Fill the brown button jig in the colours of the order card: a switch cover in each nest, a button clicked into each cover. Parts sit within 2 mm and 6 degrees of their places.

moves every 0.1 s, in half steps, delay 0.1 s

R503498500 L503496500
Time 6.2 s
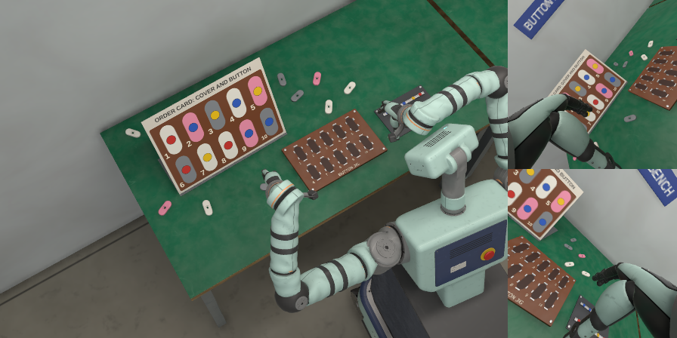C565 R577892471500600500461500592081t513490603i518589604m503590605e650864486 L492881413499600500539500408081t513510603i518411604m503410605e503892344

Lm500501500
Li498500500m500516499
L504496498i497500500m500537488
Li496500500m501548468
Li497500500m502537463
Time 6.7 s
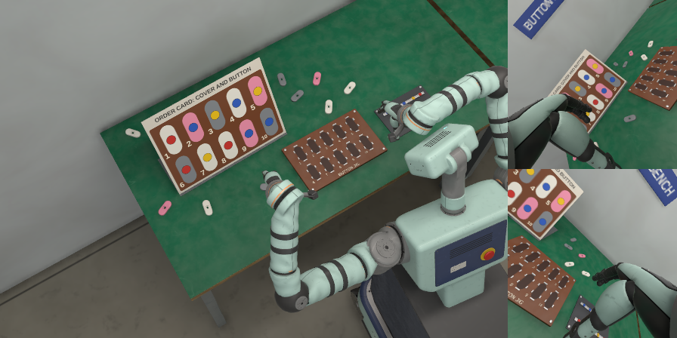C565 R577893471500600500461500592081t513490603i518589604m503590605e650864486 L492881414500600500539500408074t513510603i516411604m503436600e503892344

Li498500500m501517472
hold
Lm500502494
Lm500501496
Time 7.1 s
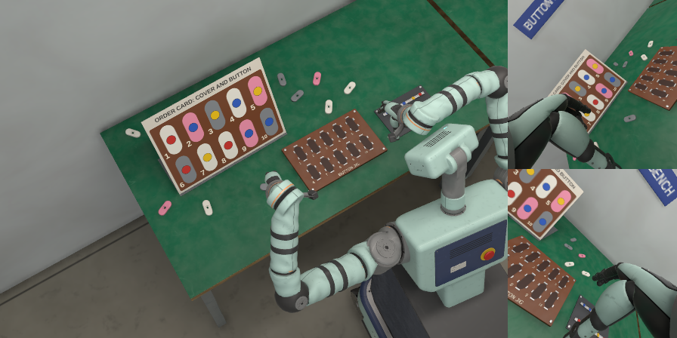C565 R577893471500600500461500592081t513490603i518589604m503590605e650864486 L492881414500600500539500408061t513510603i513411604m505463566e503892344

Rm500499500
Ri498500500m500484499
Ri496500500m500463488
Ri496500500m501452468
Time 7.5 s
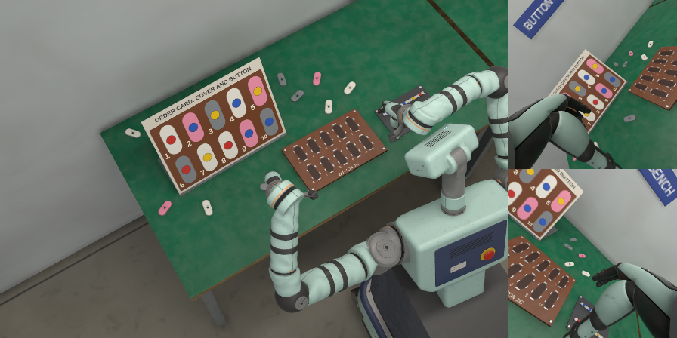C565 R577893471500600500461500592081t513490603i517589604m503581605e650864486 L492881414500600500539500408061t513511603i513411604m505464563e503892344

Ri497500500m502463463
Rm502483472
hold
Rm500498494
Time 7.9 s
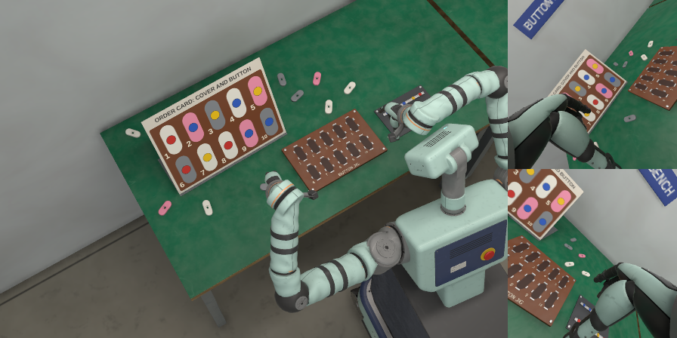C565 R577893471500600500461500592061t513490603i513589604m505537568e650864486 L492881414500600500539500408061t513511603i513411604m505464563e503892344

Rm500499495
R502492497 L502492497
R504482495502500501500e510476487 L504482495502500501500e505482494
R505470494e517454478 L505470494e508466486
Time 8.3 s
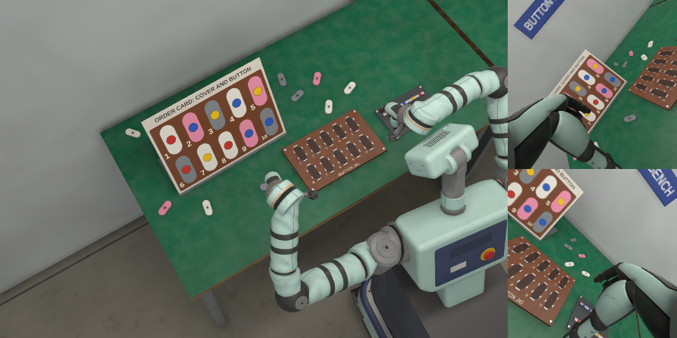C565 R576892471500600500461500592061t513489603i513589604m505536562e650864486 L492881413500600500539500408061t513511603i513411604m505464563e503892344

R506458492e517444475 L507460491e507454485
R507454495e516442477 L505454494502500501500e504450488
R504448498502500501500e514440476 L504448498e501446496
R503448500e511442476 L503448500e498448499
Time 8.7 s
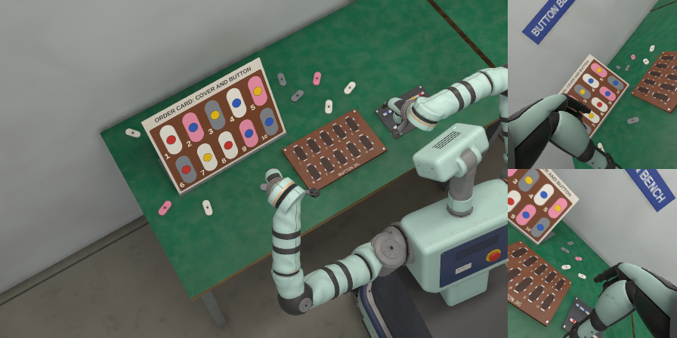C565 R577882470500600501461499592061t513489603i513589604m505536562e654851479 L493871412499600501539502408061t513511603i513411604m505464563e505883340

R502452501e509446479 L503452500e498450499
R503456500e508450481 L503454500e500452497
R503458500e506454482 L503456500e500454497
R503460500e504456485 L503460500e500458497
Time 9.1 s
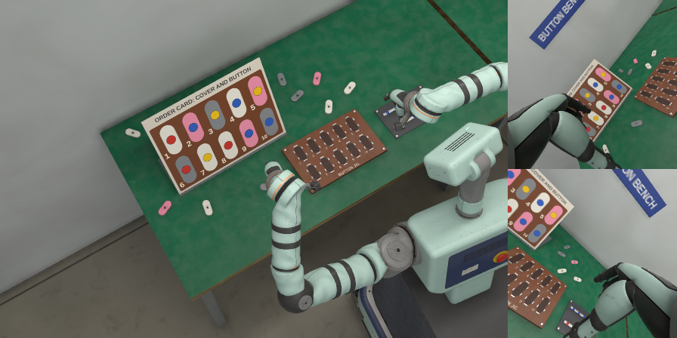C565 R577872470500600501461499592061t513489603i513589604m505536562e657838474 L493861412499600501539501408061t513511603i513411604m505464563e505871339

R503460500e504456485 L503458500e500458497
R503460500e504456485 L503458500e501456496
R503462500e504458485 L503460500e502458494
R503464500e503460487 L506462499e501460496
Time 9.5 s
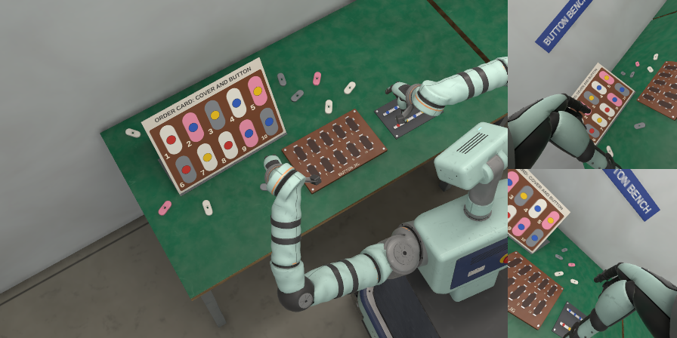C565 R577863470500600501461499592061t513489603i513589604m505536562e658827470 L493853412499600501539501408061t513511603i513411604m505464563e505861338

R503460500e503458487 L503460500e498460499
R503458500e502454484 L503456500e500454497
R503460500e502454484 L504458501e504452495
R503462500e501458486 L503460500e502456497
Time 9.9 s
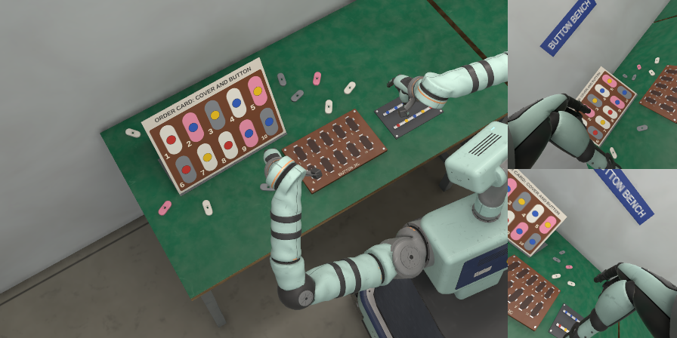C565 R577855470500600501461499592061t513489603i513589604m505536562e660817466 L493844412499600501539501408061t513511603i513411604m505464563e505852337

R503460500e500460487 L503458500e500458500
R502458501e500458487 L502458501500500500500e501454498
R503458502497500500500e501456486 L502456501e504452498
R504460501e501458486 L504458501e504454498
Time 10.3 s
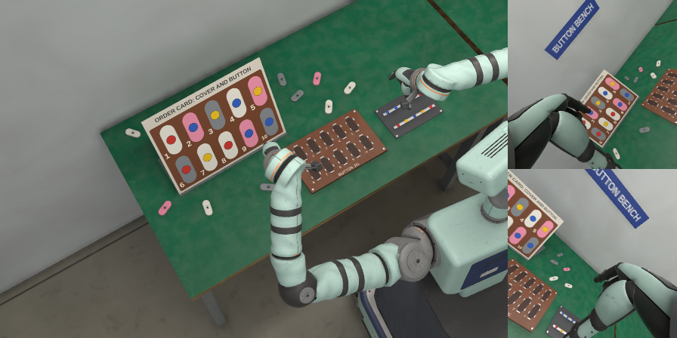C565 R577846470500600501461499592061t513489603i513589604m505536562e660807463 L493835413499600501539501408061t513511603i513411604m505464563e506842336

R503464500e498460486 L504462501500500500500e501458498
R502470501e497462490 L502468501e501460496
R502478501e498468493 L502476501e502466494
R502488501500500500500e498480493 L502488501
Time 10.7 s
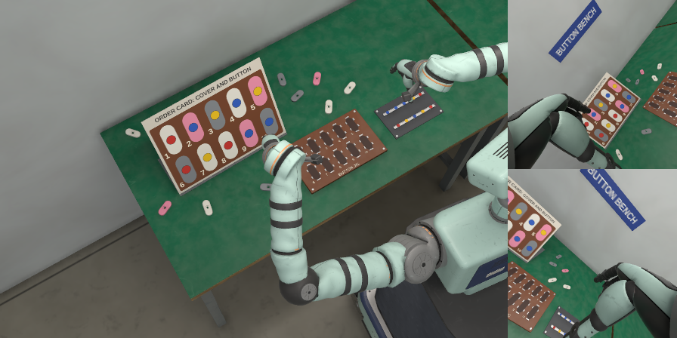C565 R577839471500600500461500592061t513489603i513589604m505536562e661798460 L492828413499600501539501408061t513511603i513411604m505464563e507832336

hold
L503496500
hold
hold
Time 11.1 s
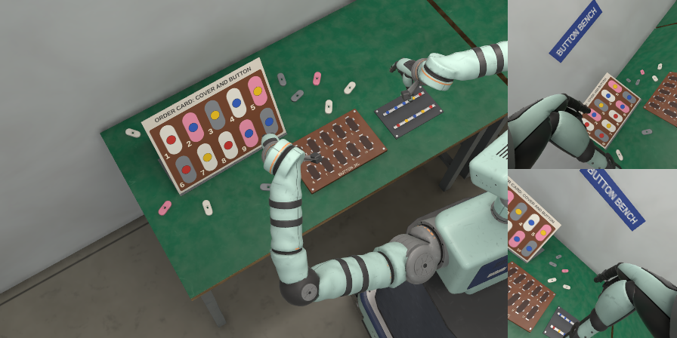C565 R576839471500600500461500592061t513489603i513589604m505536562e661796460 L492828414499600500539501408061t513511603i513411604m505464563e507830335

hold
R505496497
R504502495494500501500
R499508492486500502500
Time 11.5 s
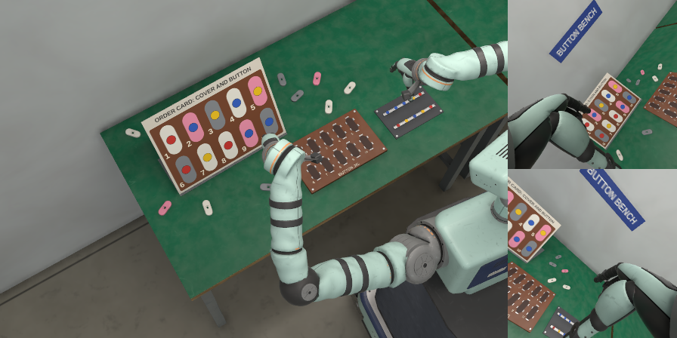C565 R577839471500600499461501592061t513489603i513589604m505536562e661796459 L492828413499600501539501408061t513511603i513411604m505464563e507830335

R497516488478502505500e495510509
R494524482469504506500e497512510
R491528475460506509500e496520518
R488528470452508513500e497526523
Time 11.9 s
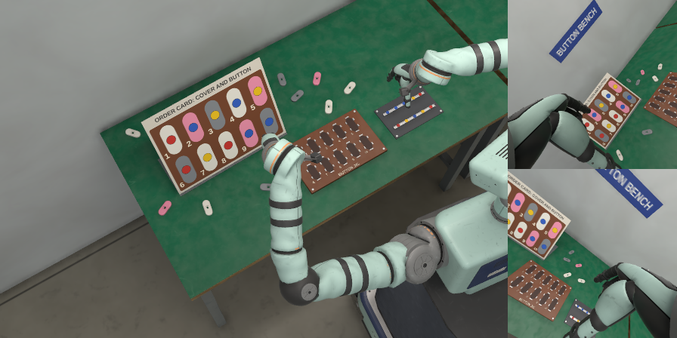C565 R575844467497598479463518591061t513489603i513589604m505536562e661798462 L492828414499600501539501408061t513511603i513411604m505464563e507830335

R483524466442510515500e499530527
R479518463434514519500e499534530
R473508463427520521500e501540531
R466496468419524522500e500548533
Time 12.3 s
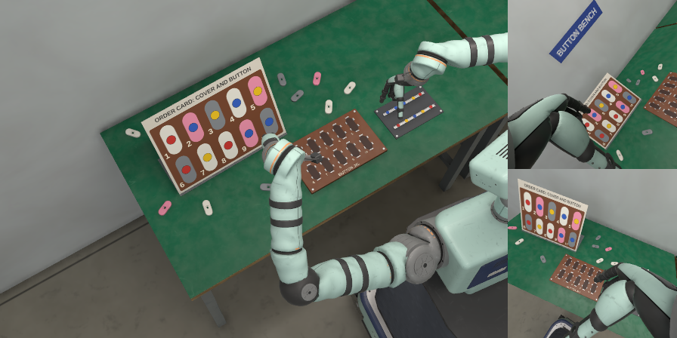C565 R569849458482577439467554577061t513489603i513589604m505536562e661804467 L492828413499600501539501408061t513511603i513411604m505464563e507830335

R461482479412530525500e501552534
R458466498406538525500e506556535
R458456521402544524500e508560535
R460452550399550522500e510564533
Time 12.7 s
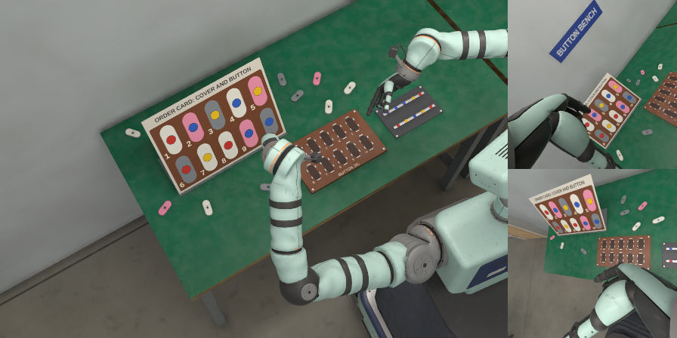C565 R559843454454518413470589535061t513489603i513589604m505536562e661815474 L492828414499600501539501408061t513511603i513411604m505464563e507830335

R464454584394556521500e511566531
R471464617391560518500e516574531
R484482646389564514500e517574526
R500510668387564510500e518576522
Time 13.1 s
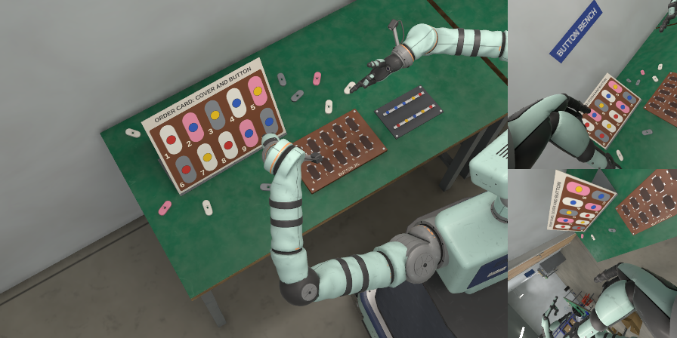C565 R549832477425453454461588474061t513489603i513589604m505536562e663829481 L492828413499600501539501408061t513511603i513411604m505464563e507830335

R517540682385564506500e519574518
R536574684385564504500e519572515
R553604675389560502500e520572511
R570628660390558500500e522570507 L504496498
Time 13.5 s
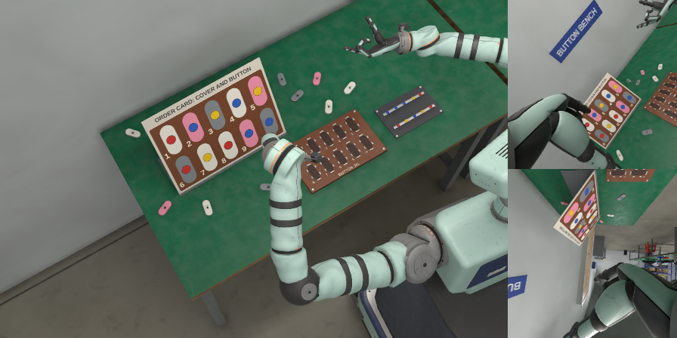C565 R552845520424449540437546437061t513489603i513589604m505536562e667844485 L492828414499600501539501408061t513511603i513411604m505464563e507830335

R590648645390560494500e528560504
R616664630392562486500e533544503
R638666606394562483500
R644658573400560485500
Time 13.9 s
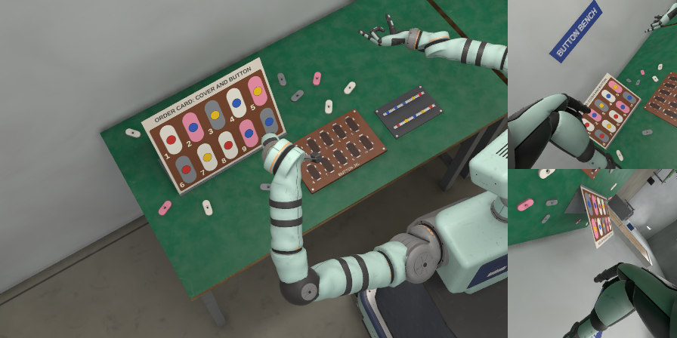C565 R574881553454512588412504453061t513489603i513589604m505536562e674856486 L492828414499600501539501408061t513511603i513411604m505464563e507830335

R639640541407556485500
R625622512416548490500
R609600494427542493500
R592578484438536494500
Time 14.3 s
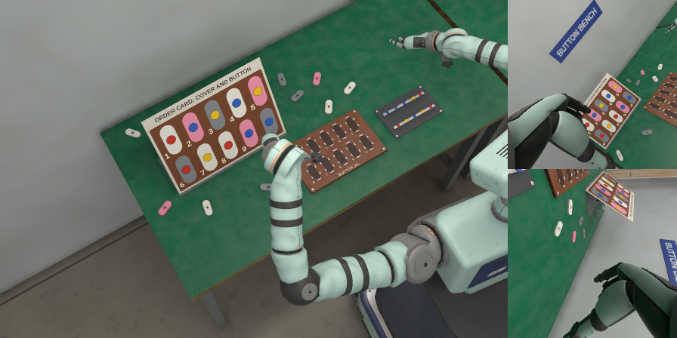C565 R604914560490571570400494492061t513489603i513589604m505536562e682861486 L492828414499600501539501408061t513511603i513411604m505464563e507830335

R573558479450530496500
R555542479460524496500
R538526484472516496500
R523512487486508499500
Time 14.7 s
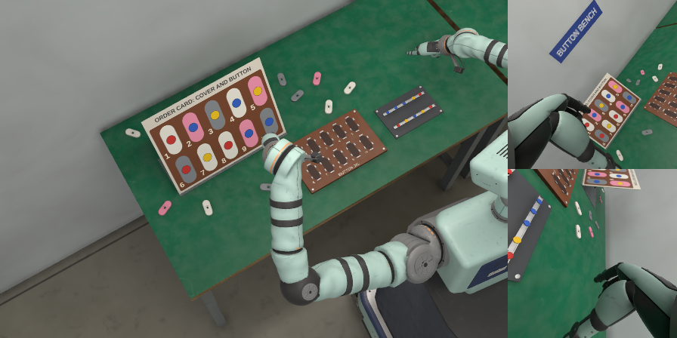C565 R619927556505591541401499515061t513489603i513589604m505536562e687863486 L492828414499600501539501408061t513511603i513411604m505464563e507830335

R511502493
hold
hold
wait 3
R502494497
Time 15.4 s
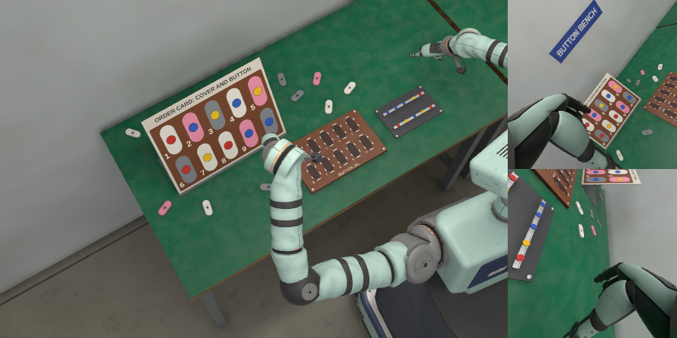C565 R621929555506593537401500517061t513489603i513589604m505536562e688864486 L492828414499600501539501408061t513511603i513411604m505464563e507830335

hold
hold
hold
B504503506
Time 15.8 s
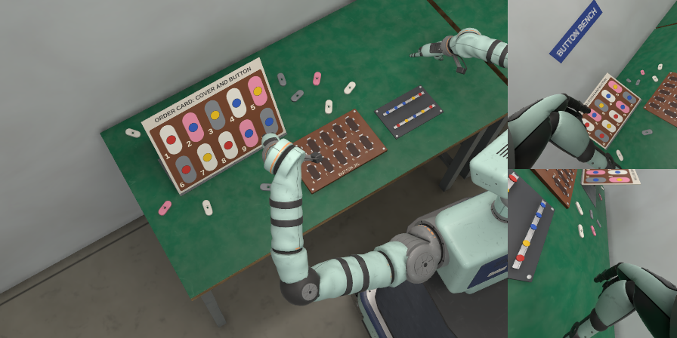C565 R621928555506593537401500517061t513489603i513589604m505536562e688863486 L492828414499600501539501408061t513511603i513411604m505464563e507830335

B513508519
R498498499498500499500 L496500502498500499500 B524515535
B533522548
B539527558
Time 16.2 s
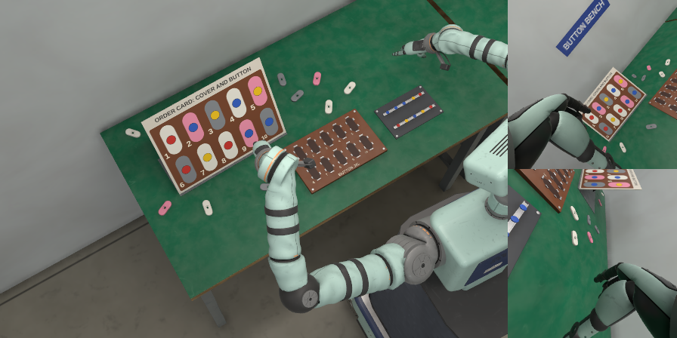C565 R601928558503593537400499509061t513489603i513589604m505536562e676864493 L485827407499600500546501411061t513511603i513411604m505464563e504830332

B543530565
B546532568
B545531567
B541528562
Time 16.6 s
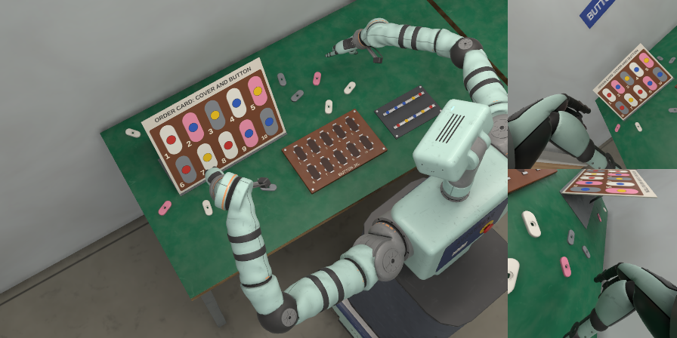C565 R542929560496593537401500489061t513489603i513589604m505536562e632863510 L458828389500600500563500422061t513511603i513411604m505464563e495830319

B535524553
B527518540
B518512526
hold
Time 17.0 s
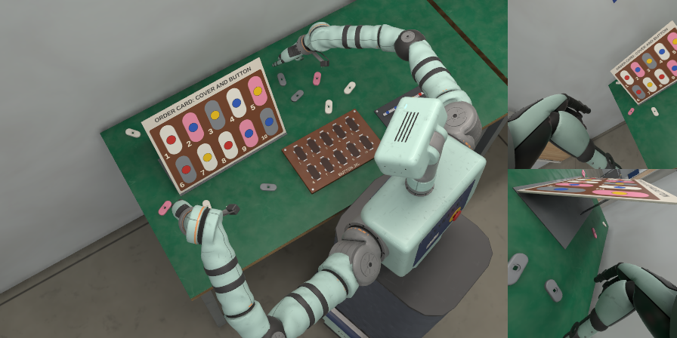C565 R501928554491593536403501475061t513489603i513589604m505536562e594863519 L442828372500600500574500432061t513511603i513411604m505464563e490830307

hold
hold
hold
hold
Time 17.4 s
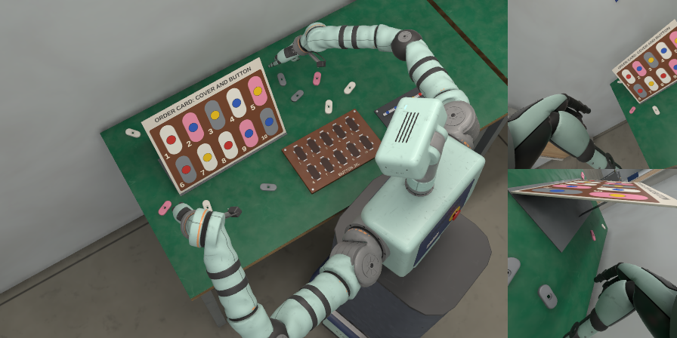C565 R500928553490593536403500474061t513489603i513589604m505536562e590863519 L444827371499600500574501433061t513511603i513411604m505464563e489830305

hold
R497498499
hold
hold
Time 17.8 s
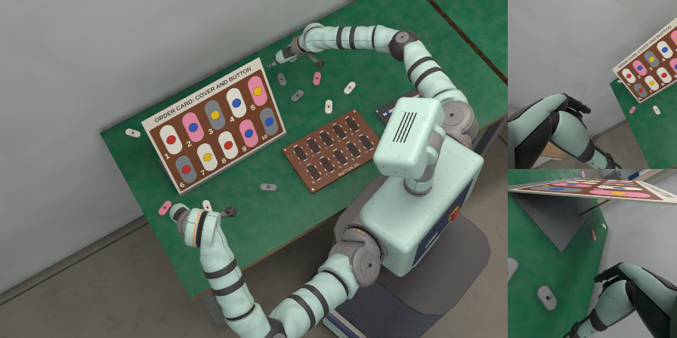C565 R499928553491593536403500474061t513489603i513589604m505536562e589863519 L442828371500600500574500433061t513511603i513411604m505464563e489830306

hold
E498502
E481517
E452544
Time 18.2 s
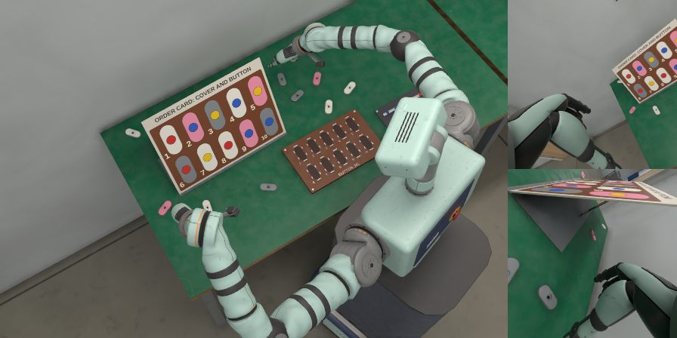C565 R499928553490593536403500474061t513489603i513589604m505536562e589863519 L443828371500600500574500433061t513511603i513411604m505464563e489830306

E423571
E407585
E412580
E438557
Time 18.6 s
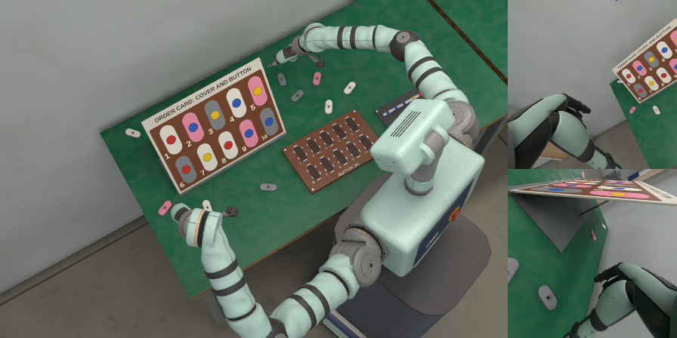C565 R499928553490593536403500474061t513489603i513589604m505536562e589863519 L442828371500600500574500433061t513511603i513411604m505464563e489830306

hold
hold
hold
hold
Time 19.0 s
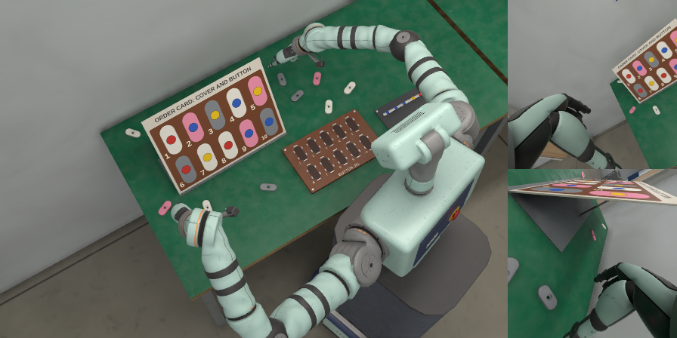C565 R499928553490593536403500474061t513489603i513589604m505536562e589863519 L442828371500600500574500433061t513511603i513411604m505464563e489830306

hold
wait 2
R501506498e503534500 L502506501e494510505
R501524498e510578500 L502520501e486532510
R503536500e512600501 L500530503e481550513
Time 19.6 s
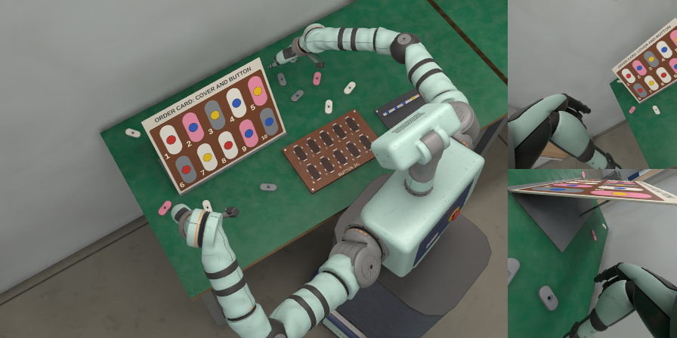C565 R499930553491593536404500474061t513489603i513589604m505536562e590866519 L442829371500600500574500433061t513511603i513411604m505464563e488831306

R502532501500500500500e510594500 L502530501e480552515
R502516501e505572496 L504520498e482542512
R503498500502500501500e502542494 L506502495e487520508
Re497516493
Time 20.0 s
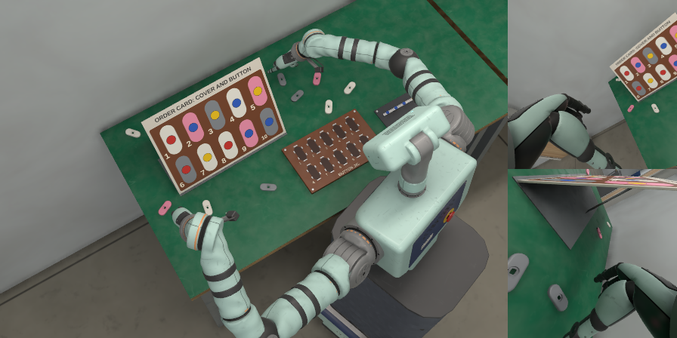C565 R499936553491593536403501474061t513489603i513589604m505536562e593886519 L442836371500600500574500433061t513511603i513411604m505464563e484842308

hold
L506498499
hold
Rt500503501i500497501
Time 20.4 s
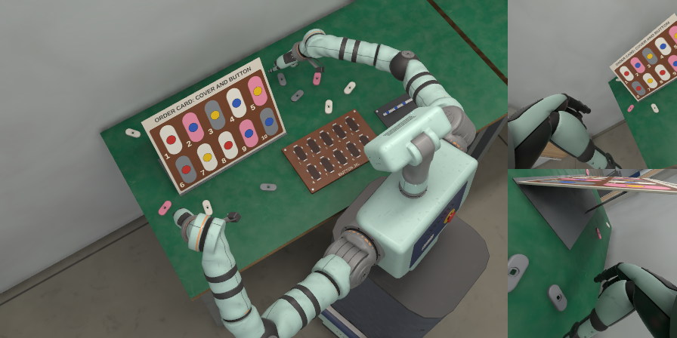C565 R499935553490593536403500474061t513489603i513589604m505536562e593887518 L443835371500600500574500433061t513511603i513411604m505464563e484842308

Rt500508501i499492501
R503498500497500500500t500511497i500489497
R503496500496500499500t500512493i500487491
R503496500496500499500t500511487i500488486
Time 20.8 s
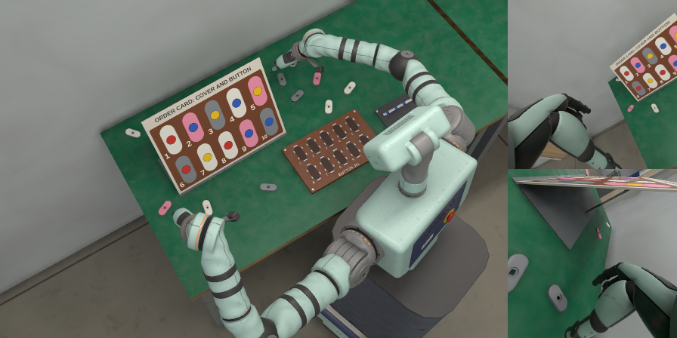C565 R499936553491593535404500474046t513499604i513578604m505536562e593887518 L442835371500600500574500433061t513511603i513411604m505464563e484842308

R500496500496500499500t500510488i500490489
R500496500496500499500t500511492i500491494
R500496500496500499500t500502499i500500501
R500496500496500499500t500500499i500499500
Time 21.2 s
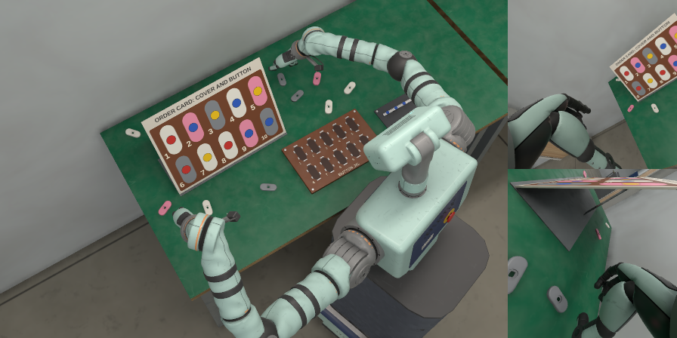C565 R499936553492595532404500474026t513512591i513565591m505536562e591887518 L442835371500600500574500433061t513511603i513411604m505464563e484842308

R503496500494500498500t500502500i500499500
R503496500494500498500t500504498i501495498
R500498500496500499500t500501499i500499499
R500498500496500499500t500501500i500499500
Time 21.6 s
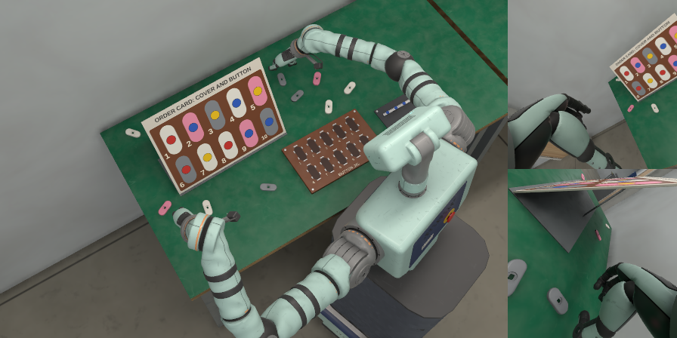C565 R499935553493596528404500474023t513514591i514563591m505536562e589887517 L442835371500600500574500433061t513511603i513411604m505464563e484842308

R501496498496500499500t500502500i500498500
R503500500496500499500t500502500i500499500
R502510501496500499500t500501500i500498500
R502522501496500499500i500501500
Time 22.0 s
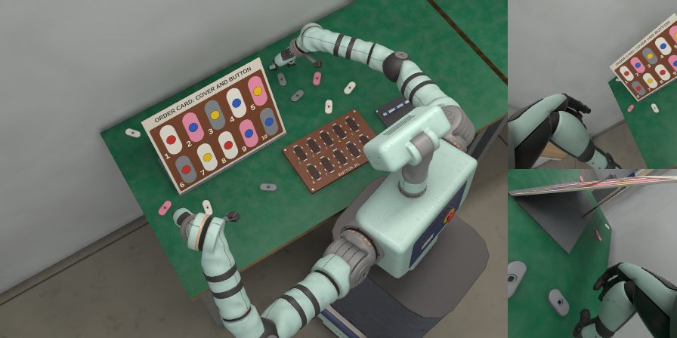C565 R498936553493597524404500473022t513515590i514562591m505536562e587887517 L442835371500600500574500433061t513511603i513411604m505464563e484842308

R501532498496500499500t501501500
R501536498496500499500
R503532500
R503522500498500499500
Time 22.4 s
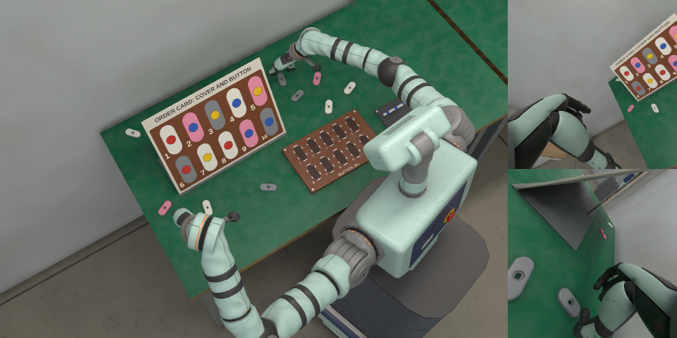C565 R498944553494598520404500473021t514516590i514563591m505536562e583889514 L442835371500600500574500433061t513511603i513411604m505464563e484842308

R503510500
hold
hold
R505510496
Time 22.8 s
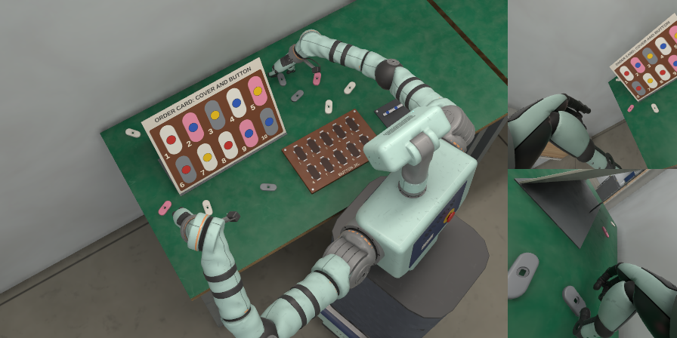C565 R498947553495598520404500473021t514516590i514563591m505536562e582890513 L442835371500600500574500433061t513511603i513411604m505464563e484842308

R507524497
R507528497
R504524498
R503516500
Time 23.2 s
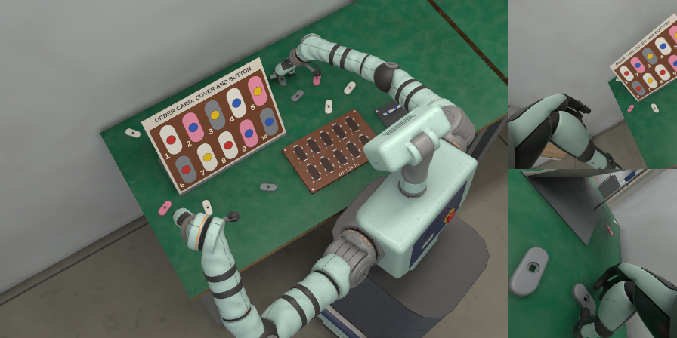C565 R499952553495598520404500473021t514516590i514563591m505536562e581892511 L442835371500600500574500433061t513511603i513411604m505464563e484842308

R503508500
R502502497
hold
hold
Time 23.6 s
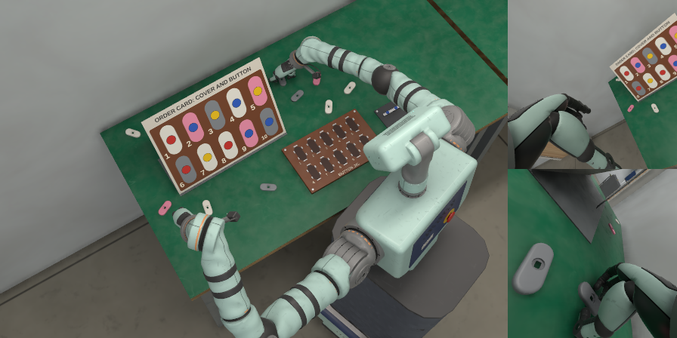C565 R499954553495598520404500473021t514516590i514563591m505536562e579893510 L442835371500600500574500433061t513511603i513411604m505464563e484842308

hold
R503498500
R503500500
hold
Ri500500501
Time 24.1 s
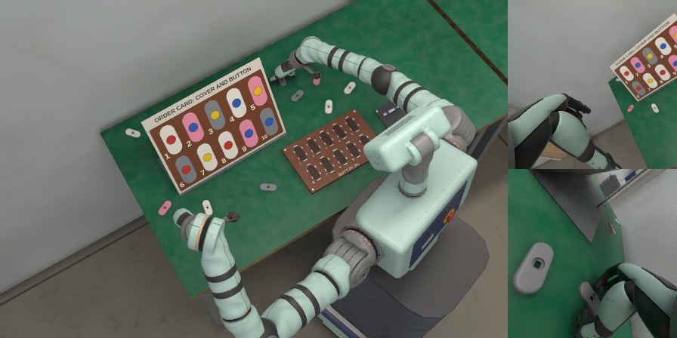C565 R499955553495598520404500473021t514516590i514563591m505536562e579893510 L442835371500600500574500433061t513511603i513411604m505464563e484842308

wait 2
Rt500505500i500496501
hold
R506498499i500495500
Ri500495500
Ri500495500
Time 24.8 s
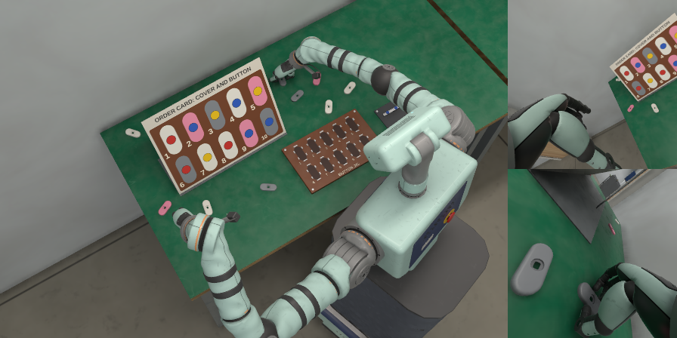C565 R499954553495598520404500473015t514520590i514559591m505536562e579893510 L442835371500600500574500433061t513511603i513411604m505464563e484842308

Rt500501500
Rt500502500i500498500
Rt500499500
Rt500501499i500497499m500500499
Rt500502499m500500497
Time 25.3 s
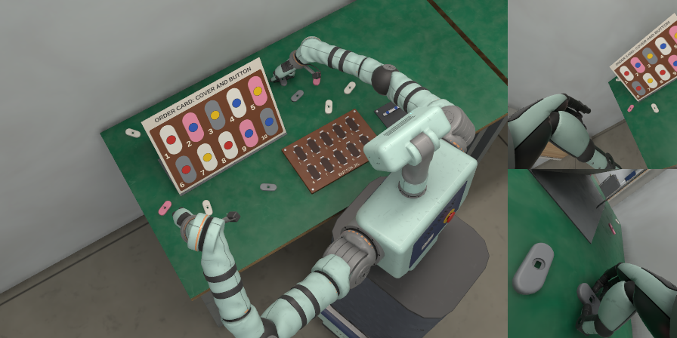C565 R499955553495598520404500473012t514522591i514556591m505536562e579893510 L442835371500600500574500433061t513511603i513411604m505464563e484842308

R503496500t501503499i501496499
R503492500t501504499m500500497
R504486498i501495499m500500497
R504480498t500502499i500497499
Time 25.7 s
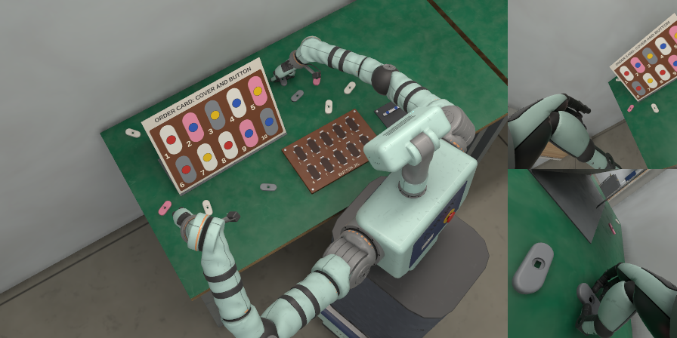C565 R499954553495598520404500473011t514522590i515555591m505536559e579893510 L442835371500600500574500433061t513511603i513411604m505464563e484842308

R503476500
R503474500m500501499
R504476498m500501500
R504480498
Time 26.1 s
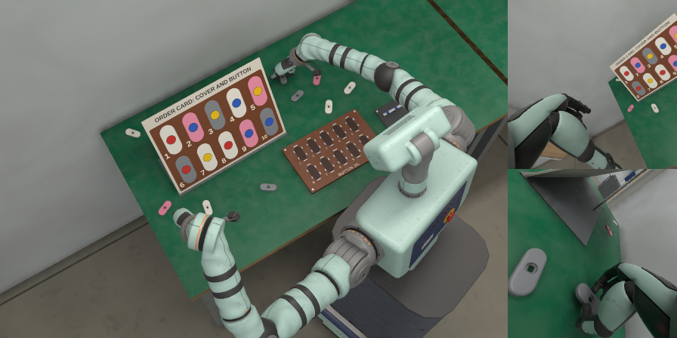C565 R499950553495598520404500473011t515522591i514555592m505536557e581892512 L442835371500600500574500433061t513511603i513411604m505464563e484842308

R503486500
hold
hold
hold
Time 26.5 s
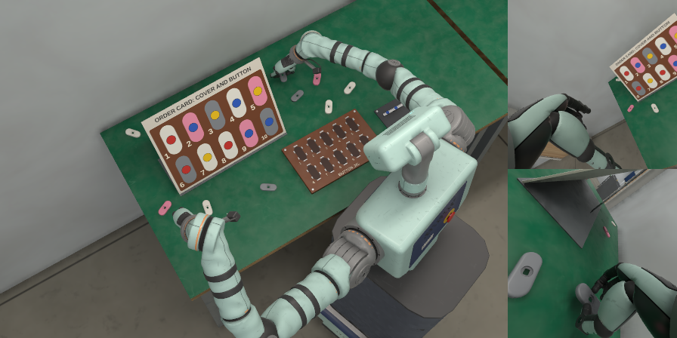C565 R499947553495598520404500473011t515522591i514555592m505537557e582891513 L442835371500600500574500433061t513511603i513411604m505464563e484842308

R506492492499498502500 L509502501500504500500t500495501i500505501
R510486485 L517508504500506500500t500491500i499510499
R515480479498496499500 L526514508500508500500t500488496i500511496
R518478471497494498500 L532522513500512500500t500487489i500512489
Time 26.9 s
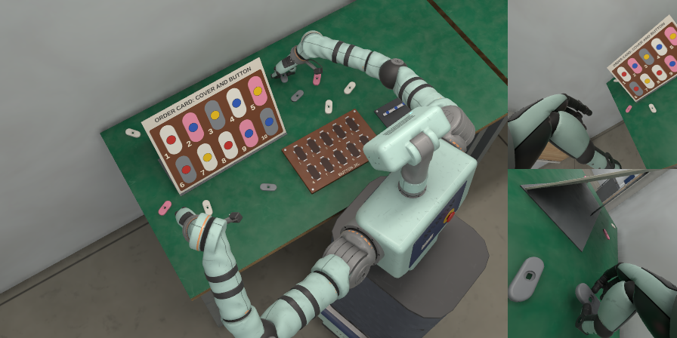C565 R500946551494598520404500472011t515522591i514555592m505537557e585892514 L444837372500600500572500431050t513504604i513419605m505464563e484844308

R524480463496494499500 L536532518500514500500t500488487i500511488
R527486455496494499500t499502499i501496498e546498515 L543540523500516500500t500490490i500510491
R531492449496494499500t499503499i501495498m500500499e547498513 L547546528501516498500t500495497i500501499
R533496445496494499500m500500498 L547552533501516498500t500498500i500501500m500500498
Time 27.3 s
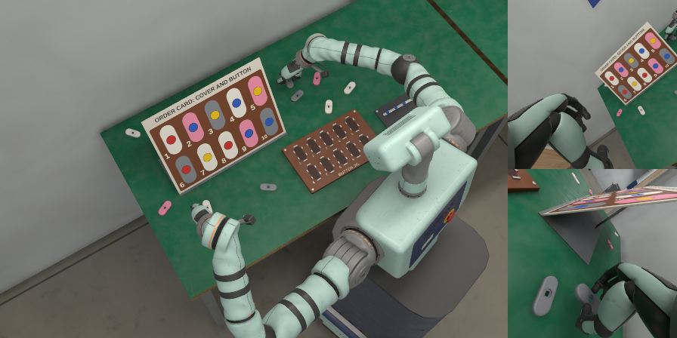C565 R505943542494598518405500468011t514522591i515555592m505537557e594891517 L452846377499600500564500423028t513489592i513433592m505464563e483849306

R532496444496492499500t500504498i501494498 L545558537500516500500t500497499i500503499m500500499
R532498444496492499500m500500498 L544566538500516500500t500496499i500502498
R532498444497494498500m500500498 L539570542501516498500t500498499i500501499
R531498446495494497500 L535574544501516498500t500500499i500501499
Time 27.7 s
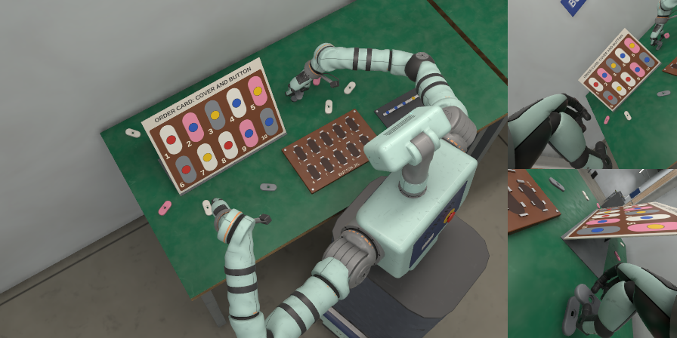C565 R512942530494599515407500463011t514522591i515555592m505537555e605892519 L462860385499600499554500416024t513486591i513434592m505464562e483855305

R531498446494494498500 L534578546501514498500t500498499i501504499m500500499
R532498444496492499500 L531582546501514498500t500496499i501506499m501500497
R533498445496492499500 L527584548500516500500t500499500i500502500m500500501
R531498446496494499500 L526582550502516501500i500501500m500500501
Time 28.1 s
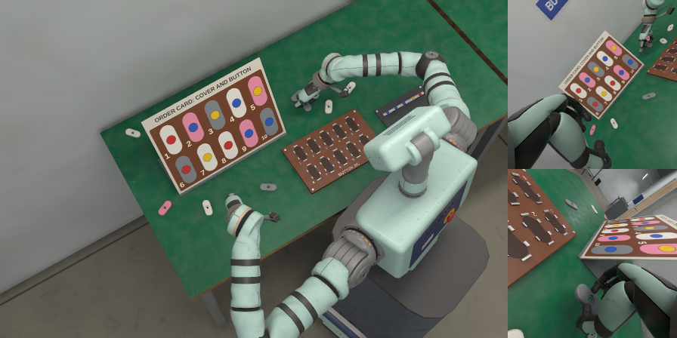C565 R519942518494599513409500458011t514522591i515555592m505537553e613891520 L468879396500600499544499410020t513484590i514438591m505464560e482858305

R527498451497494498500 L523574548503514500500t501501501i500498501e485474521
R525498457497494498500 L517568541503512500500e483468527
R525498457496494499500 L512568538502512501500e471504534
R528498449496494499500e510502497 L515576542502514501500e455582544
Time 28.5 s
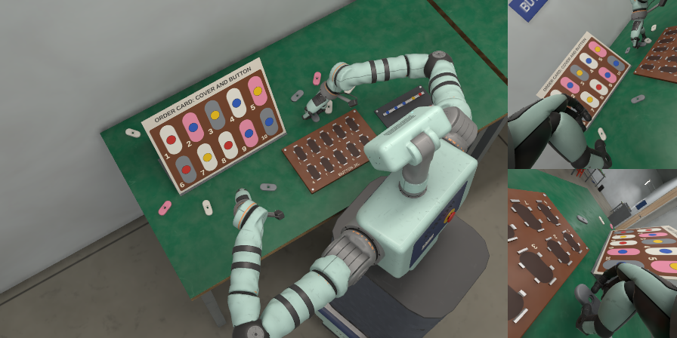C565 R525942507495599510411500454011t514522591i515555592m505537553e619891520 L472896407500600499535499406021t514484591i514437592m505464562e479852310

R530498447497494498500e518500498 L518582551503514500500
R528502449497494498500e517502497 L517584556503514500500
R525506454496494499500 L517582556502516501500
R522510462496494499500 L520578555500516503500
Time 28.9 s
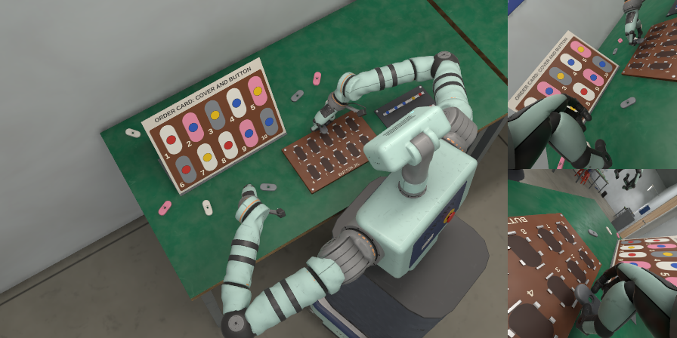C565 R531943496496600508413500451011t514522591i515555592m505537553e623891519 L475915418501600500523500403021t514484591i514437592m505464562e470873321

R518512471 L521574554500514503500
R512508479498496499500t500502499i501496498 L518572554500514503500
R509504487498496499500t499501499i500497498m500500501 L517568553500516500500
R505500493m500500502 L518562551500516500500
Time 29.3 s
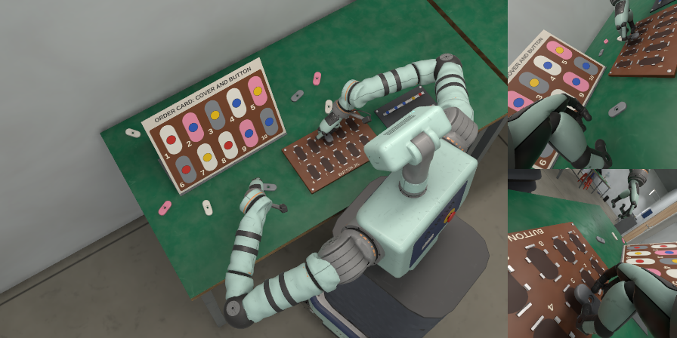C565 R535946490496600506415500448011t514522591i515555592m505537553e625893518 L479932431500600500512500401021t514484591i514437592m505464562e469893334

R502498497t500501499m500500503 L519556550500514503500
L520550548502514501500
L517542541502514501500
L516534533502514501500
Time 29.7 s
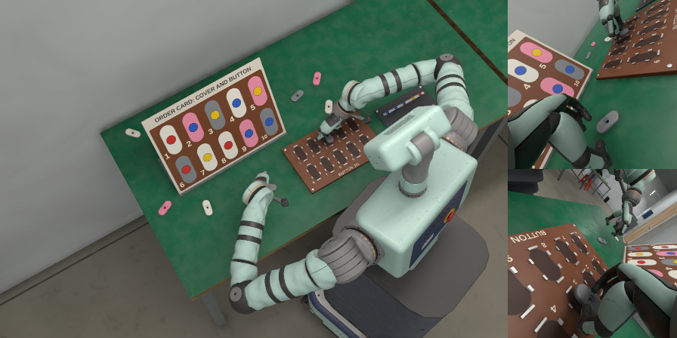C565 R535946490496600506415500447012t514522591i515555591m505537556e626893518 L483944442501600500500500400021t514484591i514437592m505464562e471904345

L514526525500512500500
L510516517500510500500
L508508510
L505502503502502501500
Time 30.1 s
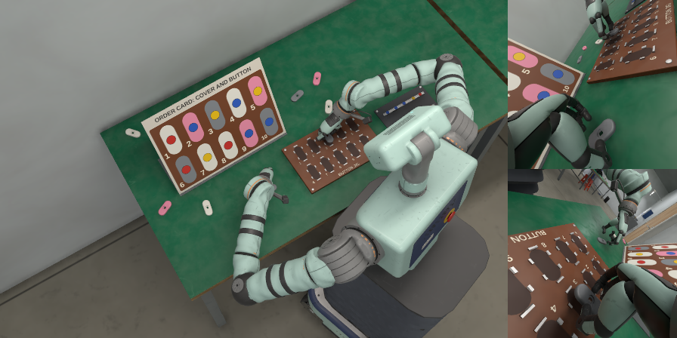C565 R535946490496600506415500447012t514522591i515555591m505537556e626893518 L485949448500600500491500400021t514484591i514437592m505464562e473908352

hold
L501496498500500500500
hold
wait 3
R500498497 L501496496
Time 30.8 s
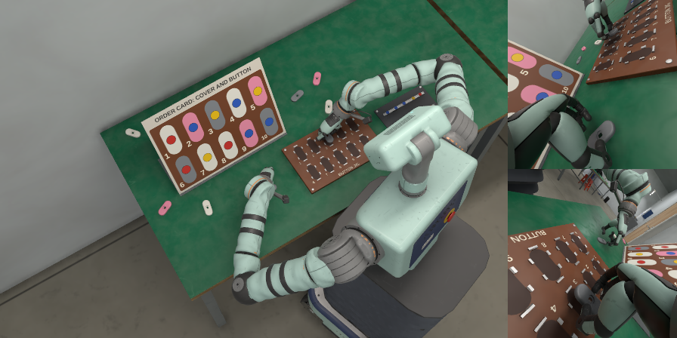C565 R535946490496600506415500447012t514522591i515555591m505537556e626893518 L486950448500600500491500400021t514484591i514437592m505464562e473908352

hold
hold
L497496500
L494494501
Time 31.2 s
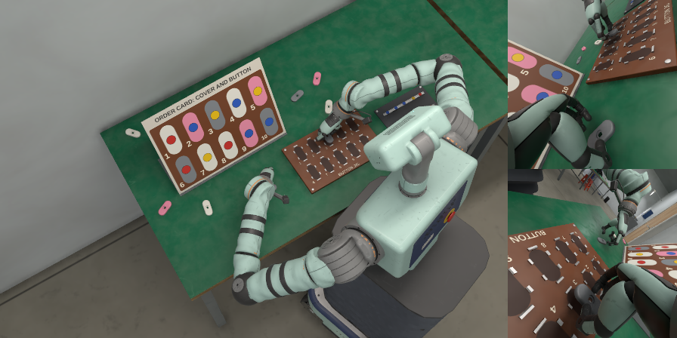C565 R535946490496600506415500447012t514522591i515555591m505537556e625893518 L486949448500600500491500400021t514484591i514437592m505464562e473908352

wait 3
L501498498
hold
L500498500
hold
L501498498
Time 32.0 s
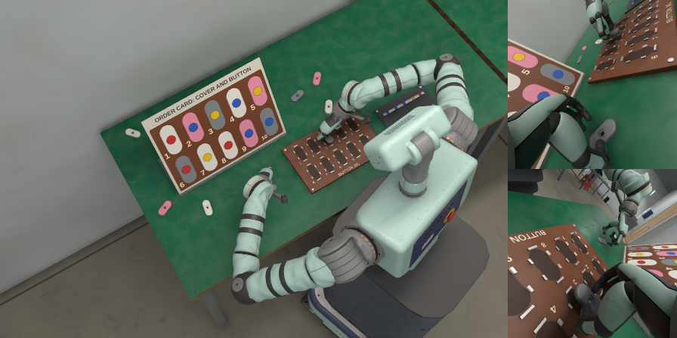C565 R535946490496600506415500447012t514522591i515555591m505537556e625893518 L485949448500600500491500400021t514484591i514437592m505464562e473908352

hold
hold
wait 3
R499506502495502497500 L501508498
R498516503491502496500 L501518498
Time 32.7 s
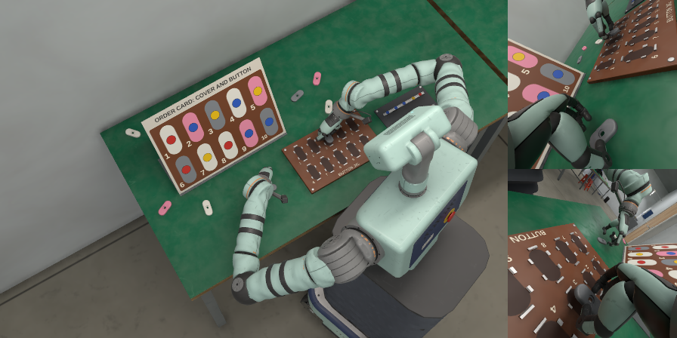C565 R535946490497600505415500447012t514522591i515555591m505537556e625893518 L485950448500600500491500400021t514484591i514437592m505464562e473908352

R499518502 L500520500
R501516498 L500518500
R501510498 L501512498e510512500
R501504498 L502506497
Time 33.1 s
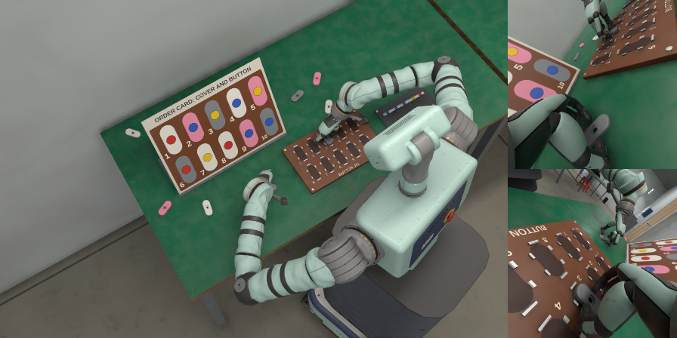C565 R534951490498600502415499448012t514522591i515555591m505537556e625895517 L485954448500600500491500400021t514485591i514437591m505464562e474910352

R501502498 Lt499500499
L501504498
hold
hold
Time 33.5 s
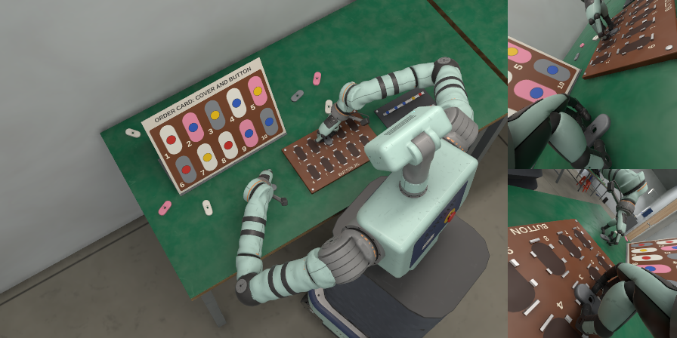C565 R534951490498600502415499448012t514522591i515555591m505537556e625896517 L485955448500600500491500400021t513484590i514437591m505464562e475911352

R501496498t499501499i500498500 L502500497t501497500i500502501
Ri500499500 L502496497t501496501i500504501
Rt500499500i500501500 Lt501496501
R500496497t500498500 Lt500497500i500505500
R500494497t500497500i500502499 Lt500497500i500505500
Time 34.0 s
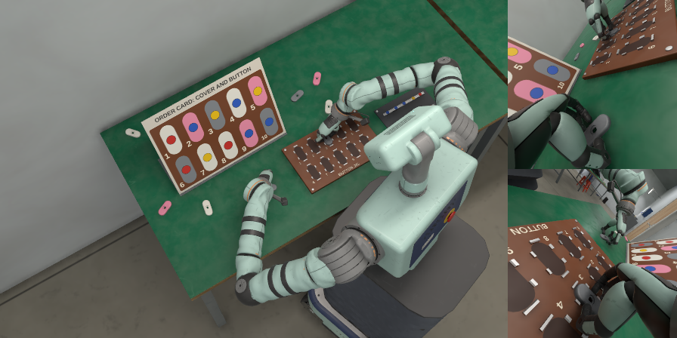C565 R535951491498600502415499448012t514522590i514555592m505537556e625896517 L485954448500600500491500400017t514481591i514440591m505464562e475911352

R501490498t499494501i499507500m500500502
R501484498t499495500m500499504 Lt500498500i500503500
R501480498m500500504 Lt500498500
R501478498m500500504 Lt500502500i500501500
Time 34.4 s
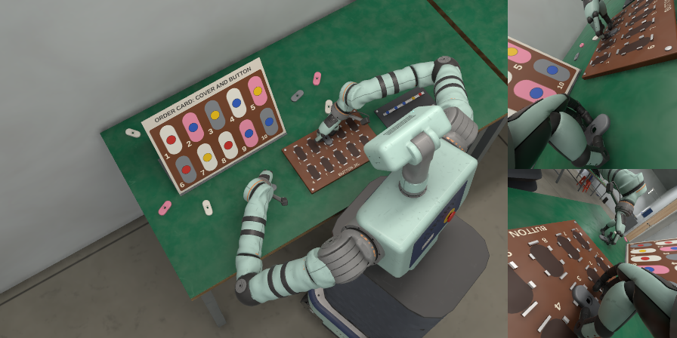C565 R534950490498600502415499448020t513517591i514561591m505537558e625895517 L485954448500600500491500400012t514479591i514444591m505464562e475911352

R501482498 L500496497t500499499i500503499m500500499
R501490498 L500494497m500500497
R501494498 L501492498t501496499i501504499
L501486498i501505499m500500497
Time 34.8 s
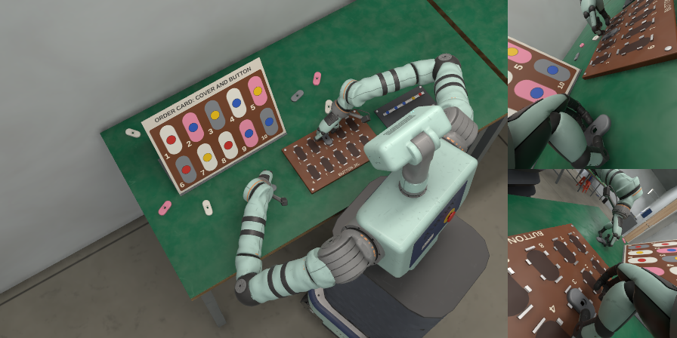C565 R534947490498600502415499448022t513515591i514562591m505537562e625893518 L485954448500600500491500400011t514479590i515445591m505464561e475910352

L501480498t501496498m500500497
L501478498t500495498i501506498
L500476500m500500497
L502476501
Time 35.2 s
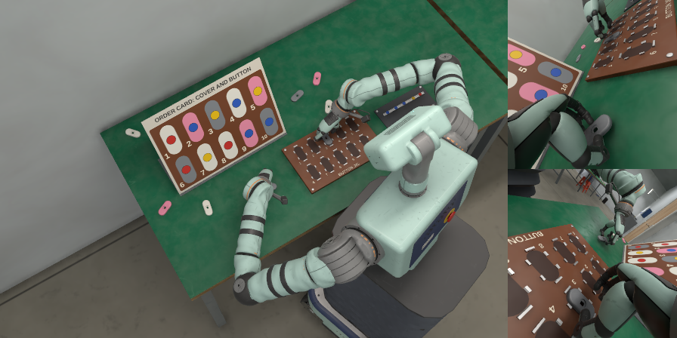C565 R534946490498600502415499448022t513515591i514562591m505537562e625893518 L485951448500600500491500400011t515478591i515445592m505464557e474909352

L501480498
L501488498t500496499i501505498m500499498
L501494498
hold
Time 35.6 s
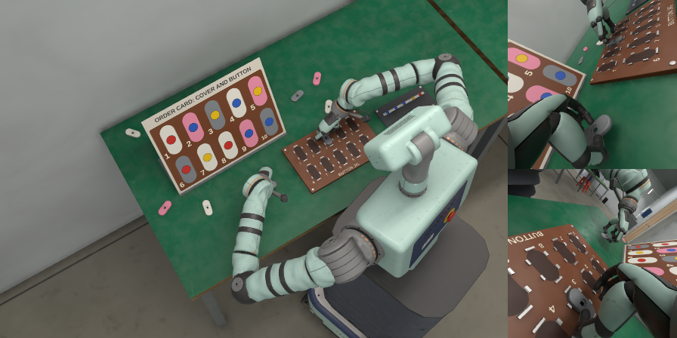C565 R534946490498600502415499448022t513515591i514562591m505537562e625893518 L485947448500600500491500400011t514478591i515445592m505464555e472907353

Lt500497498i500504498
R500498500501502498500 L503496500500502500500t500498498m500500501
R500494510500506500500 L509492501500508500500i500503499m500500502
R500490524500512500500 L516488501500516500500m500500503
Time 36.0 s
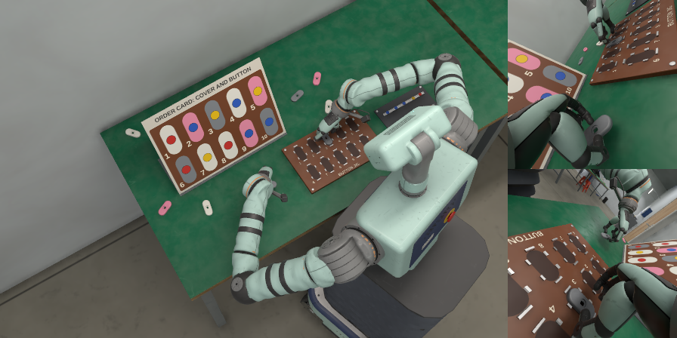C565 R534946491499600502414500449022t513515591i514562591m505537562e624893518 L485947448500600500490500400011t514478591i515445592m505463554e472907353

R500488539500518500500 L525484506498522499500
R498486552500522500500 L536482508500528497500i500504498
R498486569500526500500 L544482511500532497500
R497488584500530500500 L552486512498536496500
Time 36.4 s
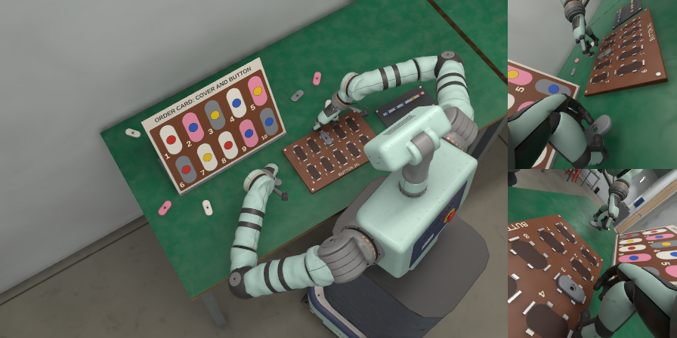C565 R534944499499600502408500460022t513515591i514562591m505537562e626890519 L490944450501600499474500403011t515478591i515445592m505463557e470905356

R496492593500530500500 L560492515498536496500
R496496600500528500500 L565496516498536496500t499498499
R496496603500528500500 L566496517498536496500i501505498m500500499
R496498603500530500500 L565498516500536497500e515510555
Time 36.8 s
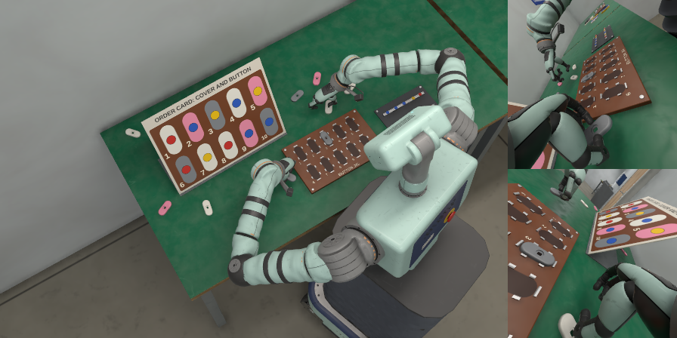C565 R532943520500600501402500481022t513515591i514562591m505537562e626888520 L503943454503600497448499414011t515478591i514445592m505463557e470905366

R497504595500530500500 L561500514498536499500e518510551
R496510585502530501500 L557502513498536496500
R496518573502528501500 L546506511498534496500i501504498
R496524558503524500500 L538506509500530497500
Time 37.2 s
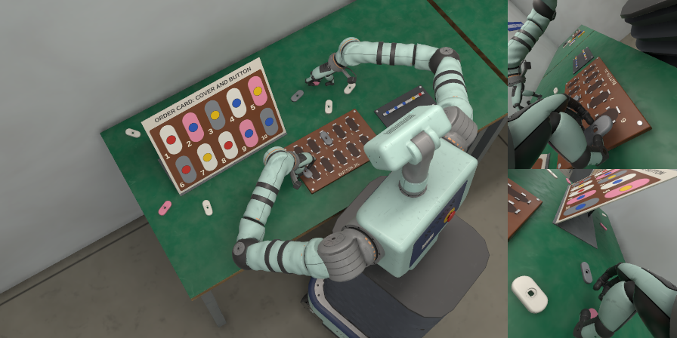C565 R531945542500600499400500504022t513515591i514562591m505537562e622888520 L517944458504600494426499432011t514478591i515445592m505463556e473906378

R497520542503520500500 L528504505500524497500
R499514526502516501500 L519502501501518498500m500500501
R500506510 L510500500
R500500500 L504498498500502500500
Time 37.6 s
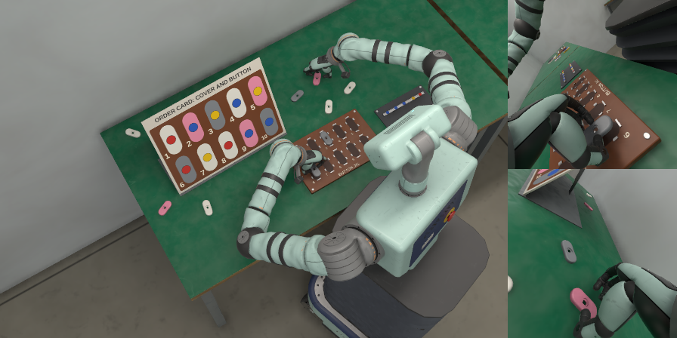C565 R530950552500600499402500520022t513515591i514562591m505537562e618891520 L523945460504600493415500448011t514478591i515445592m505463556e476906384

hold
L500498497m500500499
hold
hold
Li501505498
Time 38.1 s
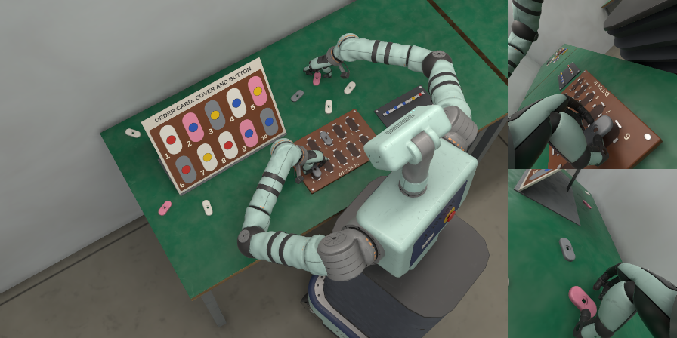C565 R530950553500600500402500520022t513515591i514562591m505537562e618891520 L523946460504600493414500449011t514478591i515445592m505463556e476907385

hold
hold
R498504496 L497506498497500498500
R498512496 L493516500495498497500
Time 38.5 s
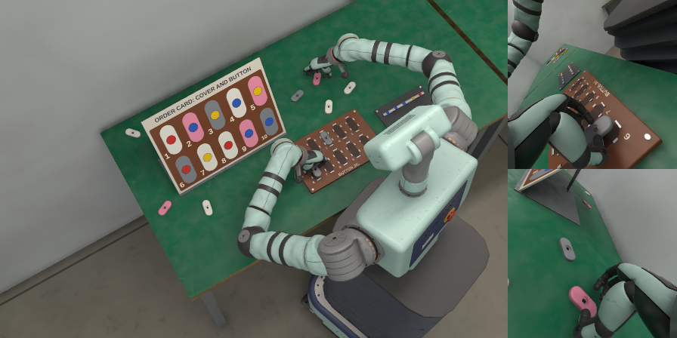C565 R530951553499600500402500520022t513515591i514562591m505537562e618891520 L523946460504600493414500449011t514478591i515445592m505463556e476907385

R500514497 L496518499497498498500
R501512498 L498516499
R500508497 L500512497
R500504497 L500506497
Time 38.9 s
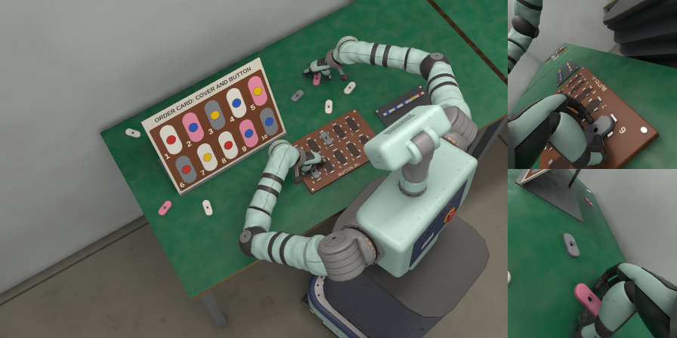C565 R530954553500600500402500520022t513515591i514562591m505537562e617893519 L523950460506599490415500448011t514478591i515445592m505463556e477908385

hold
hold
Rt501503500i500498500 Lt500498499i500504498
R500496497t501505500i500496500 L500496497t500499500i500501500
Lt500501500i500499500
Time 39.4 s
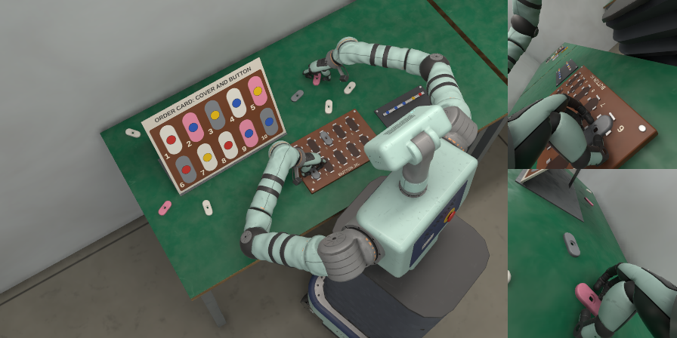C565 R529955553499600500402499520021t513516590i514562591m505537562e617893519 L523951460506599490415500448011t514478591i515445592m505463556e478909385

Ri501496501 L501496498t500502500i500498500
Rt500502500i500496501 L501494498t500503500i500497500
Rt500502500i500496500 L500490497t499506501i499493500m500500503
Rt500502500i500497500 L500484497t500505500m500501504
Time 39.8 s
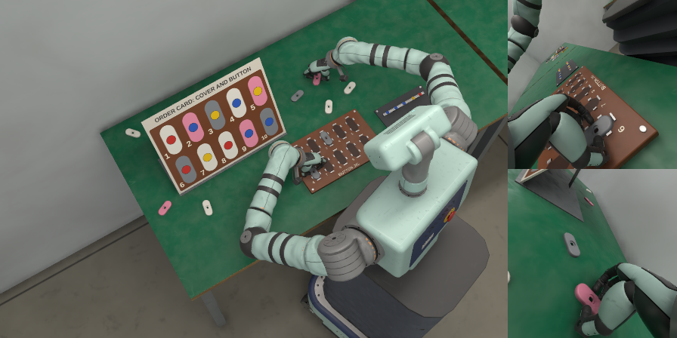C565 R529955553499600500402500520014t514521590i514558592m505537562e617893519 L523951460506599490415500448014t514479591i515443592m505463556e478908385

Rt500503500 L500480497i499495499m500500505
Rt500500499 L500480497t500501499m500500504
Rt501502499i501496499m500500498 L501482498
R501494498m500500497 L501488498
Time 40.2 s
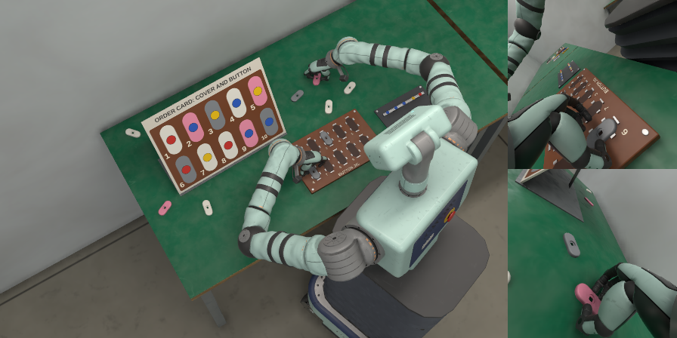C565 R529955553500600500402500520012t514522591i514556592m505537562e617893519 L522947460506599490415500448021t514484591i514437591m505463561e476907385

R501490498t501503499i501495498 Lm500500501
R500484497t500504499m500500497
R501478496t500505498i501494498
R501476496m500500497
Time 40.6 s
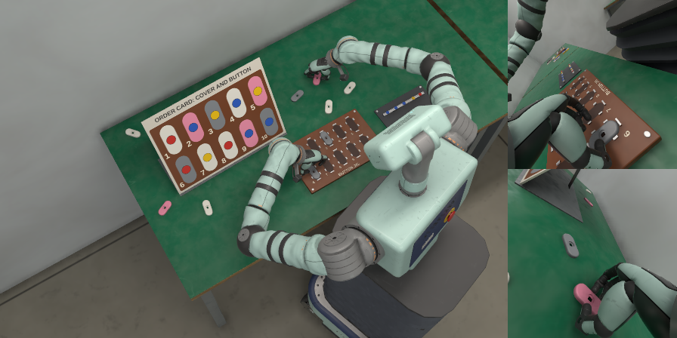C565 R529953553500600500402500520012t515522591i515555592m505537559e617893519 L523946460506599490415500448021t514484591i514437591m505463562e476906385

R500476497
R500476497
R501478498m500500498
R501486498
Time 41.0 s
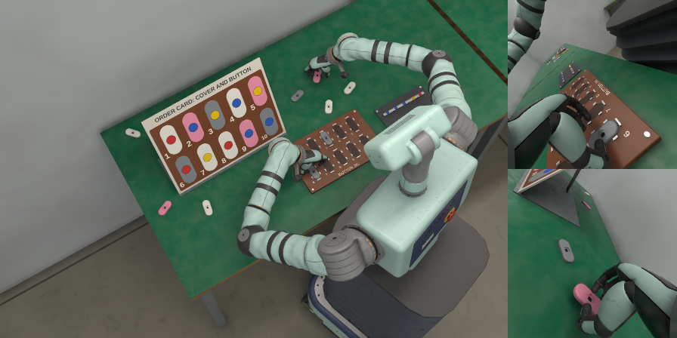C565 R529949553500600500402500520011t515522591i515555592m505537556e618890520 L523946460506599490415500448021t514484591i514437591m505463562e476906385

R500492497
Rm500501498
hold
R501496496 L498496496
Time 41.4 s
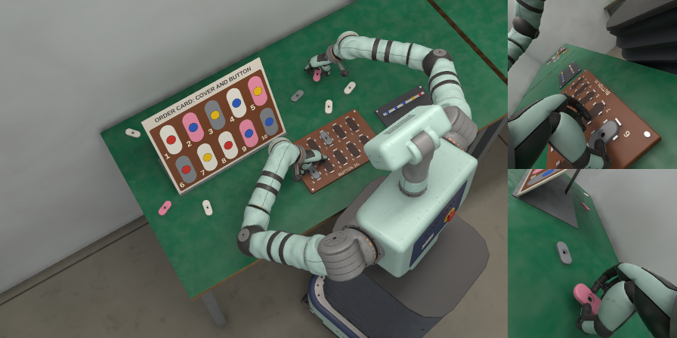C565 R529947553500600500402500520012t515522591i515555592m505538554e618890520 L523946460506599490415500448021t514484591i514437591m505463562e476906385

R504492491500496500500 L490494493
R508486486498490499500 L480488491502502501500
R511482478498486499500 L465484488502504501500
R515480469500484500500t499504499 L451482483502504501500
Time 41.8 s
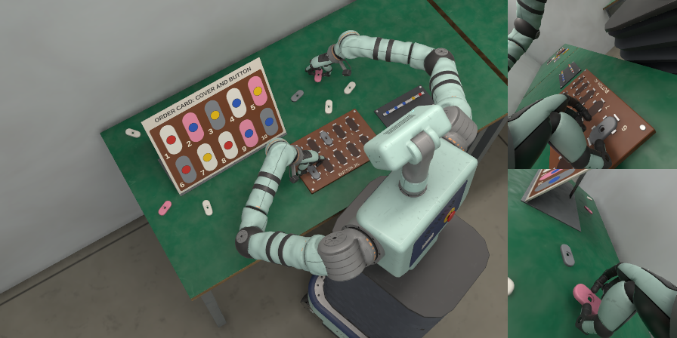C565 R531946551500600499401500515012t515522591i515555592m505538553e619889520 L519945459505599491414500449021t514484591i514437591m505463562e475905384

R520482461498482499500 L437484478502506501500
R522484454498482499500 L426488473502506501500
R524490451497480500500t500503498i500495498 L416492470503506502500
R528496446497480500500i500496498m500500501 L409496470503506502500
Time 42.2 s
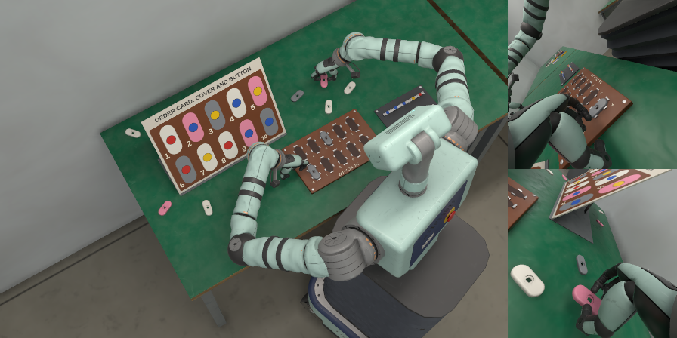C565 R535943542500600499400500502012t514522591i515555592m505538553e625887520 L504942454504600492412500452021t514484591i514437591m505463562e470901378

R529496445498480499500 L407496469502504501500
R529496445498480499500m500499502 L410496468502504501500
R529498445496480499500 L409498470503506502500
R527498443496480499500 L407498469503506502500
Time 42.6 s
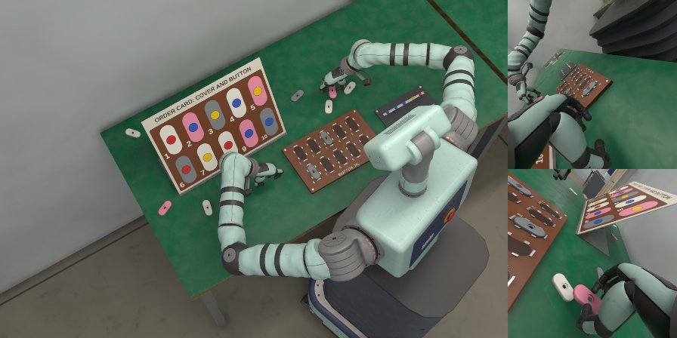C565 R542943531501600498401501486012t514522591i514555592m505537554e633885519 L484942447503600495410501456021t514484591i514437591m505463562e466897370

R529498445498478499500i501495498 L407498469503506502500
R529496445497478500500 L409498470
R529498445496480499500m500500499 L409496470502504504500
R528498446497480498500 L409498470502506504500
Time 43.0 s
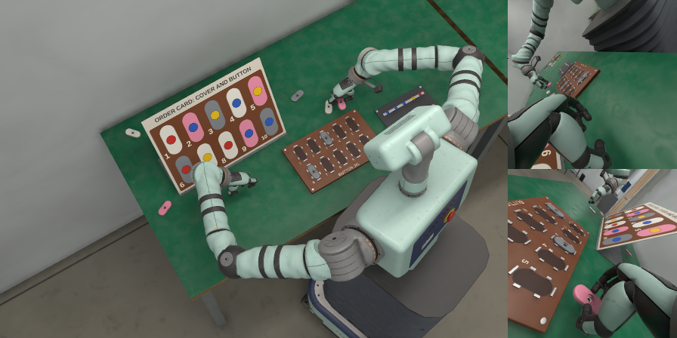C565 R549943519501600497404500471011t514522591i515555592m505537555e639883518 L463942440502600497409501459021t514484591i514437591m505463562e464893367

R526502450498480499500 L415506472502506504500
R524508451497480500500 L421512474502506504500
R520510461497482500500 L434522478502504504500
R517512468498484499500 L448528483500504503500
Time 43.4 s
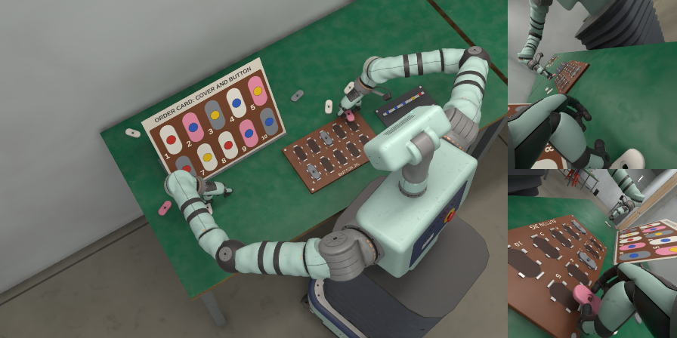C565 R554944508502600496410500456011t514522591i515555592m505537554e643882516 L444944433501600499407501464021t514484591i514437591m505463562e464891370

R514512476498486499500 L463524486500504503500
R509508484498488499500 L477516491
R504502491 L489508495500502503500
hold
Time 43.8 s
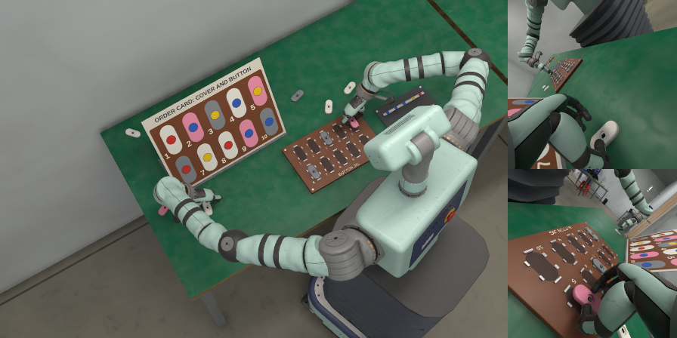C565 R557947504503600496415500448011t514522591i515555592m505537554e644884515 L436949431501600500406501466021t514484591i514437591m505463562e465891377

hold
R501498498
hold
hold
hold
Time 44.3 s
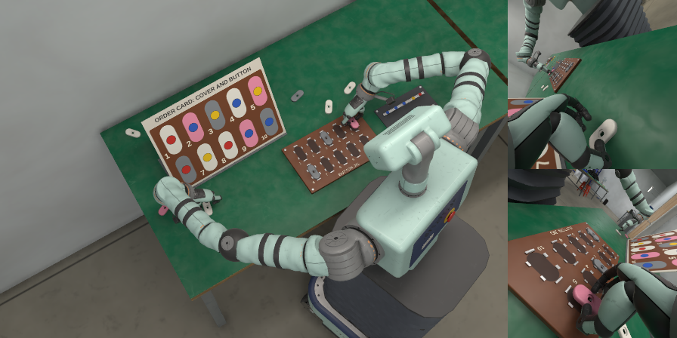C565 R557947504503600495415500448011t514522591i515555592m505537554e644884515 L436950431500600500406500466021t514484591i514437591m505463562e465891378

R501498498
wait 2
R501504498494502498500 L500504497
R501512498489504495500 L498514499
R501514498 L498516499
R500512500497502498500 L501514498
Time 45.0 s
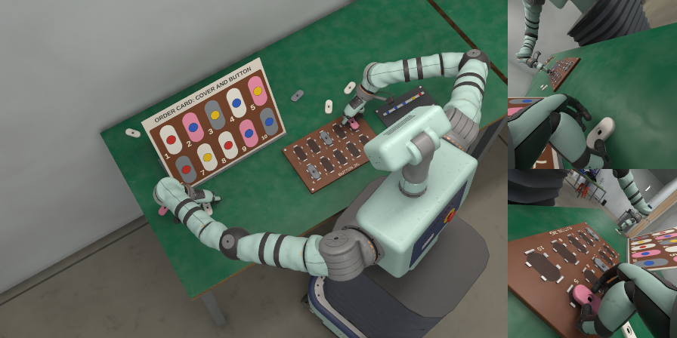C565 R557949504505599491414500449011t514522591i515555592m505537554e643885515 L436952431500600500406500466021t514484591i514437591m505463562e466891380

R501508498 L502508497
R501502498 L502504497
R501500498
hold
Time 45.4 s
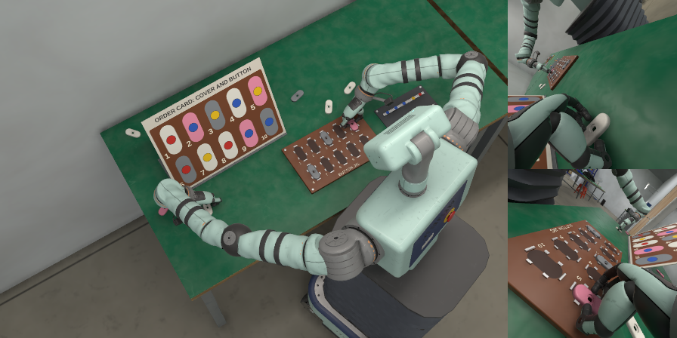C565 R557951504506599489414500450011t514522591i515555592m505537554e643887515 L435954431500600500406500466021t514484591i514437591m505463562e467892382

R501498498 Li499500501
hold
Rt500503499i500496498 Lt500497500i499502501
Rt500501500i500499500 Lt501495500i501505500
R501496498t500499500i500501500 L502496497
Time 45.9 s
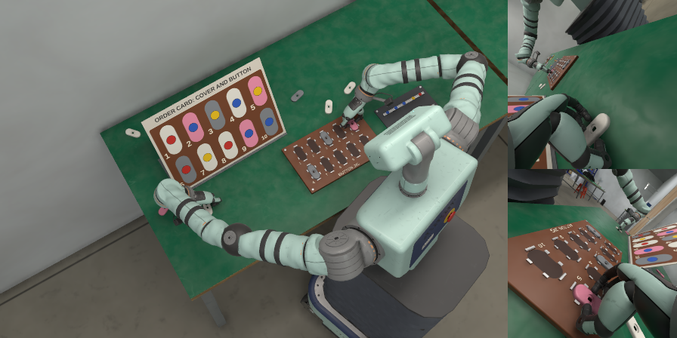C565 R557951504506599490414500450011t514522591i514555592m505537554e643887515 L436954431500600500406500466020t514483591i514438592m505463562e467892382

Rt500498500 Li501505500
Rt500497500i500502500 Lt500498500i500505500
R501494498t499494500i499507500m500500503
R501490498m500500505 Lt500498500i500502500
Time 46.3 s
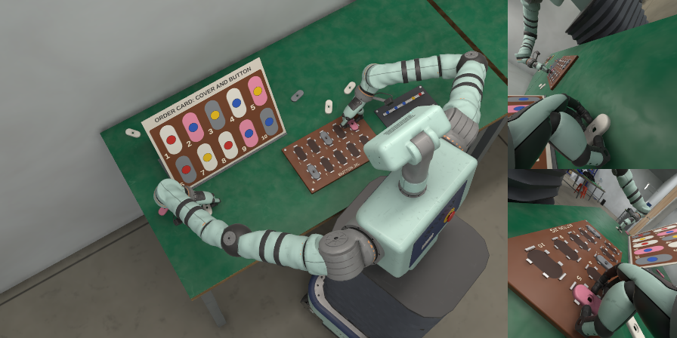C565 R557951504506599490414500450014t514520591i514556592m505537554e643887515 L435954431500600500406500466013t514479591i514444592m505463562e466892382

R501484498m500499506 Lt500497500
R500480497m500500505 Lt500500499i500502499
R500480497 Lt500498498i501504498m500500497
R501482498m500500502 Lt500499499
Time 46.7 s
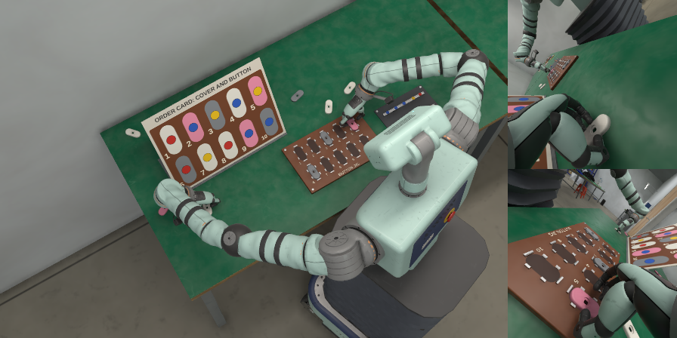C565 R557948504506599490413500450021t513516591i514562592m505536561e643885516 L435954431500600500406500466011t514478590i514445591m505463562e466892382

R501488498 Lt501496499i501505499
R501494498 L504492498t500496499m500500497
L504484498
L502480497m500500497
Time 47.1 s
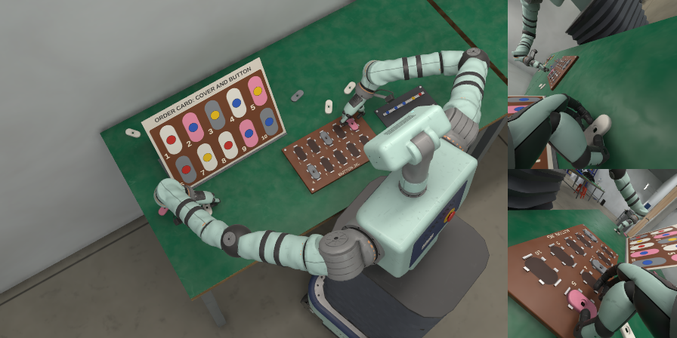C565 R557946504506599490413500450021t513516591i514562592m505536562e643884516 L436954431500600500406500466011t515478591i515445592m505463558e466892381

L501478496m500500497
L502476497
L501476498
L501478498t500497499m500499498
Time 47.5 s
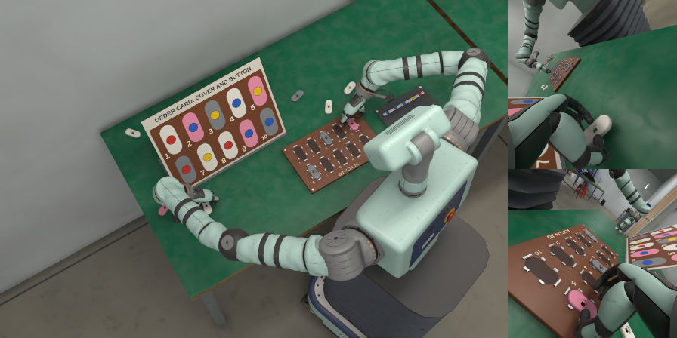C565 R557946504506599490413500450021t513516591i514562592m505536562e643884516 L436949431500600500406500466011t514478591i515445592m505463555e465891378

hold
hold
Lt500498498i500504498m500500501
hold
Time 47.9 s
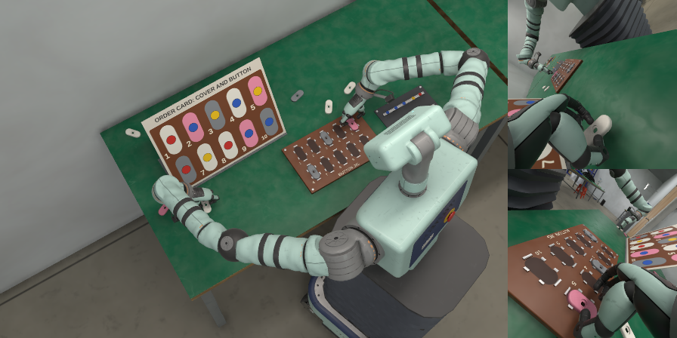C565 R557946504506599490413500450021t513516591i514562592m505536562e643884516 L435947431500600500406500466012t514478591i515445592m505462554e465890378

R501496498 L504494498i500503498
R499494502502504501500 L512490504t500498499i501504498m500501501
R495492504502508501500 L523486509500498500500i501505498
R491490509502512501500 L534478514498496499500t500497499m500500499
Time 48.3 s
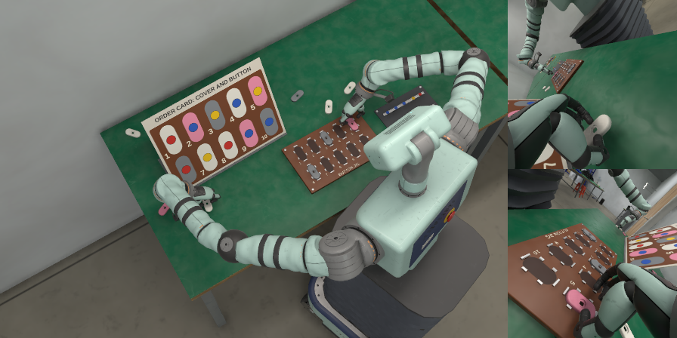C565 R557946504506599490412500452021t513516591i514562592m505536562e643884516 L437946432500600500406500466011t515478591i515445592m505463555e464890377

R488488514504516501500 L546474522498496499500t500496498i501506498
R484490516504520501500 L559478531498496499500
R482492519504522501500 L567484537500496497500m500500499
R478494524504522501500 L576490541500496497500
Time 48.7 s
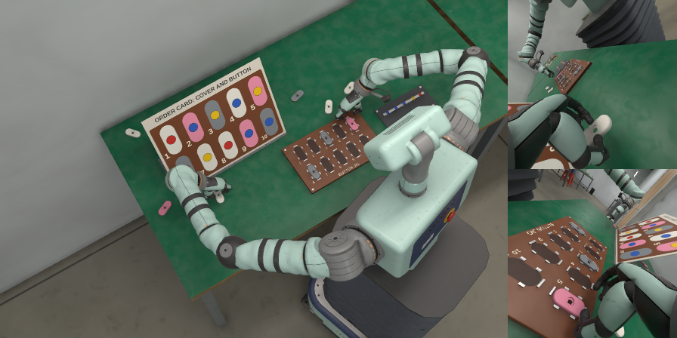C565 R553944508504600492407501464021t513516591i514562592m505536562e643883516 L448942438500600498407499463011t515478591i515445592m505463554e464891373

R477496526504520501500 L584496544498494499500
R477498526506520502500 L584498547500494497500
R477498526506522502500 L584496547500496497500t500497498i501505498m500500501
R476496524504522501500 L585496545501496498500
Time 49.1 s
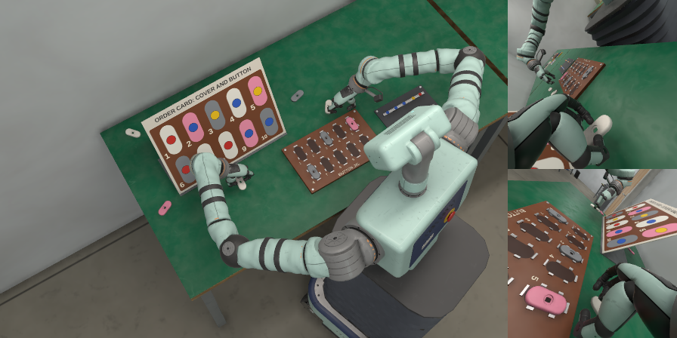C565 R548944514503600495402501479021t513516591i514562592m505536562e640883517 L466941449501600497409500459011t515478591i515445592m505463553e466894375

R476496524503520502500 L585498545501494498500
R478502524506520502500 L583498546498494499500t500497499m500500501
R481508521506522502500 L583496546498496499500
R483516517504520501500 L584496544500496497500
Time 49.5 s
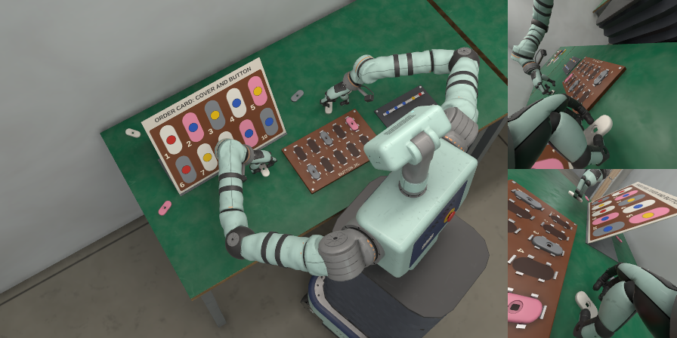C565 R542945520501600497400501496021t513516591i514562592m505536562e637885518 L484941461501600496410499456011t515478591i515445592m505463555e469897381

R486520512504518501500 L584498544501496498500
R490516508504514501500 L578502542500494500500i500504498m500500501
R494510505503510502500 L571508538498494499500t500498498
R496504502502506501500 L559514531t500498499
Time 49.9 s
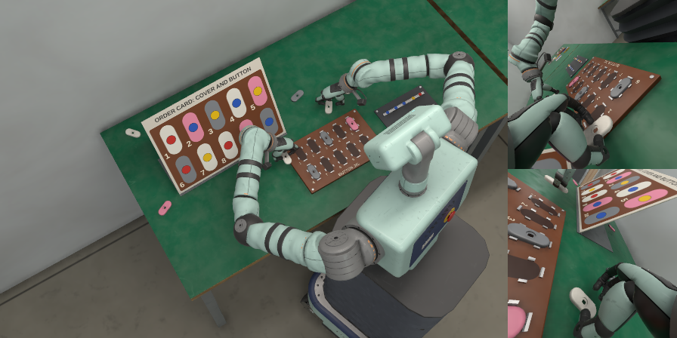C565 R539950523500600499400500508021t513516591i514562592m505536562e634890517 L502942471502600495412499452011t515478591i515445592m505463555e474899391

L546516525501496498500m500500501
L535514517
L525510510500496500500
L512504504
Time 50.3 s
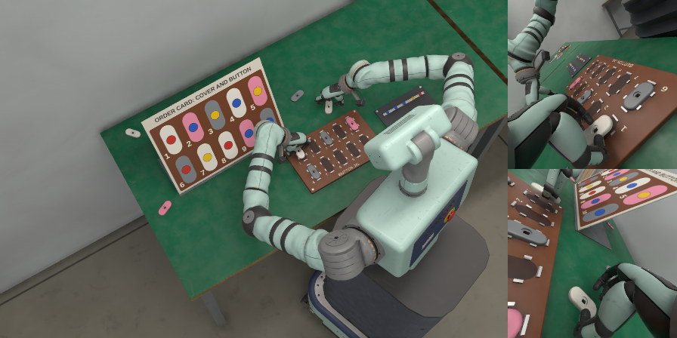C565 R539950523500600500400500510021t513516591i514562592m505536562e633891517 L511946477503600494413500450011t515478591i514445592m505463556e480902398

hold
hold
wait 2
R500506497 L500504497
R498514499 L500512497497498498500
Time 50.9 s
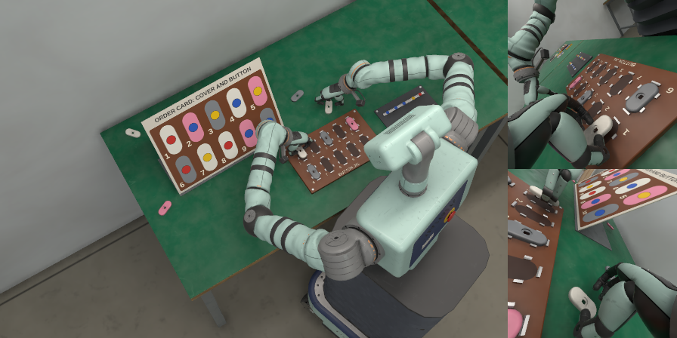C565 R539950523500600500400500510021t513516591i514562592m505536562e633891517 L512947478503600494414500450011t515478591i514445592m505463556e481902399

R500516500 L501514498
R501514498 L501512498
R501510496 L501508496
R501504496 L501504496
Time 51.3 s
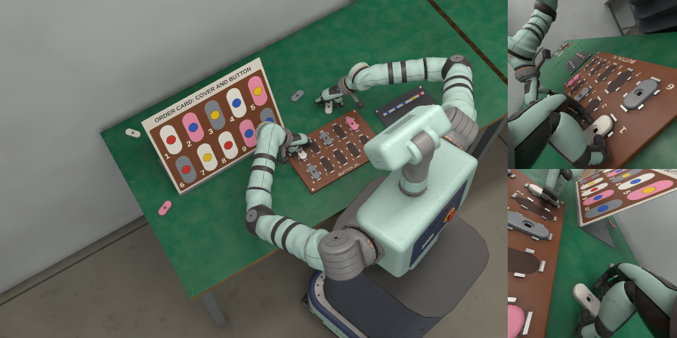C565 R538954524500600500400500510021t513516591i514562592m505536562e633893516 L512950478505600492414500449011t515478591i514445592m505463556e482903399

Lt499497498m500500499
Ri500501500
R501500498
Li501505498
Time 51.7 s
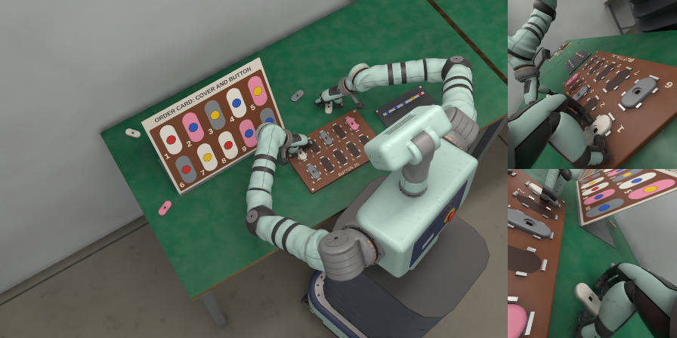C565 R538955523500600500400500510021t513516591i514562591m505536562e633894516 L512951478504600493414500449011t515478591i514445592m505463556e482904399

Rt501503500i500498501 Li501504499
Rt501505500i500495501 Lt500499500i500501500
R500496497 L500496497t500501500i500499500
Rt501504500i501495500 Lt500502500
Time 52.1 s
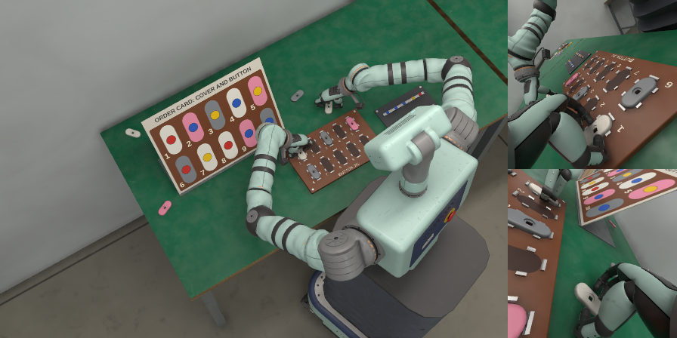C565 R538955523500600500400500510019t514518591i514561591m505536562e633894516 L512951478504600493414500449011t514478591i515445592m505463556e482904399

Ri500495500 L500494497t500503500i500497500
Ri500496500 L500492497t499506501i499493500m500500503
Rt500502500i500498500 L501490498t499505500i499493500m500501504
L501486498m500500505
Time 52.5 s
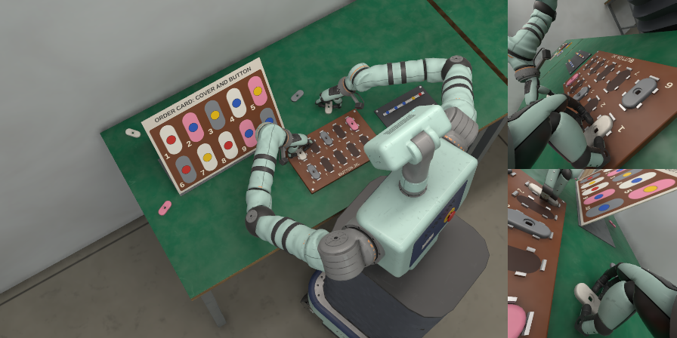C565 R538955523500600500400500510012t515521591i514556592m505536562e633893516 L512950478504600493414500449016t514481591i514442592m505463556e482903399

Rt500500499i501497499 L500480497t500501499m500500504
Rt500502498i501496498m500500498 L500480497
Rm500500497 L501482498
R501494498t500504499i500495499 L501488498m500500501
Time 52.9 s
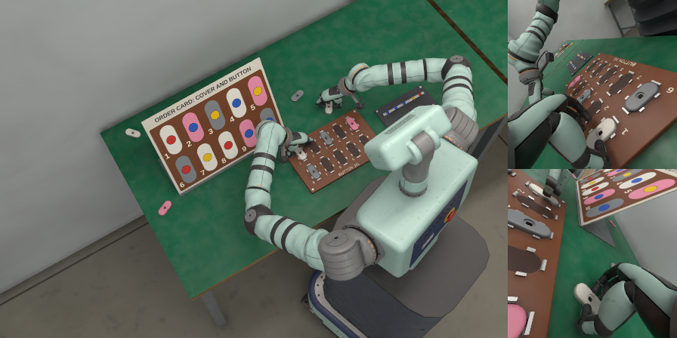C565 R538955523500600500400500510012t514521590i515555591m505536562e633893516 L512947478504600493414500449022t513484591i514437592m505463561e481902399

R501490498t500504499i501494498m500500497
R500484497m500500497 L501496496
R501480496
R501478496
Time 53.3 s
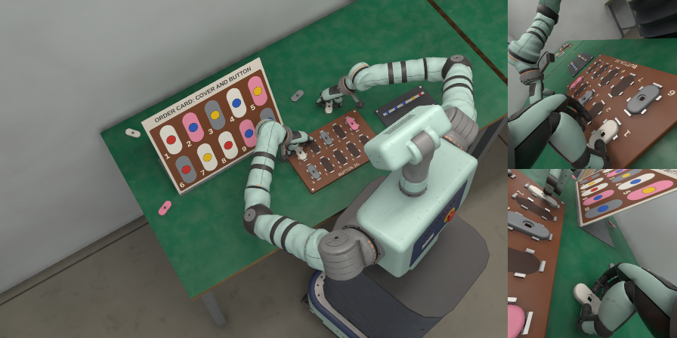C565 R538953523500600500400500510011t515522591i515555592m505536558e633893516 L512946478504600493414500449022t514484591i514437592m505463562e480901399

R501476498i500495498m500500497
R498476499t500503498
R500478497
R501486498m500501499
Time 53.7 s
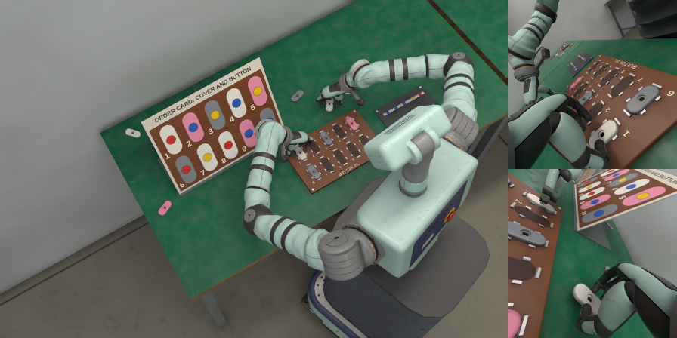C565 R539949523500600500400500510011t515522591i514555592m505536555e633890517 L512946478504600493414500449022t514484591i514437592m505463562e480902399

hold
R500496497i501496498m500501500
hold
Rm500500501
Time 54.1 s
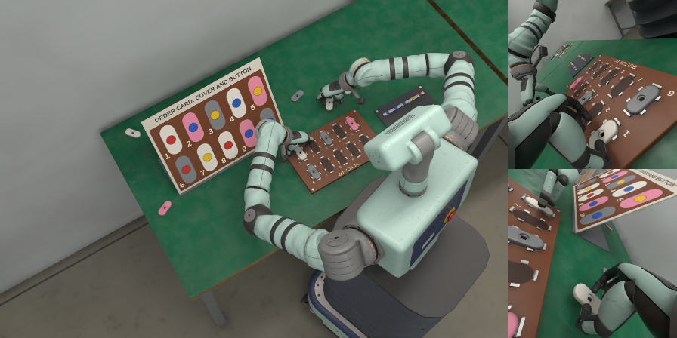C565 R539947523500600500400500510012t515522591i514555592m505537554e634889517 L512946478504600493414500449022t514484591i514437592m505463562e480902399

hold
Ri501495498
hold
R500496497m500500499
hold
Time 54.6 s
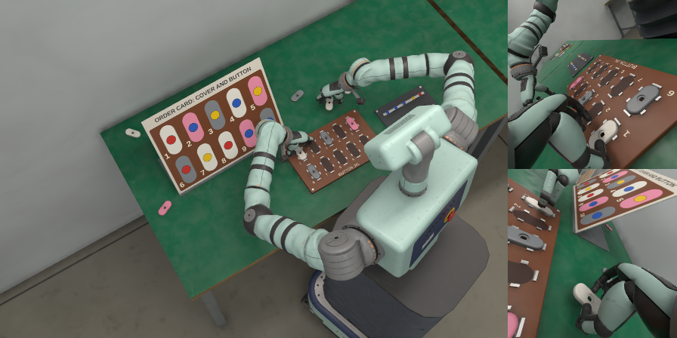C565 R539947523500600500400500510011t515522591i515555592m505537555e634889517 L512946478504600493414500449022t514484591i514437592m505463562e480902399

hold
R502492494500496500500 L492492494500494500500
R504488488500490500500 L482486490500486500500
R504484481500486500500 L472480485502478501500
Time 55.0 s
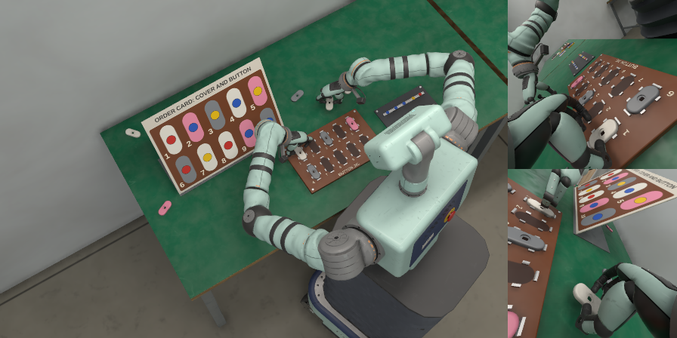C565 R539947523500600500400500507011t515522591i515555592m505537554e634889518 L511945477505600493416500446022t514484591i514437592m505463562e480901398

R503482478498482499500 L461478480500472503500
R507484473498480499500 L448480476499468502500
R507488469497480500500 L441486473500466500500
R508492464497478500500 L433492467502466501500
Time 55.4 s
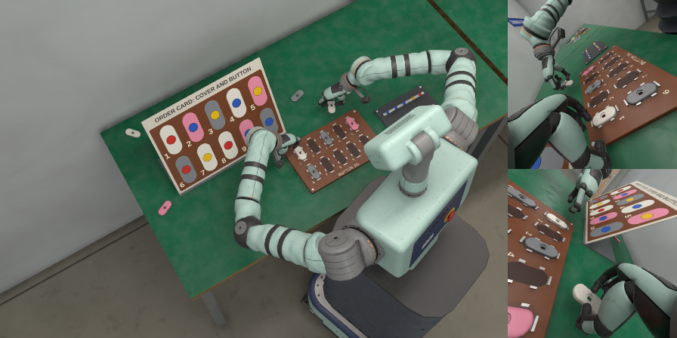C565 R540944518500600499400500494011t515522591i515555592m505537554e634886518 L501941473505600494430499428022t514484591i514437592m505463562e474900390

R509494462498478499500 L428496464500466503500
R510496461498478499500 L428496464499464502500
R510498461498478499500 L429498462499464502500
R509498462498478499500 L429498462500466503500
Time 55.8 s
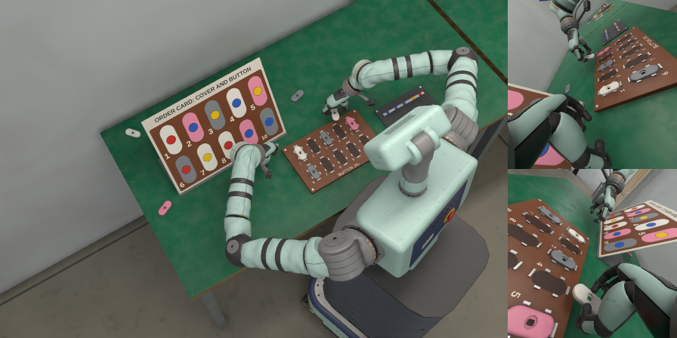C565 R542944510501600498403501477011t515522591i515555592m505537554e636885518 L485941465505600495453498412022t514484591i514437592m505463562e469899376

R509498462497478500500 L428498464500466503500
R508500464497478500500 L428498464499466502500
R509504467498480499500 L429498462499466502500
R508508471498480499500 L429498462500464503500
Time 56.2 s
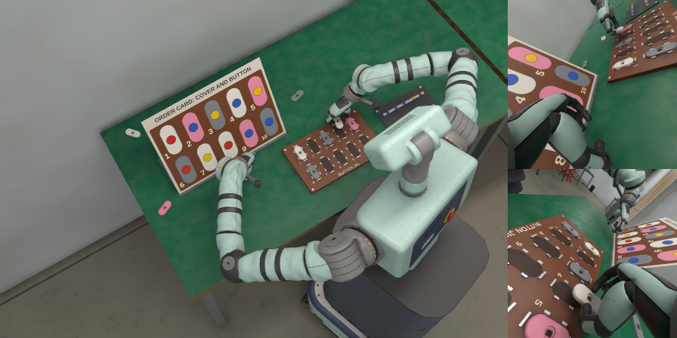C565 R544944502502600497408500460011t515522591i515555592m505537554e636886518 L469941457505600496478497403022t514484591i514437592m505463562e466897364

R506510477498482499500 L428496464500464503500
R504510483498486499500 L428496464500466503500
R504506488497490500500 L428498467500466503500
R502502494498494499500 L428498467500466503500
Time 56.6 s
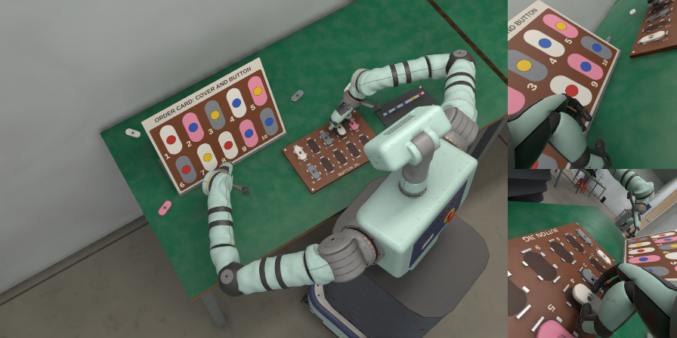C565 R546947498503600496414500449011t515522591i515555592m505537554e634888518 L453941448504600498505498400022t514484591i514437592m505463562e465894355

R501498498500498500500 L427496468500466503500
R501496498 L427498468499464502500
L427498468499464502500
L426496473500466503500
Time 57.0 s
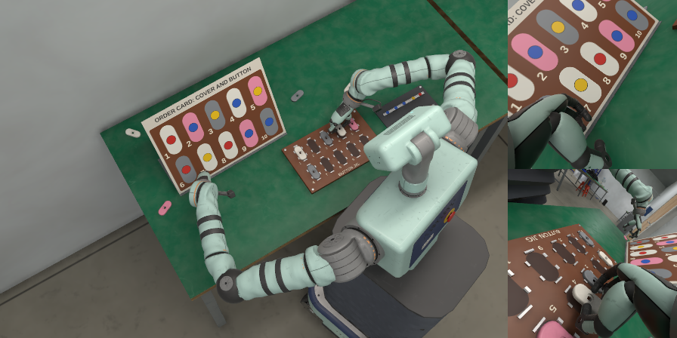C565 R546947497503600495415500448011t515522591i515555592m505537554e634888518 L436941441504600499532498405022t514484591i514437592m505463562e464892350

L425496474499466504500
L424498476499464504500
L424500479500464503500
L428506481500464503500
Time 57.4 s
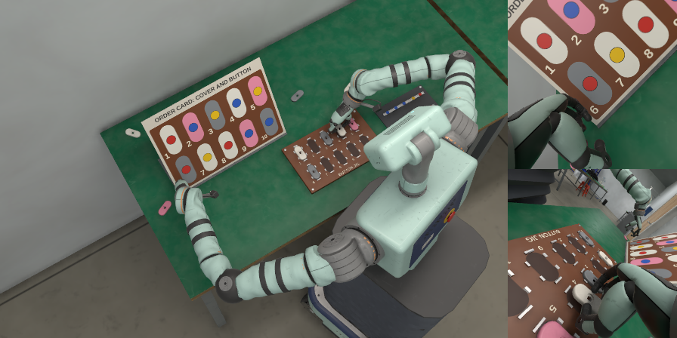C565 R546947497503600495415500448011t515522591i515555592m505537554e634888518 L419941435503600500556498417022t514484591i514437592m505463562e464891350

L435512484499466504500
L446522489499468504500
L457530492499470504500
L469526495500476503500
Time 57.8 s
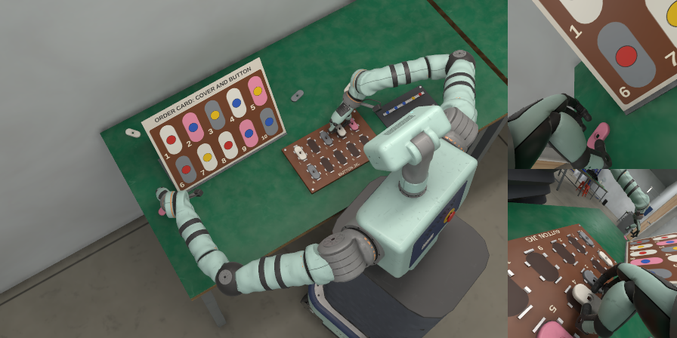C565 R546947497503600495415500448011t515522591i515555592m505537554e634888518 L405946431502600500576499435022t514484591i514437592m505463562e464892355

L480520498500482503500
L491510499
hold
hold
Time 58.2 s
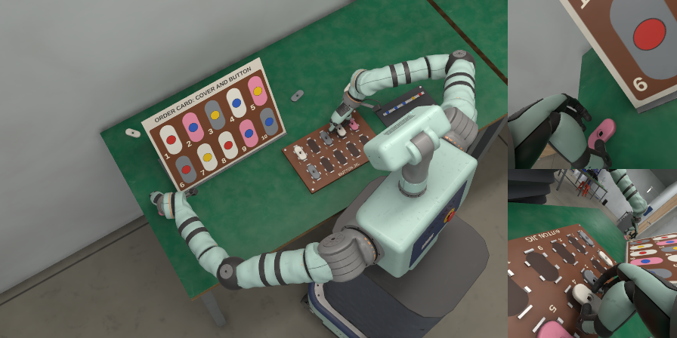C565 R546947497503600495415500448011t515522591i515555592m505537554e634888518 L401950431500600500582500443022t514484591i514437592m505463562e464894359

hold
hold
R503498500
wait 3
R500506500495502497500 L500504497500498500500
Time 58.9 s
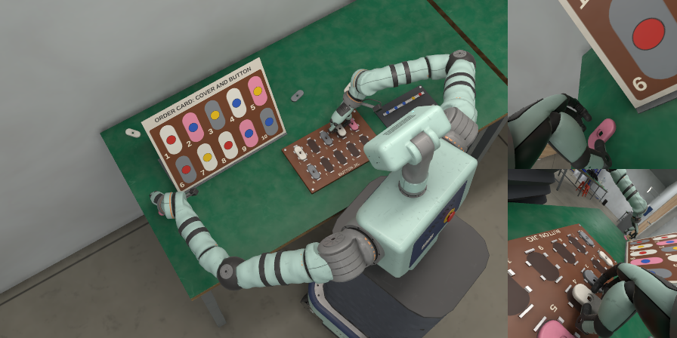C565 R546947497503600495415500448011t515522591i515555592m505537554e634888518 L401950431500600500582500443022t514484591i514437592m505463562e464894359

R500512500492502494500 L499512494500496500500
R501512498 L501516496
R501512498498500499500 L501514498
R501508498 L503510500
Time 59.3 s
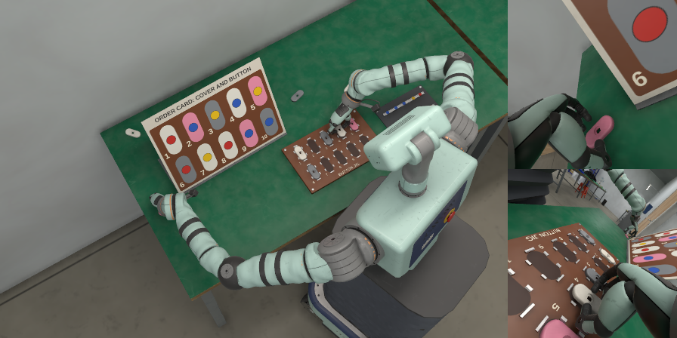C565 R546950497505600492414500449011t515522591i515555592m505537554e633890517 L400953430500600500583500445022t514484591i514437592m505463562e465895360

R501504498 L503504500
hold
Rt501502499i500494497
L501500498
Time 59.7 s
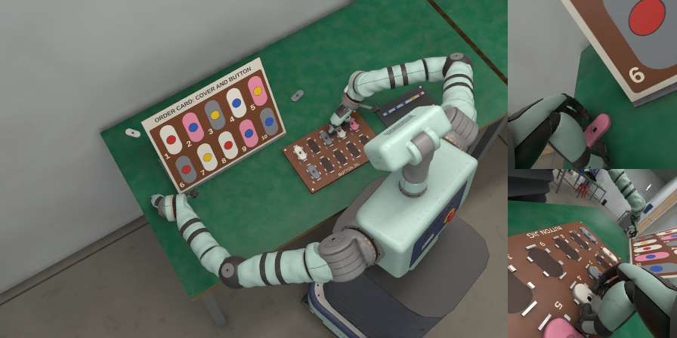C565 R546951497506599491414500449011t515522591i515555592m505537554e633891517 L400954430500600500583500445022t514484591i514437591m505463562e465896360

hold
R503498500i500496498 Lt500497500i500503500
Rt500501500i500499500 L504498498t500495500i500505500
R503496500t500499500i500501500 L504496498
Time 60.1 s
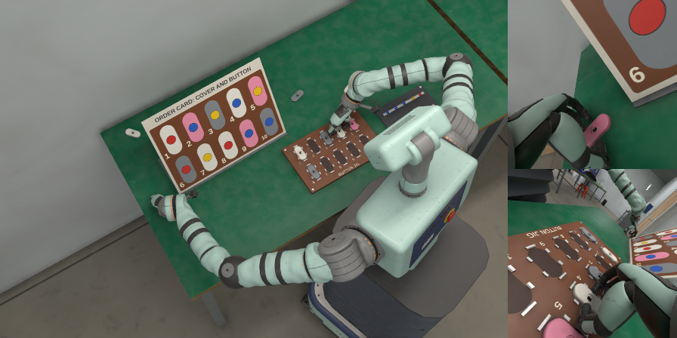C565 R546951497506599491414500449011t515522591i514555592m505537554e633891517 L400954430500600500583500445021t514484591i514438591m505463562e465896361

Rt500498500i500501500 Li501505501
Rt500497500i500502500 L501494498t500498500i500504501
R501494498t499496500i499505500m500500501 Li500503500
R501490498t499495500i499507500m500499505 Lt501498500
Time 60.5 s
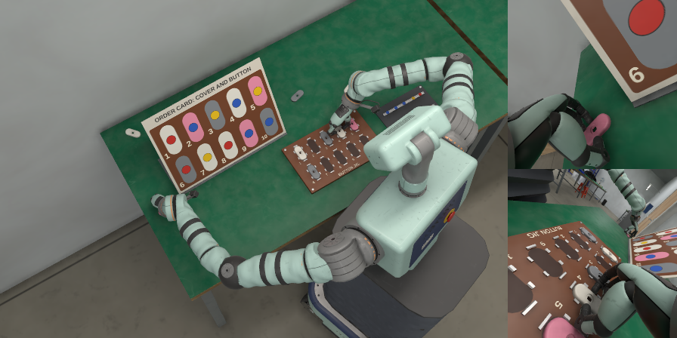C565 R546951498506599491414500449014t515521591i514556592m505537554e633891517 L400954430500600500583500445013t514479591i514443592m505463562e465896360

R501484498m500500505 Lt501498500
R501480498t499498500m500500505 Lt500499499i500503499m500500499
R501480498m500500504 Lt500498499i501505499m500500497
R500482500m500500503 Li501505498
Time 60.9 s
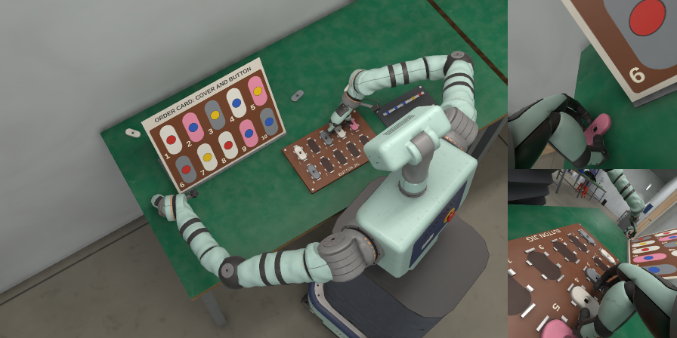C565 R546949497506599491414500449021t514516591i513563592m505537559e633889518 L400954430500600500583500445011t514478591i514445592m505463562e465896360

R500488500m500500502 L503494500t500496498i501506498m500500497
R501494498 L503492500t500495498m500500497
Rm500500501 L501486498
L501480498m500500497
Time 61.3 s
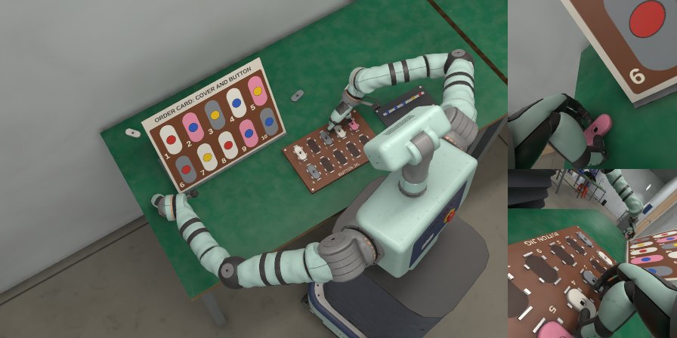C565 R546946498506599491414500449022t514516591i513563592m505537562e633888518 L400954430500600500583500445011t514478591i515445592m505463558e465895360

L503476500
L503476500
L501476498t500496498m500500498
L501478498
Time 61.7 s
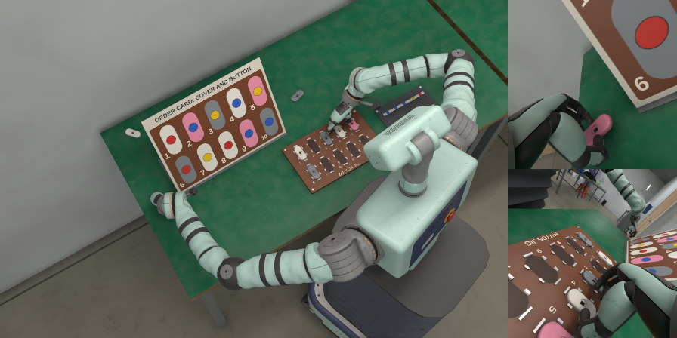C565 R546946498506599491414500449022t514516591i513563592m505537562e633888518 L400949431500600500583500445011t514478591i515445592m505463556e464894359

hold
L501494498m500499499
hold
hold
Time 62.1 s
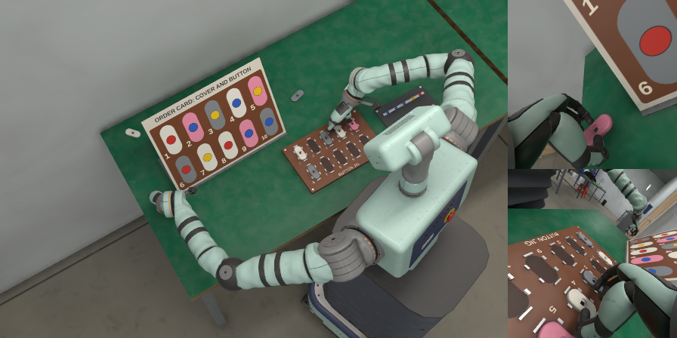C565 R546946498506599491414500449022t514516591i513563592m505537562e633888518 L400947430500600500583500445011t514478591i515445592m505463554e464893358

R503494502500506500500 L512490501500508500500
R504490505502510501500 L525482503500516500500
R505488511502514501500 L537474504500522500500
R507486515502518501500 L549470507501528498500
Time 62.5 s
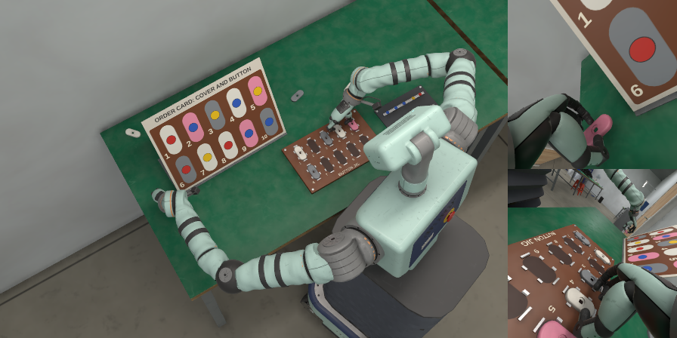C565 R546945499505600491411500453022t514516591i513563592m505537562e634887518 L404945431500600500578500438012t514478591i515445592m505462553e464892356

R508488520503520500500 L562474512500532497500
R512492525503520500500 L572480516500534497500
R512494528502522501500 L581488520501536498500
R511496530503522500500 L588494525501536498500
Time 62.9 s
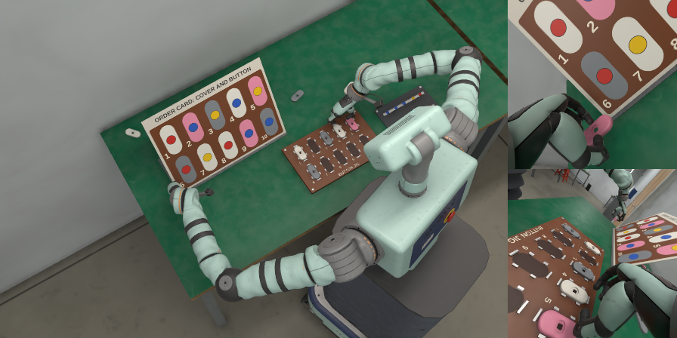C565 R548944504504600492405501468022t514516591i513563592m505537562e638884518 L418940435500600500561500421012t514478591i515445592m505462553e464891351

R511498530503522500500 L586498526500536497500
R513498531503522500500 L585498528500538497500
R513498531503522500500 L587496529500538497500
R510496531502522501500 L587496532500536497500
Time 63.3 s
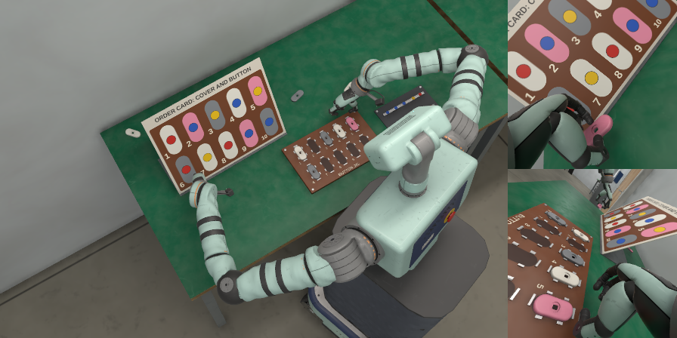C565 R550944511503600493401502485022t514516591i513563592m505537562e642881517 L436940442501600499536499407012t514478591i515445592m505462553e465892349

R511496530502522501500 L586498534500536497500
R511498530503522500500 L585498535500536497500
R511498530503522500500 L585498535501536496500
R511496530503522500500 L582496536501536498500
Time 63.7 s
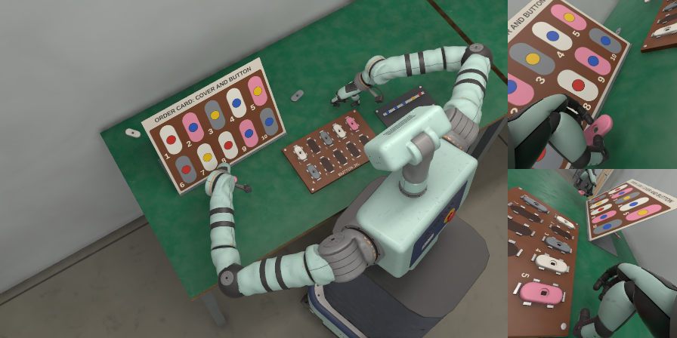C565 R552944518502600494400502502022t514516591i513563592m505537562e644879517 L455940450502600498510498400012t514478591i515445592m505462553e465894354

R511496530503522500500 L581496537501536498500
R511498530503522500500 L581496537500536497500
R511498530503522500500 L581498537500536497500
R511496530503522500500 L583496539501536498500
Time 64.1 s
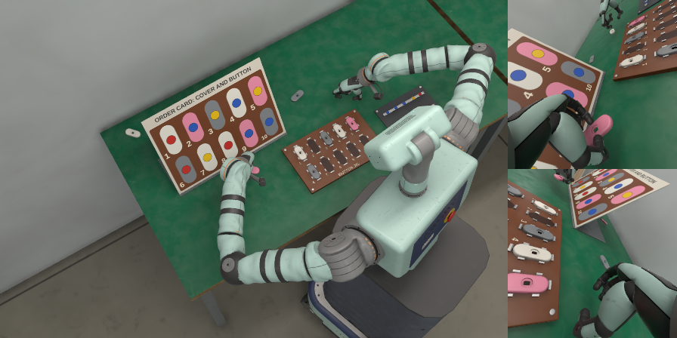C565 R554944526501600495402502519022t514516591i513563592m505537562e646878516 L473940459502600498481498402012t514478591i515445592m505462553e466896363

R511496530503522500500 L583496539501534498500
R509496529503524500500 L581496537501534498500
R509496529504522501500 L580496536501536498500
R510498527504522501500 L580498536500536497500
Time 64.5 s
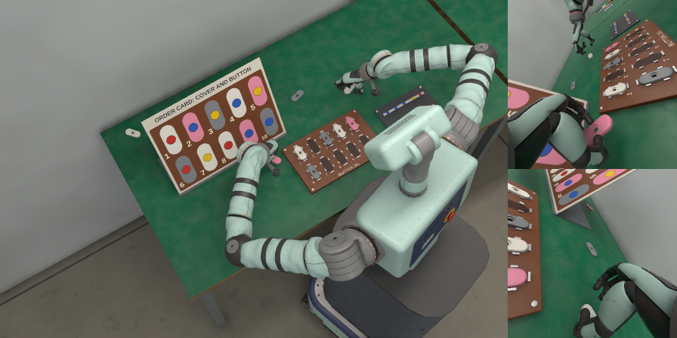C565 R556944533500600497407502536022t514516591i513563592m505537562e647877516 L491940469503600497455499410012t514478591i515445592m505462553e468898376

R510504527503522500500 L580496536500534497500
R510510524503522500500 L580498536501534498500
R508516520503520500500 L577504532501536498500
R506520516503518500500 L571510528501536498500
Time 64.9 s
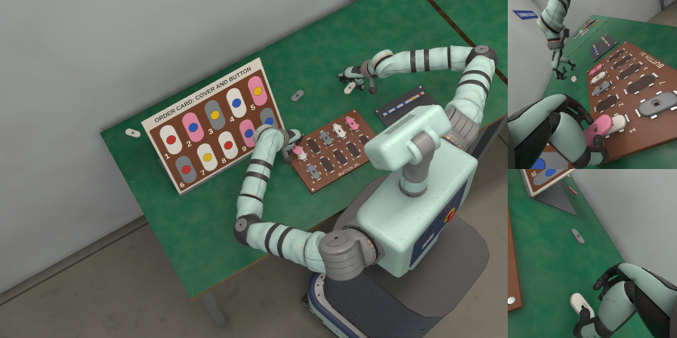C565 R558946539500600499414501551022t514516591i513563592m505537562e648879515 L509941478503600496433499426012t514478591i515445592m505462553e474899391

R503518510502516501500 L559516524503532500500
R504512505502512501500 L546522518500528500500
R502506501 L535518512500524500500
L524512507503518500500
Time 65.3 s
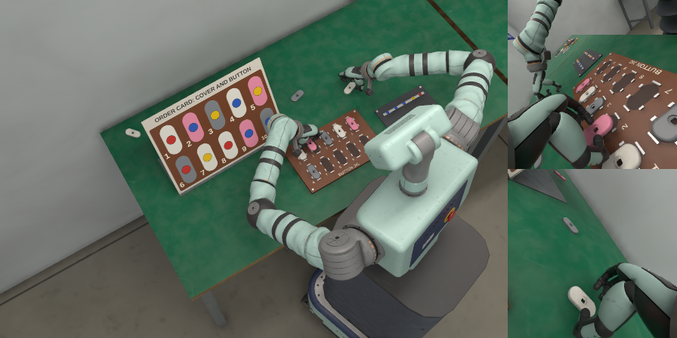C565 R559950542500600499420500560022t514516591i513563592m505537562e647884514 L521945484503600495417499445012t514478591i515445592m505462553e483900403

L512504501
L504500498500502500500
hold
L500496497
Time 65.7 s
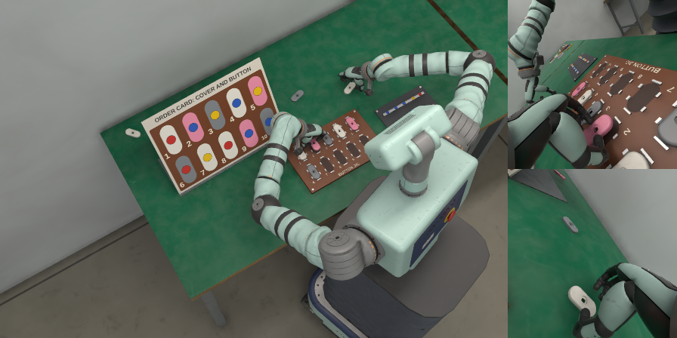C565 R558950542500600500420500560022t514516591i513563592m505537562e647884514 L524947485503600495413500450012t514478591i515445592m505462553e486901406

hold
hold
R500494497
R498494496 L498496496
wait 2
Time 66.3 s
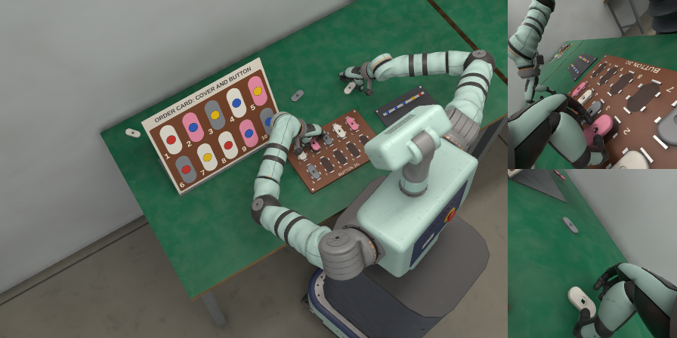C565 R558950542500600500420500560022t514516591i513563592m505537562e647884514 L523947485503600495414500450012t514478591i515445592m505462553e486901406

hold
R500506497 L502504497498498499500
R500514497 L502512497497498498500
R500516497 L500514497497498498500
R501514498 L500512497
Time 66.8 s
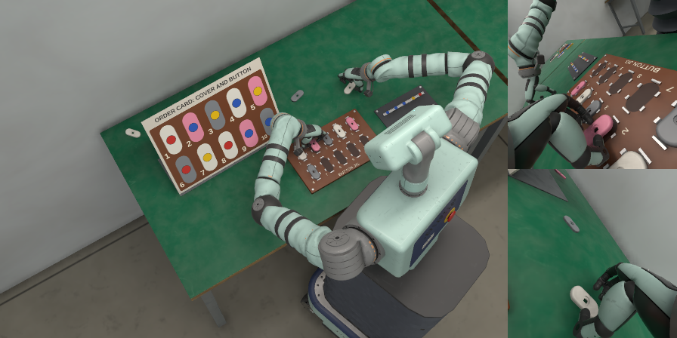C565 R558952542500600500420500560022t514516591i513563592m505537562e646886514 L523948485504600494414500449012t514478591i515445592m505462553e486902406

R501510498 L501508496
R500504497 L501502496
R501500496 L500500497
hold
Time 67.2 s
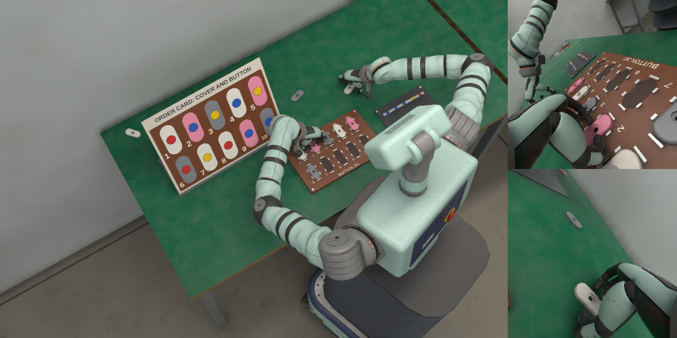C565 R558955542499600500420500560021t514516591i514563592m505537562e646887513 L523951484504600493414500449012t514478591i515445592m505462553e487903406

hold
hold
R500498497t501505500i501495500 L501496498t500498499i500503499
R500496497 L501494498t499500500i500501500
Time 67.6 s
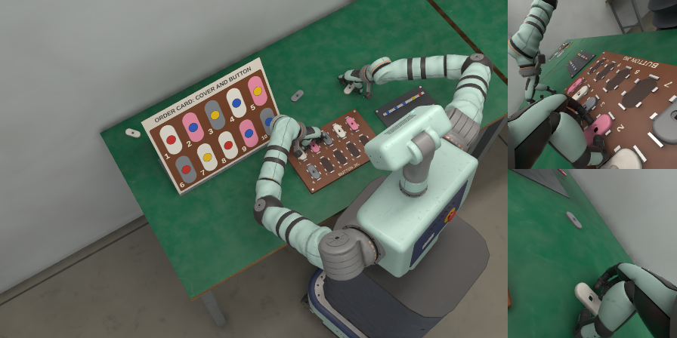C565 R558955542499600500420500560022t514516591i513563591m505537562e646888513 L523951484504600493414500449012t514478591i515445592m505462553e487903406

Rt500505500 Lt500501500i500499500
Ri500495500 Lt500502500i500498500
Ri500496500 L500494497t500503500i500497500
L500490497t499507501i499492500m500501504
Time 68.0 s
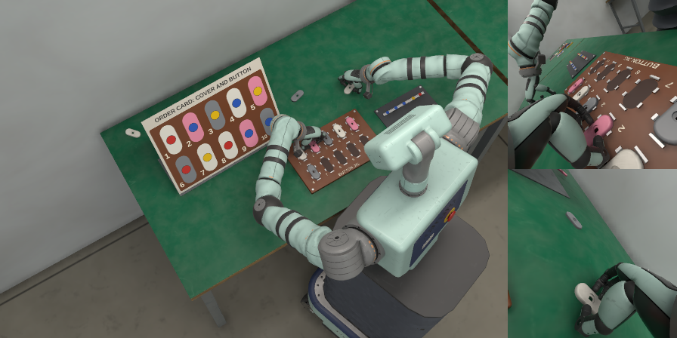C565 R558955542500600500420500560013t514521591i514557591m505537562e646888513 L523951484504600493414500449014t514479591i514444592m505462553e487903406

Rt500502500 L500484497t499505500m500500505
Rt500499499 L501480496i499495499m500500505
Rt501502499i501497499m500500498 L501480496t500500499m500500505
Ri501496498m500500497 L500482497m500501504
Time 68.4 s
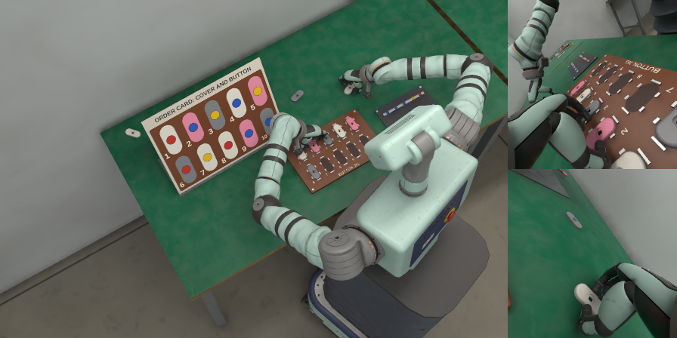C565 R558955542500600500420500560012t514521591i514555592m505537562e646887513 L523948484504600493414500448022t513485591i513437592m505463558e486901406

R500494497t501503499i501496499 L500488497
R500490497t500504499i500495499m500500497
R501484498t500505498m500500497 Lm500500501
R502480497i501494498
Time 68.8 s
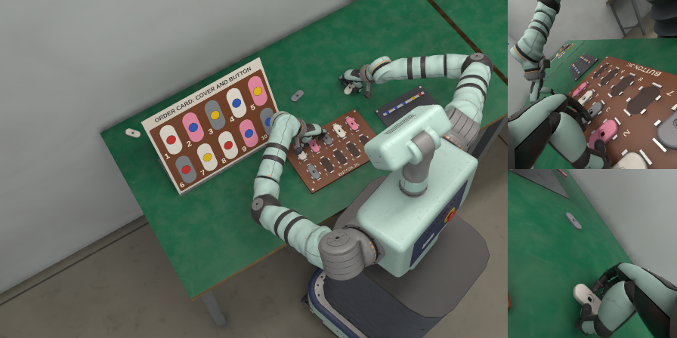C565 R558954542500600500420500560011t515522591i515555592m505537559e646887513 L523946484504600493414500449021t513484591i513437591m505464562e486901406

R501476496m500500497 L501496498
R500476497
R500476497t500504498m500500498
R501478498i501495498m500501498
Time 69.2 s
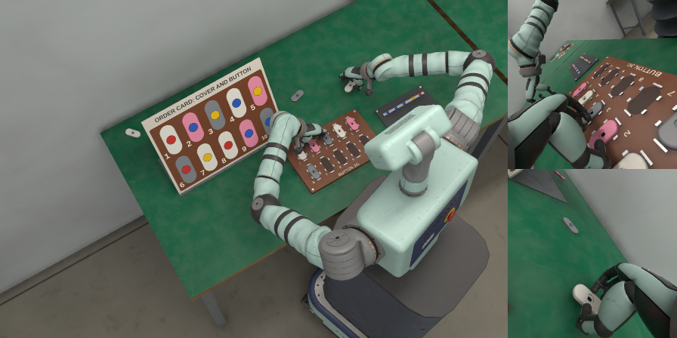C565 R558949542500600500420500560011t515522591i515555592m506537555e647884514 L523946484504600493414500449021t513484591i514437591m505463562e486900406

R501486498t499503499
Ri500495498
Rm500500501
hold
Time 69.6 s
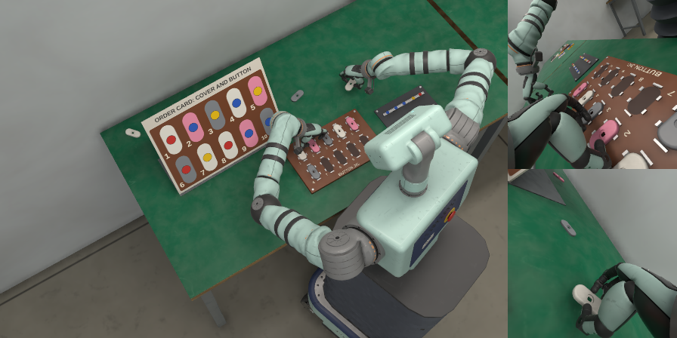C565 R558947542500600500420500560012t514522591i515555592m505538554e647882514 L523946484504600493414500449021t513484591i513437591m505463562e486900406

R498496496i501496498 L500496497
R497490490500494500500t501502498m500499501 L500486497502498501500
R495484482500488500500 L501474496502494501500
R492480473498484499500m500500501 L501458496502490501500
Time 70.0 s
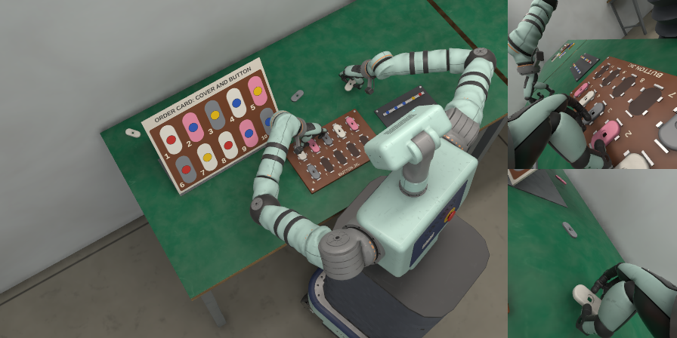C565 R558946541500600500418500557011t514522591i515555592m505537555e647882515 L523944485504600494415500447021t513484591i514437591m505463562e485900406

R488476465498480499500t499503499m500500501 L500444497502486504500
R483478454497476500500i500495498 L500430497502482504500
R482484446497476500500m500500499 L500416497502478504500
R480490437497474500500t500503498 L497408498502476504500
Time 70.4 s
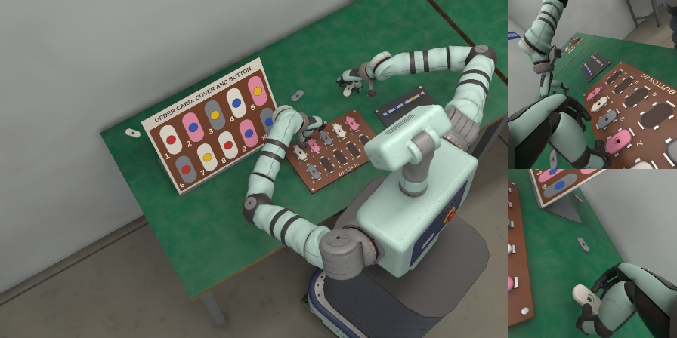C565 R555943532500600498410501543011t514522591i514555592m505537556e647879515 L523931484502600496422498437021t513484591i513437591m505463562e480895405

R478494433497474500500i501495498 L492404501504476505500
R478496433497474500500 L480408508504474505500
R478498433496474499500 L464412514504474505500
R477498435496474499500 L453418518504476505500
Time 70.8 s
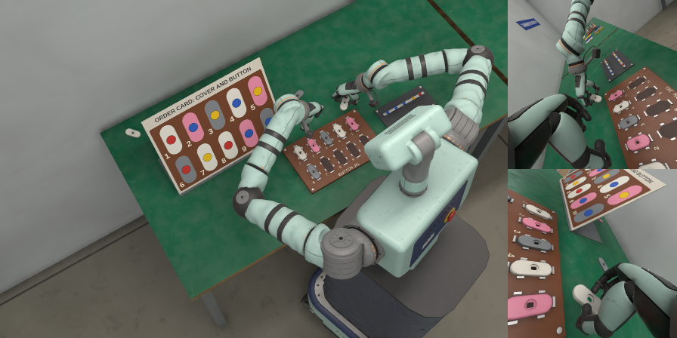C565 R551942518501600497403501525011t514522591i515555592m506537555e645880516 L519911486498600498436497423021t513484591i513437591m505463562e474882405

R477496432497474500500 L446422521503474507500e493450507
R477496432497474500500 L445424523503474507500
R477496432497474500500 L444426524504474505500
R478496433497474500500 L441426525504474505500
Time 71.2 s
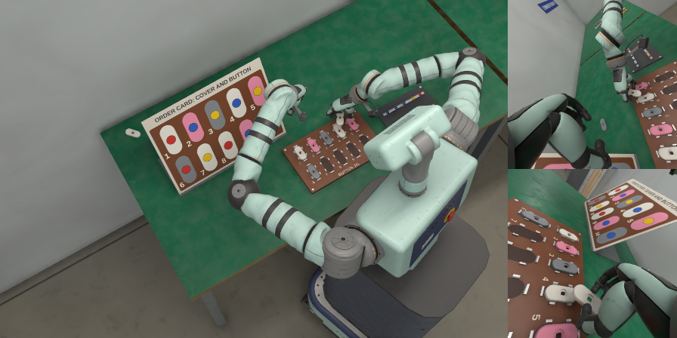C565 R546942503502600495400502505011t514522591i515555592m506537555e640884517 L507894491494600499453496412021t513484591i513437591m505463562e472869406

R478496433496474499500 L440430524504474505500
R477496432496474499500 L434438527504474508500
R475498434497474500500 L428448530504474508500
R477498435497474500500 L421462533505474506500
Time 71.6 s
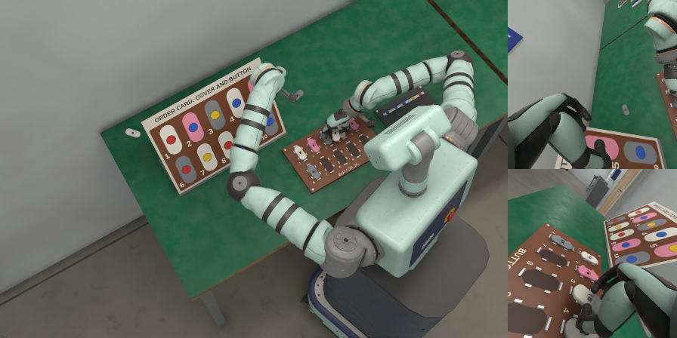C565 R541942489503600493401502484011t514522591i515555592m506537555e633889518 L492879498490599500472497404021t513484591i513437591m505463562e473858408

R478496433497474500500 L419476536505476506500
R479502436497476500500 L420484534504476508500
R480508442496476502500 L428488530504478508500
R484512452497476500500 L441492525504482508500
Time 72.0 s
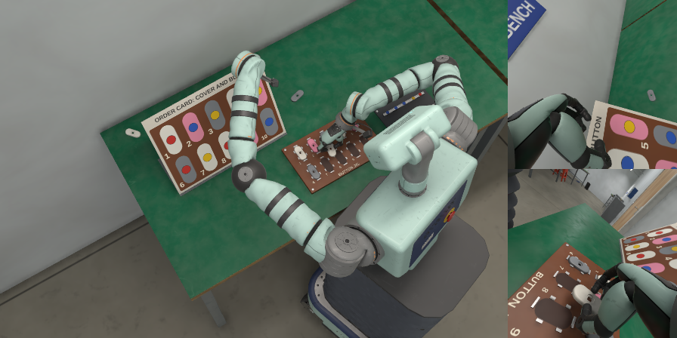C565 R536943475504600492406501465011t514522591i515555592m506537555e623895518 L474875505486599500491498400021t513484591i513437591m505463562e476853412

R489514460497478500500 L452494520504484505500
R490514469497482500500 L465494512502488504500
R492508480497488500500 L478496507502494504500
R498502489500494500500
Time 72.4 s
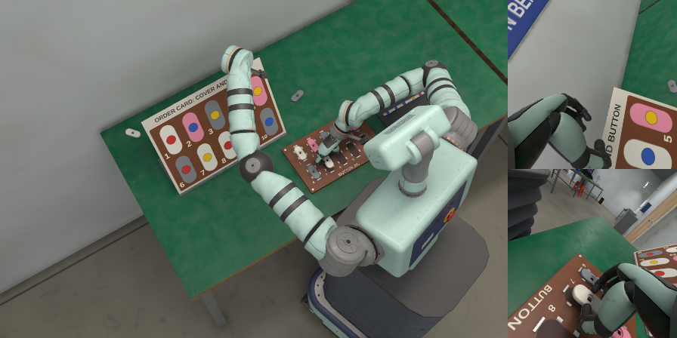C565 R534947467506599490413500451011t514522591i515555592m506537555e617899516 L464874509484599499501499400021t513484591i513437591m505463562e481850417

hold
R500498497 L501498496
hold
hold
R501504498
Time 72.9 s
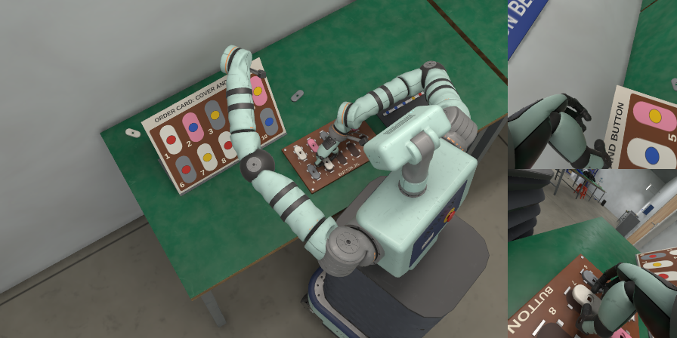C565 R534947466506599491414500450011t514522591i515555592m506537555e615899516 L463874510483598500501500400021t513484591i513437591m505463562e482850417

R502512497
R502514497
R501512498
R501508498
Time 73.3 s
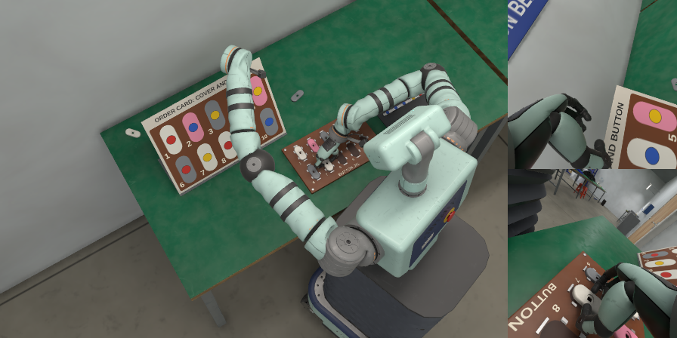C565 R534950466506599491414500450011t514522591i515555592m506537555e616901515 L463874510483598500501500400021t513484591i513437591m505463562e482850417

R501504498
hold
R500498497
hold
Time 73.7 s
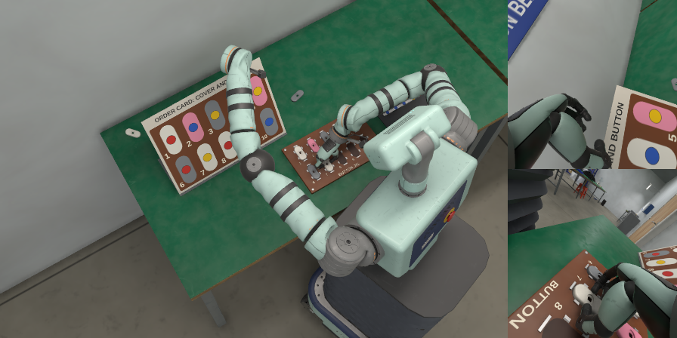C565 R534951466506599491413500450011t514522591i515555592m506537555e616902515 L463874510483598500501500400021t513484591i513437591m505463562e482850417

hold
R501496498498500499500t499502499i500496498
Rt500501500i500499500
R500496497t500499500i500501500
Rt500498500
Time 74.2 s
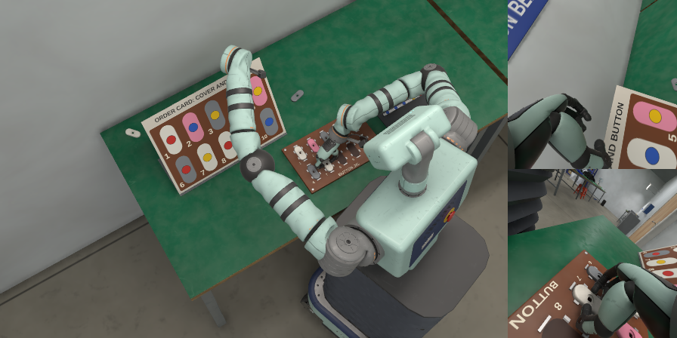C565 R534951466506599490413500450011t514522591i514555592m506537555e616901515 L463874510483598500501500400021t513484591i513437591m505463562e482850417

R501494498t500497500i500503500
R501490498t499494501i499507500m500500503
R500484497t499495500i499507500m500500505
R501480496i499505499m500500505
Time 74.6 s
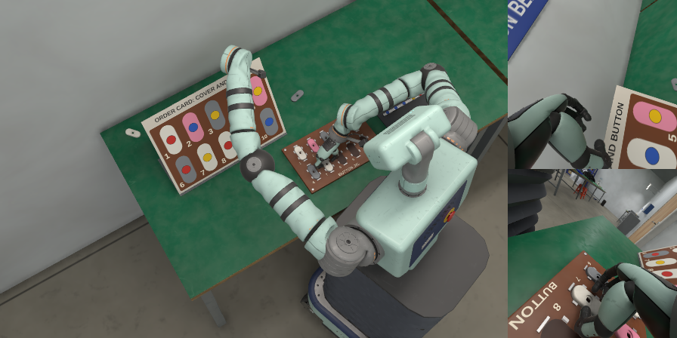C565 R534950466506599490414500450018t514518591i514559592m505537556e616901515 L463874510483598500501500400021t513484591i513437591m505463562e482850417

R494476491502502501500t500499499m500500504
R487472484502504501500m500500503
R477470470500510500500
R469470457498516499500
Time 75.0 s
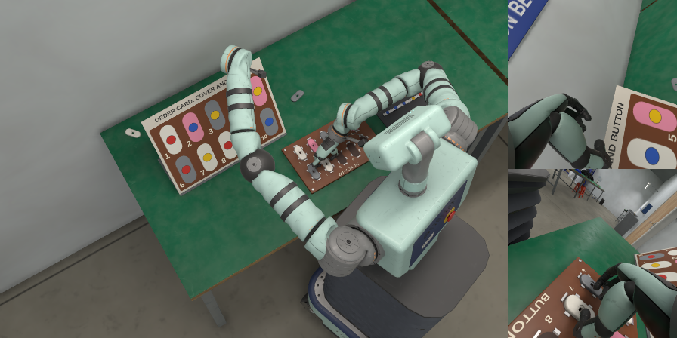C565 R532945464506599490412500452022t513516591i514563591m505537561e614899516 L463874510483598500501500400021t513484591i513437591m505463562e482850417

R468476458500516500500
R474484464502514501500
R486490478
hold
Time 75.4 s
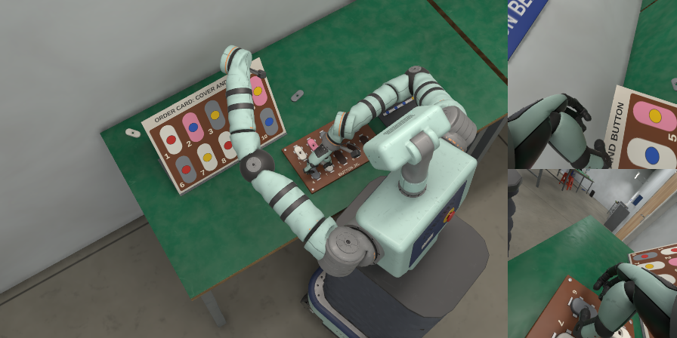C565 R526941456505599490407500462022t513516590i514563591m505537562e604902514 L463874510483598500501500400021t513484591i513437591m505463562e482850417

hold
R501498498
hold
hold
R500500497
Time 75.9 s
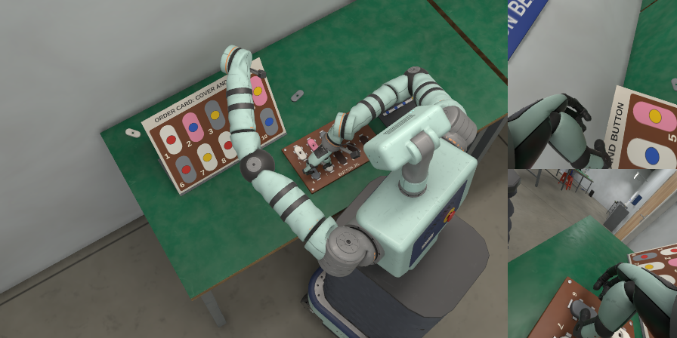C565 R526941456504599490407500462022t513516590i514563591m505537562e603903513 L463874510483598500501500400021t513484591i513437591m505463562e482850417

hold
hold
hold
B500501500
B501506499
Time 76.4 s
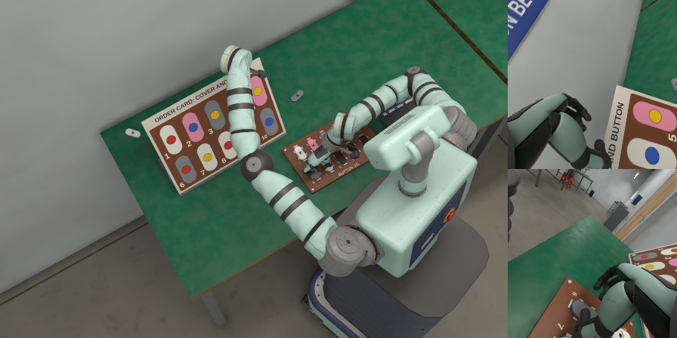C565 R525941456504599490407500462022t513516590i514563591m505537562e603903513 L463874510483598500501500400021t513484591i513437591m505463562e482850417

B502512498
B503517498
B503523497
B504529496
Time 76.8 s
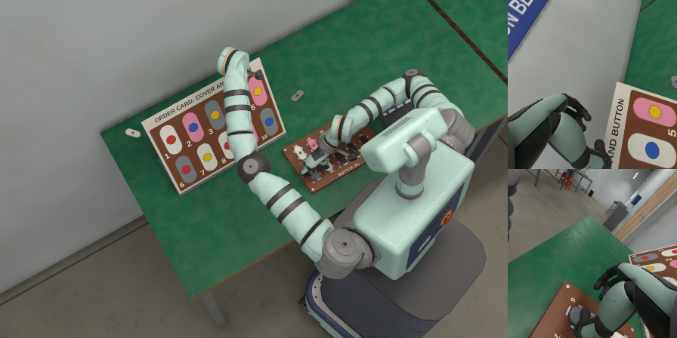C565 R522941453504599490407500463022t513516590i514563591m505537562e600903510 L460874508482598500501500400021t513484591i513437591m505463562e478850415

R501496496 B505534496
B506539495
B507544494
B508549494
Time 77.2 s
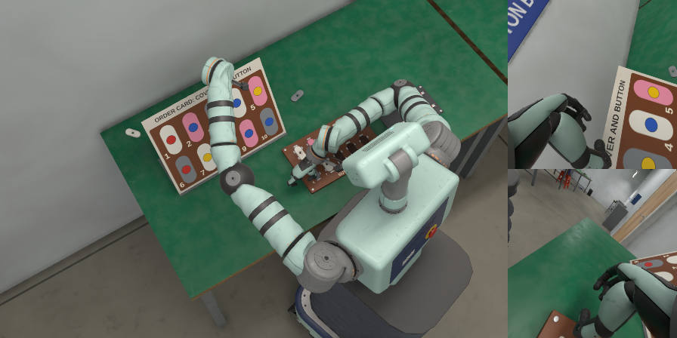C565 R511941444504599490407500464022t513516590i514563591m505537562e590903500 L450874500482598500500500400021t513484591i513437591m505463562e467850406

B508553493
B509557492
B509560492
B509563492
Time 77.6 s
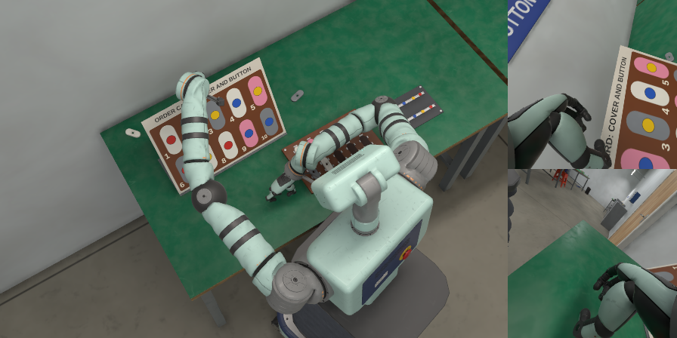C565 R494941431504599489406500466022t513516590i514563591m505537562e574903485 L434874488483598500497500400021t513484591i513437591m505463562e449850394

B510566492
B511567491
B511569491
B511570491
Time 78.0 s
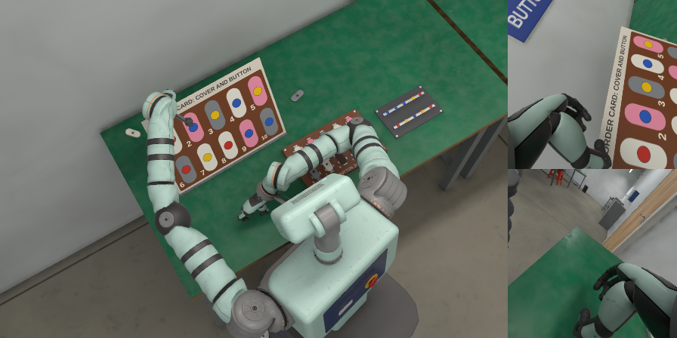C565 R472941415504599489405500469022t513516590i514563591m505537562e553903467 L413874473483598501495500400021t513484591i513437591m505463562e426850379

B511570491
B511571491
B511570491
B511569491
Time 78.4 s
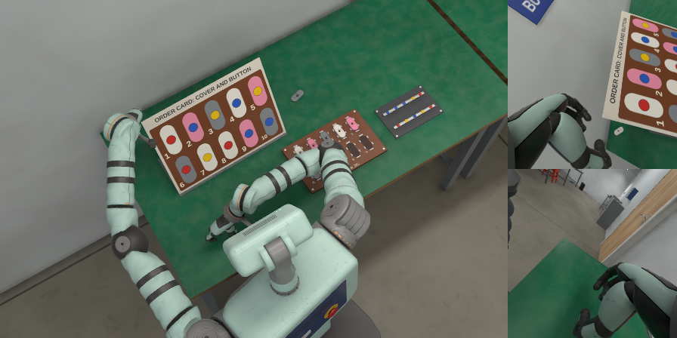C565 R448941398503599489404500471022t513516590i514563591m505537562e531903448 L391874458483598501492500400021t513484591i513437591m505463562e401850364

B510568491
B510565491
B510563492
B509560492
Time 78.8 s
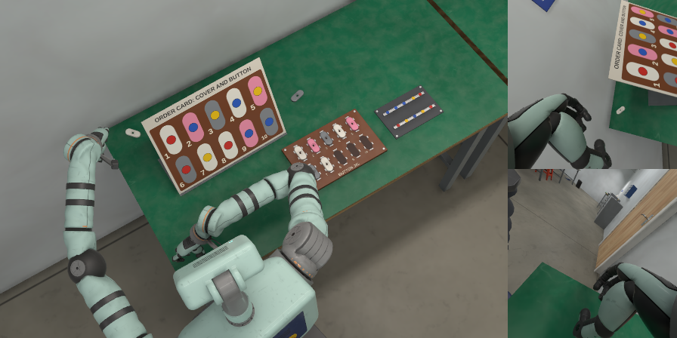C565 R424941382503599489403500474022t513516590i514563591m505537562e508903430 L368874444483599502489500401021t513484591i513437591m505463562e376850350

B509557492
B509553493
B507548494
B506544494
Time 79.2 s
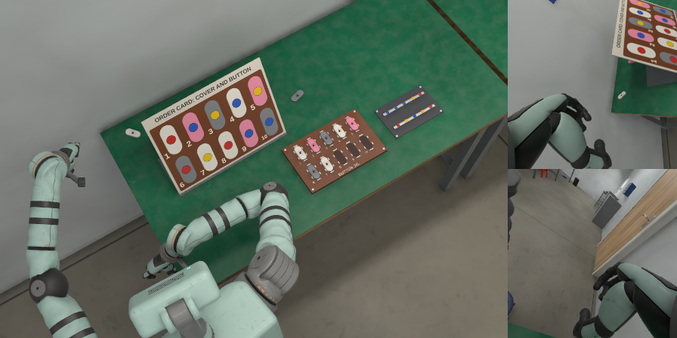C565 R403941370503599489403500476022t513516590i514563591m505537562e489903416 L349874432483599502487500401021t513484591i513437591m505463562e354850339

B506540495
L505496498 B506535496
B505529496
B503523497
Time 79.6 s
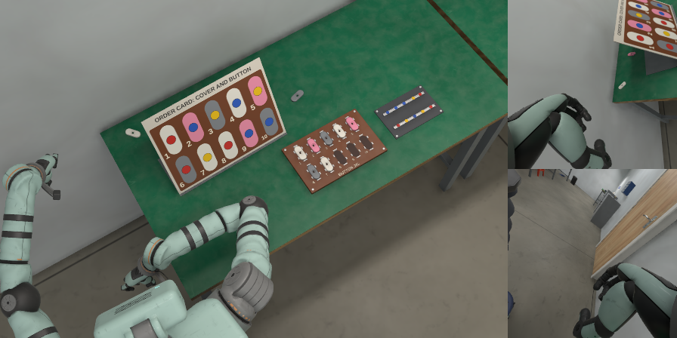C565 R388941361503599489403500478022t513516590i514563591m505537562e475903406 L335874425483598503485500401021t513484591i513437591m505463562e339850331

B502517498
B502512498
B501506499
hold
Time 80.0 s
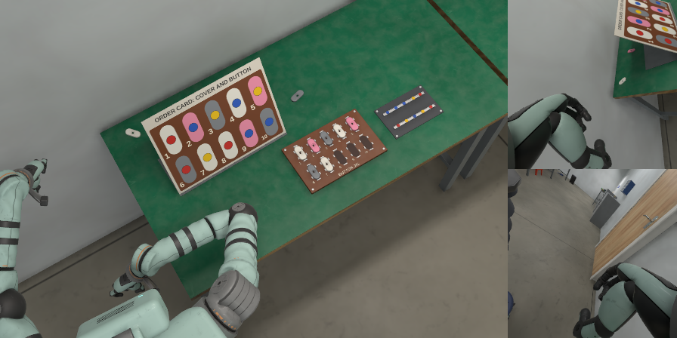C565 R382941357503599489402500479022t513516590i514563591m505537562e469903401 L329874421483599503484500401021t513484591i513437591m505463562e333850327

hold
hold
hold
hold
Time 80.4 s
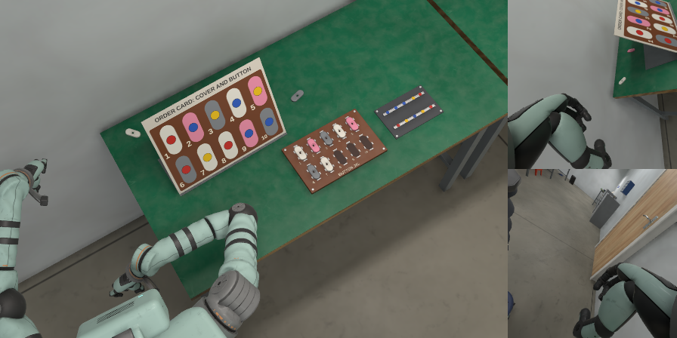C565 R382941358503599489402500479022t513516590i514563591m505537562e468903401 L330874422483598503484500401021t513484591i513437591m505463562e332850327

hold
hold
hold
hold
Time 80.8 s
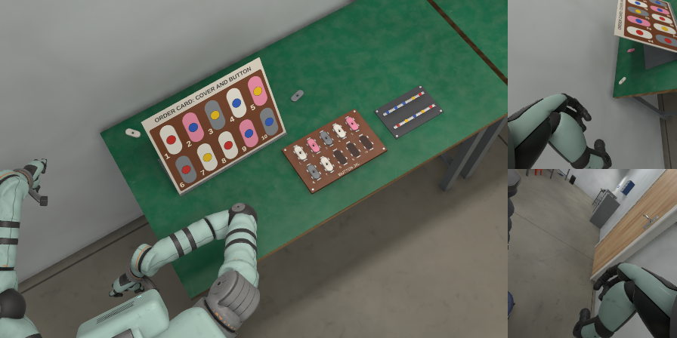C565 R382941357503599489402500479022t513516590i514563591m505537562e468903401 L329874421483598503484500401021t513484591i513437591m505463562e332850327

B502502495
B506506488
B511511480
B515515472
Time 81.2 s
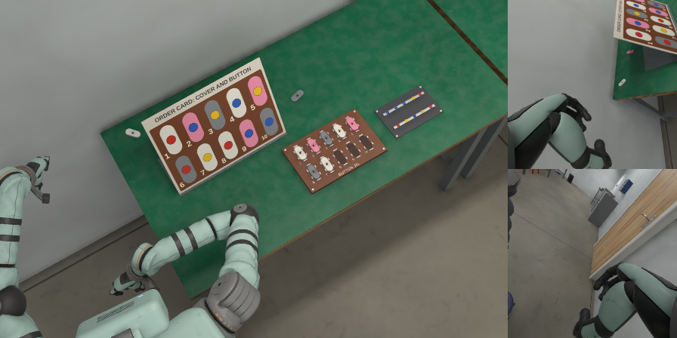C565 R382941359502599489402500481022t513516590i514563591m505537562e469903401 L331873424483598503482500402021t513484591i513437591m505463562e331850329

B519518465
B523521458
B527524451
B530527444
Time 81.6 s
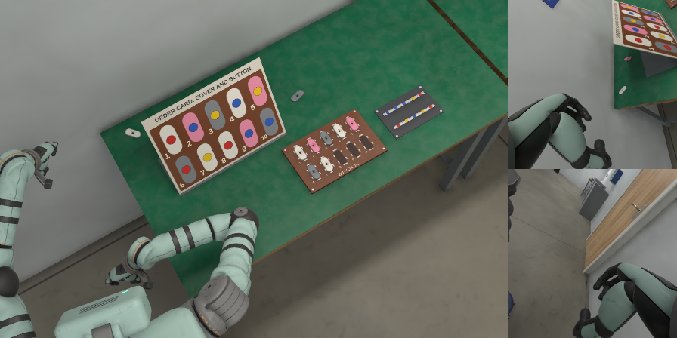C565 R377941367501599489400500493022t513516590i514563591m505537562e469903398 L335874437483598505470500405021t513484591i513437591m505463562e325850341

B533530439
B536533434
B538534430
B540536426
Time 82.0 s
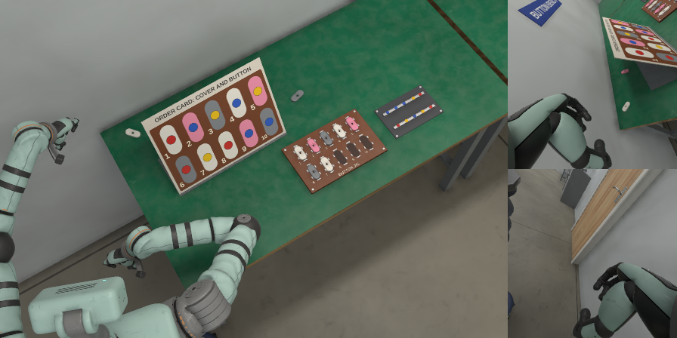C565 R374941380499599489401500513022t513516590i514563591m505537562e470903393 L346874457485598508452500412021t513484591i513437591m505463562e318850364

B542537423
B544538421
B545539421
B545539420
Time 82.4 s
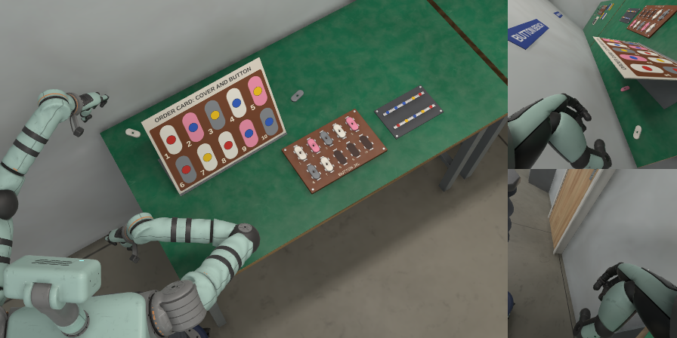C565 R373941396496599490407500536022t513516590i514563591m505537562e470903386 L365874478487598512433500426021t513484591i513437591m505463562e315850394

B544538419
B543538421
B543537423
B541536426
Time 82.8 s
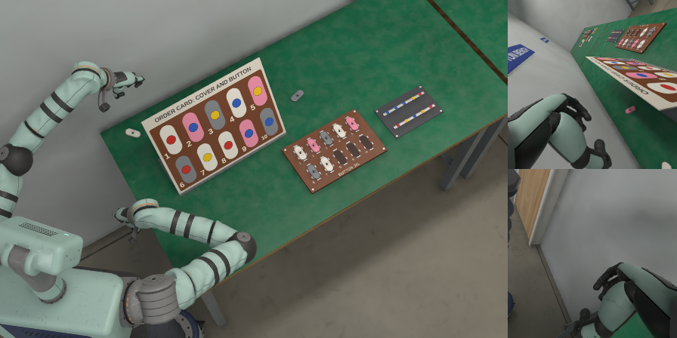C565 R376941413494599491418500558022t513516590i514563591m505537562e467903379 L388874495491598514416500445021t513484591i513437591m505463562e320850426

B539534429
B537532433
B534530439
B530528444
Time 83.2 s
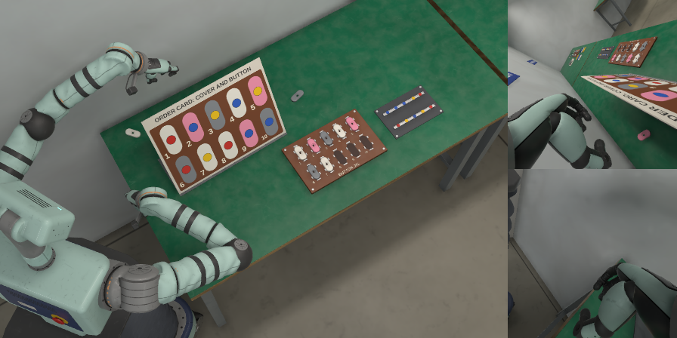C565 R383941427492599492433500574022t513516590i514563591m505537562e464903374 L412874504494599516407500464021t513484591i513437591m505463562e331850452

B527525449
B523522456
B519518464
B516515471
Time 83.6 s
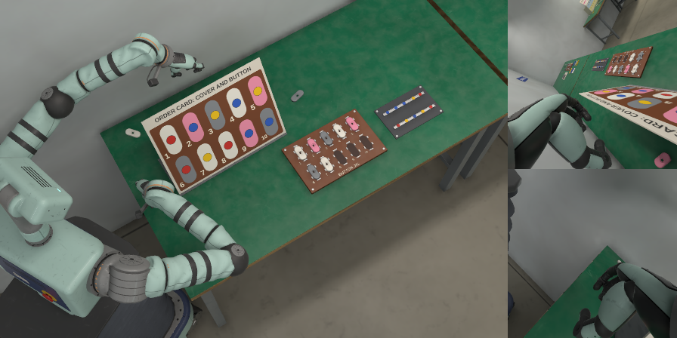C565 R389941436491599493445500583022t513516590i514563591m505537562e461903371 L430874508496599517402500479021t513484591i513437591m505463562e342850469

B512511479
B507507487
B503503494
hold
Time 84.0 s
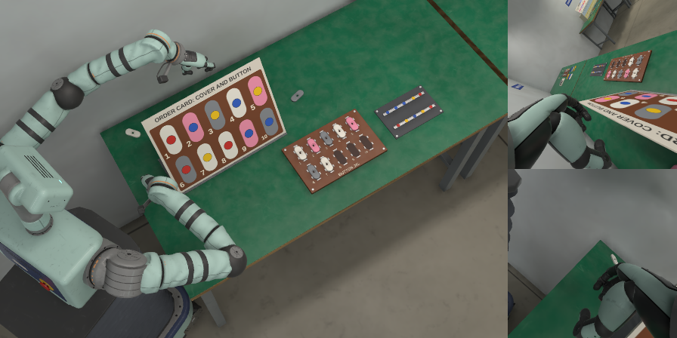C565 R392941439490599494450500586022t513516590i514563591m505537562e460903370 L436874508497599517401500485021t513484591i513437591m505463562e347850476

hold
hold
hold
hold
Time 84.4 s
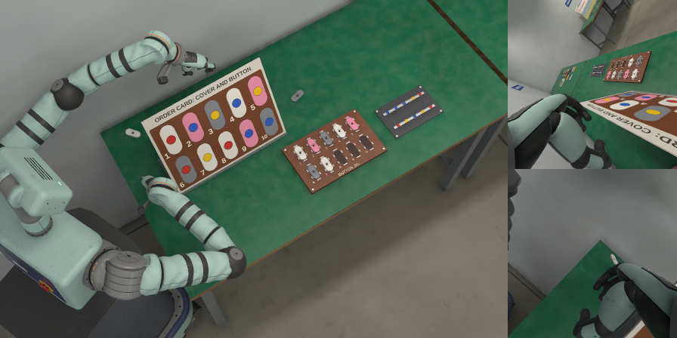C565 R392941438490599494450500586022t513516590i514563591m505537562e460903369 L437874508497598517401500485021t513484591i513437591m505463562e348850476

hold
hold
hold
R490498507500504500500
R482498519500510500500
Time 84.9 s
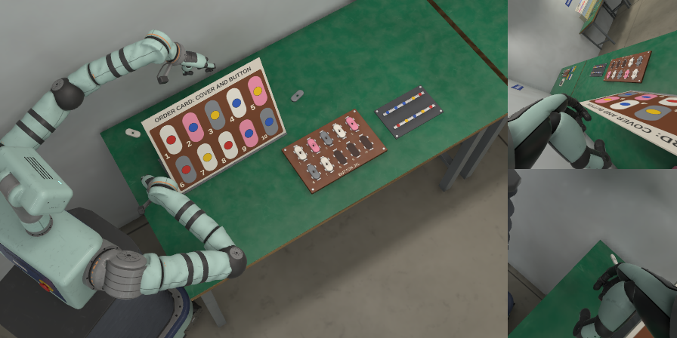C565 R392941439490599494450500586022t513516590i514563591m505537562e460903369 L437874508497598517401500485021t513484591i513437591m505463562e348850476

R474498531500514500500
R466498542501518499500
R455498554501526499500
R448500564500532500500
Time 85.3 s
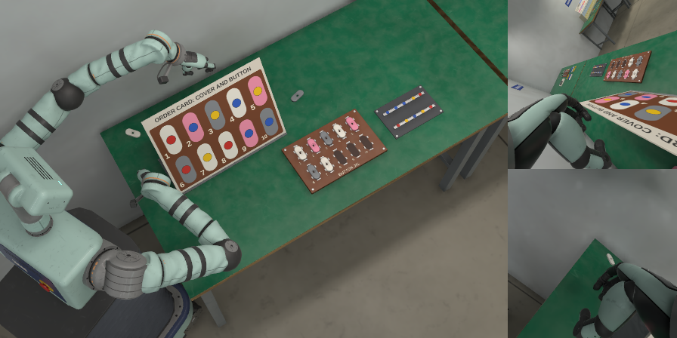C565 R386941445490599495459500591022t513516590i514563591m505537562e455906377 L437874508497598517401500485021t513484591i513437591m505463562e348850476

R444500574500534500500
R446502578501536499500
R456506585504536498500
R470510590503536500500
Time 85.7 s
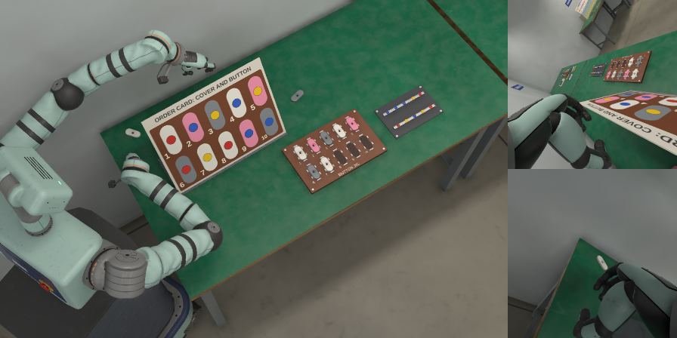C565 R375942461489599497483501599022t513516590i514563591m505537562e440911393 L436874508497598517401500485021t513484591i513437591m505463562e348850476

R483514591501536499500
R490516592503536497500
R496514589504534498500
R497514579503532500500
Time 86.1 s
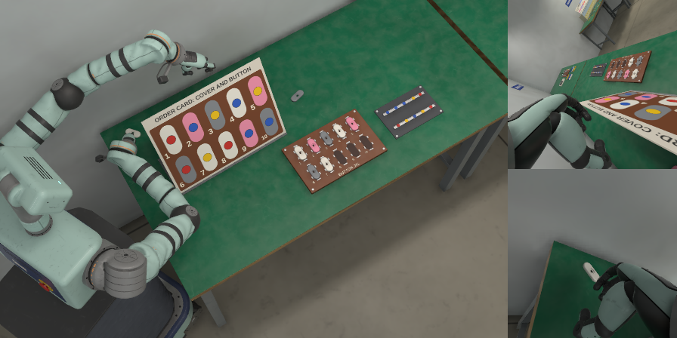C565 R370946482490599500511501599022t513516590i514563591m505537562e423910405 L436874508497598517401500485021t513484591i513437591m505463562e348850476

R496512565503526500500e450466544
R497508552504520498500e465458541
R501504537503516500500e473464529
R501500523503510500500e481474518
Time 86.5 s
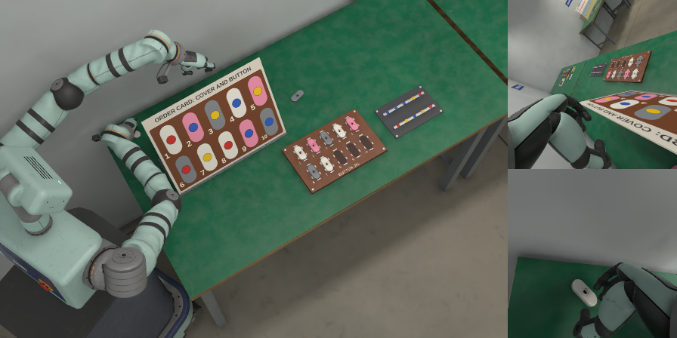C565 R368949498490599502530501595022t513516590i514563591m505537562e411903414 L436874508497598517401500485021t513484591i513437591m505463562e348850476

R502498510503506500500e490486510
hold
hold
hold
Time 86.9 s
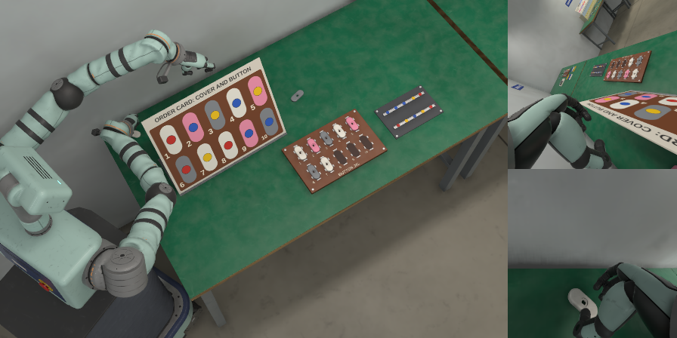C565 R368950501490599504535500594022t513516590i514563591m505537562e408900417 L436874508497598517401500485021t513484591i513437591m505463562e348850476

hold
hold
R501496496
hold
hold
R500496497
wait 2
R498504496
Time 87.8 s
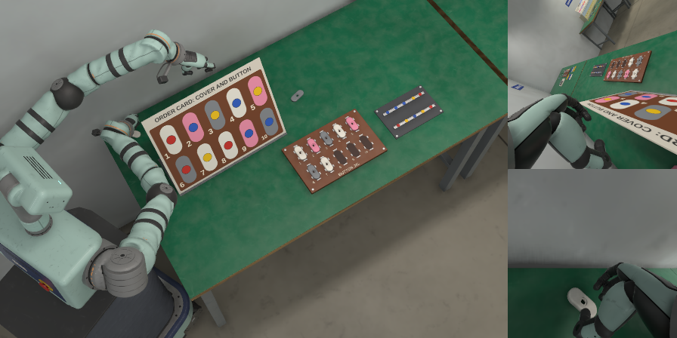C565 R369950501490599504535500594022t513516590i514563591m505537562e409900416 L436874508497598517401500485021t513484591i513437591m505463562e348850476

R497514497e496496504
R497516497e497490506
R500512497e497492506
R500508497e499492504
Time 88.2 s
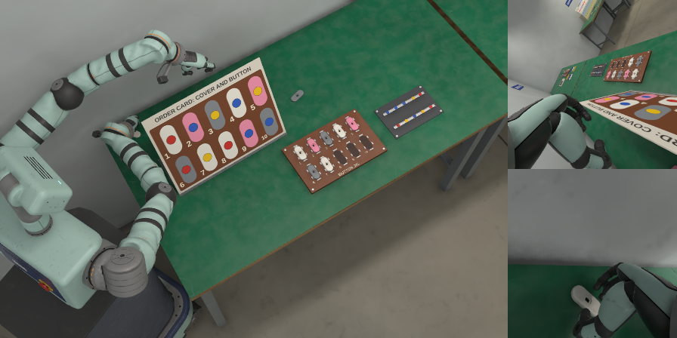C565 R368953501490599504535500594022t513516590i514563591m505537562e409899417 L436874508497598517401500485021t513484591i513437591m505463562e348850476

R500506497e499492504
Re499494504
hold
hold
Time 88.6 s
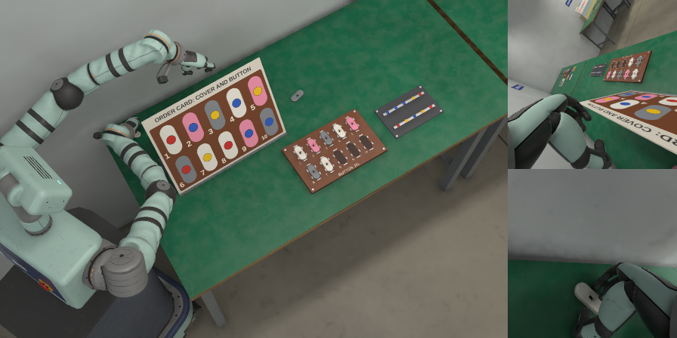C565 R368955501490599504535500594022t513516590i514563591m505537562e409898418 L436874508497598517401500485021t513484591i513437591m505463562e348850476

R500496497t501505500i501495500
Re502490504
hold
Ri500495500e502488507
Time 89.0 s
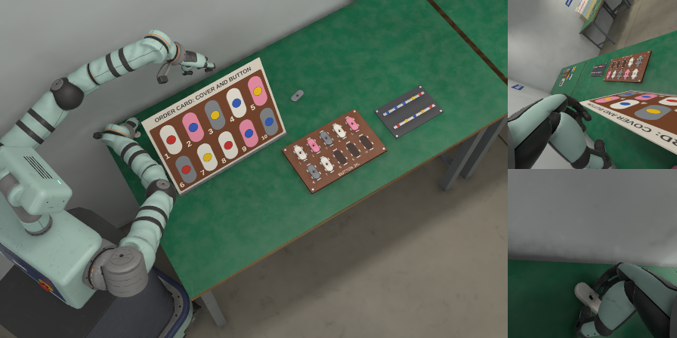C565 R368955501490599504535500594016t514519590i514559591m505537562e409897418 L436874508497598517401500485021t513484591i513437591m505463562e348850476

Rt500502500
hold
Rt500503500
Rt500500499
Rt500502499i501496499m500500498
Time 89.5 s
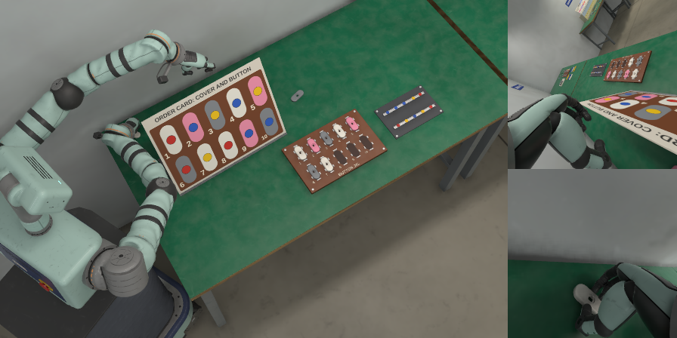C565 R368955501490599504535500594012t514522591i514556591m506537562e409896419 L436874508497598517401500485021t513484591i513437591m505463562e348850476

R500496497m500500497
R500494497t500503499i501495498
R500490497t500504499m500500497e502488507
R500484497i500494498m500500497e505480510
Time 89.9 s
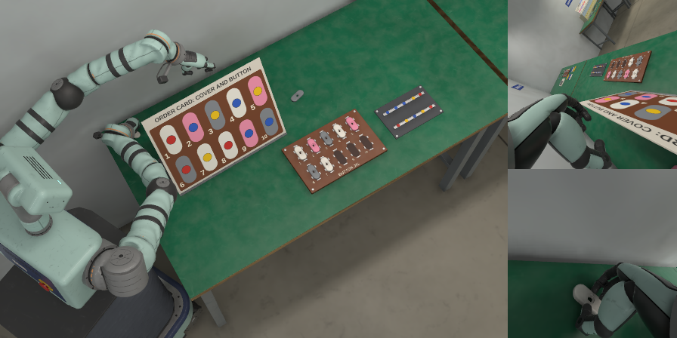C565 R368954501490599504535500594012t514522591i515555592m506537559e410896419 L436874508497598517401500485021t513484591i513437591m505463562e348850476

R500480497t500504498e506482508
R500476497i501494498m500500497e506482508
R500476497e506480508
R500476497e504478507
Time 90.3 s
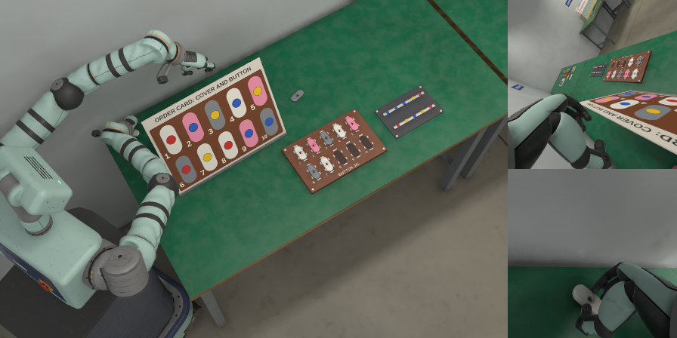C565 R368950501490599504535500594011t514522591i514555592m506537556e411892420 L436874508497598517401500485021t513484591i513437591m505463562e348850476

R500480497m500500498e504482507
R500486497
hold
Ri501495498m500501499
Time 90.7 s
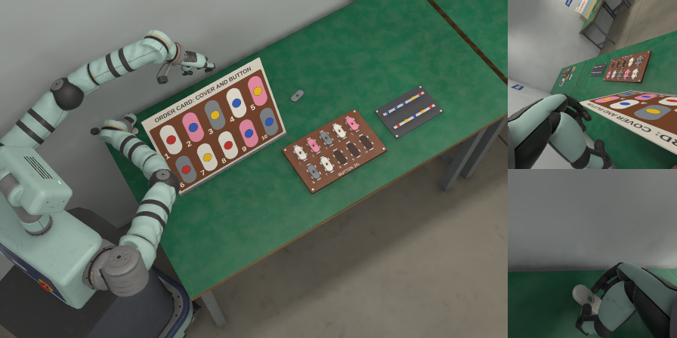C565 R368947501490599504535500594011t514522591i515555592m506537554e413888422 L436874508497598517401500485021t513484591i514437591m505463562e348850476

hold
L497498497
R498496490500496500500 L493504504
R499494483500490500500 L489510515
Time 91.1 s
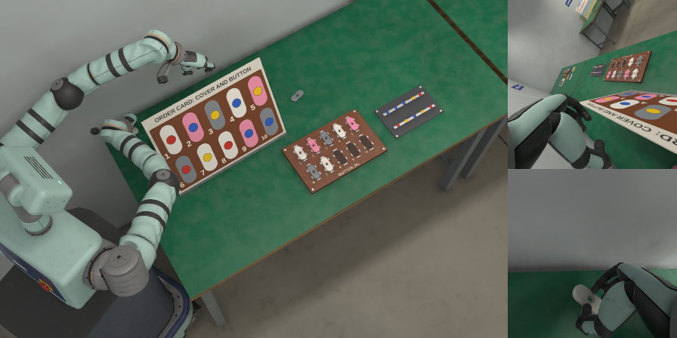C565 R368947501490599504535500594012t514522591i515555592m506538553e413888422 L436874508497598517401500485021t513484591i513437591m505463562e347850476

R499494475500486500500 L484518526
R499492466499480501500 L480526536503500500500
R497490459499474501500 L476540546
R497490451500468500500 L475552550503500500500
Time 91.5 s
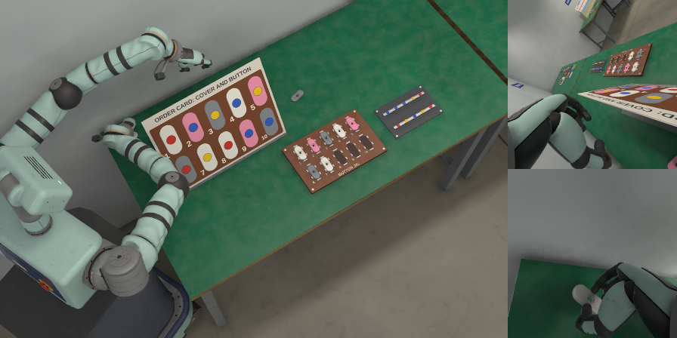C565 R368946495489599502522500598012t514522591i515555592m506538553e419888420 L432879516498598518401500485021t513484591i513437591m505463562e345853478

R498488443499464501500 L480566542
R498488441499464501500e552486480 L488574530504500501500
R498488441499464501500t500503499m500499501 L496580519
R498488441499462501500 L500582508
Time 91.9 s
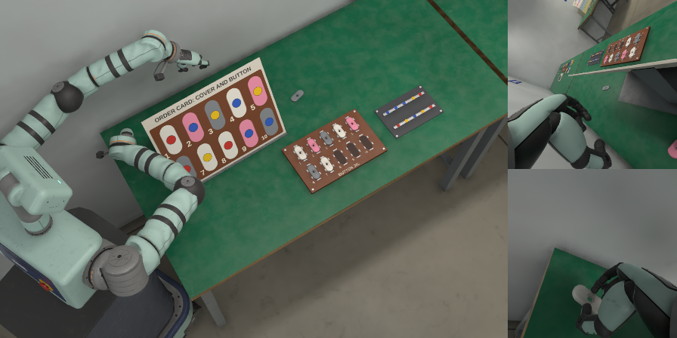C565 R368944483489599500496500600012t514522591i515555592m506538553e431887415 L429896525497598520401500485021t513484591i513437591m505463562e343861480

R501490441499462501500 L500582506
R504490440497462500500 L499584501
R509492440497462500500 L494582495499498499500
R514494442497464503500m500500501 L490582488494498497500
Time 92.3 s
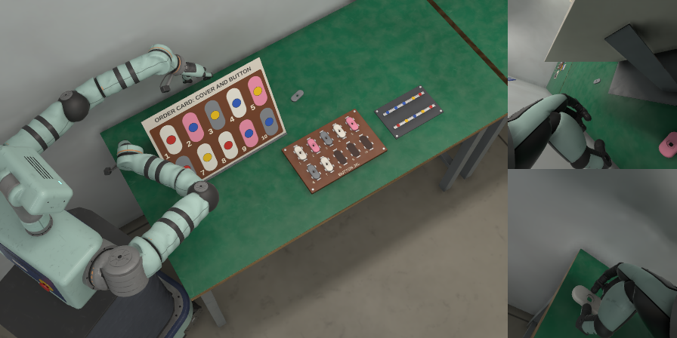C565 R369942470489599496467500594011t514522591i515555592m506537554e441884410 L429915527497598520401500485021t513484591i513437591m505463562e345870478

R519496444497464503500t500502499i500496498 L485582483493500499500
R522498447499462501500 L481578479492500500500
R525498447499462501500m500500501 L478576477490500499500
R527498448499462501500 L478572477491500497500e483538498
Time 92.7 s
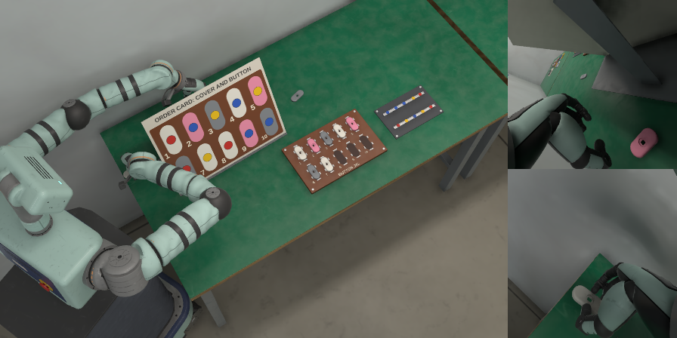C565 R374942457489599493442500582011t514522591i514555592m506537555e450880404 L427934523497599514401500484021t513484591i513437591m505463562e343881477

R525500452497464500500 L478560479e484530499
R523500455497468500500 L480546481
R519498463499474501500 L484532485
R515498470499478501500 L487518491
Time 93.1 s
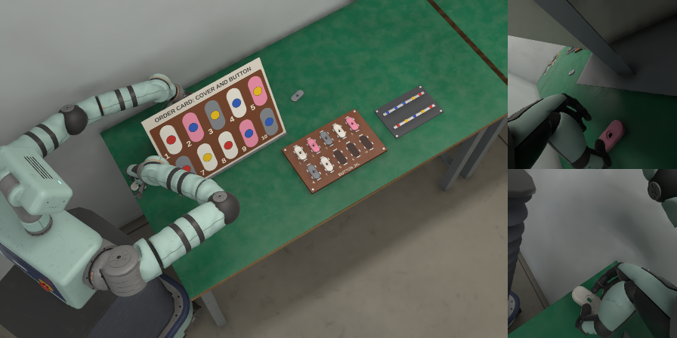C565 R380943447491599490423500564011t515522591i514555592m506537555e457874398 L423948519498599511401500484021t513484591i513437591m505463562e338888477

R512498478500484500500 L493506493
R507498487499490499500
R501498493
hold
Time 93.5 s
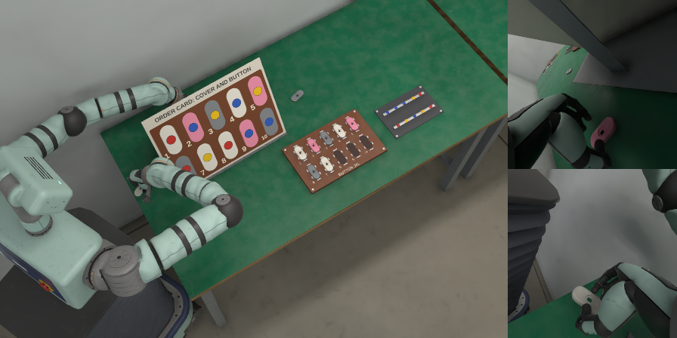C565 R382943444492599488417500556011t515522591i514555592m506537555e459872395 L422950519498599511401500484021t513484591i513437591m505463562e337890478

R499496499500500500500
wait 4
R497500497 L497496494
hold
hold
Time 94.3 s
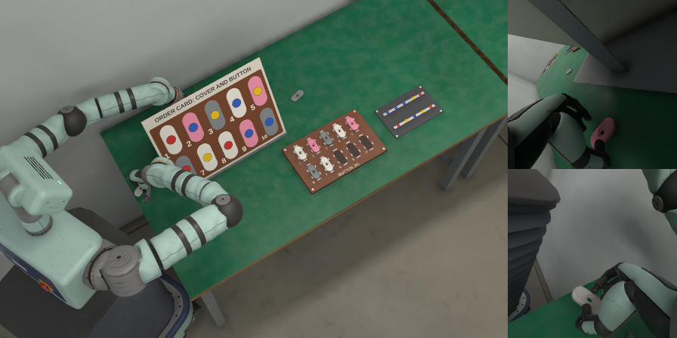C565 R382943444492599488417500556011t515522591i514555592m506537555e459872395 L422950518498599511401500484021t513484591i513437591m505463562e336891478

R499496499
hold
L499500499
L499508499
L497514500
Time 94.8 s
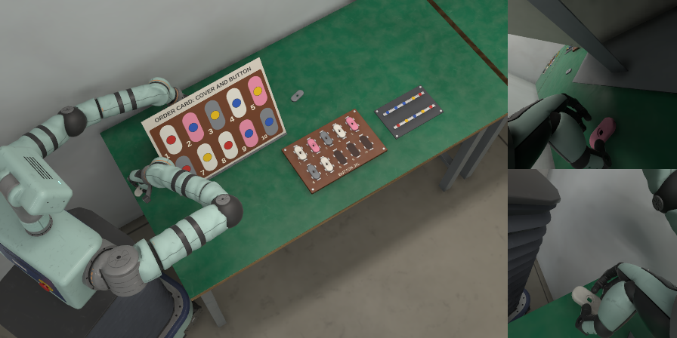C565 R382943444492599488417500556011t515522591i514555592m506537555e459872395 L422950518498599511401500484021t513484591i513437591m505463562e337891477

L496514499
L498510496
L497506497
L497500497500500500500
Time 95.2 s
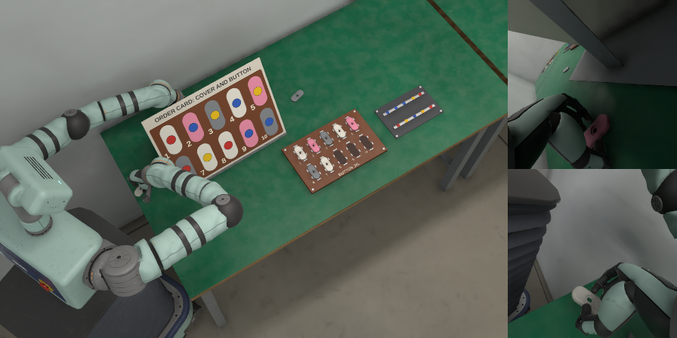C565 R382943444492599488417500556011t515522591i514555592m506537555e459872395 L422954519498599511401500484021t513484591i513437591m505463562e339892475

hold
hold
hold
L496496496t501495500i501505501
hold
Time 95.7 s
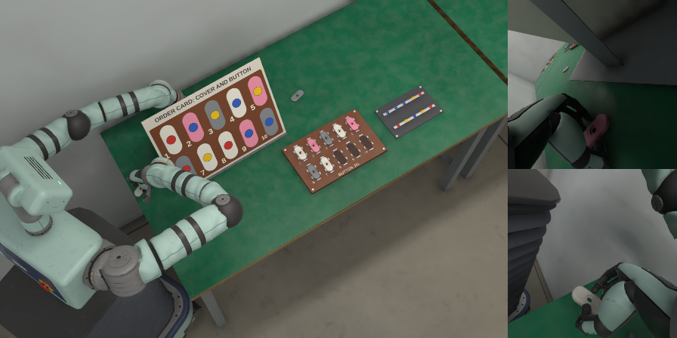C565 R382943444492599488417500556011t515522591i514555592m506537555e459872395 L422954519498599511401500484021t513484591i514437591m505463562e340892475

hold
Li500505500
Lt500499500
Lt500498500
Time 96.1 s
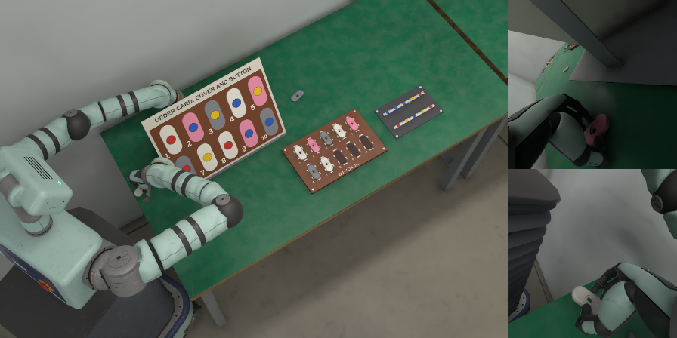C565 R382943443492599488417500556011t515522591i514555592m506537555e459872395 L422954519498599511401500484013t514479591i514443592m505463562e340892475

Lt500497500i500502500
Lt500501500
Lt500499499i501503499m500500499
Lt500498499i501504499m500500497
L497494497t500497499i500504499
L497490497t500496499i500504499m500500497
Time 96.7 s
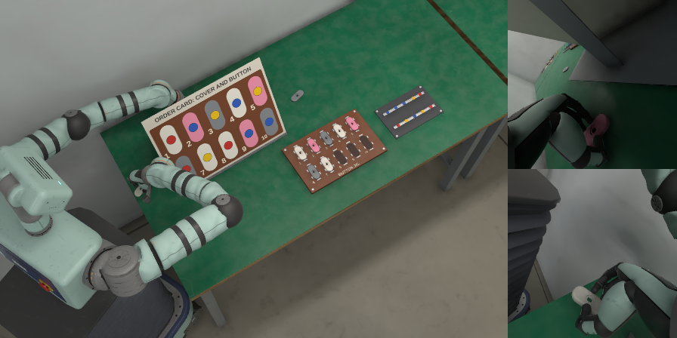C565 R382943444492599488417500556011t515522591i514555592m506537555e459872395 L422954519498599511401500484011t514478590i515445591m505463561e340892475

L497484497i500505499m500500497
L496478496t501495498i501506498
L496476496m500500497
L496476496
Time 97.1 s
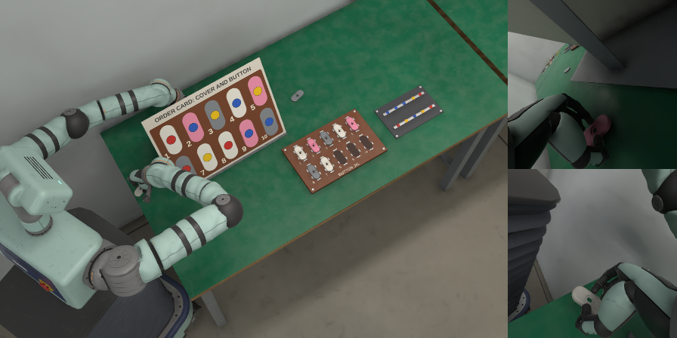C565 R382943444492599488417500556011t515522591i514555592m506537555e459872395 L422952519498599511401500484011t514478591i514445592m505463558e338891476

L497476497
L497478497i501505498m500500498
L497486497t499496499m500499498
L497492497
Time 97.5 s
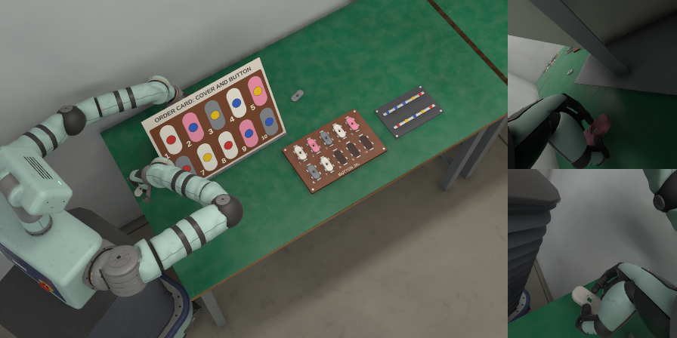C565 R382943444492599488417500556011t515522591i514555592m506537555e459872395 L422948519498599511401500484011t515478591i514445592m505463555e336890478

hold
Lt500497498m500500501
Li500504498
L500488500
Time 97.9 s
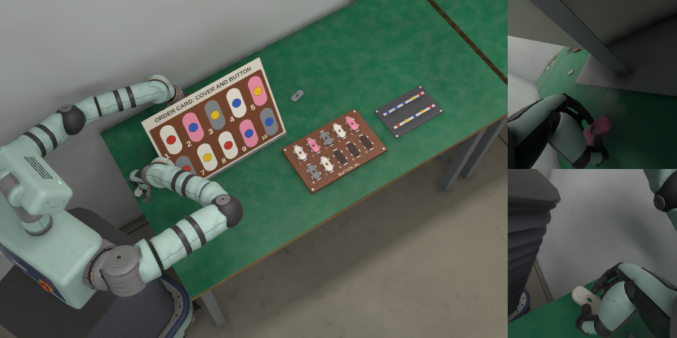C565 R382943444492599488417500556011t515522591i514555592m506537555e459872395 L422947519498599511401500484011t514478591i515445592m505462554e336890478

L506480503m500500501
L510470507i501504498m500500501
L513462509i501505498
L515450514504500501500
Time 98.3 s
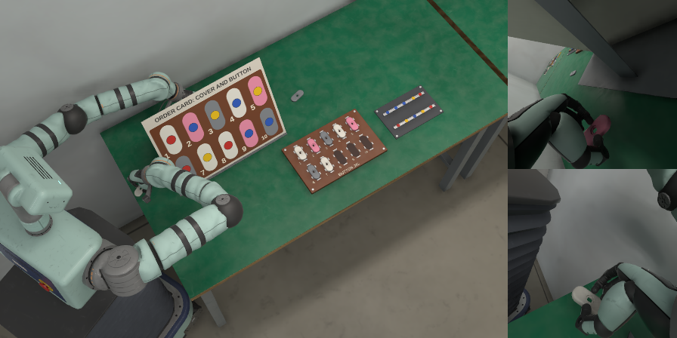C565 R382943444492599488417500556011t515522591i514555592m506537555e459872395 L424944520498599510401500484011t514478591i514445592m505463555e339887478

L516440515507500501500t500496499m500500499
L516432515510500501500
L515426514510500501500
L510424510510500501500
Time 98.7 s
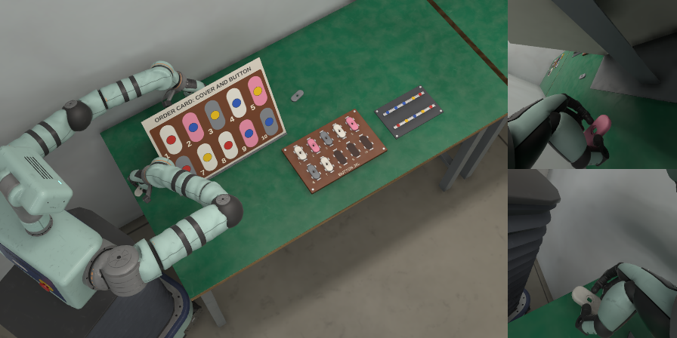C565 R382943444492599488417500556011t515522591i514555592m506537555e459872395 L428932524498599515401500484011t514478591i515445592m505463555e345880476

L506422508508500500500
L502420504506500500500
L499420499t500497498
L496420496i501504498m500500501
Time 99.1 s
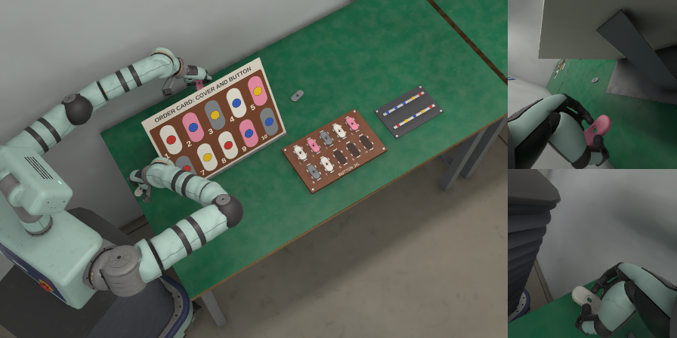C565 R382943444492599488417500556011t515522591i514555592m506537555e459872395 L430915527497598520401500485011t514478591i515445592m505463555e347871477

L493420490
L493420488e496458507
L493422488497500500500
L494424483494500500500i500505498
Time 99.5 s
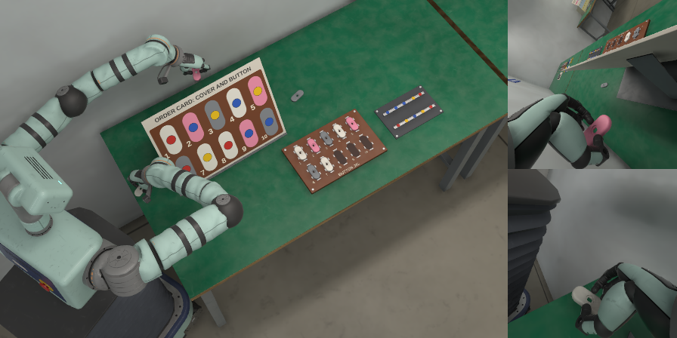C565 R382943444492599488417500556011t515522591i514555592m506537555e459872395 L430898526497598521401500484011t514478591i515445592m505463555e345863479

L498426473493500499500
L500434467493500499500t500496498m500500499
L504442463
L506456464497500500500
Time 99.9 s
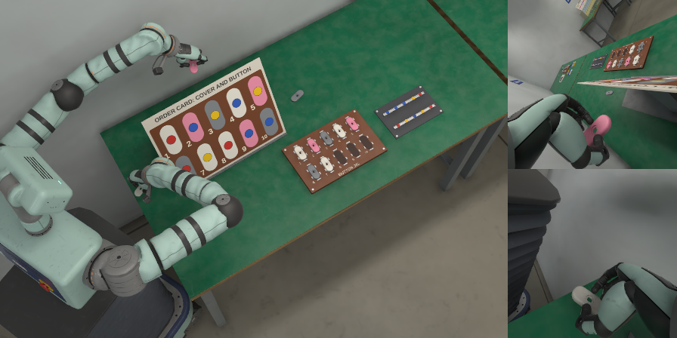C565 R382943444492599488417500556011t515522591i514555592m506537555e459872395 L430882521498599516401500485011t514478591i514445592m505463555e345855479

L506466467496500499500
L505474474
Rt500503498 L502482483
L498490490
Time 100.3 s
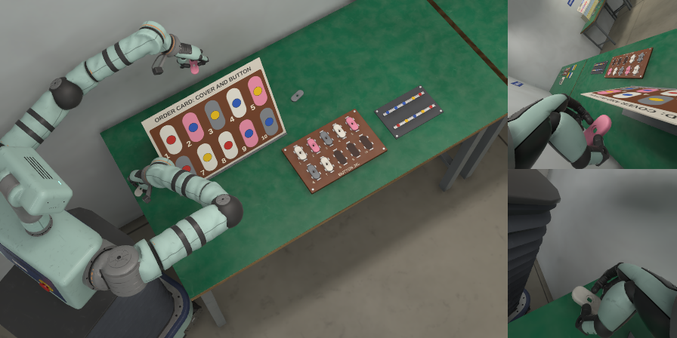C565 R382943443492599488417500556011t515522591i514555592m506537555e459872395 L433875515498599514401500484011t514478591i514445592m505463555e346851477

hold
hold
Rt500504498
Ri501495498m500500499
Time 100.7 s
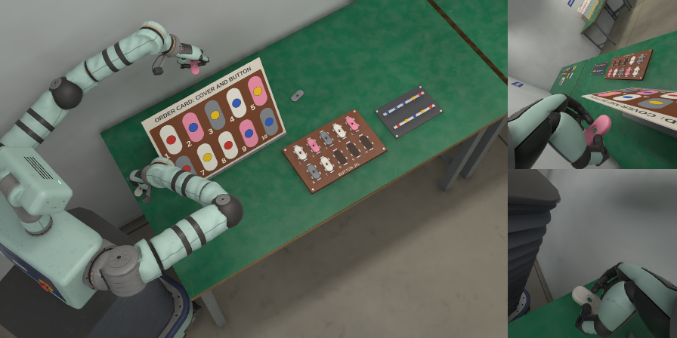C565 R382943444492599488417500556011t515522591i514555592m506537555e459872395 L433874514498599514401500484011t514478591i514445592m505463555e346850477

hold
hold
Rm500501499
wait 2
L496498496 B499499502
B495495507
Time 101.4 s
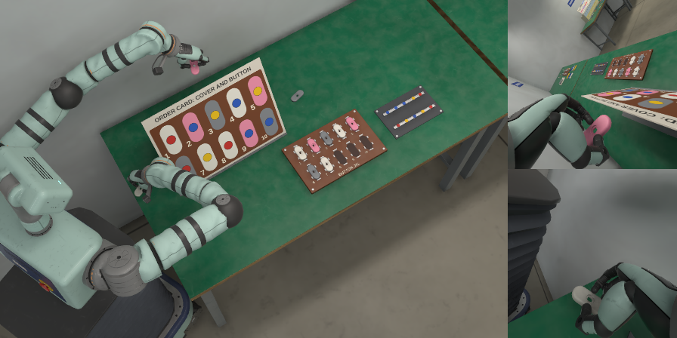C565 R382943444492599488417500556012t515522591i515555592m506538554e459872395 L433874514498599514401500484011t514478591i514445592m505463555e346851477

B490489515
L497494492500500500500 B485482523
B480477530
B475472537
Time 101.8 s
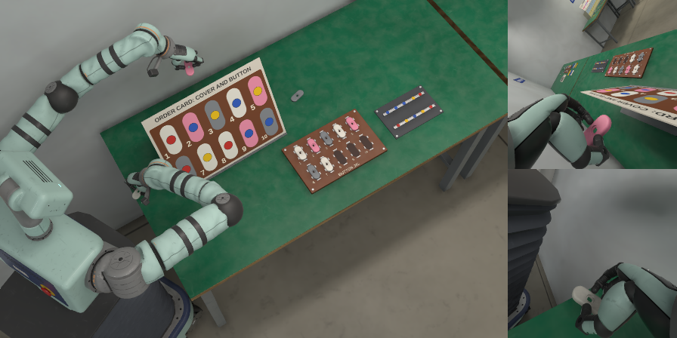C565 R380943440493599487415501552012t515522591i515555592m506538554e459872394 L427874513498599513402500480011t514478591i514445592m505463555e343851472

B472466543
B468461550
B465457555
B462454559
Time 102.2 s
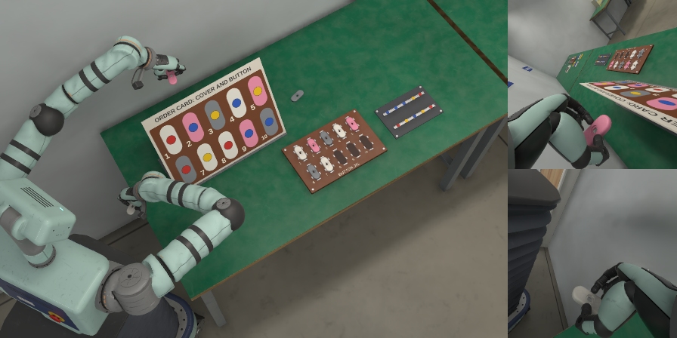C565 R377943426495599487408500540012t515522591i515555592m506538554e461872392 L414874504496599513406500467011t514478591i514445592m505463555e335851453

B460451563
B459449566
B458447567
B456446568
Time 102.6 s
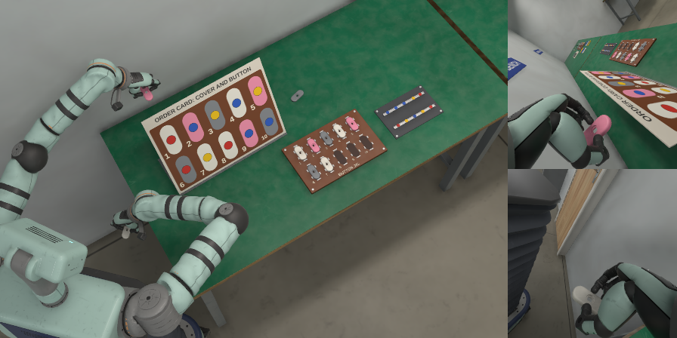C565 R375943406497599486402500522012t515522591i515555592m506538554e464872389 L396874489493599512414500450011t514478591i514445592m505463555e329851424

B457447568
B458447568
B458448566
R500498500 B460451563
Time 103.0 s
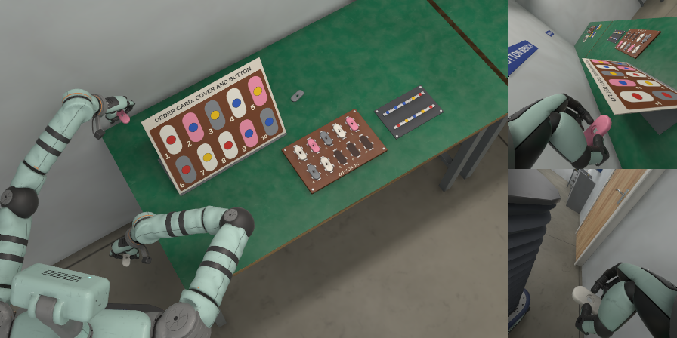C565 R377943383500599486400500501012t515522591i515555592m506538554e468872386 L380874470491599510426500432011t514478591i514445592m505463555e329851392

B462454559
B465457555
Lt499497499 B468461550
B471466544
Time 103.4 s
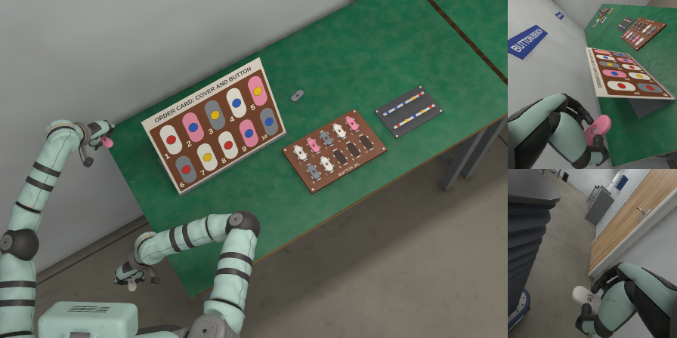C565 R383943365503599486402500482012t515522591i515555592m506538554e471872384 L370874450489599509440500420011t514478591i514445592m505463555e334851364

B476471537
B480476530
B484482524
Lm500500501 B490489516
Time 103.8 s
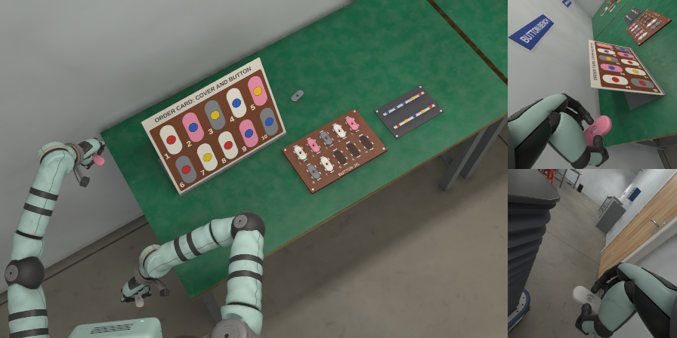C565 R389943354504599487404500470012t515522591i515555592m506538554e474872383 L366874437488599507450500413011t514478591i514445592m505463555e340851347

B495494508
Li501504498
hold
hold
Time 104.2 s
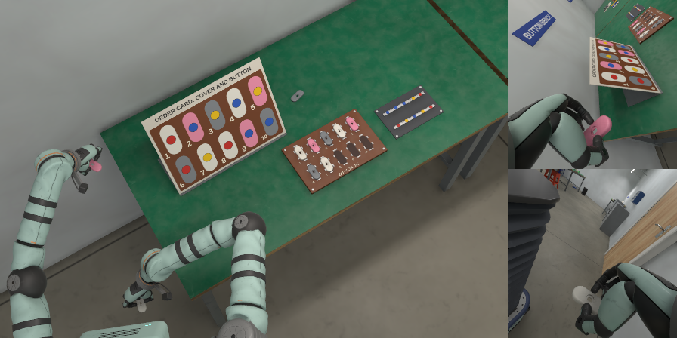C565 R390943351505599487406500467012t515522591i515555592m506538554e475872383 L364874433488599507453500412011t514478591i514445592m505463555e342851342

Lt501497498
hold
hold
Li501505498
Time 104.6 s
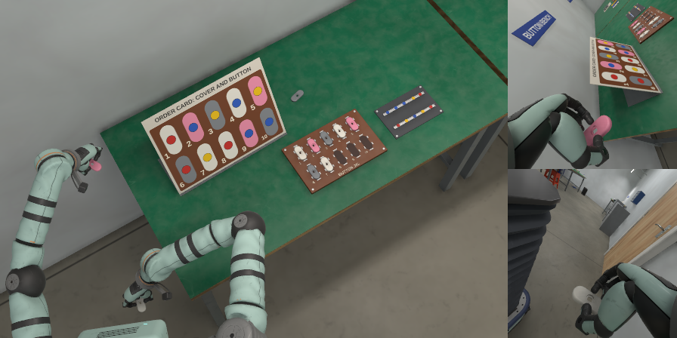C565 R390943351505599487405500467012t515522591i515555592m506538554e475872383 L364874433488599507453500412011t514478591i515445592m505463556e342851342

Lt500496499m500500499
hold
hold
B500498500
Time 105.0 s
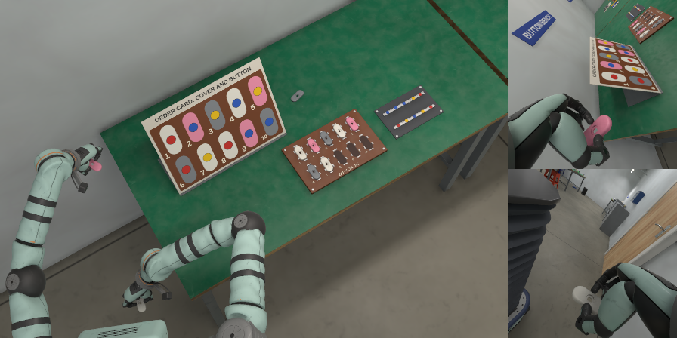C565 R390943351505599487405500467012t515522591i515555592m506538554e475872383 L364874433488599507453500412011t515478591i515446592m505463555e342851342

B502494500
Lt500497498i500504498 B504489500
B505483499
Lm500500501 B506478499
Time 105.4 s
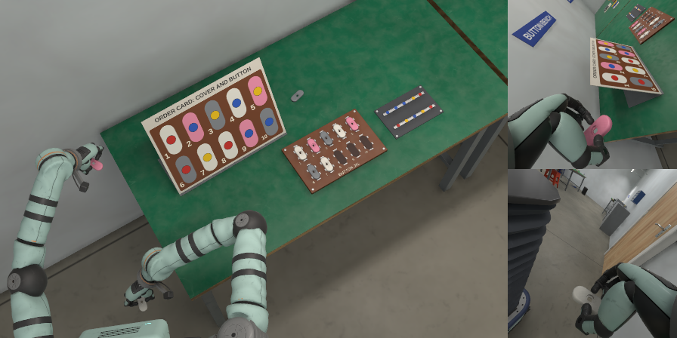C565 R392943352505599487405501467012t515522591i515555592m506538554e477872385 L366874434488599507453501412011t515478591i515446592m505463555e344851344

B508473499
B510467499
B512462499
B513458499
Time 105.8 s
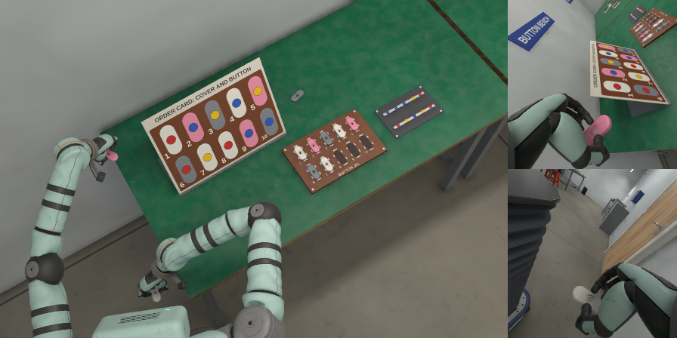C565 R402943360505599487405500468012t515522591i515555592m506538554e488872392 L377874442488599507452500412011t515478591i514445592m505463555e354851352

B514454499
B516450499
B517446499
B517442498
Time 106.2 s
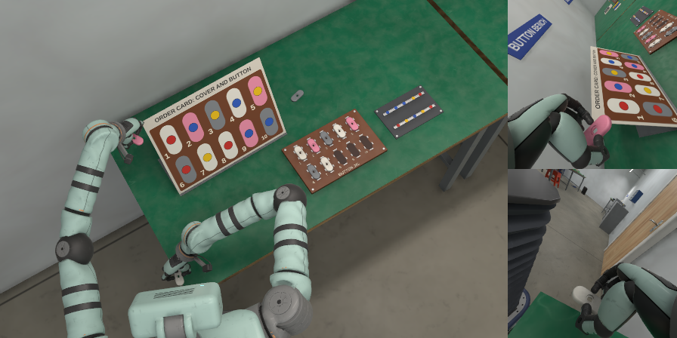C565 R420943372505599487405500468012t515522591i515555592m506538554e505872404 L395874455488599507452500412011t515478591i514445592m505463556e372851364

B518439498
B520437498
B520435498
B520434498
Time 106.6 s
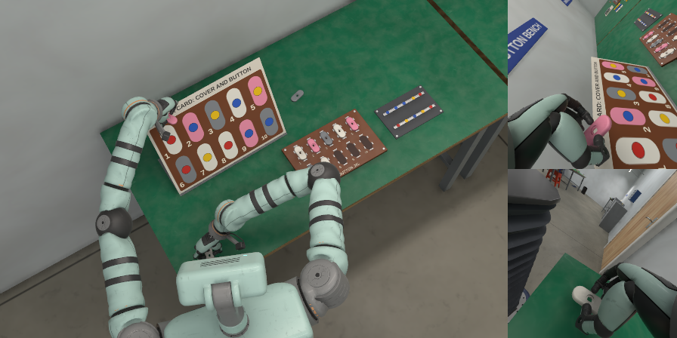C565 R444943389505599487405500468012t515522591i515555592m506538554e529872420 L419874472488599507452500412011t515478591i514445592m505463556e395851381

B521433498
B521432498
B521431499
B521432499
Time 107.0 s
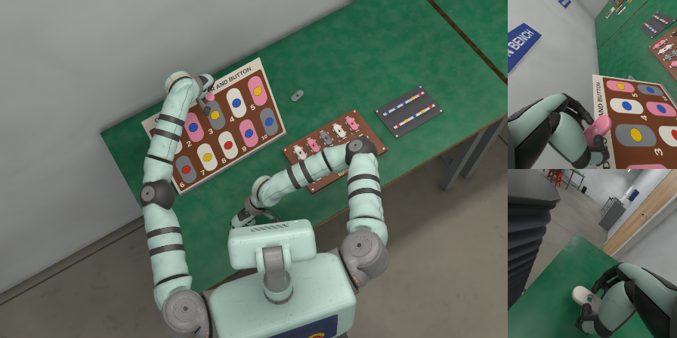C565 R470943408505599487405500469012t515522591i515555592m506538554e555872438 L445874491488599507451500413011t515478591i514445592m505463556e421851400

B521433498
B520434498
B519435498
B519437498
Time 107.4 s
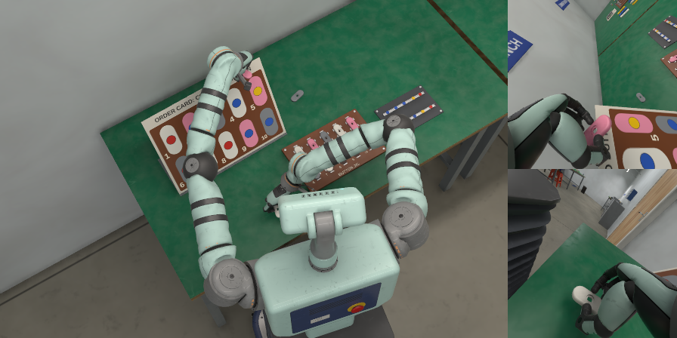C565 R496943426504599486405500470012t515522591i515555592m506538554e582872456 L473874509488599507451500413011t515478591i514445592m505463556e448851419

B519440498
B518443499
B516446499
B515450498
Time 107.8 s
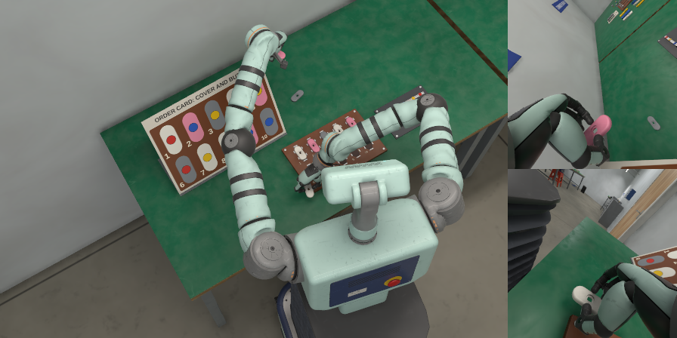C565 R520943442504599486405500470012t515522591i515555592m506538554e606872472 L497874526488599507450500413011t515478591i514445592m505463556e471851435

B514454498
B513458499
B512463500
B510468499
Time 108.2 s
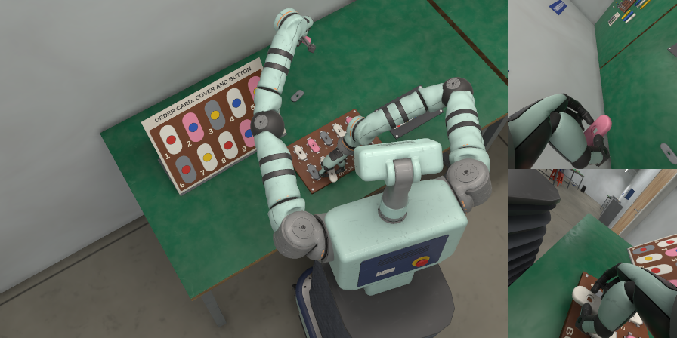C565 R539943455504599486404500470012t515522591i515555592m506538554e624872484 L516874538488599507450500413011t515478591i514445592m505463556e490851448

B508473499
B507478500
B505483500
B503489499
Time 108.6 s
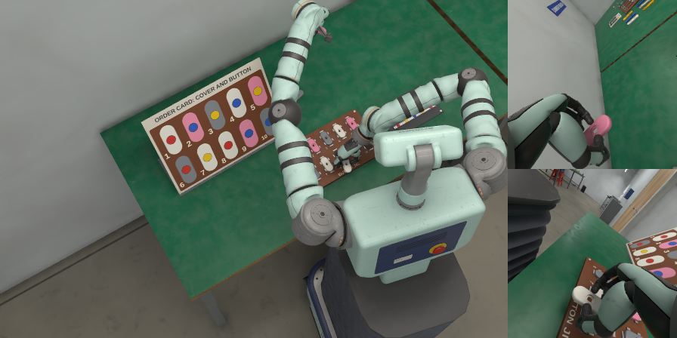C565 R550943462504599486404500471012t515522591i515555592m506538554e635872491 L527874546488599507450500413011t515478591i514445592m505463556e500851455

B502495500
hold
hold
hold
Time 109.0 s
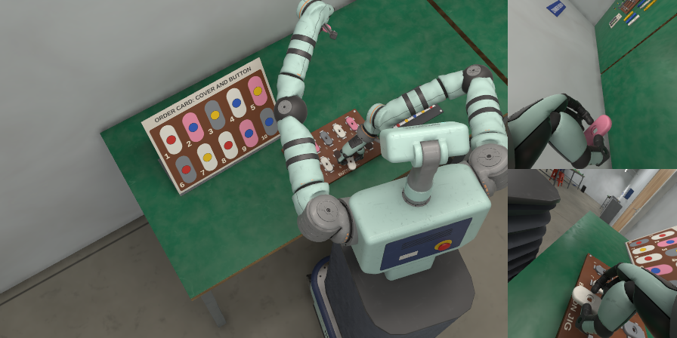C565 R552943464504599486404500471012t515522591i515555592m506538554e638872493 L530874548488599507450500414011t515478591i514445592m505463556e503851457

Lt499496498m500500499
hold
hold
hold
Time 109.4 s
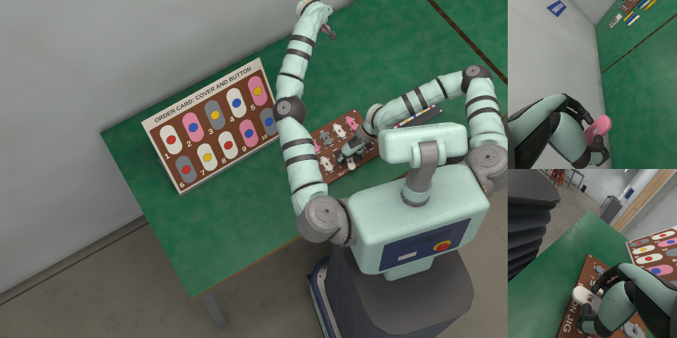C565 R552943464504599486404500471012t515522591i515555592m506538554e638872493 L529874547488599507450500414011t514478591i514445592m505463555e503851457

Li501505498
hold
hold
R498498502500498500500
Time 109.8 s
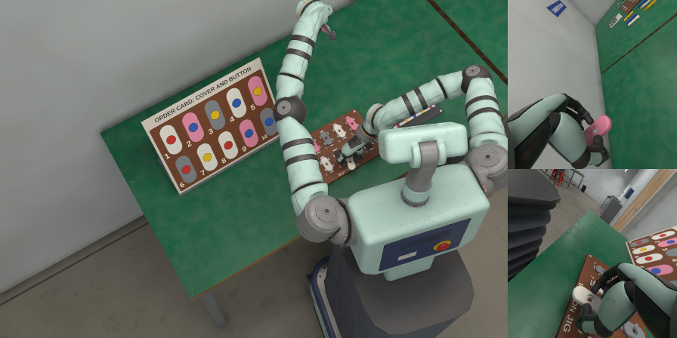C565 R552943464504599486404500471012t515522591i515555592m506538554e638872493 L529874547488599507450500414011t514478591i515445592m505463555e503851457

R493500508498492498500
R487504515496486498500
R480508523494482498500
R478510525492480497500
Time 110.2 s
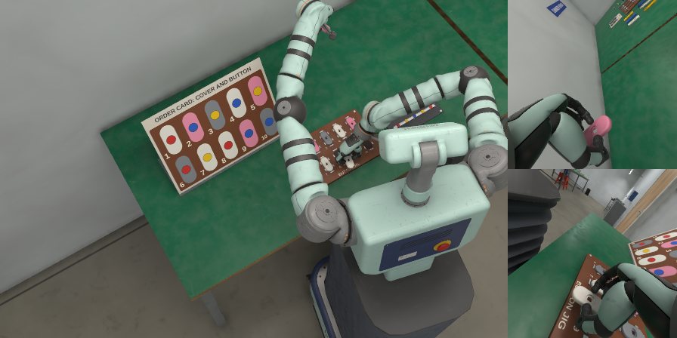C565 R550944466506599485406501465012t515522591i515555592m506538554e636874493 L529874547488599507450500413011t514478591i515445592m505463555e503851457

R480510525492480497500
R485506519494482498500
R489504511496488498500
R494502506498494500500
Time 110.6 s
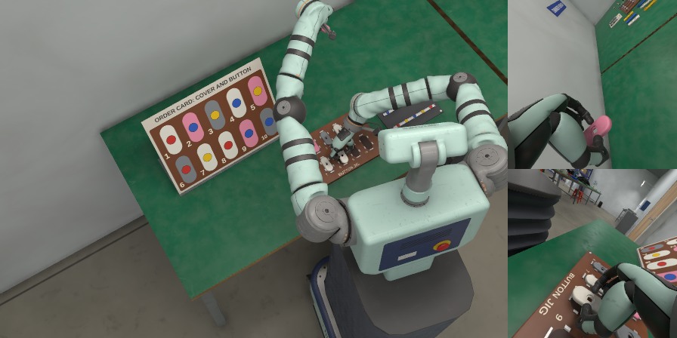C565 R546946472511597480413500451012t515522591i515555592m506538554e629880492 L529874548488599507450500413011t514478591i515445592m505463555e503851457

hold
R500498498502500500500
R500498498
hold
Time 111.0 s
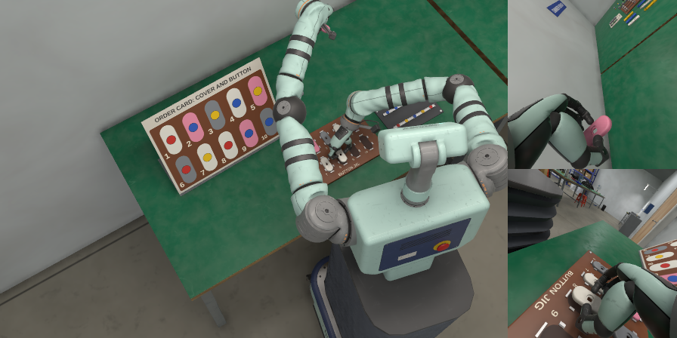C565 R545947473512597480414500449012t515522591i515555592m506538554e627881491 L529874547488599507450500414011t514478591i515445592m505463555e503851457

R500502498
R500510500498500500500
R500514500
R500514498
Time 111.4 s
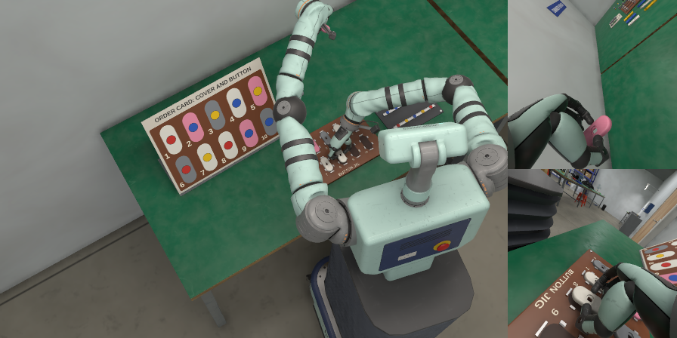C565 R545948473512597480414500449012t515522591i515555592m506538554e627882491 L529874547488599507450500413011t514478591i515445592m505463555e503851457

R500510498
R500506498
hold
R500500496
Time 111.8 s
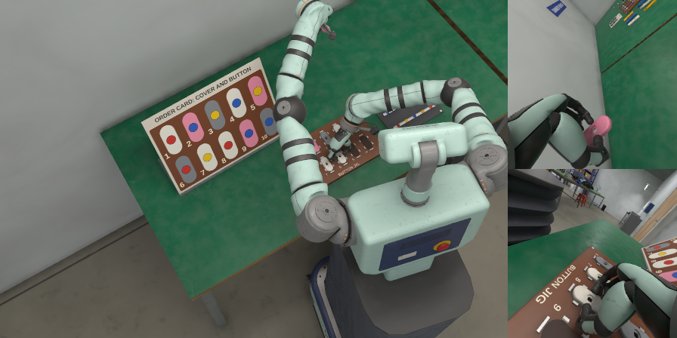C565 R545951473512597479414500449012t515522591i515555592m506538554e627884490 L529874547488599507450500414011t514478591i515445592m505463555e503851457

hold
hold
hold
R500496498t500502499i500497499
Rt500499500i500501500
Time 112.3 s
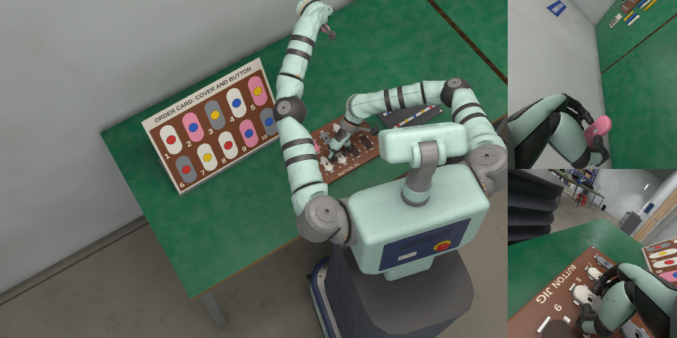C565 R545951473512597479414500449012t515522591i515555592m506538554e627885490 L529874547488599507450500414011t514478591i515445592m505463555e503851457

R500496498
Rt500498500i500502500
R500494498t499495500i499505500m500499502
R500490498t499494500i499507499m500499504
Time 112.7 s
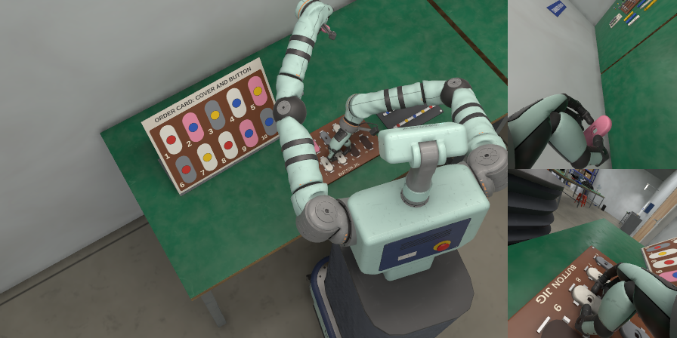C565 R545951473512597479414500449014t515521591i515556592m506538554e627884490 L529874547488599507450500414011t514478591i515445592m505463555e503851457

R500484498t499496500i499506500m500499506
R500480498500498500500m500500505
R502480498i500501500m500500504
R502482498m500500503
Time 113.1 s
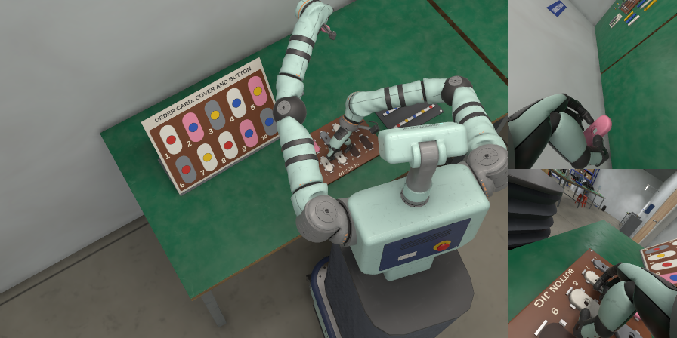C565 R545948473512597479415499448021t514516591i513563592m506537560e627883491 L529874547488599507450500414011t514478591i515445592m505463555e503851457

R500488498
hold
hold
R500494498t500503500i500497500 L503506488500502500500
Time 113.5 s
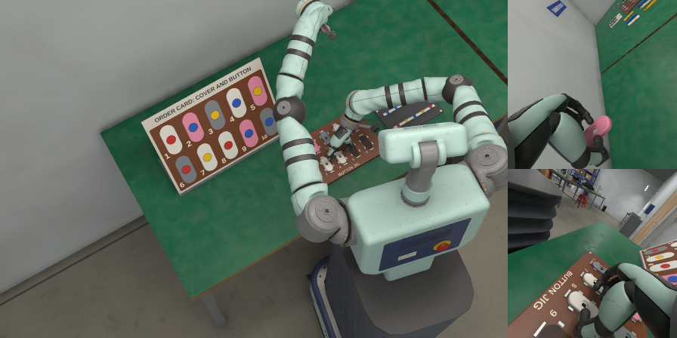C565 R545946473512597479415500448021t514516591i514563591m506537562e627882491 L529874547488599507450500414011t514478591i515445592m505463555e503851457

R502490498t501506500i501495500 L506514478
R508486501502500500500e504486504 L508524471498504498500
R514482503i501495500 L513536461496508498500
R522484508504500502500i500495500 L518548451496510498500
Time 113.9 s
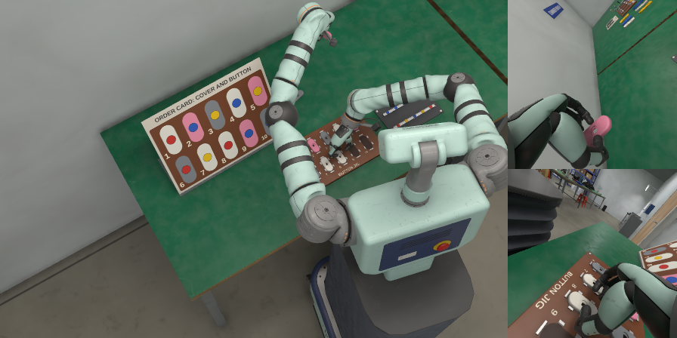C565 R546944473512597480415500448014t514521591i514558591m506537562e628880492 L531879543489599507447500415011t514478591i515445592m505463555e498854456

R529488512504502504500i500495500 L520556443496512496500
R539492517504502504500t500502499i500497500 L521562437496512496500
R547496521506500502500t500503499 L523568433496514496500
R550498524506500502500 L525570432494514496500
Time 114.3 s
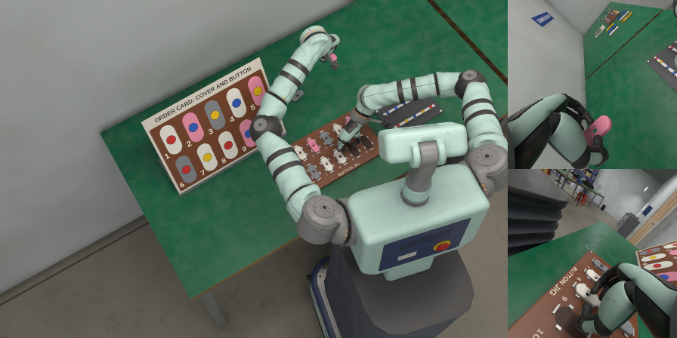C565 R553943477509598483414499449010t514523590i515553591m506537562e636878492 L536892531491599506440500420011t514478591i515445592m505463555e487865452

R554498524504500504500t500501499i501497499m500500499 L525570432494514496500
R556498526504500504500t500500501i500499500m499500500 L523568431494514496500t501496498
R556498526506500502500t500500501i500499500 L525568430494514496500
R554496526506500502500t500503499i500497499m500500499 L525566430494514496500
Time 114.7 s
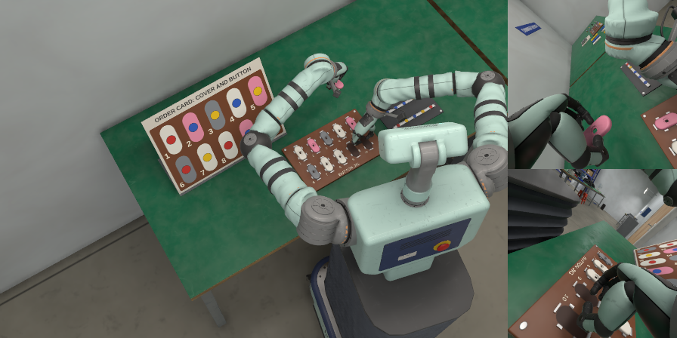C565 R565943484506599487414498449007t515525590i515552591m505537562e648877491 L542908516495600504432499427011t514478591i515445592m505463555e479877446

R554498526504500502500t500501500i500501500m500500501e543492487 L525564426494514496500
R556498526506500502500t500501500e541490487 L524560423494514496500
R556498526506500504500m500500501e543494485 L524558423496514498500
R554498526506500504500 L526558424496514498500
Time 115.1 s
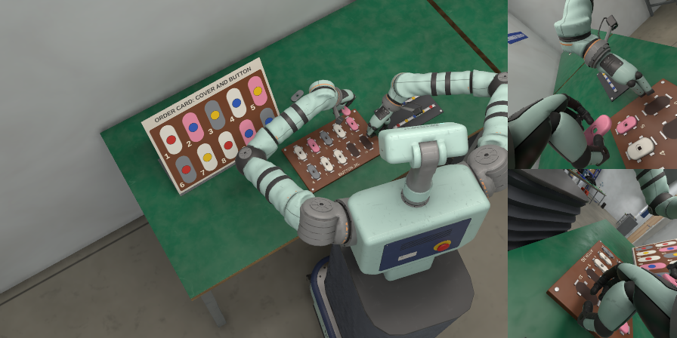C565 R578943490503600491414498449006t515526590i515552591m505536562e659875488 L548923500498600502425499434011t515478591i515445592m505463555e475887439

R554496526506500502500 L525558426494514496500
R552500524504500502500 L523558435494512496500
R547504521504500504500 L520558447496510498500
R539506517506500502500 L515554461498510498500
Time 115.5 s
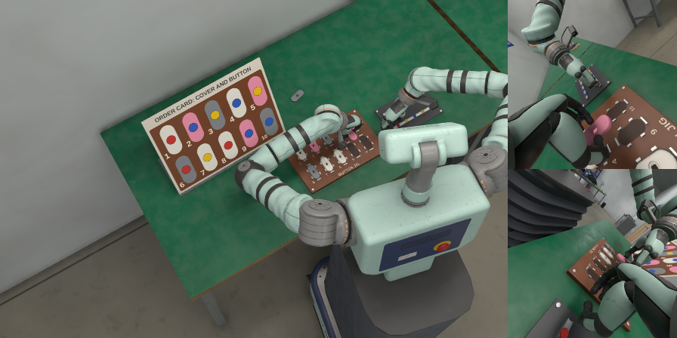C565 R589943497499600495414497449006t515526590i515553591m505536562e668875484 L553937485500600499419499442011t515478591i515445592m505463555e474897432

R531508514506500502500 L510544473498508498500
R523508510 L507532480498506498500
R516504505502500500500 L505520486498504498500
R506500502
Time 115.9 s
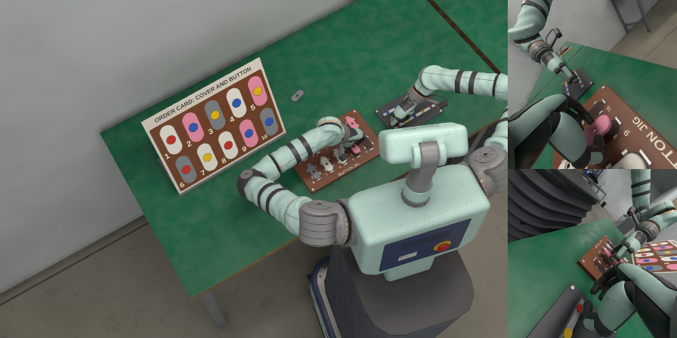C565 R596945500497600498414497449006t515526590i515553591m505536562e673876481 L556946480502600497416500447011t515478591i515445592m505463555e475904428

L500500498
hold
R500496498
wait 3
L498496500
hold
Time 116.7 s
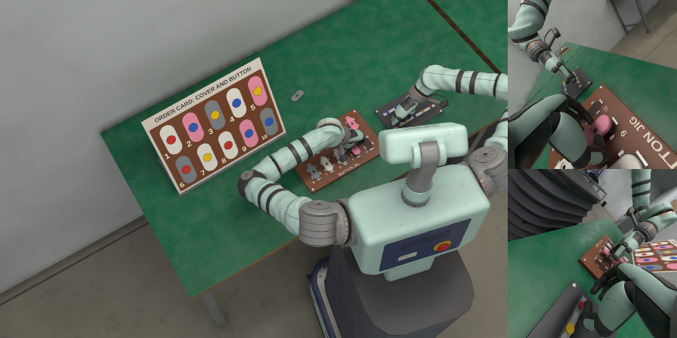C565 R596945501498600498414497449006t515526590i515553591m505536562e673876481 L556947480502600497415500447011t515478591i515445592m505463555e475905428

hold
hold
R498508500 L500504500502502502500
R496518502 L500512502
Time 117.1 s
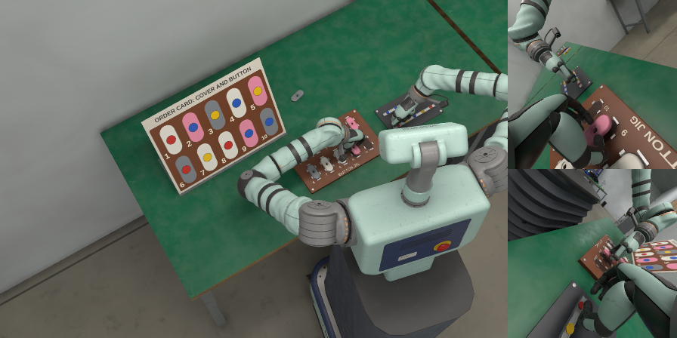C565 R596946501498600498414497449006t515526590i515553591m505536562e673876481 L556947480502600497415500447011t515478591i515445592m505463555e475905428

R498520500 L500514500
R498518498 L500512498
R498512498502500502500 L500508498502500500500
R500506498 L500504498
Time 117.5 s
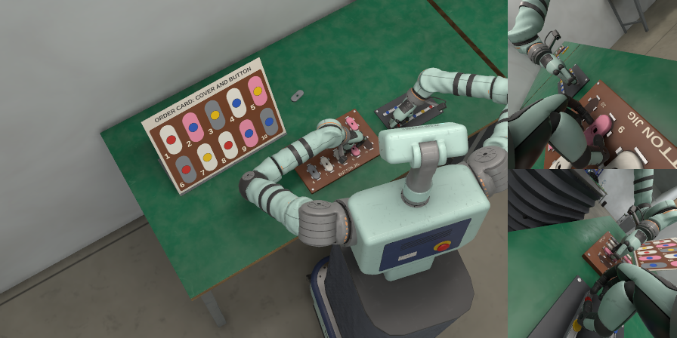C565 R596951501497600498414497449006t515526590i515553591m505536562e672879481 L556950480501600498415500448011t515478591i515445592m505463555e476906427

hold
Lt500495498m500500499
hold
hold
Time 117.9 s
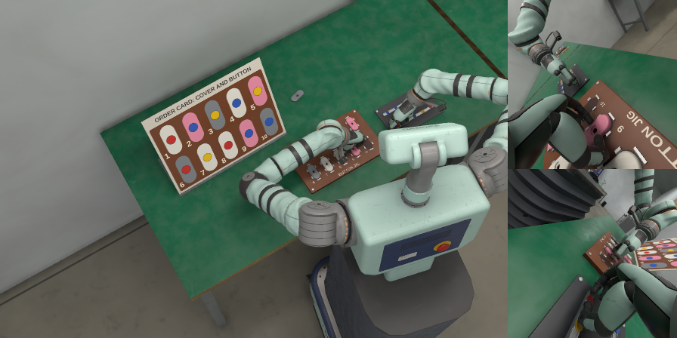C565 R596951501497600498414496449006t514526590i515553591m505536562e672880481 L556951480501600498415500448012t515478591i515445591m505463554e476907427

R498498498t500505500i500496500 Lt500497499i500503500
L498498498t500500499i500501500m500500501
R498496500i500496500 Lt500501500i500499500
Rt501500500i500499500 Lt500502500i500498499
Rt501502498i501497498m500500497 L500494498t500503500i500497499
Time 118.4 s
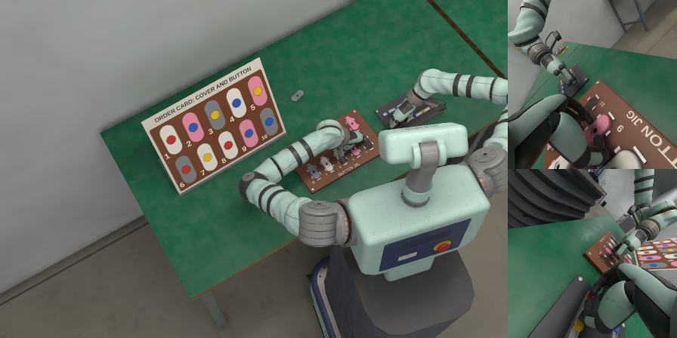C565 R595951501497600498414496449001t514530590i515550592m505536562e672880481 L556951480501600498415500448012t515478591i515445592m505463554e476907427

L500490498t499507501i499492500m500501503
Rt500503498i501497498 L500484498t499505499m500500505
Rt500503499i500497499m500500497 L498480498m500500505
L498480498t500500499m500500505
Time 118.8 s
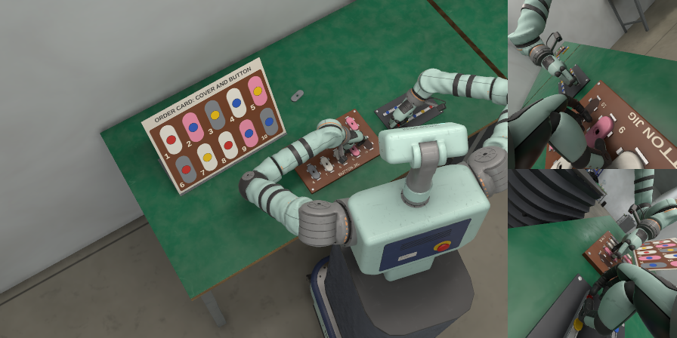C565 R595951502497600498414496449001t515529590i516549591m505536560e672880481 L556949480501600498415500447020t514484591i514439591m505463557e476906428

Rm500500497 L500482498
Rm500500497 L500488498
R500494498
R500492496
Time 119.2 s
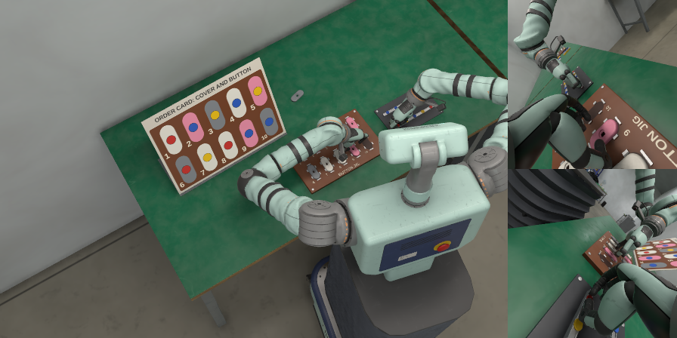C565 R595951502497600498414496449001t515529590i515549591m505537556e672880481 L556946480501600498415500448021t514484590i514437591m505463562e475904429

R498490496
R498486498t500504499m500501499
R500484498
R500486498
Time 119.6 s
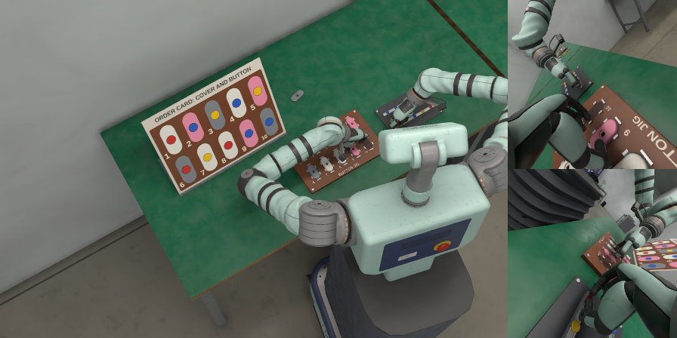C565 R595950501497600499414496449001t515530590i515549591m505537555e672879481 L556946480501600498415500448021t514484590i514437591m505463562e475904429

R498488498
hold
hold
R500496498
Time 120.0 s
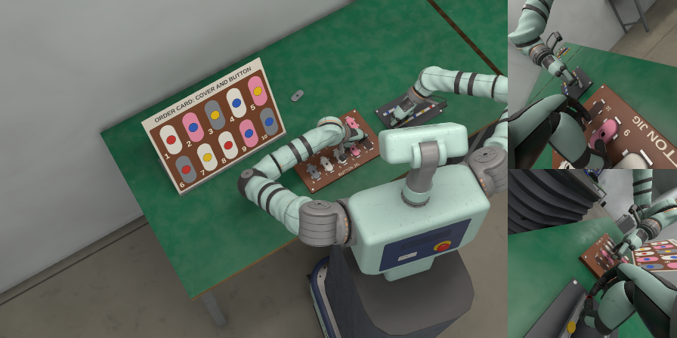C565 R595948501497600498414496449001t515530591i515549591m505538554e673878481 L556946480501600498415500448021t514484590i514437591m505463562e475904429

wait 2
R496494496 L496494502500494500500
R490492493 L491490507500486500500
R487488491 L487486513500478500500
R481486489e489490509 L485482519500472500500
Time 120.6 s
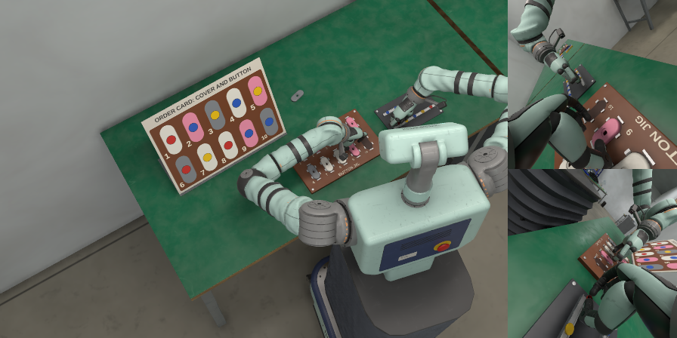C565 R595947501497600499414496449001t515530591i515549591m505538554e672877481 L555945481501600498418500443021t514484590i514437591m505463562e475904428

R475488484 L478484525500468500500
R469490482 L474488530500466500500
R465494479 L471494534502466502500
R463496479 L469496536502466502500
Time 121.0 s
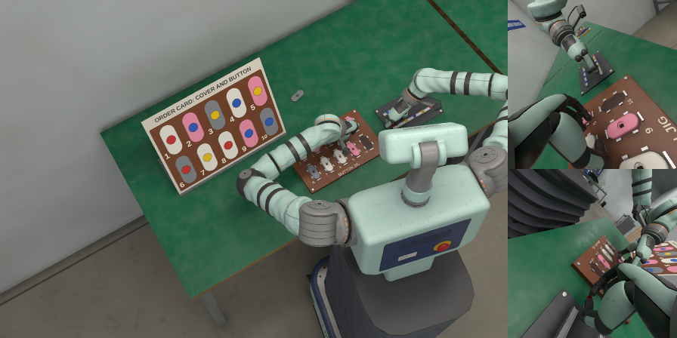C565 R589945498497600499414496449001t515530591i515549591m505538554e670876483 L551943487502600498434499425021t514484590i514437591m505463562e474903428

R464496477 L469496538502466500500
R464496477 L469498538502466500500
R464498477 L469498538500466502500
R461498479 L469496538500466502500
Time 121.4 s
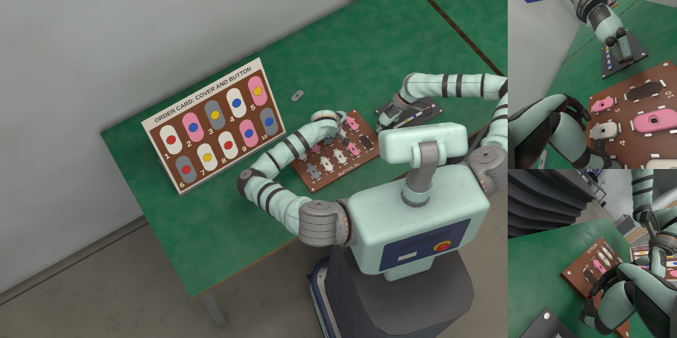C565 R581945493497600498414497449001t515530591i515549591m505538554e666877485 L544943496501600499456500410021t514484590i514437591m505463562e475904429

R461496479 L469496538502466500500
R464496477 L469496538502466500500
R464498477 L469496536502466502500
R464498477 L469498536502466502500
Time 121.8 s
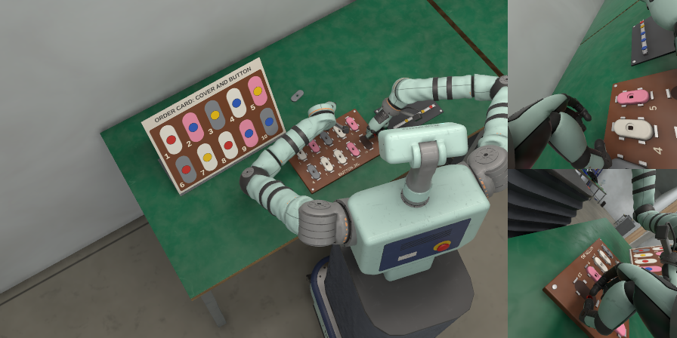C565 R573945489497600498414496449001t515530591i515549591m505538554e660878487 L536942505502600499481499402021t514484590i514437591m505463562e477904431

R464496477e467498512 L469498538502464502500
R464496477 L469496538502464502500
R462496477 L469496538500466502500
R463498479 L471496538500466500500
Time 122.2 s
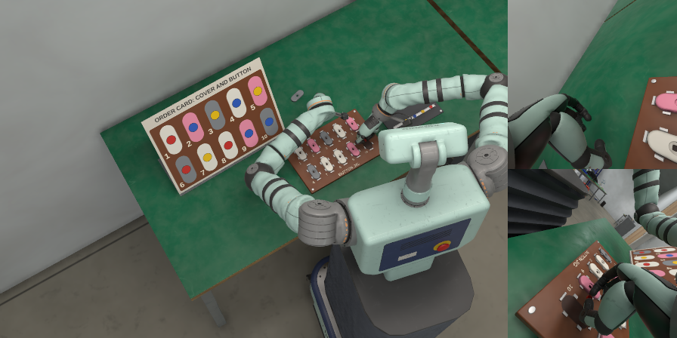C565 R565945484497600498414496449001t515530591i515549591m505538554e653878490 L529943514501600499508499400021t514484590i514437591m505463562e481904434

R463498479 L469496538502466500500
R464496477 L469496538502466502500
R464496477 L469496538502466502500
R463498479 L471496538502466502500
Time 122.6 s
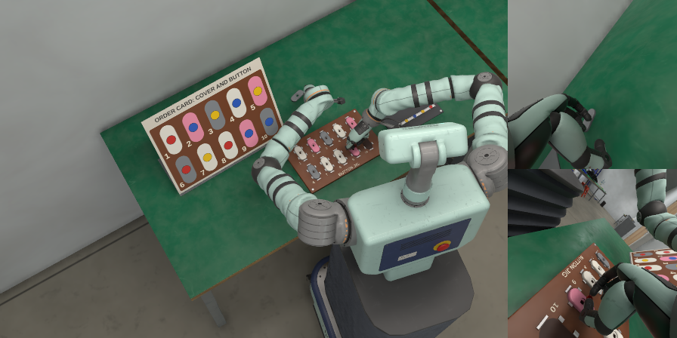C565 R556945479497600498414496449001t515530591i515549591m505538554e645879491 L522943522501600499534499406021t514484590i514437591m505463562e487903438

R465500479 L471502536502466502500
R469502480 L474510532502466502500
R475506484 L480518527502468502500
R481508489 L484524521500472502500
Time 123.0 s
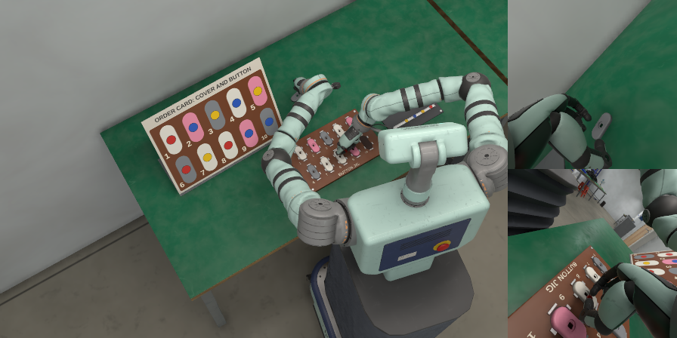C565 R549946475497600498414496449001t515530591i515549591m505538554e638880492 L515944531500600500558500418021t514484590i514437591m505463562e494900444

R487506489 L489520515500478500500
R491504491 L491514507502482500500
L496506502
hold
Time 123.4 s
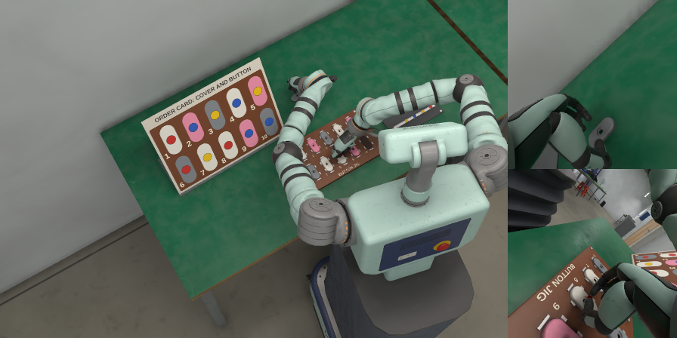C565 R545948473497600498414496449001t515530591i515549591m505538554e634882491 L512949535501600500572499430021t514484590i514437591m505463562e502898448

hold
R500498498
hold
R500500498 L498500498
R500502498 L494508498
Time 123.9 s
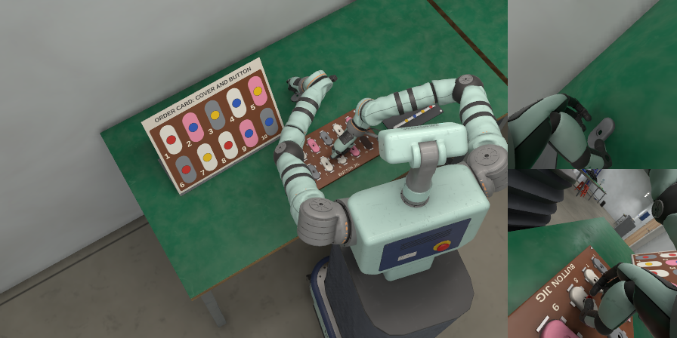C565 R545948473497600498414496449001t515530591i515549591m505538554e634882491 L512950535500600500572500431021t514484590i514437591m505463562e502898448

R500504498 L494514498
R500506498 L498516496
R500506498 L500512496
L500506498
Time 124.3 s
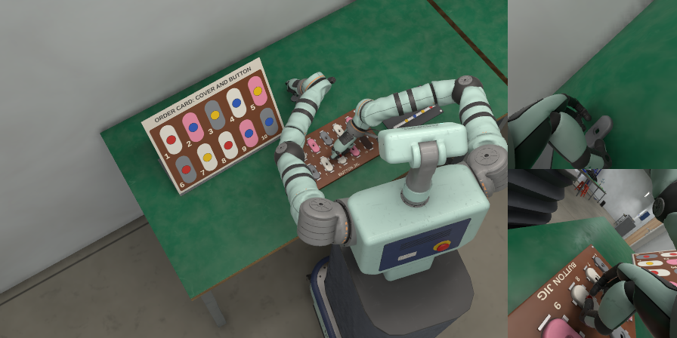C565 R545950473497600498414496449001t515530591i515549591m505538554e634883491 L511953535500600500572500431021t514484590i514437591m505463562e503899448

R500500498 L500502498
hold
hold
R500498498t500503498 L500498496t500497500i500502501
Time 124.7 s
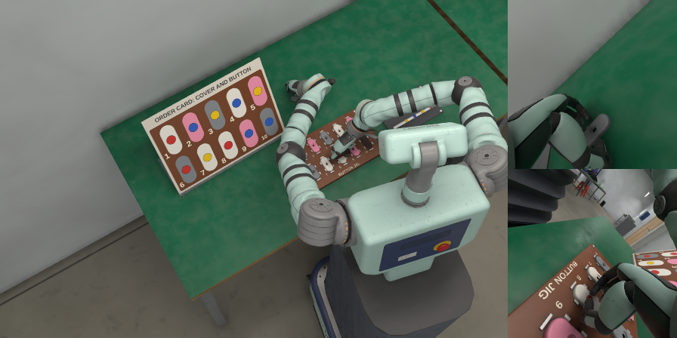C565 R545950473497600498414496449001t515530590i515550591m505538554e634884491 L511954535500600500572500431021t514484590i514437591m505463562e504899448

R500496498t500501500i500499500 L500496496t500495500i500504501
Rt500499500i500501500
R500494498t500498500i500502500 Li500505500
R500490496t500497500i500503500 Lt500498500i500505500
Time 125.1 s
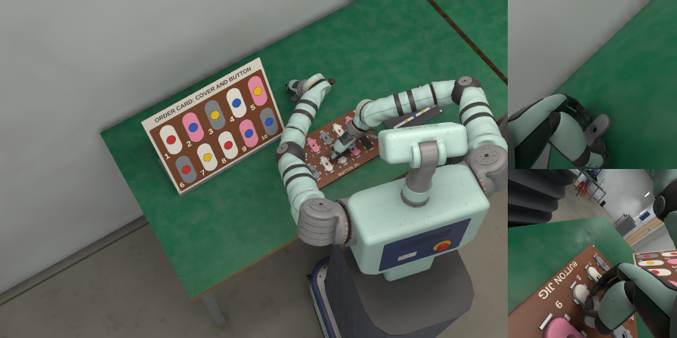C565 R545950473497600498414496449001t514530591i515550592m505538554e634883491 L511954535500600500572500431016t514481590i514440592m505463562e504899448

R500488496t500497500m500499503
Rm500500505 Lt500498500i500503500
Rm500499506 Lt500498500
Rm500500505 Lt500501500i500501500
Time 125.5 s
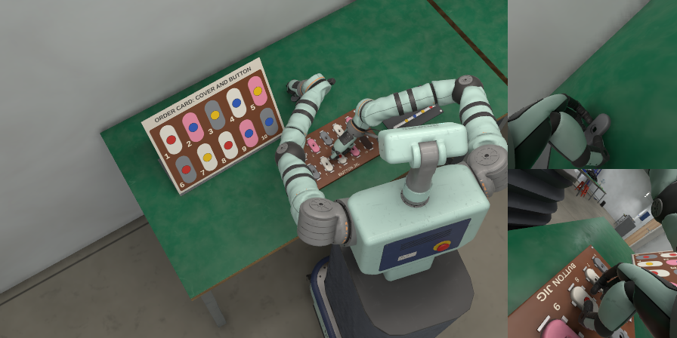C565 R545949473497600499414496449005t514527590i515552592m505537557e634883491 L511954535500600500572500431012t514478590i514444591m505463562e503899448

Lt500500499i500503499m500500499
Rt500503500i500497500m500500502 Lt501498499i501504499m500500497
R498498500t500505500i500495500 Lt501497499i501505499
R496498502 Lm500500497
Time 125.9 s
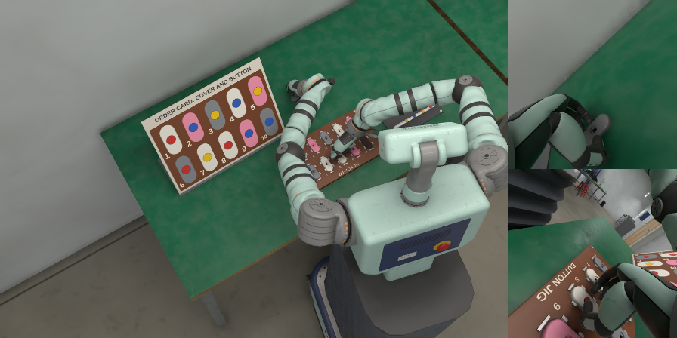C565 R545949473497600498414496449005t514527590i515552592m505537561e634883491 L511954535500600500572500431012t514479590i515445591m505463561e504899448

R498498502i500495500 Lt500496499m500500497
R500500500t500502500i501495500 Li500505498
Rt500502500i501495500 L500494498m500500497
R500502498t500503500i501496499 L500490498
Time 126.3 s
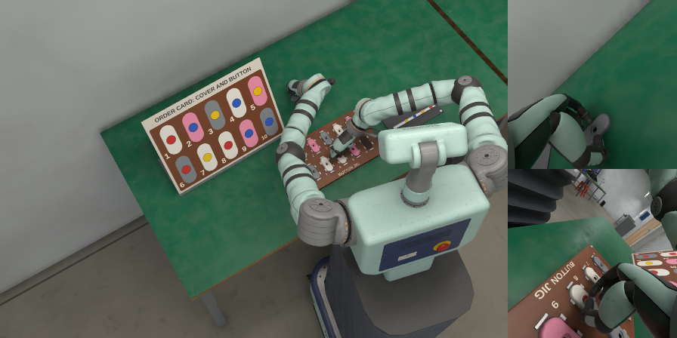C565 R545949474497600498414496449000t514531591i515547592m505536562e634883491 L511954535500600500572500431011t514478591i515445592m505463557e503899448

R500504498t500504500 L500484496
R500504496t500504500 L500480496i501505498m500500498
R502504498t501500499 L500476496
R504504500t501502498i500497498m500500499 L500474498
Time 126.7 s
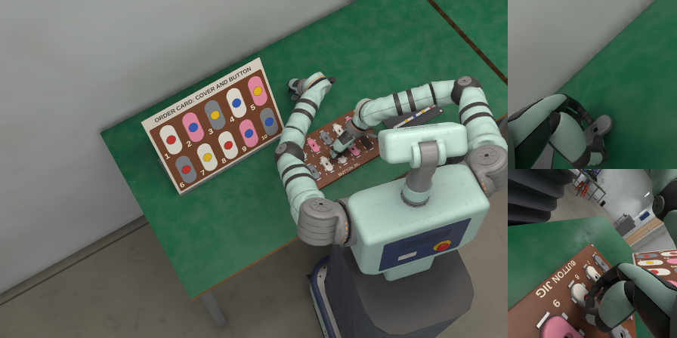C565 R545950474496600498414496449000t514534591i516543591m505536562e634884491 L511952535500600500572500431011t514478591i514445592m505463555e503899447

R498506498t501503498i500495498m500500497 L498478498m500499499
R494506498 L500482498
R498504498m500500497 L500488498
R502504498m500500497
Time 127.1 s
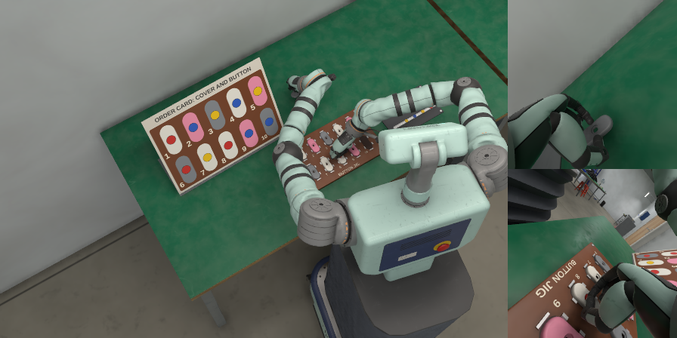C565 R544951474497600498414496449000t515533589i516542590m505536560e633884491 L511947535500600500572500431011t514478591i515445592m505463553e501898448

R502506500
Rm500500497
hold
hold
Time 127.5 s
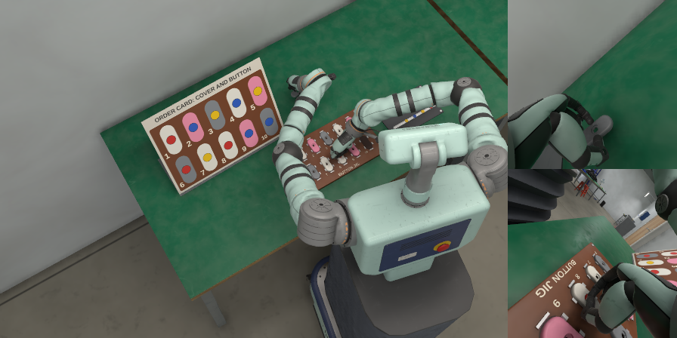C565 R544951474496600498414496449000t514533589i516542590m505537557e633884491 L511947535500600500572500431011t514478591i515445592m505462553e501898448

R502496498t501503499i501498499m500500499 L506492494500506500500
R504486500t500499500i499503500m500500502 L511486489500516500500e480500495
R510474507t500494501i499509501m500500504 L515480483500524498500e469502488
R517464511t500493501i498510501m500500505 L522476475500530498500e467506484
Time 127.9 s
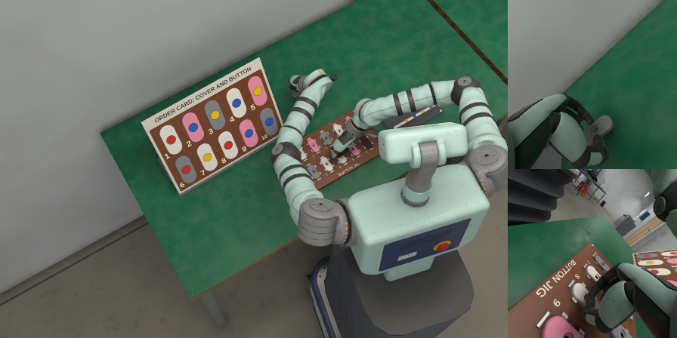C565 R545950474497600498414496449000t515533590i516543591m505537555e634883491 L512946534500600500568500427011t514478591i515445592m505462553e499899447

R529468520i499508501 L530478468500532498500e467510482
R540476531m500501503 L537484465498536496500
R551486544m500500502 L539492463498538496500
R560496552e547492493 L543494461498538496500
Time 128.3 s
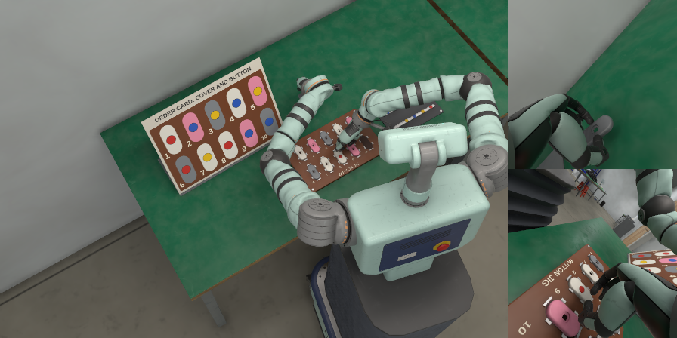C565 R551943479496600499414496449005t515527591i515552592m506537560e641879492 L519942528502600500548499412012t514478591i515445592m505462553e491901442

R568498557m500500501 L543498459498536496500
R572498561500502498500 L543498459498536496500
R574498563 L543498459498538498500
R574498563 L545498459498538498500
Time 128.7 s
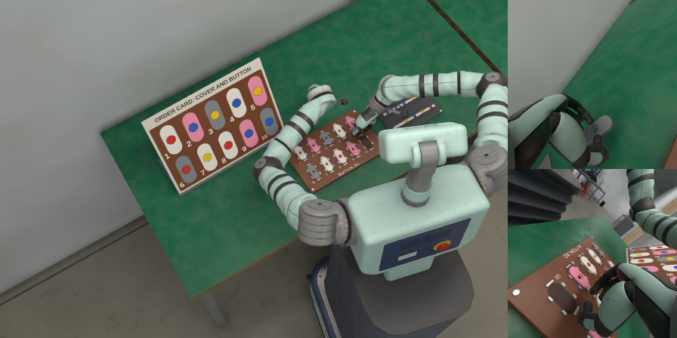C565 R565943493497600499414496449006t515526591i515553592m506537562e652878490 L528942520504600499521498402012t514478591i515445592m505462553e487904438

R570502559 L543498459498538496500
R562506555 L543498459498538496500
R553510546 L543498459498538496500
R544512535 L543498459498536496500
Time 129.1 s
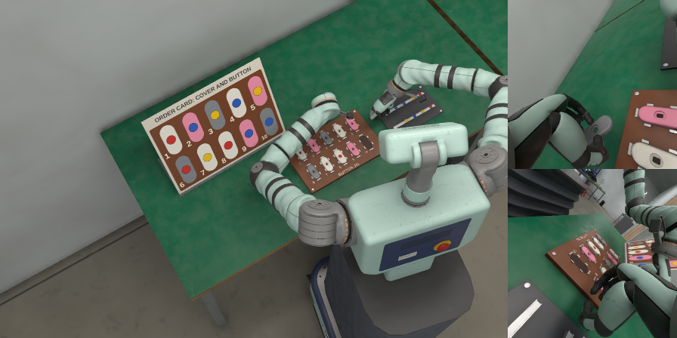C565 R580944507497600498414496449006t515526591i515553592m506537562e660879487 L538942511504600497492497400012t514478591i515445592m505462553e484905435

R530510524 L543498459498536496500
R519508515 L543496461500538496500
R510502507 L543496461500538496500
R502498500 L543498459498538496500
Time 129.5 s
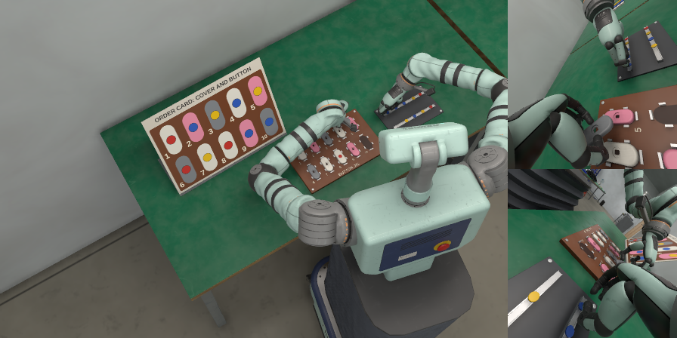C565 R588947514497600498414496449006t515526591i515553592m506537562e662881486 L549942503505600496464498407012t514478591i515445592m505462553e483906433

L543498459498538496500
L541498461498536496500
L539500463498536496500
L537506465498536498500
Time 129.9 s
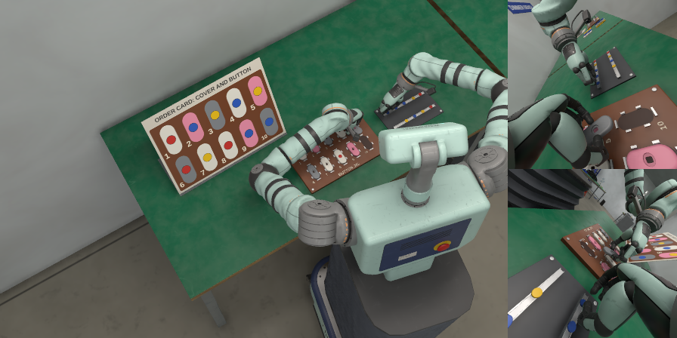C565 R588947514497600498414497449006t515526591i515553592m506537562e662881486 L559942495506600493439498421012t514478591i515445592m505462553e484906434

L530512470500534498500
L524516476500532496500
L517514481498526496500
L511508487498518498500
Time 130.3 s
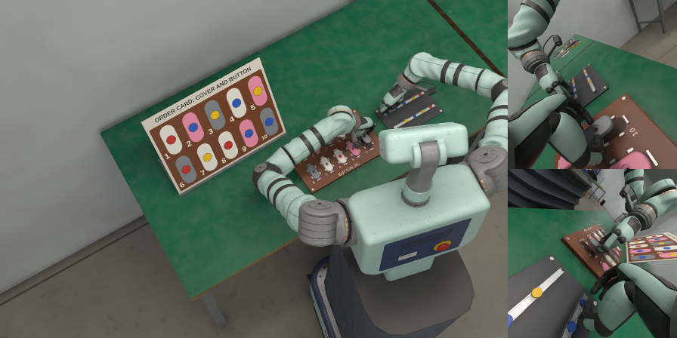C565 R588947514497600498414497449006t515526591i515553592m506537562e662881486 L566945488506599492420500440012t514478591i515445592m505462553e486907435

L507504492500510500500
hold
hold
L498496498
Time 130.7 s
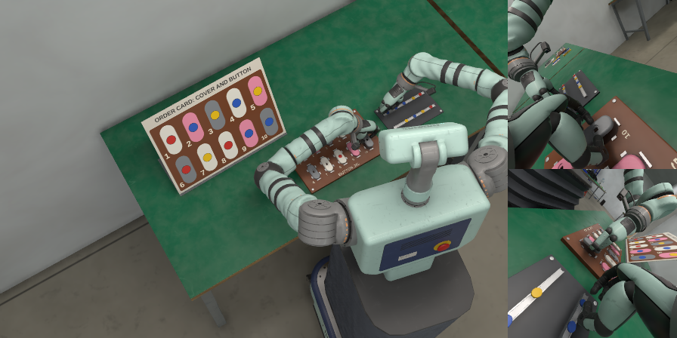C565 R588947514497600498414497449006t515526591i515553592m506537562e662881486 L568947487506599490415500448012t514478591i515445592m505462553e487907435

R500498498 L498498498
R498506498 L496504498498500498500
R496512498e488506505 L496510498494500496500
R496514498 L498512500
R498512500 L498512498
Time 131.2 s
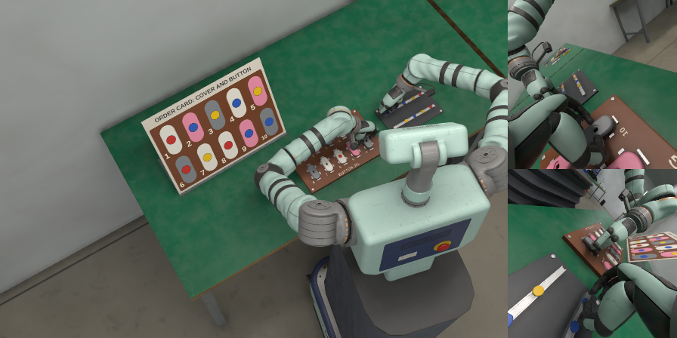C565 R588949514497600498414497449006t515526591i515553592m506537562e661881486 L567949487508599488415500448012t514478591i515445592m505462553e487908435

R500508498500500500500 L498508498
R500502496 L500502498
R500500498 L500500498
hold
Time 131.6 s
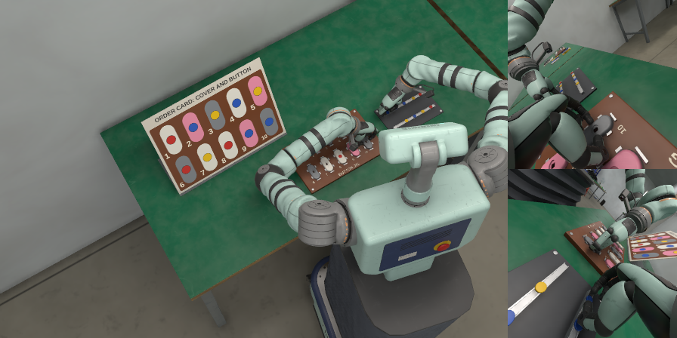C565 R588951514497600498414497449006t514526591i515553592m506537562e660882486 L567951487507599488415500448012t514478591i515445592m505462553e488909434

hold
R498498496t500502500i500497500 L498496498t500497498i500503499
Rt500504500i500495500 Lt500499500i500501500
Lt500501500i500499500
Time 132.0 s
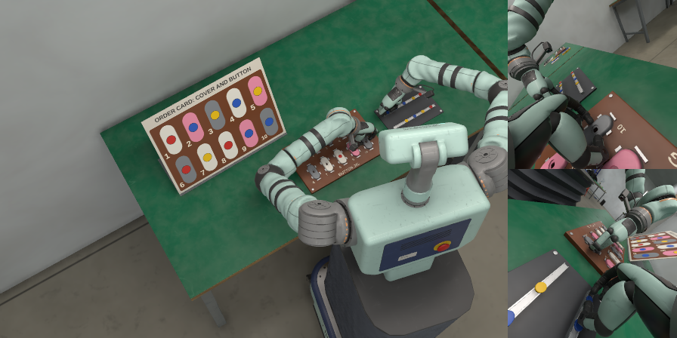C565 R588951514497600498414497449005t514527590i515552591m506537562e660883486 L567951487507599488415500448011t514478591i514445592m505462553e488909434

R500496498t500503500 L500494498t500502500i500499500
Rt500499500i500499500 Lt500503500i500498500
Rt501501498i501497498m500500498 L500492498t499506501i499493500m500501503
Rt501502498m500500497 L498484498t499505500m500501506
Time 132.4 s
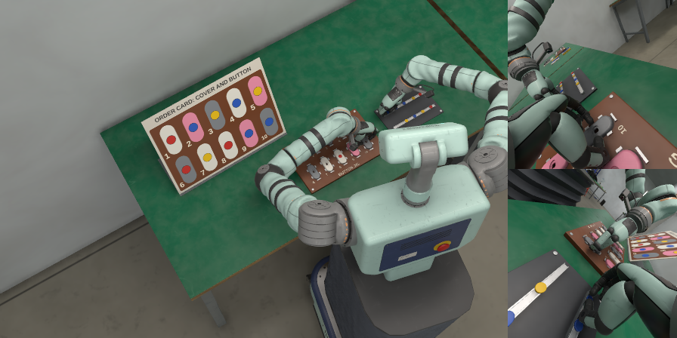C565 R588951514497600498414497449002t514529591i515549592m506537562e660882486 L567950487507599488415500448014t514480591i514444592m505462553e488909434

Rt501503498i501496498 L498478498m500501506
Rt500504499m500500497 L500478498t500501499m500500505
Rm500500497 L500482496m500500504
Rt500503499i500497499
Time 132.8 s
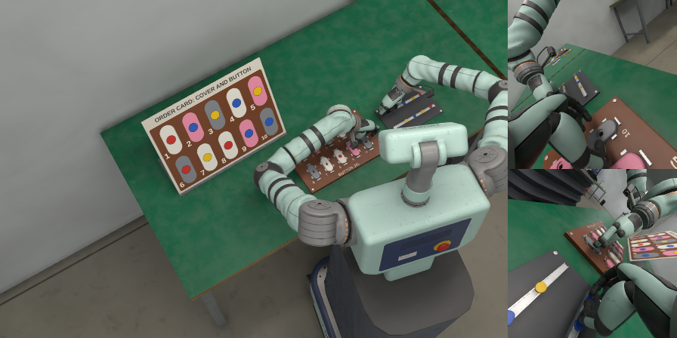C565 R588951514497600498414497449002t515529590i516548591m506537558e660883486 L567947487507599488415500448021t513484591i514438592m505464560e487907435

R498494498t500502499i500498499m500500498 L498494498
R498490498
R500488498
R500488496m500500501 L500498498
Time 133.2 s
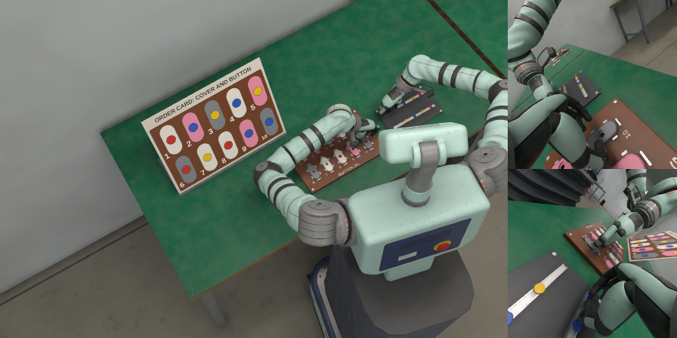C565 R588950514497600498414497449002t515528590i515548591m506537556e660882486 L567946487507599488415500448021t513484590i514438592m505464562e487907435

R500486496
R500484498
R498486498
hold
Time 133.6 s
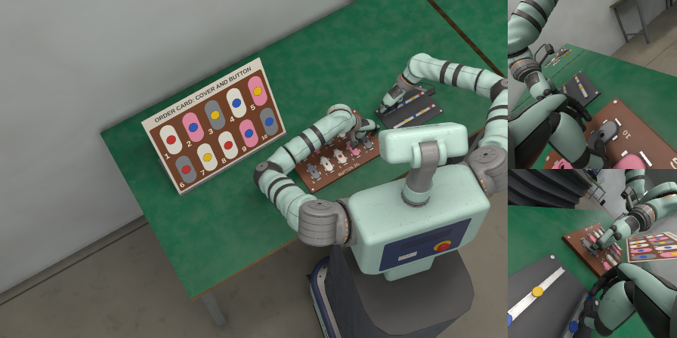C565 R588948514497600498414497449002t515528590i515548591m506537557e661881486 L567946487507599488415500448021t513484590i514438592m505464562e487907435

hold
hold
R496494494 L498490498
R493492489 L498482496
R487488485 L488474493502496502500
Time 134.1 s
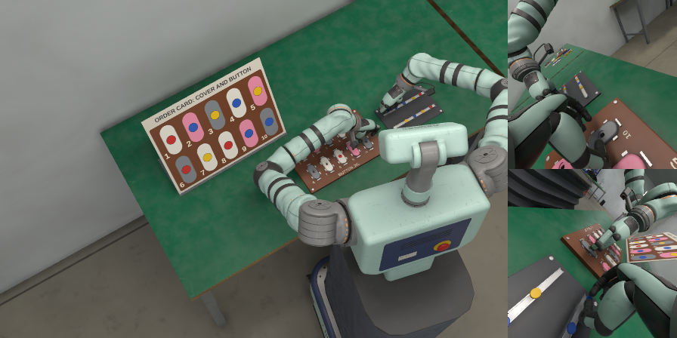C565 R588947514497600498414497449002t515528590i515548591m506537557e661880486 L567945487507599488415500448021t513484590i514438592m505464562e487906436

R481488481 L477466490502492502500
R476490474 L463464483502490502500
R470492468 L450466476502488502500
R467494464 L434472471502484502500
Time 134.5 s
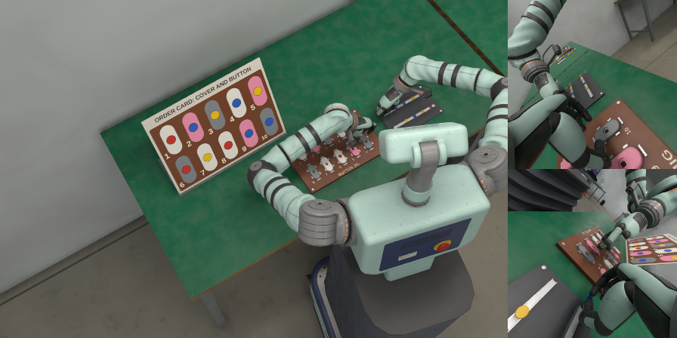C565 R584946510497600498414497449002t515528590i515548591m506537557e661880486 L562939485507599490418500443021t513484590i514438592m505464562e481903434

R465496461e485496507 L420480468502482502500
R465496461 L410490463502484502500
R465496461 L407496461502484504500
R465496461 L405498461502482504500
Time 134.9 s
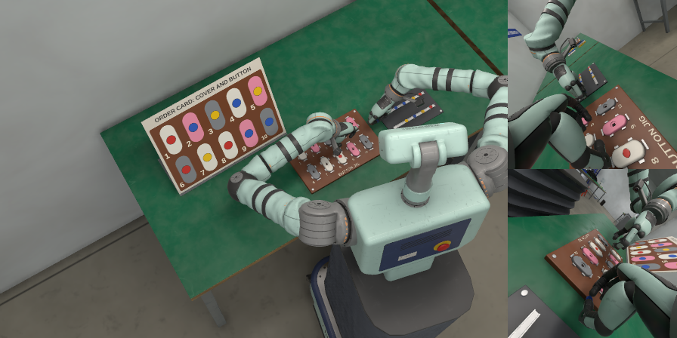C565 R576945502497600498414497450002t515529590i515548591m506537557e659879488 L546935478506600493426500433021t513484590i514438592m505464562e467900423

R465496459 L405498461502482504500
R465498461 L403500461502482504500
R465498461 L403500461502482504500e454466411
R465496459 L405498461502482504500e462460411
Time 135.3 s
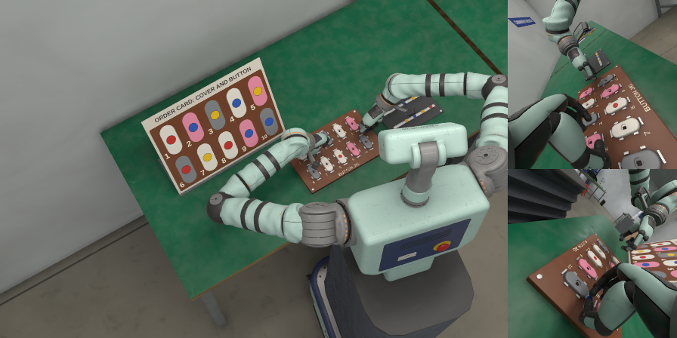C565 R568945493497600498414497450002t515529590i515548591m506537557e655879489 L524935469504600496436500423021t513484590i514438592m505464562e453893403

R467496462 L406498463502482504500
R468500466 L410498465502482504500
R472504468 L418498466502484504500
R478506472 L432498471502484504500
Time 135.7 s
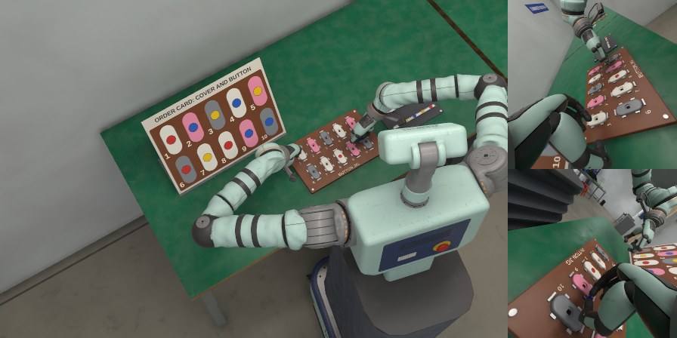C565 R561946485497600498414497449002t515529590i515548591m506537557e649880490 L503935461502600498447500415021t513484590i514438592m505464562e446882383

R483506479 L445498478502484502500
R489506485 L461498483502488502500
R493504489 L477498488502492502500
L490498493500496502500
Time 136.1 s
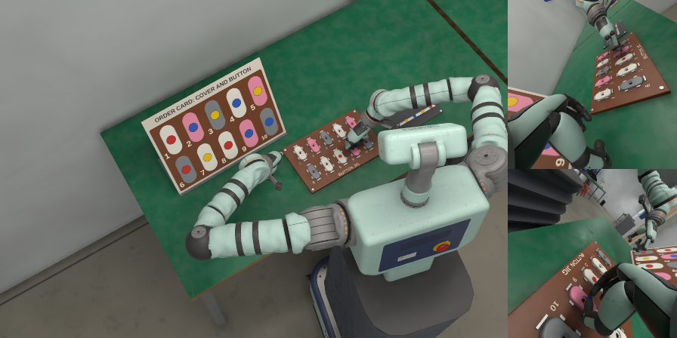C565 R556947480497600498414497449002t515529590i515548591m506537557e645881490 L490935455501600500457500410021t513484590i514438592m505464562e445871373

L498496496
hold
hold
hold
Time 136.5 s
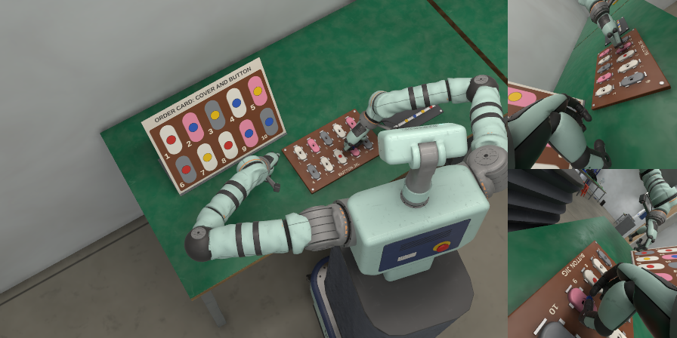C565 R556948479497600498414497449002t515529590i515548591m506537557e645881490 L489935454500600500458500409021t513484590i514438592m505464562e445869372

hold
L502498500
L504498500
hold
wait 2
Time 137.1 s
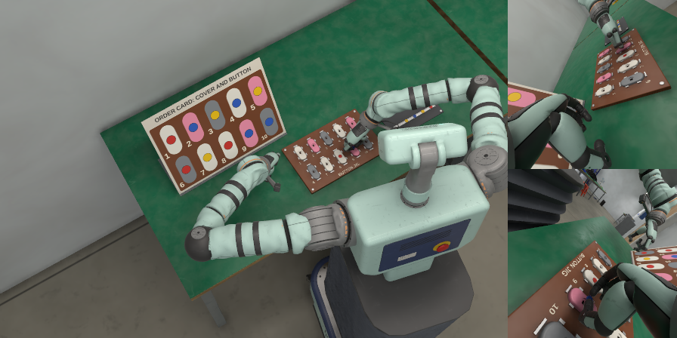C565 R556948480497600498414497449002t515529590i515548591m506537557e645881490 L489935455500600500458500409021t513484590i514438592m505464562e445870372

R504500500
R506504500
R504506498
R502506498
R502504498
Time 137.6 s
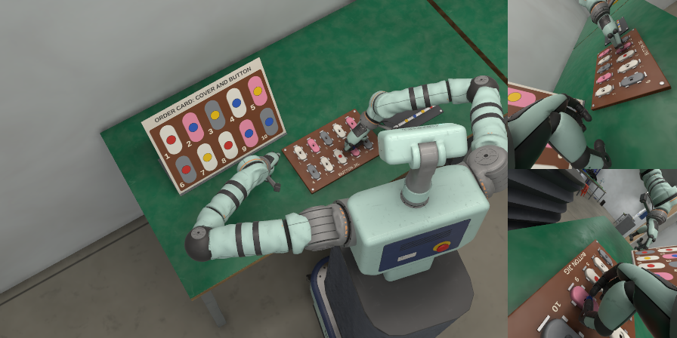C565 R556949480497600498414497449002t515529590i515548591m506537557e645882490 L489935455500600500458500409021t513484590i514438592m505464562e445870372

R502502498
R502500498
hold
hold
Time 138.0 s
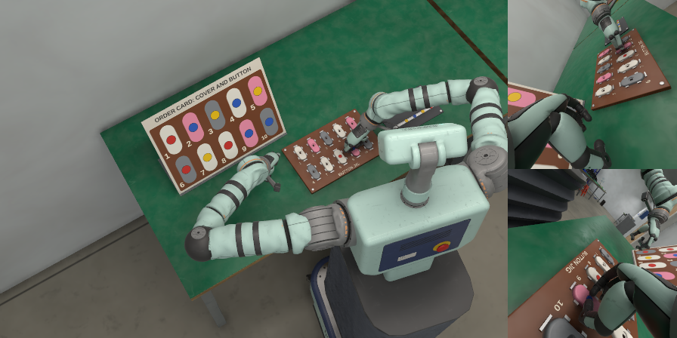C565 R556950480497600498414497449002t515529590i515548591m506537557e645883490 L489935455500600500458500409021t513484590i514438592m505464562e445870372

Rt500501500i500499500
R502496498t500500501i500499500
R502494498t500499500i500501500
R502492498t500498500i500502500
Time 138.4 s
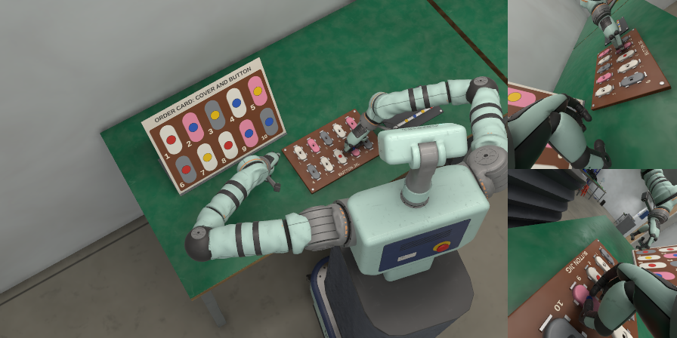C565 R556950480497600498414497449002t515529591i515548592m506537557e645883490 L489935455500600500458500409021t513484590i514438592m505464562e445870372

R502490498t500497500i500503500
R502490500t500498500i499503500m500500502e498490502
Rm500500504
Ri500502500
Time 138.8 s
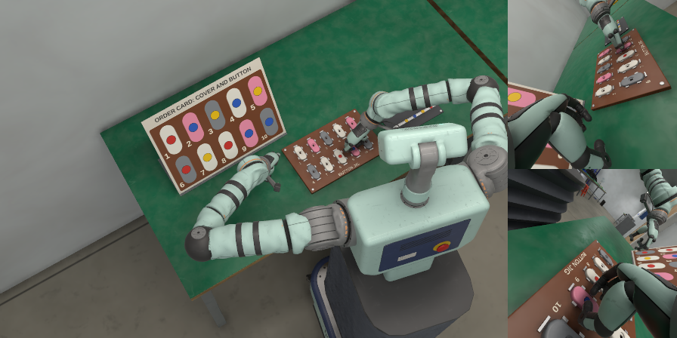C565 R556949480497600498414497449005t515526591i515551592m506537557e645881490 L489935455500600500458500409021t513484590i514438592m505464562e445870372

Ri500501500m500500503
hold
Rt500504500i500497500m500500502
R500498500t500505500i500495500
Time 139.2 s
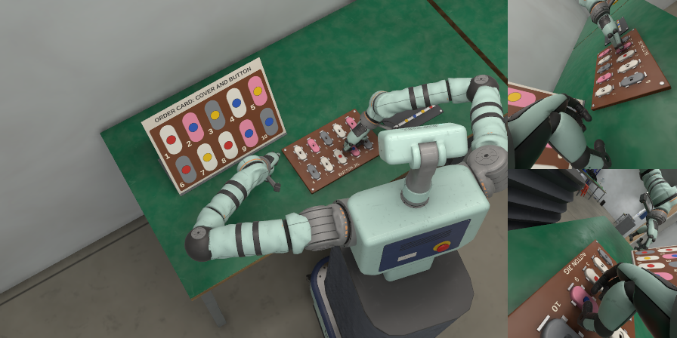C565 R556949480497600498414497449006t515526591i515553592m506537562e645881490 L489935455500600500458500409021t513484590i514438592m505464562e445870372

R498498502
Rt500503500i501495500
R502498500t500502500i501495500
R502500498t500502500i501495500
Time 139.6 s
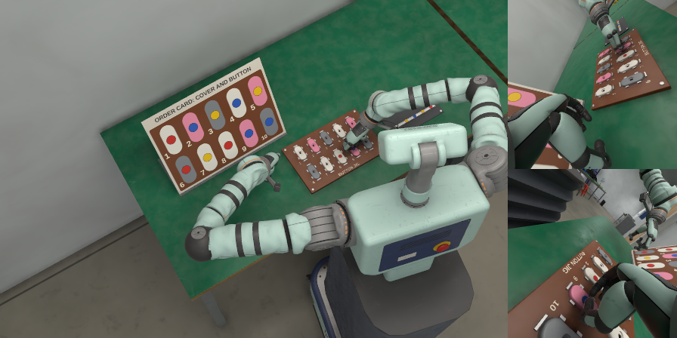C565 R556949480497600498414497449000t515531591i516547592m506537563e644881490 L489935455500600500458500409021t513484590i514438592m505464562e445870372

R502502498t500503500i500496500
R502504498t500504500
R502504498t500504500
R500504498t500500499i500499499
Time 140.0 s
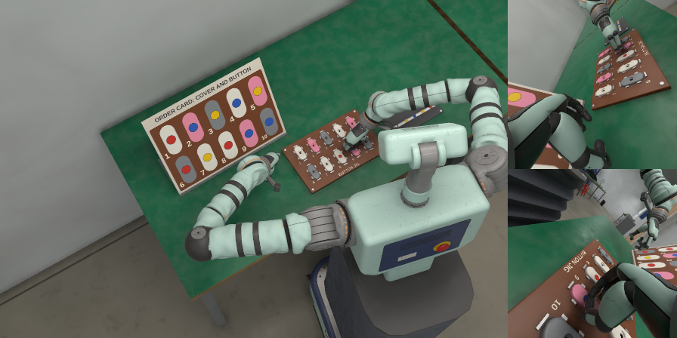C565 R556950480497600498414497449000t515533591i516543592m506537563e644882490 L489935455500600500458500409021t513484590i514438592m505464562e445870372

R498506498t501503498i501496498m500500498
R502506500i501495498m500500497
R508504503
R506504500m500500497
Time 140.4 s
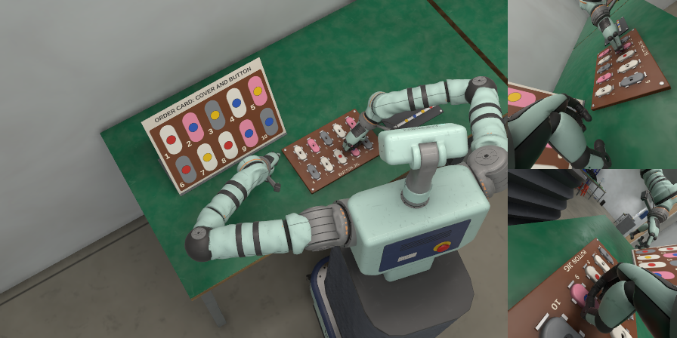C565 R556950480497600498414497450000t515533590i516542591m506537561e644883490 L489935455500600500458500409021t513484590i514438592m505464562e445870372

R502506498m500500497
hold
Rm500500497
hold
Rm500500497
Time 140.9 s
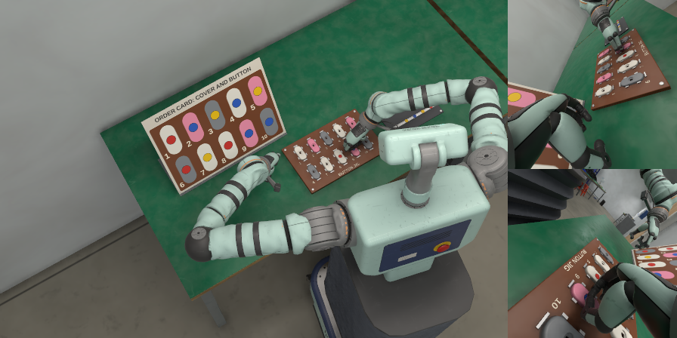C565 R556950481497600498414497450000t515533590i517542591m506537557e644883490 L489935454500600500458500409021t513484590i514438592m505464562e445870372

R502504498i500497499
R502496498t500501499i500500499m500500501
R504488498t500496500i499507500m500500504
R510474503t500493501i499511501
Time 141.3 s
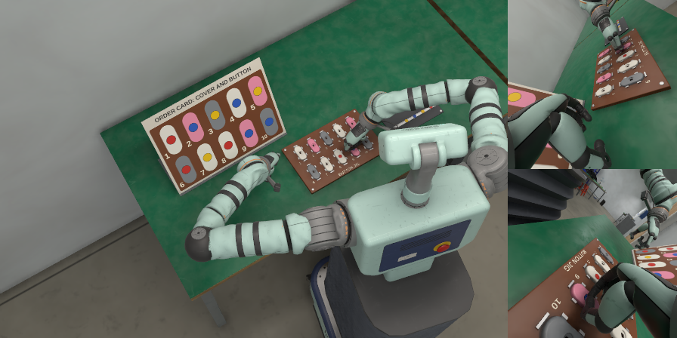C565 R556950480497600498414497450000t515533590i516542591m506537555e644882490 L489935455500600500458500409021t513484590i514438592m505464562e445870372

R520464507
R533468512i499506501m499500502
R545478519t500498500m499500504
R556486526
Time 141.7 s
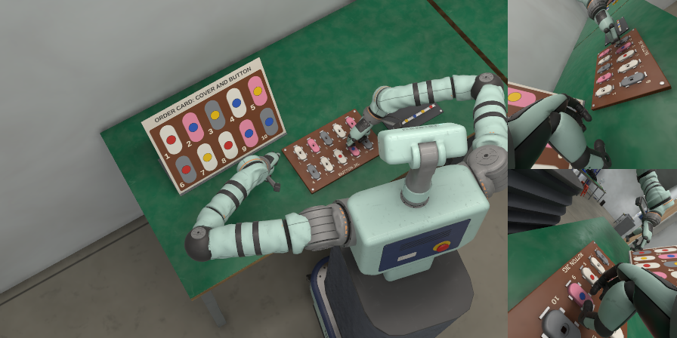C565 R560944483497600499414497450005t515527591i515552592m506537559e649879490 L489935455500600500458500409021t513484590i514438592m505464562e445870372

R568494531m500500502
R576498535m500500501
R580498538e551490482
R581498538e548488479
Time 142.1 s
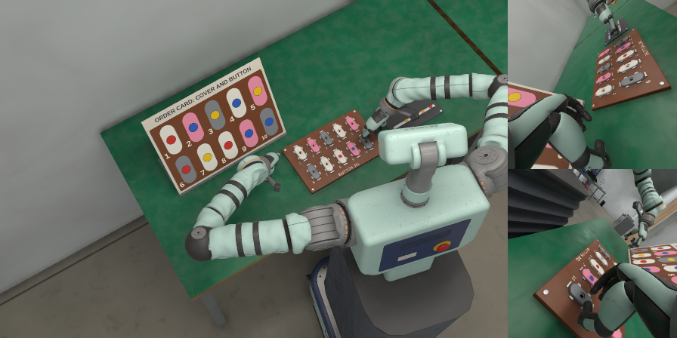C565 R574943490497600498414497450007t515526591i515553592m505537562e661877487 L489935455500600500458500409021t513484590i514438592m505464562e445870372

R581498538e544492479
R576502536e535496480
R570508533e529498482
R558510528
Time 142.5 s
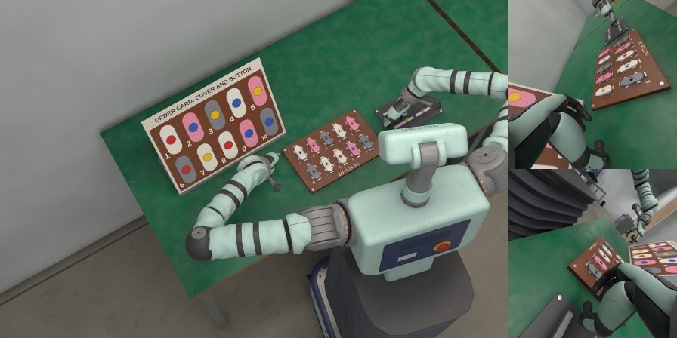C565 R591943499497600498414496449007t515526591i515553592m505536562e671875482 L489935455500600500458500409021t513484590i514438592m505464562e445870372

R547512521
R533510514
R523508510
R514502505
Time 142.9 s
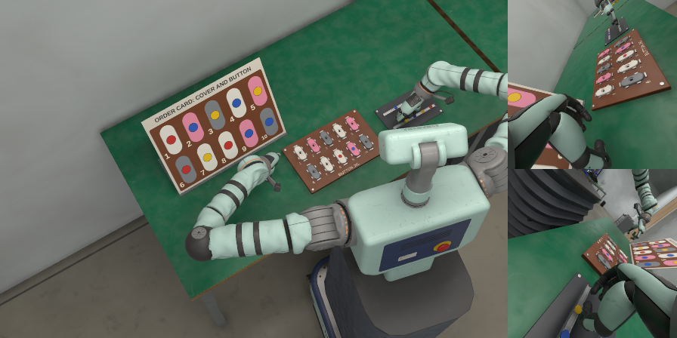C565 R602946505497600498414496449007t515526591i515553592m505536562e675875480 L489935455500600500458500409021t513484590i514438592m505464562e445870372

hold
R500498498
hold
hold
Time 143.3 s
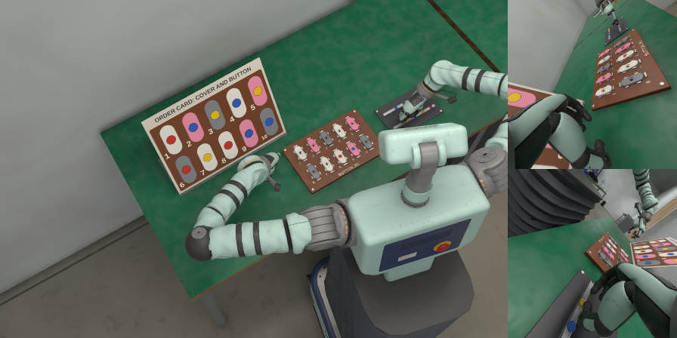C565 R603947506497600498414497449007t515526591i515553592m505536562e676876479 L489935455500600500458500409021t513484590i514438592m505464562e445870372

hold
hold
R498498498
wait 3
R502504498
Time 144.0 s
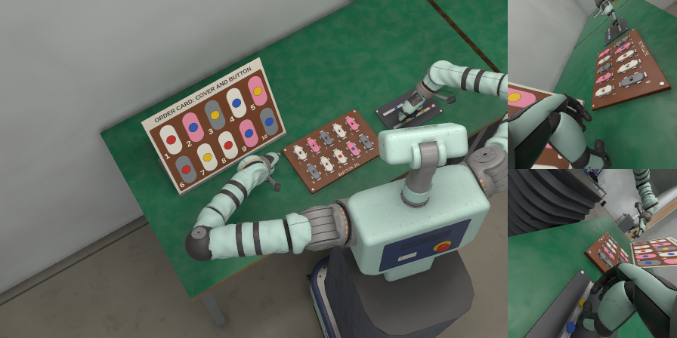C565 R603947506497600498414497449007t515526591i515553592m505536562e675876479 L489935455500600500458500409021t513484590i514438592m505464562e445870372

R500512498
R500514498
R500514498
R500510498
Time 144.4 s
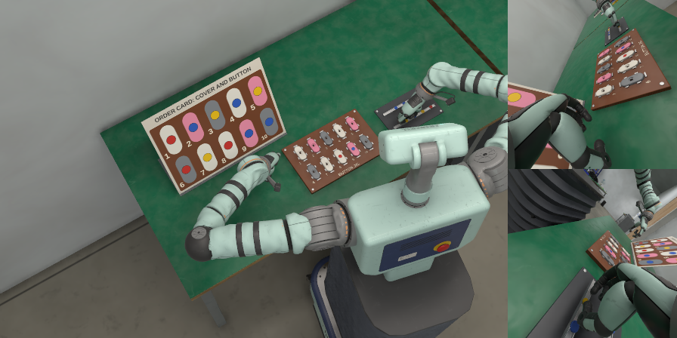C565 R603950506497600498414497450007t515526591i515553592m505536562e675877479 L489935455500600500458500409021t513484590i514438592m505464562e445870372

R502504500
R502500500
hold
hold
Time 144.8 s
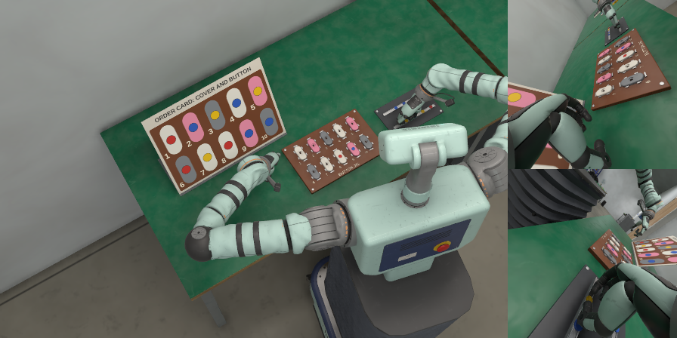C565 R603951506497600498414497449006t515526591i515553592m505536562e674879480 L489935455500600500458500409021t513484590i514438592m505464562e445870372

R500498498t500504500i501495500
hold
R502496498t500504500
Rt500503500
Rt500499499i500499499
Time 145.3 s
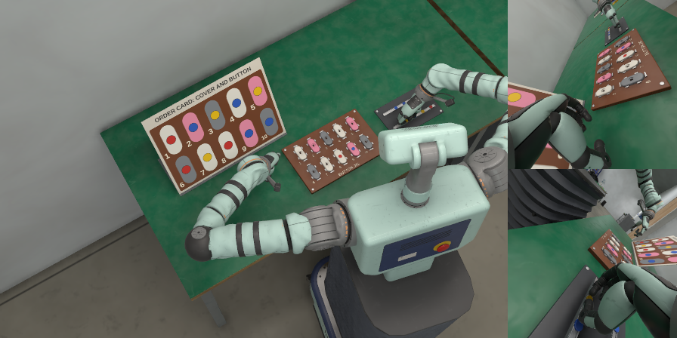C565 R603951506497600498414497449001t515529591i516549592m505537562e675878480 L489935455500600500458500409021t513484590i514438592m505464562e445870372

R500498498t500501498i500496498m500500498
Rm500500497
Rt500503498i500496498
Rm500500497
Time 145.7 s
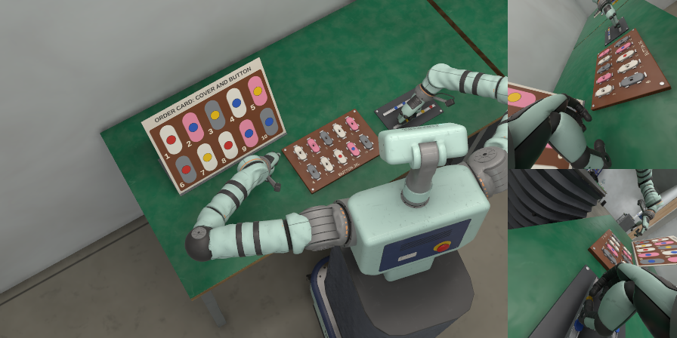C565 R603951506497600498414497449002t514528590i515548591m505537560e675878479 L489935455500600500458500409021t513484590i514438592m505464562e445870372

Rt501504499i501497499
R500496498m500500497
R500494498
R502492498
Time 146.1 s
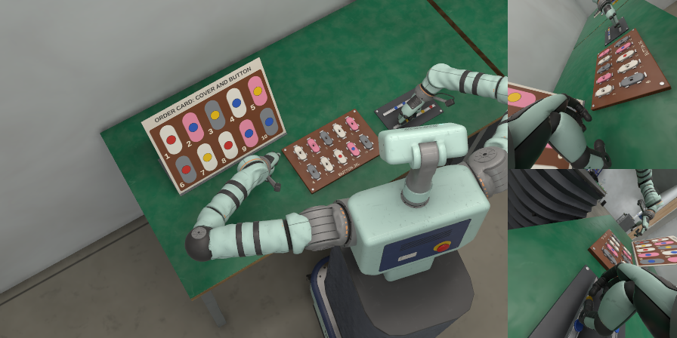C565 R603951506497600498414497449002t515528590i516548592m505537557e675878480 L489935455500600500458500409021t513484590i514438592m505464562e445870372

R502490498t500504498i500496498m500500498
R500486498
R500484498
R500486498
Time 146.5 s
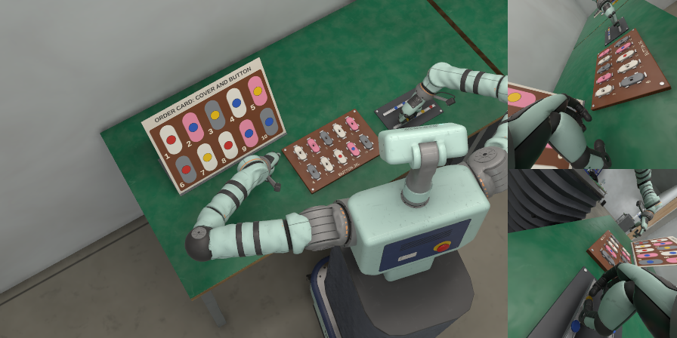C565 R603949506497600498414497449002t515528590i515548592m505537555e675877479 L489935455500600500458500409021t513484590i514438592m505464562e445870372

R500488498
hold
hold
hold
R496494500
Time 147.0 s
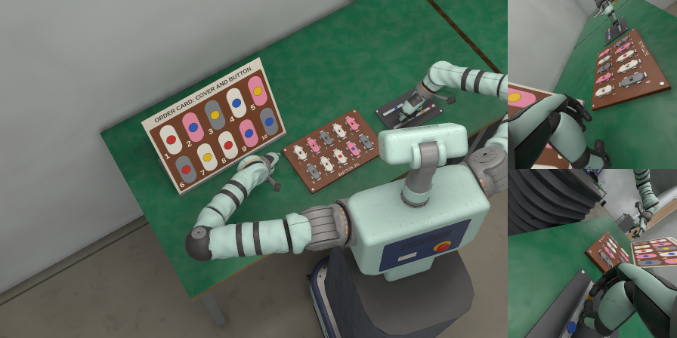C565 R603948506497600498414497449002t515528590i515548592m505537555e675876479 L489935455500600500458500409021t513484590i514438592m505464562e445870372

R488492499
R480490497
R472490496
R464490497
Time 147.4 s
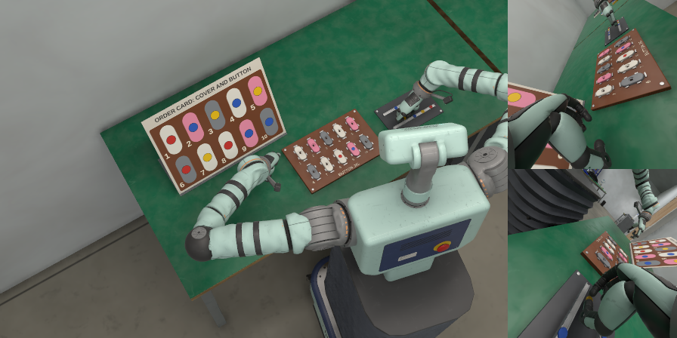C565 R599946505497600498414497450002t515528590i515548592m505537555e674876480 L489935455500600500458500409021t513484590i514438592m505464562e445870372

R456490499
R450494496e462502521
R446496498
R444496498
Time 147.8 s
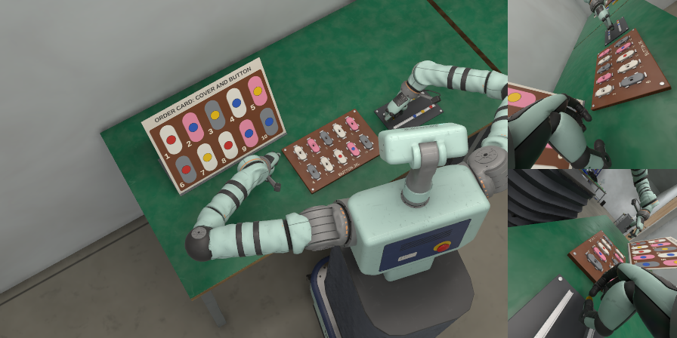C565 R589945505497600498414497449002t515528590i515548592m505537555e668877484 L489935455500600500458500409021t513484590i514438592m505464562e445870372

R444498496
R444498498
R444496496
R446496496
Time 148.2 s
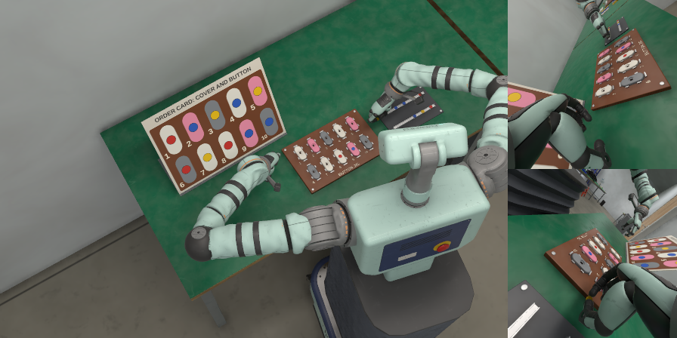C565 R576945505498600498414497449002t515528590i515548592m505537555e658879488 L489935455500600500458500409021t513484590i514438592m505464562e445870372

R446496498
R448500498
R454502497e455504511
R464504497
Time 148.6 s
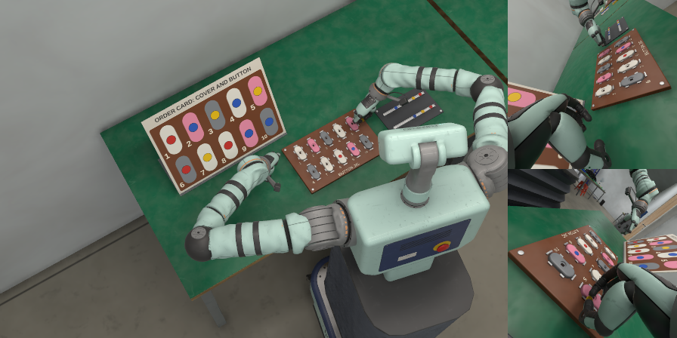C565 R564946504498600498414497449002t515528590i515548592m505537555e648881490 L489935455500600500458500409021t513484590i514438592m505464562e445870372

R472506498
R480504499
R486504497
hold
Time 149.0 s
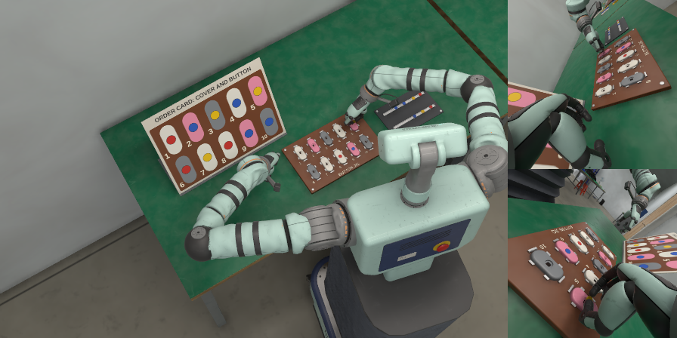C565 R558947504497600498414497449002t515528590i515548592m505537555e641882491 L489935455500600500458500409021t513484590i514438592m505464562e445870372

hold
hold
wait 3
R504496498
hold
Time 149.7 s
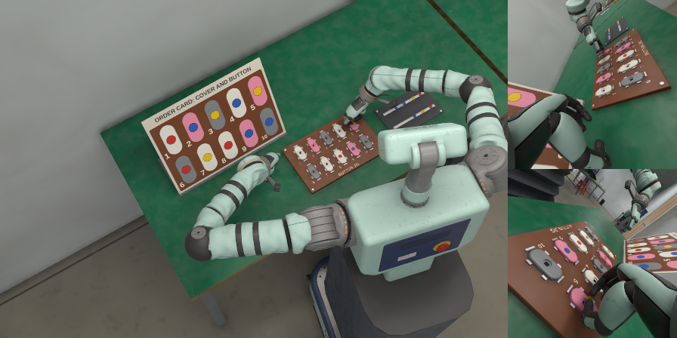C565 R557948504497600498414497449002t515528590i515548592m505537555e640882491 L489935455500600500458500409021t513484590i514438592m505464562e445870372

hold
hold
R500502500
R500506500
R502506498
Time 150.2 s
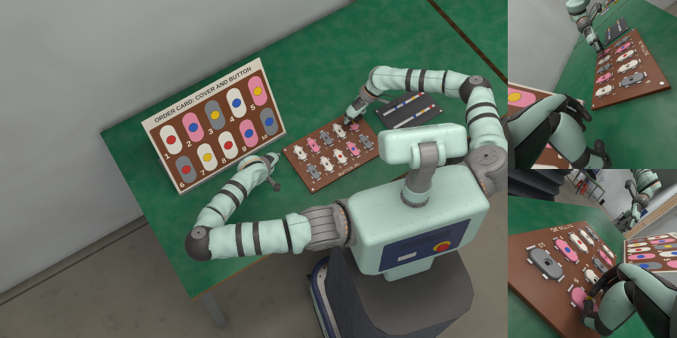C565 R557948504497600498414497449002t515528590i515548592m505537555e640882491 L489935455500600500458500409021t513484590i514438592m505464562e445870372

R502504498
R502502500
R502502500
R502500498
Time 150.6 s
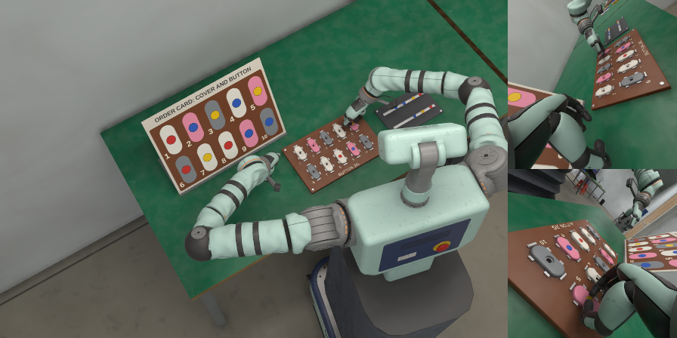C565 R557950504497600498414497449002t515528590i515548592m505537555e640884490 L489935455500600500458500409021t513484590i514438592m505464562e445870372

hold
hold
Rt500503499
R502496498t500501500i500499500
R502494498t500499500i500501500
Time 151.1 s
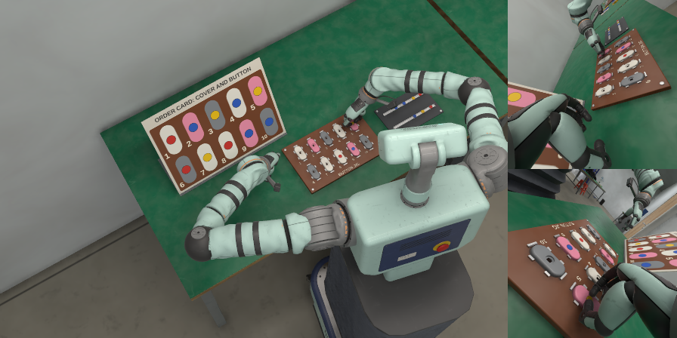C565 R557950504497600498414497449002t514528590i515548592m505537555e640884490 L489935455500600500458500409021t513484590i514438592m505464562e445870372

R502492498t500498500i500502500
R502490498t500497500i500503500
R502490498i499504500m500500503
Rt500499500m500500505
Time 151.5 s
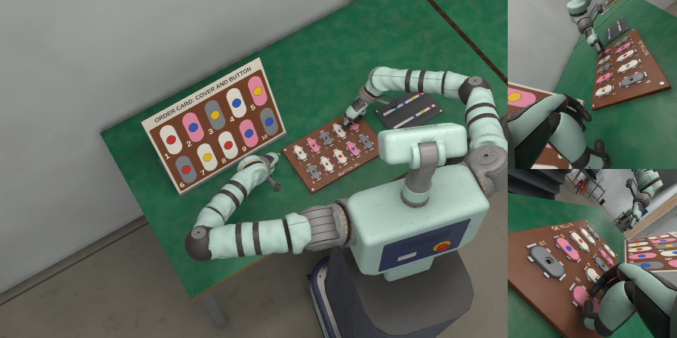C565 R557949504497600498414497449004t514527591i515550592m505537555e640883491 L489935455500600500458500409021t513484590i514438592m505464562e445870372

Rm500500505
Ri500501500m500500505
Rm500500502
R502496500t500503500i500497500m500500502
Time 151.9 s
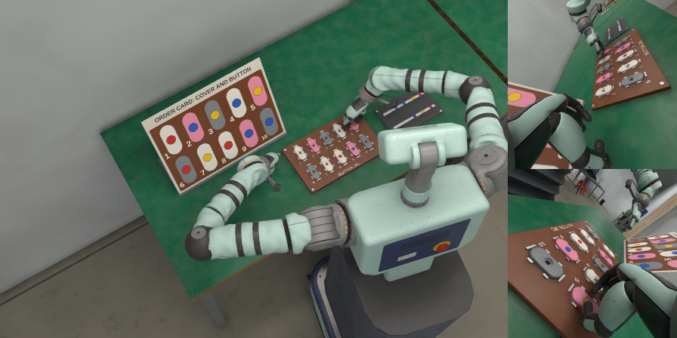C565 R557949504497600498414497449006t514526591i515553592m505536560e640883491 L489935455500600500458500409021t513484590i514438592m505464562e445870372

R502498502t500505500i500495500
R500498504
R500498502i501494500
Rt501502500i501494500
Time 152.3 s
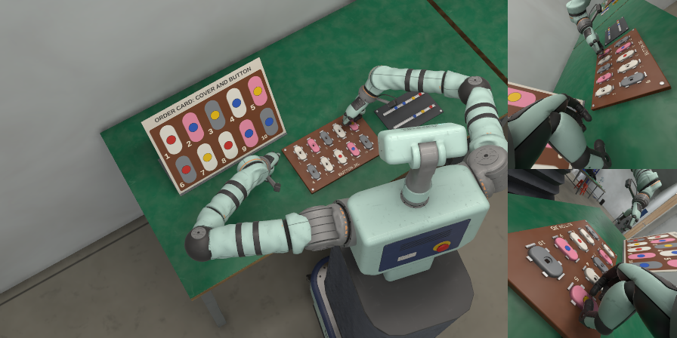C565 R557949504497600498414497449001t514530591i515550592m505536562e640883491 L489935455500600500458500409021t513484590i514438592m505464562e445870372

R502500498t500502500i501494499
R502502498t500503500
R502504498t500504500
R502504498t500504500
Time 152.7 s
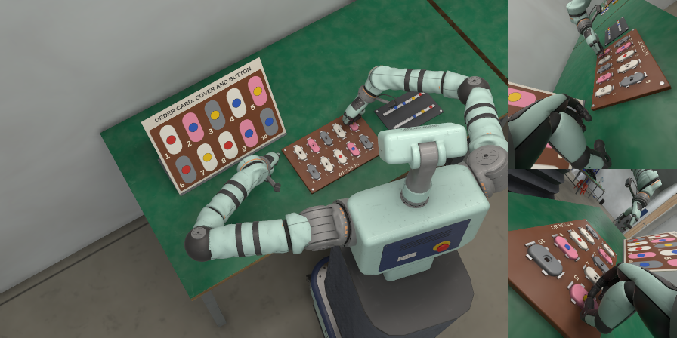C565 R557949505497600498414497449000t515532591i516543592m505536562e639884491 L489935455500600500458500409021t513484590i514438592m505464562e445870372

R500504496t500500499
R498504496t500502498i500497498
R502504500t501503498i501496498m500500497
R508504505
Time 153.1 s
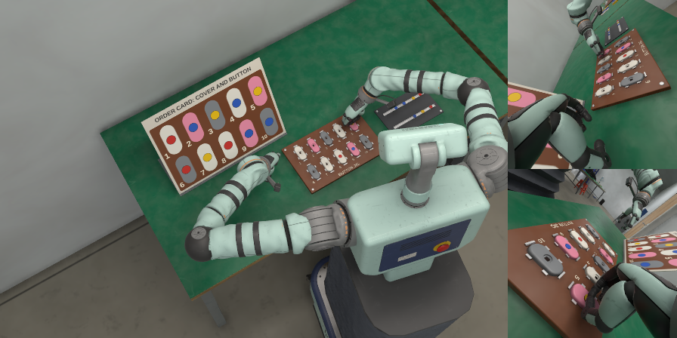C565 R556950504497600498414497449000t514533590i516543591m505536562e639884490 L489935454500600500458500409021t513484590i514438592m505464562e445870372

R506506502
R502506498m500500497
R500504496
Rm500500497
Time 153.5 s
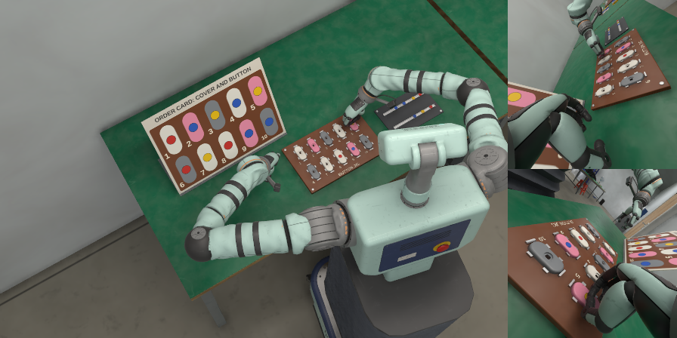C565 R557950505497600498414497450000t515534590i517542590m505536559e639885490 L489935455500600500458500409021t513484590i514438592m505464562e445870372

R502504498500498500500
Rm500500498
Rm500501498
Rm500501499
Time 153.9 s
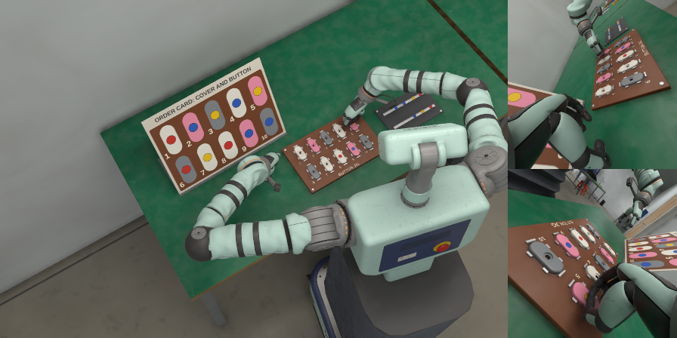C565 R556950505497600498414496449000t515533590i517542590m505536555e639885490 L489935454500600500458500409021t513484590i514438592m505464562e445870372

R502496498t500501500i499500500m500500501
R504486498t500496501i499506501m500500505
R512472503t500493501i498510501m500500505
R524464506t500493501i499509501m500500503
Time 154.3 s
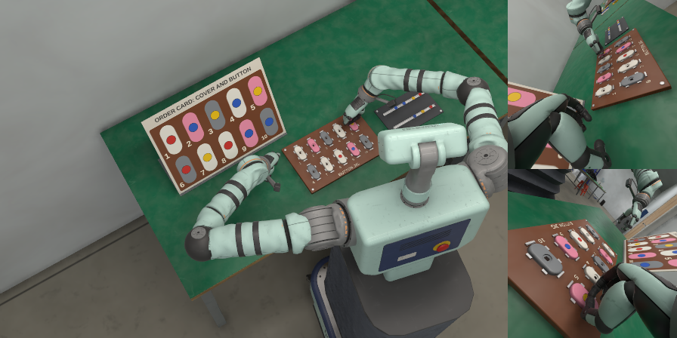C565 R557949505497600498414497449000t515532590i516545591m505537557e639884490 L489935455500600500458500409021t513484590i514438592m505464562e445870372

R535466511t500495500m500500502e526476502
R547474517m500500502e530480500
R561486522m500500503e538490495
R572496527e541498491
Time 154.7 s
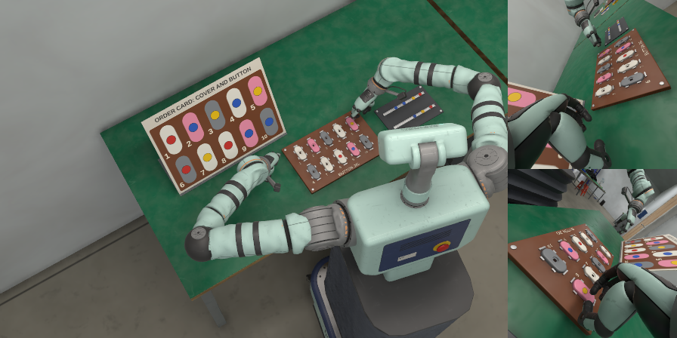C565 R565943509497600498414497449006t515526590i515552592m505537560e646879491 L489935454500600500458500409021t513484590i514438592m505464562e445870372

R580498532e543498487
R586498534e541498487
R588498534e539498487
R588498534e533498486
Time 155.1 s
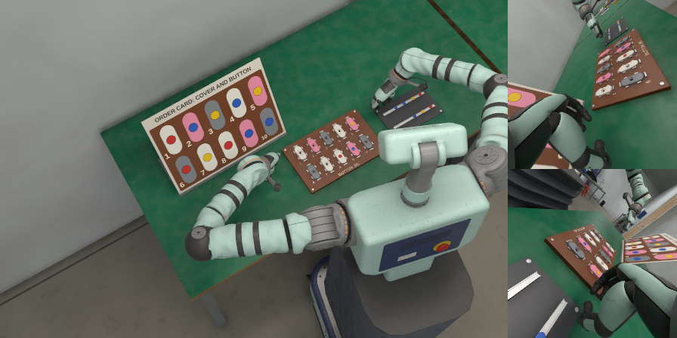C565 R583943517497600498414496449006t515526590i515553592m505537562e656878489 L489935455500600500458500409021t513484590i514438592m505464562e445870372

R588498534e529498488
R586498532
R580502532
R574506529e509518491
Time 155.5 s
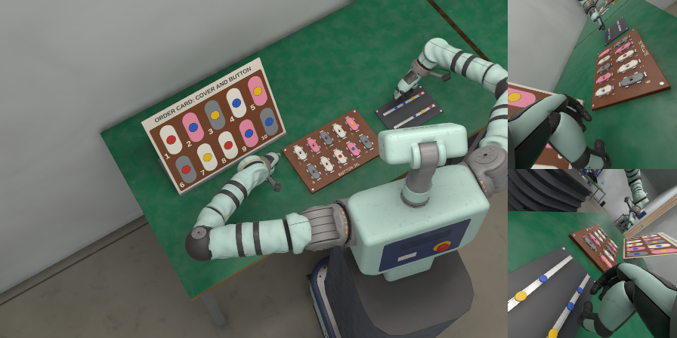C565 R602943525497600498414496449006t515526590i515553592m505537562e664878486 L489935455500600500458500409021t513484590i514438592m505464562e445870372

R563512523e503526490
R551514518e496524494
R537512513e494520498
R524508508e492516499
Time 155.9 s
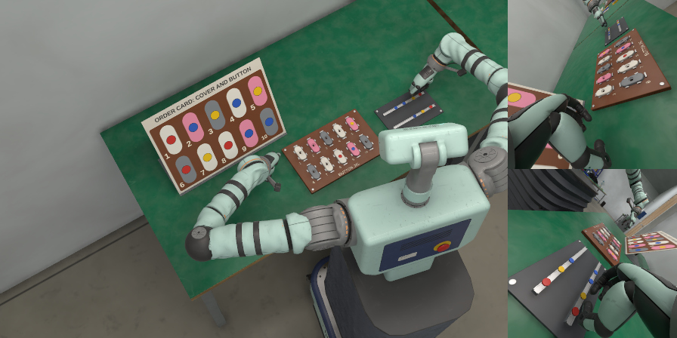C565 R615946531497600498414496449006t515526590i515553592m505537562e665882484 L489935455500600500458500409021t513484590i514438592m505464562e445870372

R512504503
hold
hold
hold
hold
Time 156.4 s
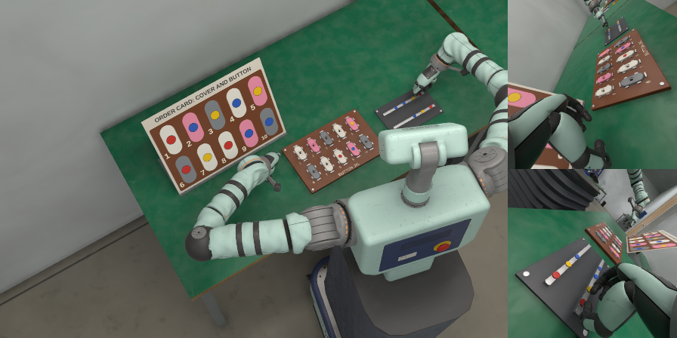C565 R617947532497600498414497449006t515526590i515553592m505537562e665884483 L489935455500600500458500409021t513484590i514438592m505464562e445870372

hold
hold
R500496500
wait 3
R498506496
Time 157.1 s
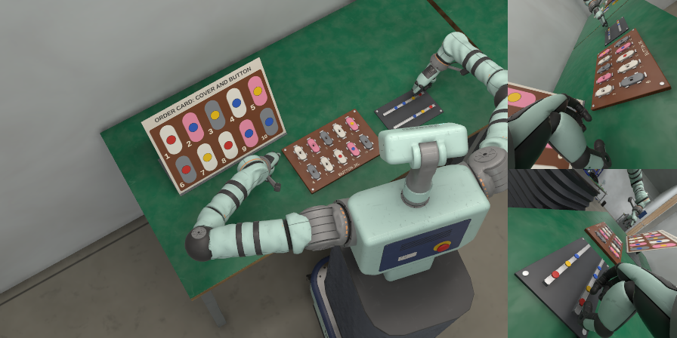C565 R617947532497600498414497449006t515526590i515553592m505537562e665884484 L489935455500600500458500409021t513484590i514438592m505464562e445870372

R498514496
R500514498e490520497
R500512498e490522497
R500510496
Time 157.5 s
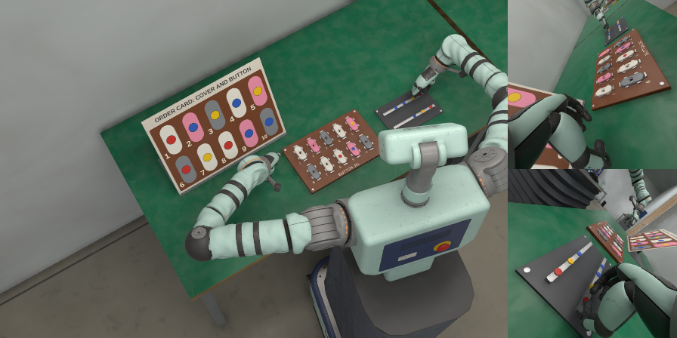C565 R617950532497600498414496449006t515526590i515553592m505537562e664886483 L489935455500600500458500409021t513484590i514438592m505464562e445870372

R500504496
R502500498
Ri499501500
hold
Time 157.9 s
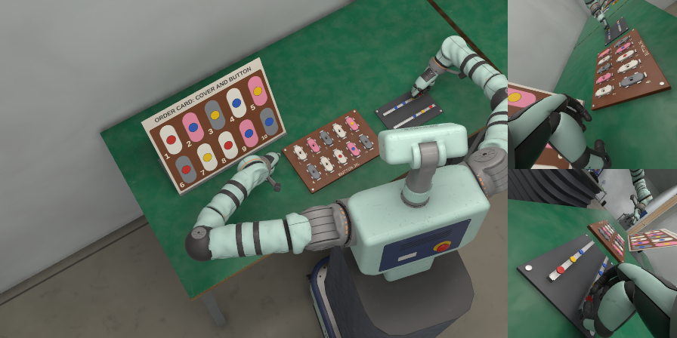C565 R617951532497600498414496449006t515526590i515552592m505537562e663888483 L489935455500600500458500409021t513484590i514438592m505464562e445870372

hold
R500498498t500505500i500495500
hold
hold
Ri500498500
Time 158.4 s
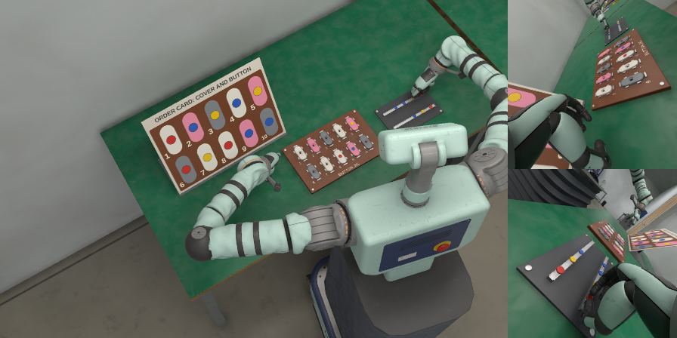C565 R617951532497600498414497449001t515529590i515549591m505537562e663888483 L489935455500600500458500409021t513484590i514438592m505464562e445870372

Rt500500499i500498499
R502498498t501502498i501497498m500500497
hold
Rt501503499i501496499
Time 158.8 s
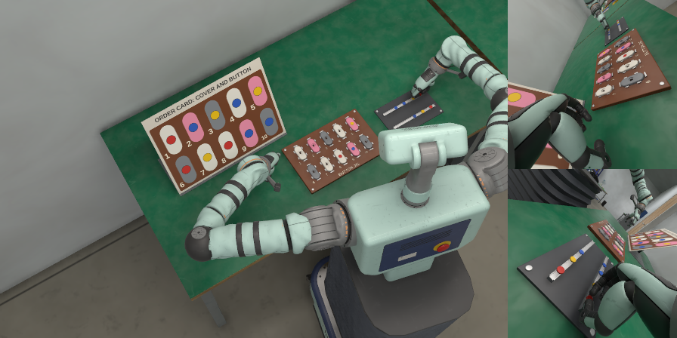C565 R617951532497600498414497449002t515529590i515549591m505537561e663888483 L489935455500600500458500409021t513484590i514438592m505464562e445870372

Ri500497499m500500497
Rt500501500i500498500
R500496498t500502499
R500494498i500498499
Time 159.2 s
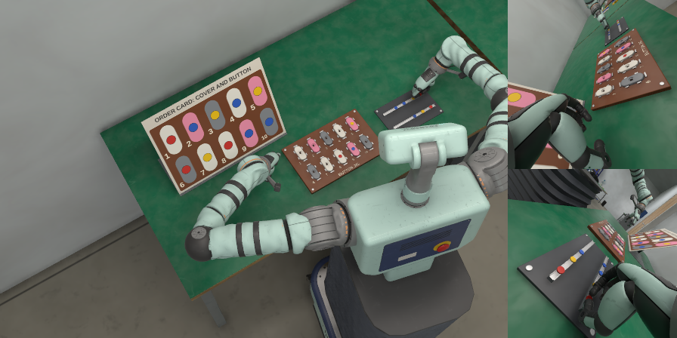C565 R617951532497600498414497449002t515529590i515549592m505537557e663888483 L489935455500600500458500409021t513484590i514438592m505464562e445870372

R500492498
R500490498
R500486496
R500484496
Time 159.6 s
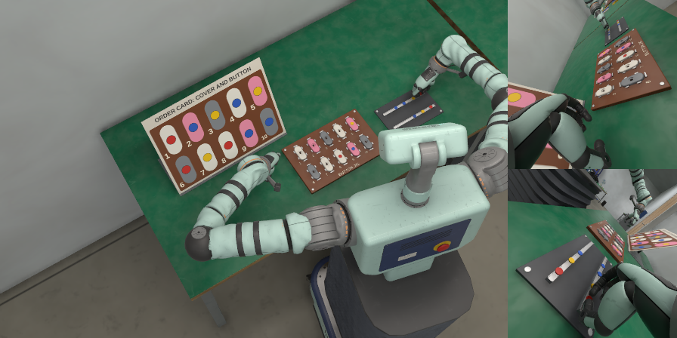C565 R617950532497600498414497449002t515529590i515548592m505537557e664887483 L489935455500600500458500409021t513484590i514438592m505464562e445870372

R502486498
R502488498
R500492498
hold
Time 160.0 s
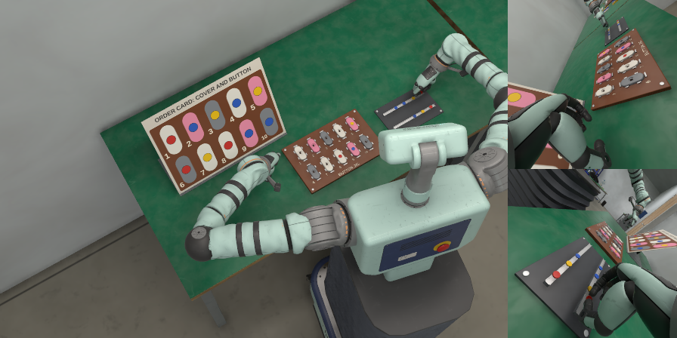C565 R617948532497600498414497449002t515529590i515548592m505537557e665886483 L489935455500600500458500409021t513484590i514438592m505464562e445870372

R500496498
hold
R500496498
R494492496
R488488493
R483484489
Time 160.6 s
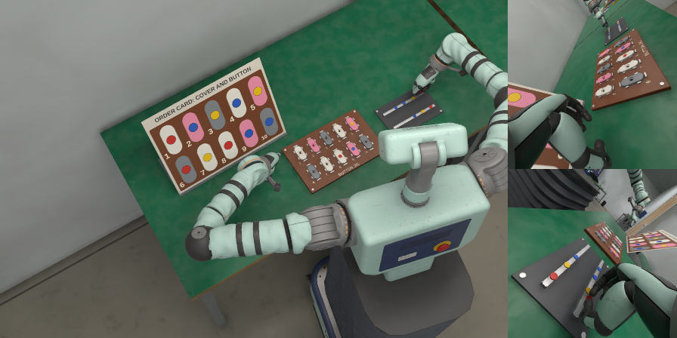C565 R616947531497600498414497449002t515529590i515548592m505537557e665886483 L489935455500600500458500409021t513484590i514438592m505464562e445870372

R477480484
R469482482
R461486479
R454490477
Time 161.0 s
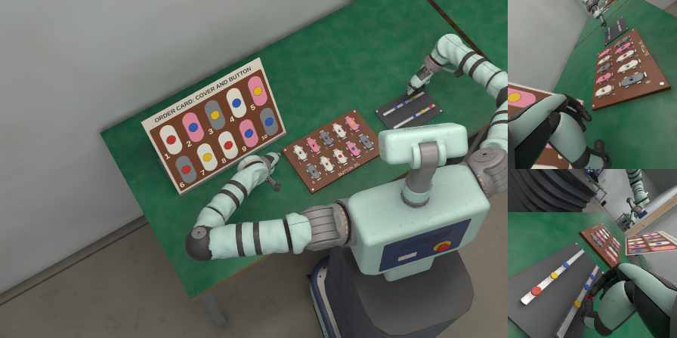C565 R610944528497600498414497449002t515529590i515548592m505537557e666885483 L489935455500600500458500409021t513484590i514438592m505464562e445870372

R450494472
R448496472
R448498472e485502507
R450498472
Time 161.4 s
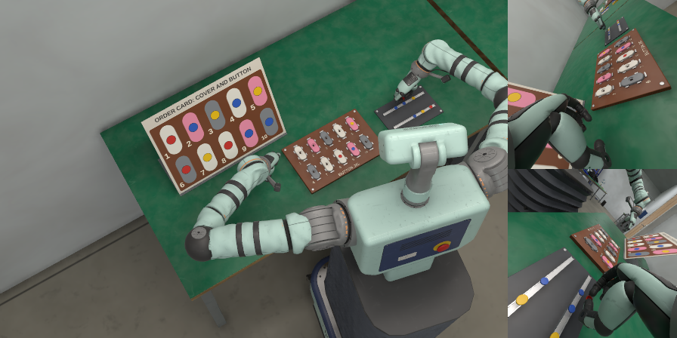C565 R599943522498600498414497449002t515529590i515548592m505537557e665885483 L489935455500600500458500409021t513484590i514438592m505464562e445870372

R450496474
R450496474
R450496472
R450496472
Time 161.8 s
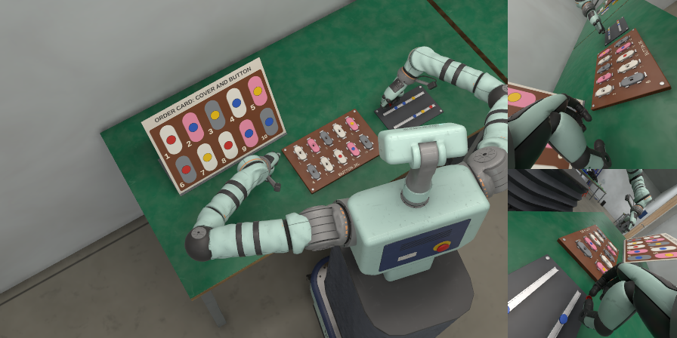C565 R587943516498600498414497449001t515529590i515548592m505537557e661886484 L489935455500600500458500409021t513484590i514438592m505464562e445870372

R448498472
R450498472
R450496472
R450496474
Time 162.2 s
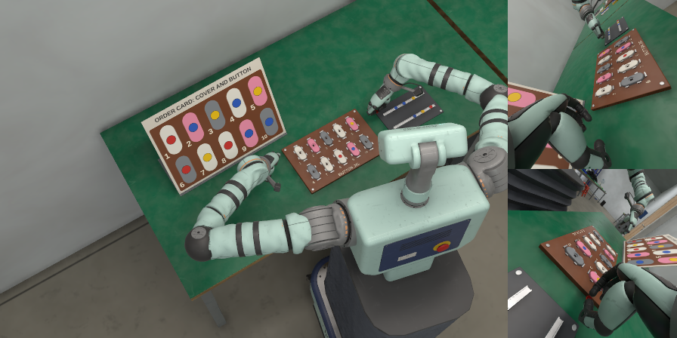C565 R576943510498600498414497449001t515529590i515548592m505537557e656888486 L489935455500600500458500409021t513484590i514438592m505464562e445870372

R450498474
R450498472e467500508
R450496472
R450496472
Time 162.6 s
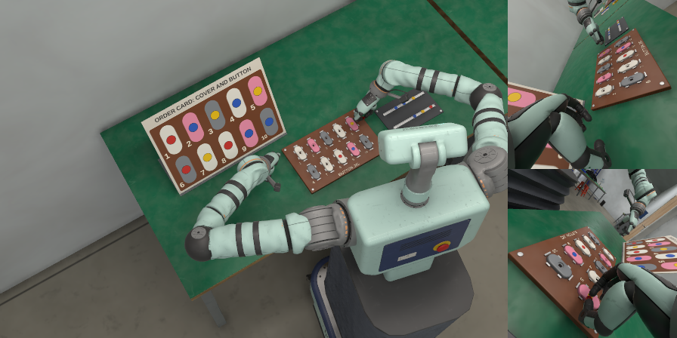C565 R564943504498600498414497449001t515529590i515548592m505537557e649888487 L489935455500600500458500409021t513484590i514438592m505464562e445870372

R450496472
R450496474
R450498474
R452498474
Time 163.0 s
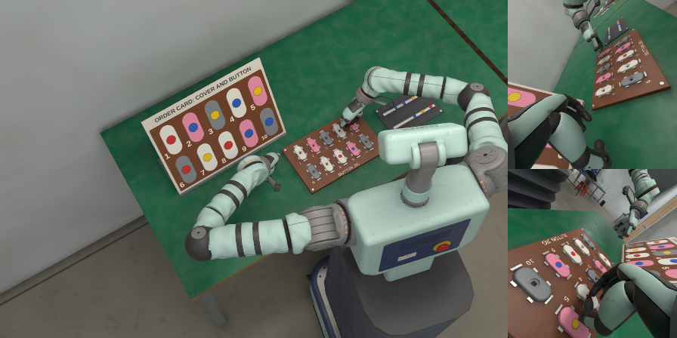C565 R552943498498600498414497449001t515529590i515548592m505537557e641889488 L489935455500600500458500409021t513484590i514438592m505464562e445870372

R452496472
R450496472
R450496472
R450496474
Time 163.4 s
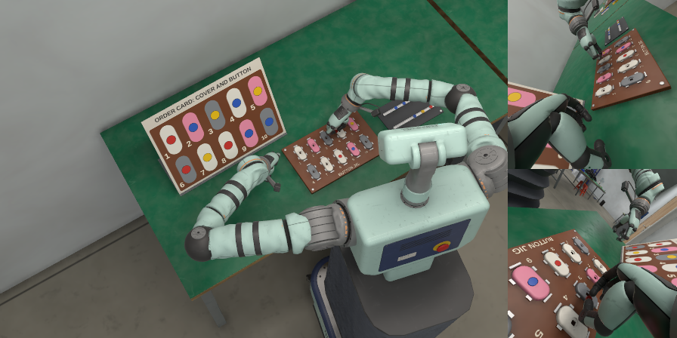C565 R541943492498600498414497449001t515529590i515548592m505537557e631890488 L489935455500600500458500409021t513484590i514438592m505464562e445870372

R450496472
R452496472
R452496472
R452498474
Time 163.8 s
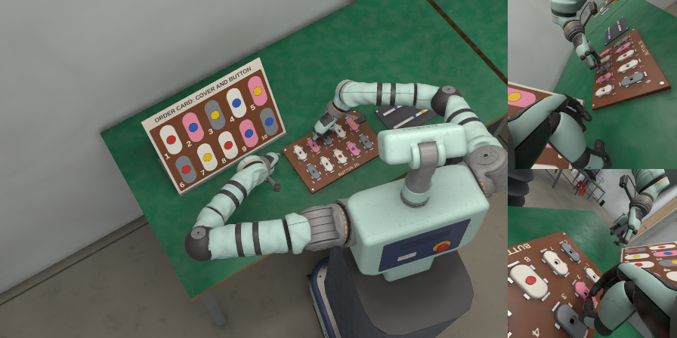C565 R529943486498600498414497449001t515529590i515548592m505537557e621890487 L489935455500600500458500409021t513484590i514438592m505464562e445870372

R452498474e453496491
R454500475e455496489
R460506477
R467510482
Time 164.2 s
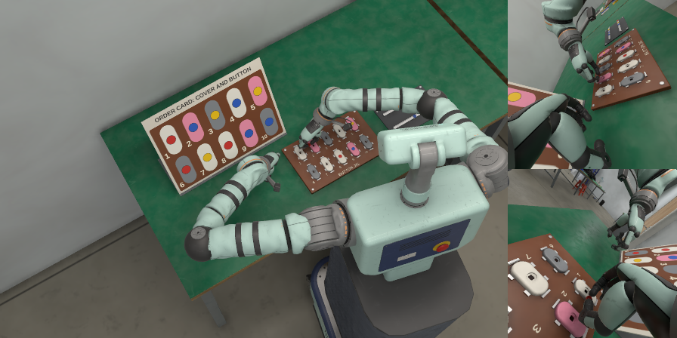C565 R518944480498600498414497449001t515529590i515548592m505537557e610890485 L489935455500600500458500409021t513484590i514438592m505464562e445870372

R475514484
R483512489
R488508493t499502500i500497499
R496502496
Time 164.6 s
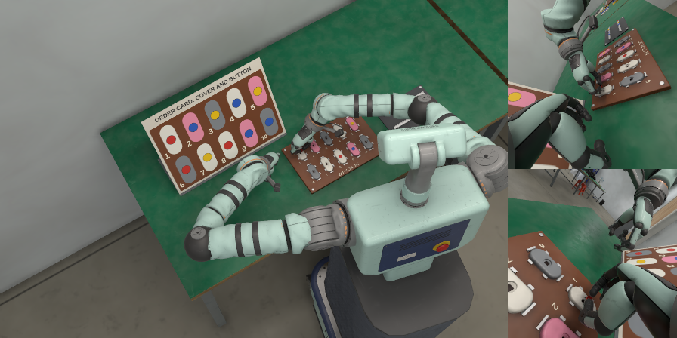C565 R513947477497600498414497449001t515529590i515548592m505537557e604892481 L489935455500600500458500409021t513484590i514438592m505464562e445870372

hold
hold
hold
hold
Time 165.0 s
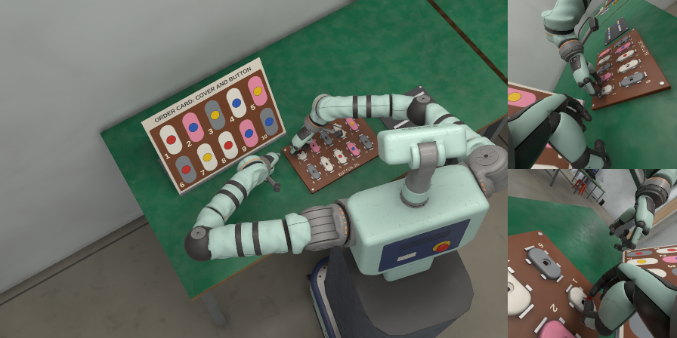C565 R512948477497600498414497449001t514528591i515548592m505537557e603892481 L489935455500600500458500409021t513484590i514438592m505464562e445870372

hold
R504496498
hold
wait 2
R502502498
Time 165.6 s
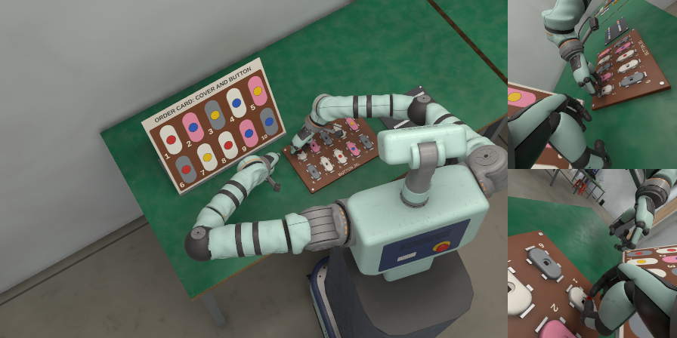C565 R512948477497600498414497449001t514528591i515548592m505537557e603892481 L489935455500600500458500409021t513484590i514438592m505464562e445870372

R502506498
R502506496
R502506496t501503499
R502504498
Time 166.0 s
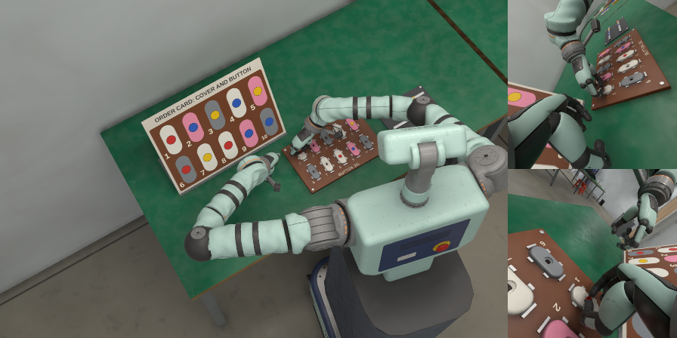C565 R512949477497600498414497449001t514528591i515548592m505537557e603893480 L489935455500600500458500409021t513484590i514438592m505464562e445870372

R502502500
hold
hold
Rt500502499i500498499
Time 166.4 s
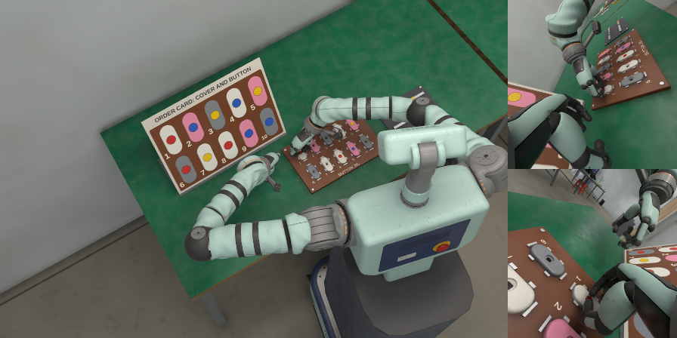C565 R512950477497600498414497449001t514529591i515548592m505537557e603894480 L489935455500600500458500409021t513484590i514438592m505464562e445870372

R502496498t500501500i500499500
R502494498t500499500i500501500
R504492498t500498500
R504490498t500497500i500503500
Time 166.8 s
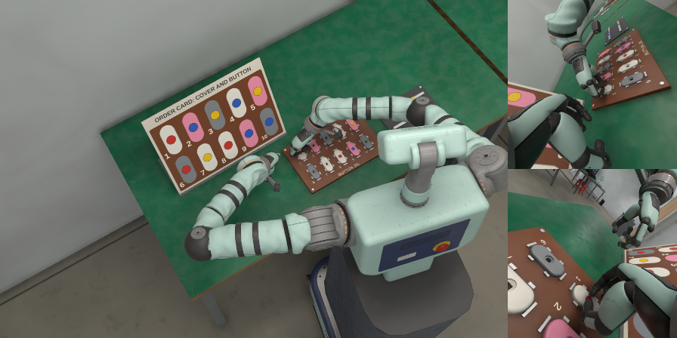C565 R512950477497600498414497449002t514528591i515548592m505537557e603893480 L489935455500600500458500409021t513484590i514438592m505464562e445870372

R502490498i499504500m500500502
R502492498m500500504
Rm500500504
hold
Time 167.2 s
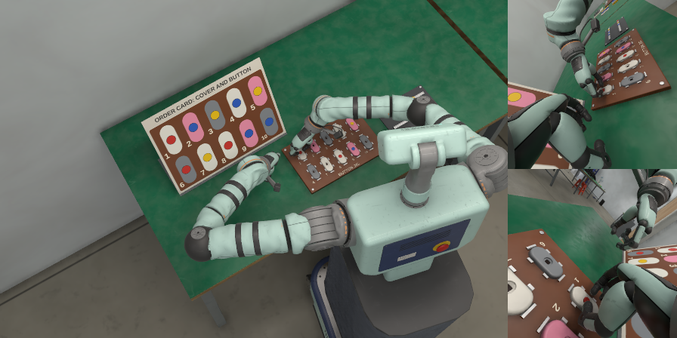C565 R512949477497600498414497449006t514526591i515552592m505537560e603893481 L489935455500600500458500409021t513484590i514438592m505464562e445870372

Rm500500502
Rt500504500i500497500
R502498500t501506500i501495500
R500498502i501495500
Ri501494500
R502498500t500502500i501495500
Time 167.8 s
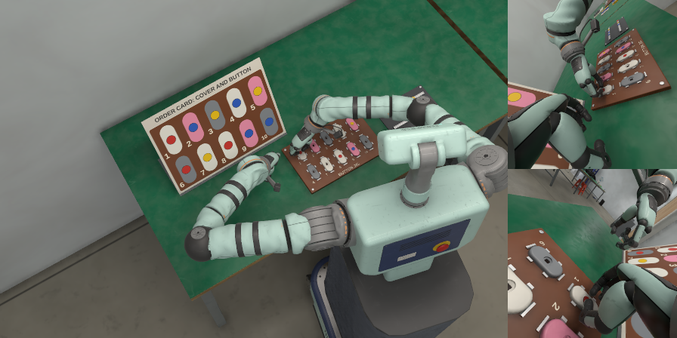C565 R512949477497600498414497449000t515530591i515549592m505536562e603893480 L489935455500600500458500409021t513484590i514438592m505464562e445870372

R502500498t500502499i501495499
R502502498t500503499
R504504498t500504499i500498499
R504504498t500504500
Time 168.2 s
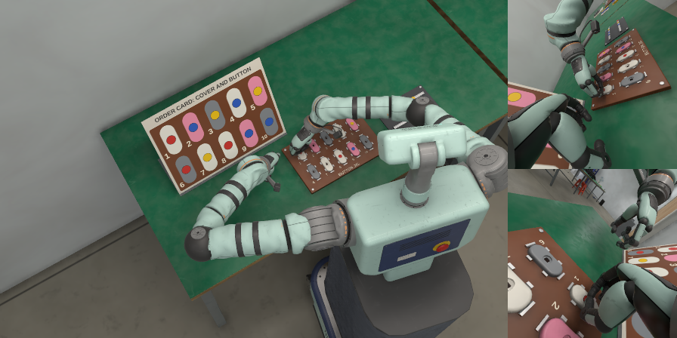C565 R512950478497600498414497449000t515533590i517543592m505536562e602893480 L489935455500600500458500409021t513484590i514438592m505464562e445870372

R504502500t500499500
R506504500t500501499i500497499m500500499
R500504498t500502498i500496498m500500497
R496504498
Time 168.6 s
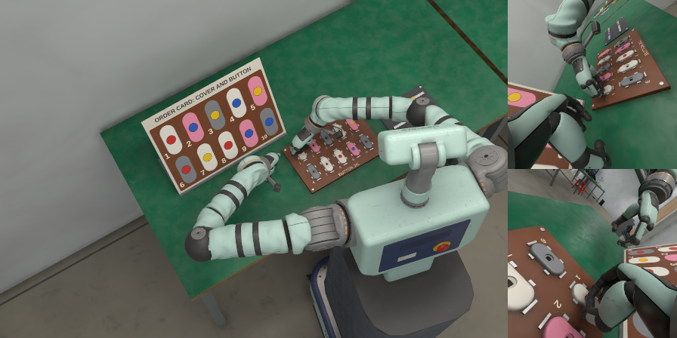C565 R512950478497600498414497449000t515534590i516543591m505537562e603894480 L489935454500600500458500409021t513484590i514438592m505464562e445870372

Rm500500497
R504504500m500500497
hold
Rm500500497
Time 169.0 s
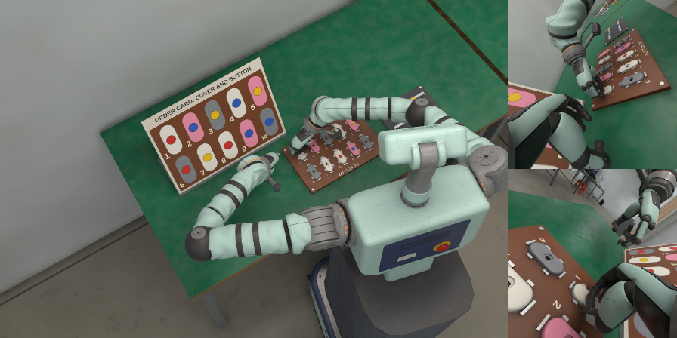C565 R512951478497600498414496449000t515533589i516542590m506537558e602894479 L489935455500600500458500409021t513484590i514438592m505464562e445870372

hold
Rm500500498
R504502500
R504494500t501501500i500501500m500500501
R506482500t500496501i499506501m500501503
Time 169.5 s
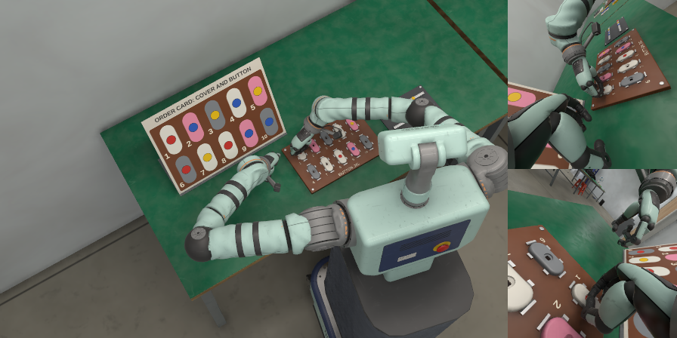C565 R512950478497600498414497449000t514533589i516542590m506537555e602894479 L489935455500600500458500409021t513484590i514438592m505464562e445870372

R514466501t500493501i499510501m500500504
R526458504t500493501i499509501m500500502
R541462511m500500502
R555470516m500500504e550482524
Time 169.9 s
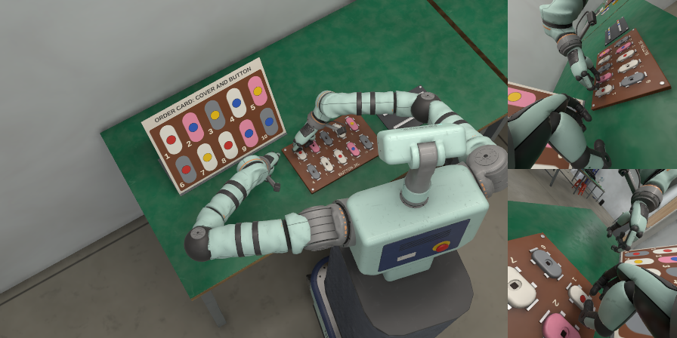C565 R516944479497600499414497449004t515527590i515551591m506537558e606891483 L489935455500600500458500409021t513484590i514438592m505464562e445870372

R569482521
R580494526
R592498529
R600498531
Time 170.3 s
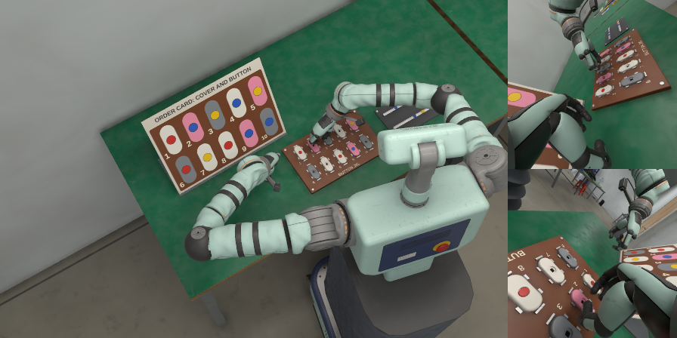C565 R531941485497600499414497449006t515526591i515553592m506537562e620889488 L489935455500600500458500409021t513484590i514438592m505464562e445870372

R602498531
R600500531
R600498531
R602498531
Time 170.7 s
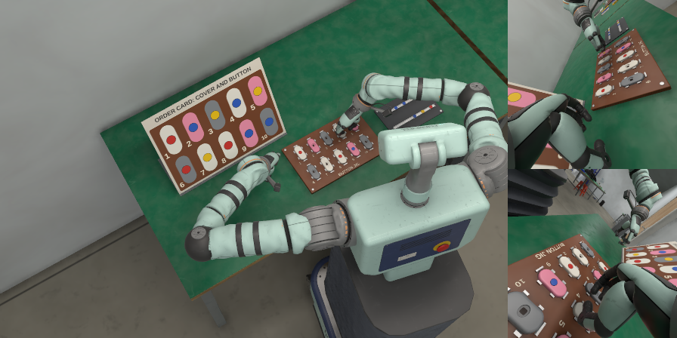C565 R553941493497600499414496449006t515526591i515553592m506537562e640889489 L489935455500600500458500409021t513484590i514438592m505464562e445870372

R602500533
R602500533e569484483
R600498531
R600498531
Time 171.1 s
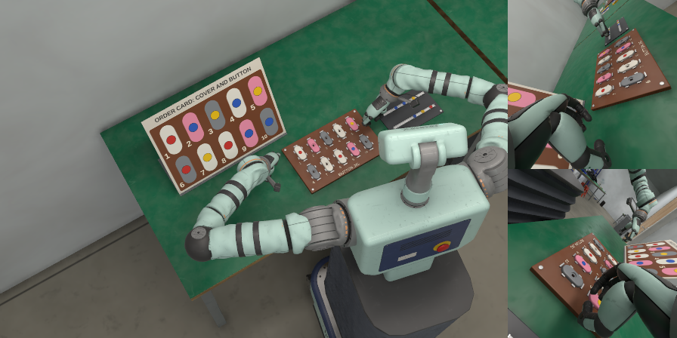C565 R575941501497600499414496449006t515526591i515553592m506537562e658886485 L489935455500600500458500409021t513484590i514438592m505464562e445870372

R602500531
R600500531
R600498531
R598498531
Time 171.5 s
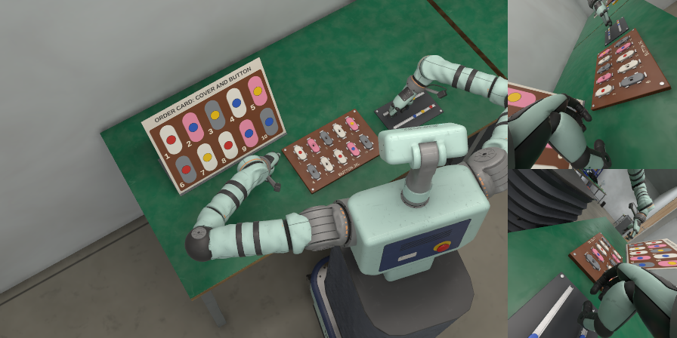C565 R597941509497600498414496449006t515526591i515553592m506537562e671883480 L489935455500600500458500409021t513484590i514438592m505464562e445870372

R592504529
R584510526
R571516523
R557520518
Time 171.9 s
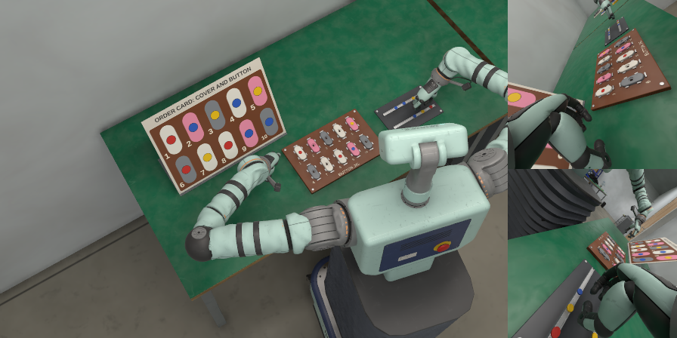C565 R617943516497600498414496449006t515526591i515553592m506537562e679882475 L489935455500600500458500409021t513484590i514438592m505464562e445870372

R541518513e502500496
R530514506
R516504503
hold
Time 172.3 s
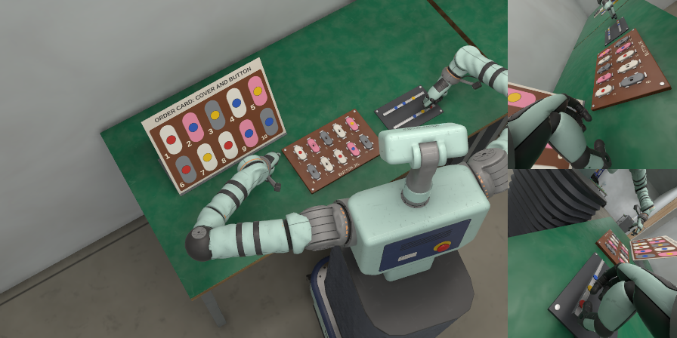C565 R625947519497600498414496449006t515526591i515553592m506537562e680882475 L489935455500600500458500409021t513484590i514438592m505464562e445870372

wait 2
R500498498
hold
R498498498
R498498498
hold
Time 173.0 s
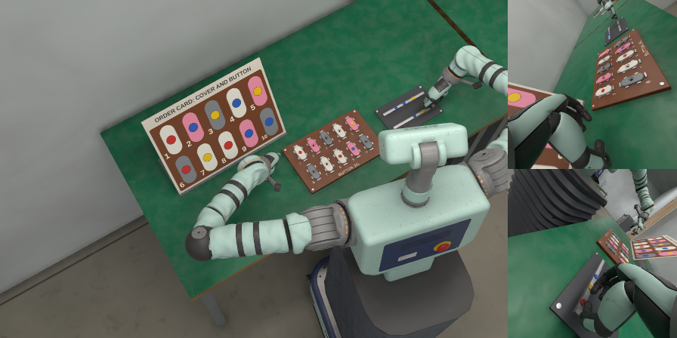C565 R625947519497600498414497449006t515526591i515553592m506537562e680882475 L489935455500600500458500409021t513484590i514438592m505464562e445870372

hold
R500506498
R498512498
R498514498
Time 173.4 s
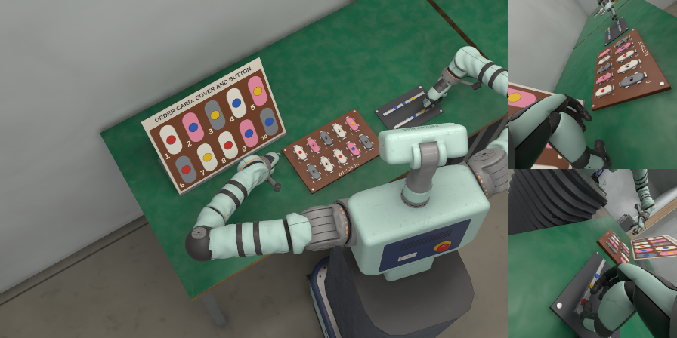C565 R625949519497600498414497449006t515526591i515553592m506537562e679883475 L489935455500600500458500409021t513484590i514438592m505464562e445870372

R500512498
R500506498
R500502498
R500500498
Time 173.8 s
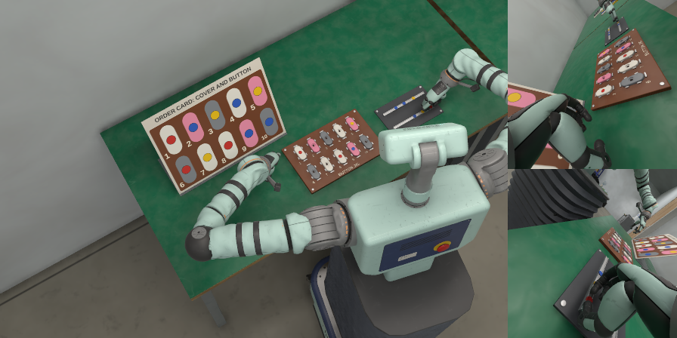C565 R625951519497600498414496449006t515526590i515553592m506537562e679885475 L489935455500600500458500409021t513484590i514438592m505464562e445870372

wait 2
Rt500505500i500495500
R502498498
Rt500505500
Rt500502499i500499499m500500499
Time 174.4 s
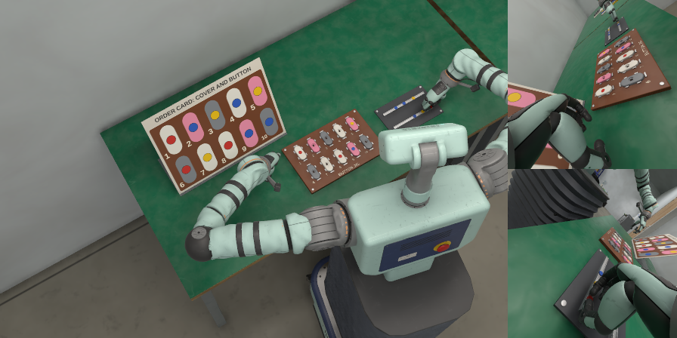C565 R625951519497600498414497449001t515529590i515549592m506537562e678885475 L489935455500600500458500409021t513484590i514438592m505464562e445870372

Rt501503498i501497498m500500497
hold
Rm500500497
Rm500500497
hold
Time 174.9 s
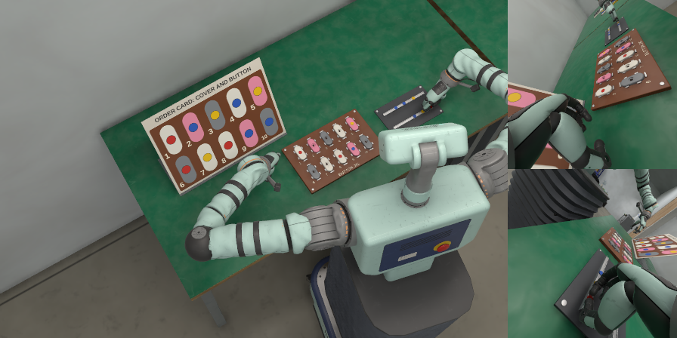C565 R625951519497600498414497449001t515529590i516549591m506537559e679885475 L489935455500600500458500409021t513484590i514438592m505464562e445870372

Rm500500497
R500496498
R500494500
R500492500m500500498
R500490498
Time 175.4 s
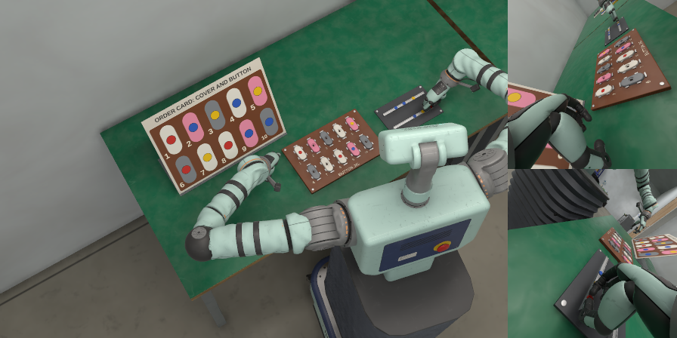C565 R625951519497600498414497449001t515529590i516549591m506537556e679885475 L489935455500600500458500409021t513484590i514438592m505464562e445870372

R500486498
R500484498
R500486498
R500488498
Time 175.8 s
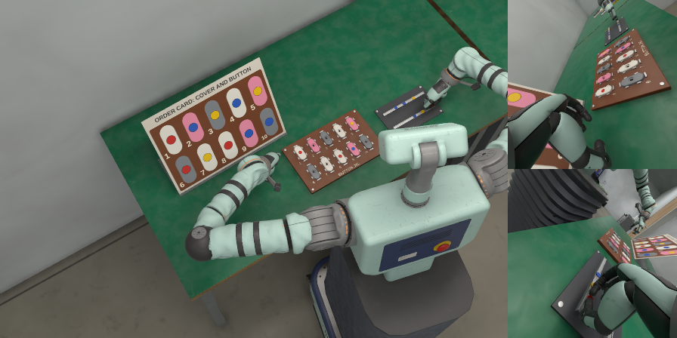C565 R625949519497600498414497449001t515529590i516549591m506537554e679883475 L489935455500600500458500409021t513484590i514438592m505464562e445870372

hold
hold
hold
R496492496
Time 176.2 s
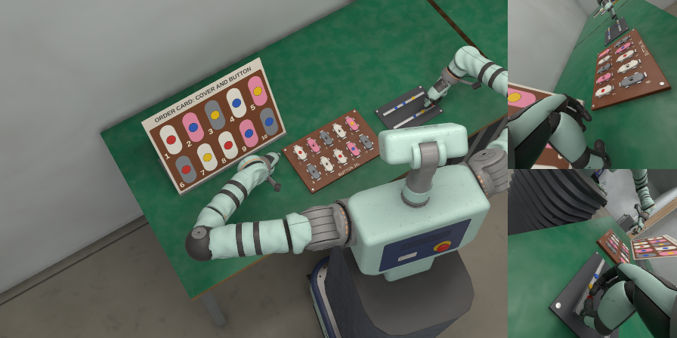C565 R625948519497600498414497449001t515529590i516549591m506537554e679883475 L489935455500600500458500409021t513484590i514438592m505464562e445870372

R491486491
R483482487
R475480484
R467482480
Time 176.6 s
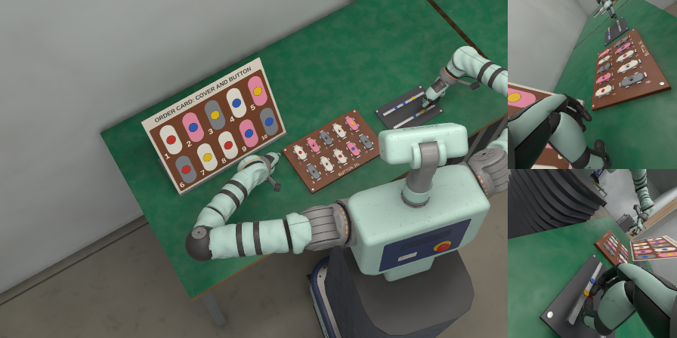C565 R622945517497600498414497449001t515529590i516549591m506537554e680882474 L489935455500600500458500409021t513484590i514438592m505464562e445870372

R462486477
R456492475500500502500
R452496472
R450496470
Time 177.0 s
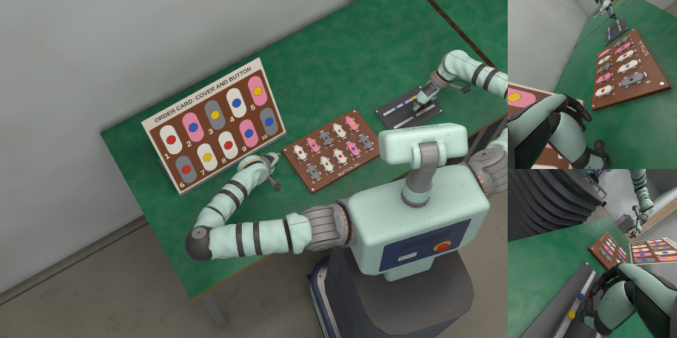C565 R613943512497600498414496449001t515529590i516549591m506537554e680881475 L489935455500600500458500409021t513484590i514438592m505464562e445870372

R450496470e487502509
R450498470
R450498470
R450496470
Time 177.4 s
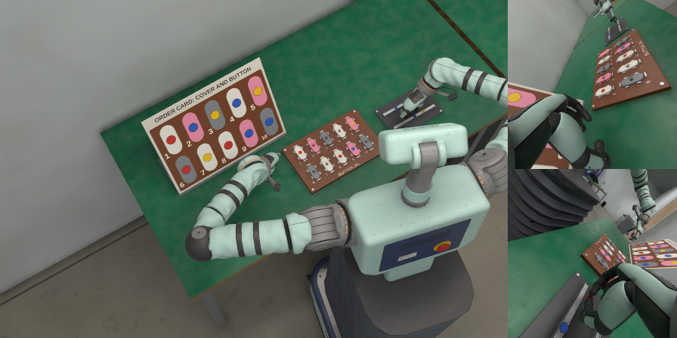C565 R601943505497600498414497449001t515529590i516549591m506537554e677882477 L489935455500600500458500409021t513484590i514438592m505464562e445870372

R450496470
R450496470
R450498470
R452498470
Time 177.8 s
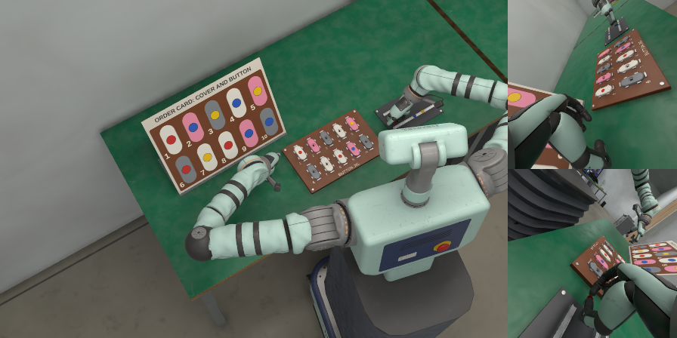C565 R590943499497600498414496449001t515529590i516549591m506537554e673885479 L489935455500600500458500409021t513484590i514438592m505464562e445870372

R450496470
R450496470
R452496470
R452496470
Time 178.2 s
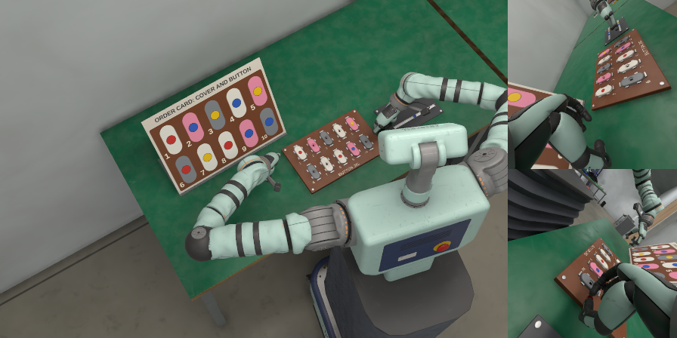C565 R579943492497600498414496449001t515529590i516549591m506537554e666887482 L489935455500600500458500409021t513484590i514438592m505464562e445870372

R450498470
R450498470
R450496470e461502515
R452496470
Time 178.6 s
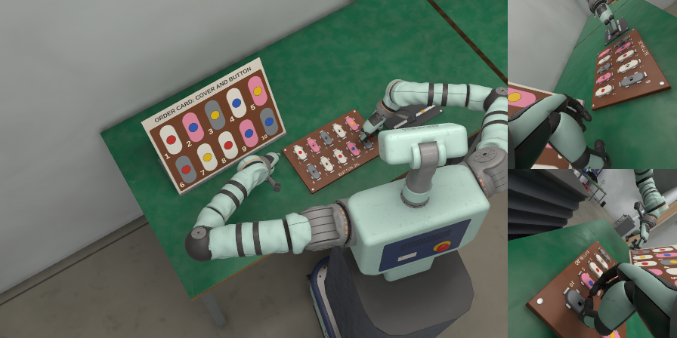C565 R568943486497600498414496449001t515529590i516549591m506537554e659889484 L489935455500600500458500409021t513484590i514438592m505464562e445870372

R452496472
R452496470
R452496470
R450498470
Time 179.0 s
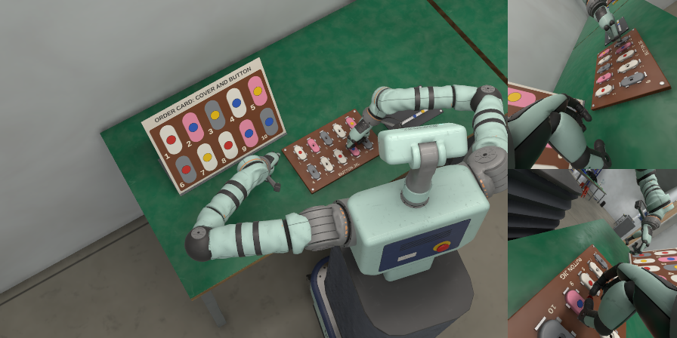C565 R556943479497600498414496449001t515529590i516549591m506537554e649890487 L489935455500600500458500409021t513484590i514438592m505464562e445870372

R450496470
R452496470
R452498472
R452498472
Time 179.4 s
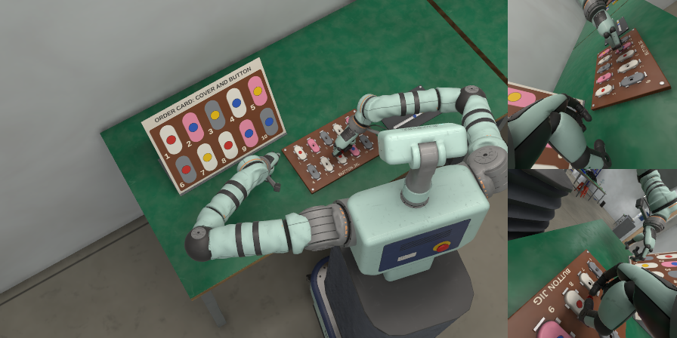C565 R545943472497600498414496449001t515529590i516549591m506537554e639891488 L489935455500600500458500409021t513484590i514438592m505464562e445870372

R454496471
R454496471
R452496470
R456500473
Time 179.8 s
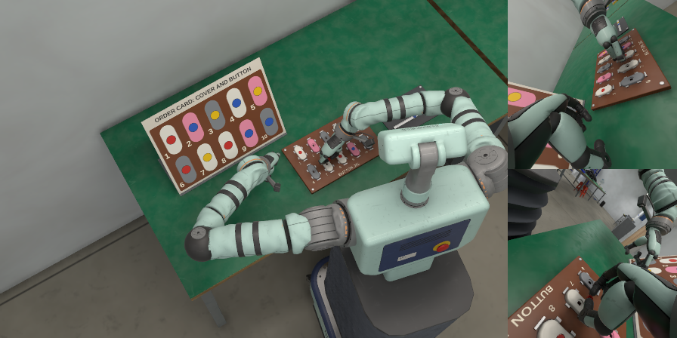C565 R534943466497600498414497449001t515529590i516549591m506537554e627893487 L489935455500600500458500409021t513484590i514438592m505464562e445870372

R460506475
R467512480
R475516484
R483514489
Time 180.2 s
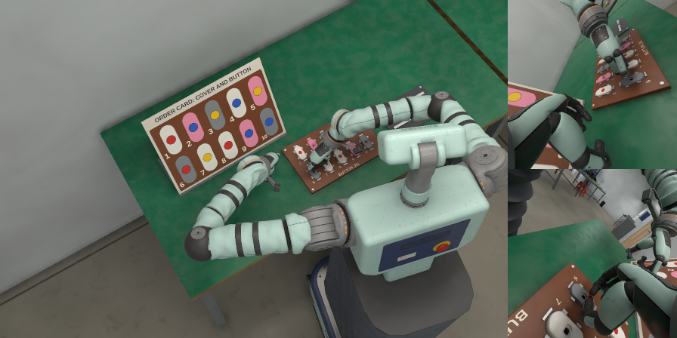C565 R525946461497600498414496449001t515529590i516549591m506537554e618894485 L489935455500600500458500409021t513484590i514438592m505464562e445870372

R491508491
R496502496
hold
hold
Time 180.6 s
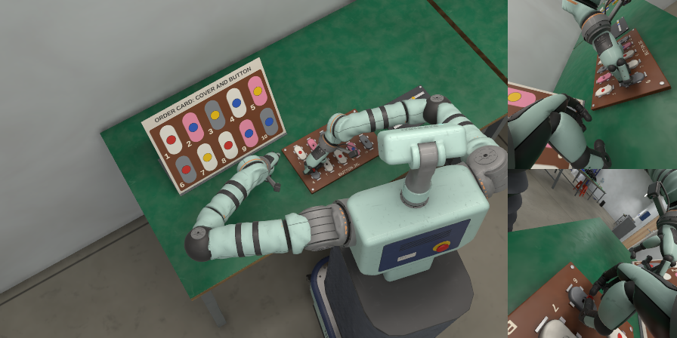C565 R523948460497600498414496449001t515529590i516549591m506537554e615896483 L489935455500600500458500409021t513484590i514438592m505464562e445870372

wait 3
R504496498
hold
hold
R504502498
R504506498
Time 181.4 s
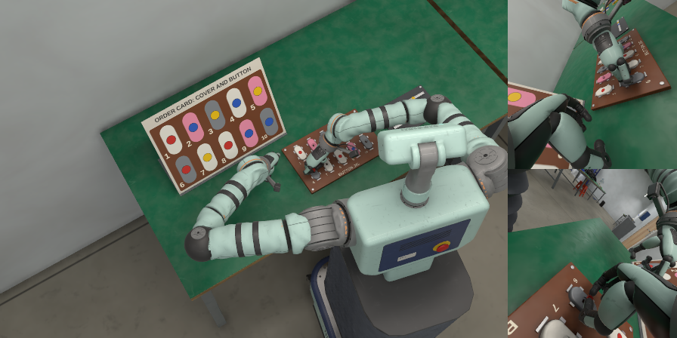C565 R523948460497600498414496449001t515529590i516549591m506537554e615896483 L489935455500600500458500409021t513484590i514438592m505464562e445870372

R504506498
R502506498
R502504498
R502502498
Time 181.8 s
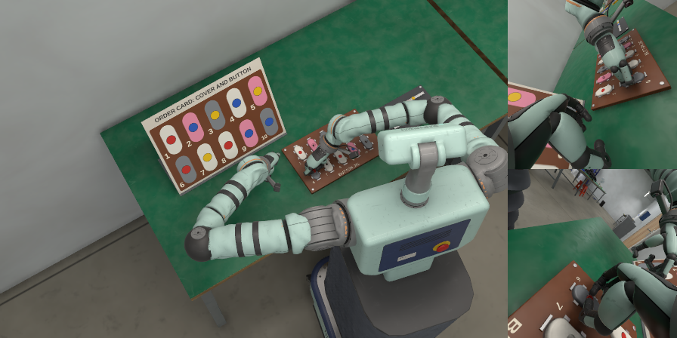C565 R523950460497600498414496449001t515529590i516549591m506537554e615897483 L489935455500600500458500409021t513484590i514438592m505464562e445870372

hold
hold
hold
Rt500502499i500498499
R502496500t500499500i500499500
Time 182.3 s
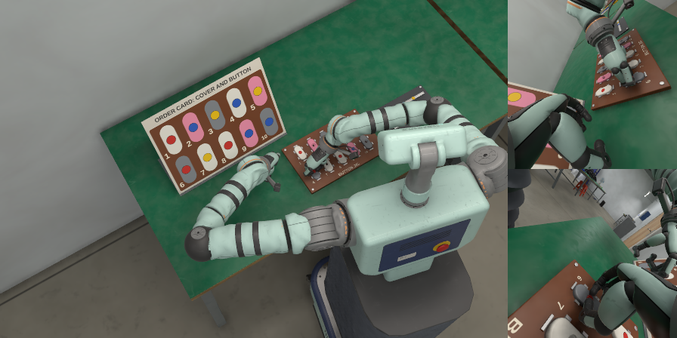C565 R523950460497600498414496449001t515529590i516549591m506537554e615898483 L489935455500600500458500409021t513484590i514438592m505464562e445870372

R502494498i500501500
R502492498t500498500i500502500
R502490498t500498500i500503500
R502490498t500498500m500500504
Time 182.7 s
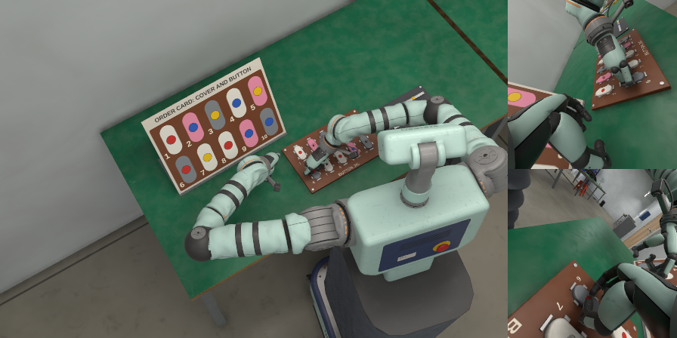C565 R523949460497600498414496449003t515528590i516550591m506537554e615897483 L489935455500600500458500409021t513484590i514438592m505464562e445870372

Rm500500505
Ri499501500m500500505
Rm500500505
hold
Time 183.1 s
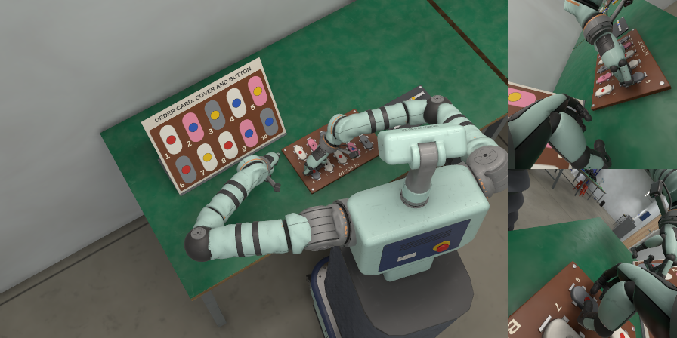C565 R523949460497600498414496449006t515527590i515552591m506537559e615897483 L489935455500600500458500409021t513484590i514438592m505464562e445870372

R502496500t499503500i500498500
R500496502t500505500i501495500
R500498504
R500498502i500495500
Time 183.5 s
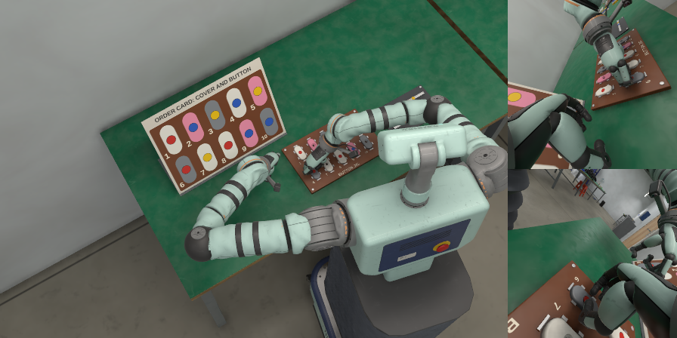C565 R523949460497600498414496449001t515529590i515550591m506537562e615897483 L489935455500600500458500409021t513484590i514438592m505464562e445870372

R500498500t500502500i500495500
R502500498t500502500
R502500498t500503501i501496500
R502502498t500503501
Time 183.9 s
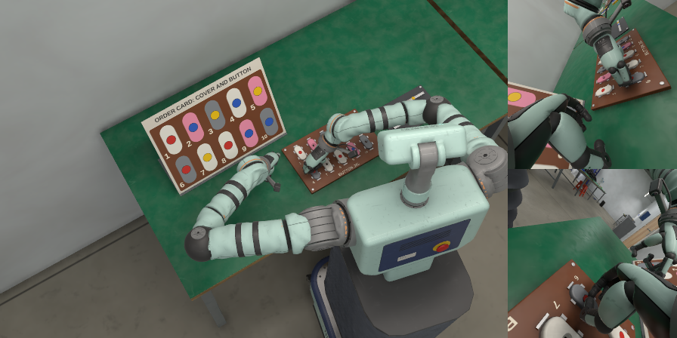C565 R523949460497600498414496449000t515532590i516545592m506537562e615897483 L489935455500600500458500409021t513484590i514438592m505464562e445870372

R502504498t499504500
R500504498t500501499
R500504498t500503498i500496498m499500499
R504504500m500500497
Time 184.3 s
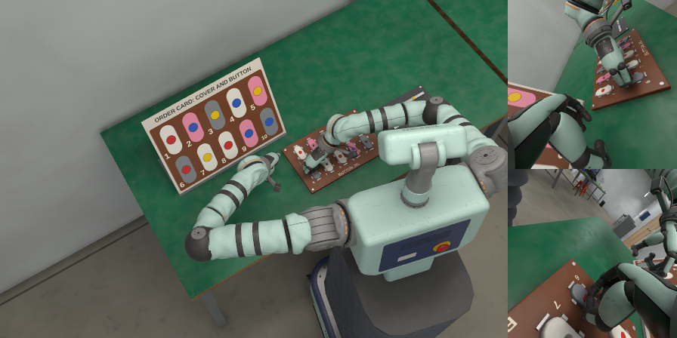C565 R522950460496600498414496449000t515534590i516543591m506537562e614897483 L489935455500600500458500409021t513484590i514438592m505464562e445870372

R508504505
R506504502m500500497
R502504500m500500497
R502504498
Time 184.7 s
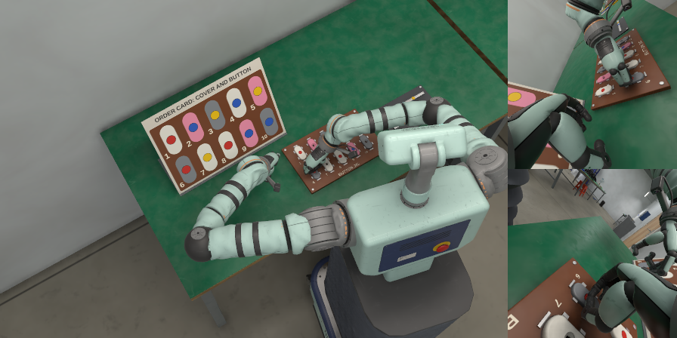C565 R522950460497600498414496449000t514534590i516542591m506537559e615898483 L489935454500600500458500409021t513484590i514438592m505464562e445870372

R502504498m500500497
hold
Rm500500498
hold
R502494498t501501499i500500499m500500501
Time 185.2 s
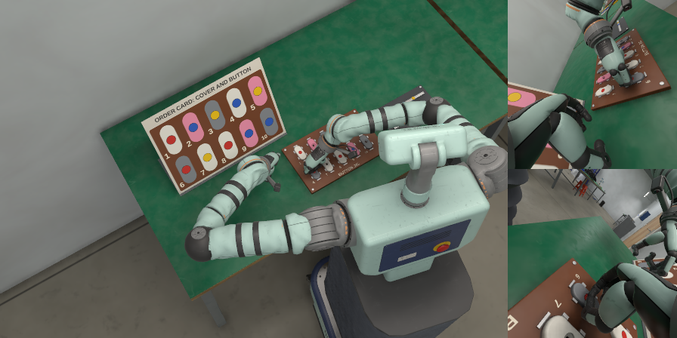C565 R522950460496600498414496449000t514534590i516542591m506537555e614898482 L489935455500600500458500409021t513484590i514438592m505464562e445870372

R504484500t500496500i499506500m500501503
R512470507t500493501i499510501m500500504
R521460512t500493501m500500502
R533464520i499506501m500500502
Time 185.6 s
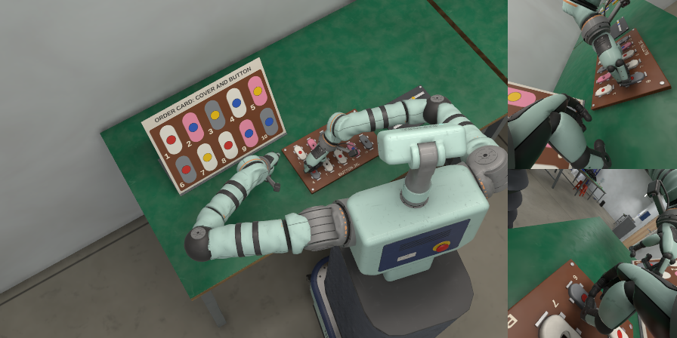C565 R523947461497600498414496449000t515531590i516547591m506537558e615896484 L489935455500600500458500409021t513484590i514438592m505464562e445870372

R544474529m500500504
R557484540
R567494547
R574498553
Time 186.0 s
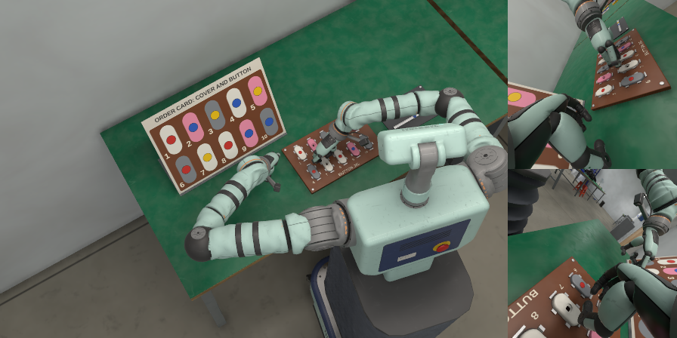C565 R532942468496600499414496449006t515526591i515553592m506537561e625892487 L489935455500600500458500409021t513484590i514438592m505464562e445870372

R580498558
R582498558
R582498558
R582498558
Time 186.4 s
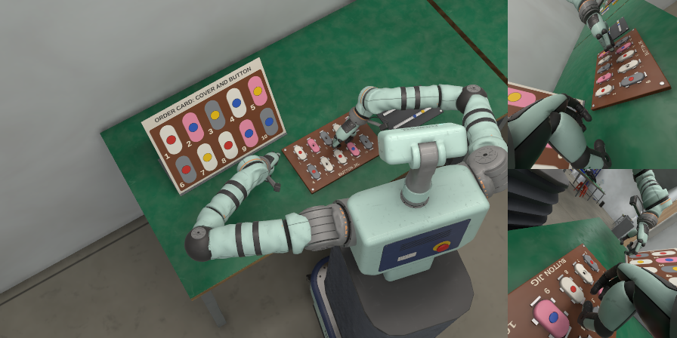C565 R549942482496600498414496449007t515526591i515553592m506537562e641891488 L489935455500600500458500409021t513484590i514438592m505464562e445870372

R580498558
R580498558
R582498558
R582498560
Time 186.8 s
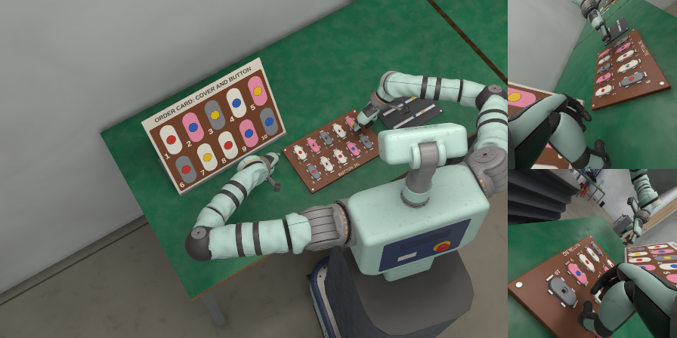C565 R567942495496600498414496449007t515526591i515553592m506537562e655889486 L489935455500600500458500409021t513484590i514438592m505464562e445870372

R580500558
R574502553
R569508549
R559514542
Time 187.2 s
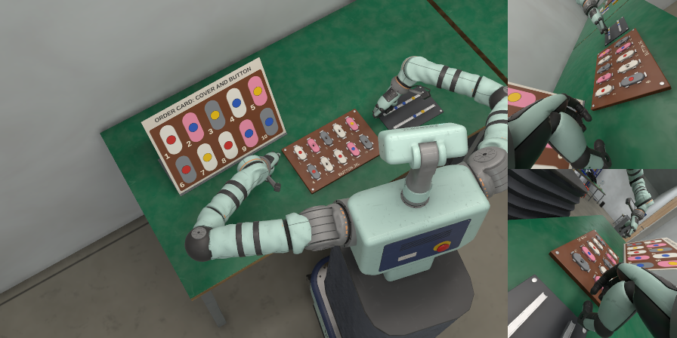C565 R584942509496600498414496449007t515526591i515553592m506537562e663887483 L489935455500600500458500409021t513484590i514438592m505464562e445870372

R548516534
R534514523
R523510516
R512504507
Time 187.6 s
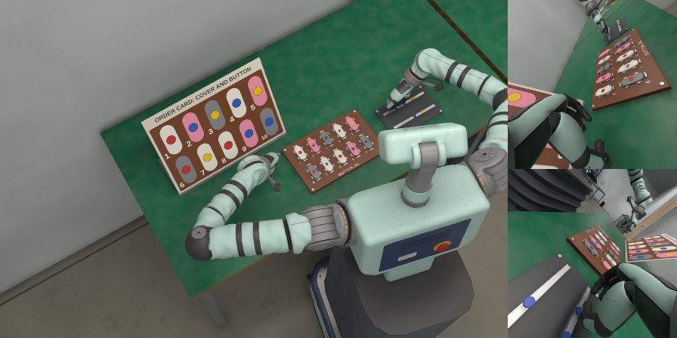C565 R594946517496600498414496449007t515526591i515553592m506537562e664888482 L489935455500600500458500409021t513484590i514438592m505464562e445870372

R504500500
hold
hold
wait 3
R498496498
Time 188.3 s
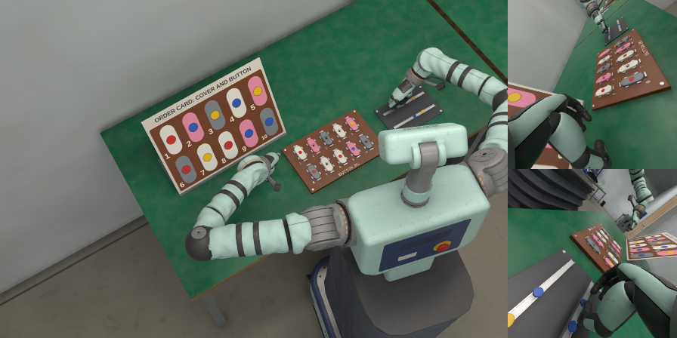C565 R596947519497600498414496449007t515526591i515553592m506537562e664888482 L489935455500600500458500409021t513484590i514438592m505464562e445870372

hold
hold
hold
R500506498
R500514500500502500500
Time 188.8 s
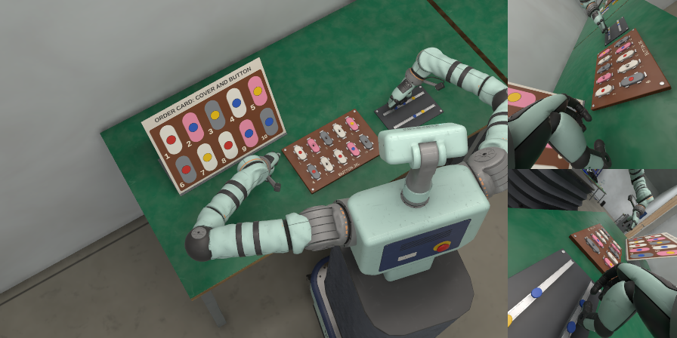C565 R596947518497600498414496449007t515526591i515553592m506537562e664888482 L489935455500600500458500409021t513484590i514438592m505464562e445870372

R500514500
R500512498
R500510498
R502506498
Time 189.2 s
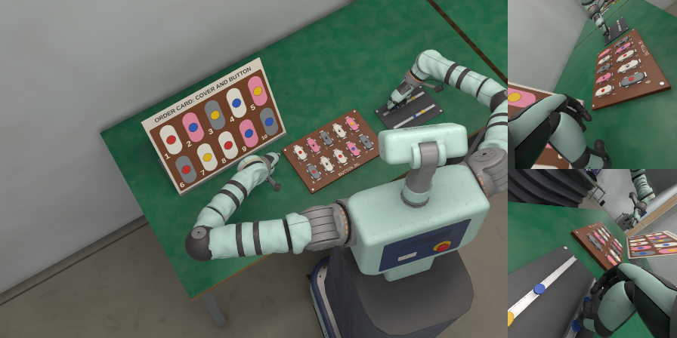C565 R595950519497600498414496450007t515526591i515553592m506537562e663890482 L489935455500600500458500409021t513484590i514438592m505464562e445870372

hold
hold
Rt500503500i500497500
R502498498t500505500i501495500
hold
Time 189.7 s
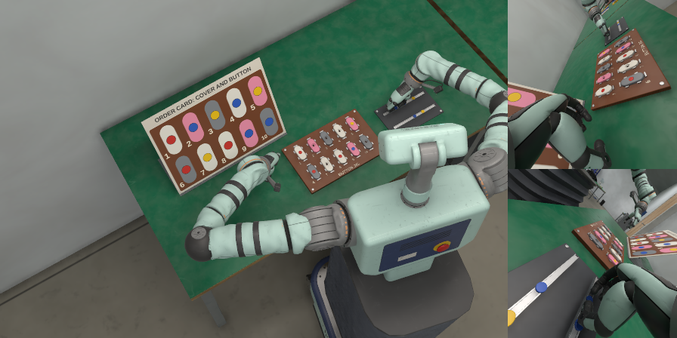C565 R595951519497600498414496450005t514527590i515552592m506537562e663891482 L489935455500600500458500409021t513484590i514438592m505464562e445870372

Rt500501499i500499499
Rt500503498i500497498m500500498
R500498496m500500497
Rt501503499
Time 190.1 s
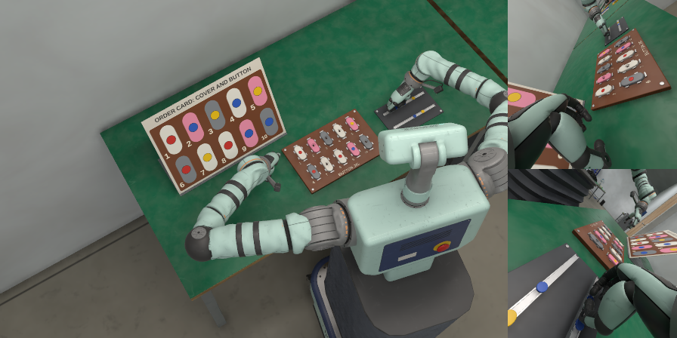C565 R595951519497600498414496450001t514530590i515550591m506537561e663891482 L489935455500600500458500409021t513484590i514438592m505464562e445870372

Rm500500497
Rm500500497
hold
R502496500
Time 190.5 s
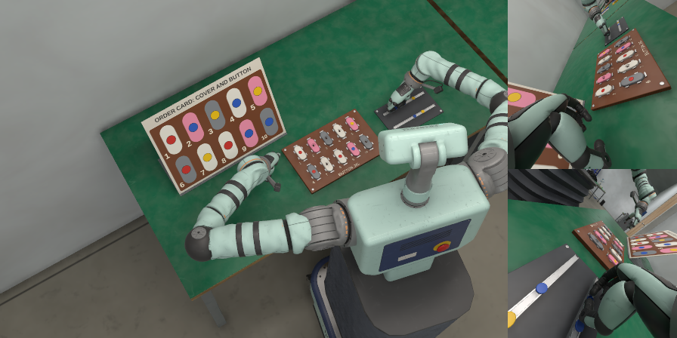C565 R595951518497600498414496450001t515530590i515550591m506537558e663891482 L489935455500600500458500409021t513484590i514438592m505464562e445870372

R502494500m500500497
R500490498
R500488498
R502488498
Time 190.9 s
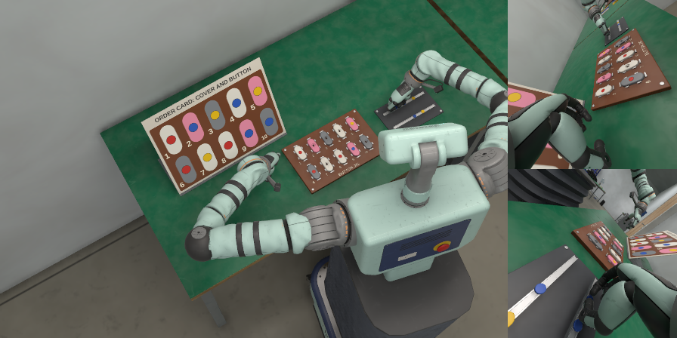C565 R595950519497600498414496450001t515530590i515550591m506537555e663890482 L489935455500600500458500409021t513484590i514438592m505464562e445870372

R502486498
R500486498
R500488498e498488506
R500492498e498490504
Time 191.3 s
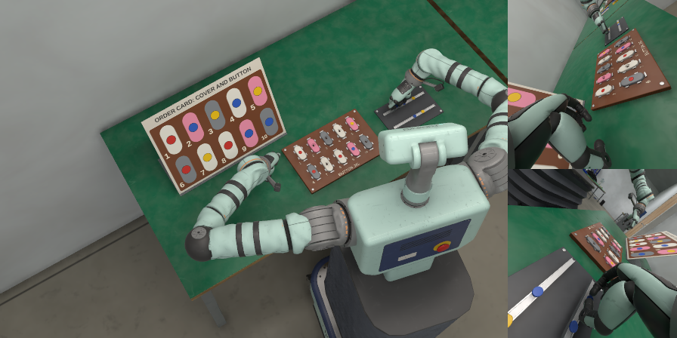C565 R595948519497600498414496450001t515530590i515549591m506537554e664889482 L489935455500600500458500409021t513484590i514438592m505464562e445870372

hold
hold
R496494496
R490490493
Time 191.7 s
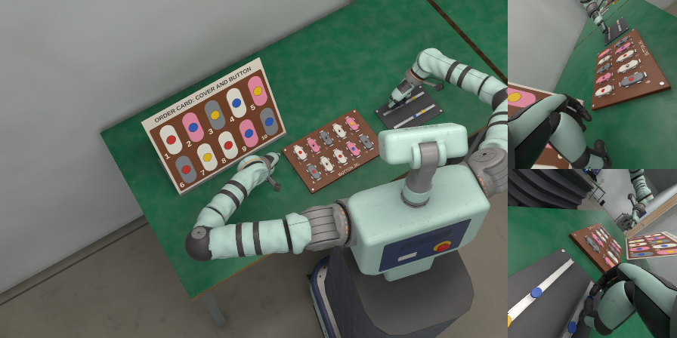C565 R595948518497600498414496450001t515530590i515549591m506537554e664888482 L489935455500600500458500409021t513484590i514438592m505464562e445870372

R483486489
R475484486
R467486484
R459488479
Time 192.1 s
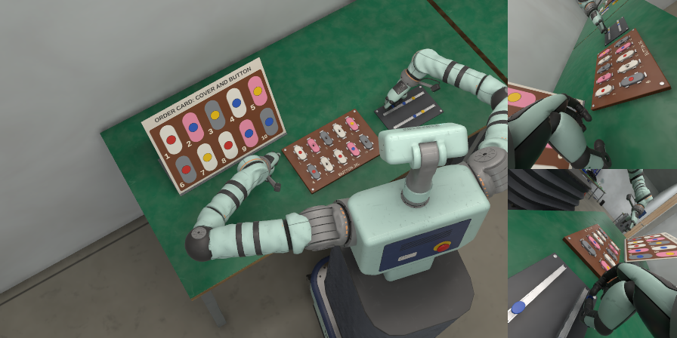C565 R590945516497600498414496450001t515530590i515549591m506537554e663887483 L489935455500600500458500409021t513484590i514438592m505464562e445870372

R454492477
R450496476t500504498
R448498474
R448496474
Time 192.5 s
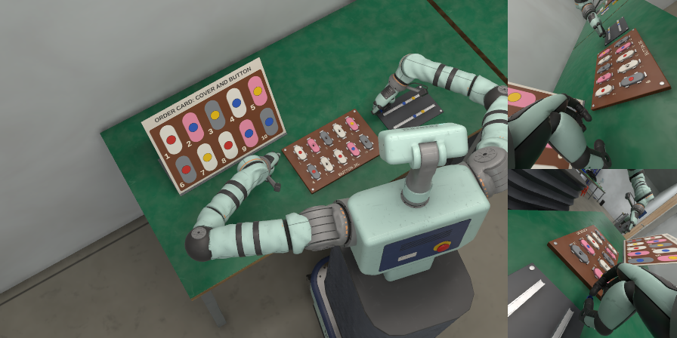C565 R580944511497600498414496450001t515530590i515550591m506537554e659888485 L489935455500600500458500409021t513484590i514438592m505464562e445870372

R448496474
R450498474
R450498474
R448496474
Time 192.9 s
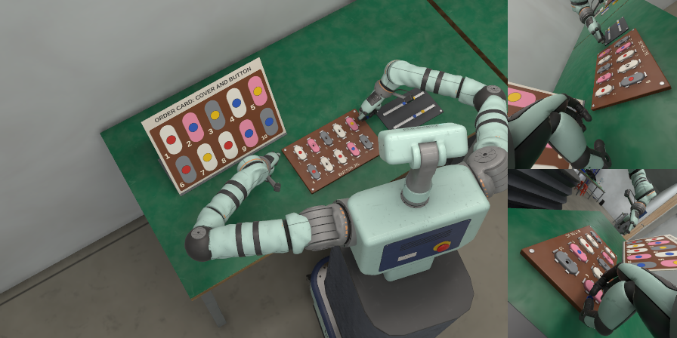C565 R568944505497600498414496450001t515530590i515550591m506537554e652889486 L489935455500600500458500409021t513484590i514438592m505464562e445870372

R448496474
R450496474
R450496474e461498509
R450498474
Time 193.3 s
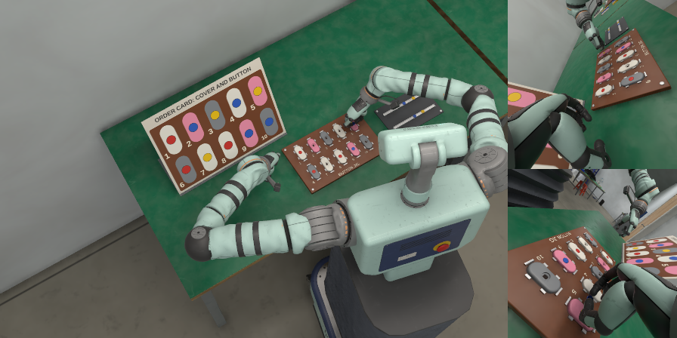C565 R556944500497600498414497450001t515530590i515550591m506537554e644891487 L489935455500600500458500409021t513484590i514438592m505464562e445870372

R450498474
R450496474
R450496474
R450496474
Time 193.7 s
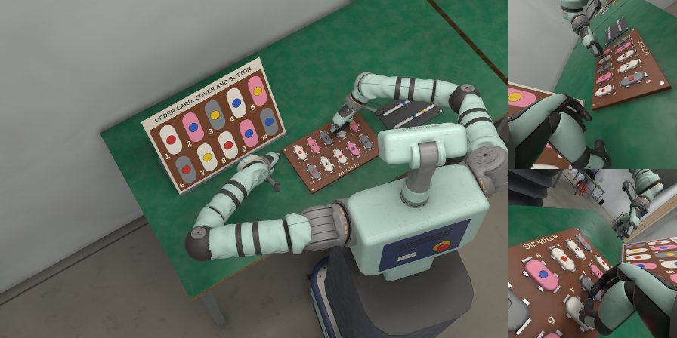C565 R544944494497600498414497450001t515530590i515550591m506537554e634891488 L489935455500600500458500409021t513484590i514438592m505464562e445870372

R450496474
R450496474
R454500477
R459504479
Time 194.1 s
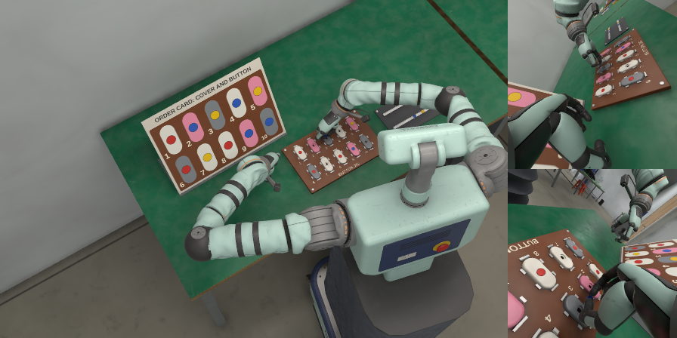C565 R532944488497600498414496450001t515530590i515550591m506537554e624891488 L489935455500600500458500409021t513484590i514438592m505464562e445870372

R467508482
R473510484
R481508489
R488506493
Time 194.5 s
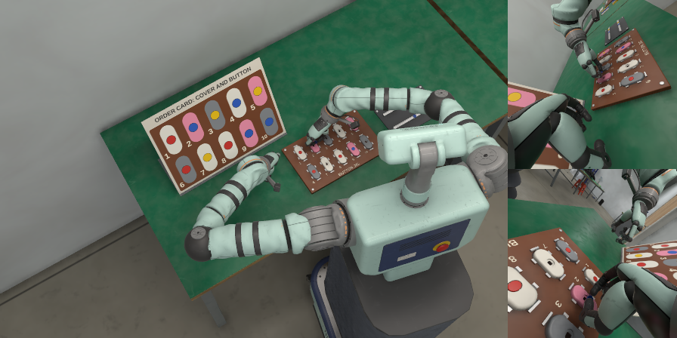C565 R525947484497600498414496450001t515530590i515550591m506537554e616893485 L489935455500600500458500409021t513484590i514438592m505464562e445870372

hold
hold
hold
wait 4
R504500498
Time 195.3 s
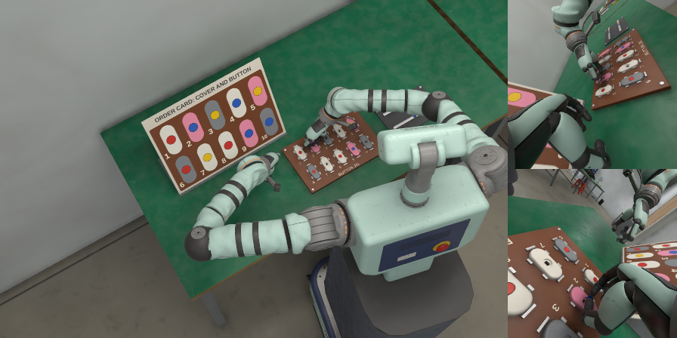C565 R524948484497600498414496450001t515530590i515550591m506537554e615893485 L489935455500600500458500409021t513484590i514438592m505464562e445870372

R504504498
R504506498
R504506498
R502504498
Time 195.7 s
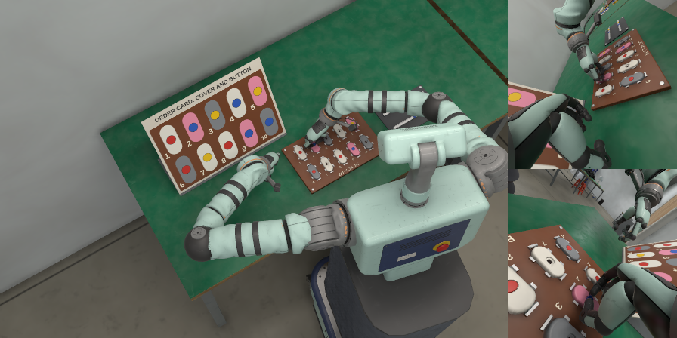C565 R524949484497600498414496450001t515530590i515550591m506537554e615894484 L489935455500600500458500409021t513484590i514438592m505464562e445870372

R502502498
hold
hold
Rt499503499
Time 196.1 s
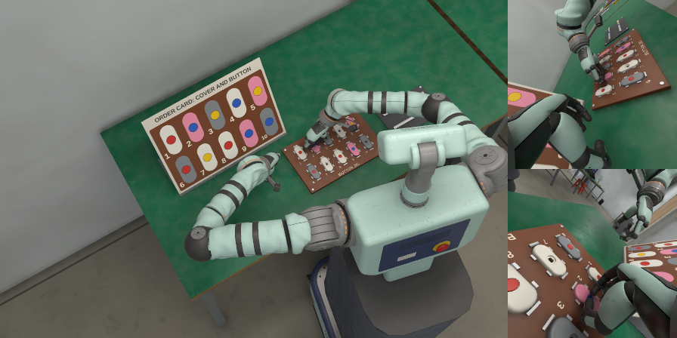C565 R524950484497600498414496450001t515530590i515550591m506537554e615895484 L489935455500600500458500409021t513484590i514438592m505464562e445870372

Rt499502499i500498499
R502496500t500501500i500499500
R502494500t501499500i500501500
R502494498t501498500i500502500
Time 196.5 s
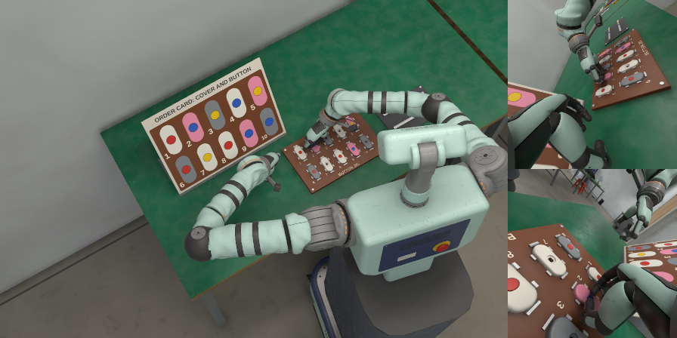C565 R524950484497600498414496450001t514530590i515550592m506537554e615895484 L489935455500600500458500409021t513484590i514438592m505464562e445870372

R502492498t501497500
R502490498t500497500i500502500m500500503
R502490498m500500505
Rm500499506
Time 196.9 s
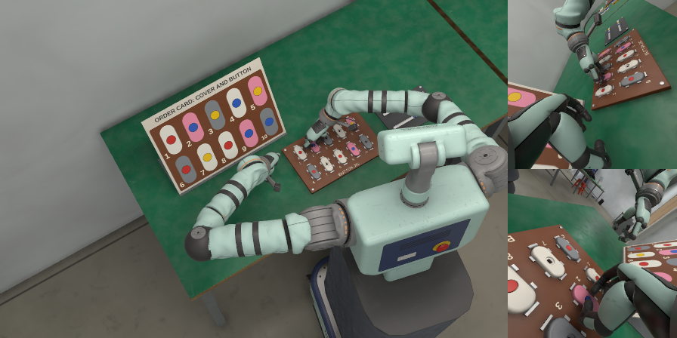C565 R524949484497600498414496450005t515527590i515552591m506537556e615894484 L489935455500600500458500409021t513484590i514438592m505464562e445870372

hold
Rm499500503
hold
Rt500505500i500495500m500500502
R500498502m500500501
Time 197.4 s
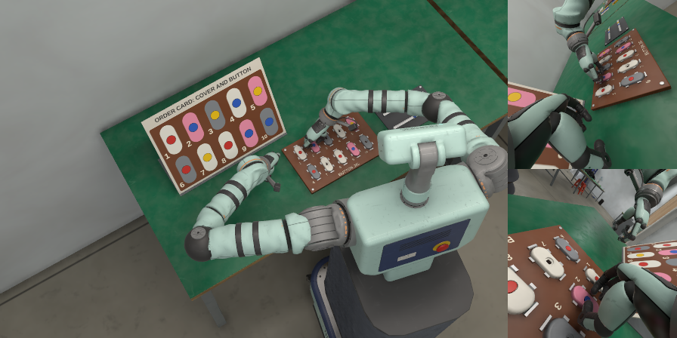C565 R524949484497600498414496450006t515527590i515553591m505536561e615894484 L489935455500600500458500409021t513484590i514438592m505464562e445870372

R498498504
Ri501495500
R500498498t500502500i501495500
R502500498i501495500
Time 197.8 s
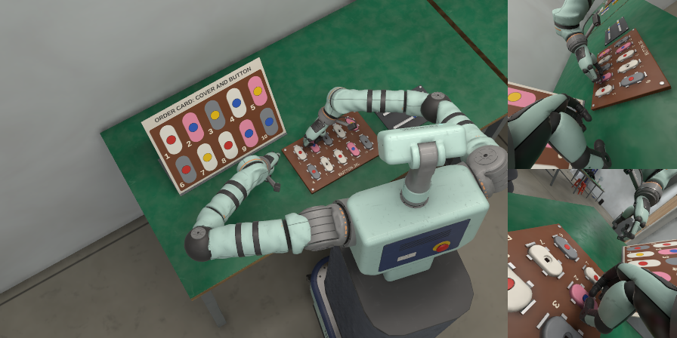C565 R523949485497600498414496450000t515531590i516547592m505536562e614894484 L489935455500600500458500409021t513484590i514438592m505464562e445870372

R502502498t500503501i500496500
R502504498t500503501
R502504498t500504500
R500504496t500501499i500498499
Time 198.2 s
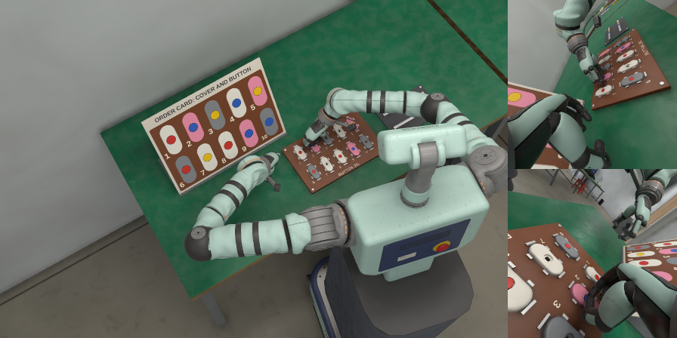C565 R523950485497600498414496450000t515533591i516543592m505536562e614895484 L489935455500600500458500409021t513484590i514438592m505464562e445870372

R500504498t501503498i501496498m500500498
R506504502i501495497m500500497
R508504505i501496498
R504504500m500500497
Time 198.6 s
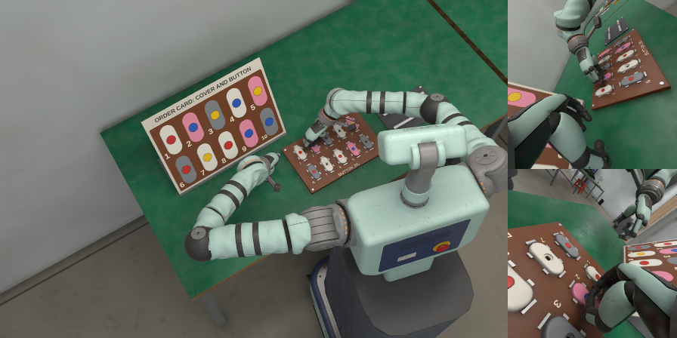C565 R523950485497600498414496450000t515534590i516542591m505536560e613895484 L489935454500600500458500409021t513484590i514438592m505464562e445870372

R502504498
Rm500500497
hold
Rt500504499m500500497
hold
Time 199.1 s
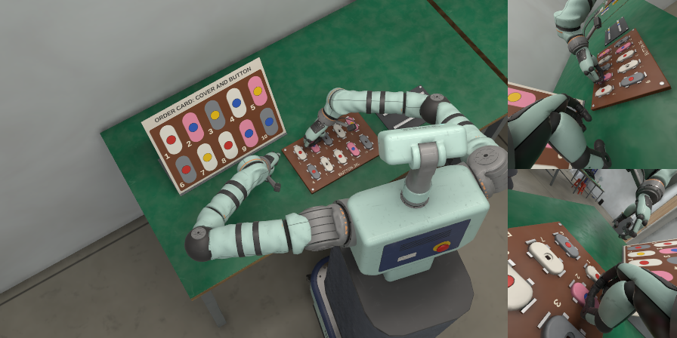C565 R523950485497600498414496450000t515533590i517542591m505536556e613895484 L489935455500600500458500409021t513484590i514438592m505464562e445870372

R502500498t500503499i500497499
R502490498t500499500i500502500m500500503
R508478501t500494500i499508500m500500505
R518464503t500493501i499511501
R530460504m500500505
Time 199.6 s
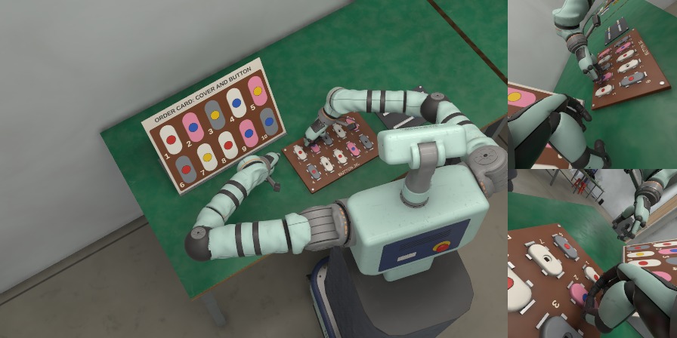C565 R524948485497600498414496450000t515532590i516544591m505536557e614894484 L489935455500600500458500409021t513484590i514438592m505464562e445870372

R543466509t500497500e537476517
R555478514i499501500
R569490517
R581496522t500499500
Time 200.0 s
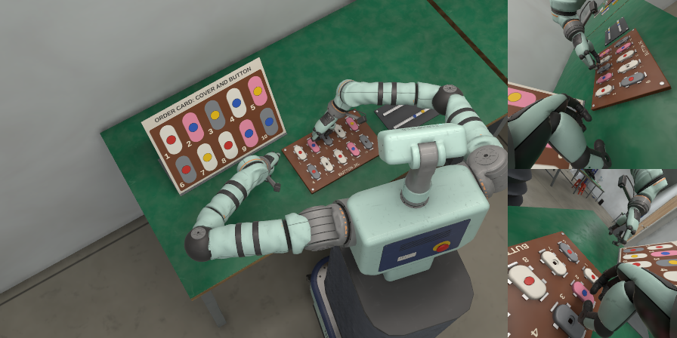C565 R532942487496600499414496450005t515527590i515553592m505536562e623889488 L489935455500600500458500409021t513484590i514438592m505464562e445870372

R588498524
R592498525
R592498525
R592498525
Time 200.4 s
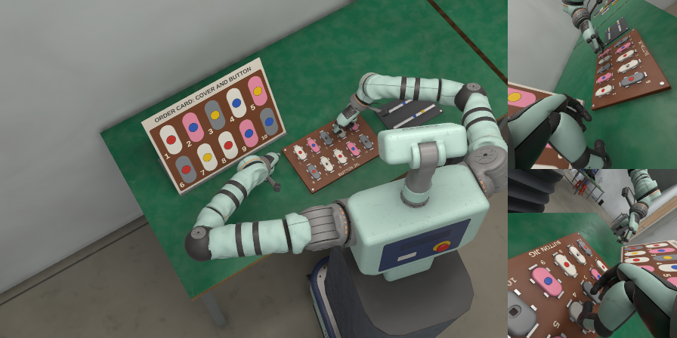C565 R551941493496600499414496450006t515526590i515553592m505536562e641889488 L489935455500600500458500409021t513484590i514438592m505464562e445870372

R594498525
R594500525
R594498525
R592498525
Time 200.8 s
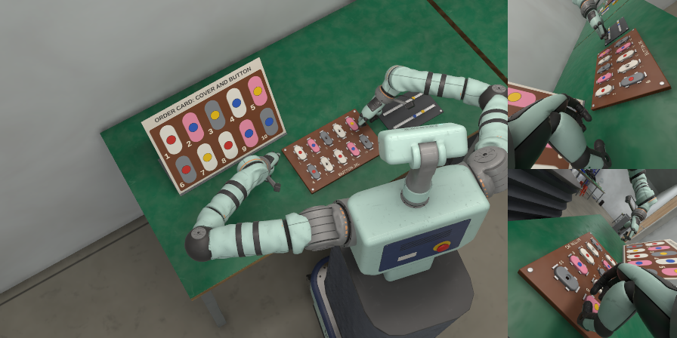C565 R571942500496600499414496450006t515526590i515553592m505536562e657888485 L489935455500600500458500409021t513484590i514438592m505464562e445870372

R592498525500498498500
R592498527e547480481
R590498525
R588500524
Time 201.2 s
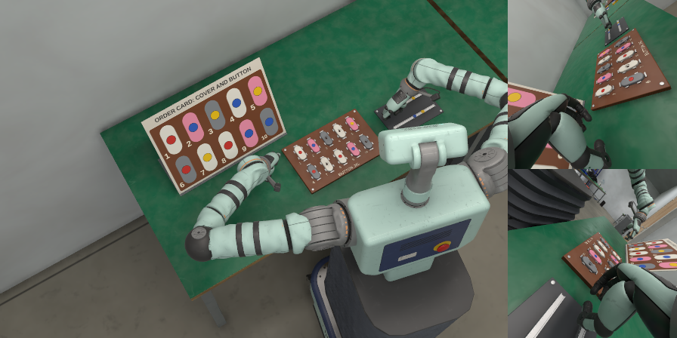C565 R592941506497600499414496449006t515526590i515553592m505536562e670884481 L489935455500600500458500409021t513484590i514438592m505464562e445870372

R585506522
R575512519
R561516516
R547518511
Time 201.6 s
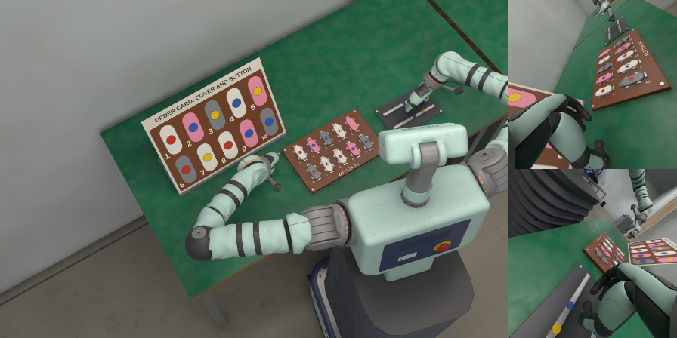C565 R610943512497600498414496449006t515526590i515553592m505536562e678882476 L489935455500600500458500409021t513484590i514438592m505464562e445870372

R534514506
R520508503
R508500501
hold
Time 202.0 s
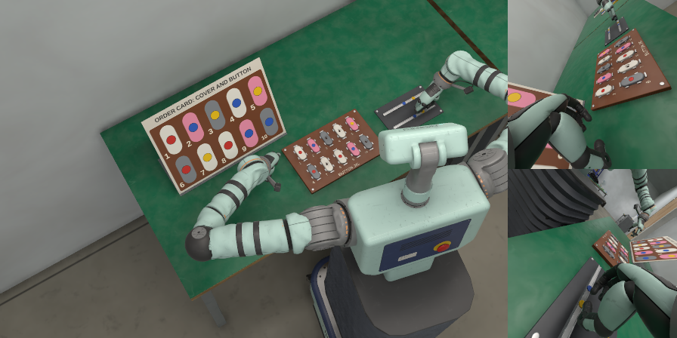C565 R618947514497600498414496449006t515526590i515553592m505536562e680883474 L489935455500600500458500409021t513484590i514438592m505464562e445870372

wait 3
R500498498
R498498498
hold
hold
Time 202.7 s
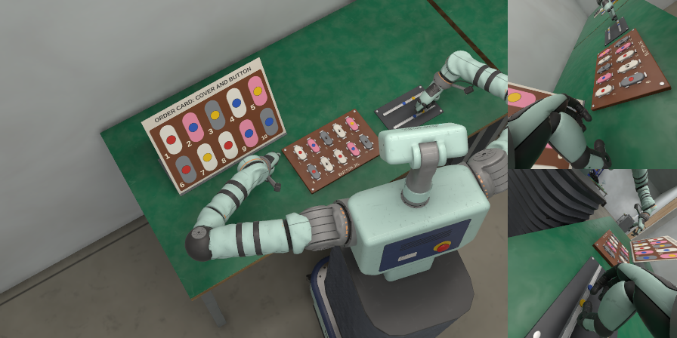C565 R618947514497600498414497449006t515526590i515553592m505536562e680883474 L489935455500600500458500409021t513484590i514438592m505464562e445870372

R500506500
R498514500
R498514498
R500512498
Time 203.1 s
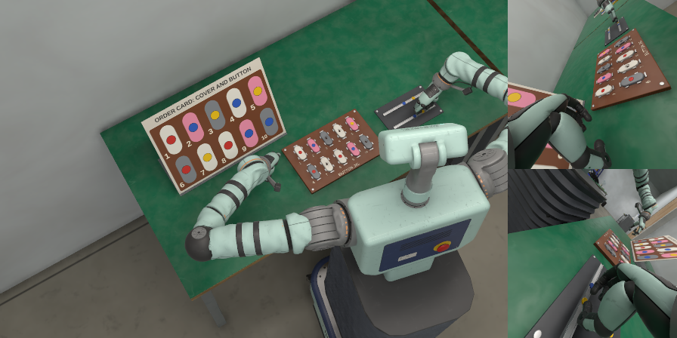C565 R617949515497600498414496449006t515526590i515553592m505536562e679885474 L489935455500600500458500409021t513484590i514438592m505464562e445870372

R502508498
R502504498
R500502498
hold
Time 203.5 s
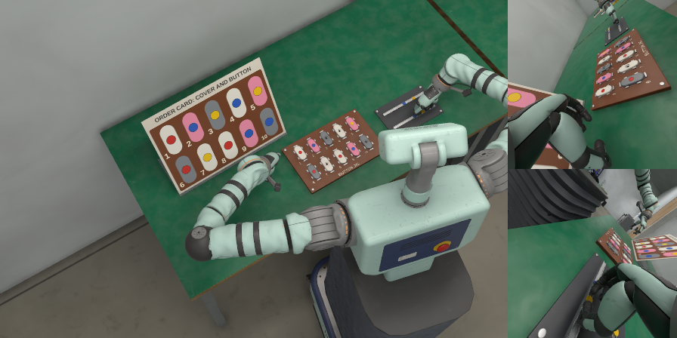C565 R617951515497600498414497449006t515526590i515553592m505536562e678886474 L489935455500600500458500409021t513484590i514438592m505464562e445870372

hold
R500498498t500503500i500497500
R502496498t500505500i501495500
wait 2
Rt500499499
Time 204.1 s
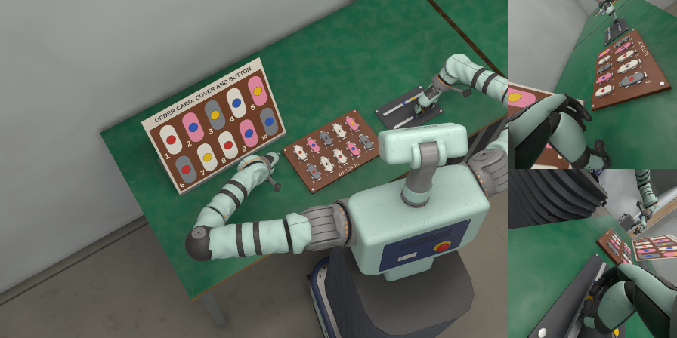C565 R618951515497600498414497449001t515529590i515549592m505536562e678886474 L489935455500600500458500409021t513484590i514438592m505464562e445870372

Rt500501498i500497498m500500498
R500498498t500502498i500496498m500500497
Rt500504499
Rm500500497
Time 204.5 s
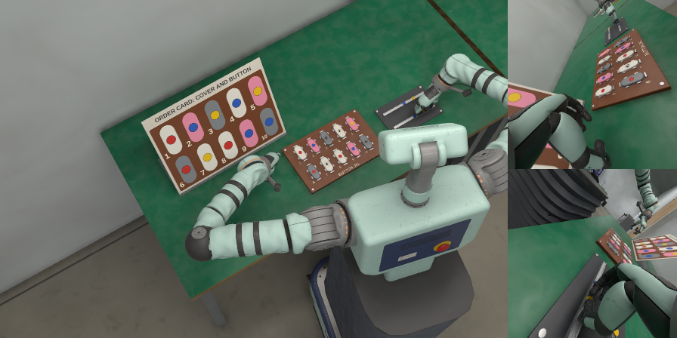C565 R618951515497600498414497449002t515528590i515548591m505536561e678886474 L489935455500600500458500409021t513484590i514438592m505464562e445870372

Rm500500497
R500496498i501496498
R500494498m500500497
R500492498
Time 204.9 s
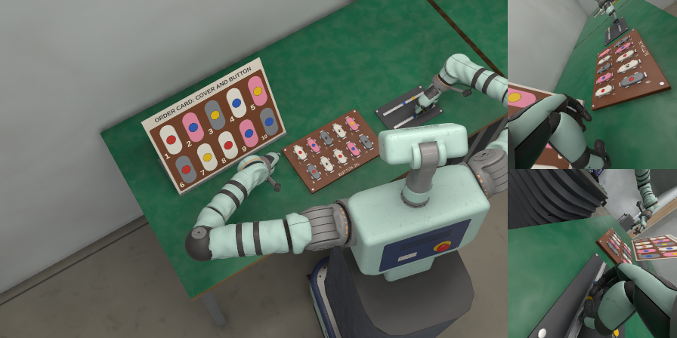C565 R618951514497600498414497449001t515529591i515548592m505536557e679886474 L489935455500600500458500409021t513484590i514438592m505464562e445870372

R500490498
R500488498
R502486498t501504498m500501499
R502486498
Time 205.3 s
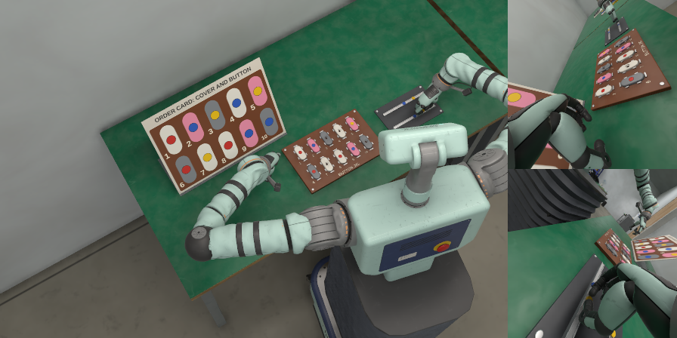C565 R617950514497600498414497449001t514529591i516548592m505536555e679885474 L489935455500600500458500409021t513484590i514438592m505464562e445870372

R500488498
R500492498
R500494498
hold
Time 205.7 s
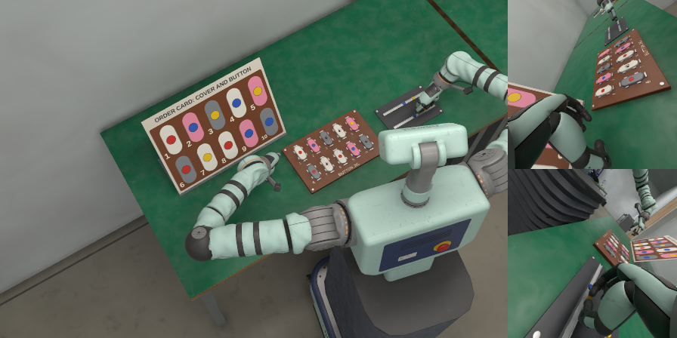C565 R618948514497600498414497449002t515528591i516548592m505537554e679884474 L489935455500600500458500409021t513484590i514438592m505464562e445870372

hold
R496494496
R491490491
R483486489
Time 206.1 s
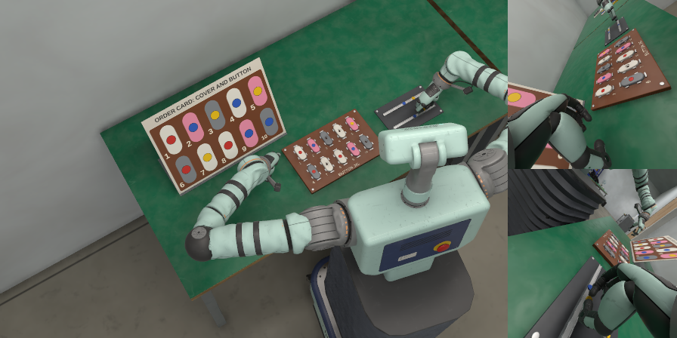C565 R617947514497600498414497449002t515528591i516548592m505537554e679884474 L489935455500600500458500409021t513484590i514438592m505464562e445870372

R475482486e496490506
R467484482e493492508
R462488477e494498506
R458492473
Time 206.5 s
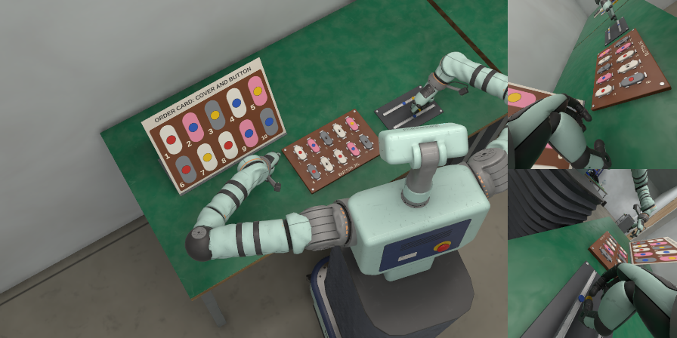C565 R612944511497600499414497449002t515528591i516548592m505537554e679882475 L489935455500600500458500409021t513484590i514438592m505464562e445870372

R452496472
R450498472
R452496470
R452496470
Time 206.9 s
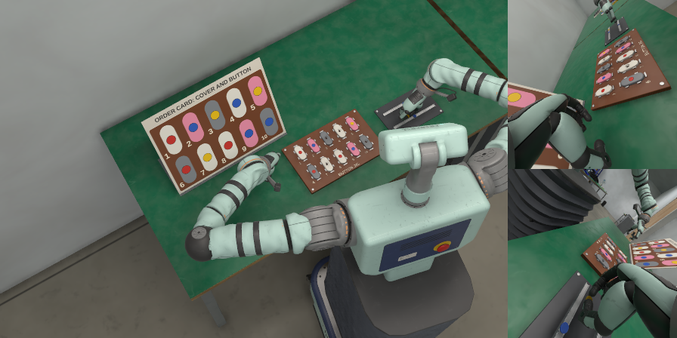C565 R601944505497600499414497449002t515528591i516548592m505537554e676883477 L489935455500600500458500409021t513484590i514438592m505464562e445870372

R452498470
R450498470
R452496472
R452496470
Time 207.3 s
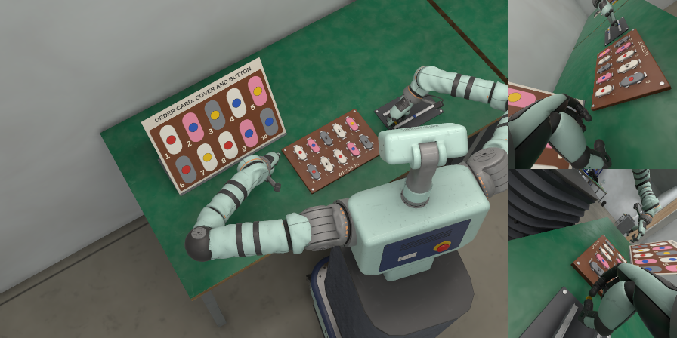C565 R590944499497600499414497449002t515528591i516548592m505537554e672886479 L489935455500600500458500409021t513484590i514438592m505464562e445870372

R452496470
R452498472
R452498472
R452496470
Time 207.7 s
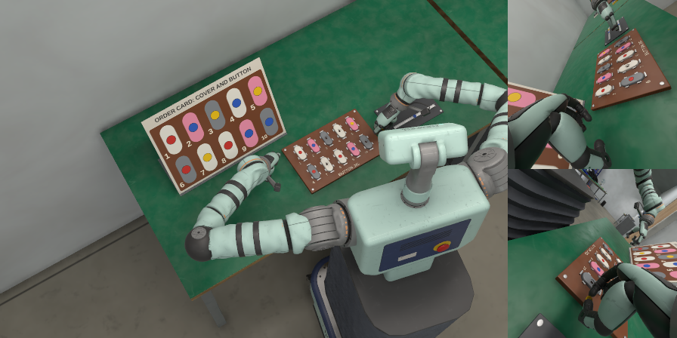C565 R579944492497600498414497449002t515528591i516548592m505537554e666888482 L489935455500600500458500409021t513484590i514438592m505464562e445870372

R452496470
R452498472
R452496472e461504513
R452496470e461502513
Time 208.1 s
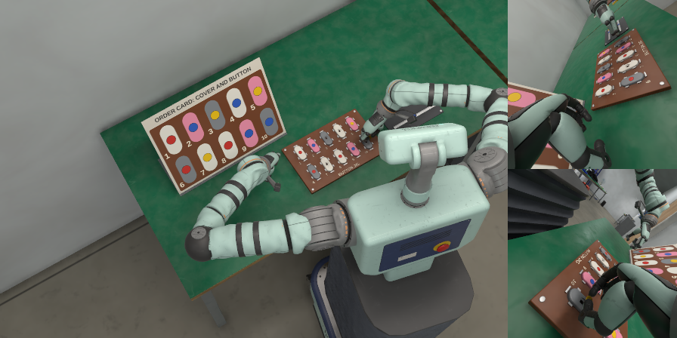C565 R568944486497600498414497449002t515528591i516548592m505537554e658890484 L489935455500600500458500409021t513484590i514438592m505464562e445870372

R452496470
R452498470
R452496472
R454498473
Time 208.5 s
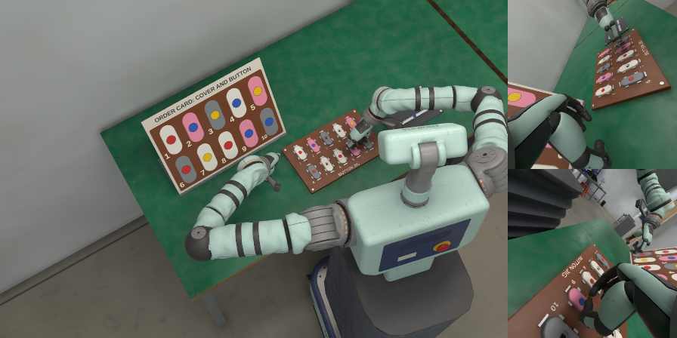C565 R557944479497600498414497449002t515528591i516548592m505537554e648891487 L489935455500600500458500409021t513484590i514438592m505464562e445870372

R454496473
R452496470
R452498470
R456500475
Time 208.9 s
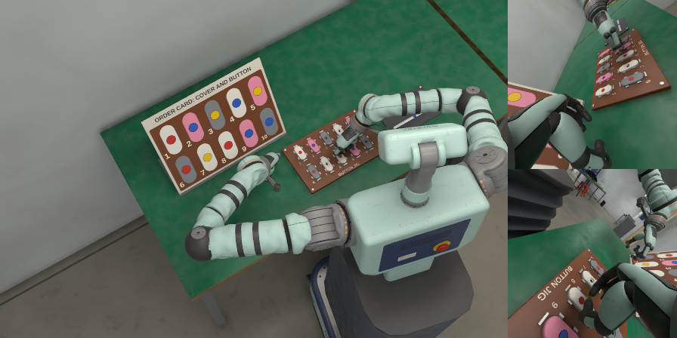C565 R546944473498600498414497449002t515528591i516548592m505537554e638892487 L489935455500600500458500409021t513484590i514438592m505464562e445870372

R462504477
R469510480
R475512482
R483510489
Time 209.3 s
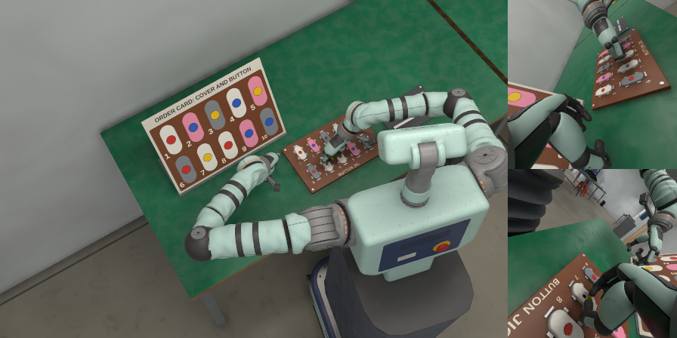C565 R537946468498600498414497449002t515528591i516548592m505537554e629894487 L489935455500600500458500409021t513484590i514438592m505464562e445870372

R490506493
R496502496
hold
hold
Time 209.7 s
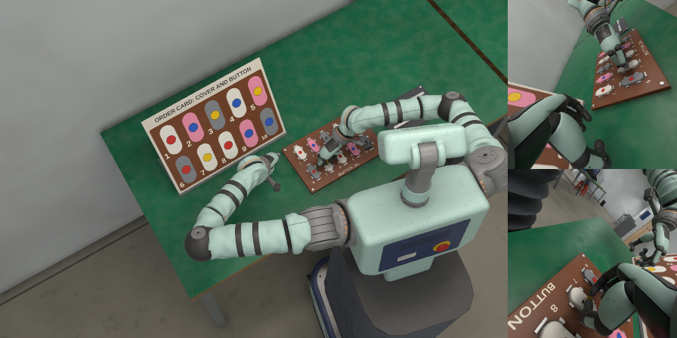C565 R534948466497600498414497449002t515528591i516548592m505537554e626896486 L489935455500600500458500409021t513484590i514438592m505464562e445870372

hold
hold
R504498498
hold
R504496498
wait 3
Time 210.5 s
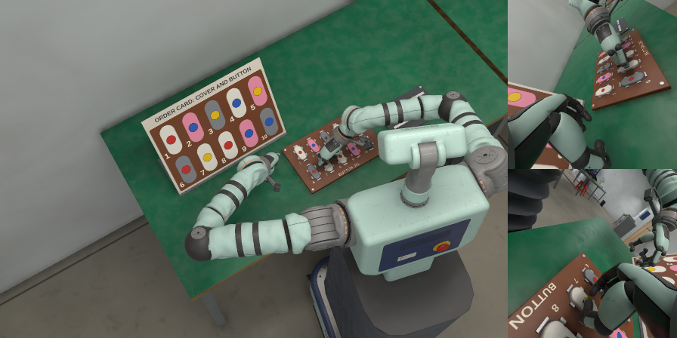C565 R534948466497600498414497449002t515528591i516548592m505537554e626896486 L489935455500600500458500409021t513484590i514438592m505464562e445870372

R500502498
R500506500
R500506500
R502504498
R502504498
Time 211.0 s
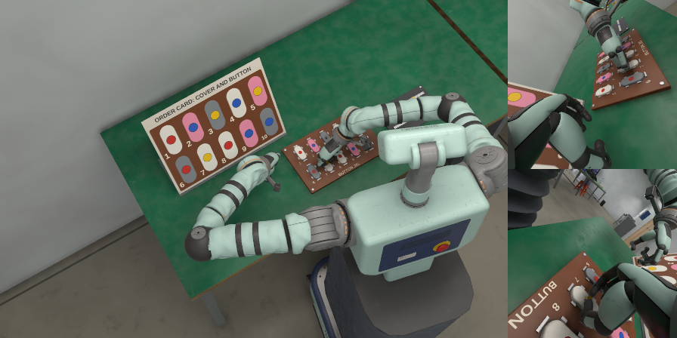C565 R534949466497600498414497449002t515528591i516548592m505537554e626897485 L489935455500600500458500409021t513484590i514438592m505464562e445870372

R502502498
hold
hold
R502498500
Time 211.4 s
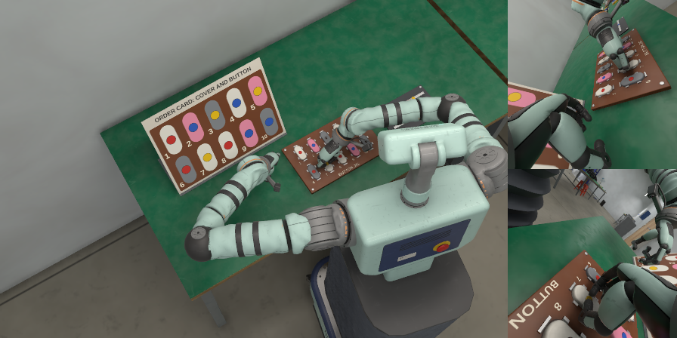C565 R534950466497600498414497449002t515528591i516548592m505537554e626897485 L489935455500600500458500409021t513484590i514438592m505464562e445870372

Ri500497499
Rt500502499i500499499
R502496498t500499500i500501500
R502494498
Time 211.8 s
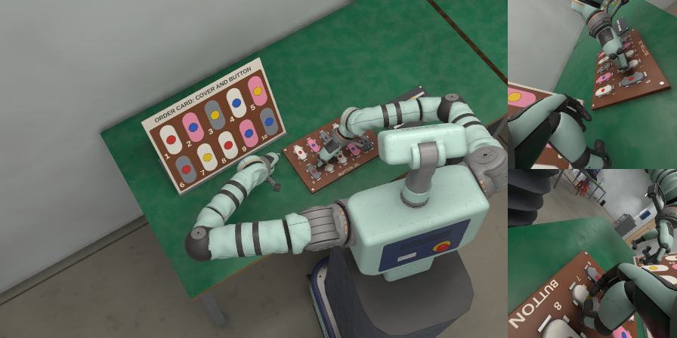C565 R534950466497600498414497449002t515529591i515548592m505537554e626897485 L489935455500600500458500409021t513484590i514438592m505464562e445870372

R502492498t500497500i500502500
R502492498i500504500m500500502
R502490498m500500505
Ri499503500m500499506
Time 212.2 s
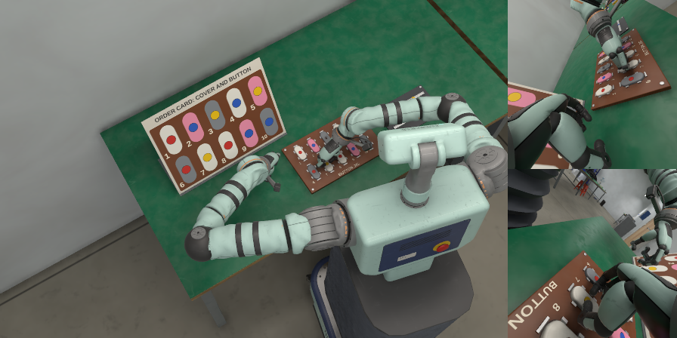C565 R534949466497600498414497449005t515526590i515551592m505537555e626897485 L489935455500600500458500409021t513484590i514438592m505464562e445870372

Rm500500505
Rm500500504
Rm500500502
Rt499502500i500498500
R502498500t500505500i501495500m500500501
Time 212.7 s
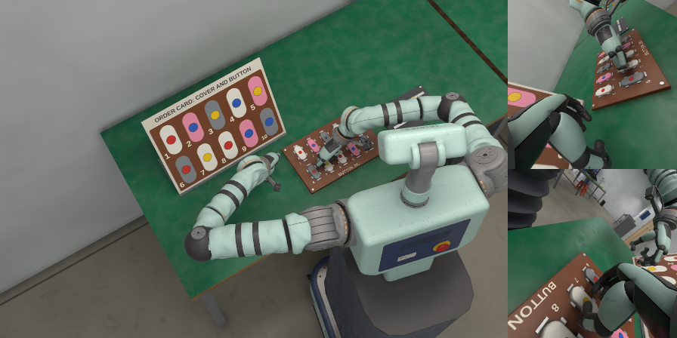C565 R534949466497600498414497449007t515525590i515553592m505537562e626897485 L489935455500600500458500409021t513484590i514438592m505464562e445870372

R502498502
R502498502i501495500
Rt500502500i501495500
R502500500i500495500
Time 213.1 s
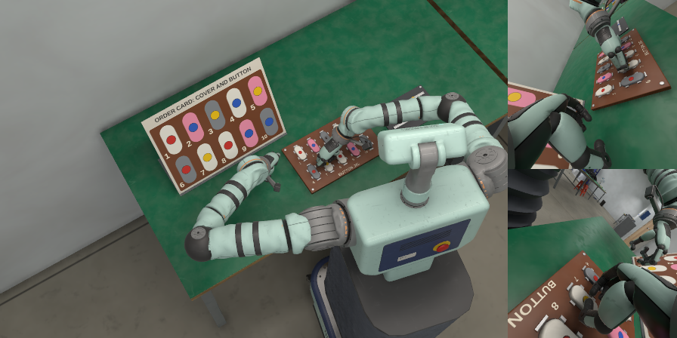C565 R534949467497600498414497449000t515530591i516549592m505537562e626897485 L489935455500600500458500409021t513484590i514438592m505464562e445870372

R502502498t499503500i500495500
R502502498t500504500
R502504498t500504500
R504504500t500504500
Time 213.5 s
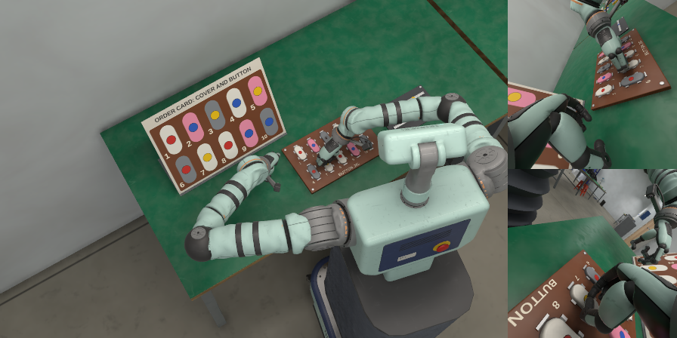C565 R534950467497600498414497449000t514532591i516543592m505537563e626897485 L489935455500600500458500409021t513484590i514438592m505464562e445870372

R506504500t500501499i500498499
R502504500t501503498i501495498m500500498
R496504498m500500497
R498504498i501496498
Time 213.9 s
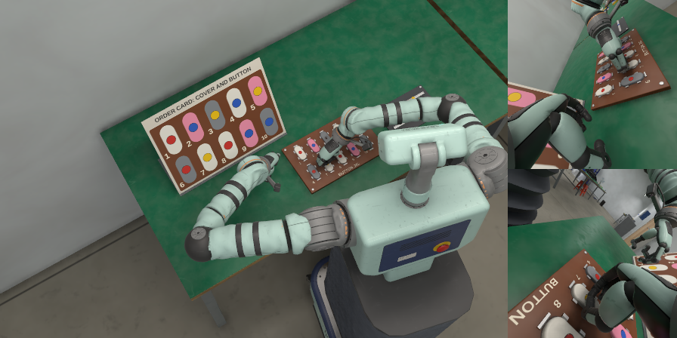C565 R534950467497600498414497449000t515534590i516543591m505537562e626897485 L489935454500600500458500409021t513484590i514438592m505464562e445870372

R504506500m500500497
Rm500500497
hold
Rm500500497
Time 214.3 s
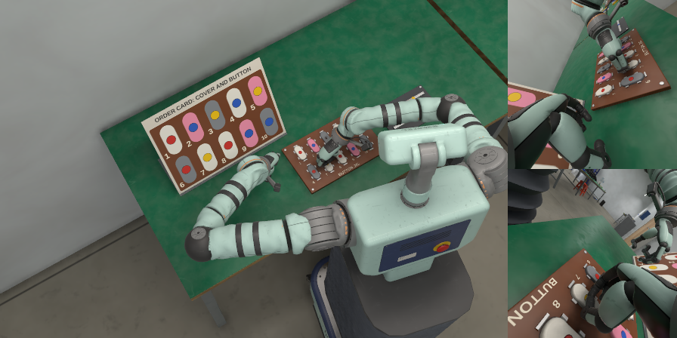C565 R533950467497600498414497449000t515533590i517542590m505537558e625898485 L489935454500600500458500409021t513484590i514438592m505464562e445870372

hold
R504504500m500500498
R504496500t500501499i500499499m499500500
R504486500t500497500i499505500m500500504
R510472503t499493501i498510501m500499506
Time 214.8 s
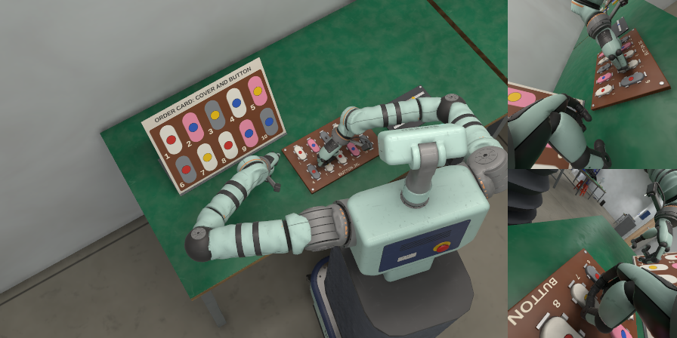C565 R533950467497600498414497449000t515533590i517542591m505537555e626897485 L489935455500600500458500409021t513484590i514438592m505464562e445870372

R519460509t500493501i499510501m500499504
R529462518i499507501m500499503
R538470525m500500502
R552482536m500501502
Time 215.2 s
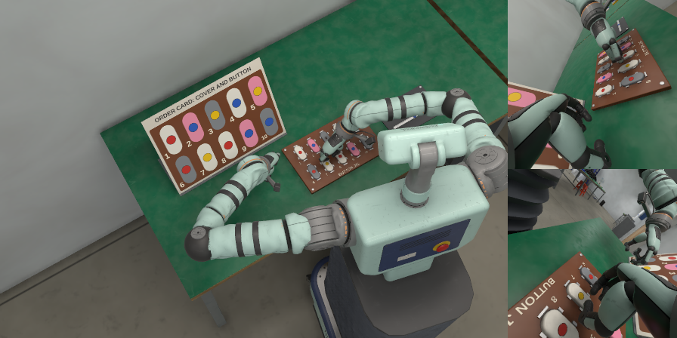C565 R537944470497600499414497449005t515527590i515552591m505536561e630893487 L489935455500600500458500409021t513484590i514438592m505464562e445870372

R561494544
R569498549
R577498552
R578498554
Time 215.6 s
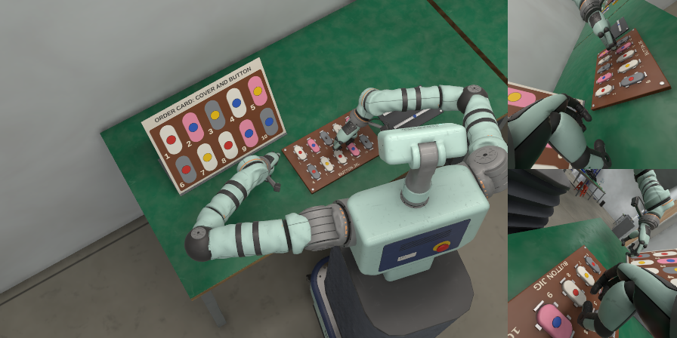C565 R550942480497600499414496449007t515526591i515553592m505536562e642891488 L489935455500600500458500409021t513484590i514438592m505464562e445870372

R576498556
R576498556
R576500554
R576498554
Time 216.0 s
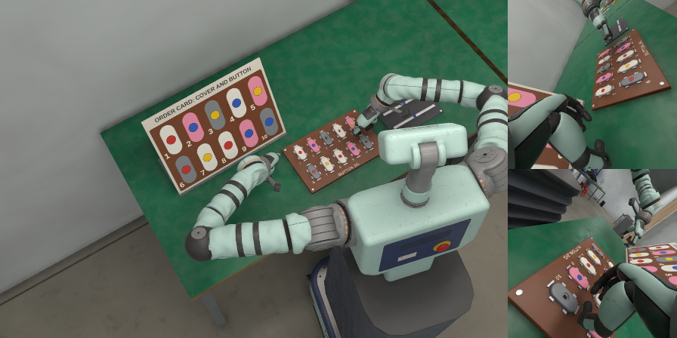C565 R566942493497600498414496449007t515526591i515553592m505536562e655889486 L489935455500600500458500409021t513484590i514438592m505464562e445870372

R578498554
R576498556500500500500
R576498556
R576498554
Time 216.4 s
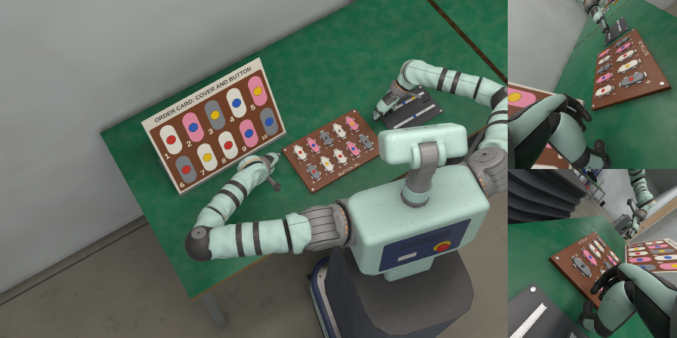C565 R583942506496600498414496449007t515526591i515553592m505536562e664887483 L489935455500600500458500409021t513484590i514438592m505464562e445870372

R576500554
R573502551
R565506547
R555514540
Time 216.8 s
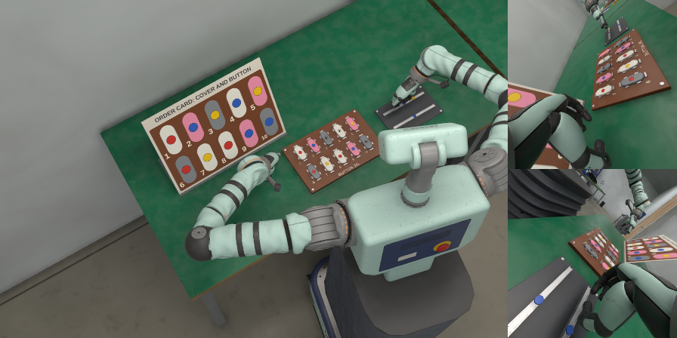C565 R599942519496600498414496449007t515526591i515553592m505536562e668885482 L489935455500600500458500409021t513484590i514438592m505464562e445870372

R546518533
R534516523
R525512514
R514504507
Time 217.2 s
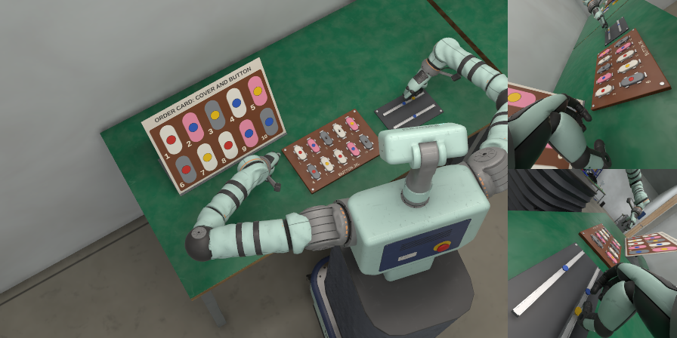C565 R610946527496600498414496449007t515526591i515553592m505536562e666887482 L489935455500600500458500409021t513484590i514438592m505464562e445870372

hold
hold
R500498498
hold
R500500498
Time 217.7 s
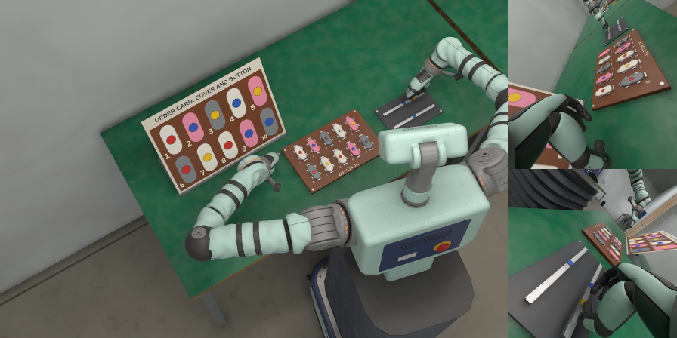C565 R611947528497600498414496449007t515526591i515553592m505536562e666887482 L489935455500600500458500409021t513484590i514438592m505464562e445870372

R498506498
R498512498
R498514498e490502505
R500512498
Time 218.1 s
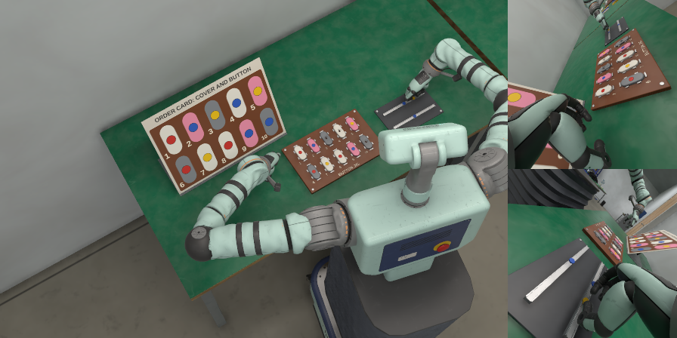C565 R611950528497600498414496449007t515526591i515553592m505536562e665888482 L489935455500600500458500409021t513484590i514438592m505464562e445870372

R500506498
R502502498
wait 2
Rt500501500i500498500
R500498498t500505500i500495500
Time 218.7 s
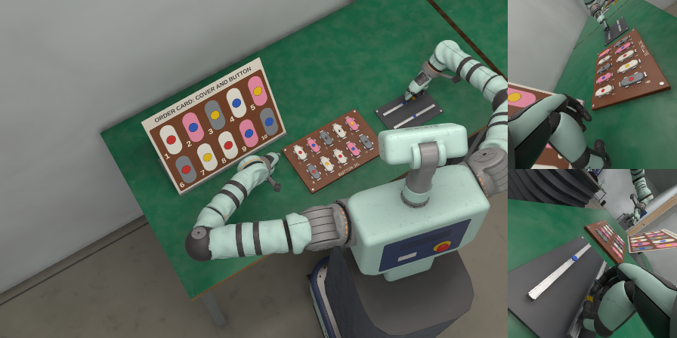C565 R611951528497600498414496449006t515526590i515553591m505536562e664888482 L489935455500600500458500409021t513484590i514438592m505464562e445870372

hold
Ri500496500
Rt500498500i500499500
Rt500500499i500498499m500500499
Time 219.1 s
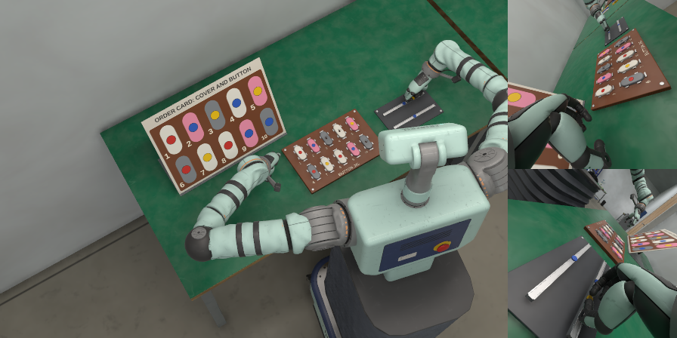C565 R611951528497600498414496449001t515529591i515549592m505536562e664888482 L489935455500600500458500409021t513484590i514438592m505464562e445870372

Rt501502498i501497498m500500497
Rt500501499
Rt500502499i500497499m500500497
R502496498m500500497
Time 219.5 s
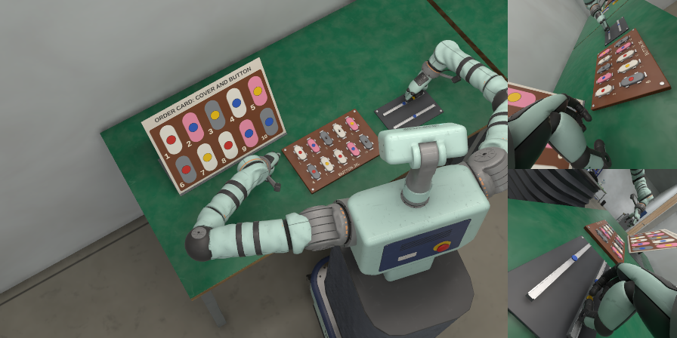C565 R611951528497600498414496449002t515529590i516549591m505536560e664888482 L489935455500600500458500409021t513484590i514438592m505464562e445870372

hold
R500494498m500500498
R500490498
R500488498t501503499m500501499
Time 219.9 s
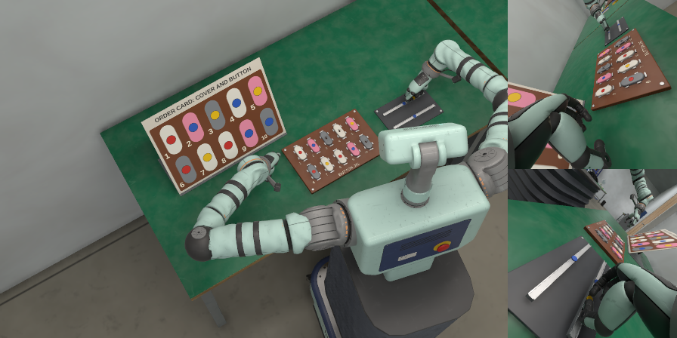C565 R611951528497600498414496449002t514528590i515548591m505537557e664888482 L489935455500600500458500409021t513484590i514438592m505464562e445870372

R500488498
R502486498m500500499
R502486498t500503499m500500499
R500488498i501497499
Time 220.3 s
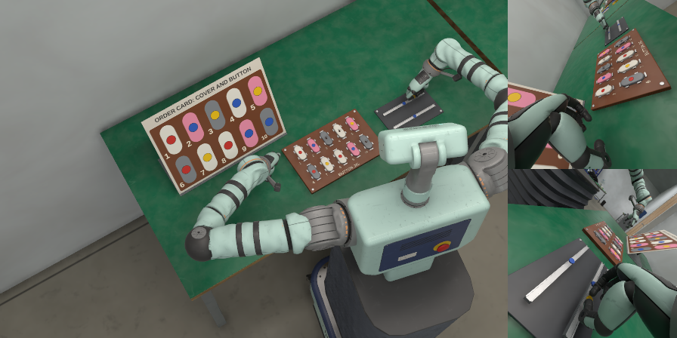C565 R611949528497600498414496449002t515529590i515548591m505537556e665887482 L489935455500600500458500409021t513484590i514438592m505464562e445870372

R500492498
hold
Rt500504499i500496498m500500499
hold
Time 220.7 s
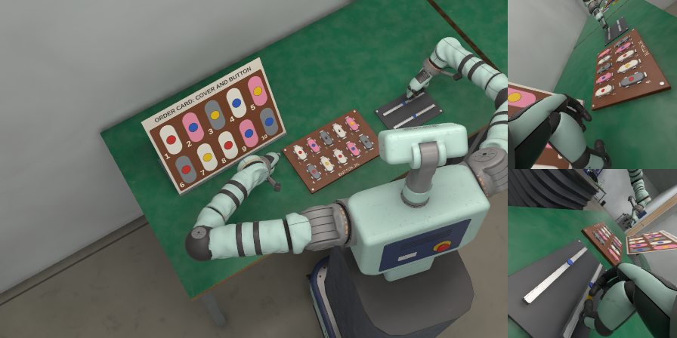C565 R611948528497600498414496449002t515529590i516548592m505537555e666886482 L489935455500600500458500409021t513484590i514438592m505464562e445870372

hold
hold
hold
R498496496
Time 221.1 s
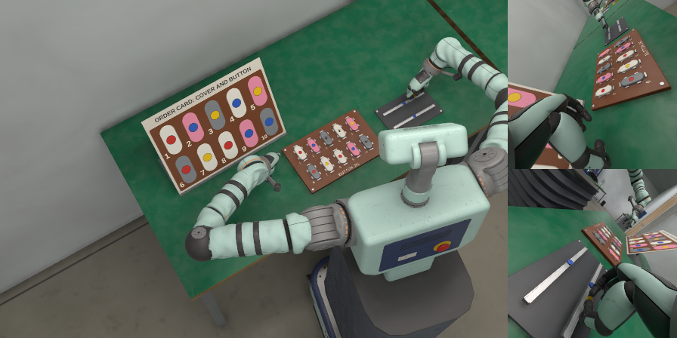C565 R611948528497600498414496449002t514529591i515548592m505537555e666886482 L489935455500600500458500409021t513484590i514438592m505464562e445870372

hold
R500498498
hold
hold
R496494496
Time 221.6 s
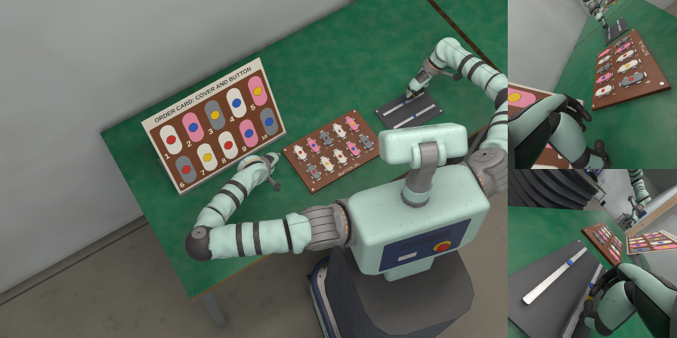C565 R611948528497600498414496449002t514529591i515548592m505537555e666886482 L489935455500600500458500409021t513484590i514438592m505464562e445870372

R490488493
R483484489
R475484486
R467486482
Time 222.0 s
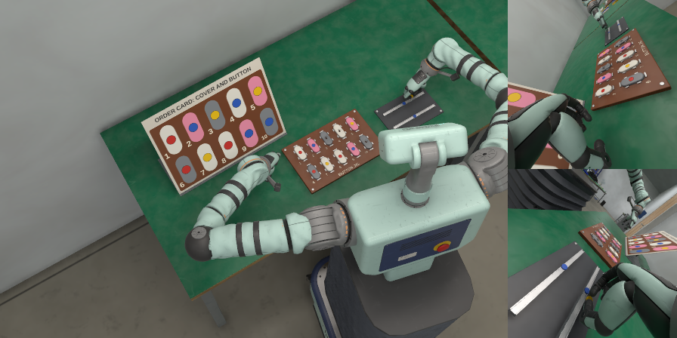C565 R608946526497600498414496449002t514529591i515548592m505537555e666886482 L489935455500600500458500409021t513484590i514438592m505464562e445870372

R461488479
R456492477
R450496474
R448496474
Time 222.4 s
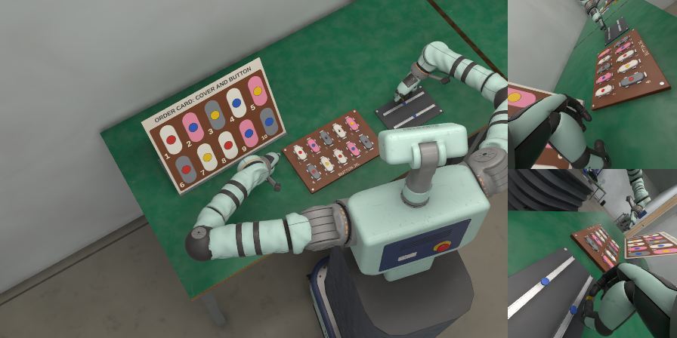C565 R598944522497600498414497449002t514529591i515548592m505537555e665886483 L489935455500600500458500409021t513484590i514438592m505464562e445870372

R448496474
R450498474
R450498474
R450496474
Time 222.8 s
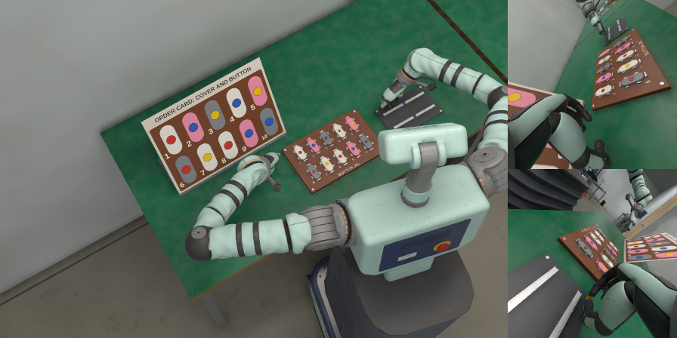C565 R587944516497600498414497449002t514529591i515548592m505537555e661887484 L489935455500600500458500409021t513484590i514438592m505464562e445870372

R450496474e473500510
R448496474
R448496474t501505498
R450498474
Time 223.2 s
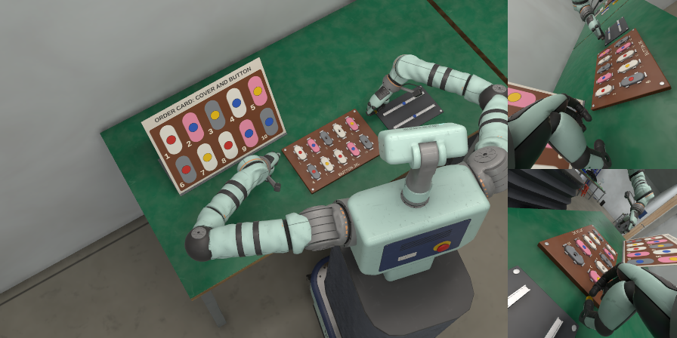C565 R575944510497600498414497449002t514529591i515548592m505537555e655888486 L489935455500600500458500409021t513484590i514438592m505464562e445870372

R450498474
R450496474
R450496474
R450496474
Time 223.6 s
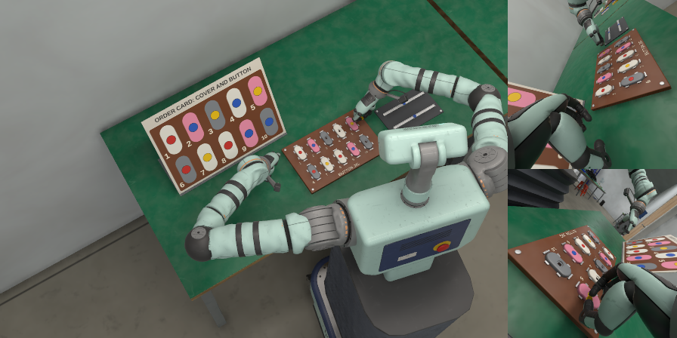C565 R563944504497600498414497449002t514529591i515548592m505537555e648889487 L489935455500600500458500409021t513484590i514438592m505464562e445870372

R450496474
R452498474
R452496474
R450496474
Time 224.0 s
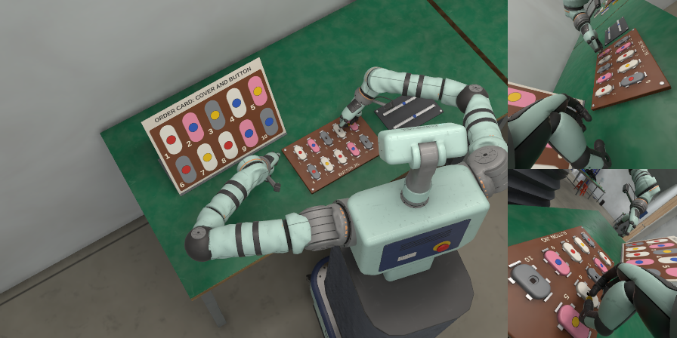C565 R552944499497600498414497449002t514529591i515548592m505537555e640890488 L489935455500600500458500409021t513484590i514438592m505464562e445870372

R450498474
R454500477
R459504479e462500499
R467508482
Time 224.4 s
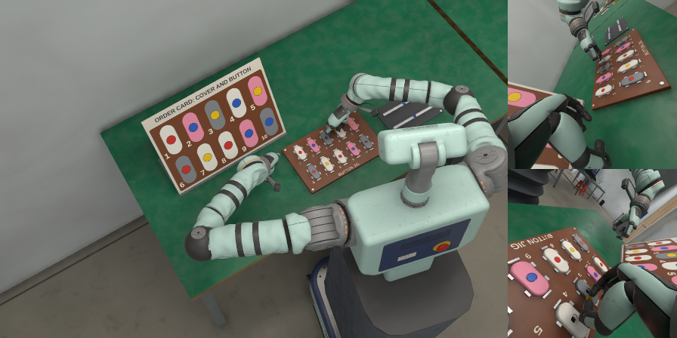C565 R540945493497600498414497449002t514529591i515548592m505537555e631891488 L489935455500600500458500409021t513484590i514438592m505464562e445870372

R475510484
R483510489
R490506493
R496502496
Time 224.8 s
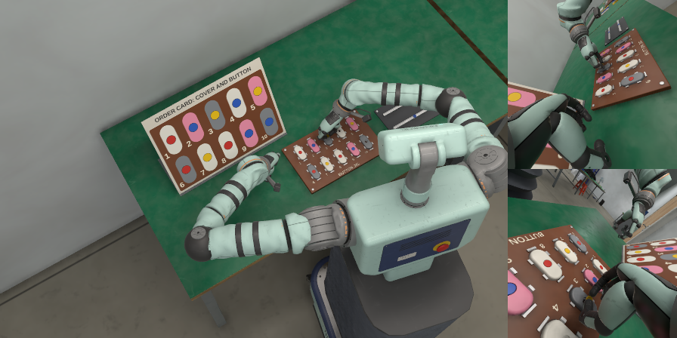C565 R535947490497600498414496449002t514529591i515548592m505537555e625892487 L489935455500600500458500409021t513484590i514438592m505464562e445870372

hold
R502496498
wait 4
R504496500
hold
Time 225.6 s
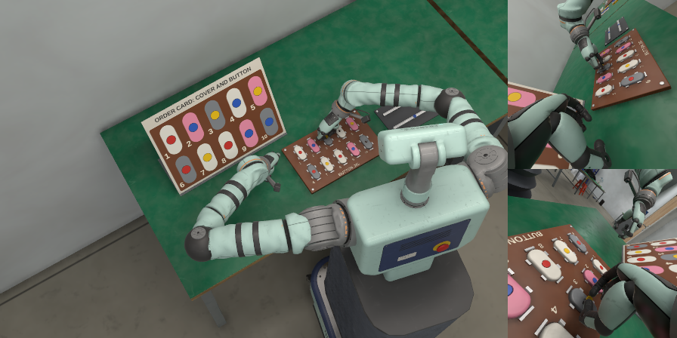C565 R534948490497600498414496449002t514529591i515548592m505537555e624893487 L489935455500600500458500409021t513484590i514438592m505464562e445870372

hold
hold
R502502498
R502506498
R502506498
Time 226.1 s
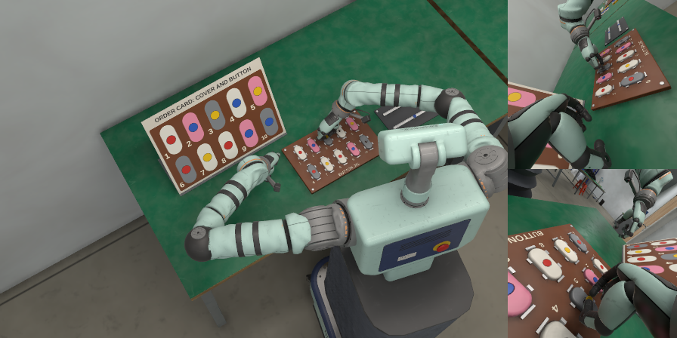C565 R535948490497600498414496449002t514529591i515548592m505537555e624893487 L489935455500600500458500409021t513484590i514438592m505464562e445870372

R502504498
R502504498
R502502498
hold
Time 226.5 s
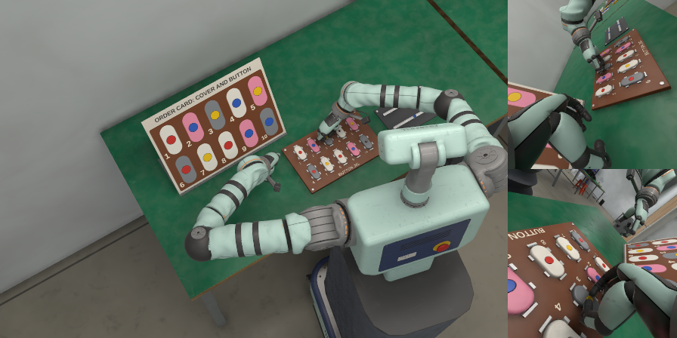C565 R535950490497600498414496449002t514529591i515548592m505537555e624894486 L489935455500600500458500409021t513484590i514438592m505464562e445870372

hold
Rt500502499i500498500
R502496498t501500500i500499500
R502494498t500499500i500501500
R502492500t500498500i500502499
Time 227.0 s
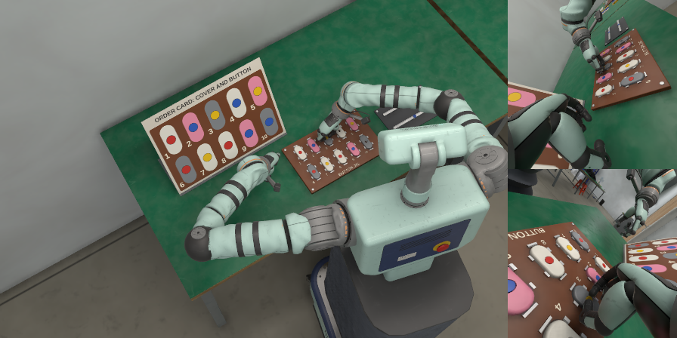C565 R535950490497600498414496449002t515529591i515548592m505537555e624894486 L489935455500600500458500409021t513484590i514438592m505464562e445870372

R502490500t500497500i500503500
R502490498i500504500m500499503
Rm500500505
Rm500500505
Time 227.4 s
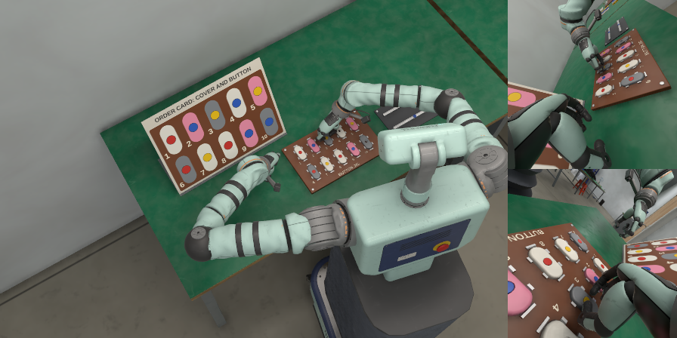C565 R535949490497600498414496449006t515526591i515552592m505537556e624893486 L489935455500600500458500409021t513484590i514438592m505464562e445870372

Rm500500505
hold
Rt500504500i500497500
R502498500t500506500i500495500m500500501
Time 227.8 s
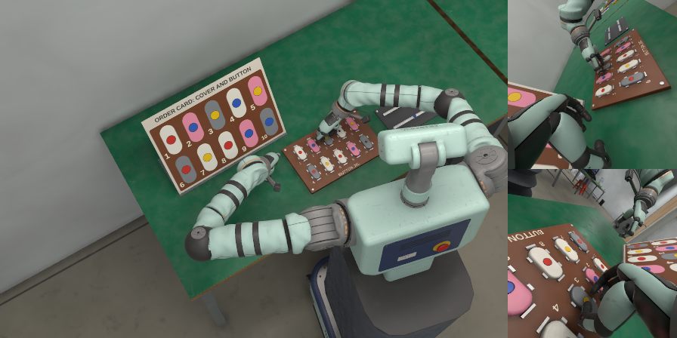C565 R535949490497600498414496449007t515525591i515553592m505536562e624893486 L489935455500600500458500409021t513484590i514438592m505464562e445870372

R502498502i500495500
Ri501495500
Rt500502500i501495500
R502500498t500502500i501495500
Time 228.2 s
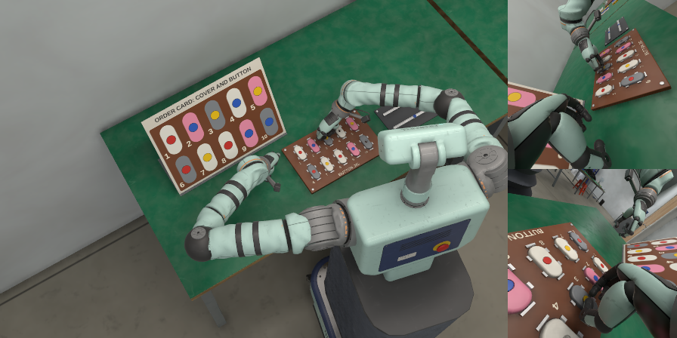C565 R535949491497600498414496449000t515531591i516547592m505536562e624893486 L489935455500600500458500409021t513484590i514438592m505464562e445870372

R502502498t500503499i500496499
R502504498t500504499
R502504498t500504500
R500504498t500501499i500498499
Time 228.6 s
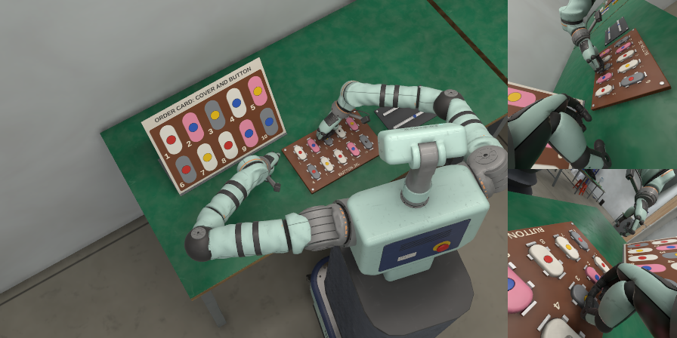C565 R534950491497600498414496449000t515533591i516543591m505536562e623894486 L489935455500600500458500409021t513484590i514438592m505464562e445870372

R500504498t501503498i501496498m500500498
R504504500m500500497
R508504505
R506506502m500500497
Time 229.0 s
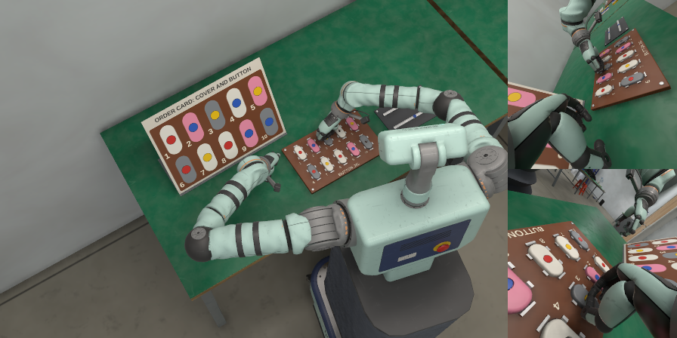C565 R534950491497600498414496449000t515534590i517542591m505536560e623894486 L489935454500600500458500409021t513484590i514438592m505464562e445870372

R502506498m500500497
Rt500503499
Rm500500497
hold
hold
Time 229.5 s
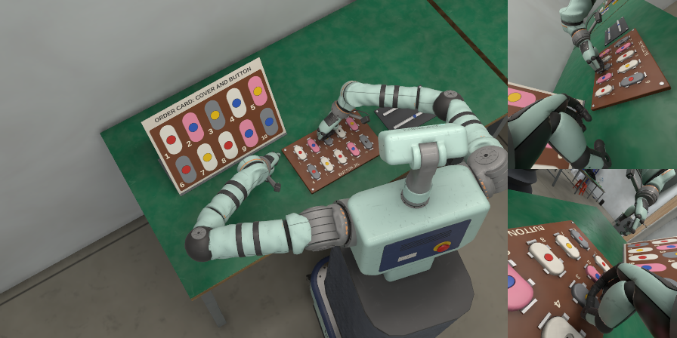C565 R534950491497600498414496449000t515534589i517542590m506537556e623894486 L489935455500600500458500409021t513484590i514438592m505464562e445870372

R502496498t500502499i500498499
R504486498t500498500i499503501m500500503
R512472503t500494501i499509501m500500505
R522462506t500493501i498510501m500500506
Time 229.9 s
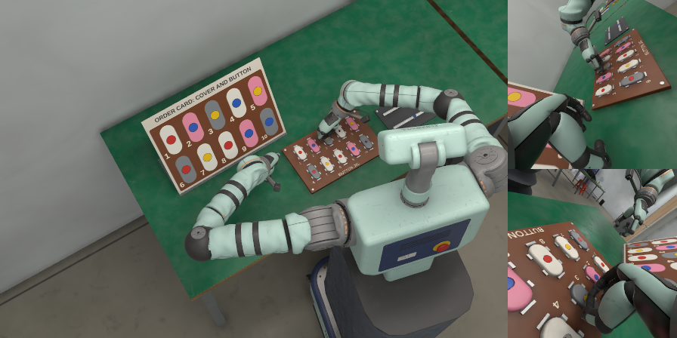C565 R535949491497600498414496449000t515532590i516544591m506536556e623894486 L489935455500600500458500409021t513484590i514438592m505464562e445870372

R535464511
R547472517i499504500
R558486524m500500502
R570494529
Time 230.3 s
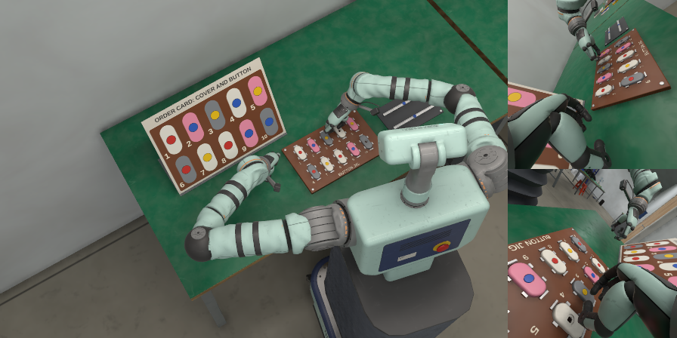C565 R543942495496600499414496449006t515526591i515553592m506536561e631890488 L489935455500600500458500409021t513484590i514438592m505464562e445870372

R578498532
R584498534
R586498534e554488496
R586498534
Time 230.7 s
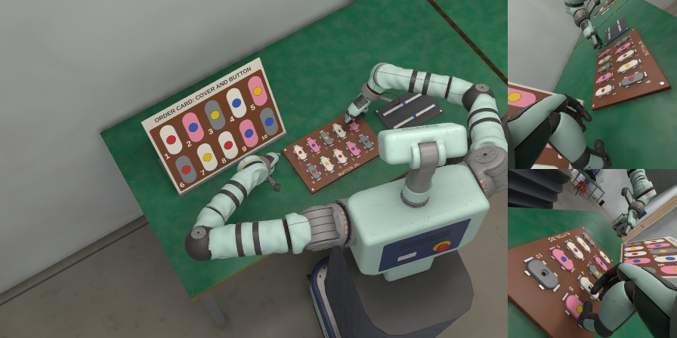C565 R560942503496600498414496449006t515526591i515553592m506536563e644890488 L489935455500600500458500409021t513484590i514438592m505464562e445870372

R586498536
R586498536
R586498534
R584498534
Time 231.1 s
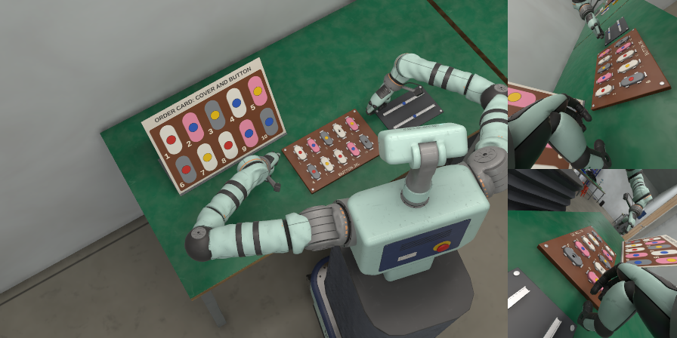C565 R579942512496600498414496449006t515526591i515553592m506536563e656887486 L489935455500600500458500409021t513484590i514438592m505464562e445870372

R580504532
R572506529
R560512524
R549514520
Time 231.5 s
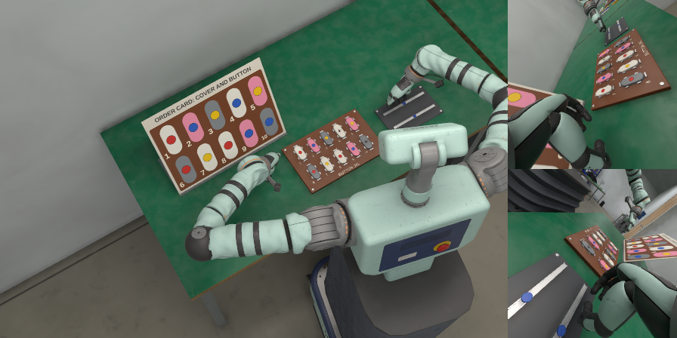C565 R596944520496600498414496449006t515526591i515553592m506536563e664886483 L489935455500600500458500409021t513484590i514438592m505464562e445870372

R537514515
R526510508
R512502503
R504498500
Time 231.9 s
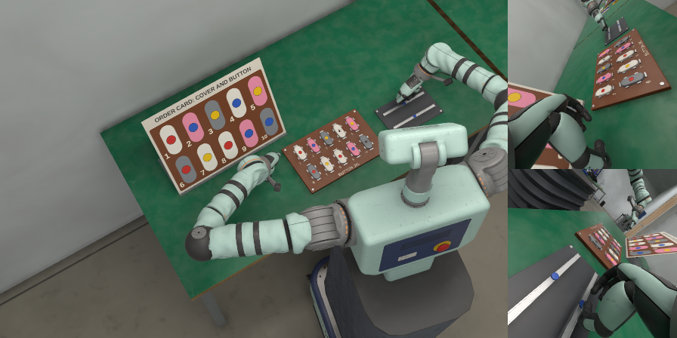C565 R603947523496600498414496449006t515526591i515553592m506536563e665887482 L489935455500600500458500409021t513484590i514438592m505464562e445870372

hold
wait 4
R498498498
hold
hold
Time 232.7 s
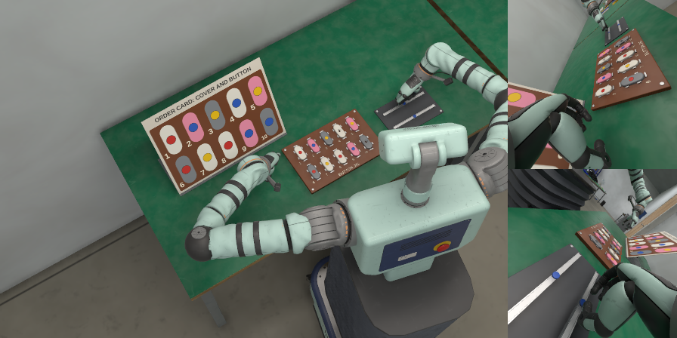C565 R603947523497600498414496449006t515526591i515553592m506536563e665887482 L489935455500600500458500409021t513484590i514438592m505464562e445870372

hold
R502504498
R502512498
R500514498
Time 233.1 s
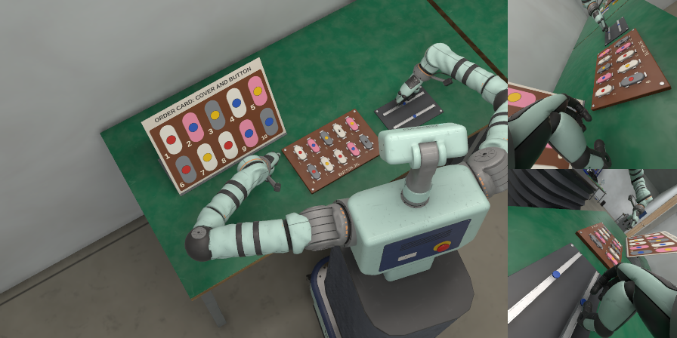C565 R603948523497600498414496449006t515526591i515553592m506536563e665888482 L489935455500600500458500409021t513484590i514438592m505464562e445870372

R500512498
R500508498
R500504498
R502502498
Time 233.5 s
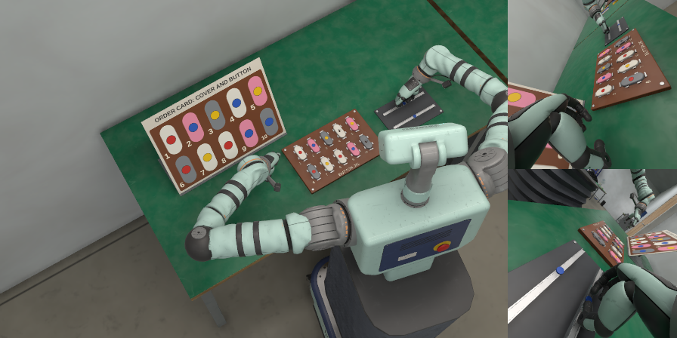C565 R602951523497600498414496449006t515526591i515553592m506536563e664890482 L489935455500600500458500409021t513484590i514438592m505464562e445870372

hold
hold
R500496496t500503500i500497500
Rt500505500i500495500
hold
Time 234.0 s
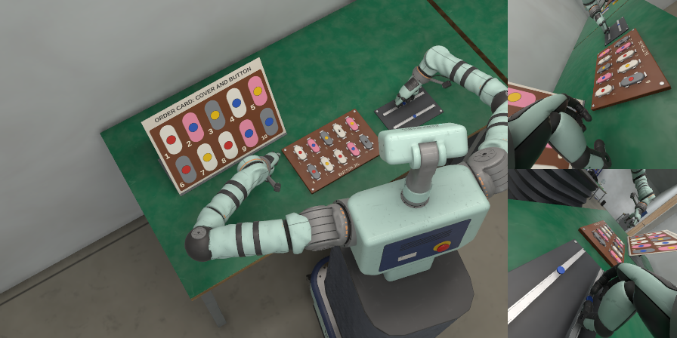C565 R602951523497600498414496449005t514527590i515553591m506536563e664890482 L489935455500600500458500409021t513484590i514438592m505464562e445870372

Rt500501499i500499499m500500499
Rt501503498i501497498m500500498
Rm500500497
hold
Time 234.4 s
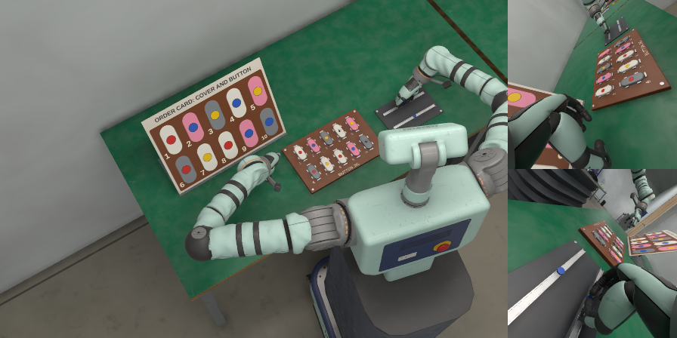C565 R603951523497600498414496449001t514530590i515550591m506536562e664890482 L489935455500600500458500409021t513484590i514438592m505464562e445870372

Rm500500497
Rm500500497
hold
R502496498m500500497
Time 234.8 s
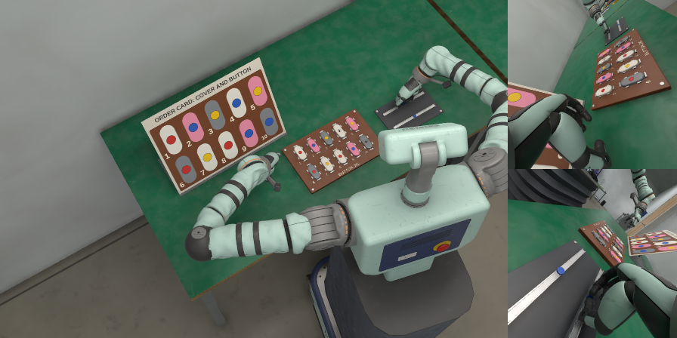C565 R602951523497600498414496449000t515530590i516549591m506536558e664890482 L489935455500600500458500409021t513484590i514438592m505464562e445870372

R502494498
R500492498
R500490498i500497499m500501498
R502486498
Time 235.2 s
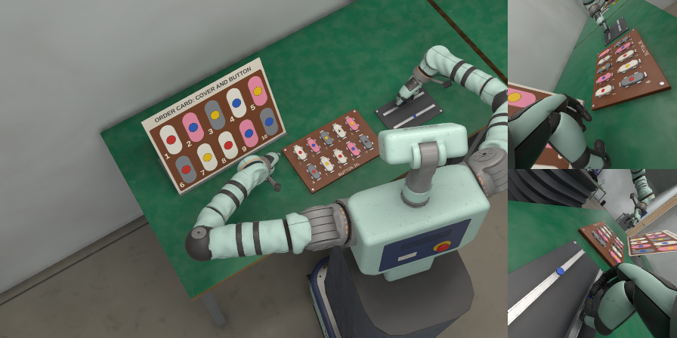C565 R603951523497600498414496449000t515530590i516549591m506536556e664889482 L489935455500600500458500409021t513484590i514438592m505464562e445870372

R502486498
R500486498e498488506
R500486498
Rt500503499
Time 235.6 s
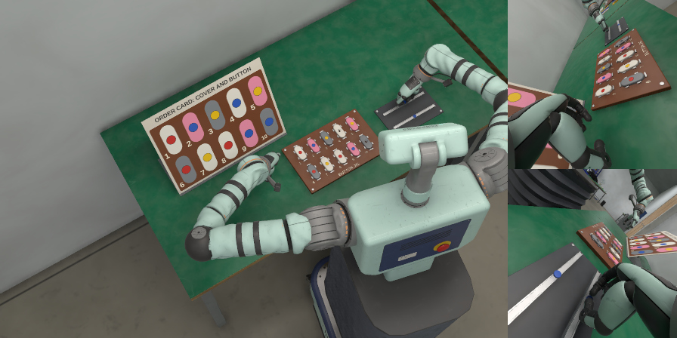C565 R603948523497600498414496449001t515530590i515549591m506537554e665887482 L489935455500600500458500409021t513484590i514438592m505464562e445870372

Rt500502499i500498499m500500501
Rm500500502
hold
Rm500500502
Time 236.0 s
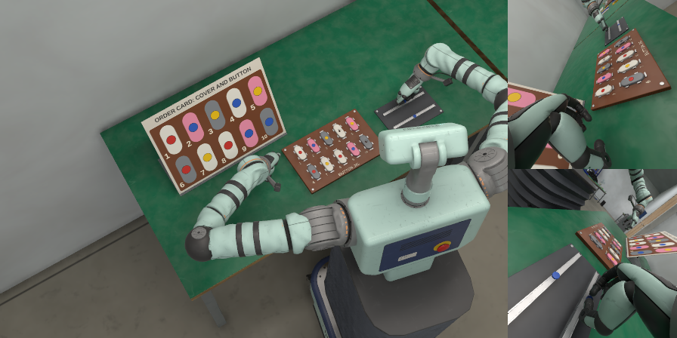C565 R603947523497600498414496449001t515530590i515549591m506537555e665887482 L489935455500600500458500409021t513484590i514438592m505464562e445870372

R496494496
R490492493
R483488491
R477486488
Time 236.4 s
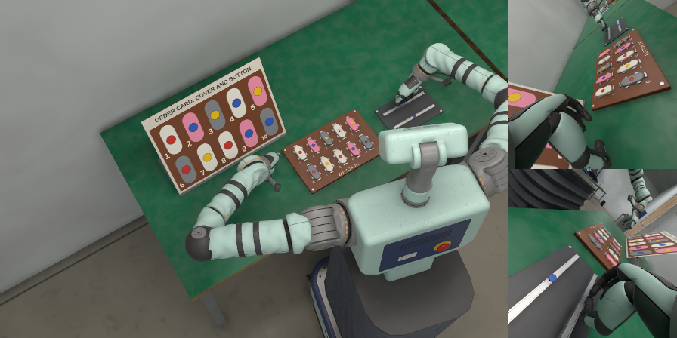C565 R601947522497600498414496449001t515530590i515549591m506537557e665887482 L489935455500600500458500409021t513484590i514438592m505464562e445870372

R469488484
R461490481
R455494479
R453496479
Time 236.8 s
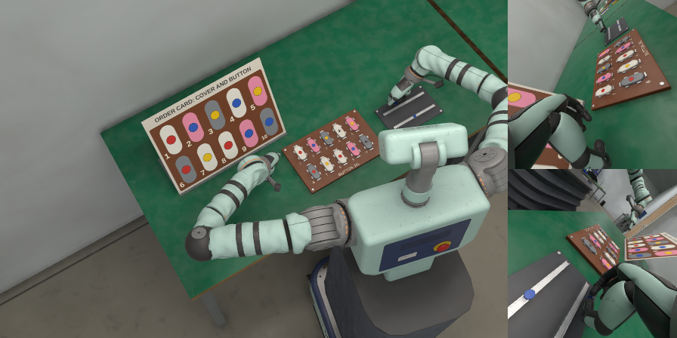C565 R593945519497600498414497449001t515530590i515549591m506537557e663886483 L489935455500600500458500409021t513484590i514438592m505464562e445870372

R452496476
R452498476
R450498476
R451496478
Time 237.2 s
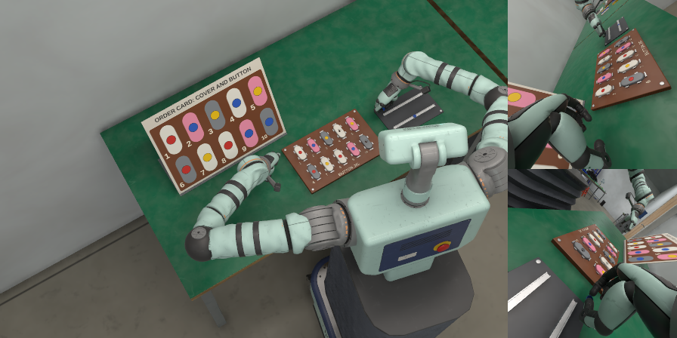C565 R582945513497600498414497449001t515530590i515549591m506537557e659888484 L489935455500600500458500409021t513484590i514438592m505464562e445870372

R452496476
R450498476
R452498476e467500512
R452496476
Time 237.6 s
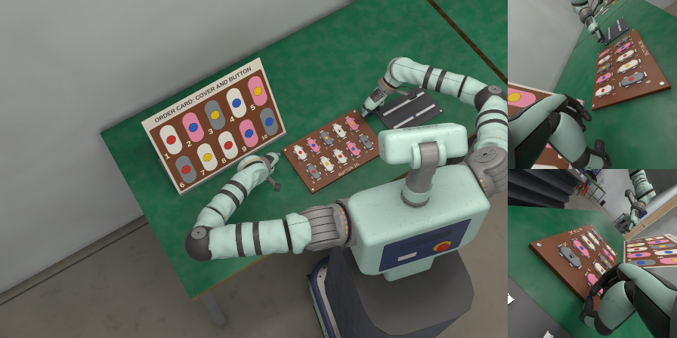C565 R571945508497600498414496449001t515530590i515549591m506537557e652889486 L489935455500600500458500409021t513484590i514438592m505464562e445870372

R451496478
R451496478
R452496476
R454498477
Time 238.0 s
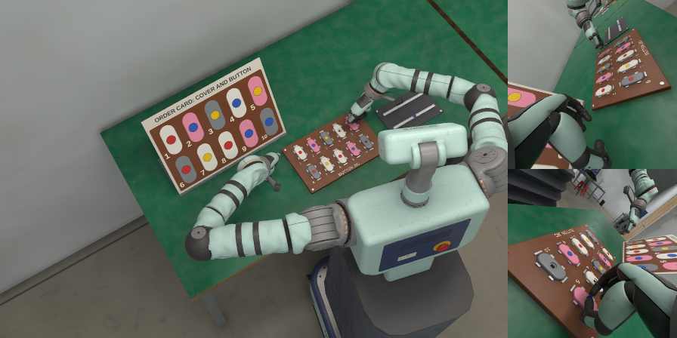C565 R559945503497600498414497449001t515530590i515549591m506537557e645890488 L489935455500600500458500409021t513484590i514438592m505464562e445870372

R455500479
R459502481
R469506484
R475510486
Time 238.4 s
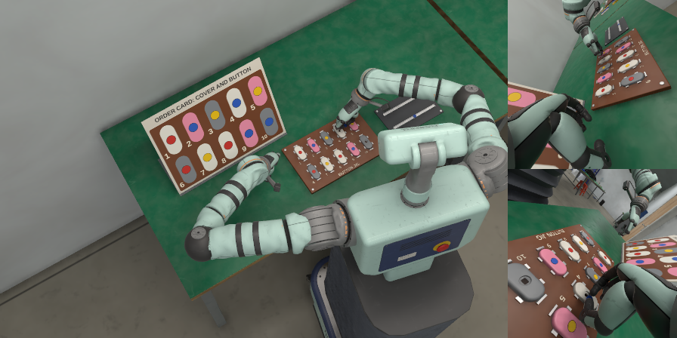C565 R549946499497600498414497449001t515530590i515549591m506537557e637891488 L489935455500600500458500409021t513484590i514438592m505464562e445870372

R483508491
R490504493
R496500496
hold
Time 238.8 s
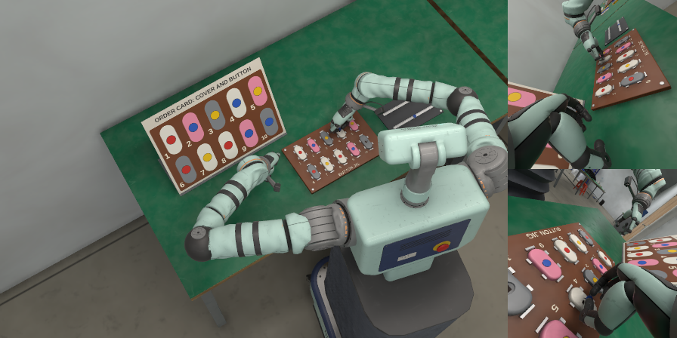C565 R546948497497600498414496449001t515530590i515549591m506537557e633892487 L489935455500600500458500409021t513484590i514438592m505464562e445870372

hold
hold
hold
R504498498
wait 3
R504500500
R506504500
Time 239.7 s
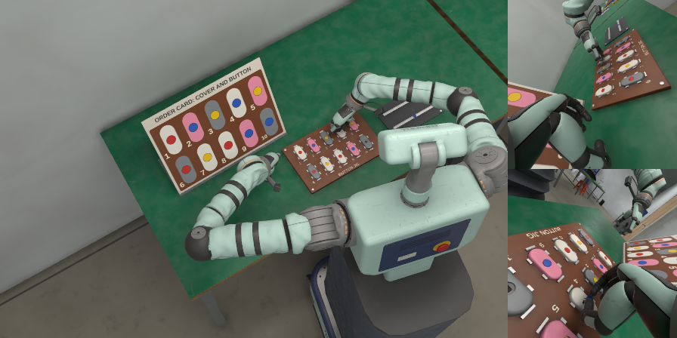C565 R546948497497600498414496449001t515530590i515549591m506537557e633893487 L489935455500600500458500409021t513484590i514438592m505464562e445870372

R504506500
R502506500
R502504498
hold
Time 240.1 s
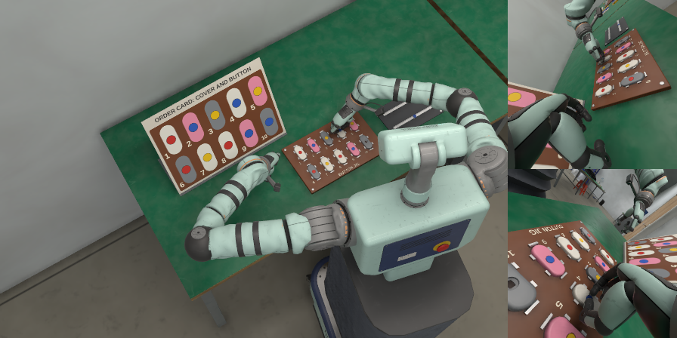C565 R546950497497600498414496449001t515530590i515549591m506537557e633894487 L489935455500600500458500409021t513484590i514438592m505464562e445870372

Rt499502500
hold
hold
Rt500501500i500499500
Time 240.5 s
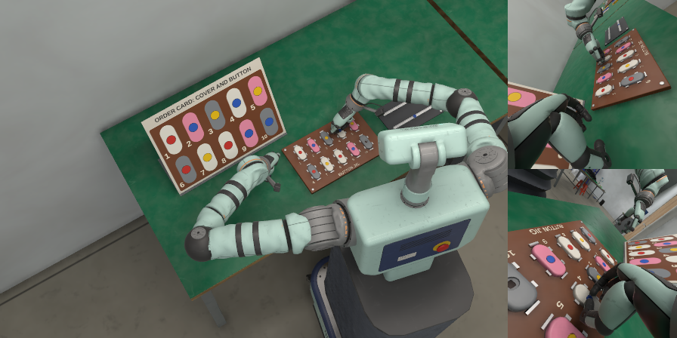C565 R546950497497600498414496449001t514530590i515550591m506537557e633894487 L489935455500600500458500409021t513484590i514438592m505464562e445870372

Rt501500500i500499500
R502494498t501499500i500501500
R502492498t501498500i500502500
R502490500t500497500i500503500
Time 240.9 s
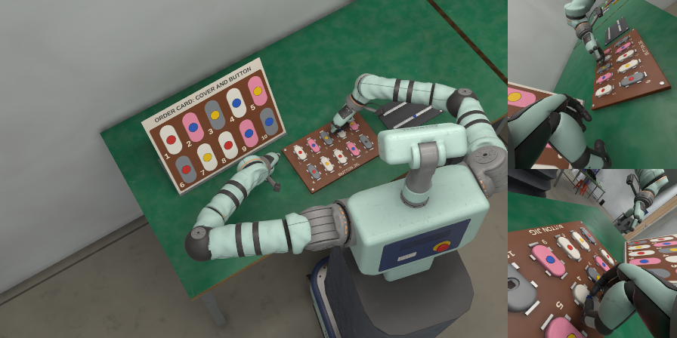C565 R546950497497600498414496449002t514529591i515550592m506537557e633894487 L489935455500600500458500409021t513484590i514438592m505464562e445870372

R502490498m500500502
Rt500498500m500499504
Rm500499504
Rm500500503
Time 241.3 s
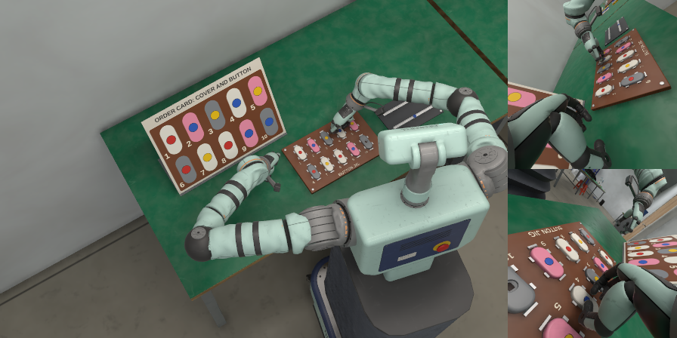C565 R546949497497600498414496449005t514527590i515552592m506537559e634893487 L489935455500600500458500409021t513484590i514438592m505464562e445870372

Rm500500502
Rt500503500i500497500
R500498500t500505500i500495500
R498498502i500495500
Ri501495500
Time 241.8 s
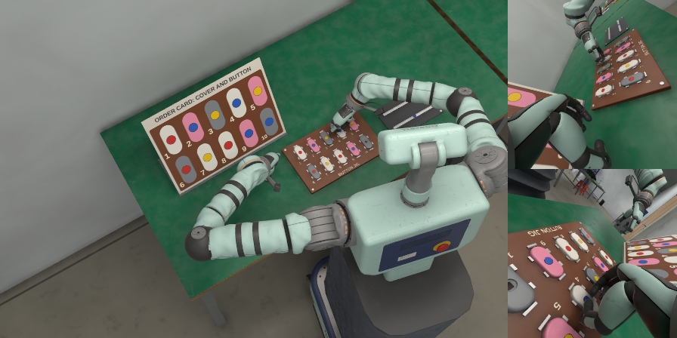C565 R546949498497600498414496449001t515529591i515549592m506536562e633893487 L489935455500600500458500409021t513484590i514438592m505464562e445870372

R502498500t500503500i501495500
R502500498i501495500
R502502498t500503500
R502502498t500504500
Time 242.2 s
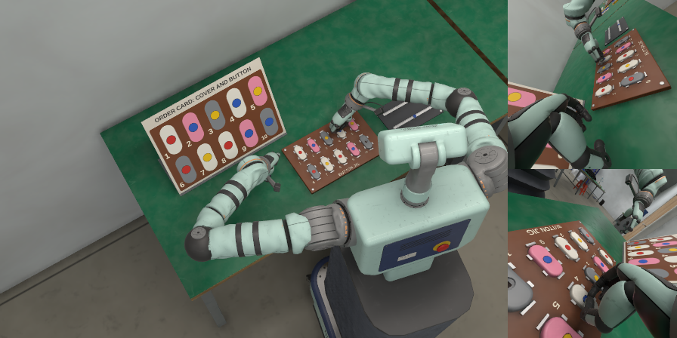C565 R546949498497600498414496449000t515532591i516544592m506536562e633893487 L489935455500600500458500409021t513484590i514438592m505464562e445870372

R502504498t500504500
R500504498t500502498i500497498
R498504498t501503497i501495497m500500498
R502504500m500500497
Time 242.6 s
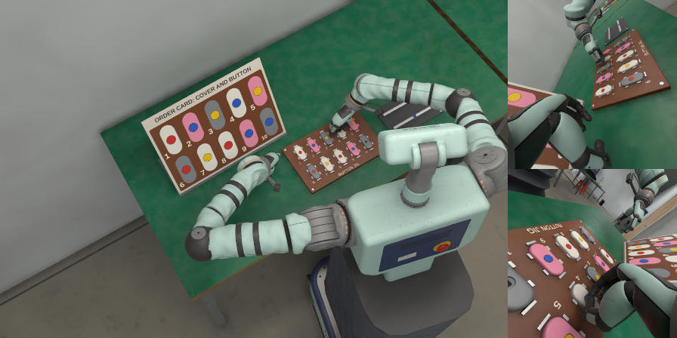C565 R545950498497600498414496449000t514534590i516543591m506536562e632894487 L489935454500600500458500409021t513484590i514438592m505464562e445870372

R508502505
R506504502m500500497
R502504498m500500497
hold
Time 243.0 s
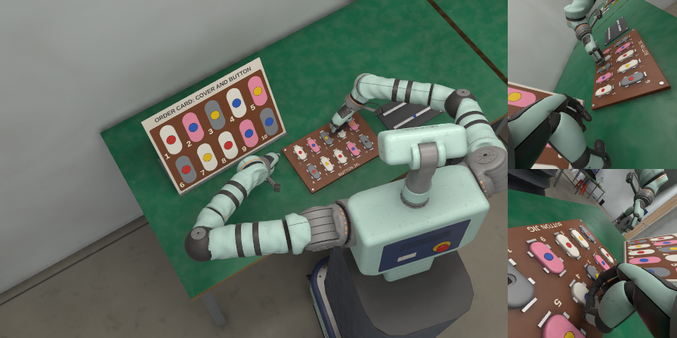C565 R546951498497600498414496449000t515533589i517542590m506537558e632894487 L489935454500600500458500409021t513484590i514438592m505464562e445870372

Rm500500497
hold
R502504498
R502502498t500504499m500501499
R502496498t500501500i499500500m500500501
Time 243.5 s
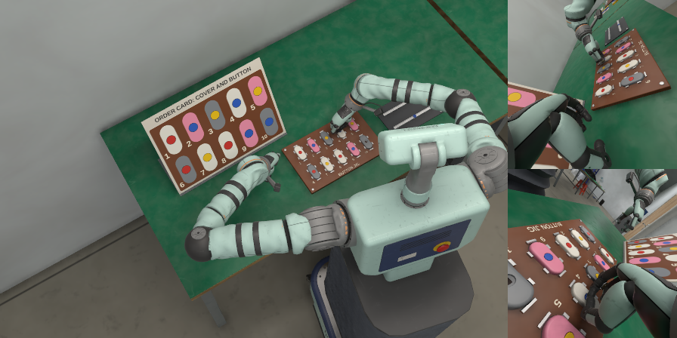C565 R545951498497600498414496449000t515533589i517542590m506537555e632894487 L489935455500600500458500409021t513484590i514438592m505464562e445870372

R504486498t500496501i498506501m500500505
R512472499t500493501i498510501m500499507
R524462502t500493501i498510501
R538466503m500500502
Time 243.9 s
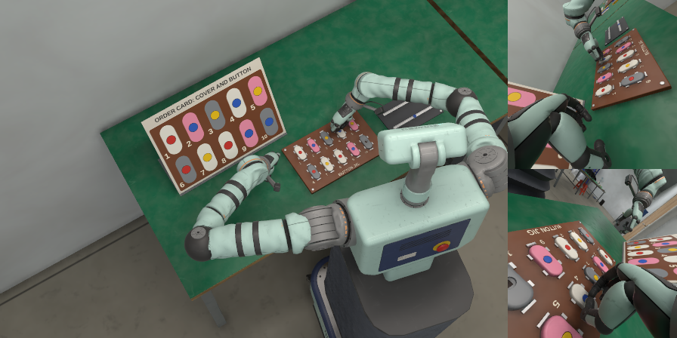C565 R546948498497600498414497449000t515531590i516546591m506536559e634893487 L489935455500600500458500409021t513484590i514438592m505464562e445870372

R550474506t500498500m499501502
R564486509e550484500
R575496511
R585498512
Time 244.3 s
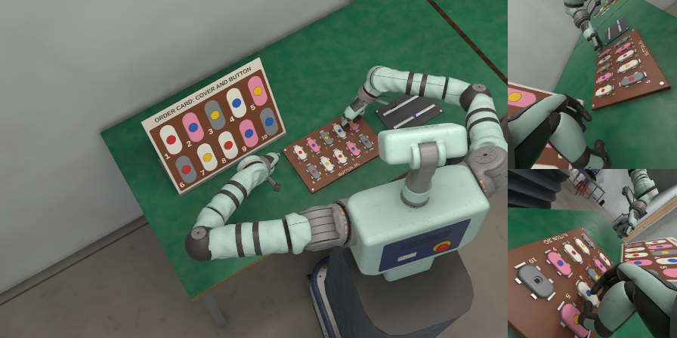C565 R557943500497600499414496449006t515526591i515553592m505537562e644889488 L489935455500600500458500409021t513484590i514438592m505464562e445870372

R591498513
R593498515
R595498515
R593498513
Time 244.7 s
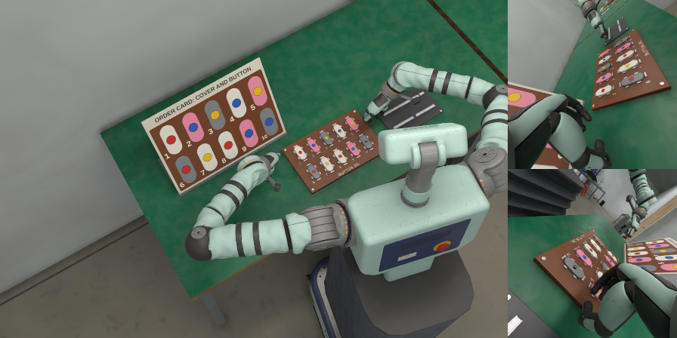C565 R576943504496600499414496449007t515526590i515553592m505537562e660887485 L489935455500600500458500409021t513484590i514438592m505464562e445870372

R591498513
R587502512498500498500
R579506512
R566512509
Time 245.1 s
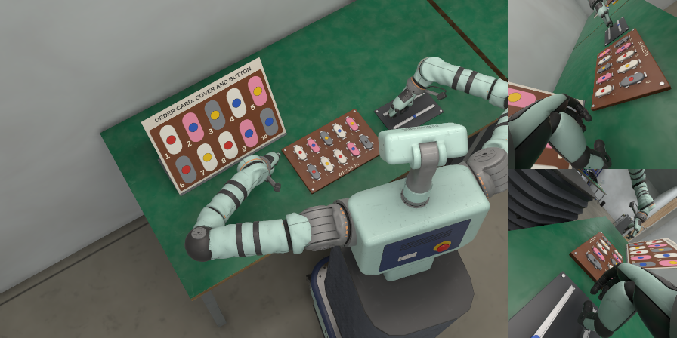C565 R597943507497600498414496449007t515526590i515553592m505537562e673885479 L489935455500600500458500409021t513484590i514438592m505464562e445870372

R554514508
R540512505
R526508502
R514504501
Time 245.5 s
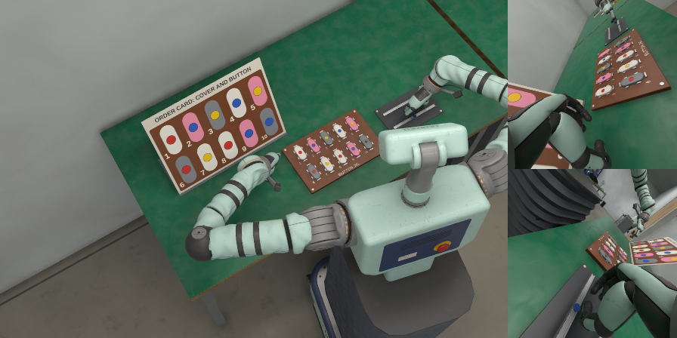C565 R609946510497600498414496449007t515526590i515553592m505537562e678884475 L489935455500600500458500409021t513484590i514438592m505464562e445870372

hold
hold
R500496498
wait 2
R498496498
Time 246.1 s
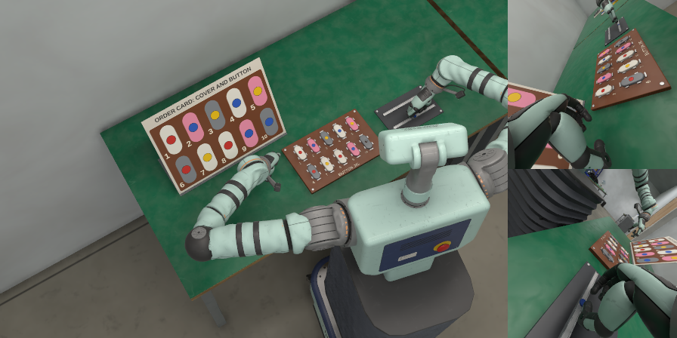C565 R611947510497600498414496449007t515526590i515553592m505537562e678885475 L489935455500600500458500409021t513484590i514438592m505464562e445870372

hold
hold
hold
R500506498
R500514498e494504504
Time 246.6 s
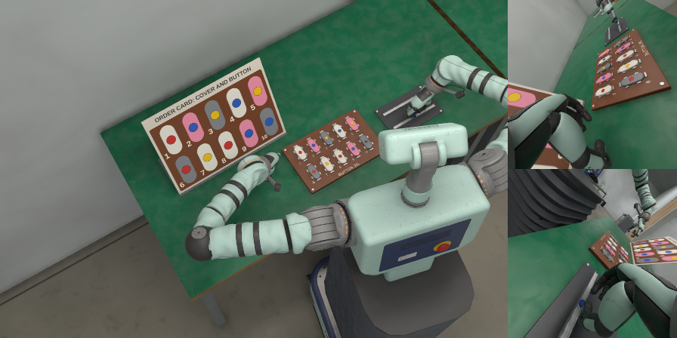C565 R610947510497600498414496449007t515526590i515553592m505537562e678885475 L489935455500600500458500409021t513484590i514438592m505464562e445870372

R500516498
R500514498
R500508498
R500504498
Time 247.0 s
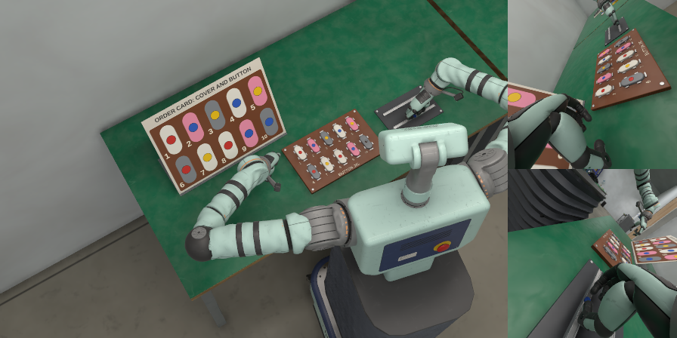C565 R610951510497600498414496449007t515526590i515553592m505537562e677886475 L489935455500600500458500409021t513484590i514438592m505464562e445870372

hold
hold
R502498498t500504500i500497500
R504498498t500505500i501495500
hold
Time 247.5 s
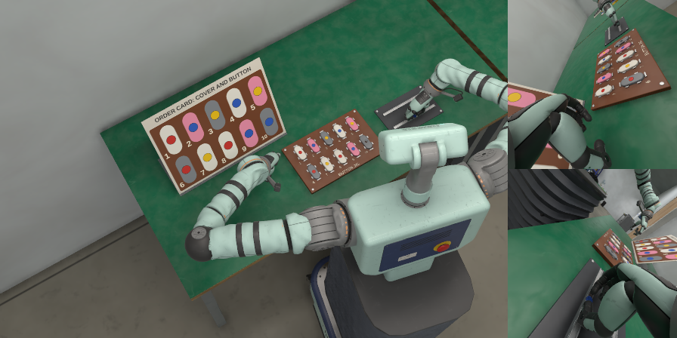C565 R610951510497600498414496449006t515527590i515553592m505537562e677886475 L489935455500600500458500409021t513484590i514438592m505464562e445870372

Rt500500499i500499499
Rt500502498i500497498m500500498
Rt500503498m500500497
R500496498t501503499
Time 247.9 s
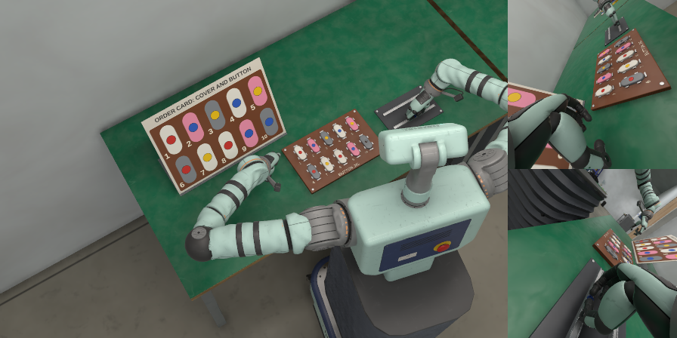C565 R610951510497600498414496449001t514530590i515550591m505537562e677886475 L489935455500600500458500409021t513484590i514438592m505464562e445870372

Rm500500497
hold
Rt500504499m500500497
R500496498
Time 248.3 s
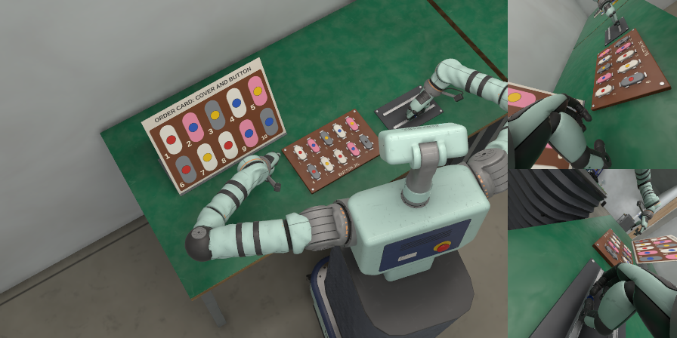C565 R610951510497600498414496449001t515530590i515550591m505537559e677886475 L489935455500600500458500409021t513484590i514438592m505464562e445870372

R500494498
R500492500t500504498m501500498
R500490500
R502486498
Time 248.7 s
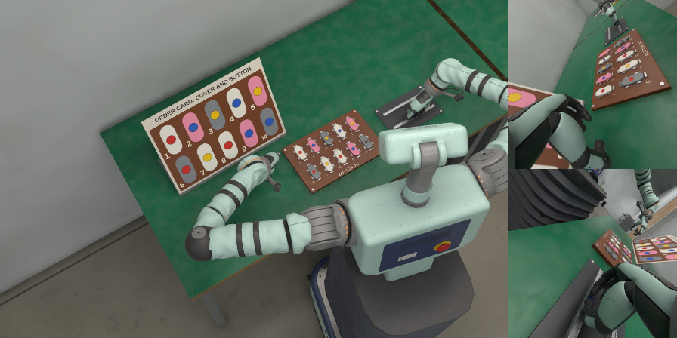C565 R610951510497600498414496449001t515530591i515550591m505537556e677886475 L489935455500600500458500409021t513484590i514438592m505464562e445870372

R502486498
R500486498
R500488498
R500492498
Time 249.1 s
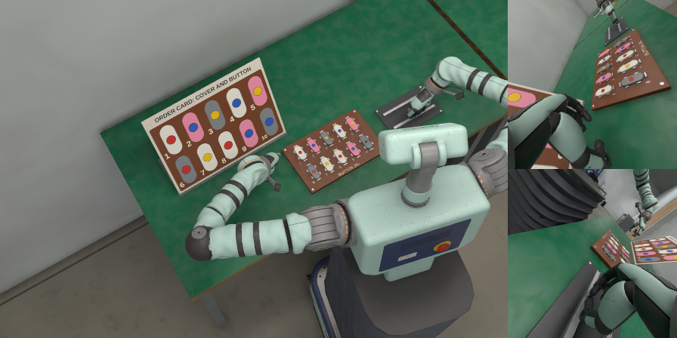C565 R610948510497600498414497449001t514530590i515550591m506537555e678885475 L489935455500600500458500409021t513484590i514438592m505464562e445870372

hold
hold
R496494496
R490492493
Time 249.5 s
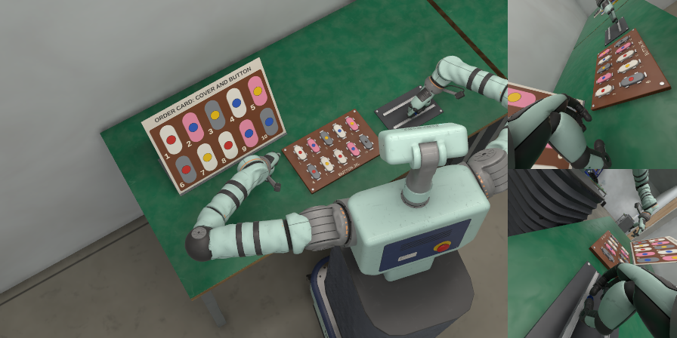C565 R610947510497600498414496449001t514530590i515550591m506537555e678884475 L489935455500600500458500409021t513484590i514438592m505464562e445870372

R485490489
R477488484
R471490482
R465492479
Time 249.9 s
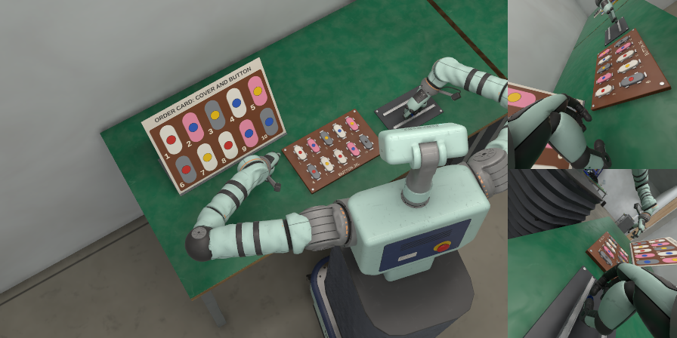C565 R606946507497600498414497449001t514530590i515550591m506537555e678884476 L489935455500600500458500409021t513484590i514438592m505464562e445870372

R458494477
R454496475
R454496473
R454498473
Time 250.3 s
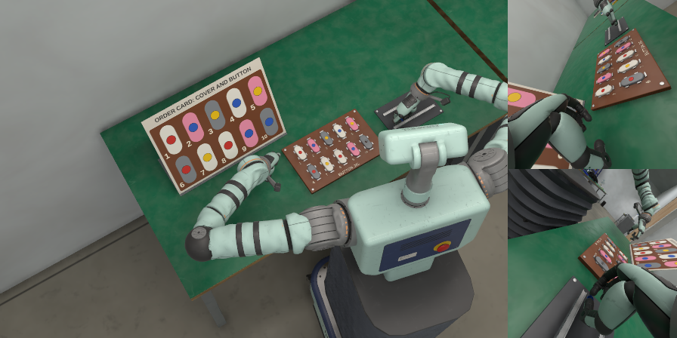C565 R596945502498600498414497449001t514530590i515550591m506537555e675885477 L489935455500600500458500409021t513484590i514438592m505464562e445870372

R456498473
R454496473
R454496473
R454498473e473504514
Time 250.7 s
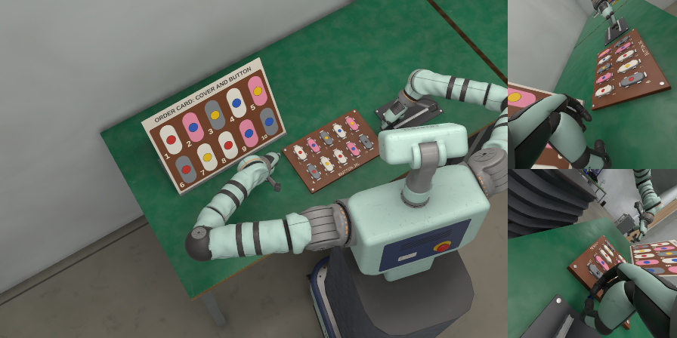C565 R586945496498600498414497449001t514530590i515550591m506537555e670887479 L489935455500600500458500409021t513484590i514438592m505464562e445870372

R454496475
R456496475
R458500475
R464504477
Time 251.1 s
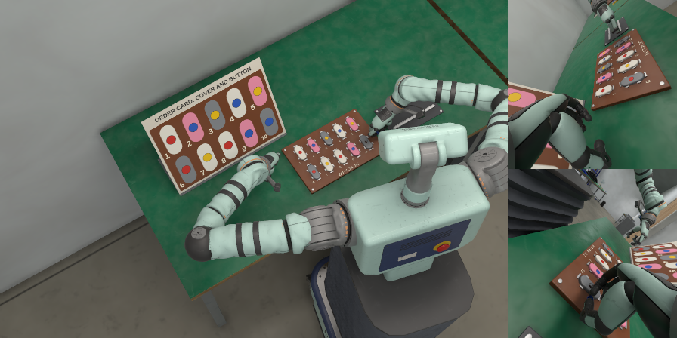C565 R576945491498600498414497449001t514530590i515550591m506537555e664888482 L489935455500600500458500409021t513484590i514438592m505464562e445870372

R469506482
R475506484
R483506489
R490504493
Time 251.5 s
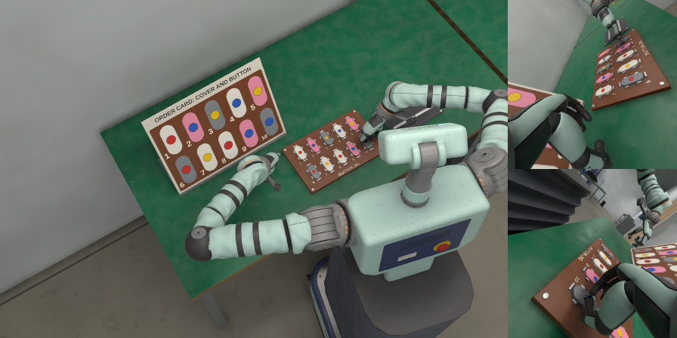C565 R569947487497600498414497449001t514530590i515550591m506537555e658891484 L489935455500600500458500409021t513484590i514438592m505464562e445870372

R496500496
hold
hold
hold
R502502500
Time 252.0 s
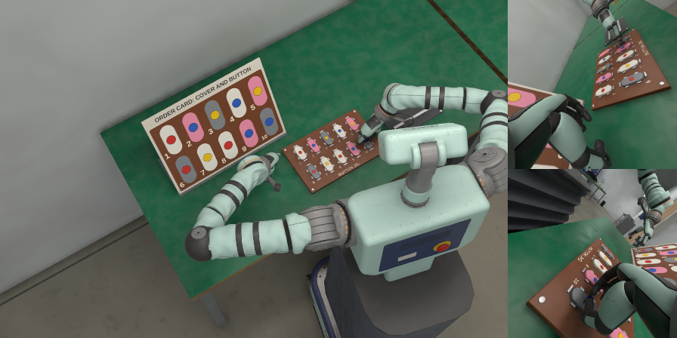C565 R568948486497600498414497449001t514530590i515550591m506537555e657892484 L489935455500600500458500409021t513484590i514438592m505464562e445870372

R502506500
R502506500
R502506498
R502504498
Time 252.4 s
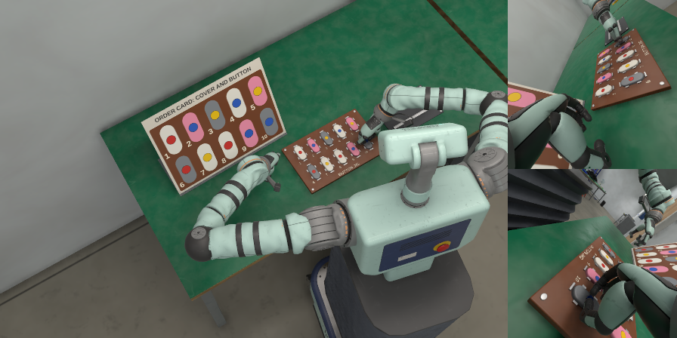C565 R568949486497600498414497449001t514530590i515550591m506537555e657893483 L489935455500600500458500409021t513484590i514438592m505464562e445870372

R502502498
hold
hold
hold
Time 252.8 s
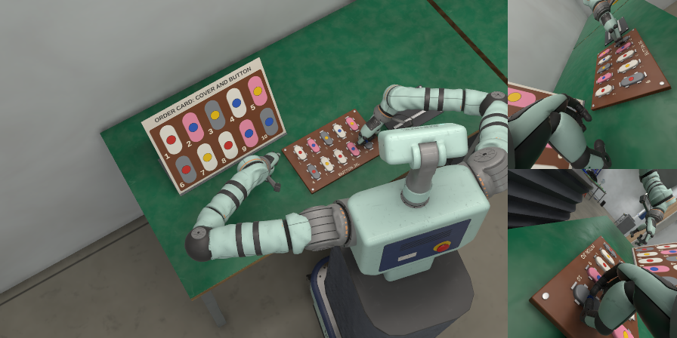C565 R568950486497600498414497449001t514530590i515550591m506537555e657893483 L489935455500600500458500409021t513484590i514438592m505464562e445870372

hold
hold
R504500500
hold
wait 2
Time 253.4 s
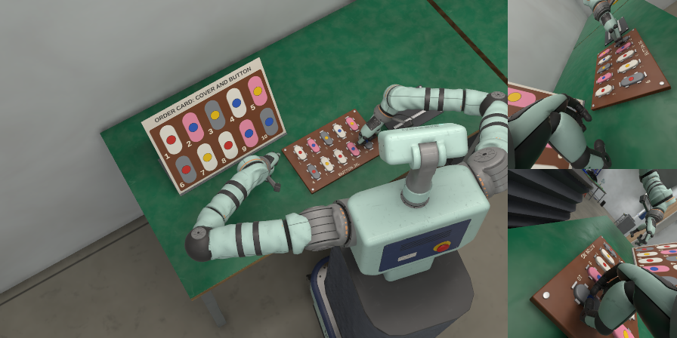C565 R568950486497600498414497449001t514530590i515550591m506537555e657893483 L489935455500600500458500409021t513484590i514438592m505464562e445870372

R502498498t500502499i500498499
Rt499500500i500499500
R502496498t500499500i500501500
R502492498t500498500i500502500
R502490498i500503500
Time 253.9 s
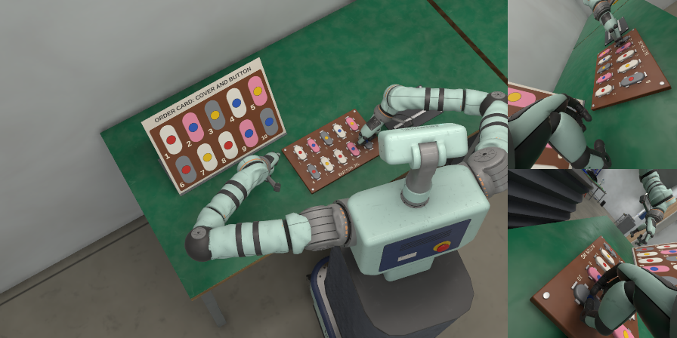C565 R568950486497600498414497449001t514530590i515550591m506537555e657893483 L489935455500600500458500409021t513484590i514438592m505464562e445870372

R500490498t501497500i500502500m500500502
Rm500500505
Rt500498500
Rm499500505
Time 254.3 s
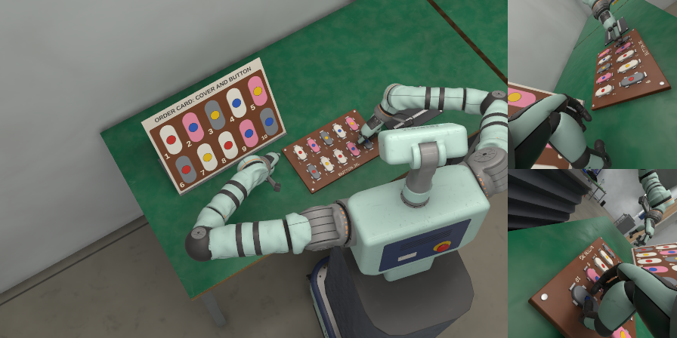C565 R568949486497600498414497449005t515528590i515553591m506537557e657892483 L489935455500600500458500409021t513484590i514438592m505464562e445870372

hold
Rt500503500i500498500
R500498500t500505500i500495500m500500501
R498498502
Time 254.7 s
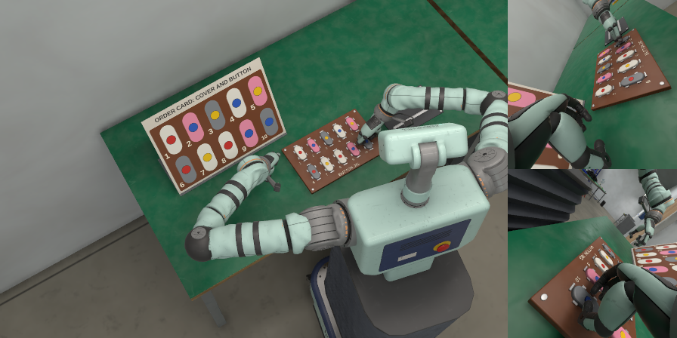C565 R568949486497600498414497449006t515527590i515553591m505537562e657892483 L489935455500600500458500409021t513484590i514438592m505464562e445870372

R498498502i500495500
Rt500502500i501495500
R502500500t500502500i501495500
R502502498t500502501i501495500
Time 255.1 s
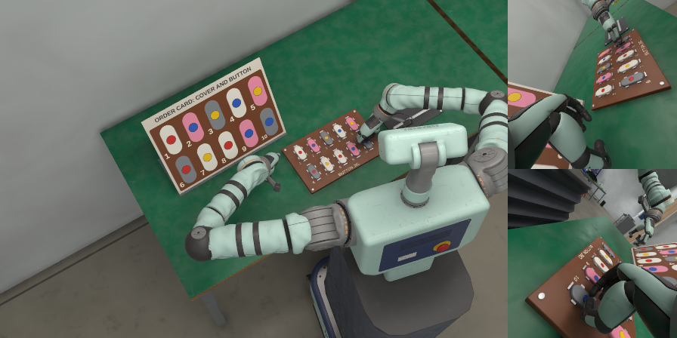C565 R567949487497600498414496449000t515531590i515547592m505537562e656893483 L489935455500600500458500409021t513484590i514438592m505464562e445870372

R502502498t500503500
R502504498t500504500
R500504498t500500499i500499499
R498506498t500502498i500497498m500500499
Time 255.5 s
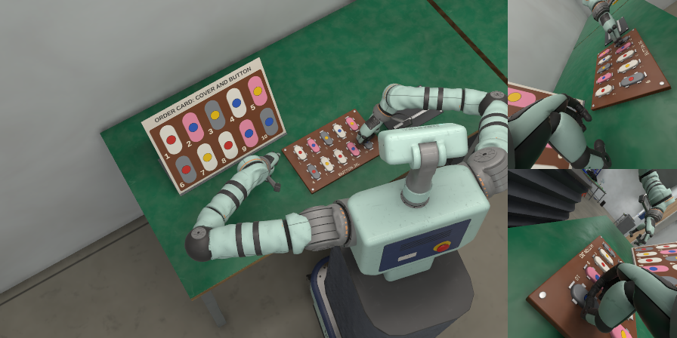C565 R567950487497600498414496449000t514533591i516543592m505537562e656893483 L489935455500600500458500409021t513484590i514438592m505464562e445870372

R502506500t501503498i501496498m500500497
R506504502
R504504502m500500497
R502506498i500497499m500500497
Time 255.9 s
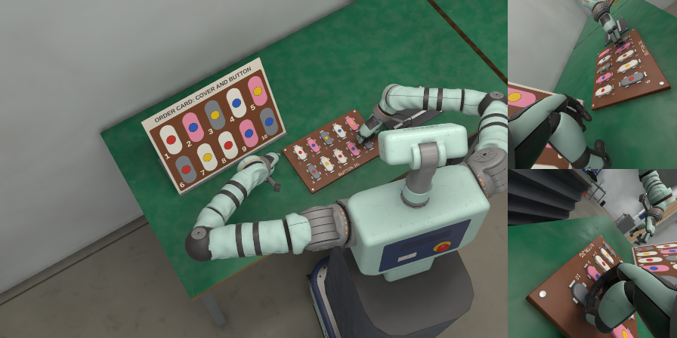C565 R567950487497600498414496449000t515534590i517542591m505537560e656894483 L489935455500600500458500409021t513484590i514438592m505464562e445870372

hold
Rm500500497
hold
Rm500500498
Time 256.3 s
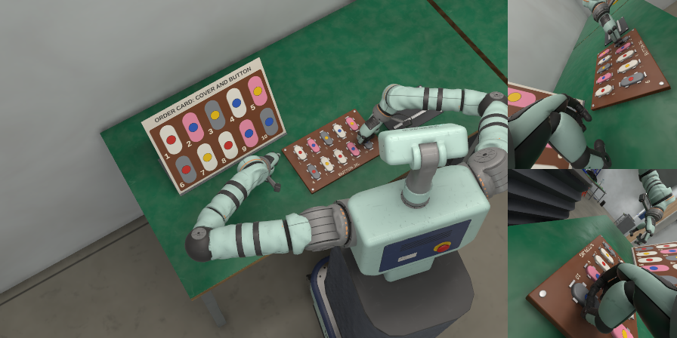C565 R567950487497600498414496449000t515534589i517542590m505537557e656894483 L489935454500600500458500409021t513484590i514438592m505464562e445870372

R502504498
R502492498t500498501i499502501m500500501
R504478498t499490503i498512502m500500505
R510456503502506500500t499484502i497519501m500499506
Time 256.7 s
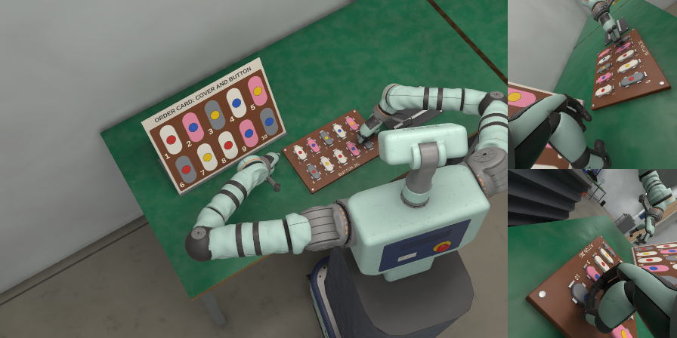C565 R567949487497600498414497449000t515533590i516543591m505537556e656893483 L489935455500600500458500409021t513484590i514438592m505464562e445870372

R517438509502514500500t499485500i497518500m500500505
R529434514500522500500m500500503
R539436521498526498500t500495499
R550448530500530498500i500501500m500500501
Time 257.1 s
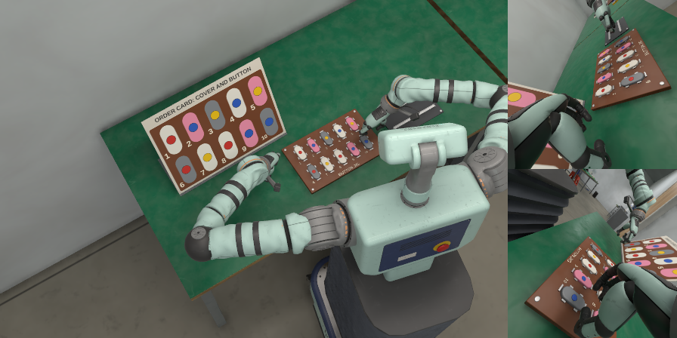C565 R572937490497600499408497461020t514517591i514562592m505536561e662886484 L489935455500600500458500409021t513484590i514438592m505464562e445870372

R560466534500532498500t500499500
R562482536500532498500
R562494536500532498500
R552498530500532498500
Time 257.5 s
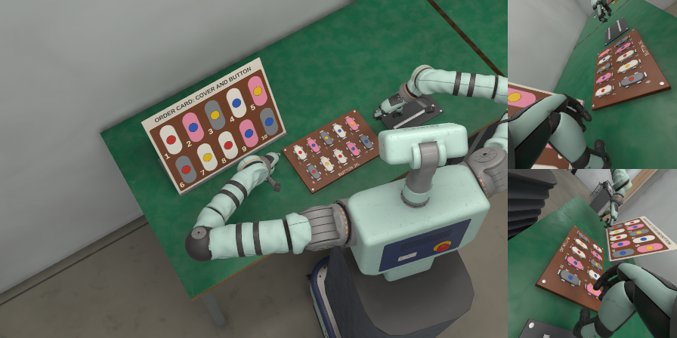C565 R584931499499600500401499485021t514516591i514563592m505536562e674877480 L489935455500600500458500409021t513484590i514438592m505464562e445870372

R542498523500528498500
R531498518500522500500
R521498512500518500500
hold
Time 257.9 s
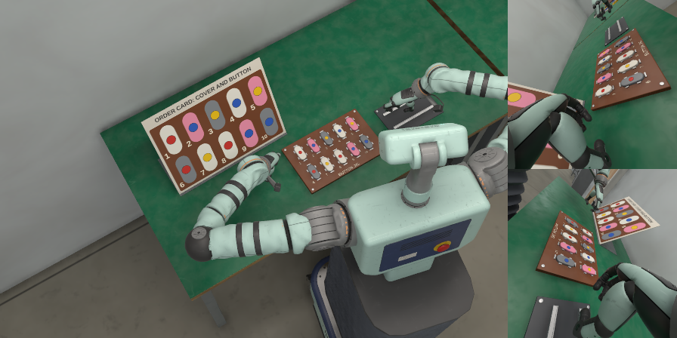C565 R593931504499600500400499505021t514516591i514563592m505536562e681874476 L489935455500600500458500409021t513484590i514438592m505464562e445870372

R504498500
hold
hold
hold
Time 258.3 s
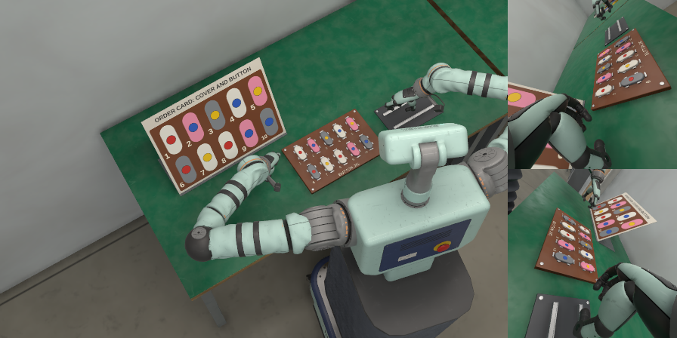C565 R594931505500600500400500507021t514516591i514563592m505536562e682873475 L489935455500600500458500409021t513484590i514438592m505464562e445870372

hold
hold
hold
hold
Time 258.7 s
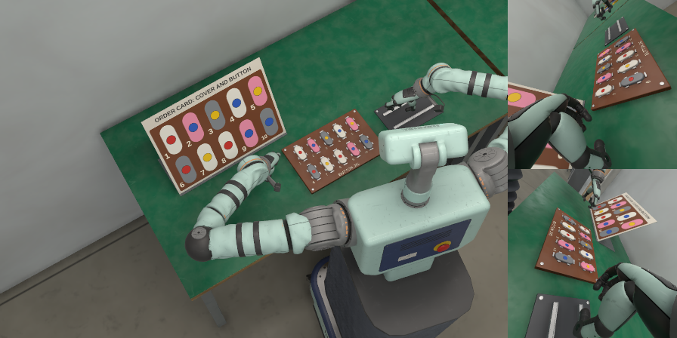C565 R594931505500600500400500507021t514516591i514563592m505536562e682873475 L489935455500600500458500409021t513484590i514438592m505464562e445870372

hold
hold
hold
hold
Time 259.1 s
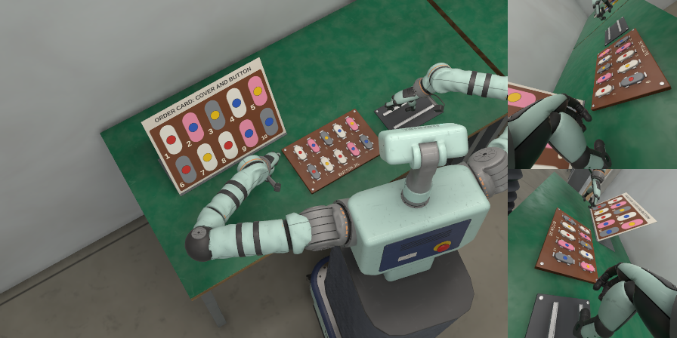C565 R594931505500600500400500507021t514516591i514563592m505536562e682873475 L489935455500600500458500409021t513484590i514438592m505464562e445870372

done
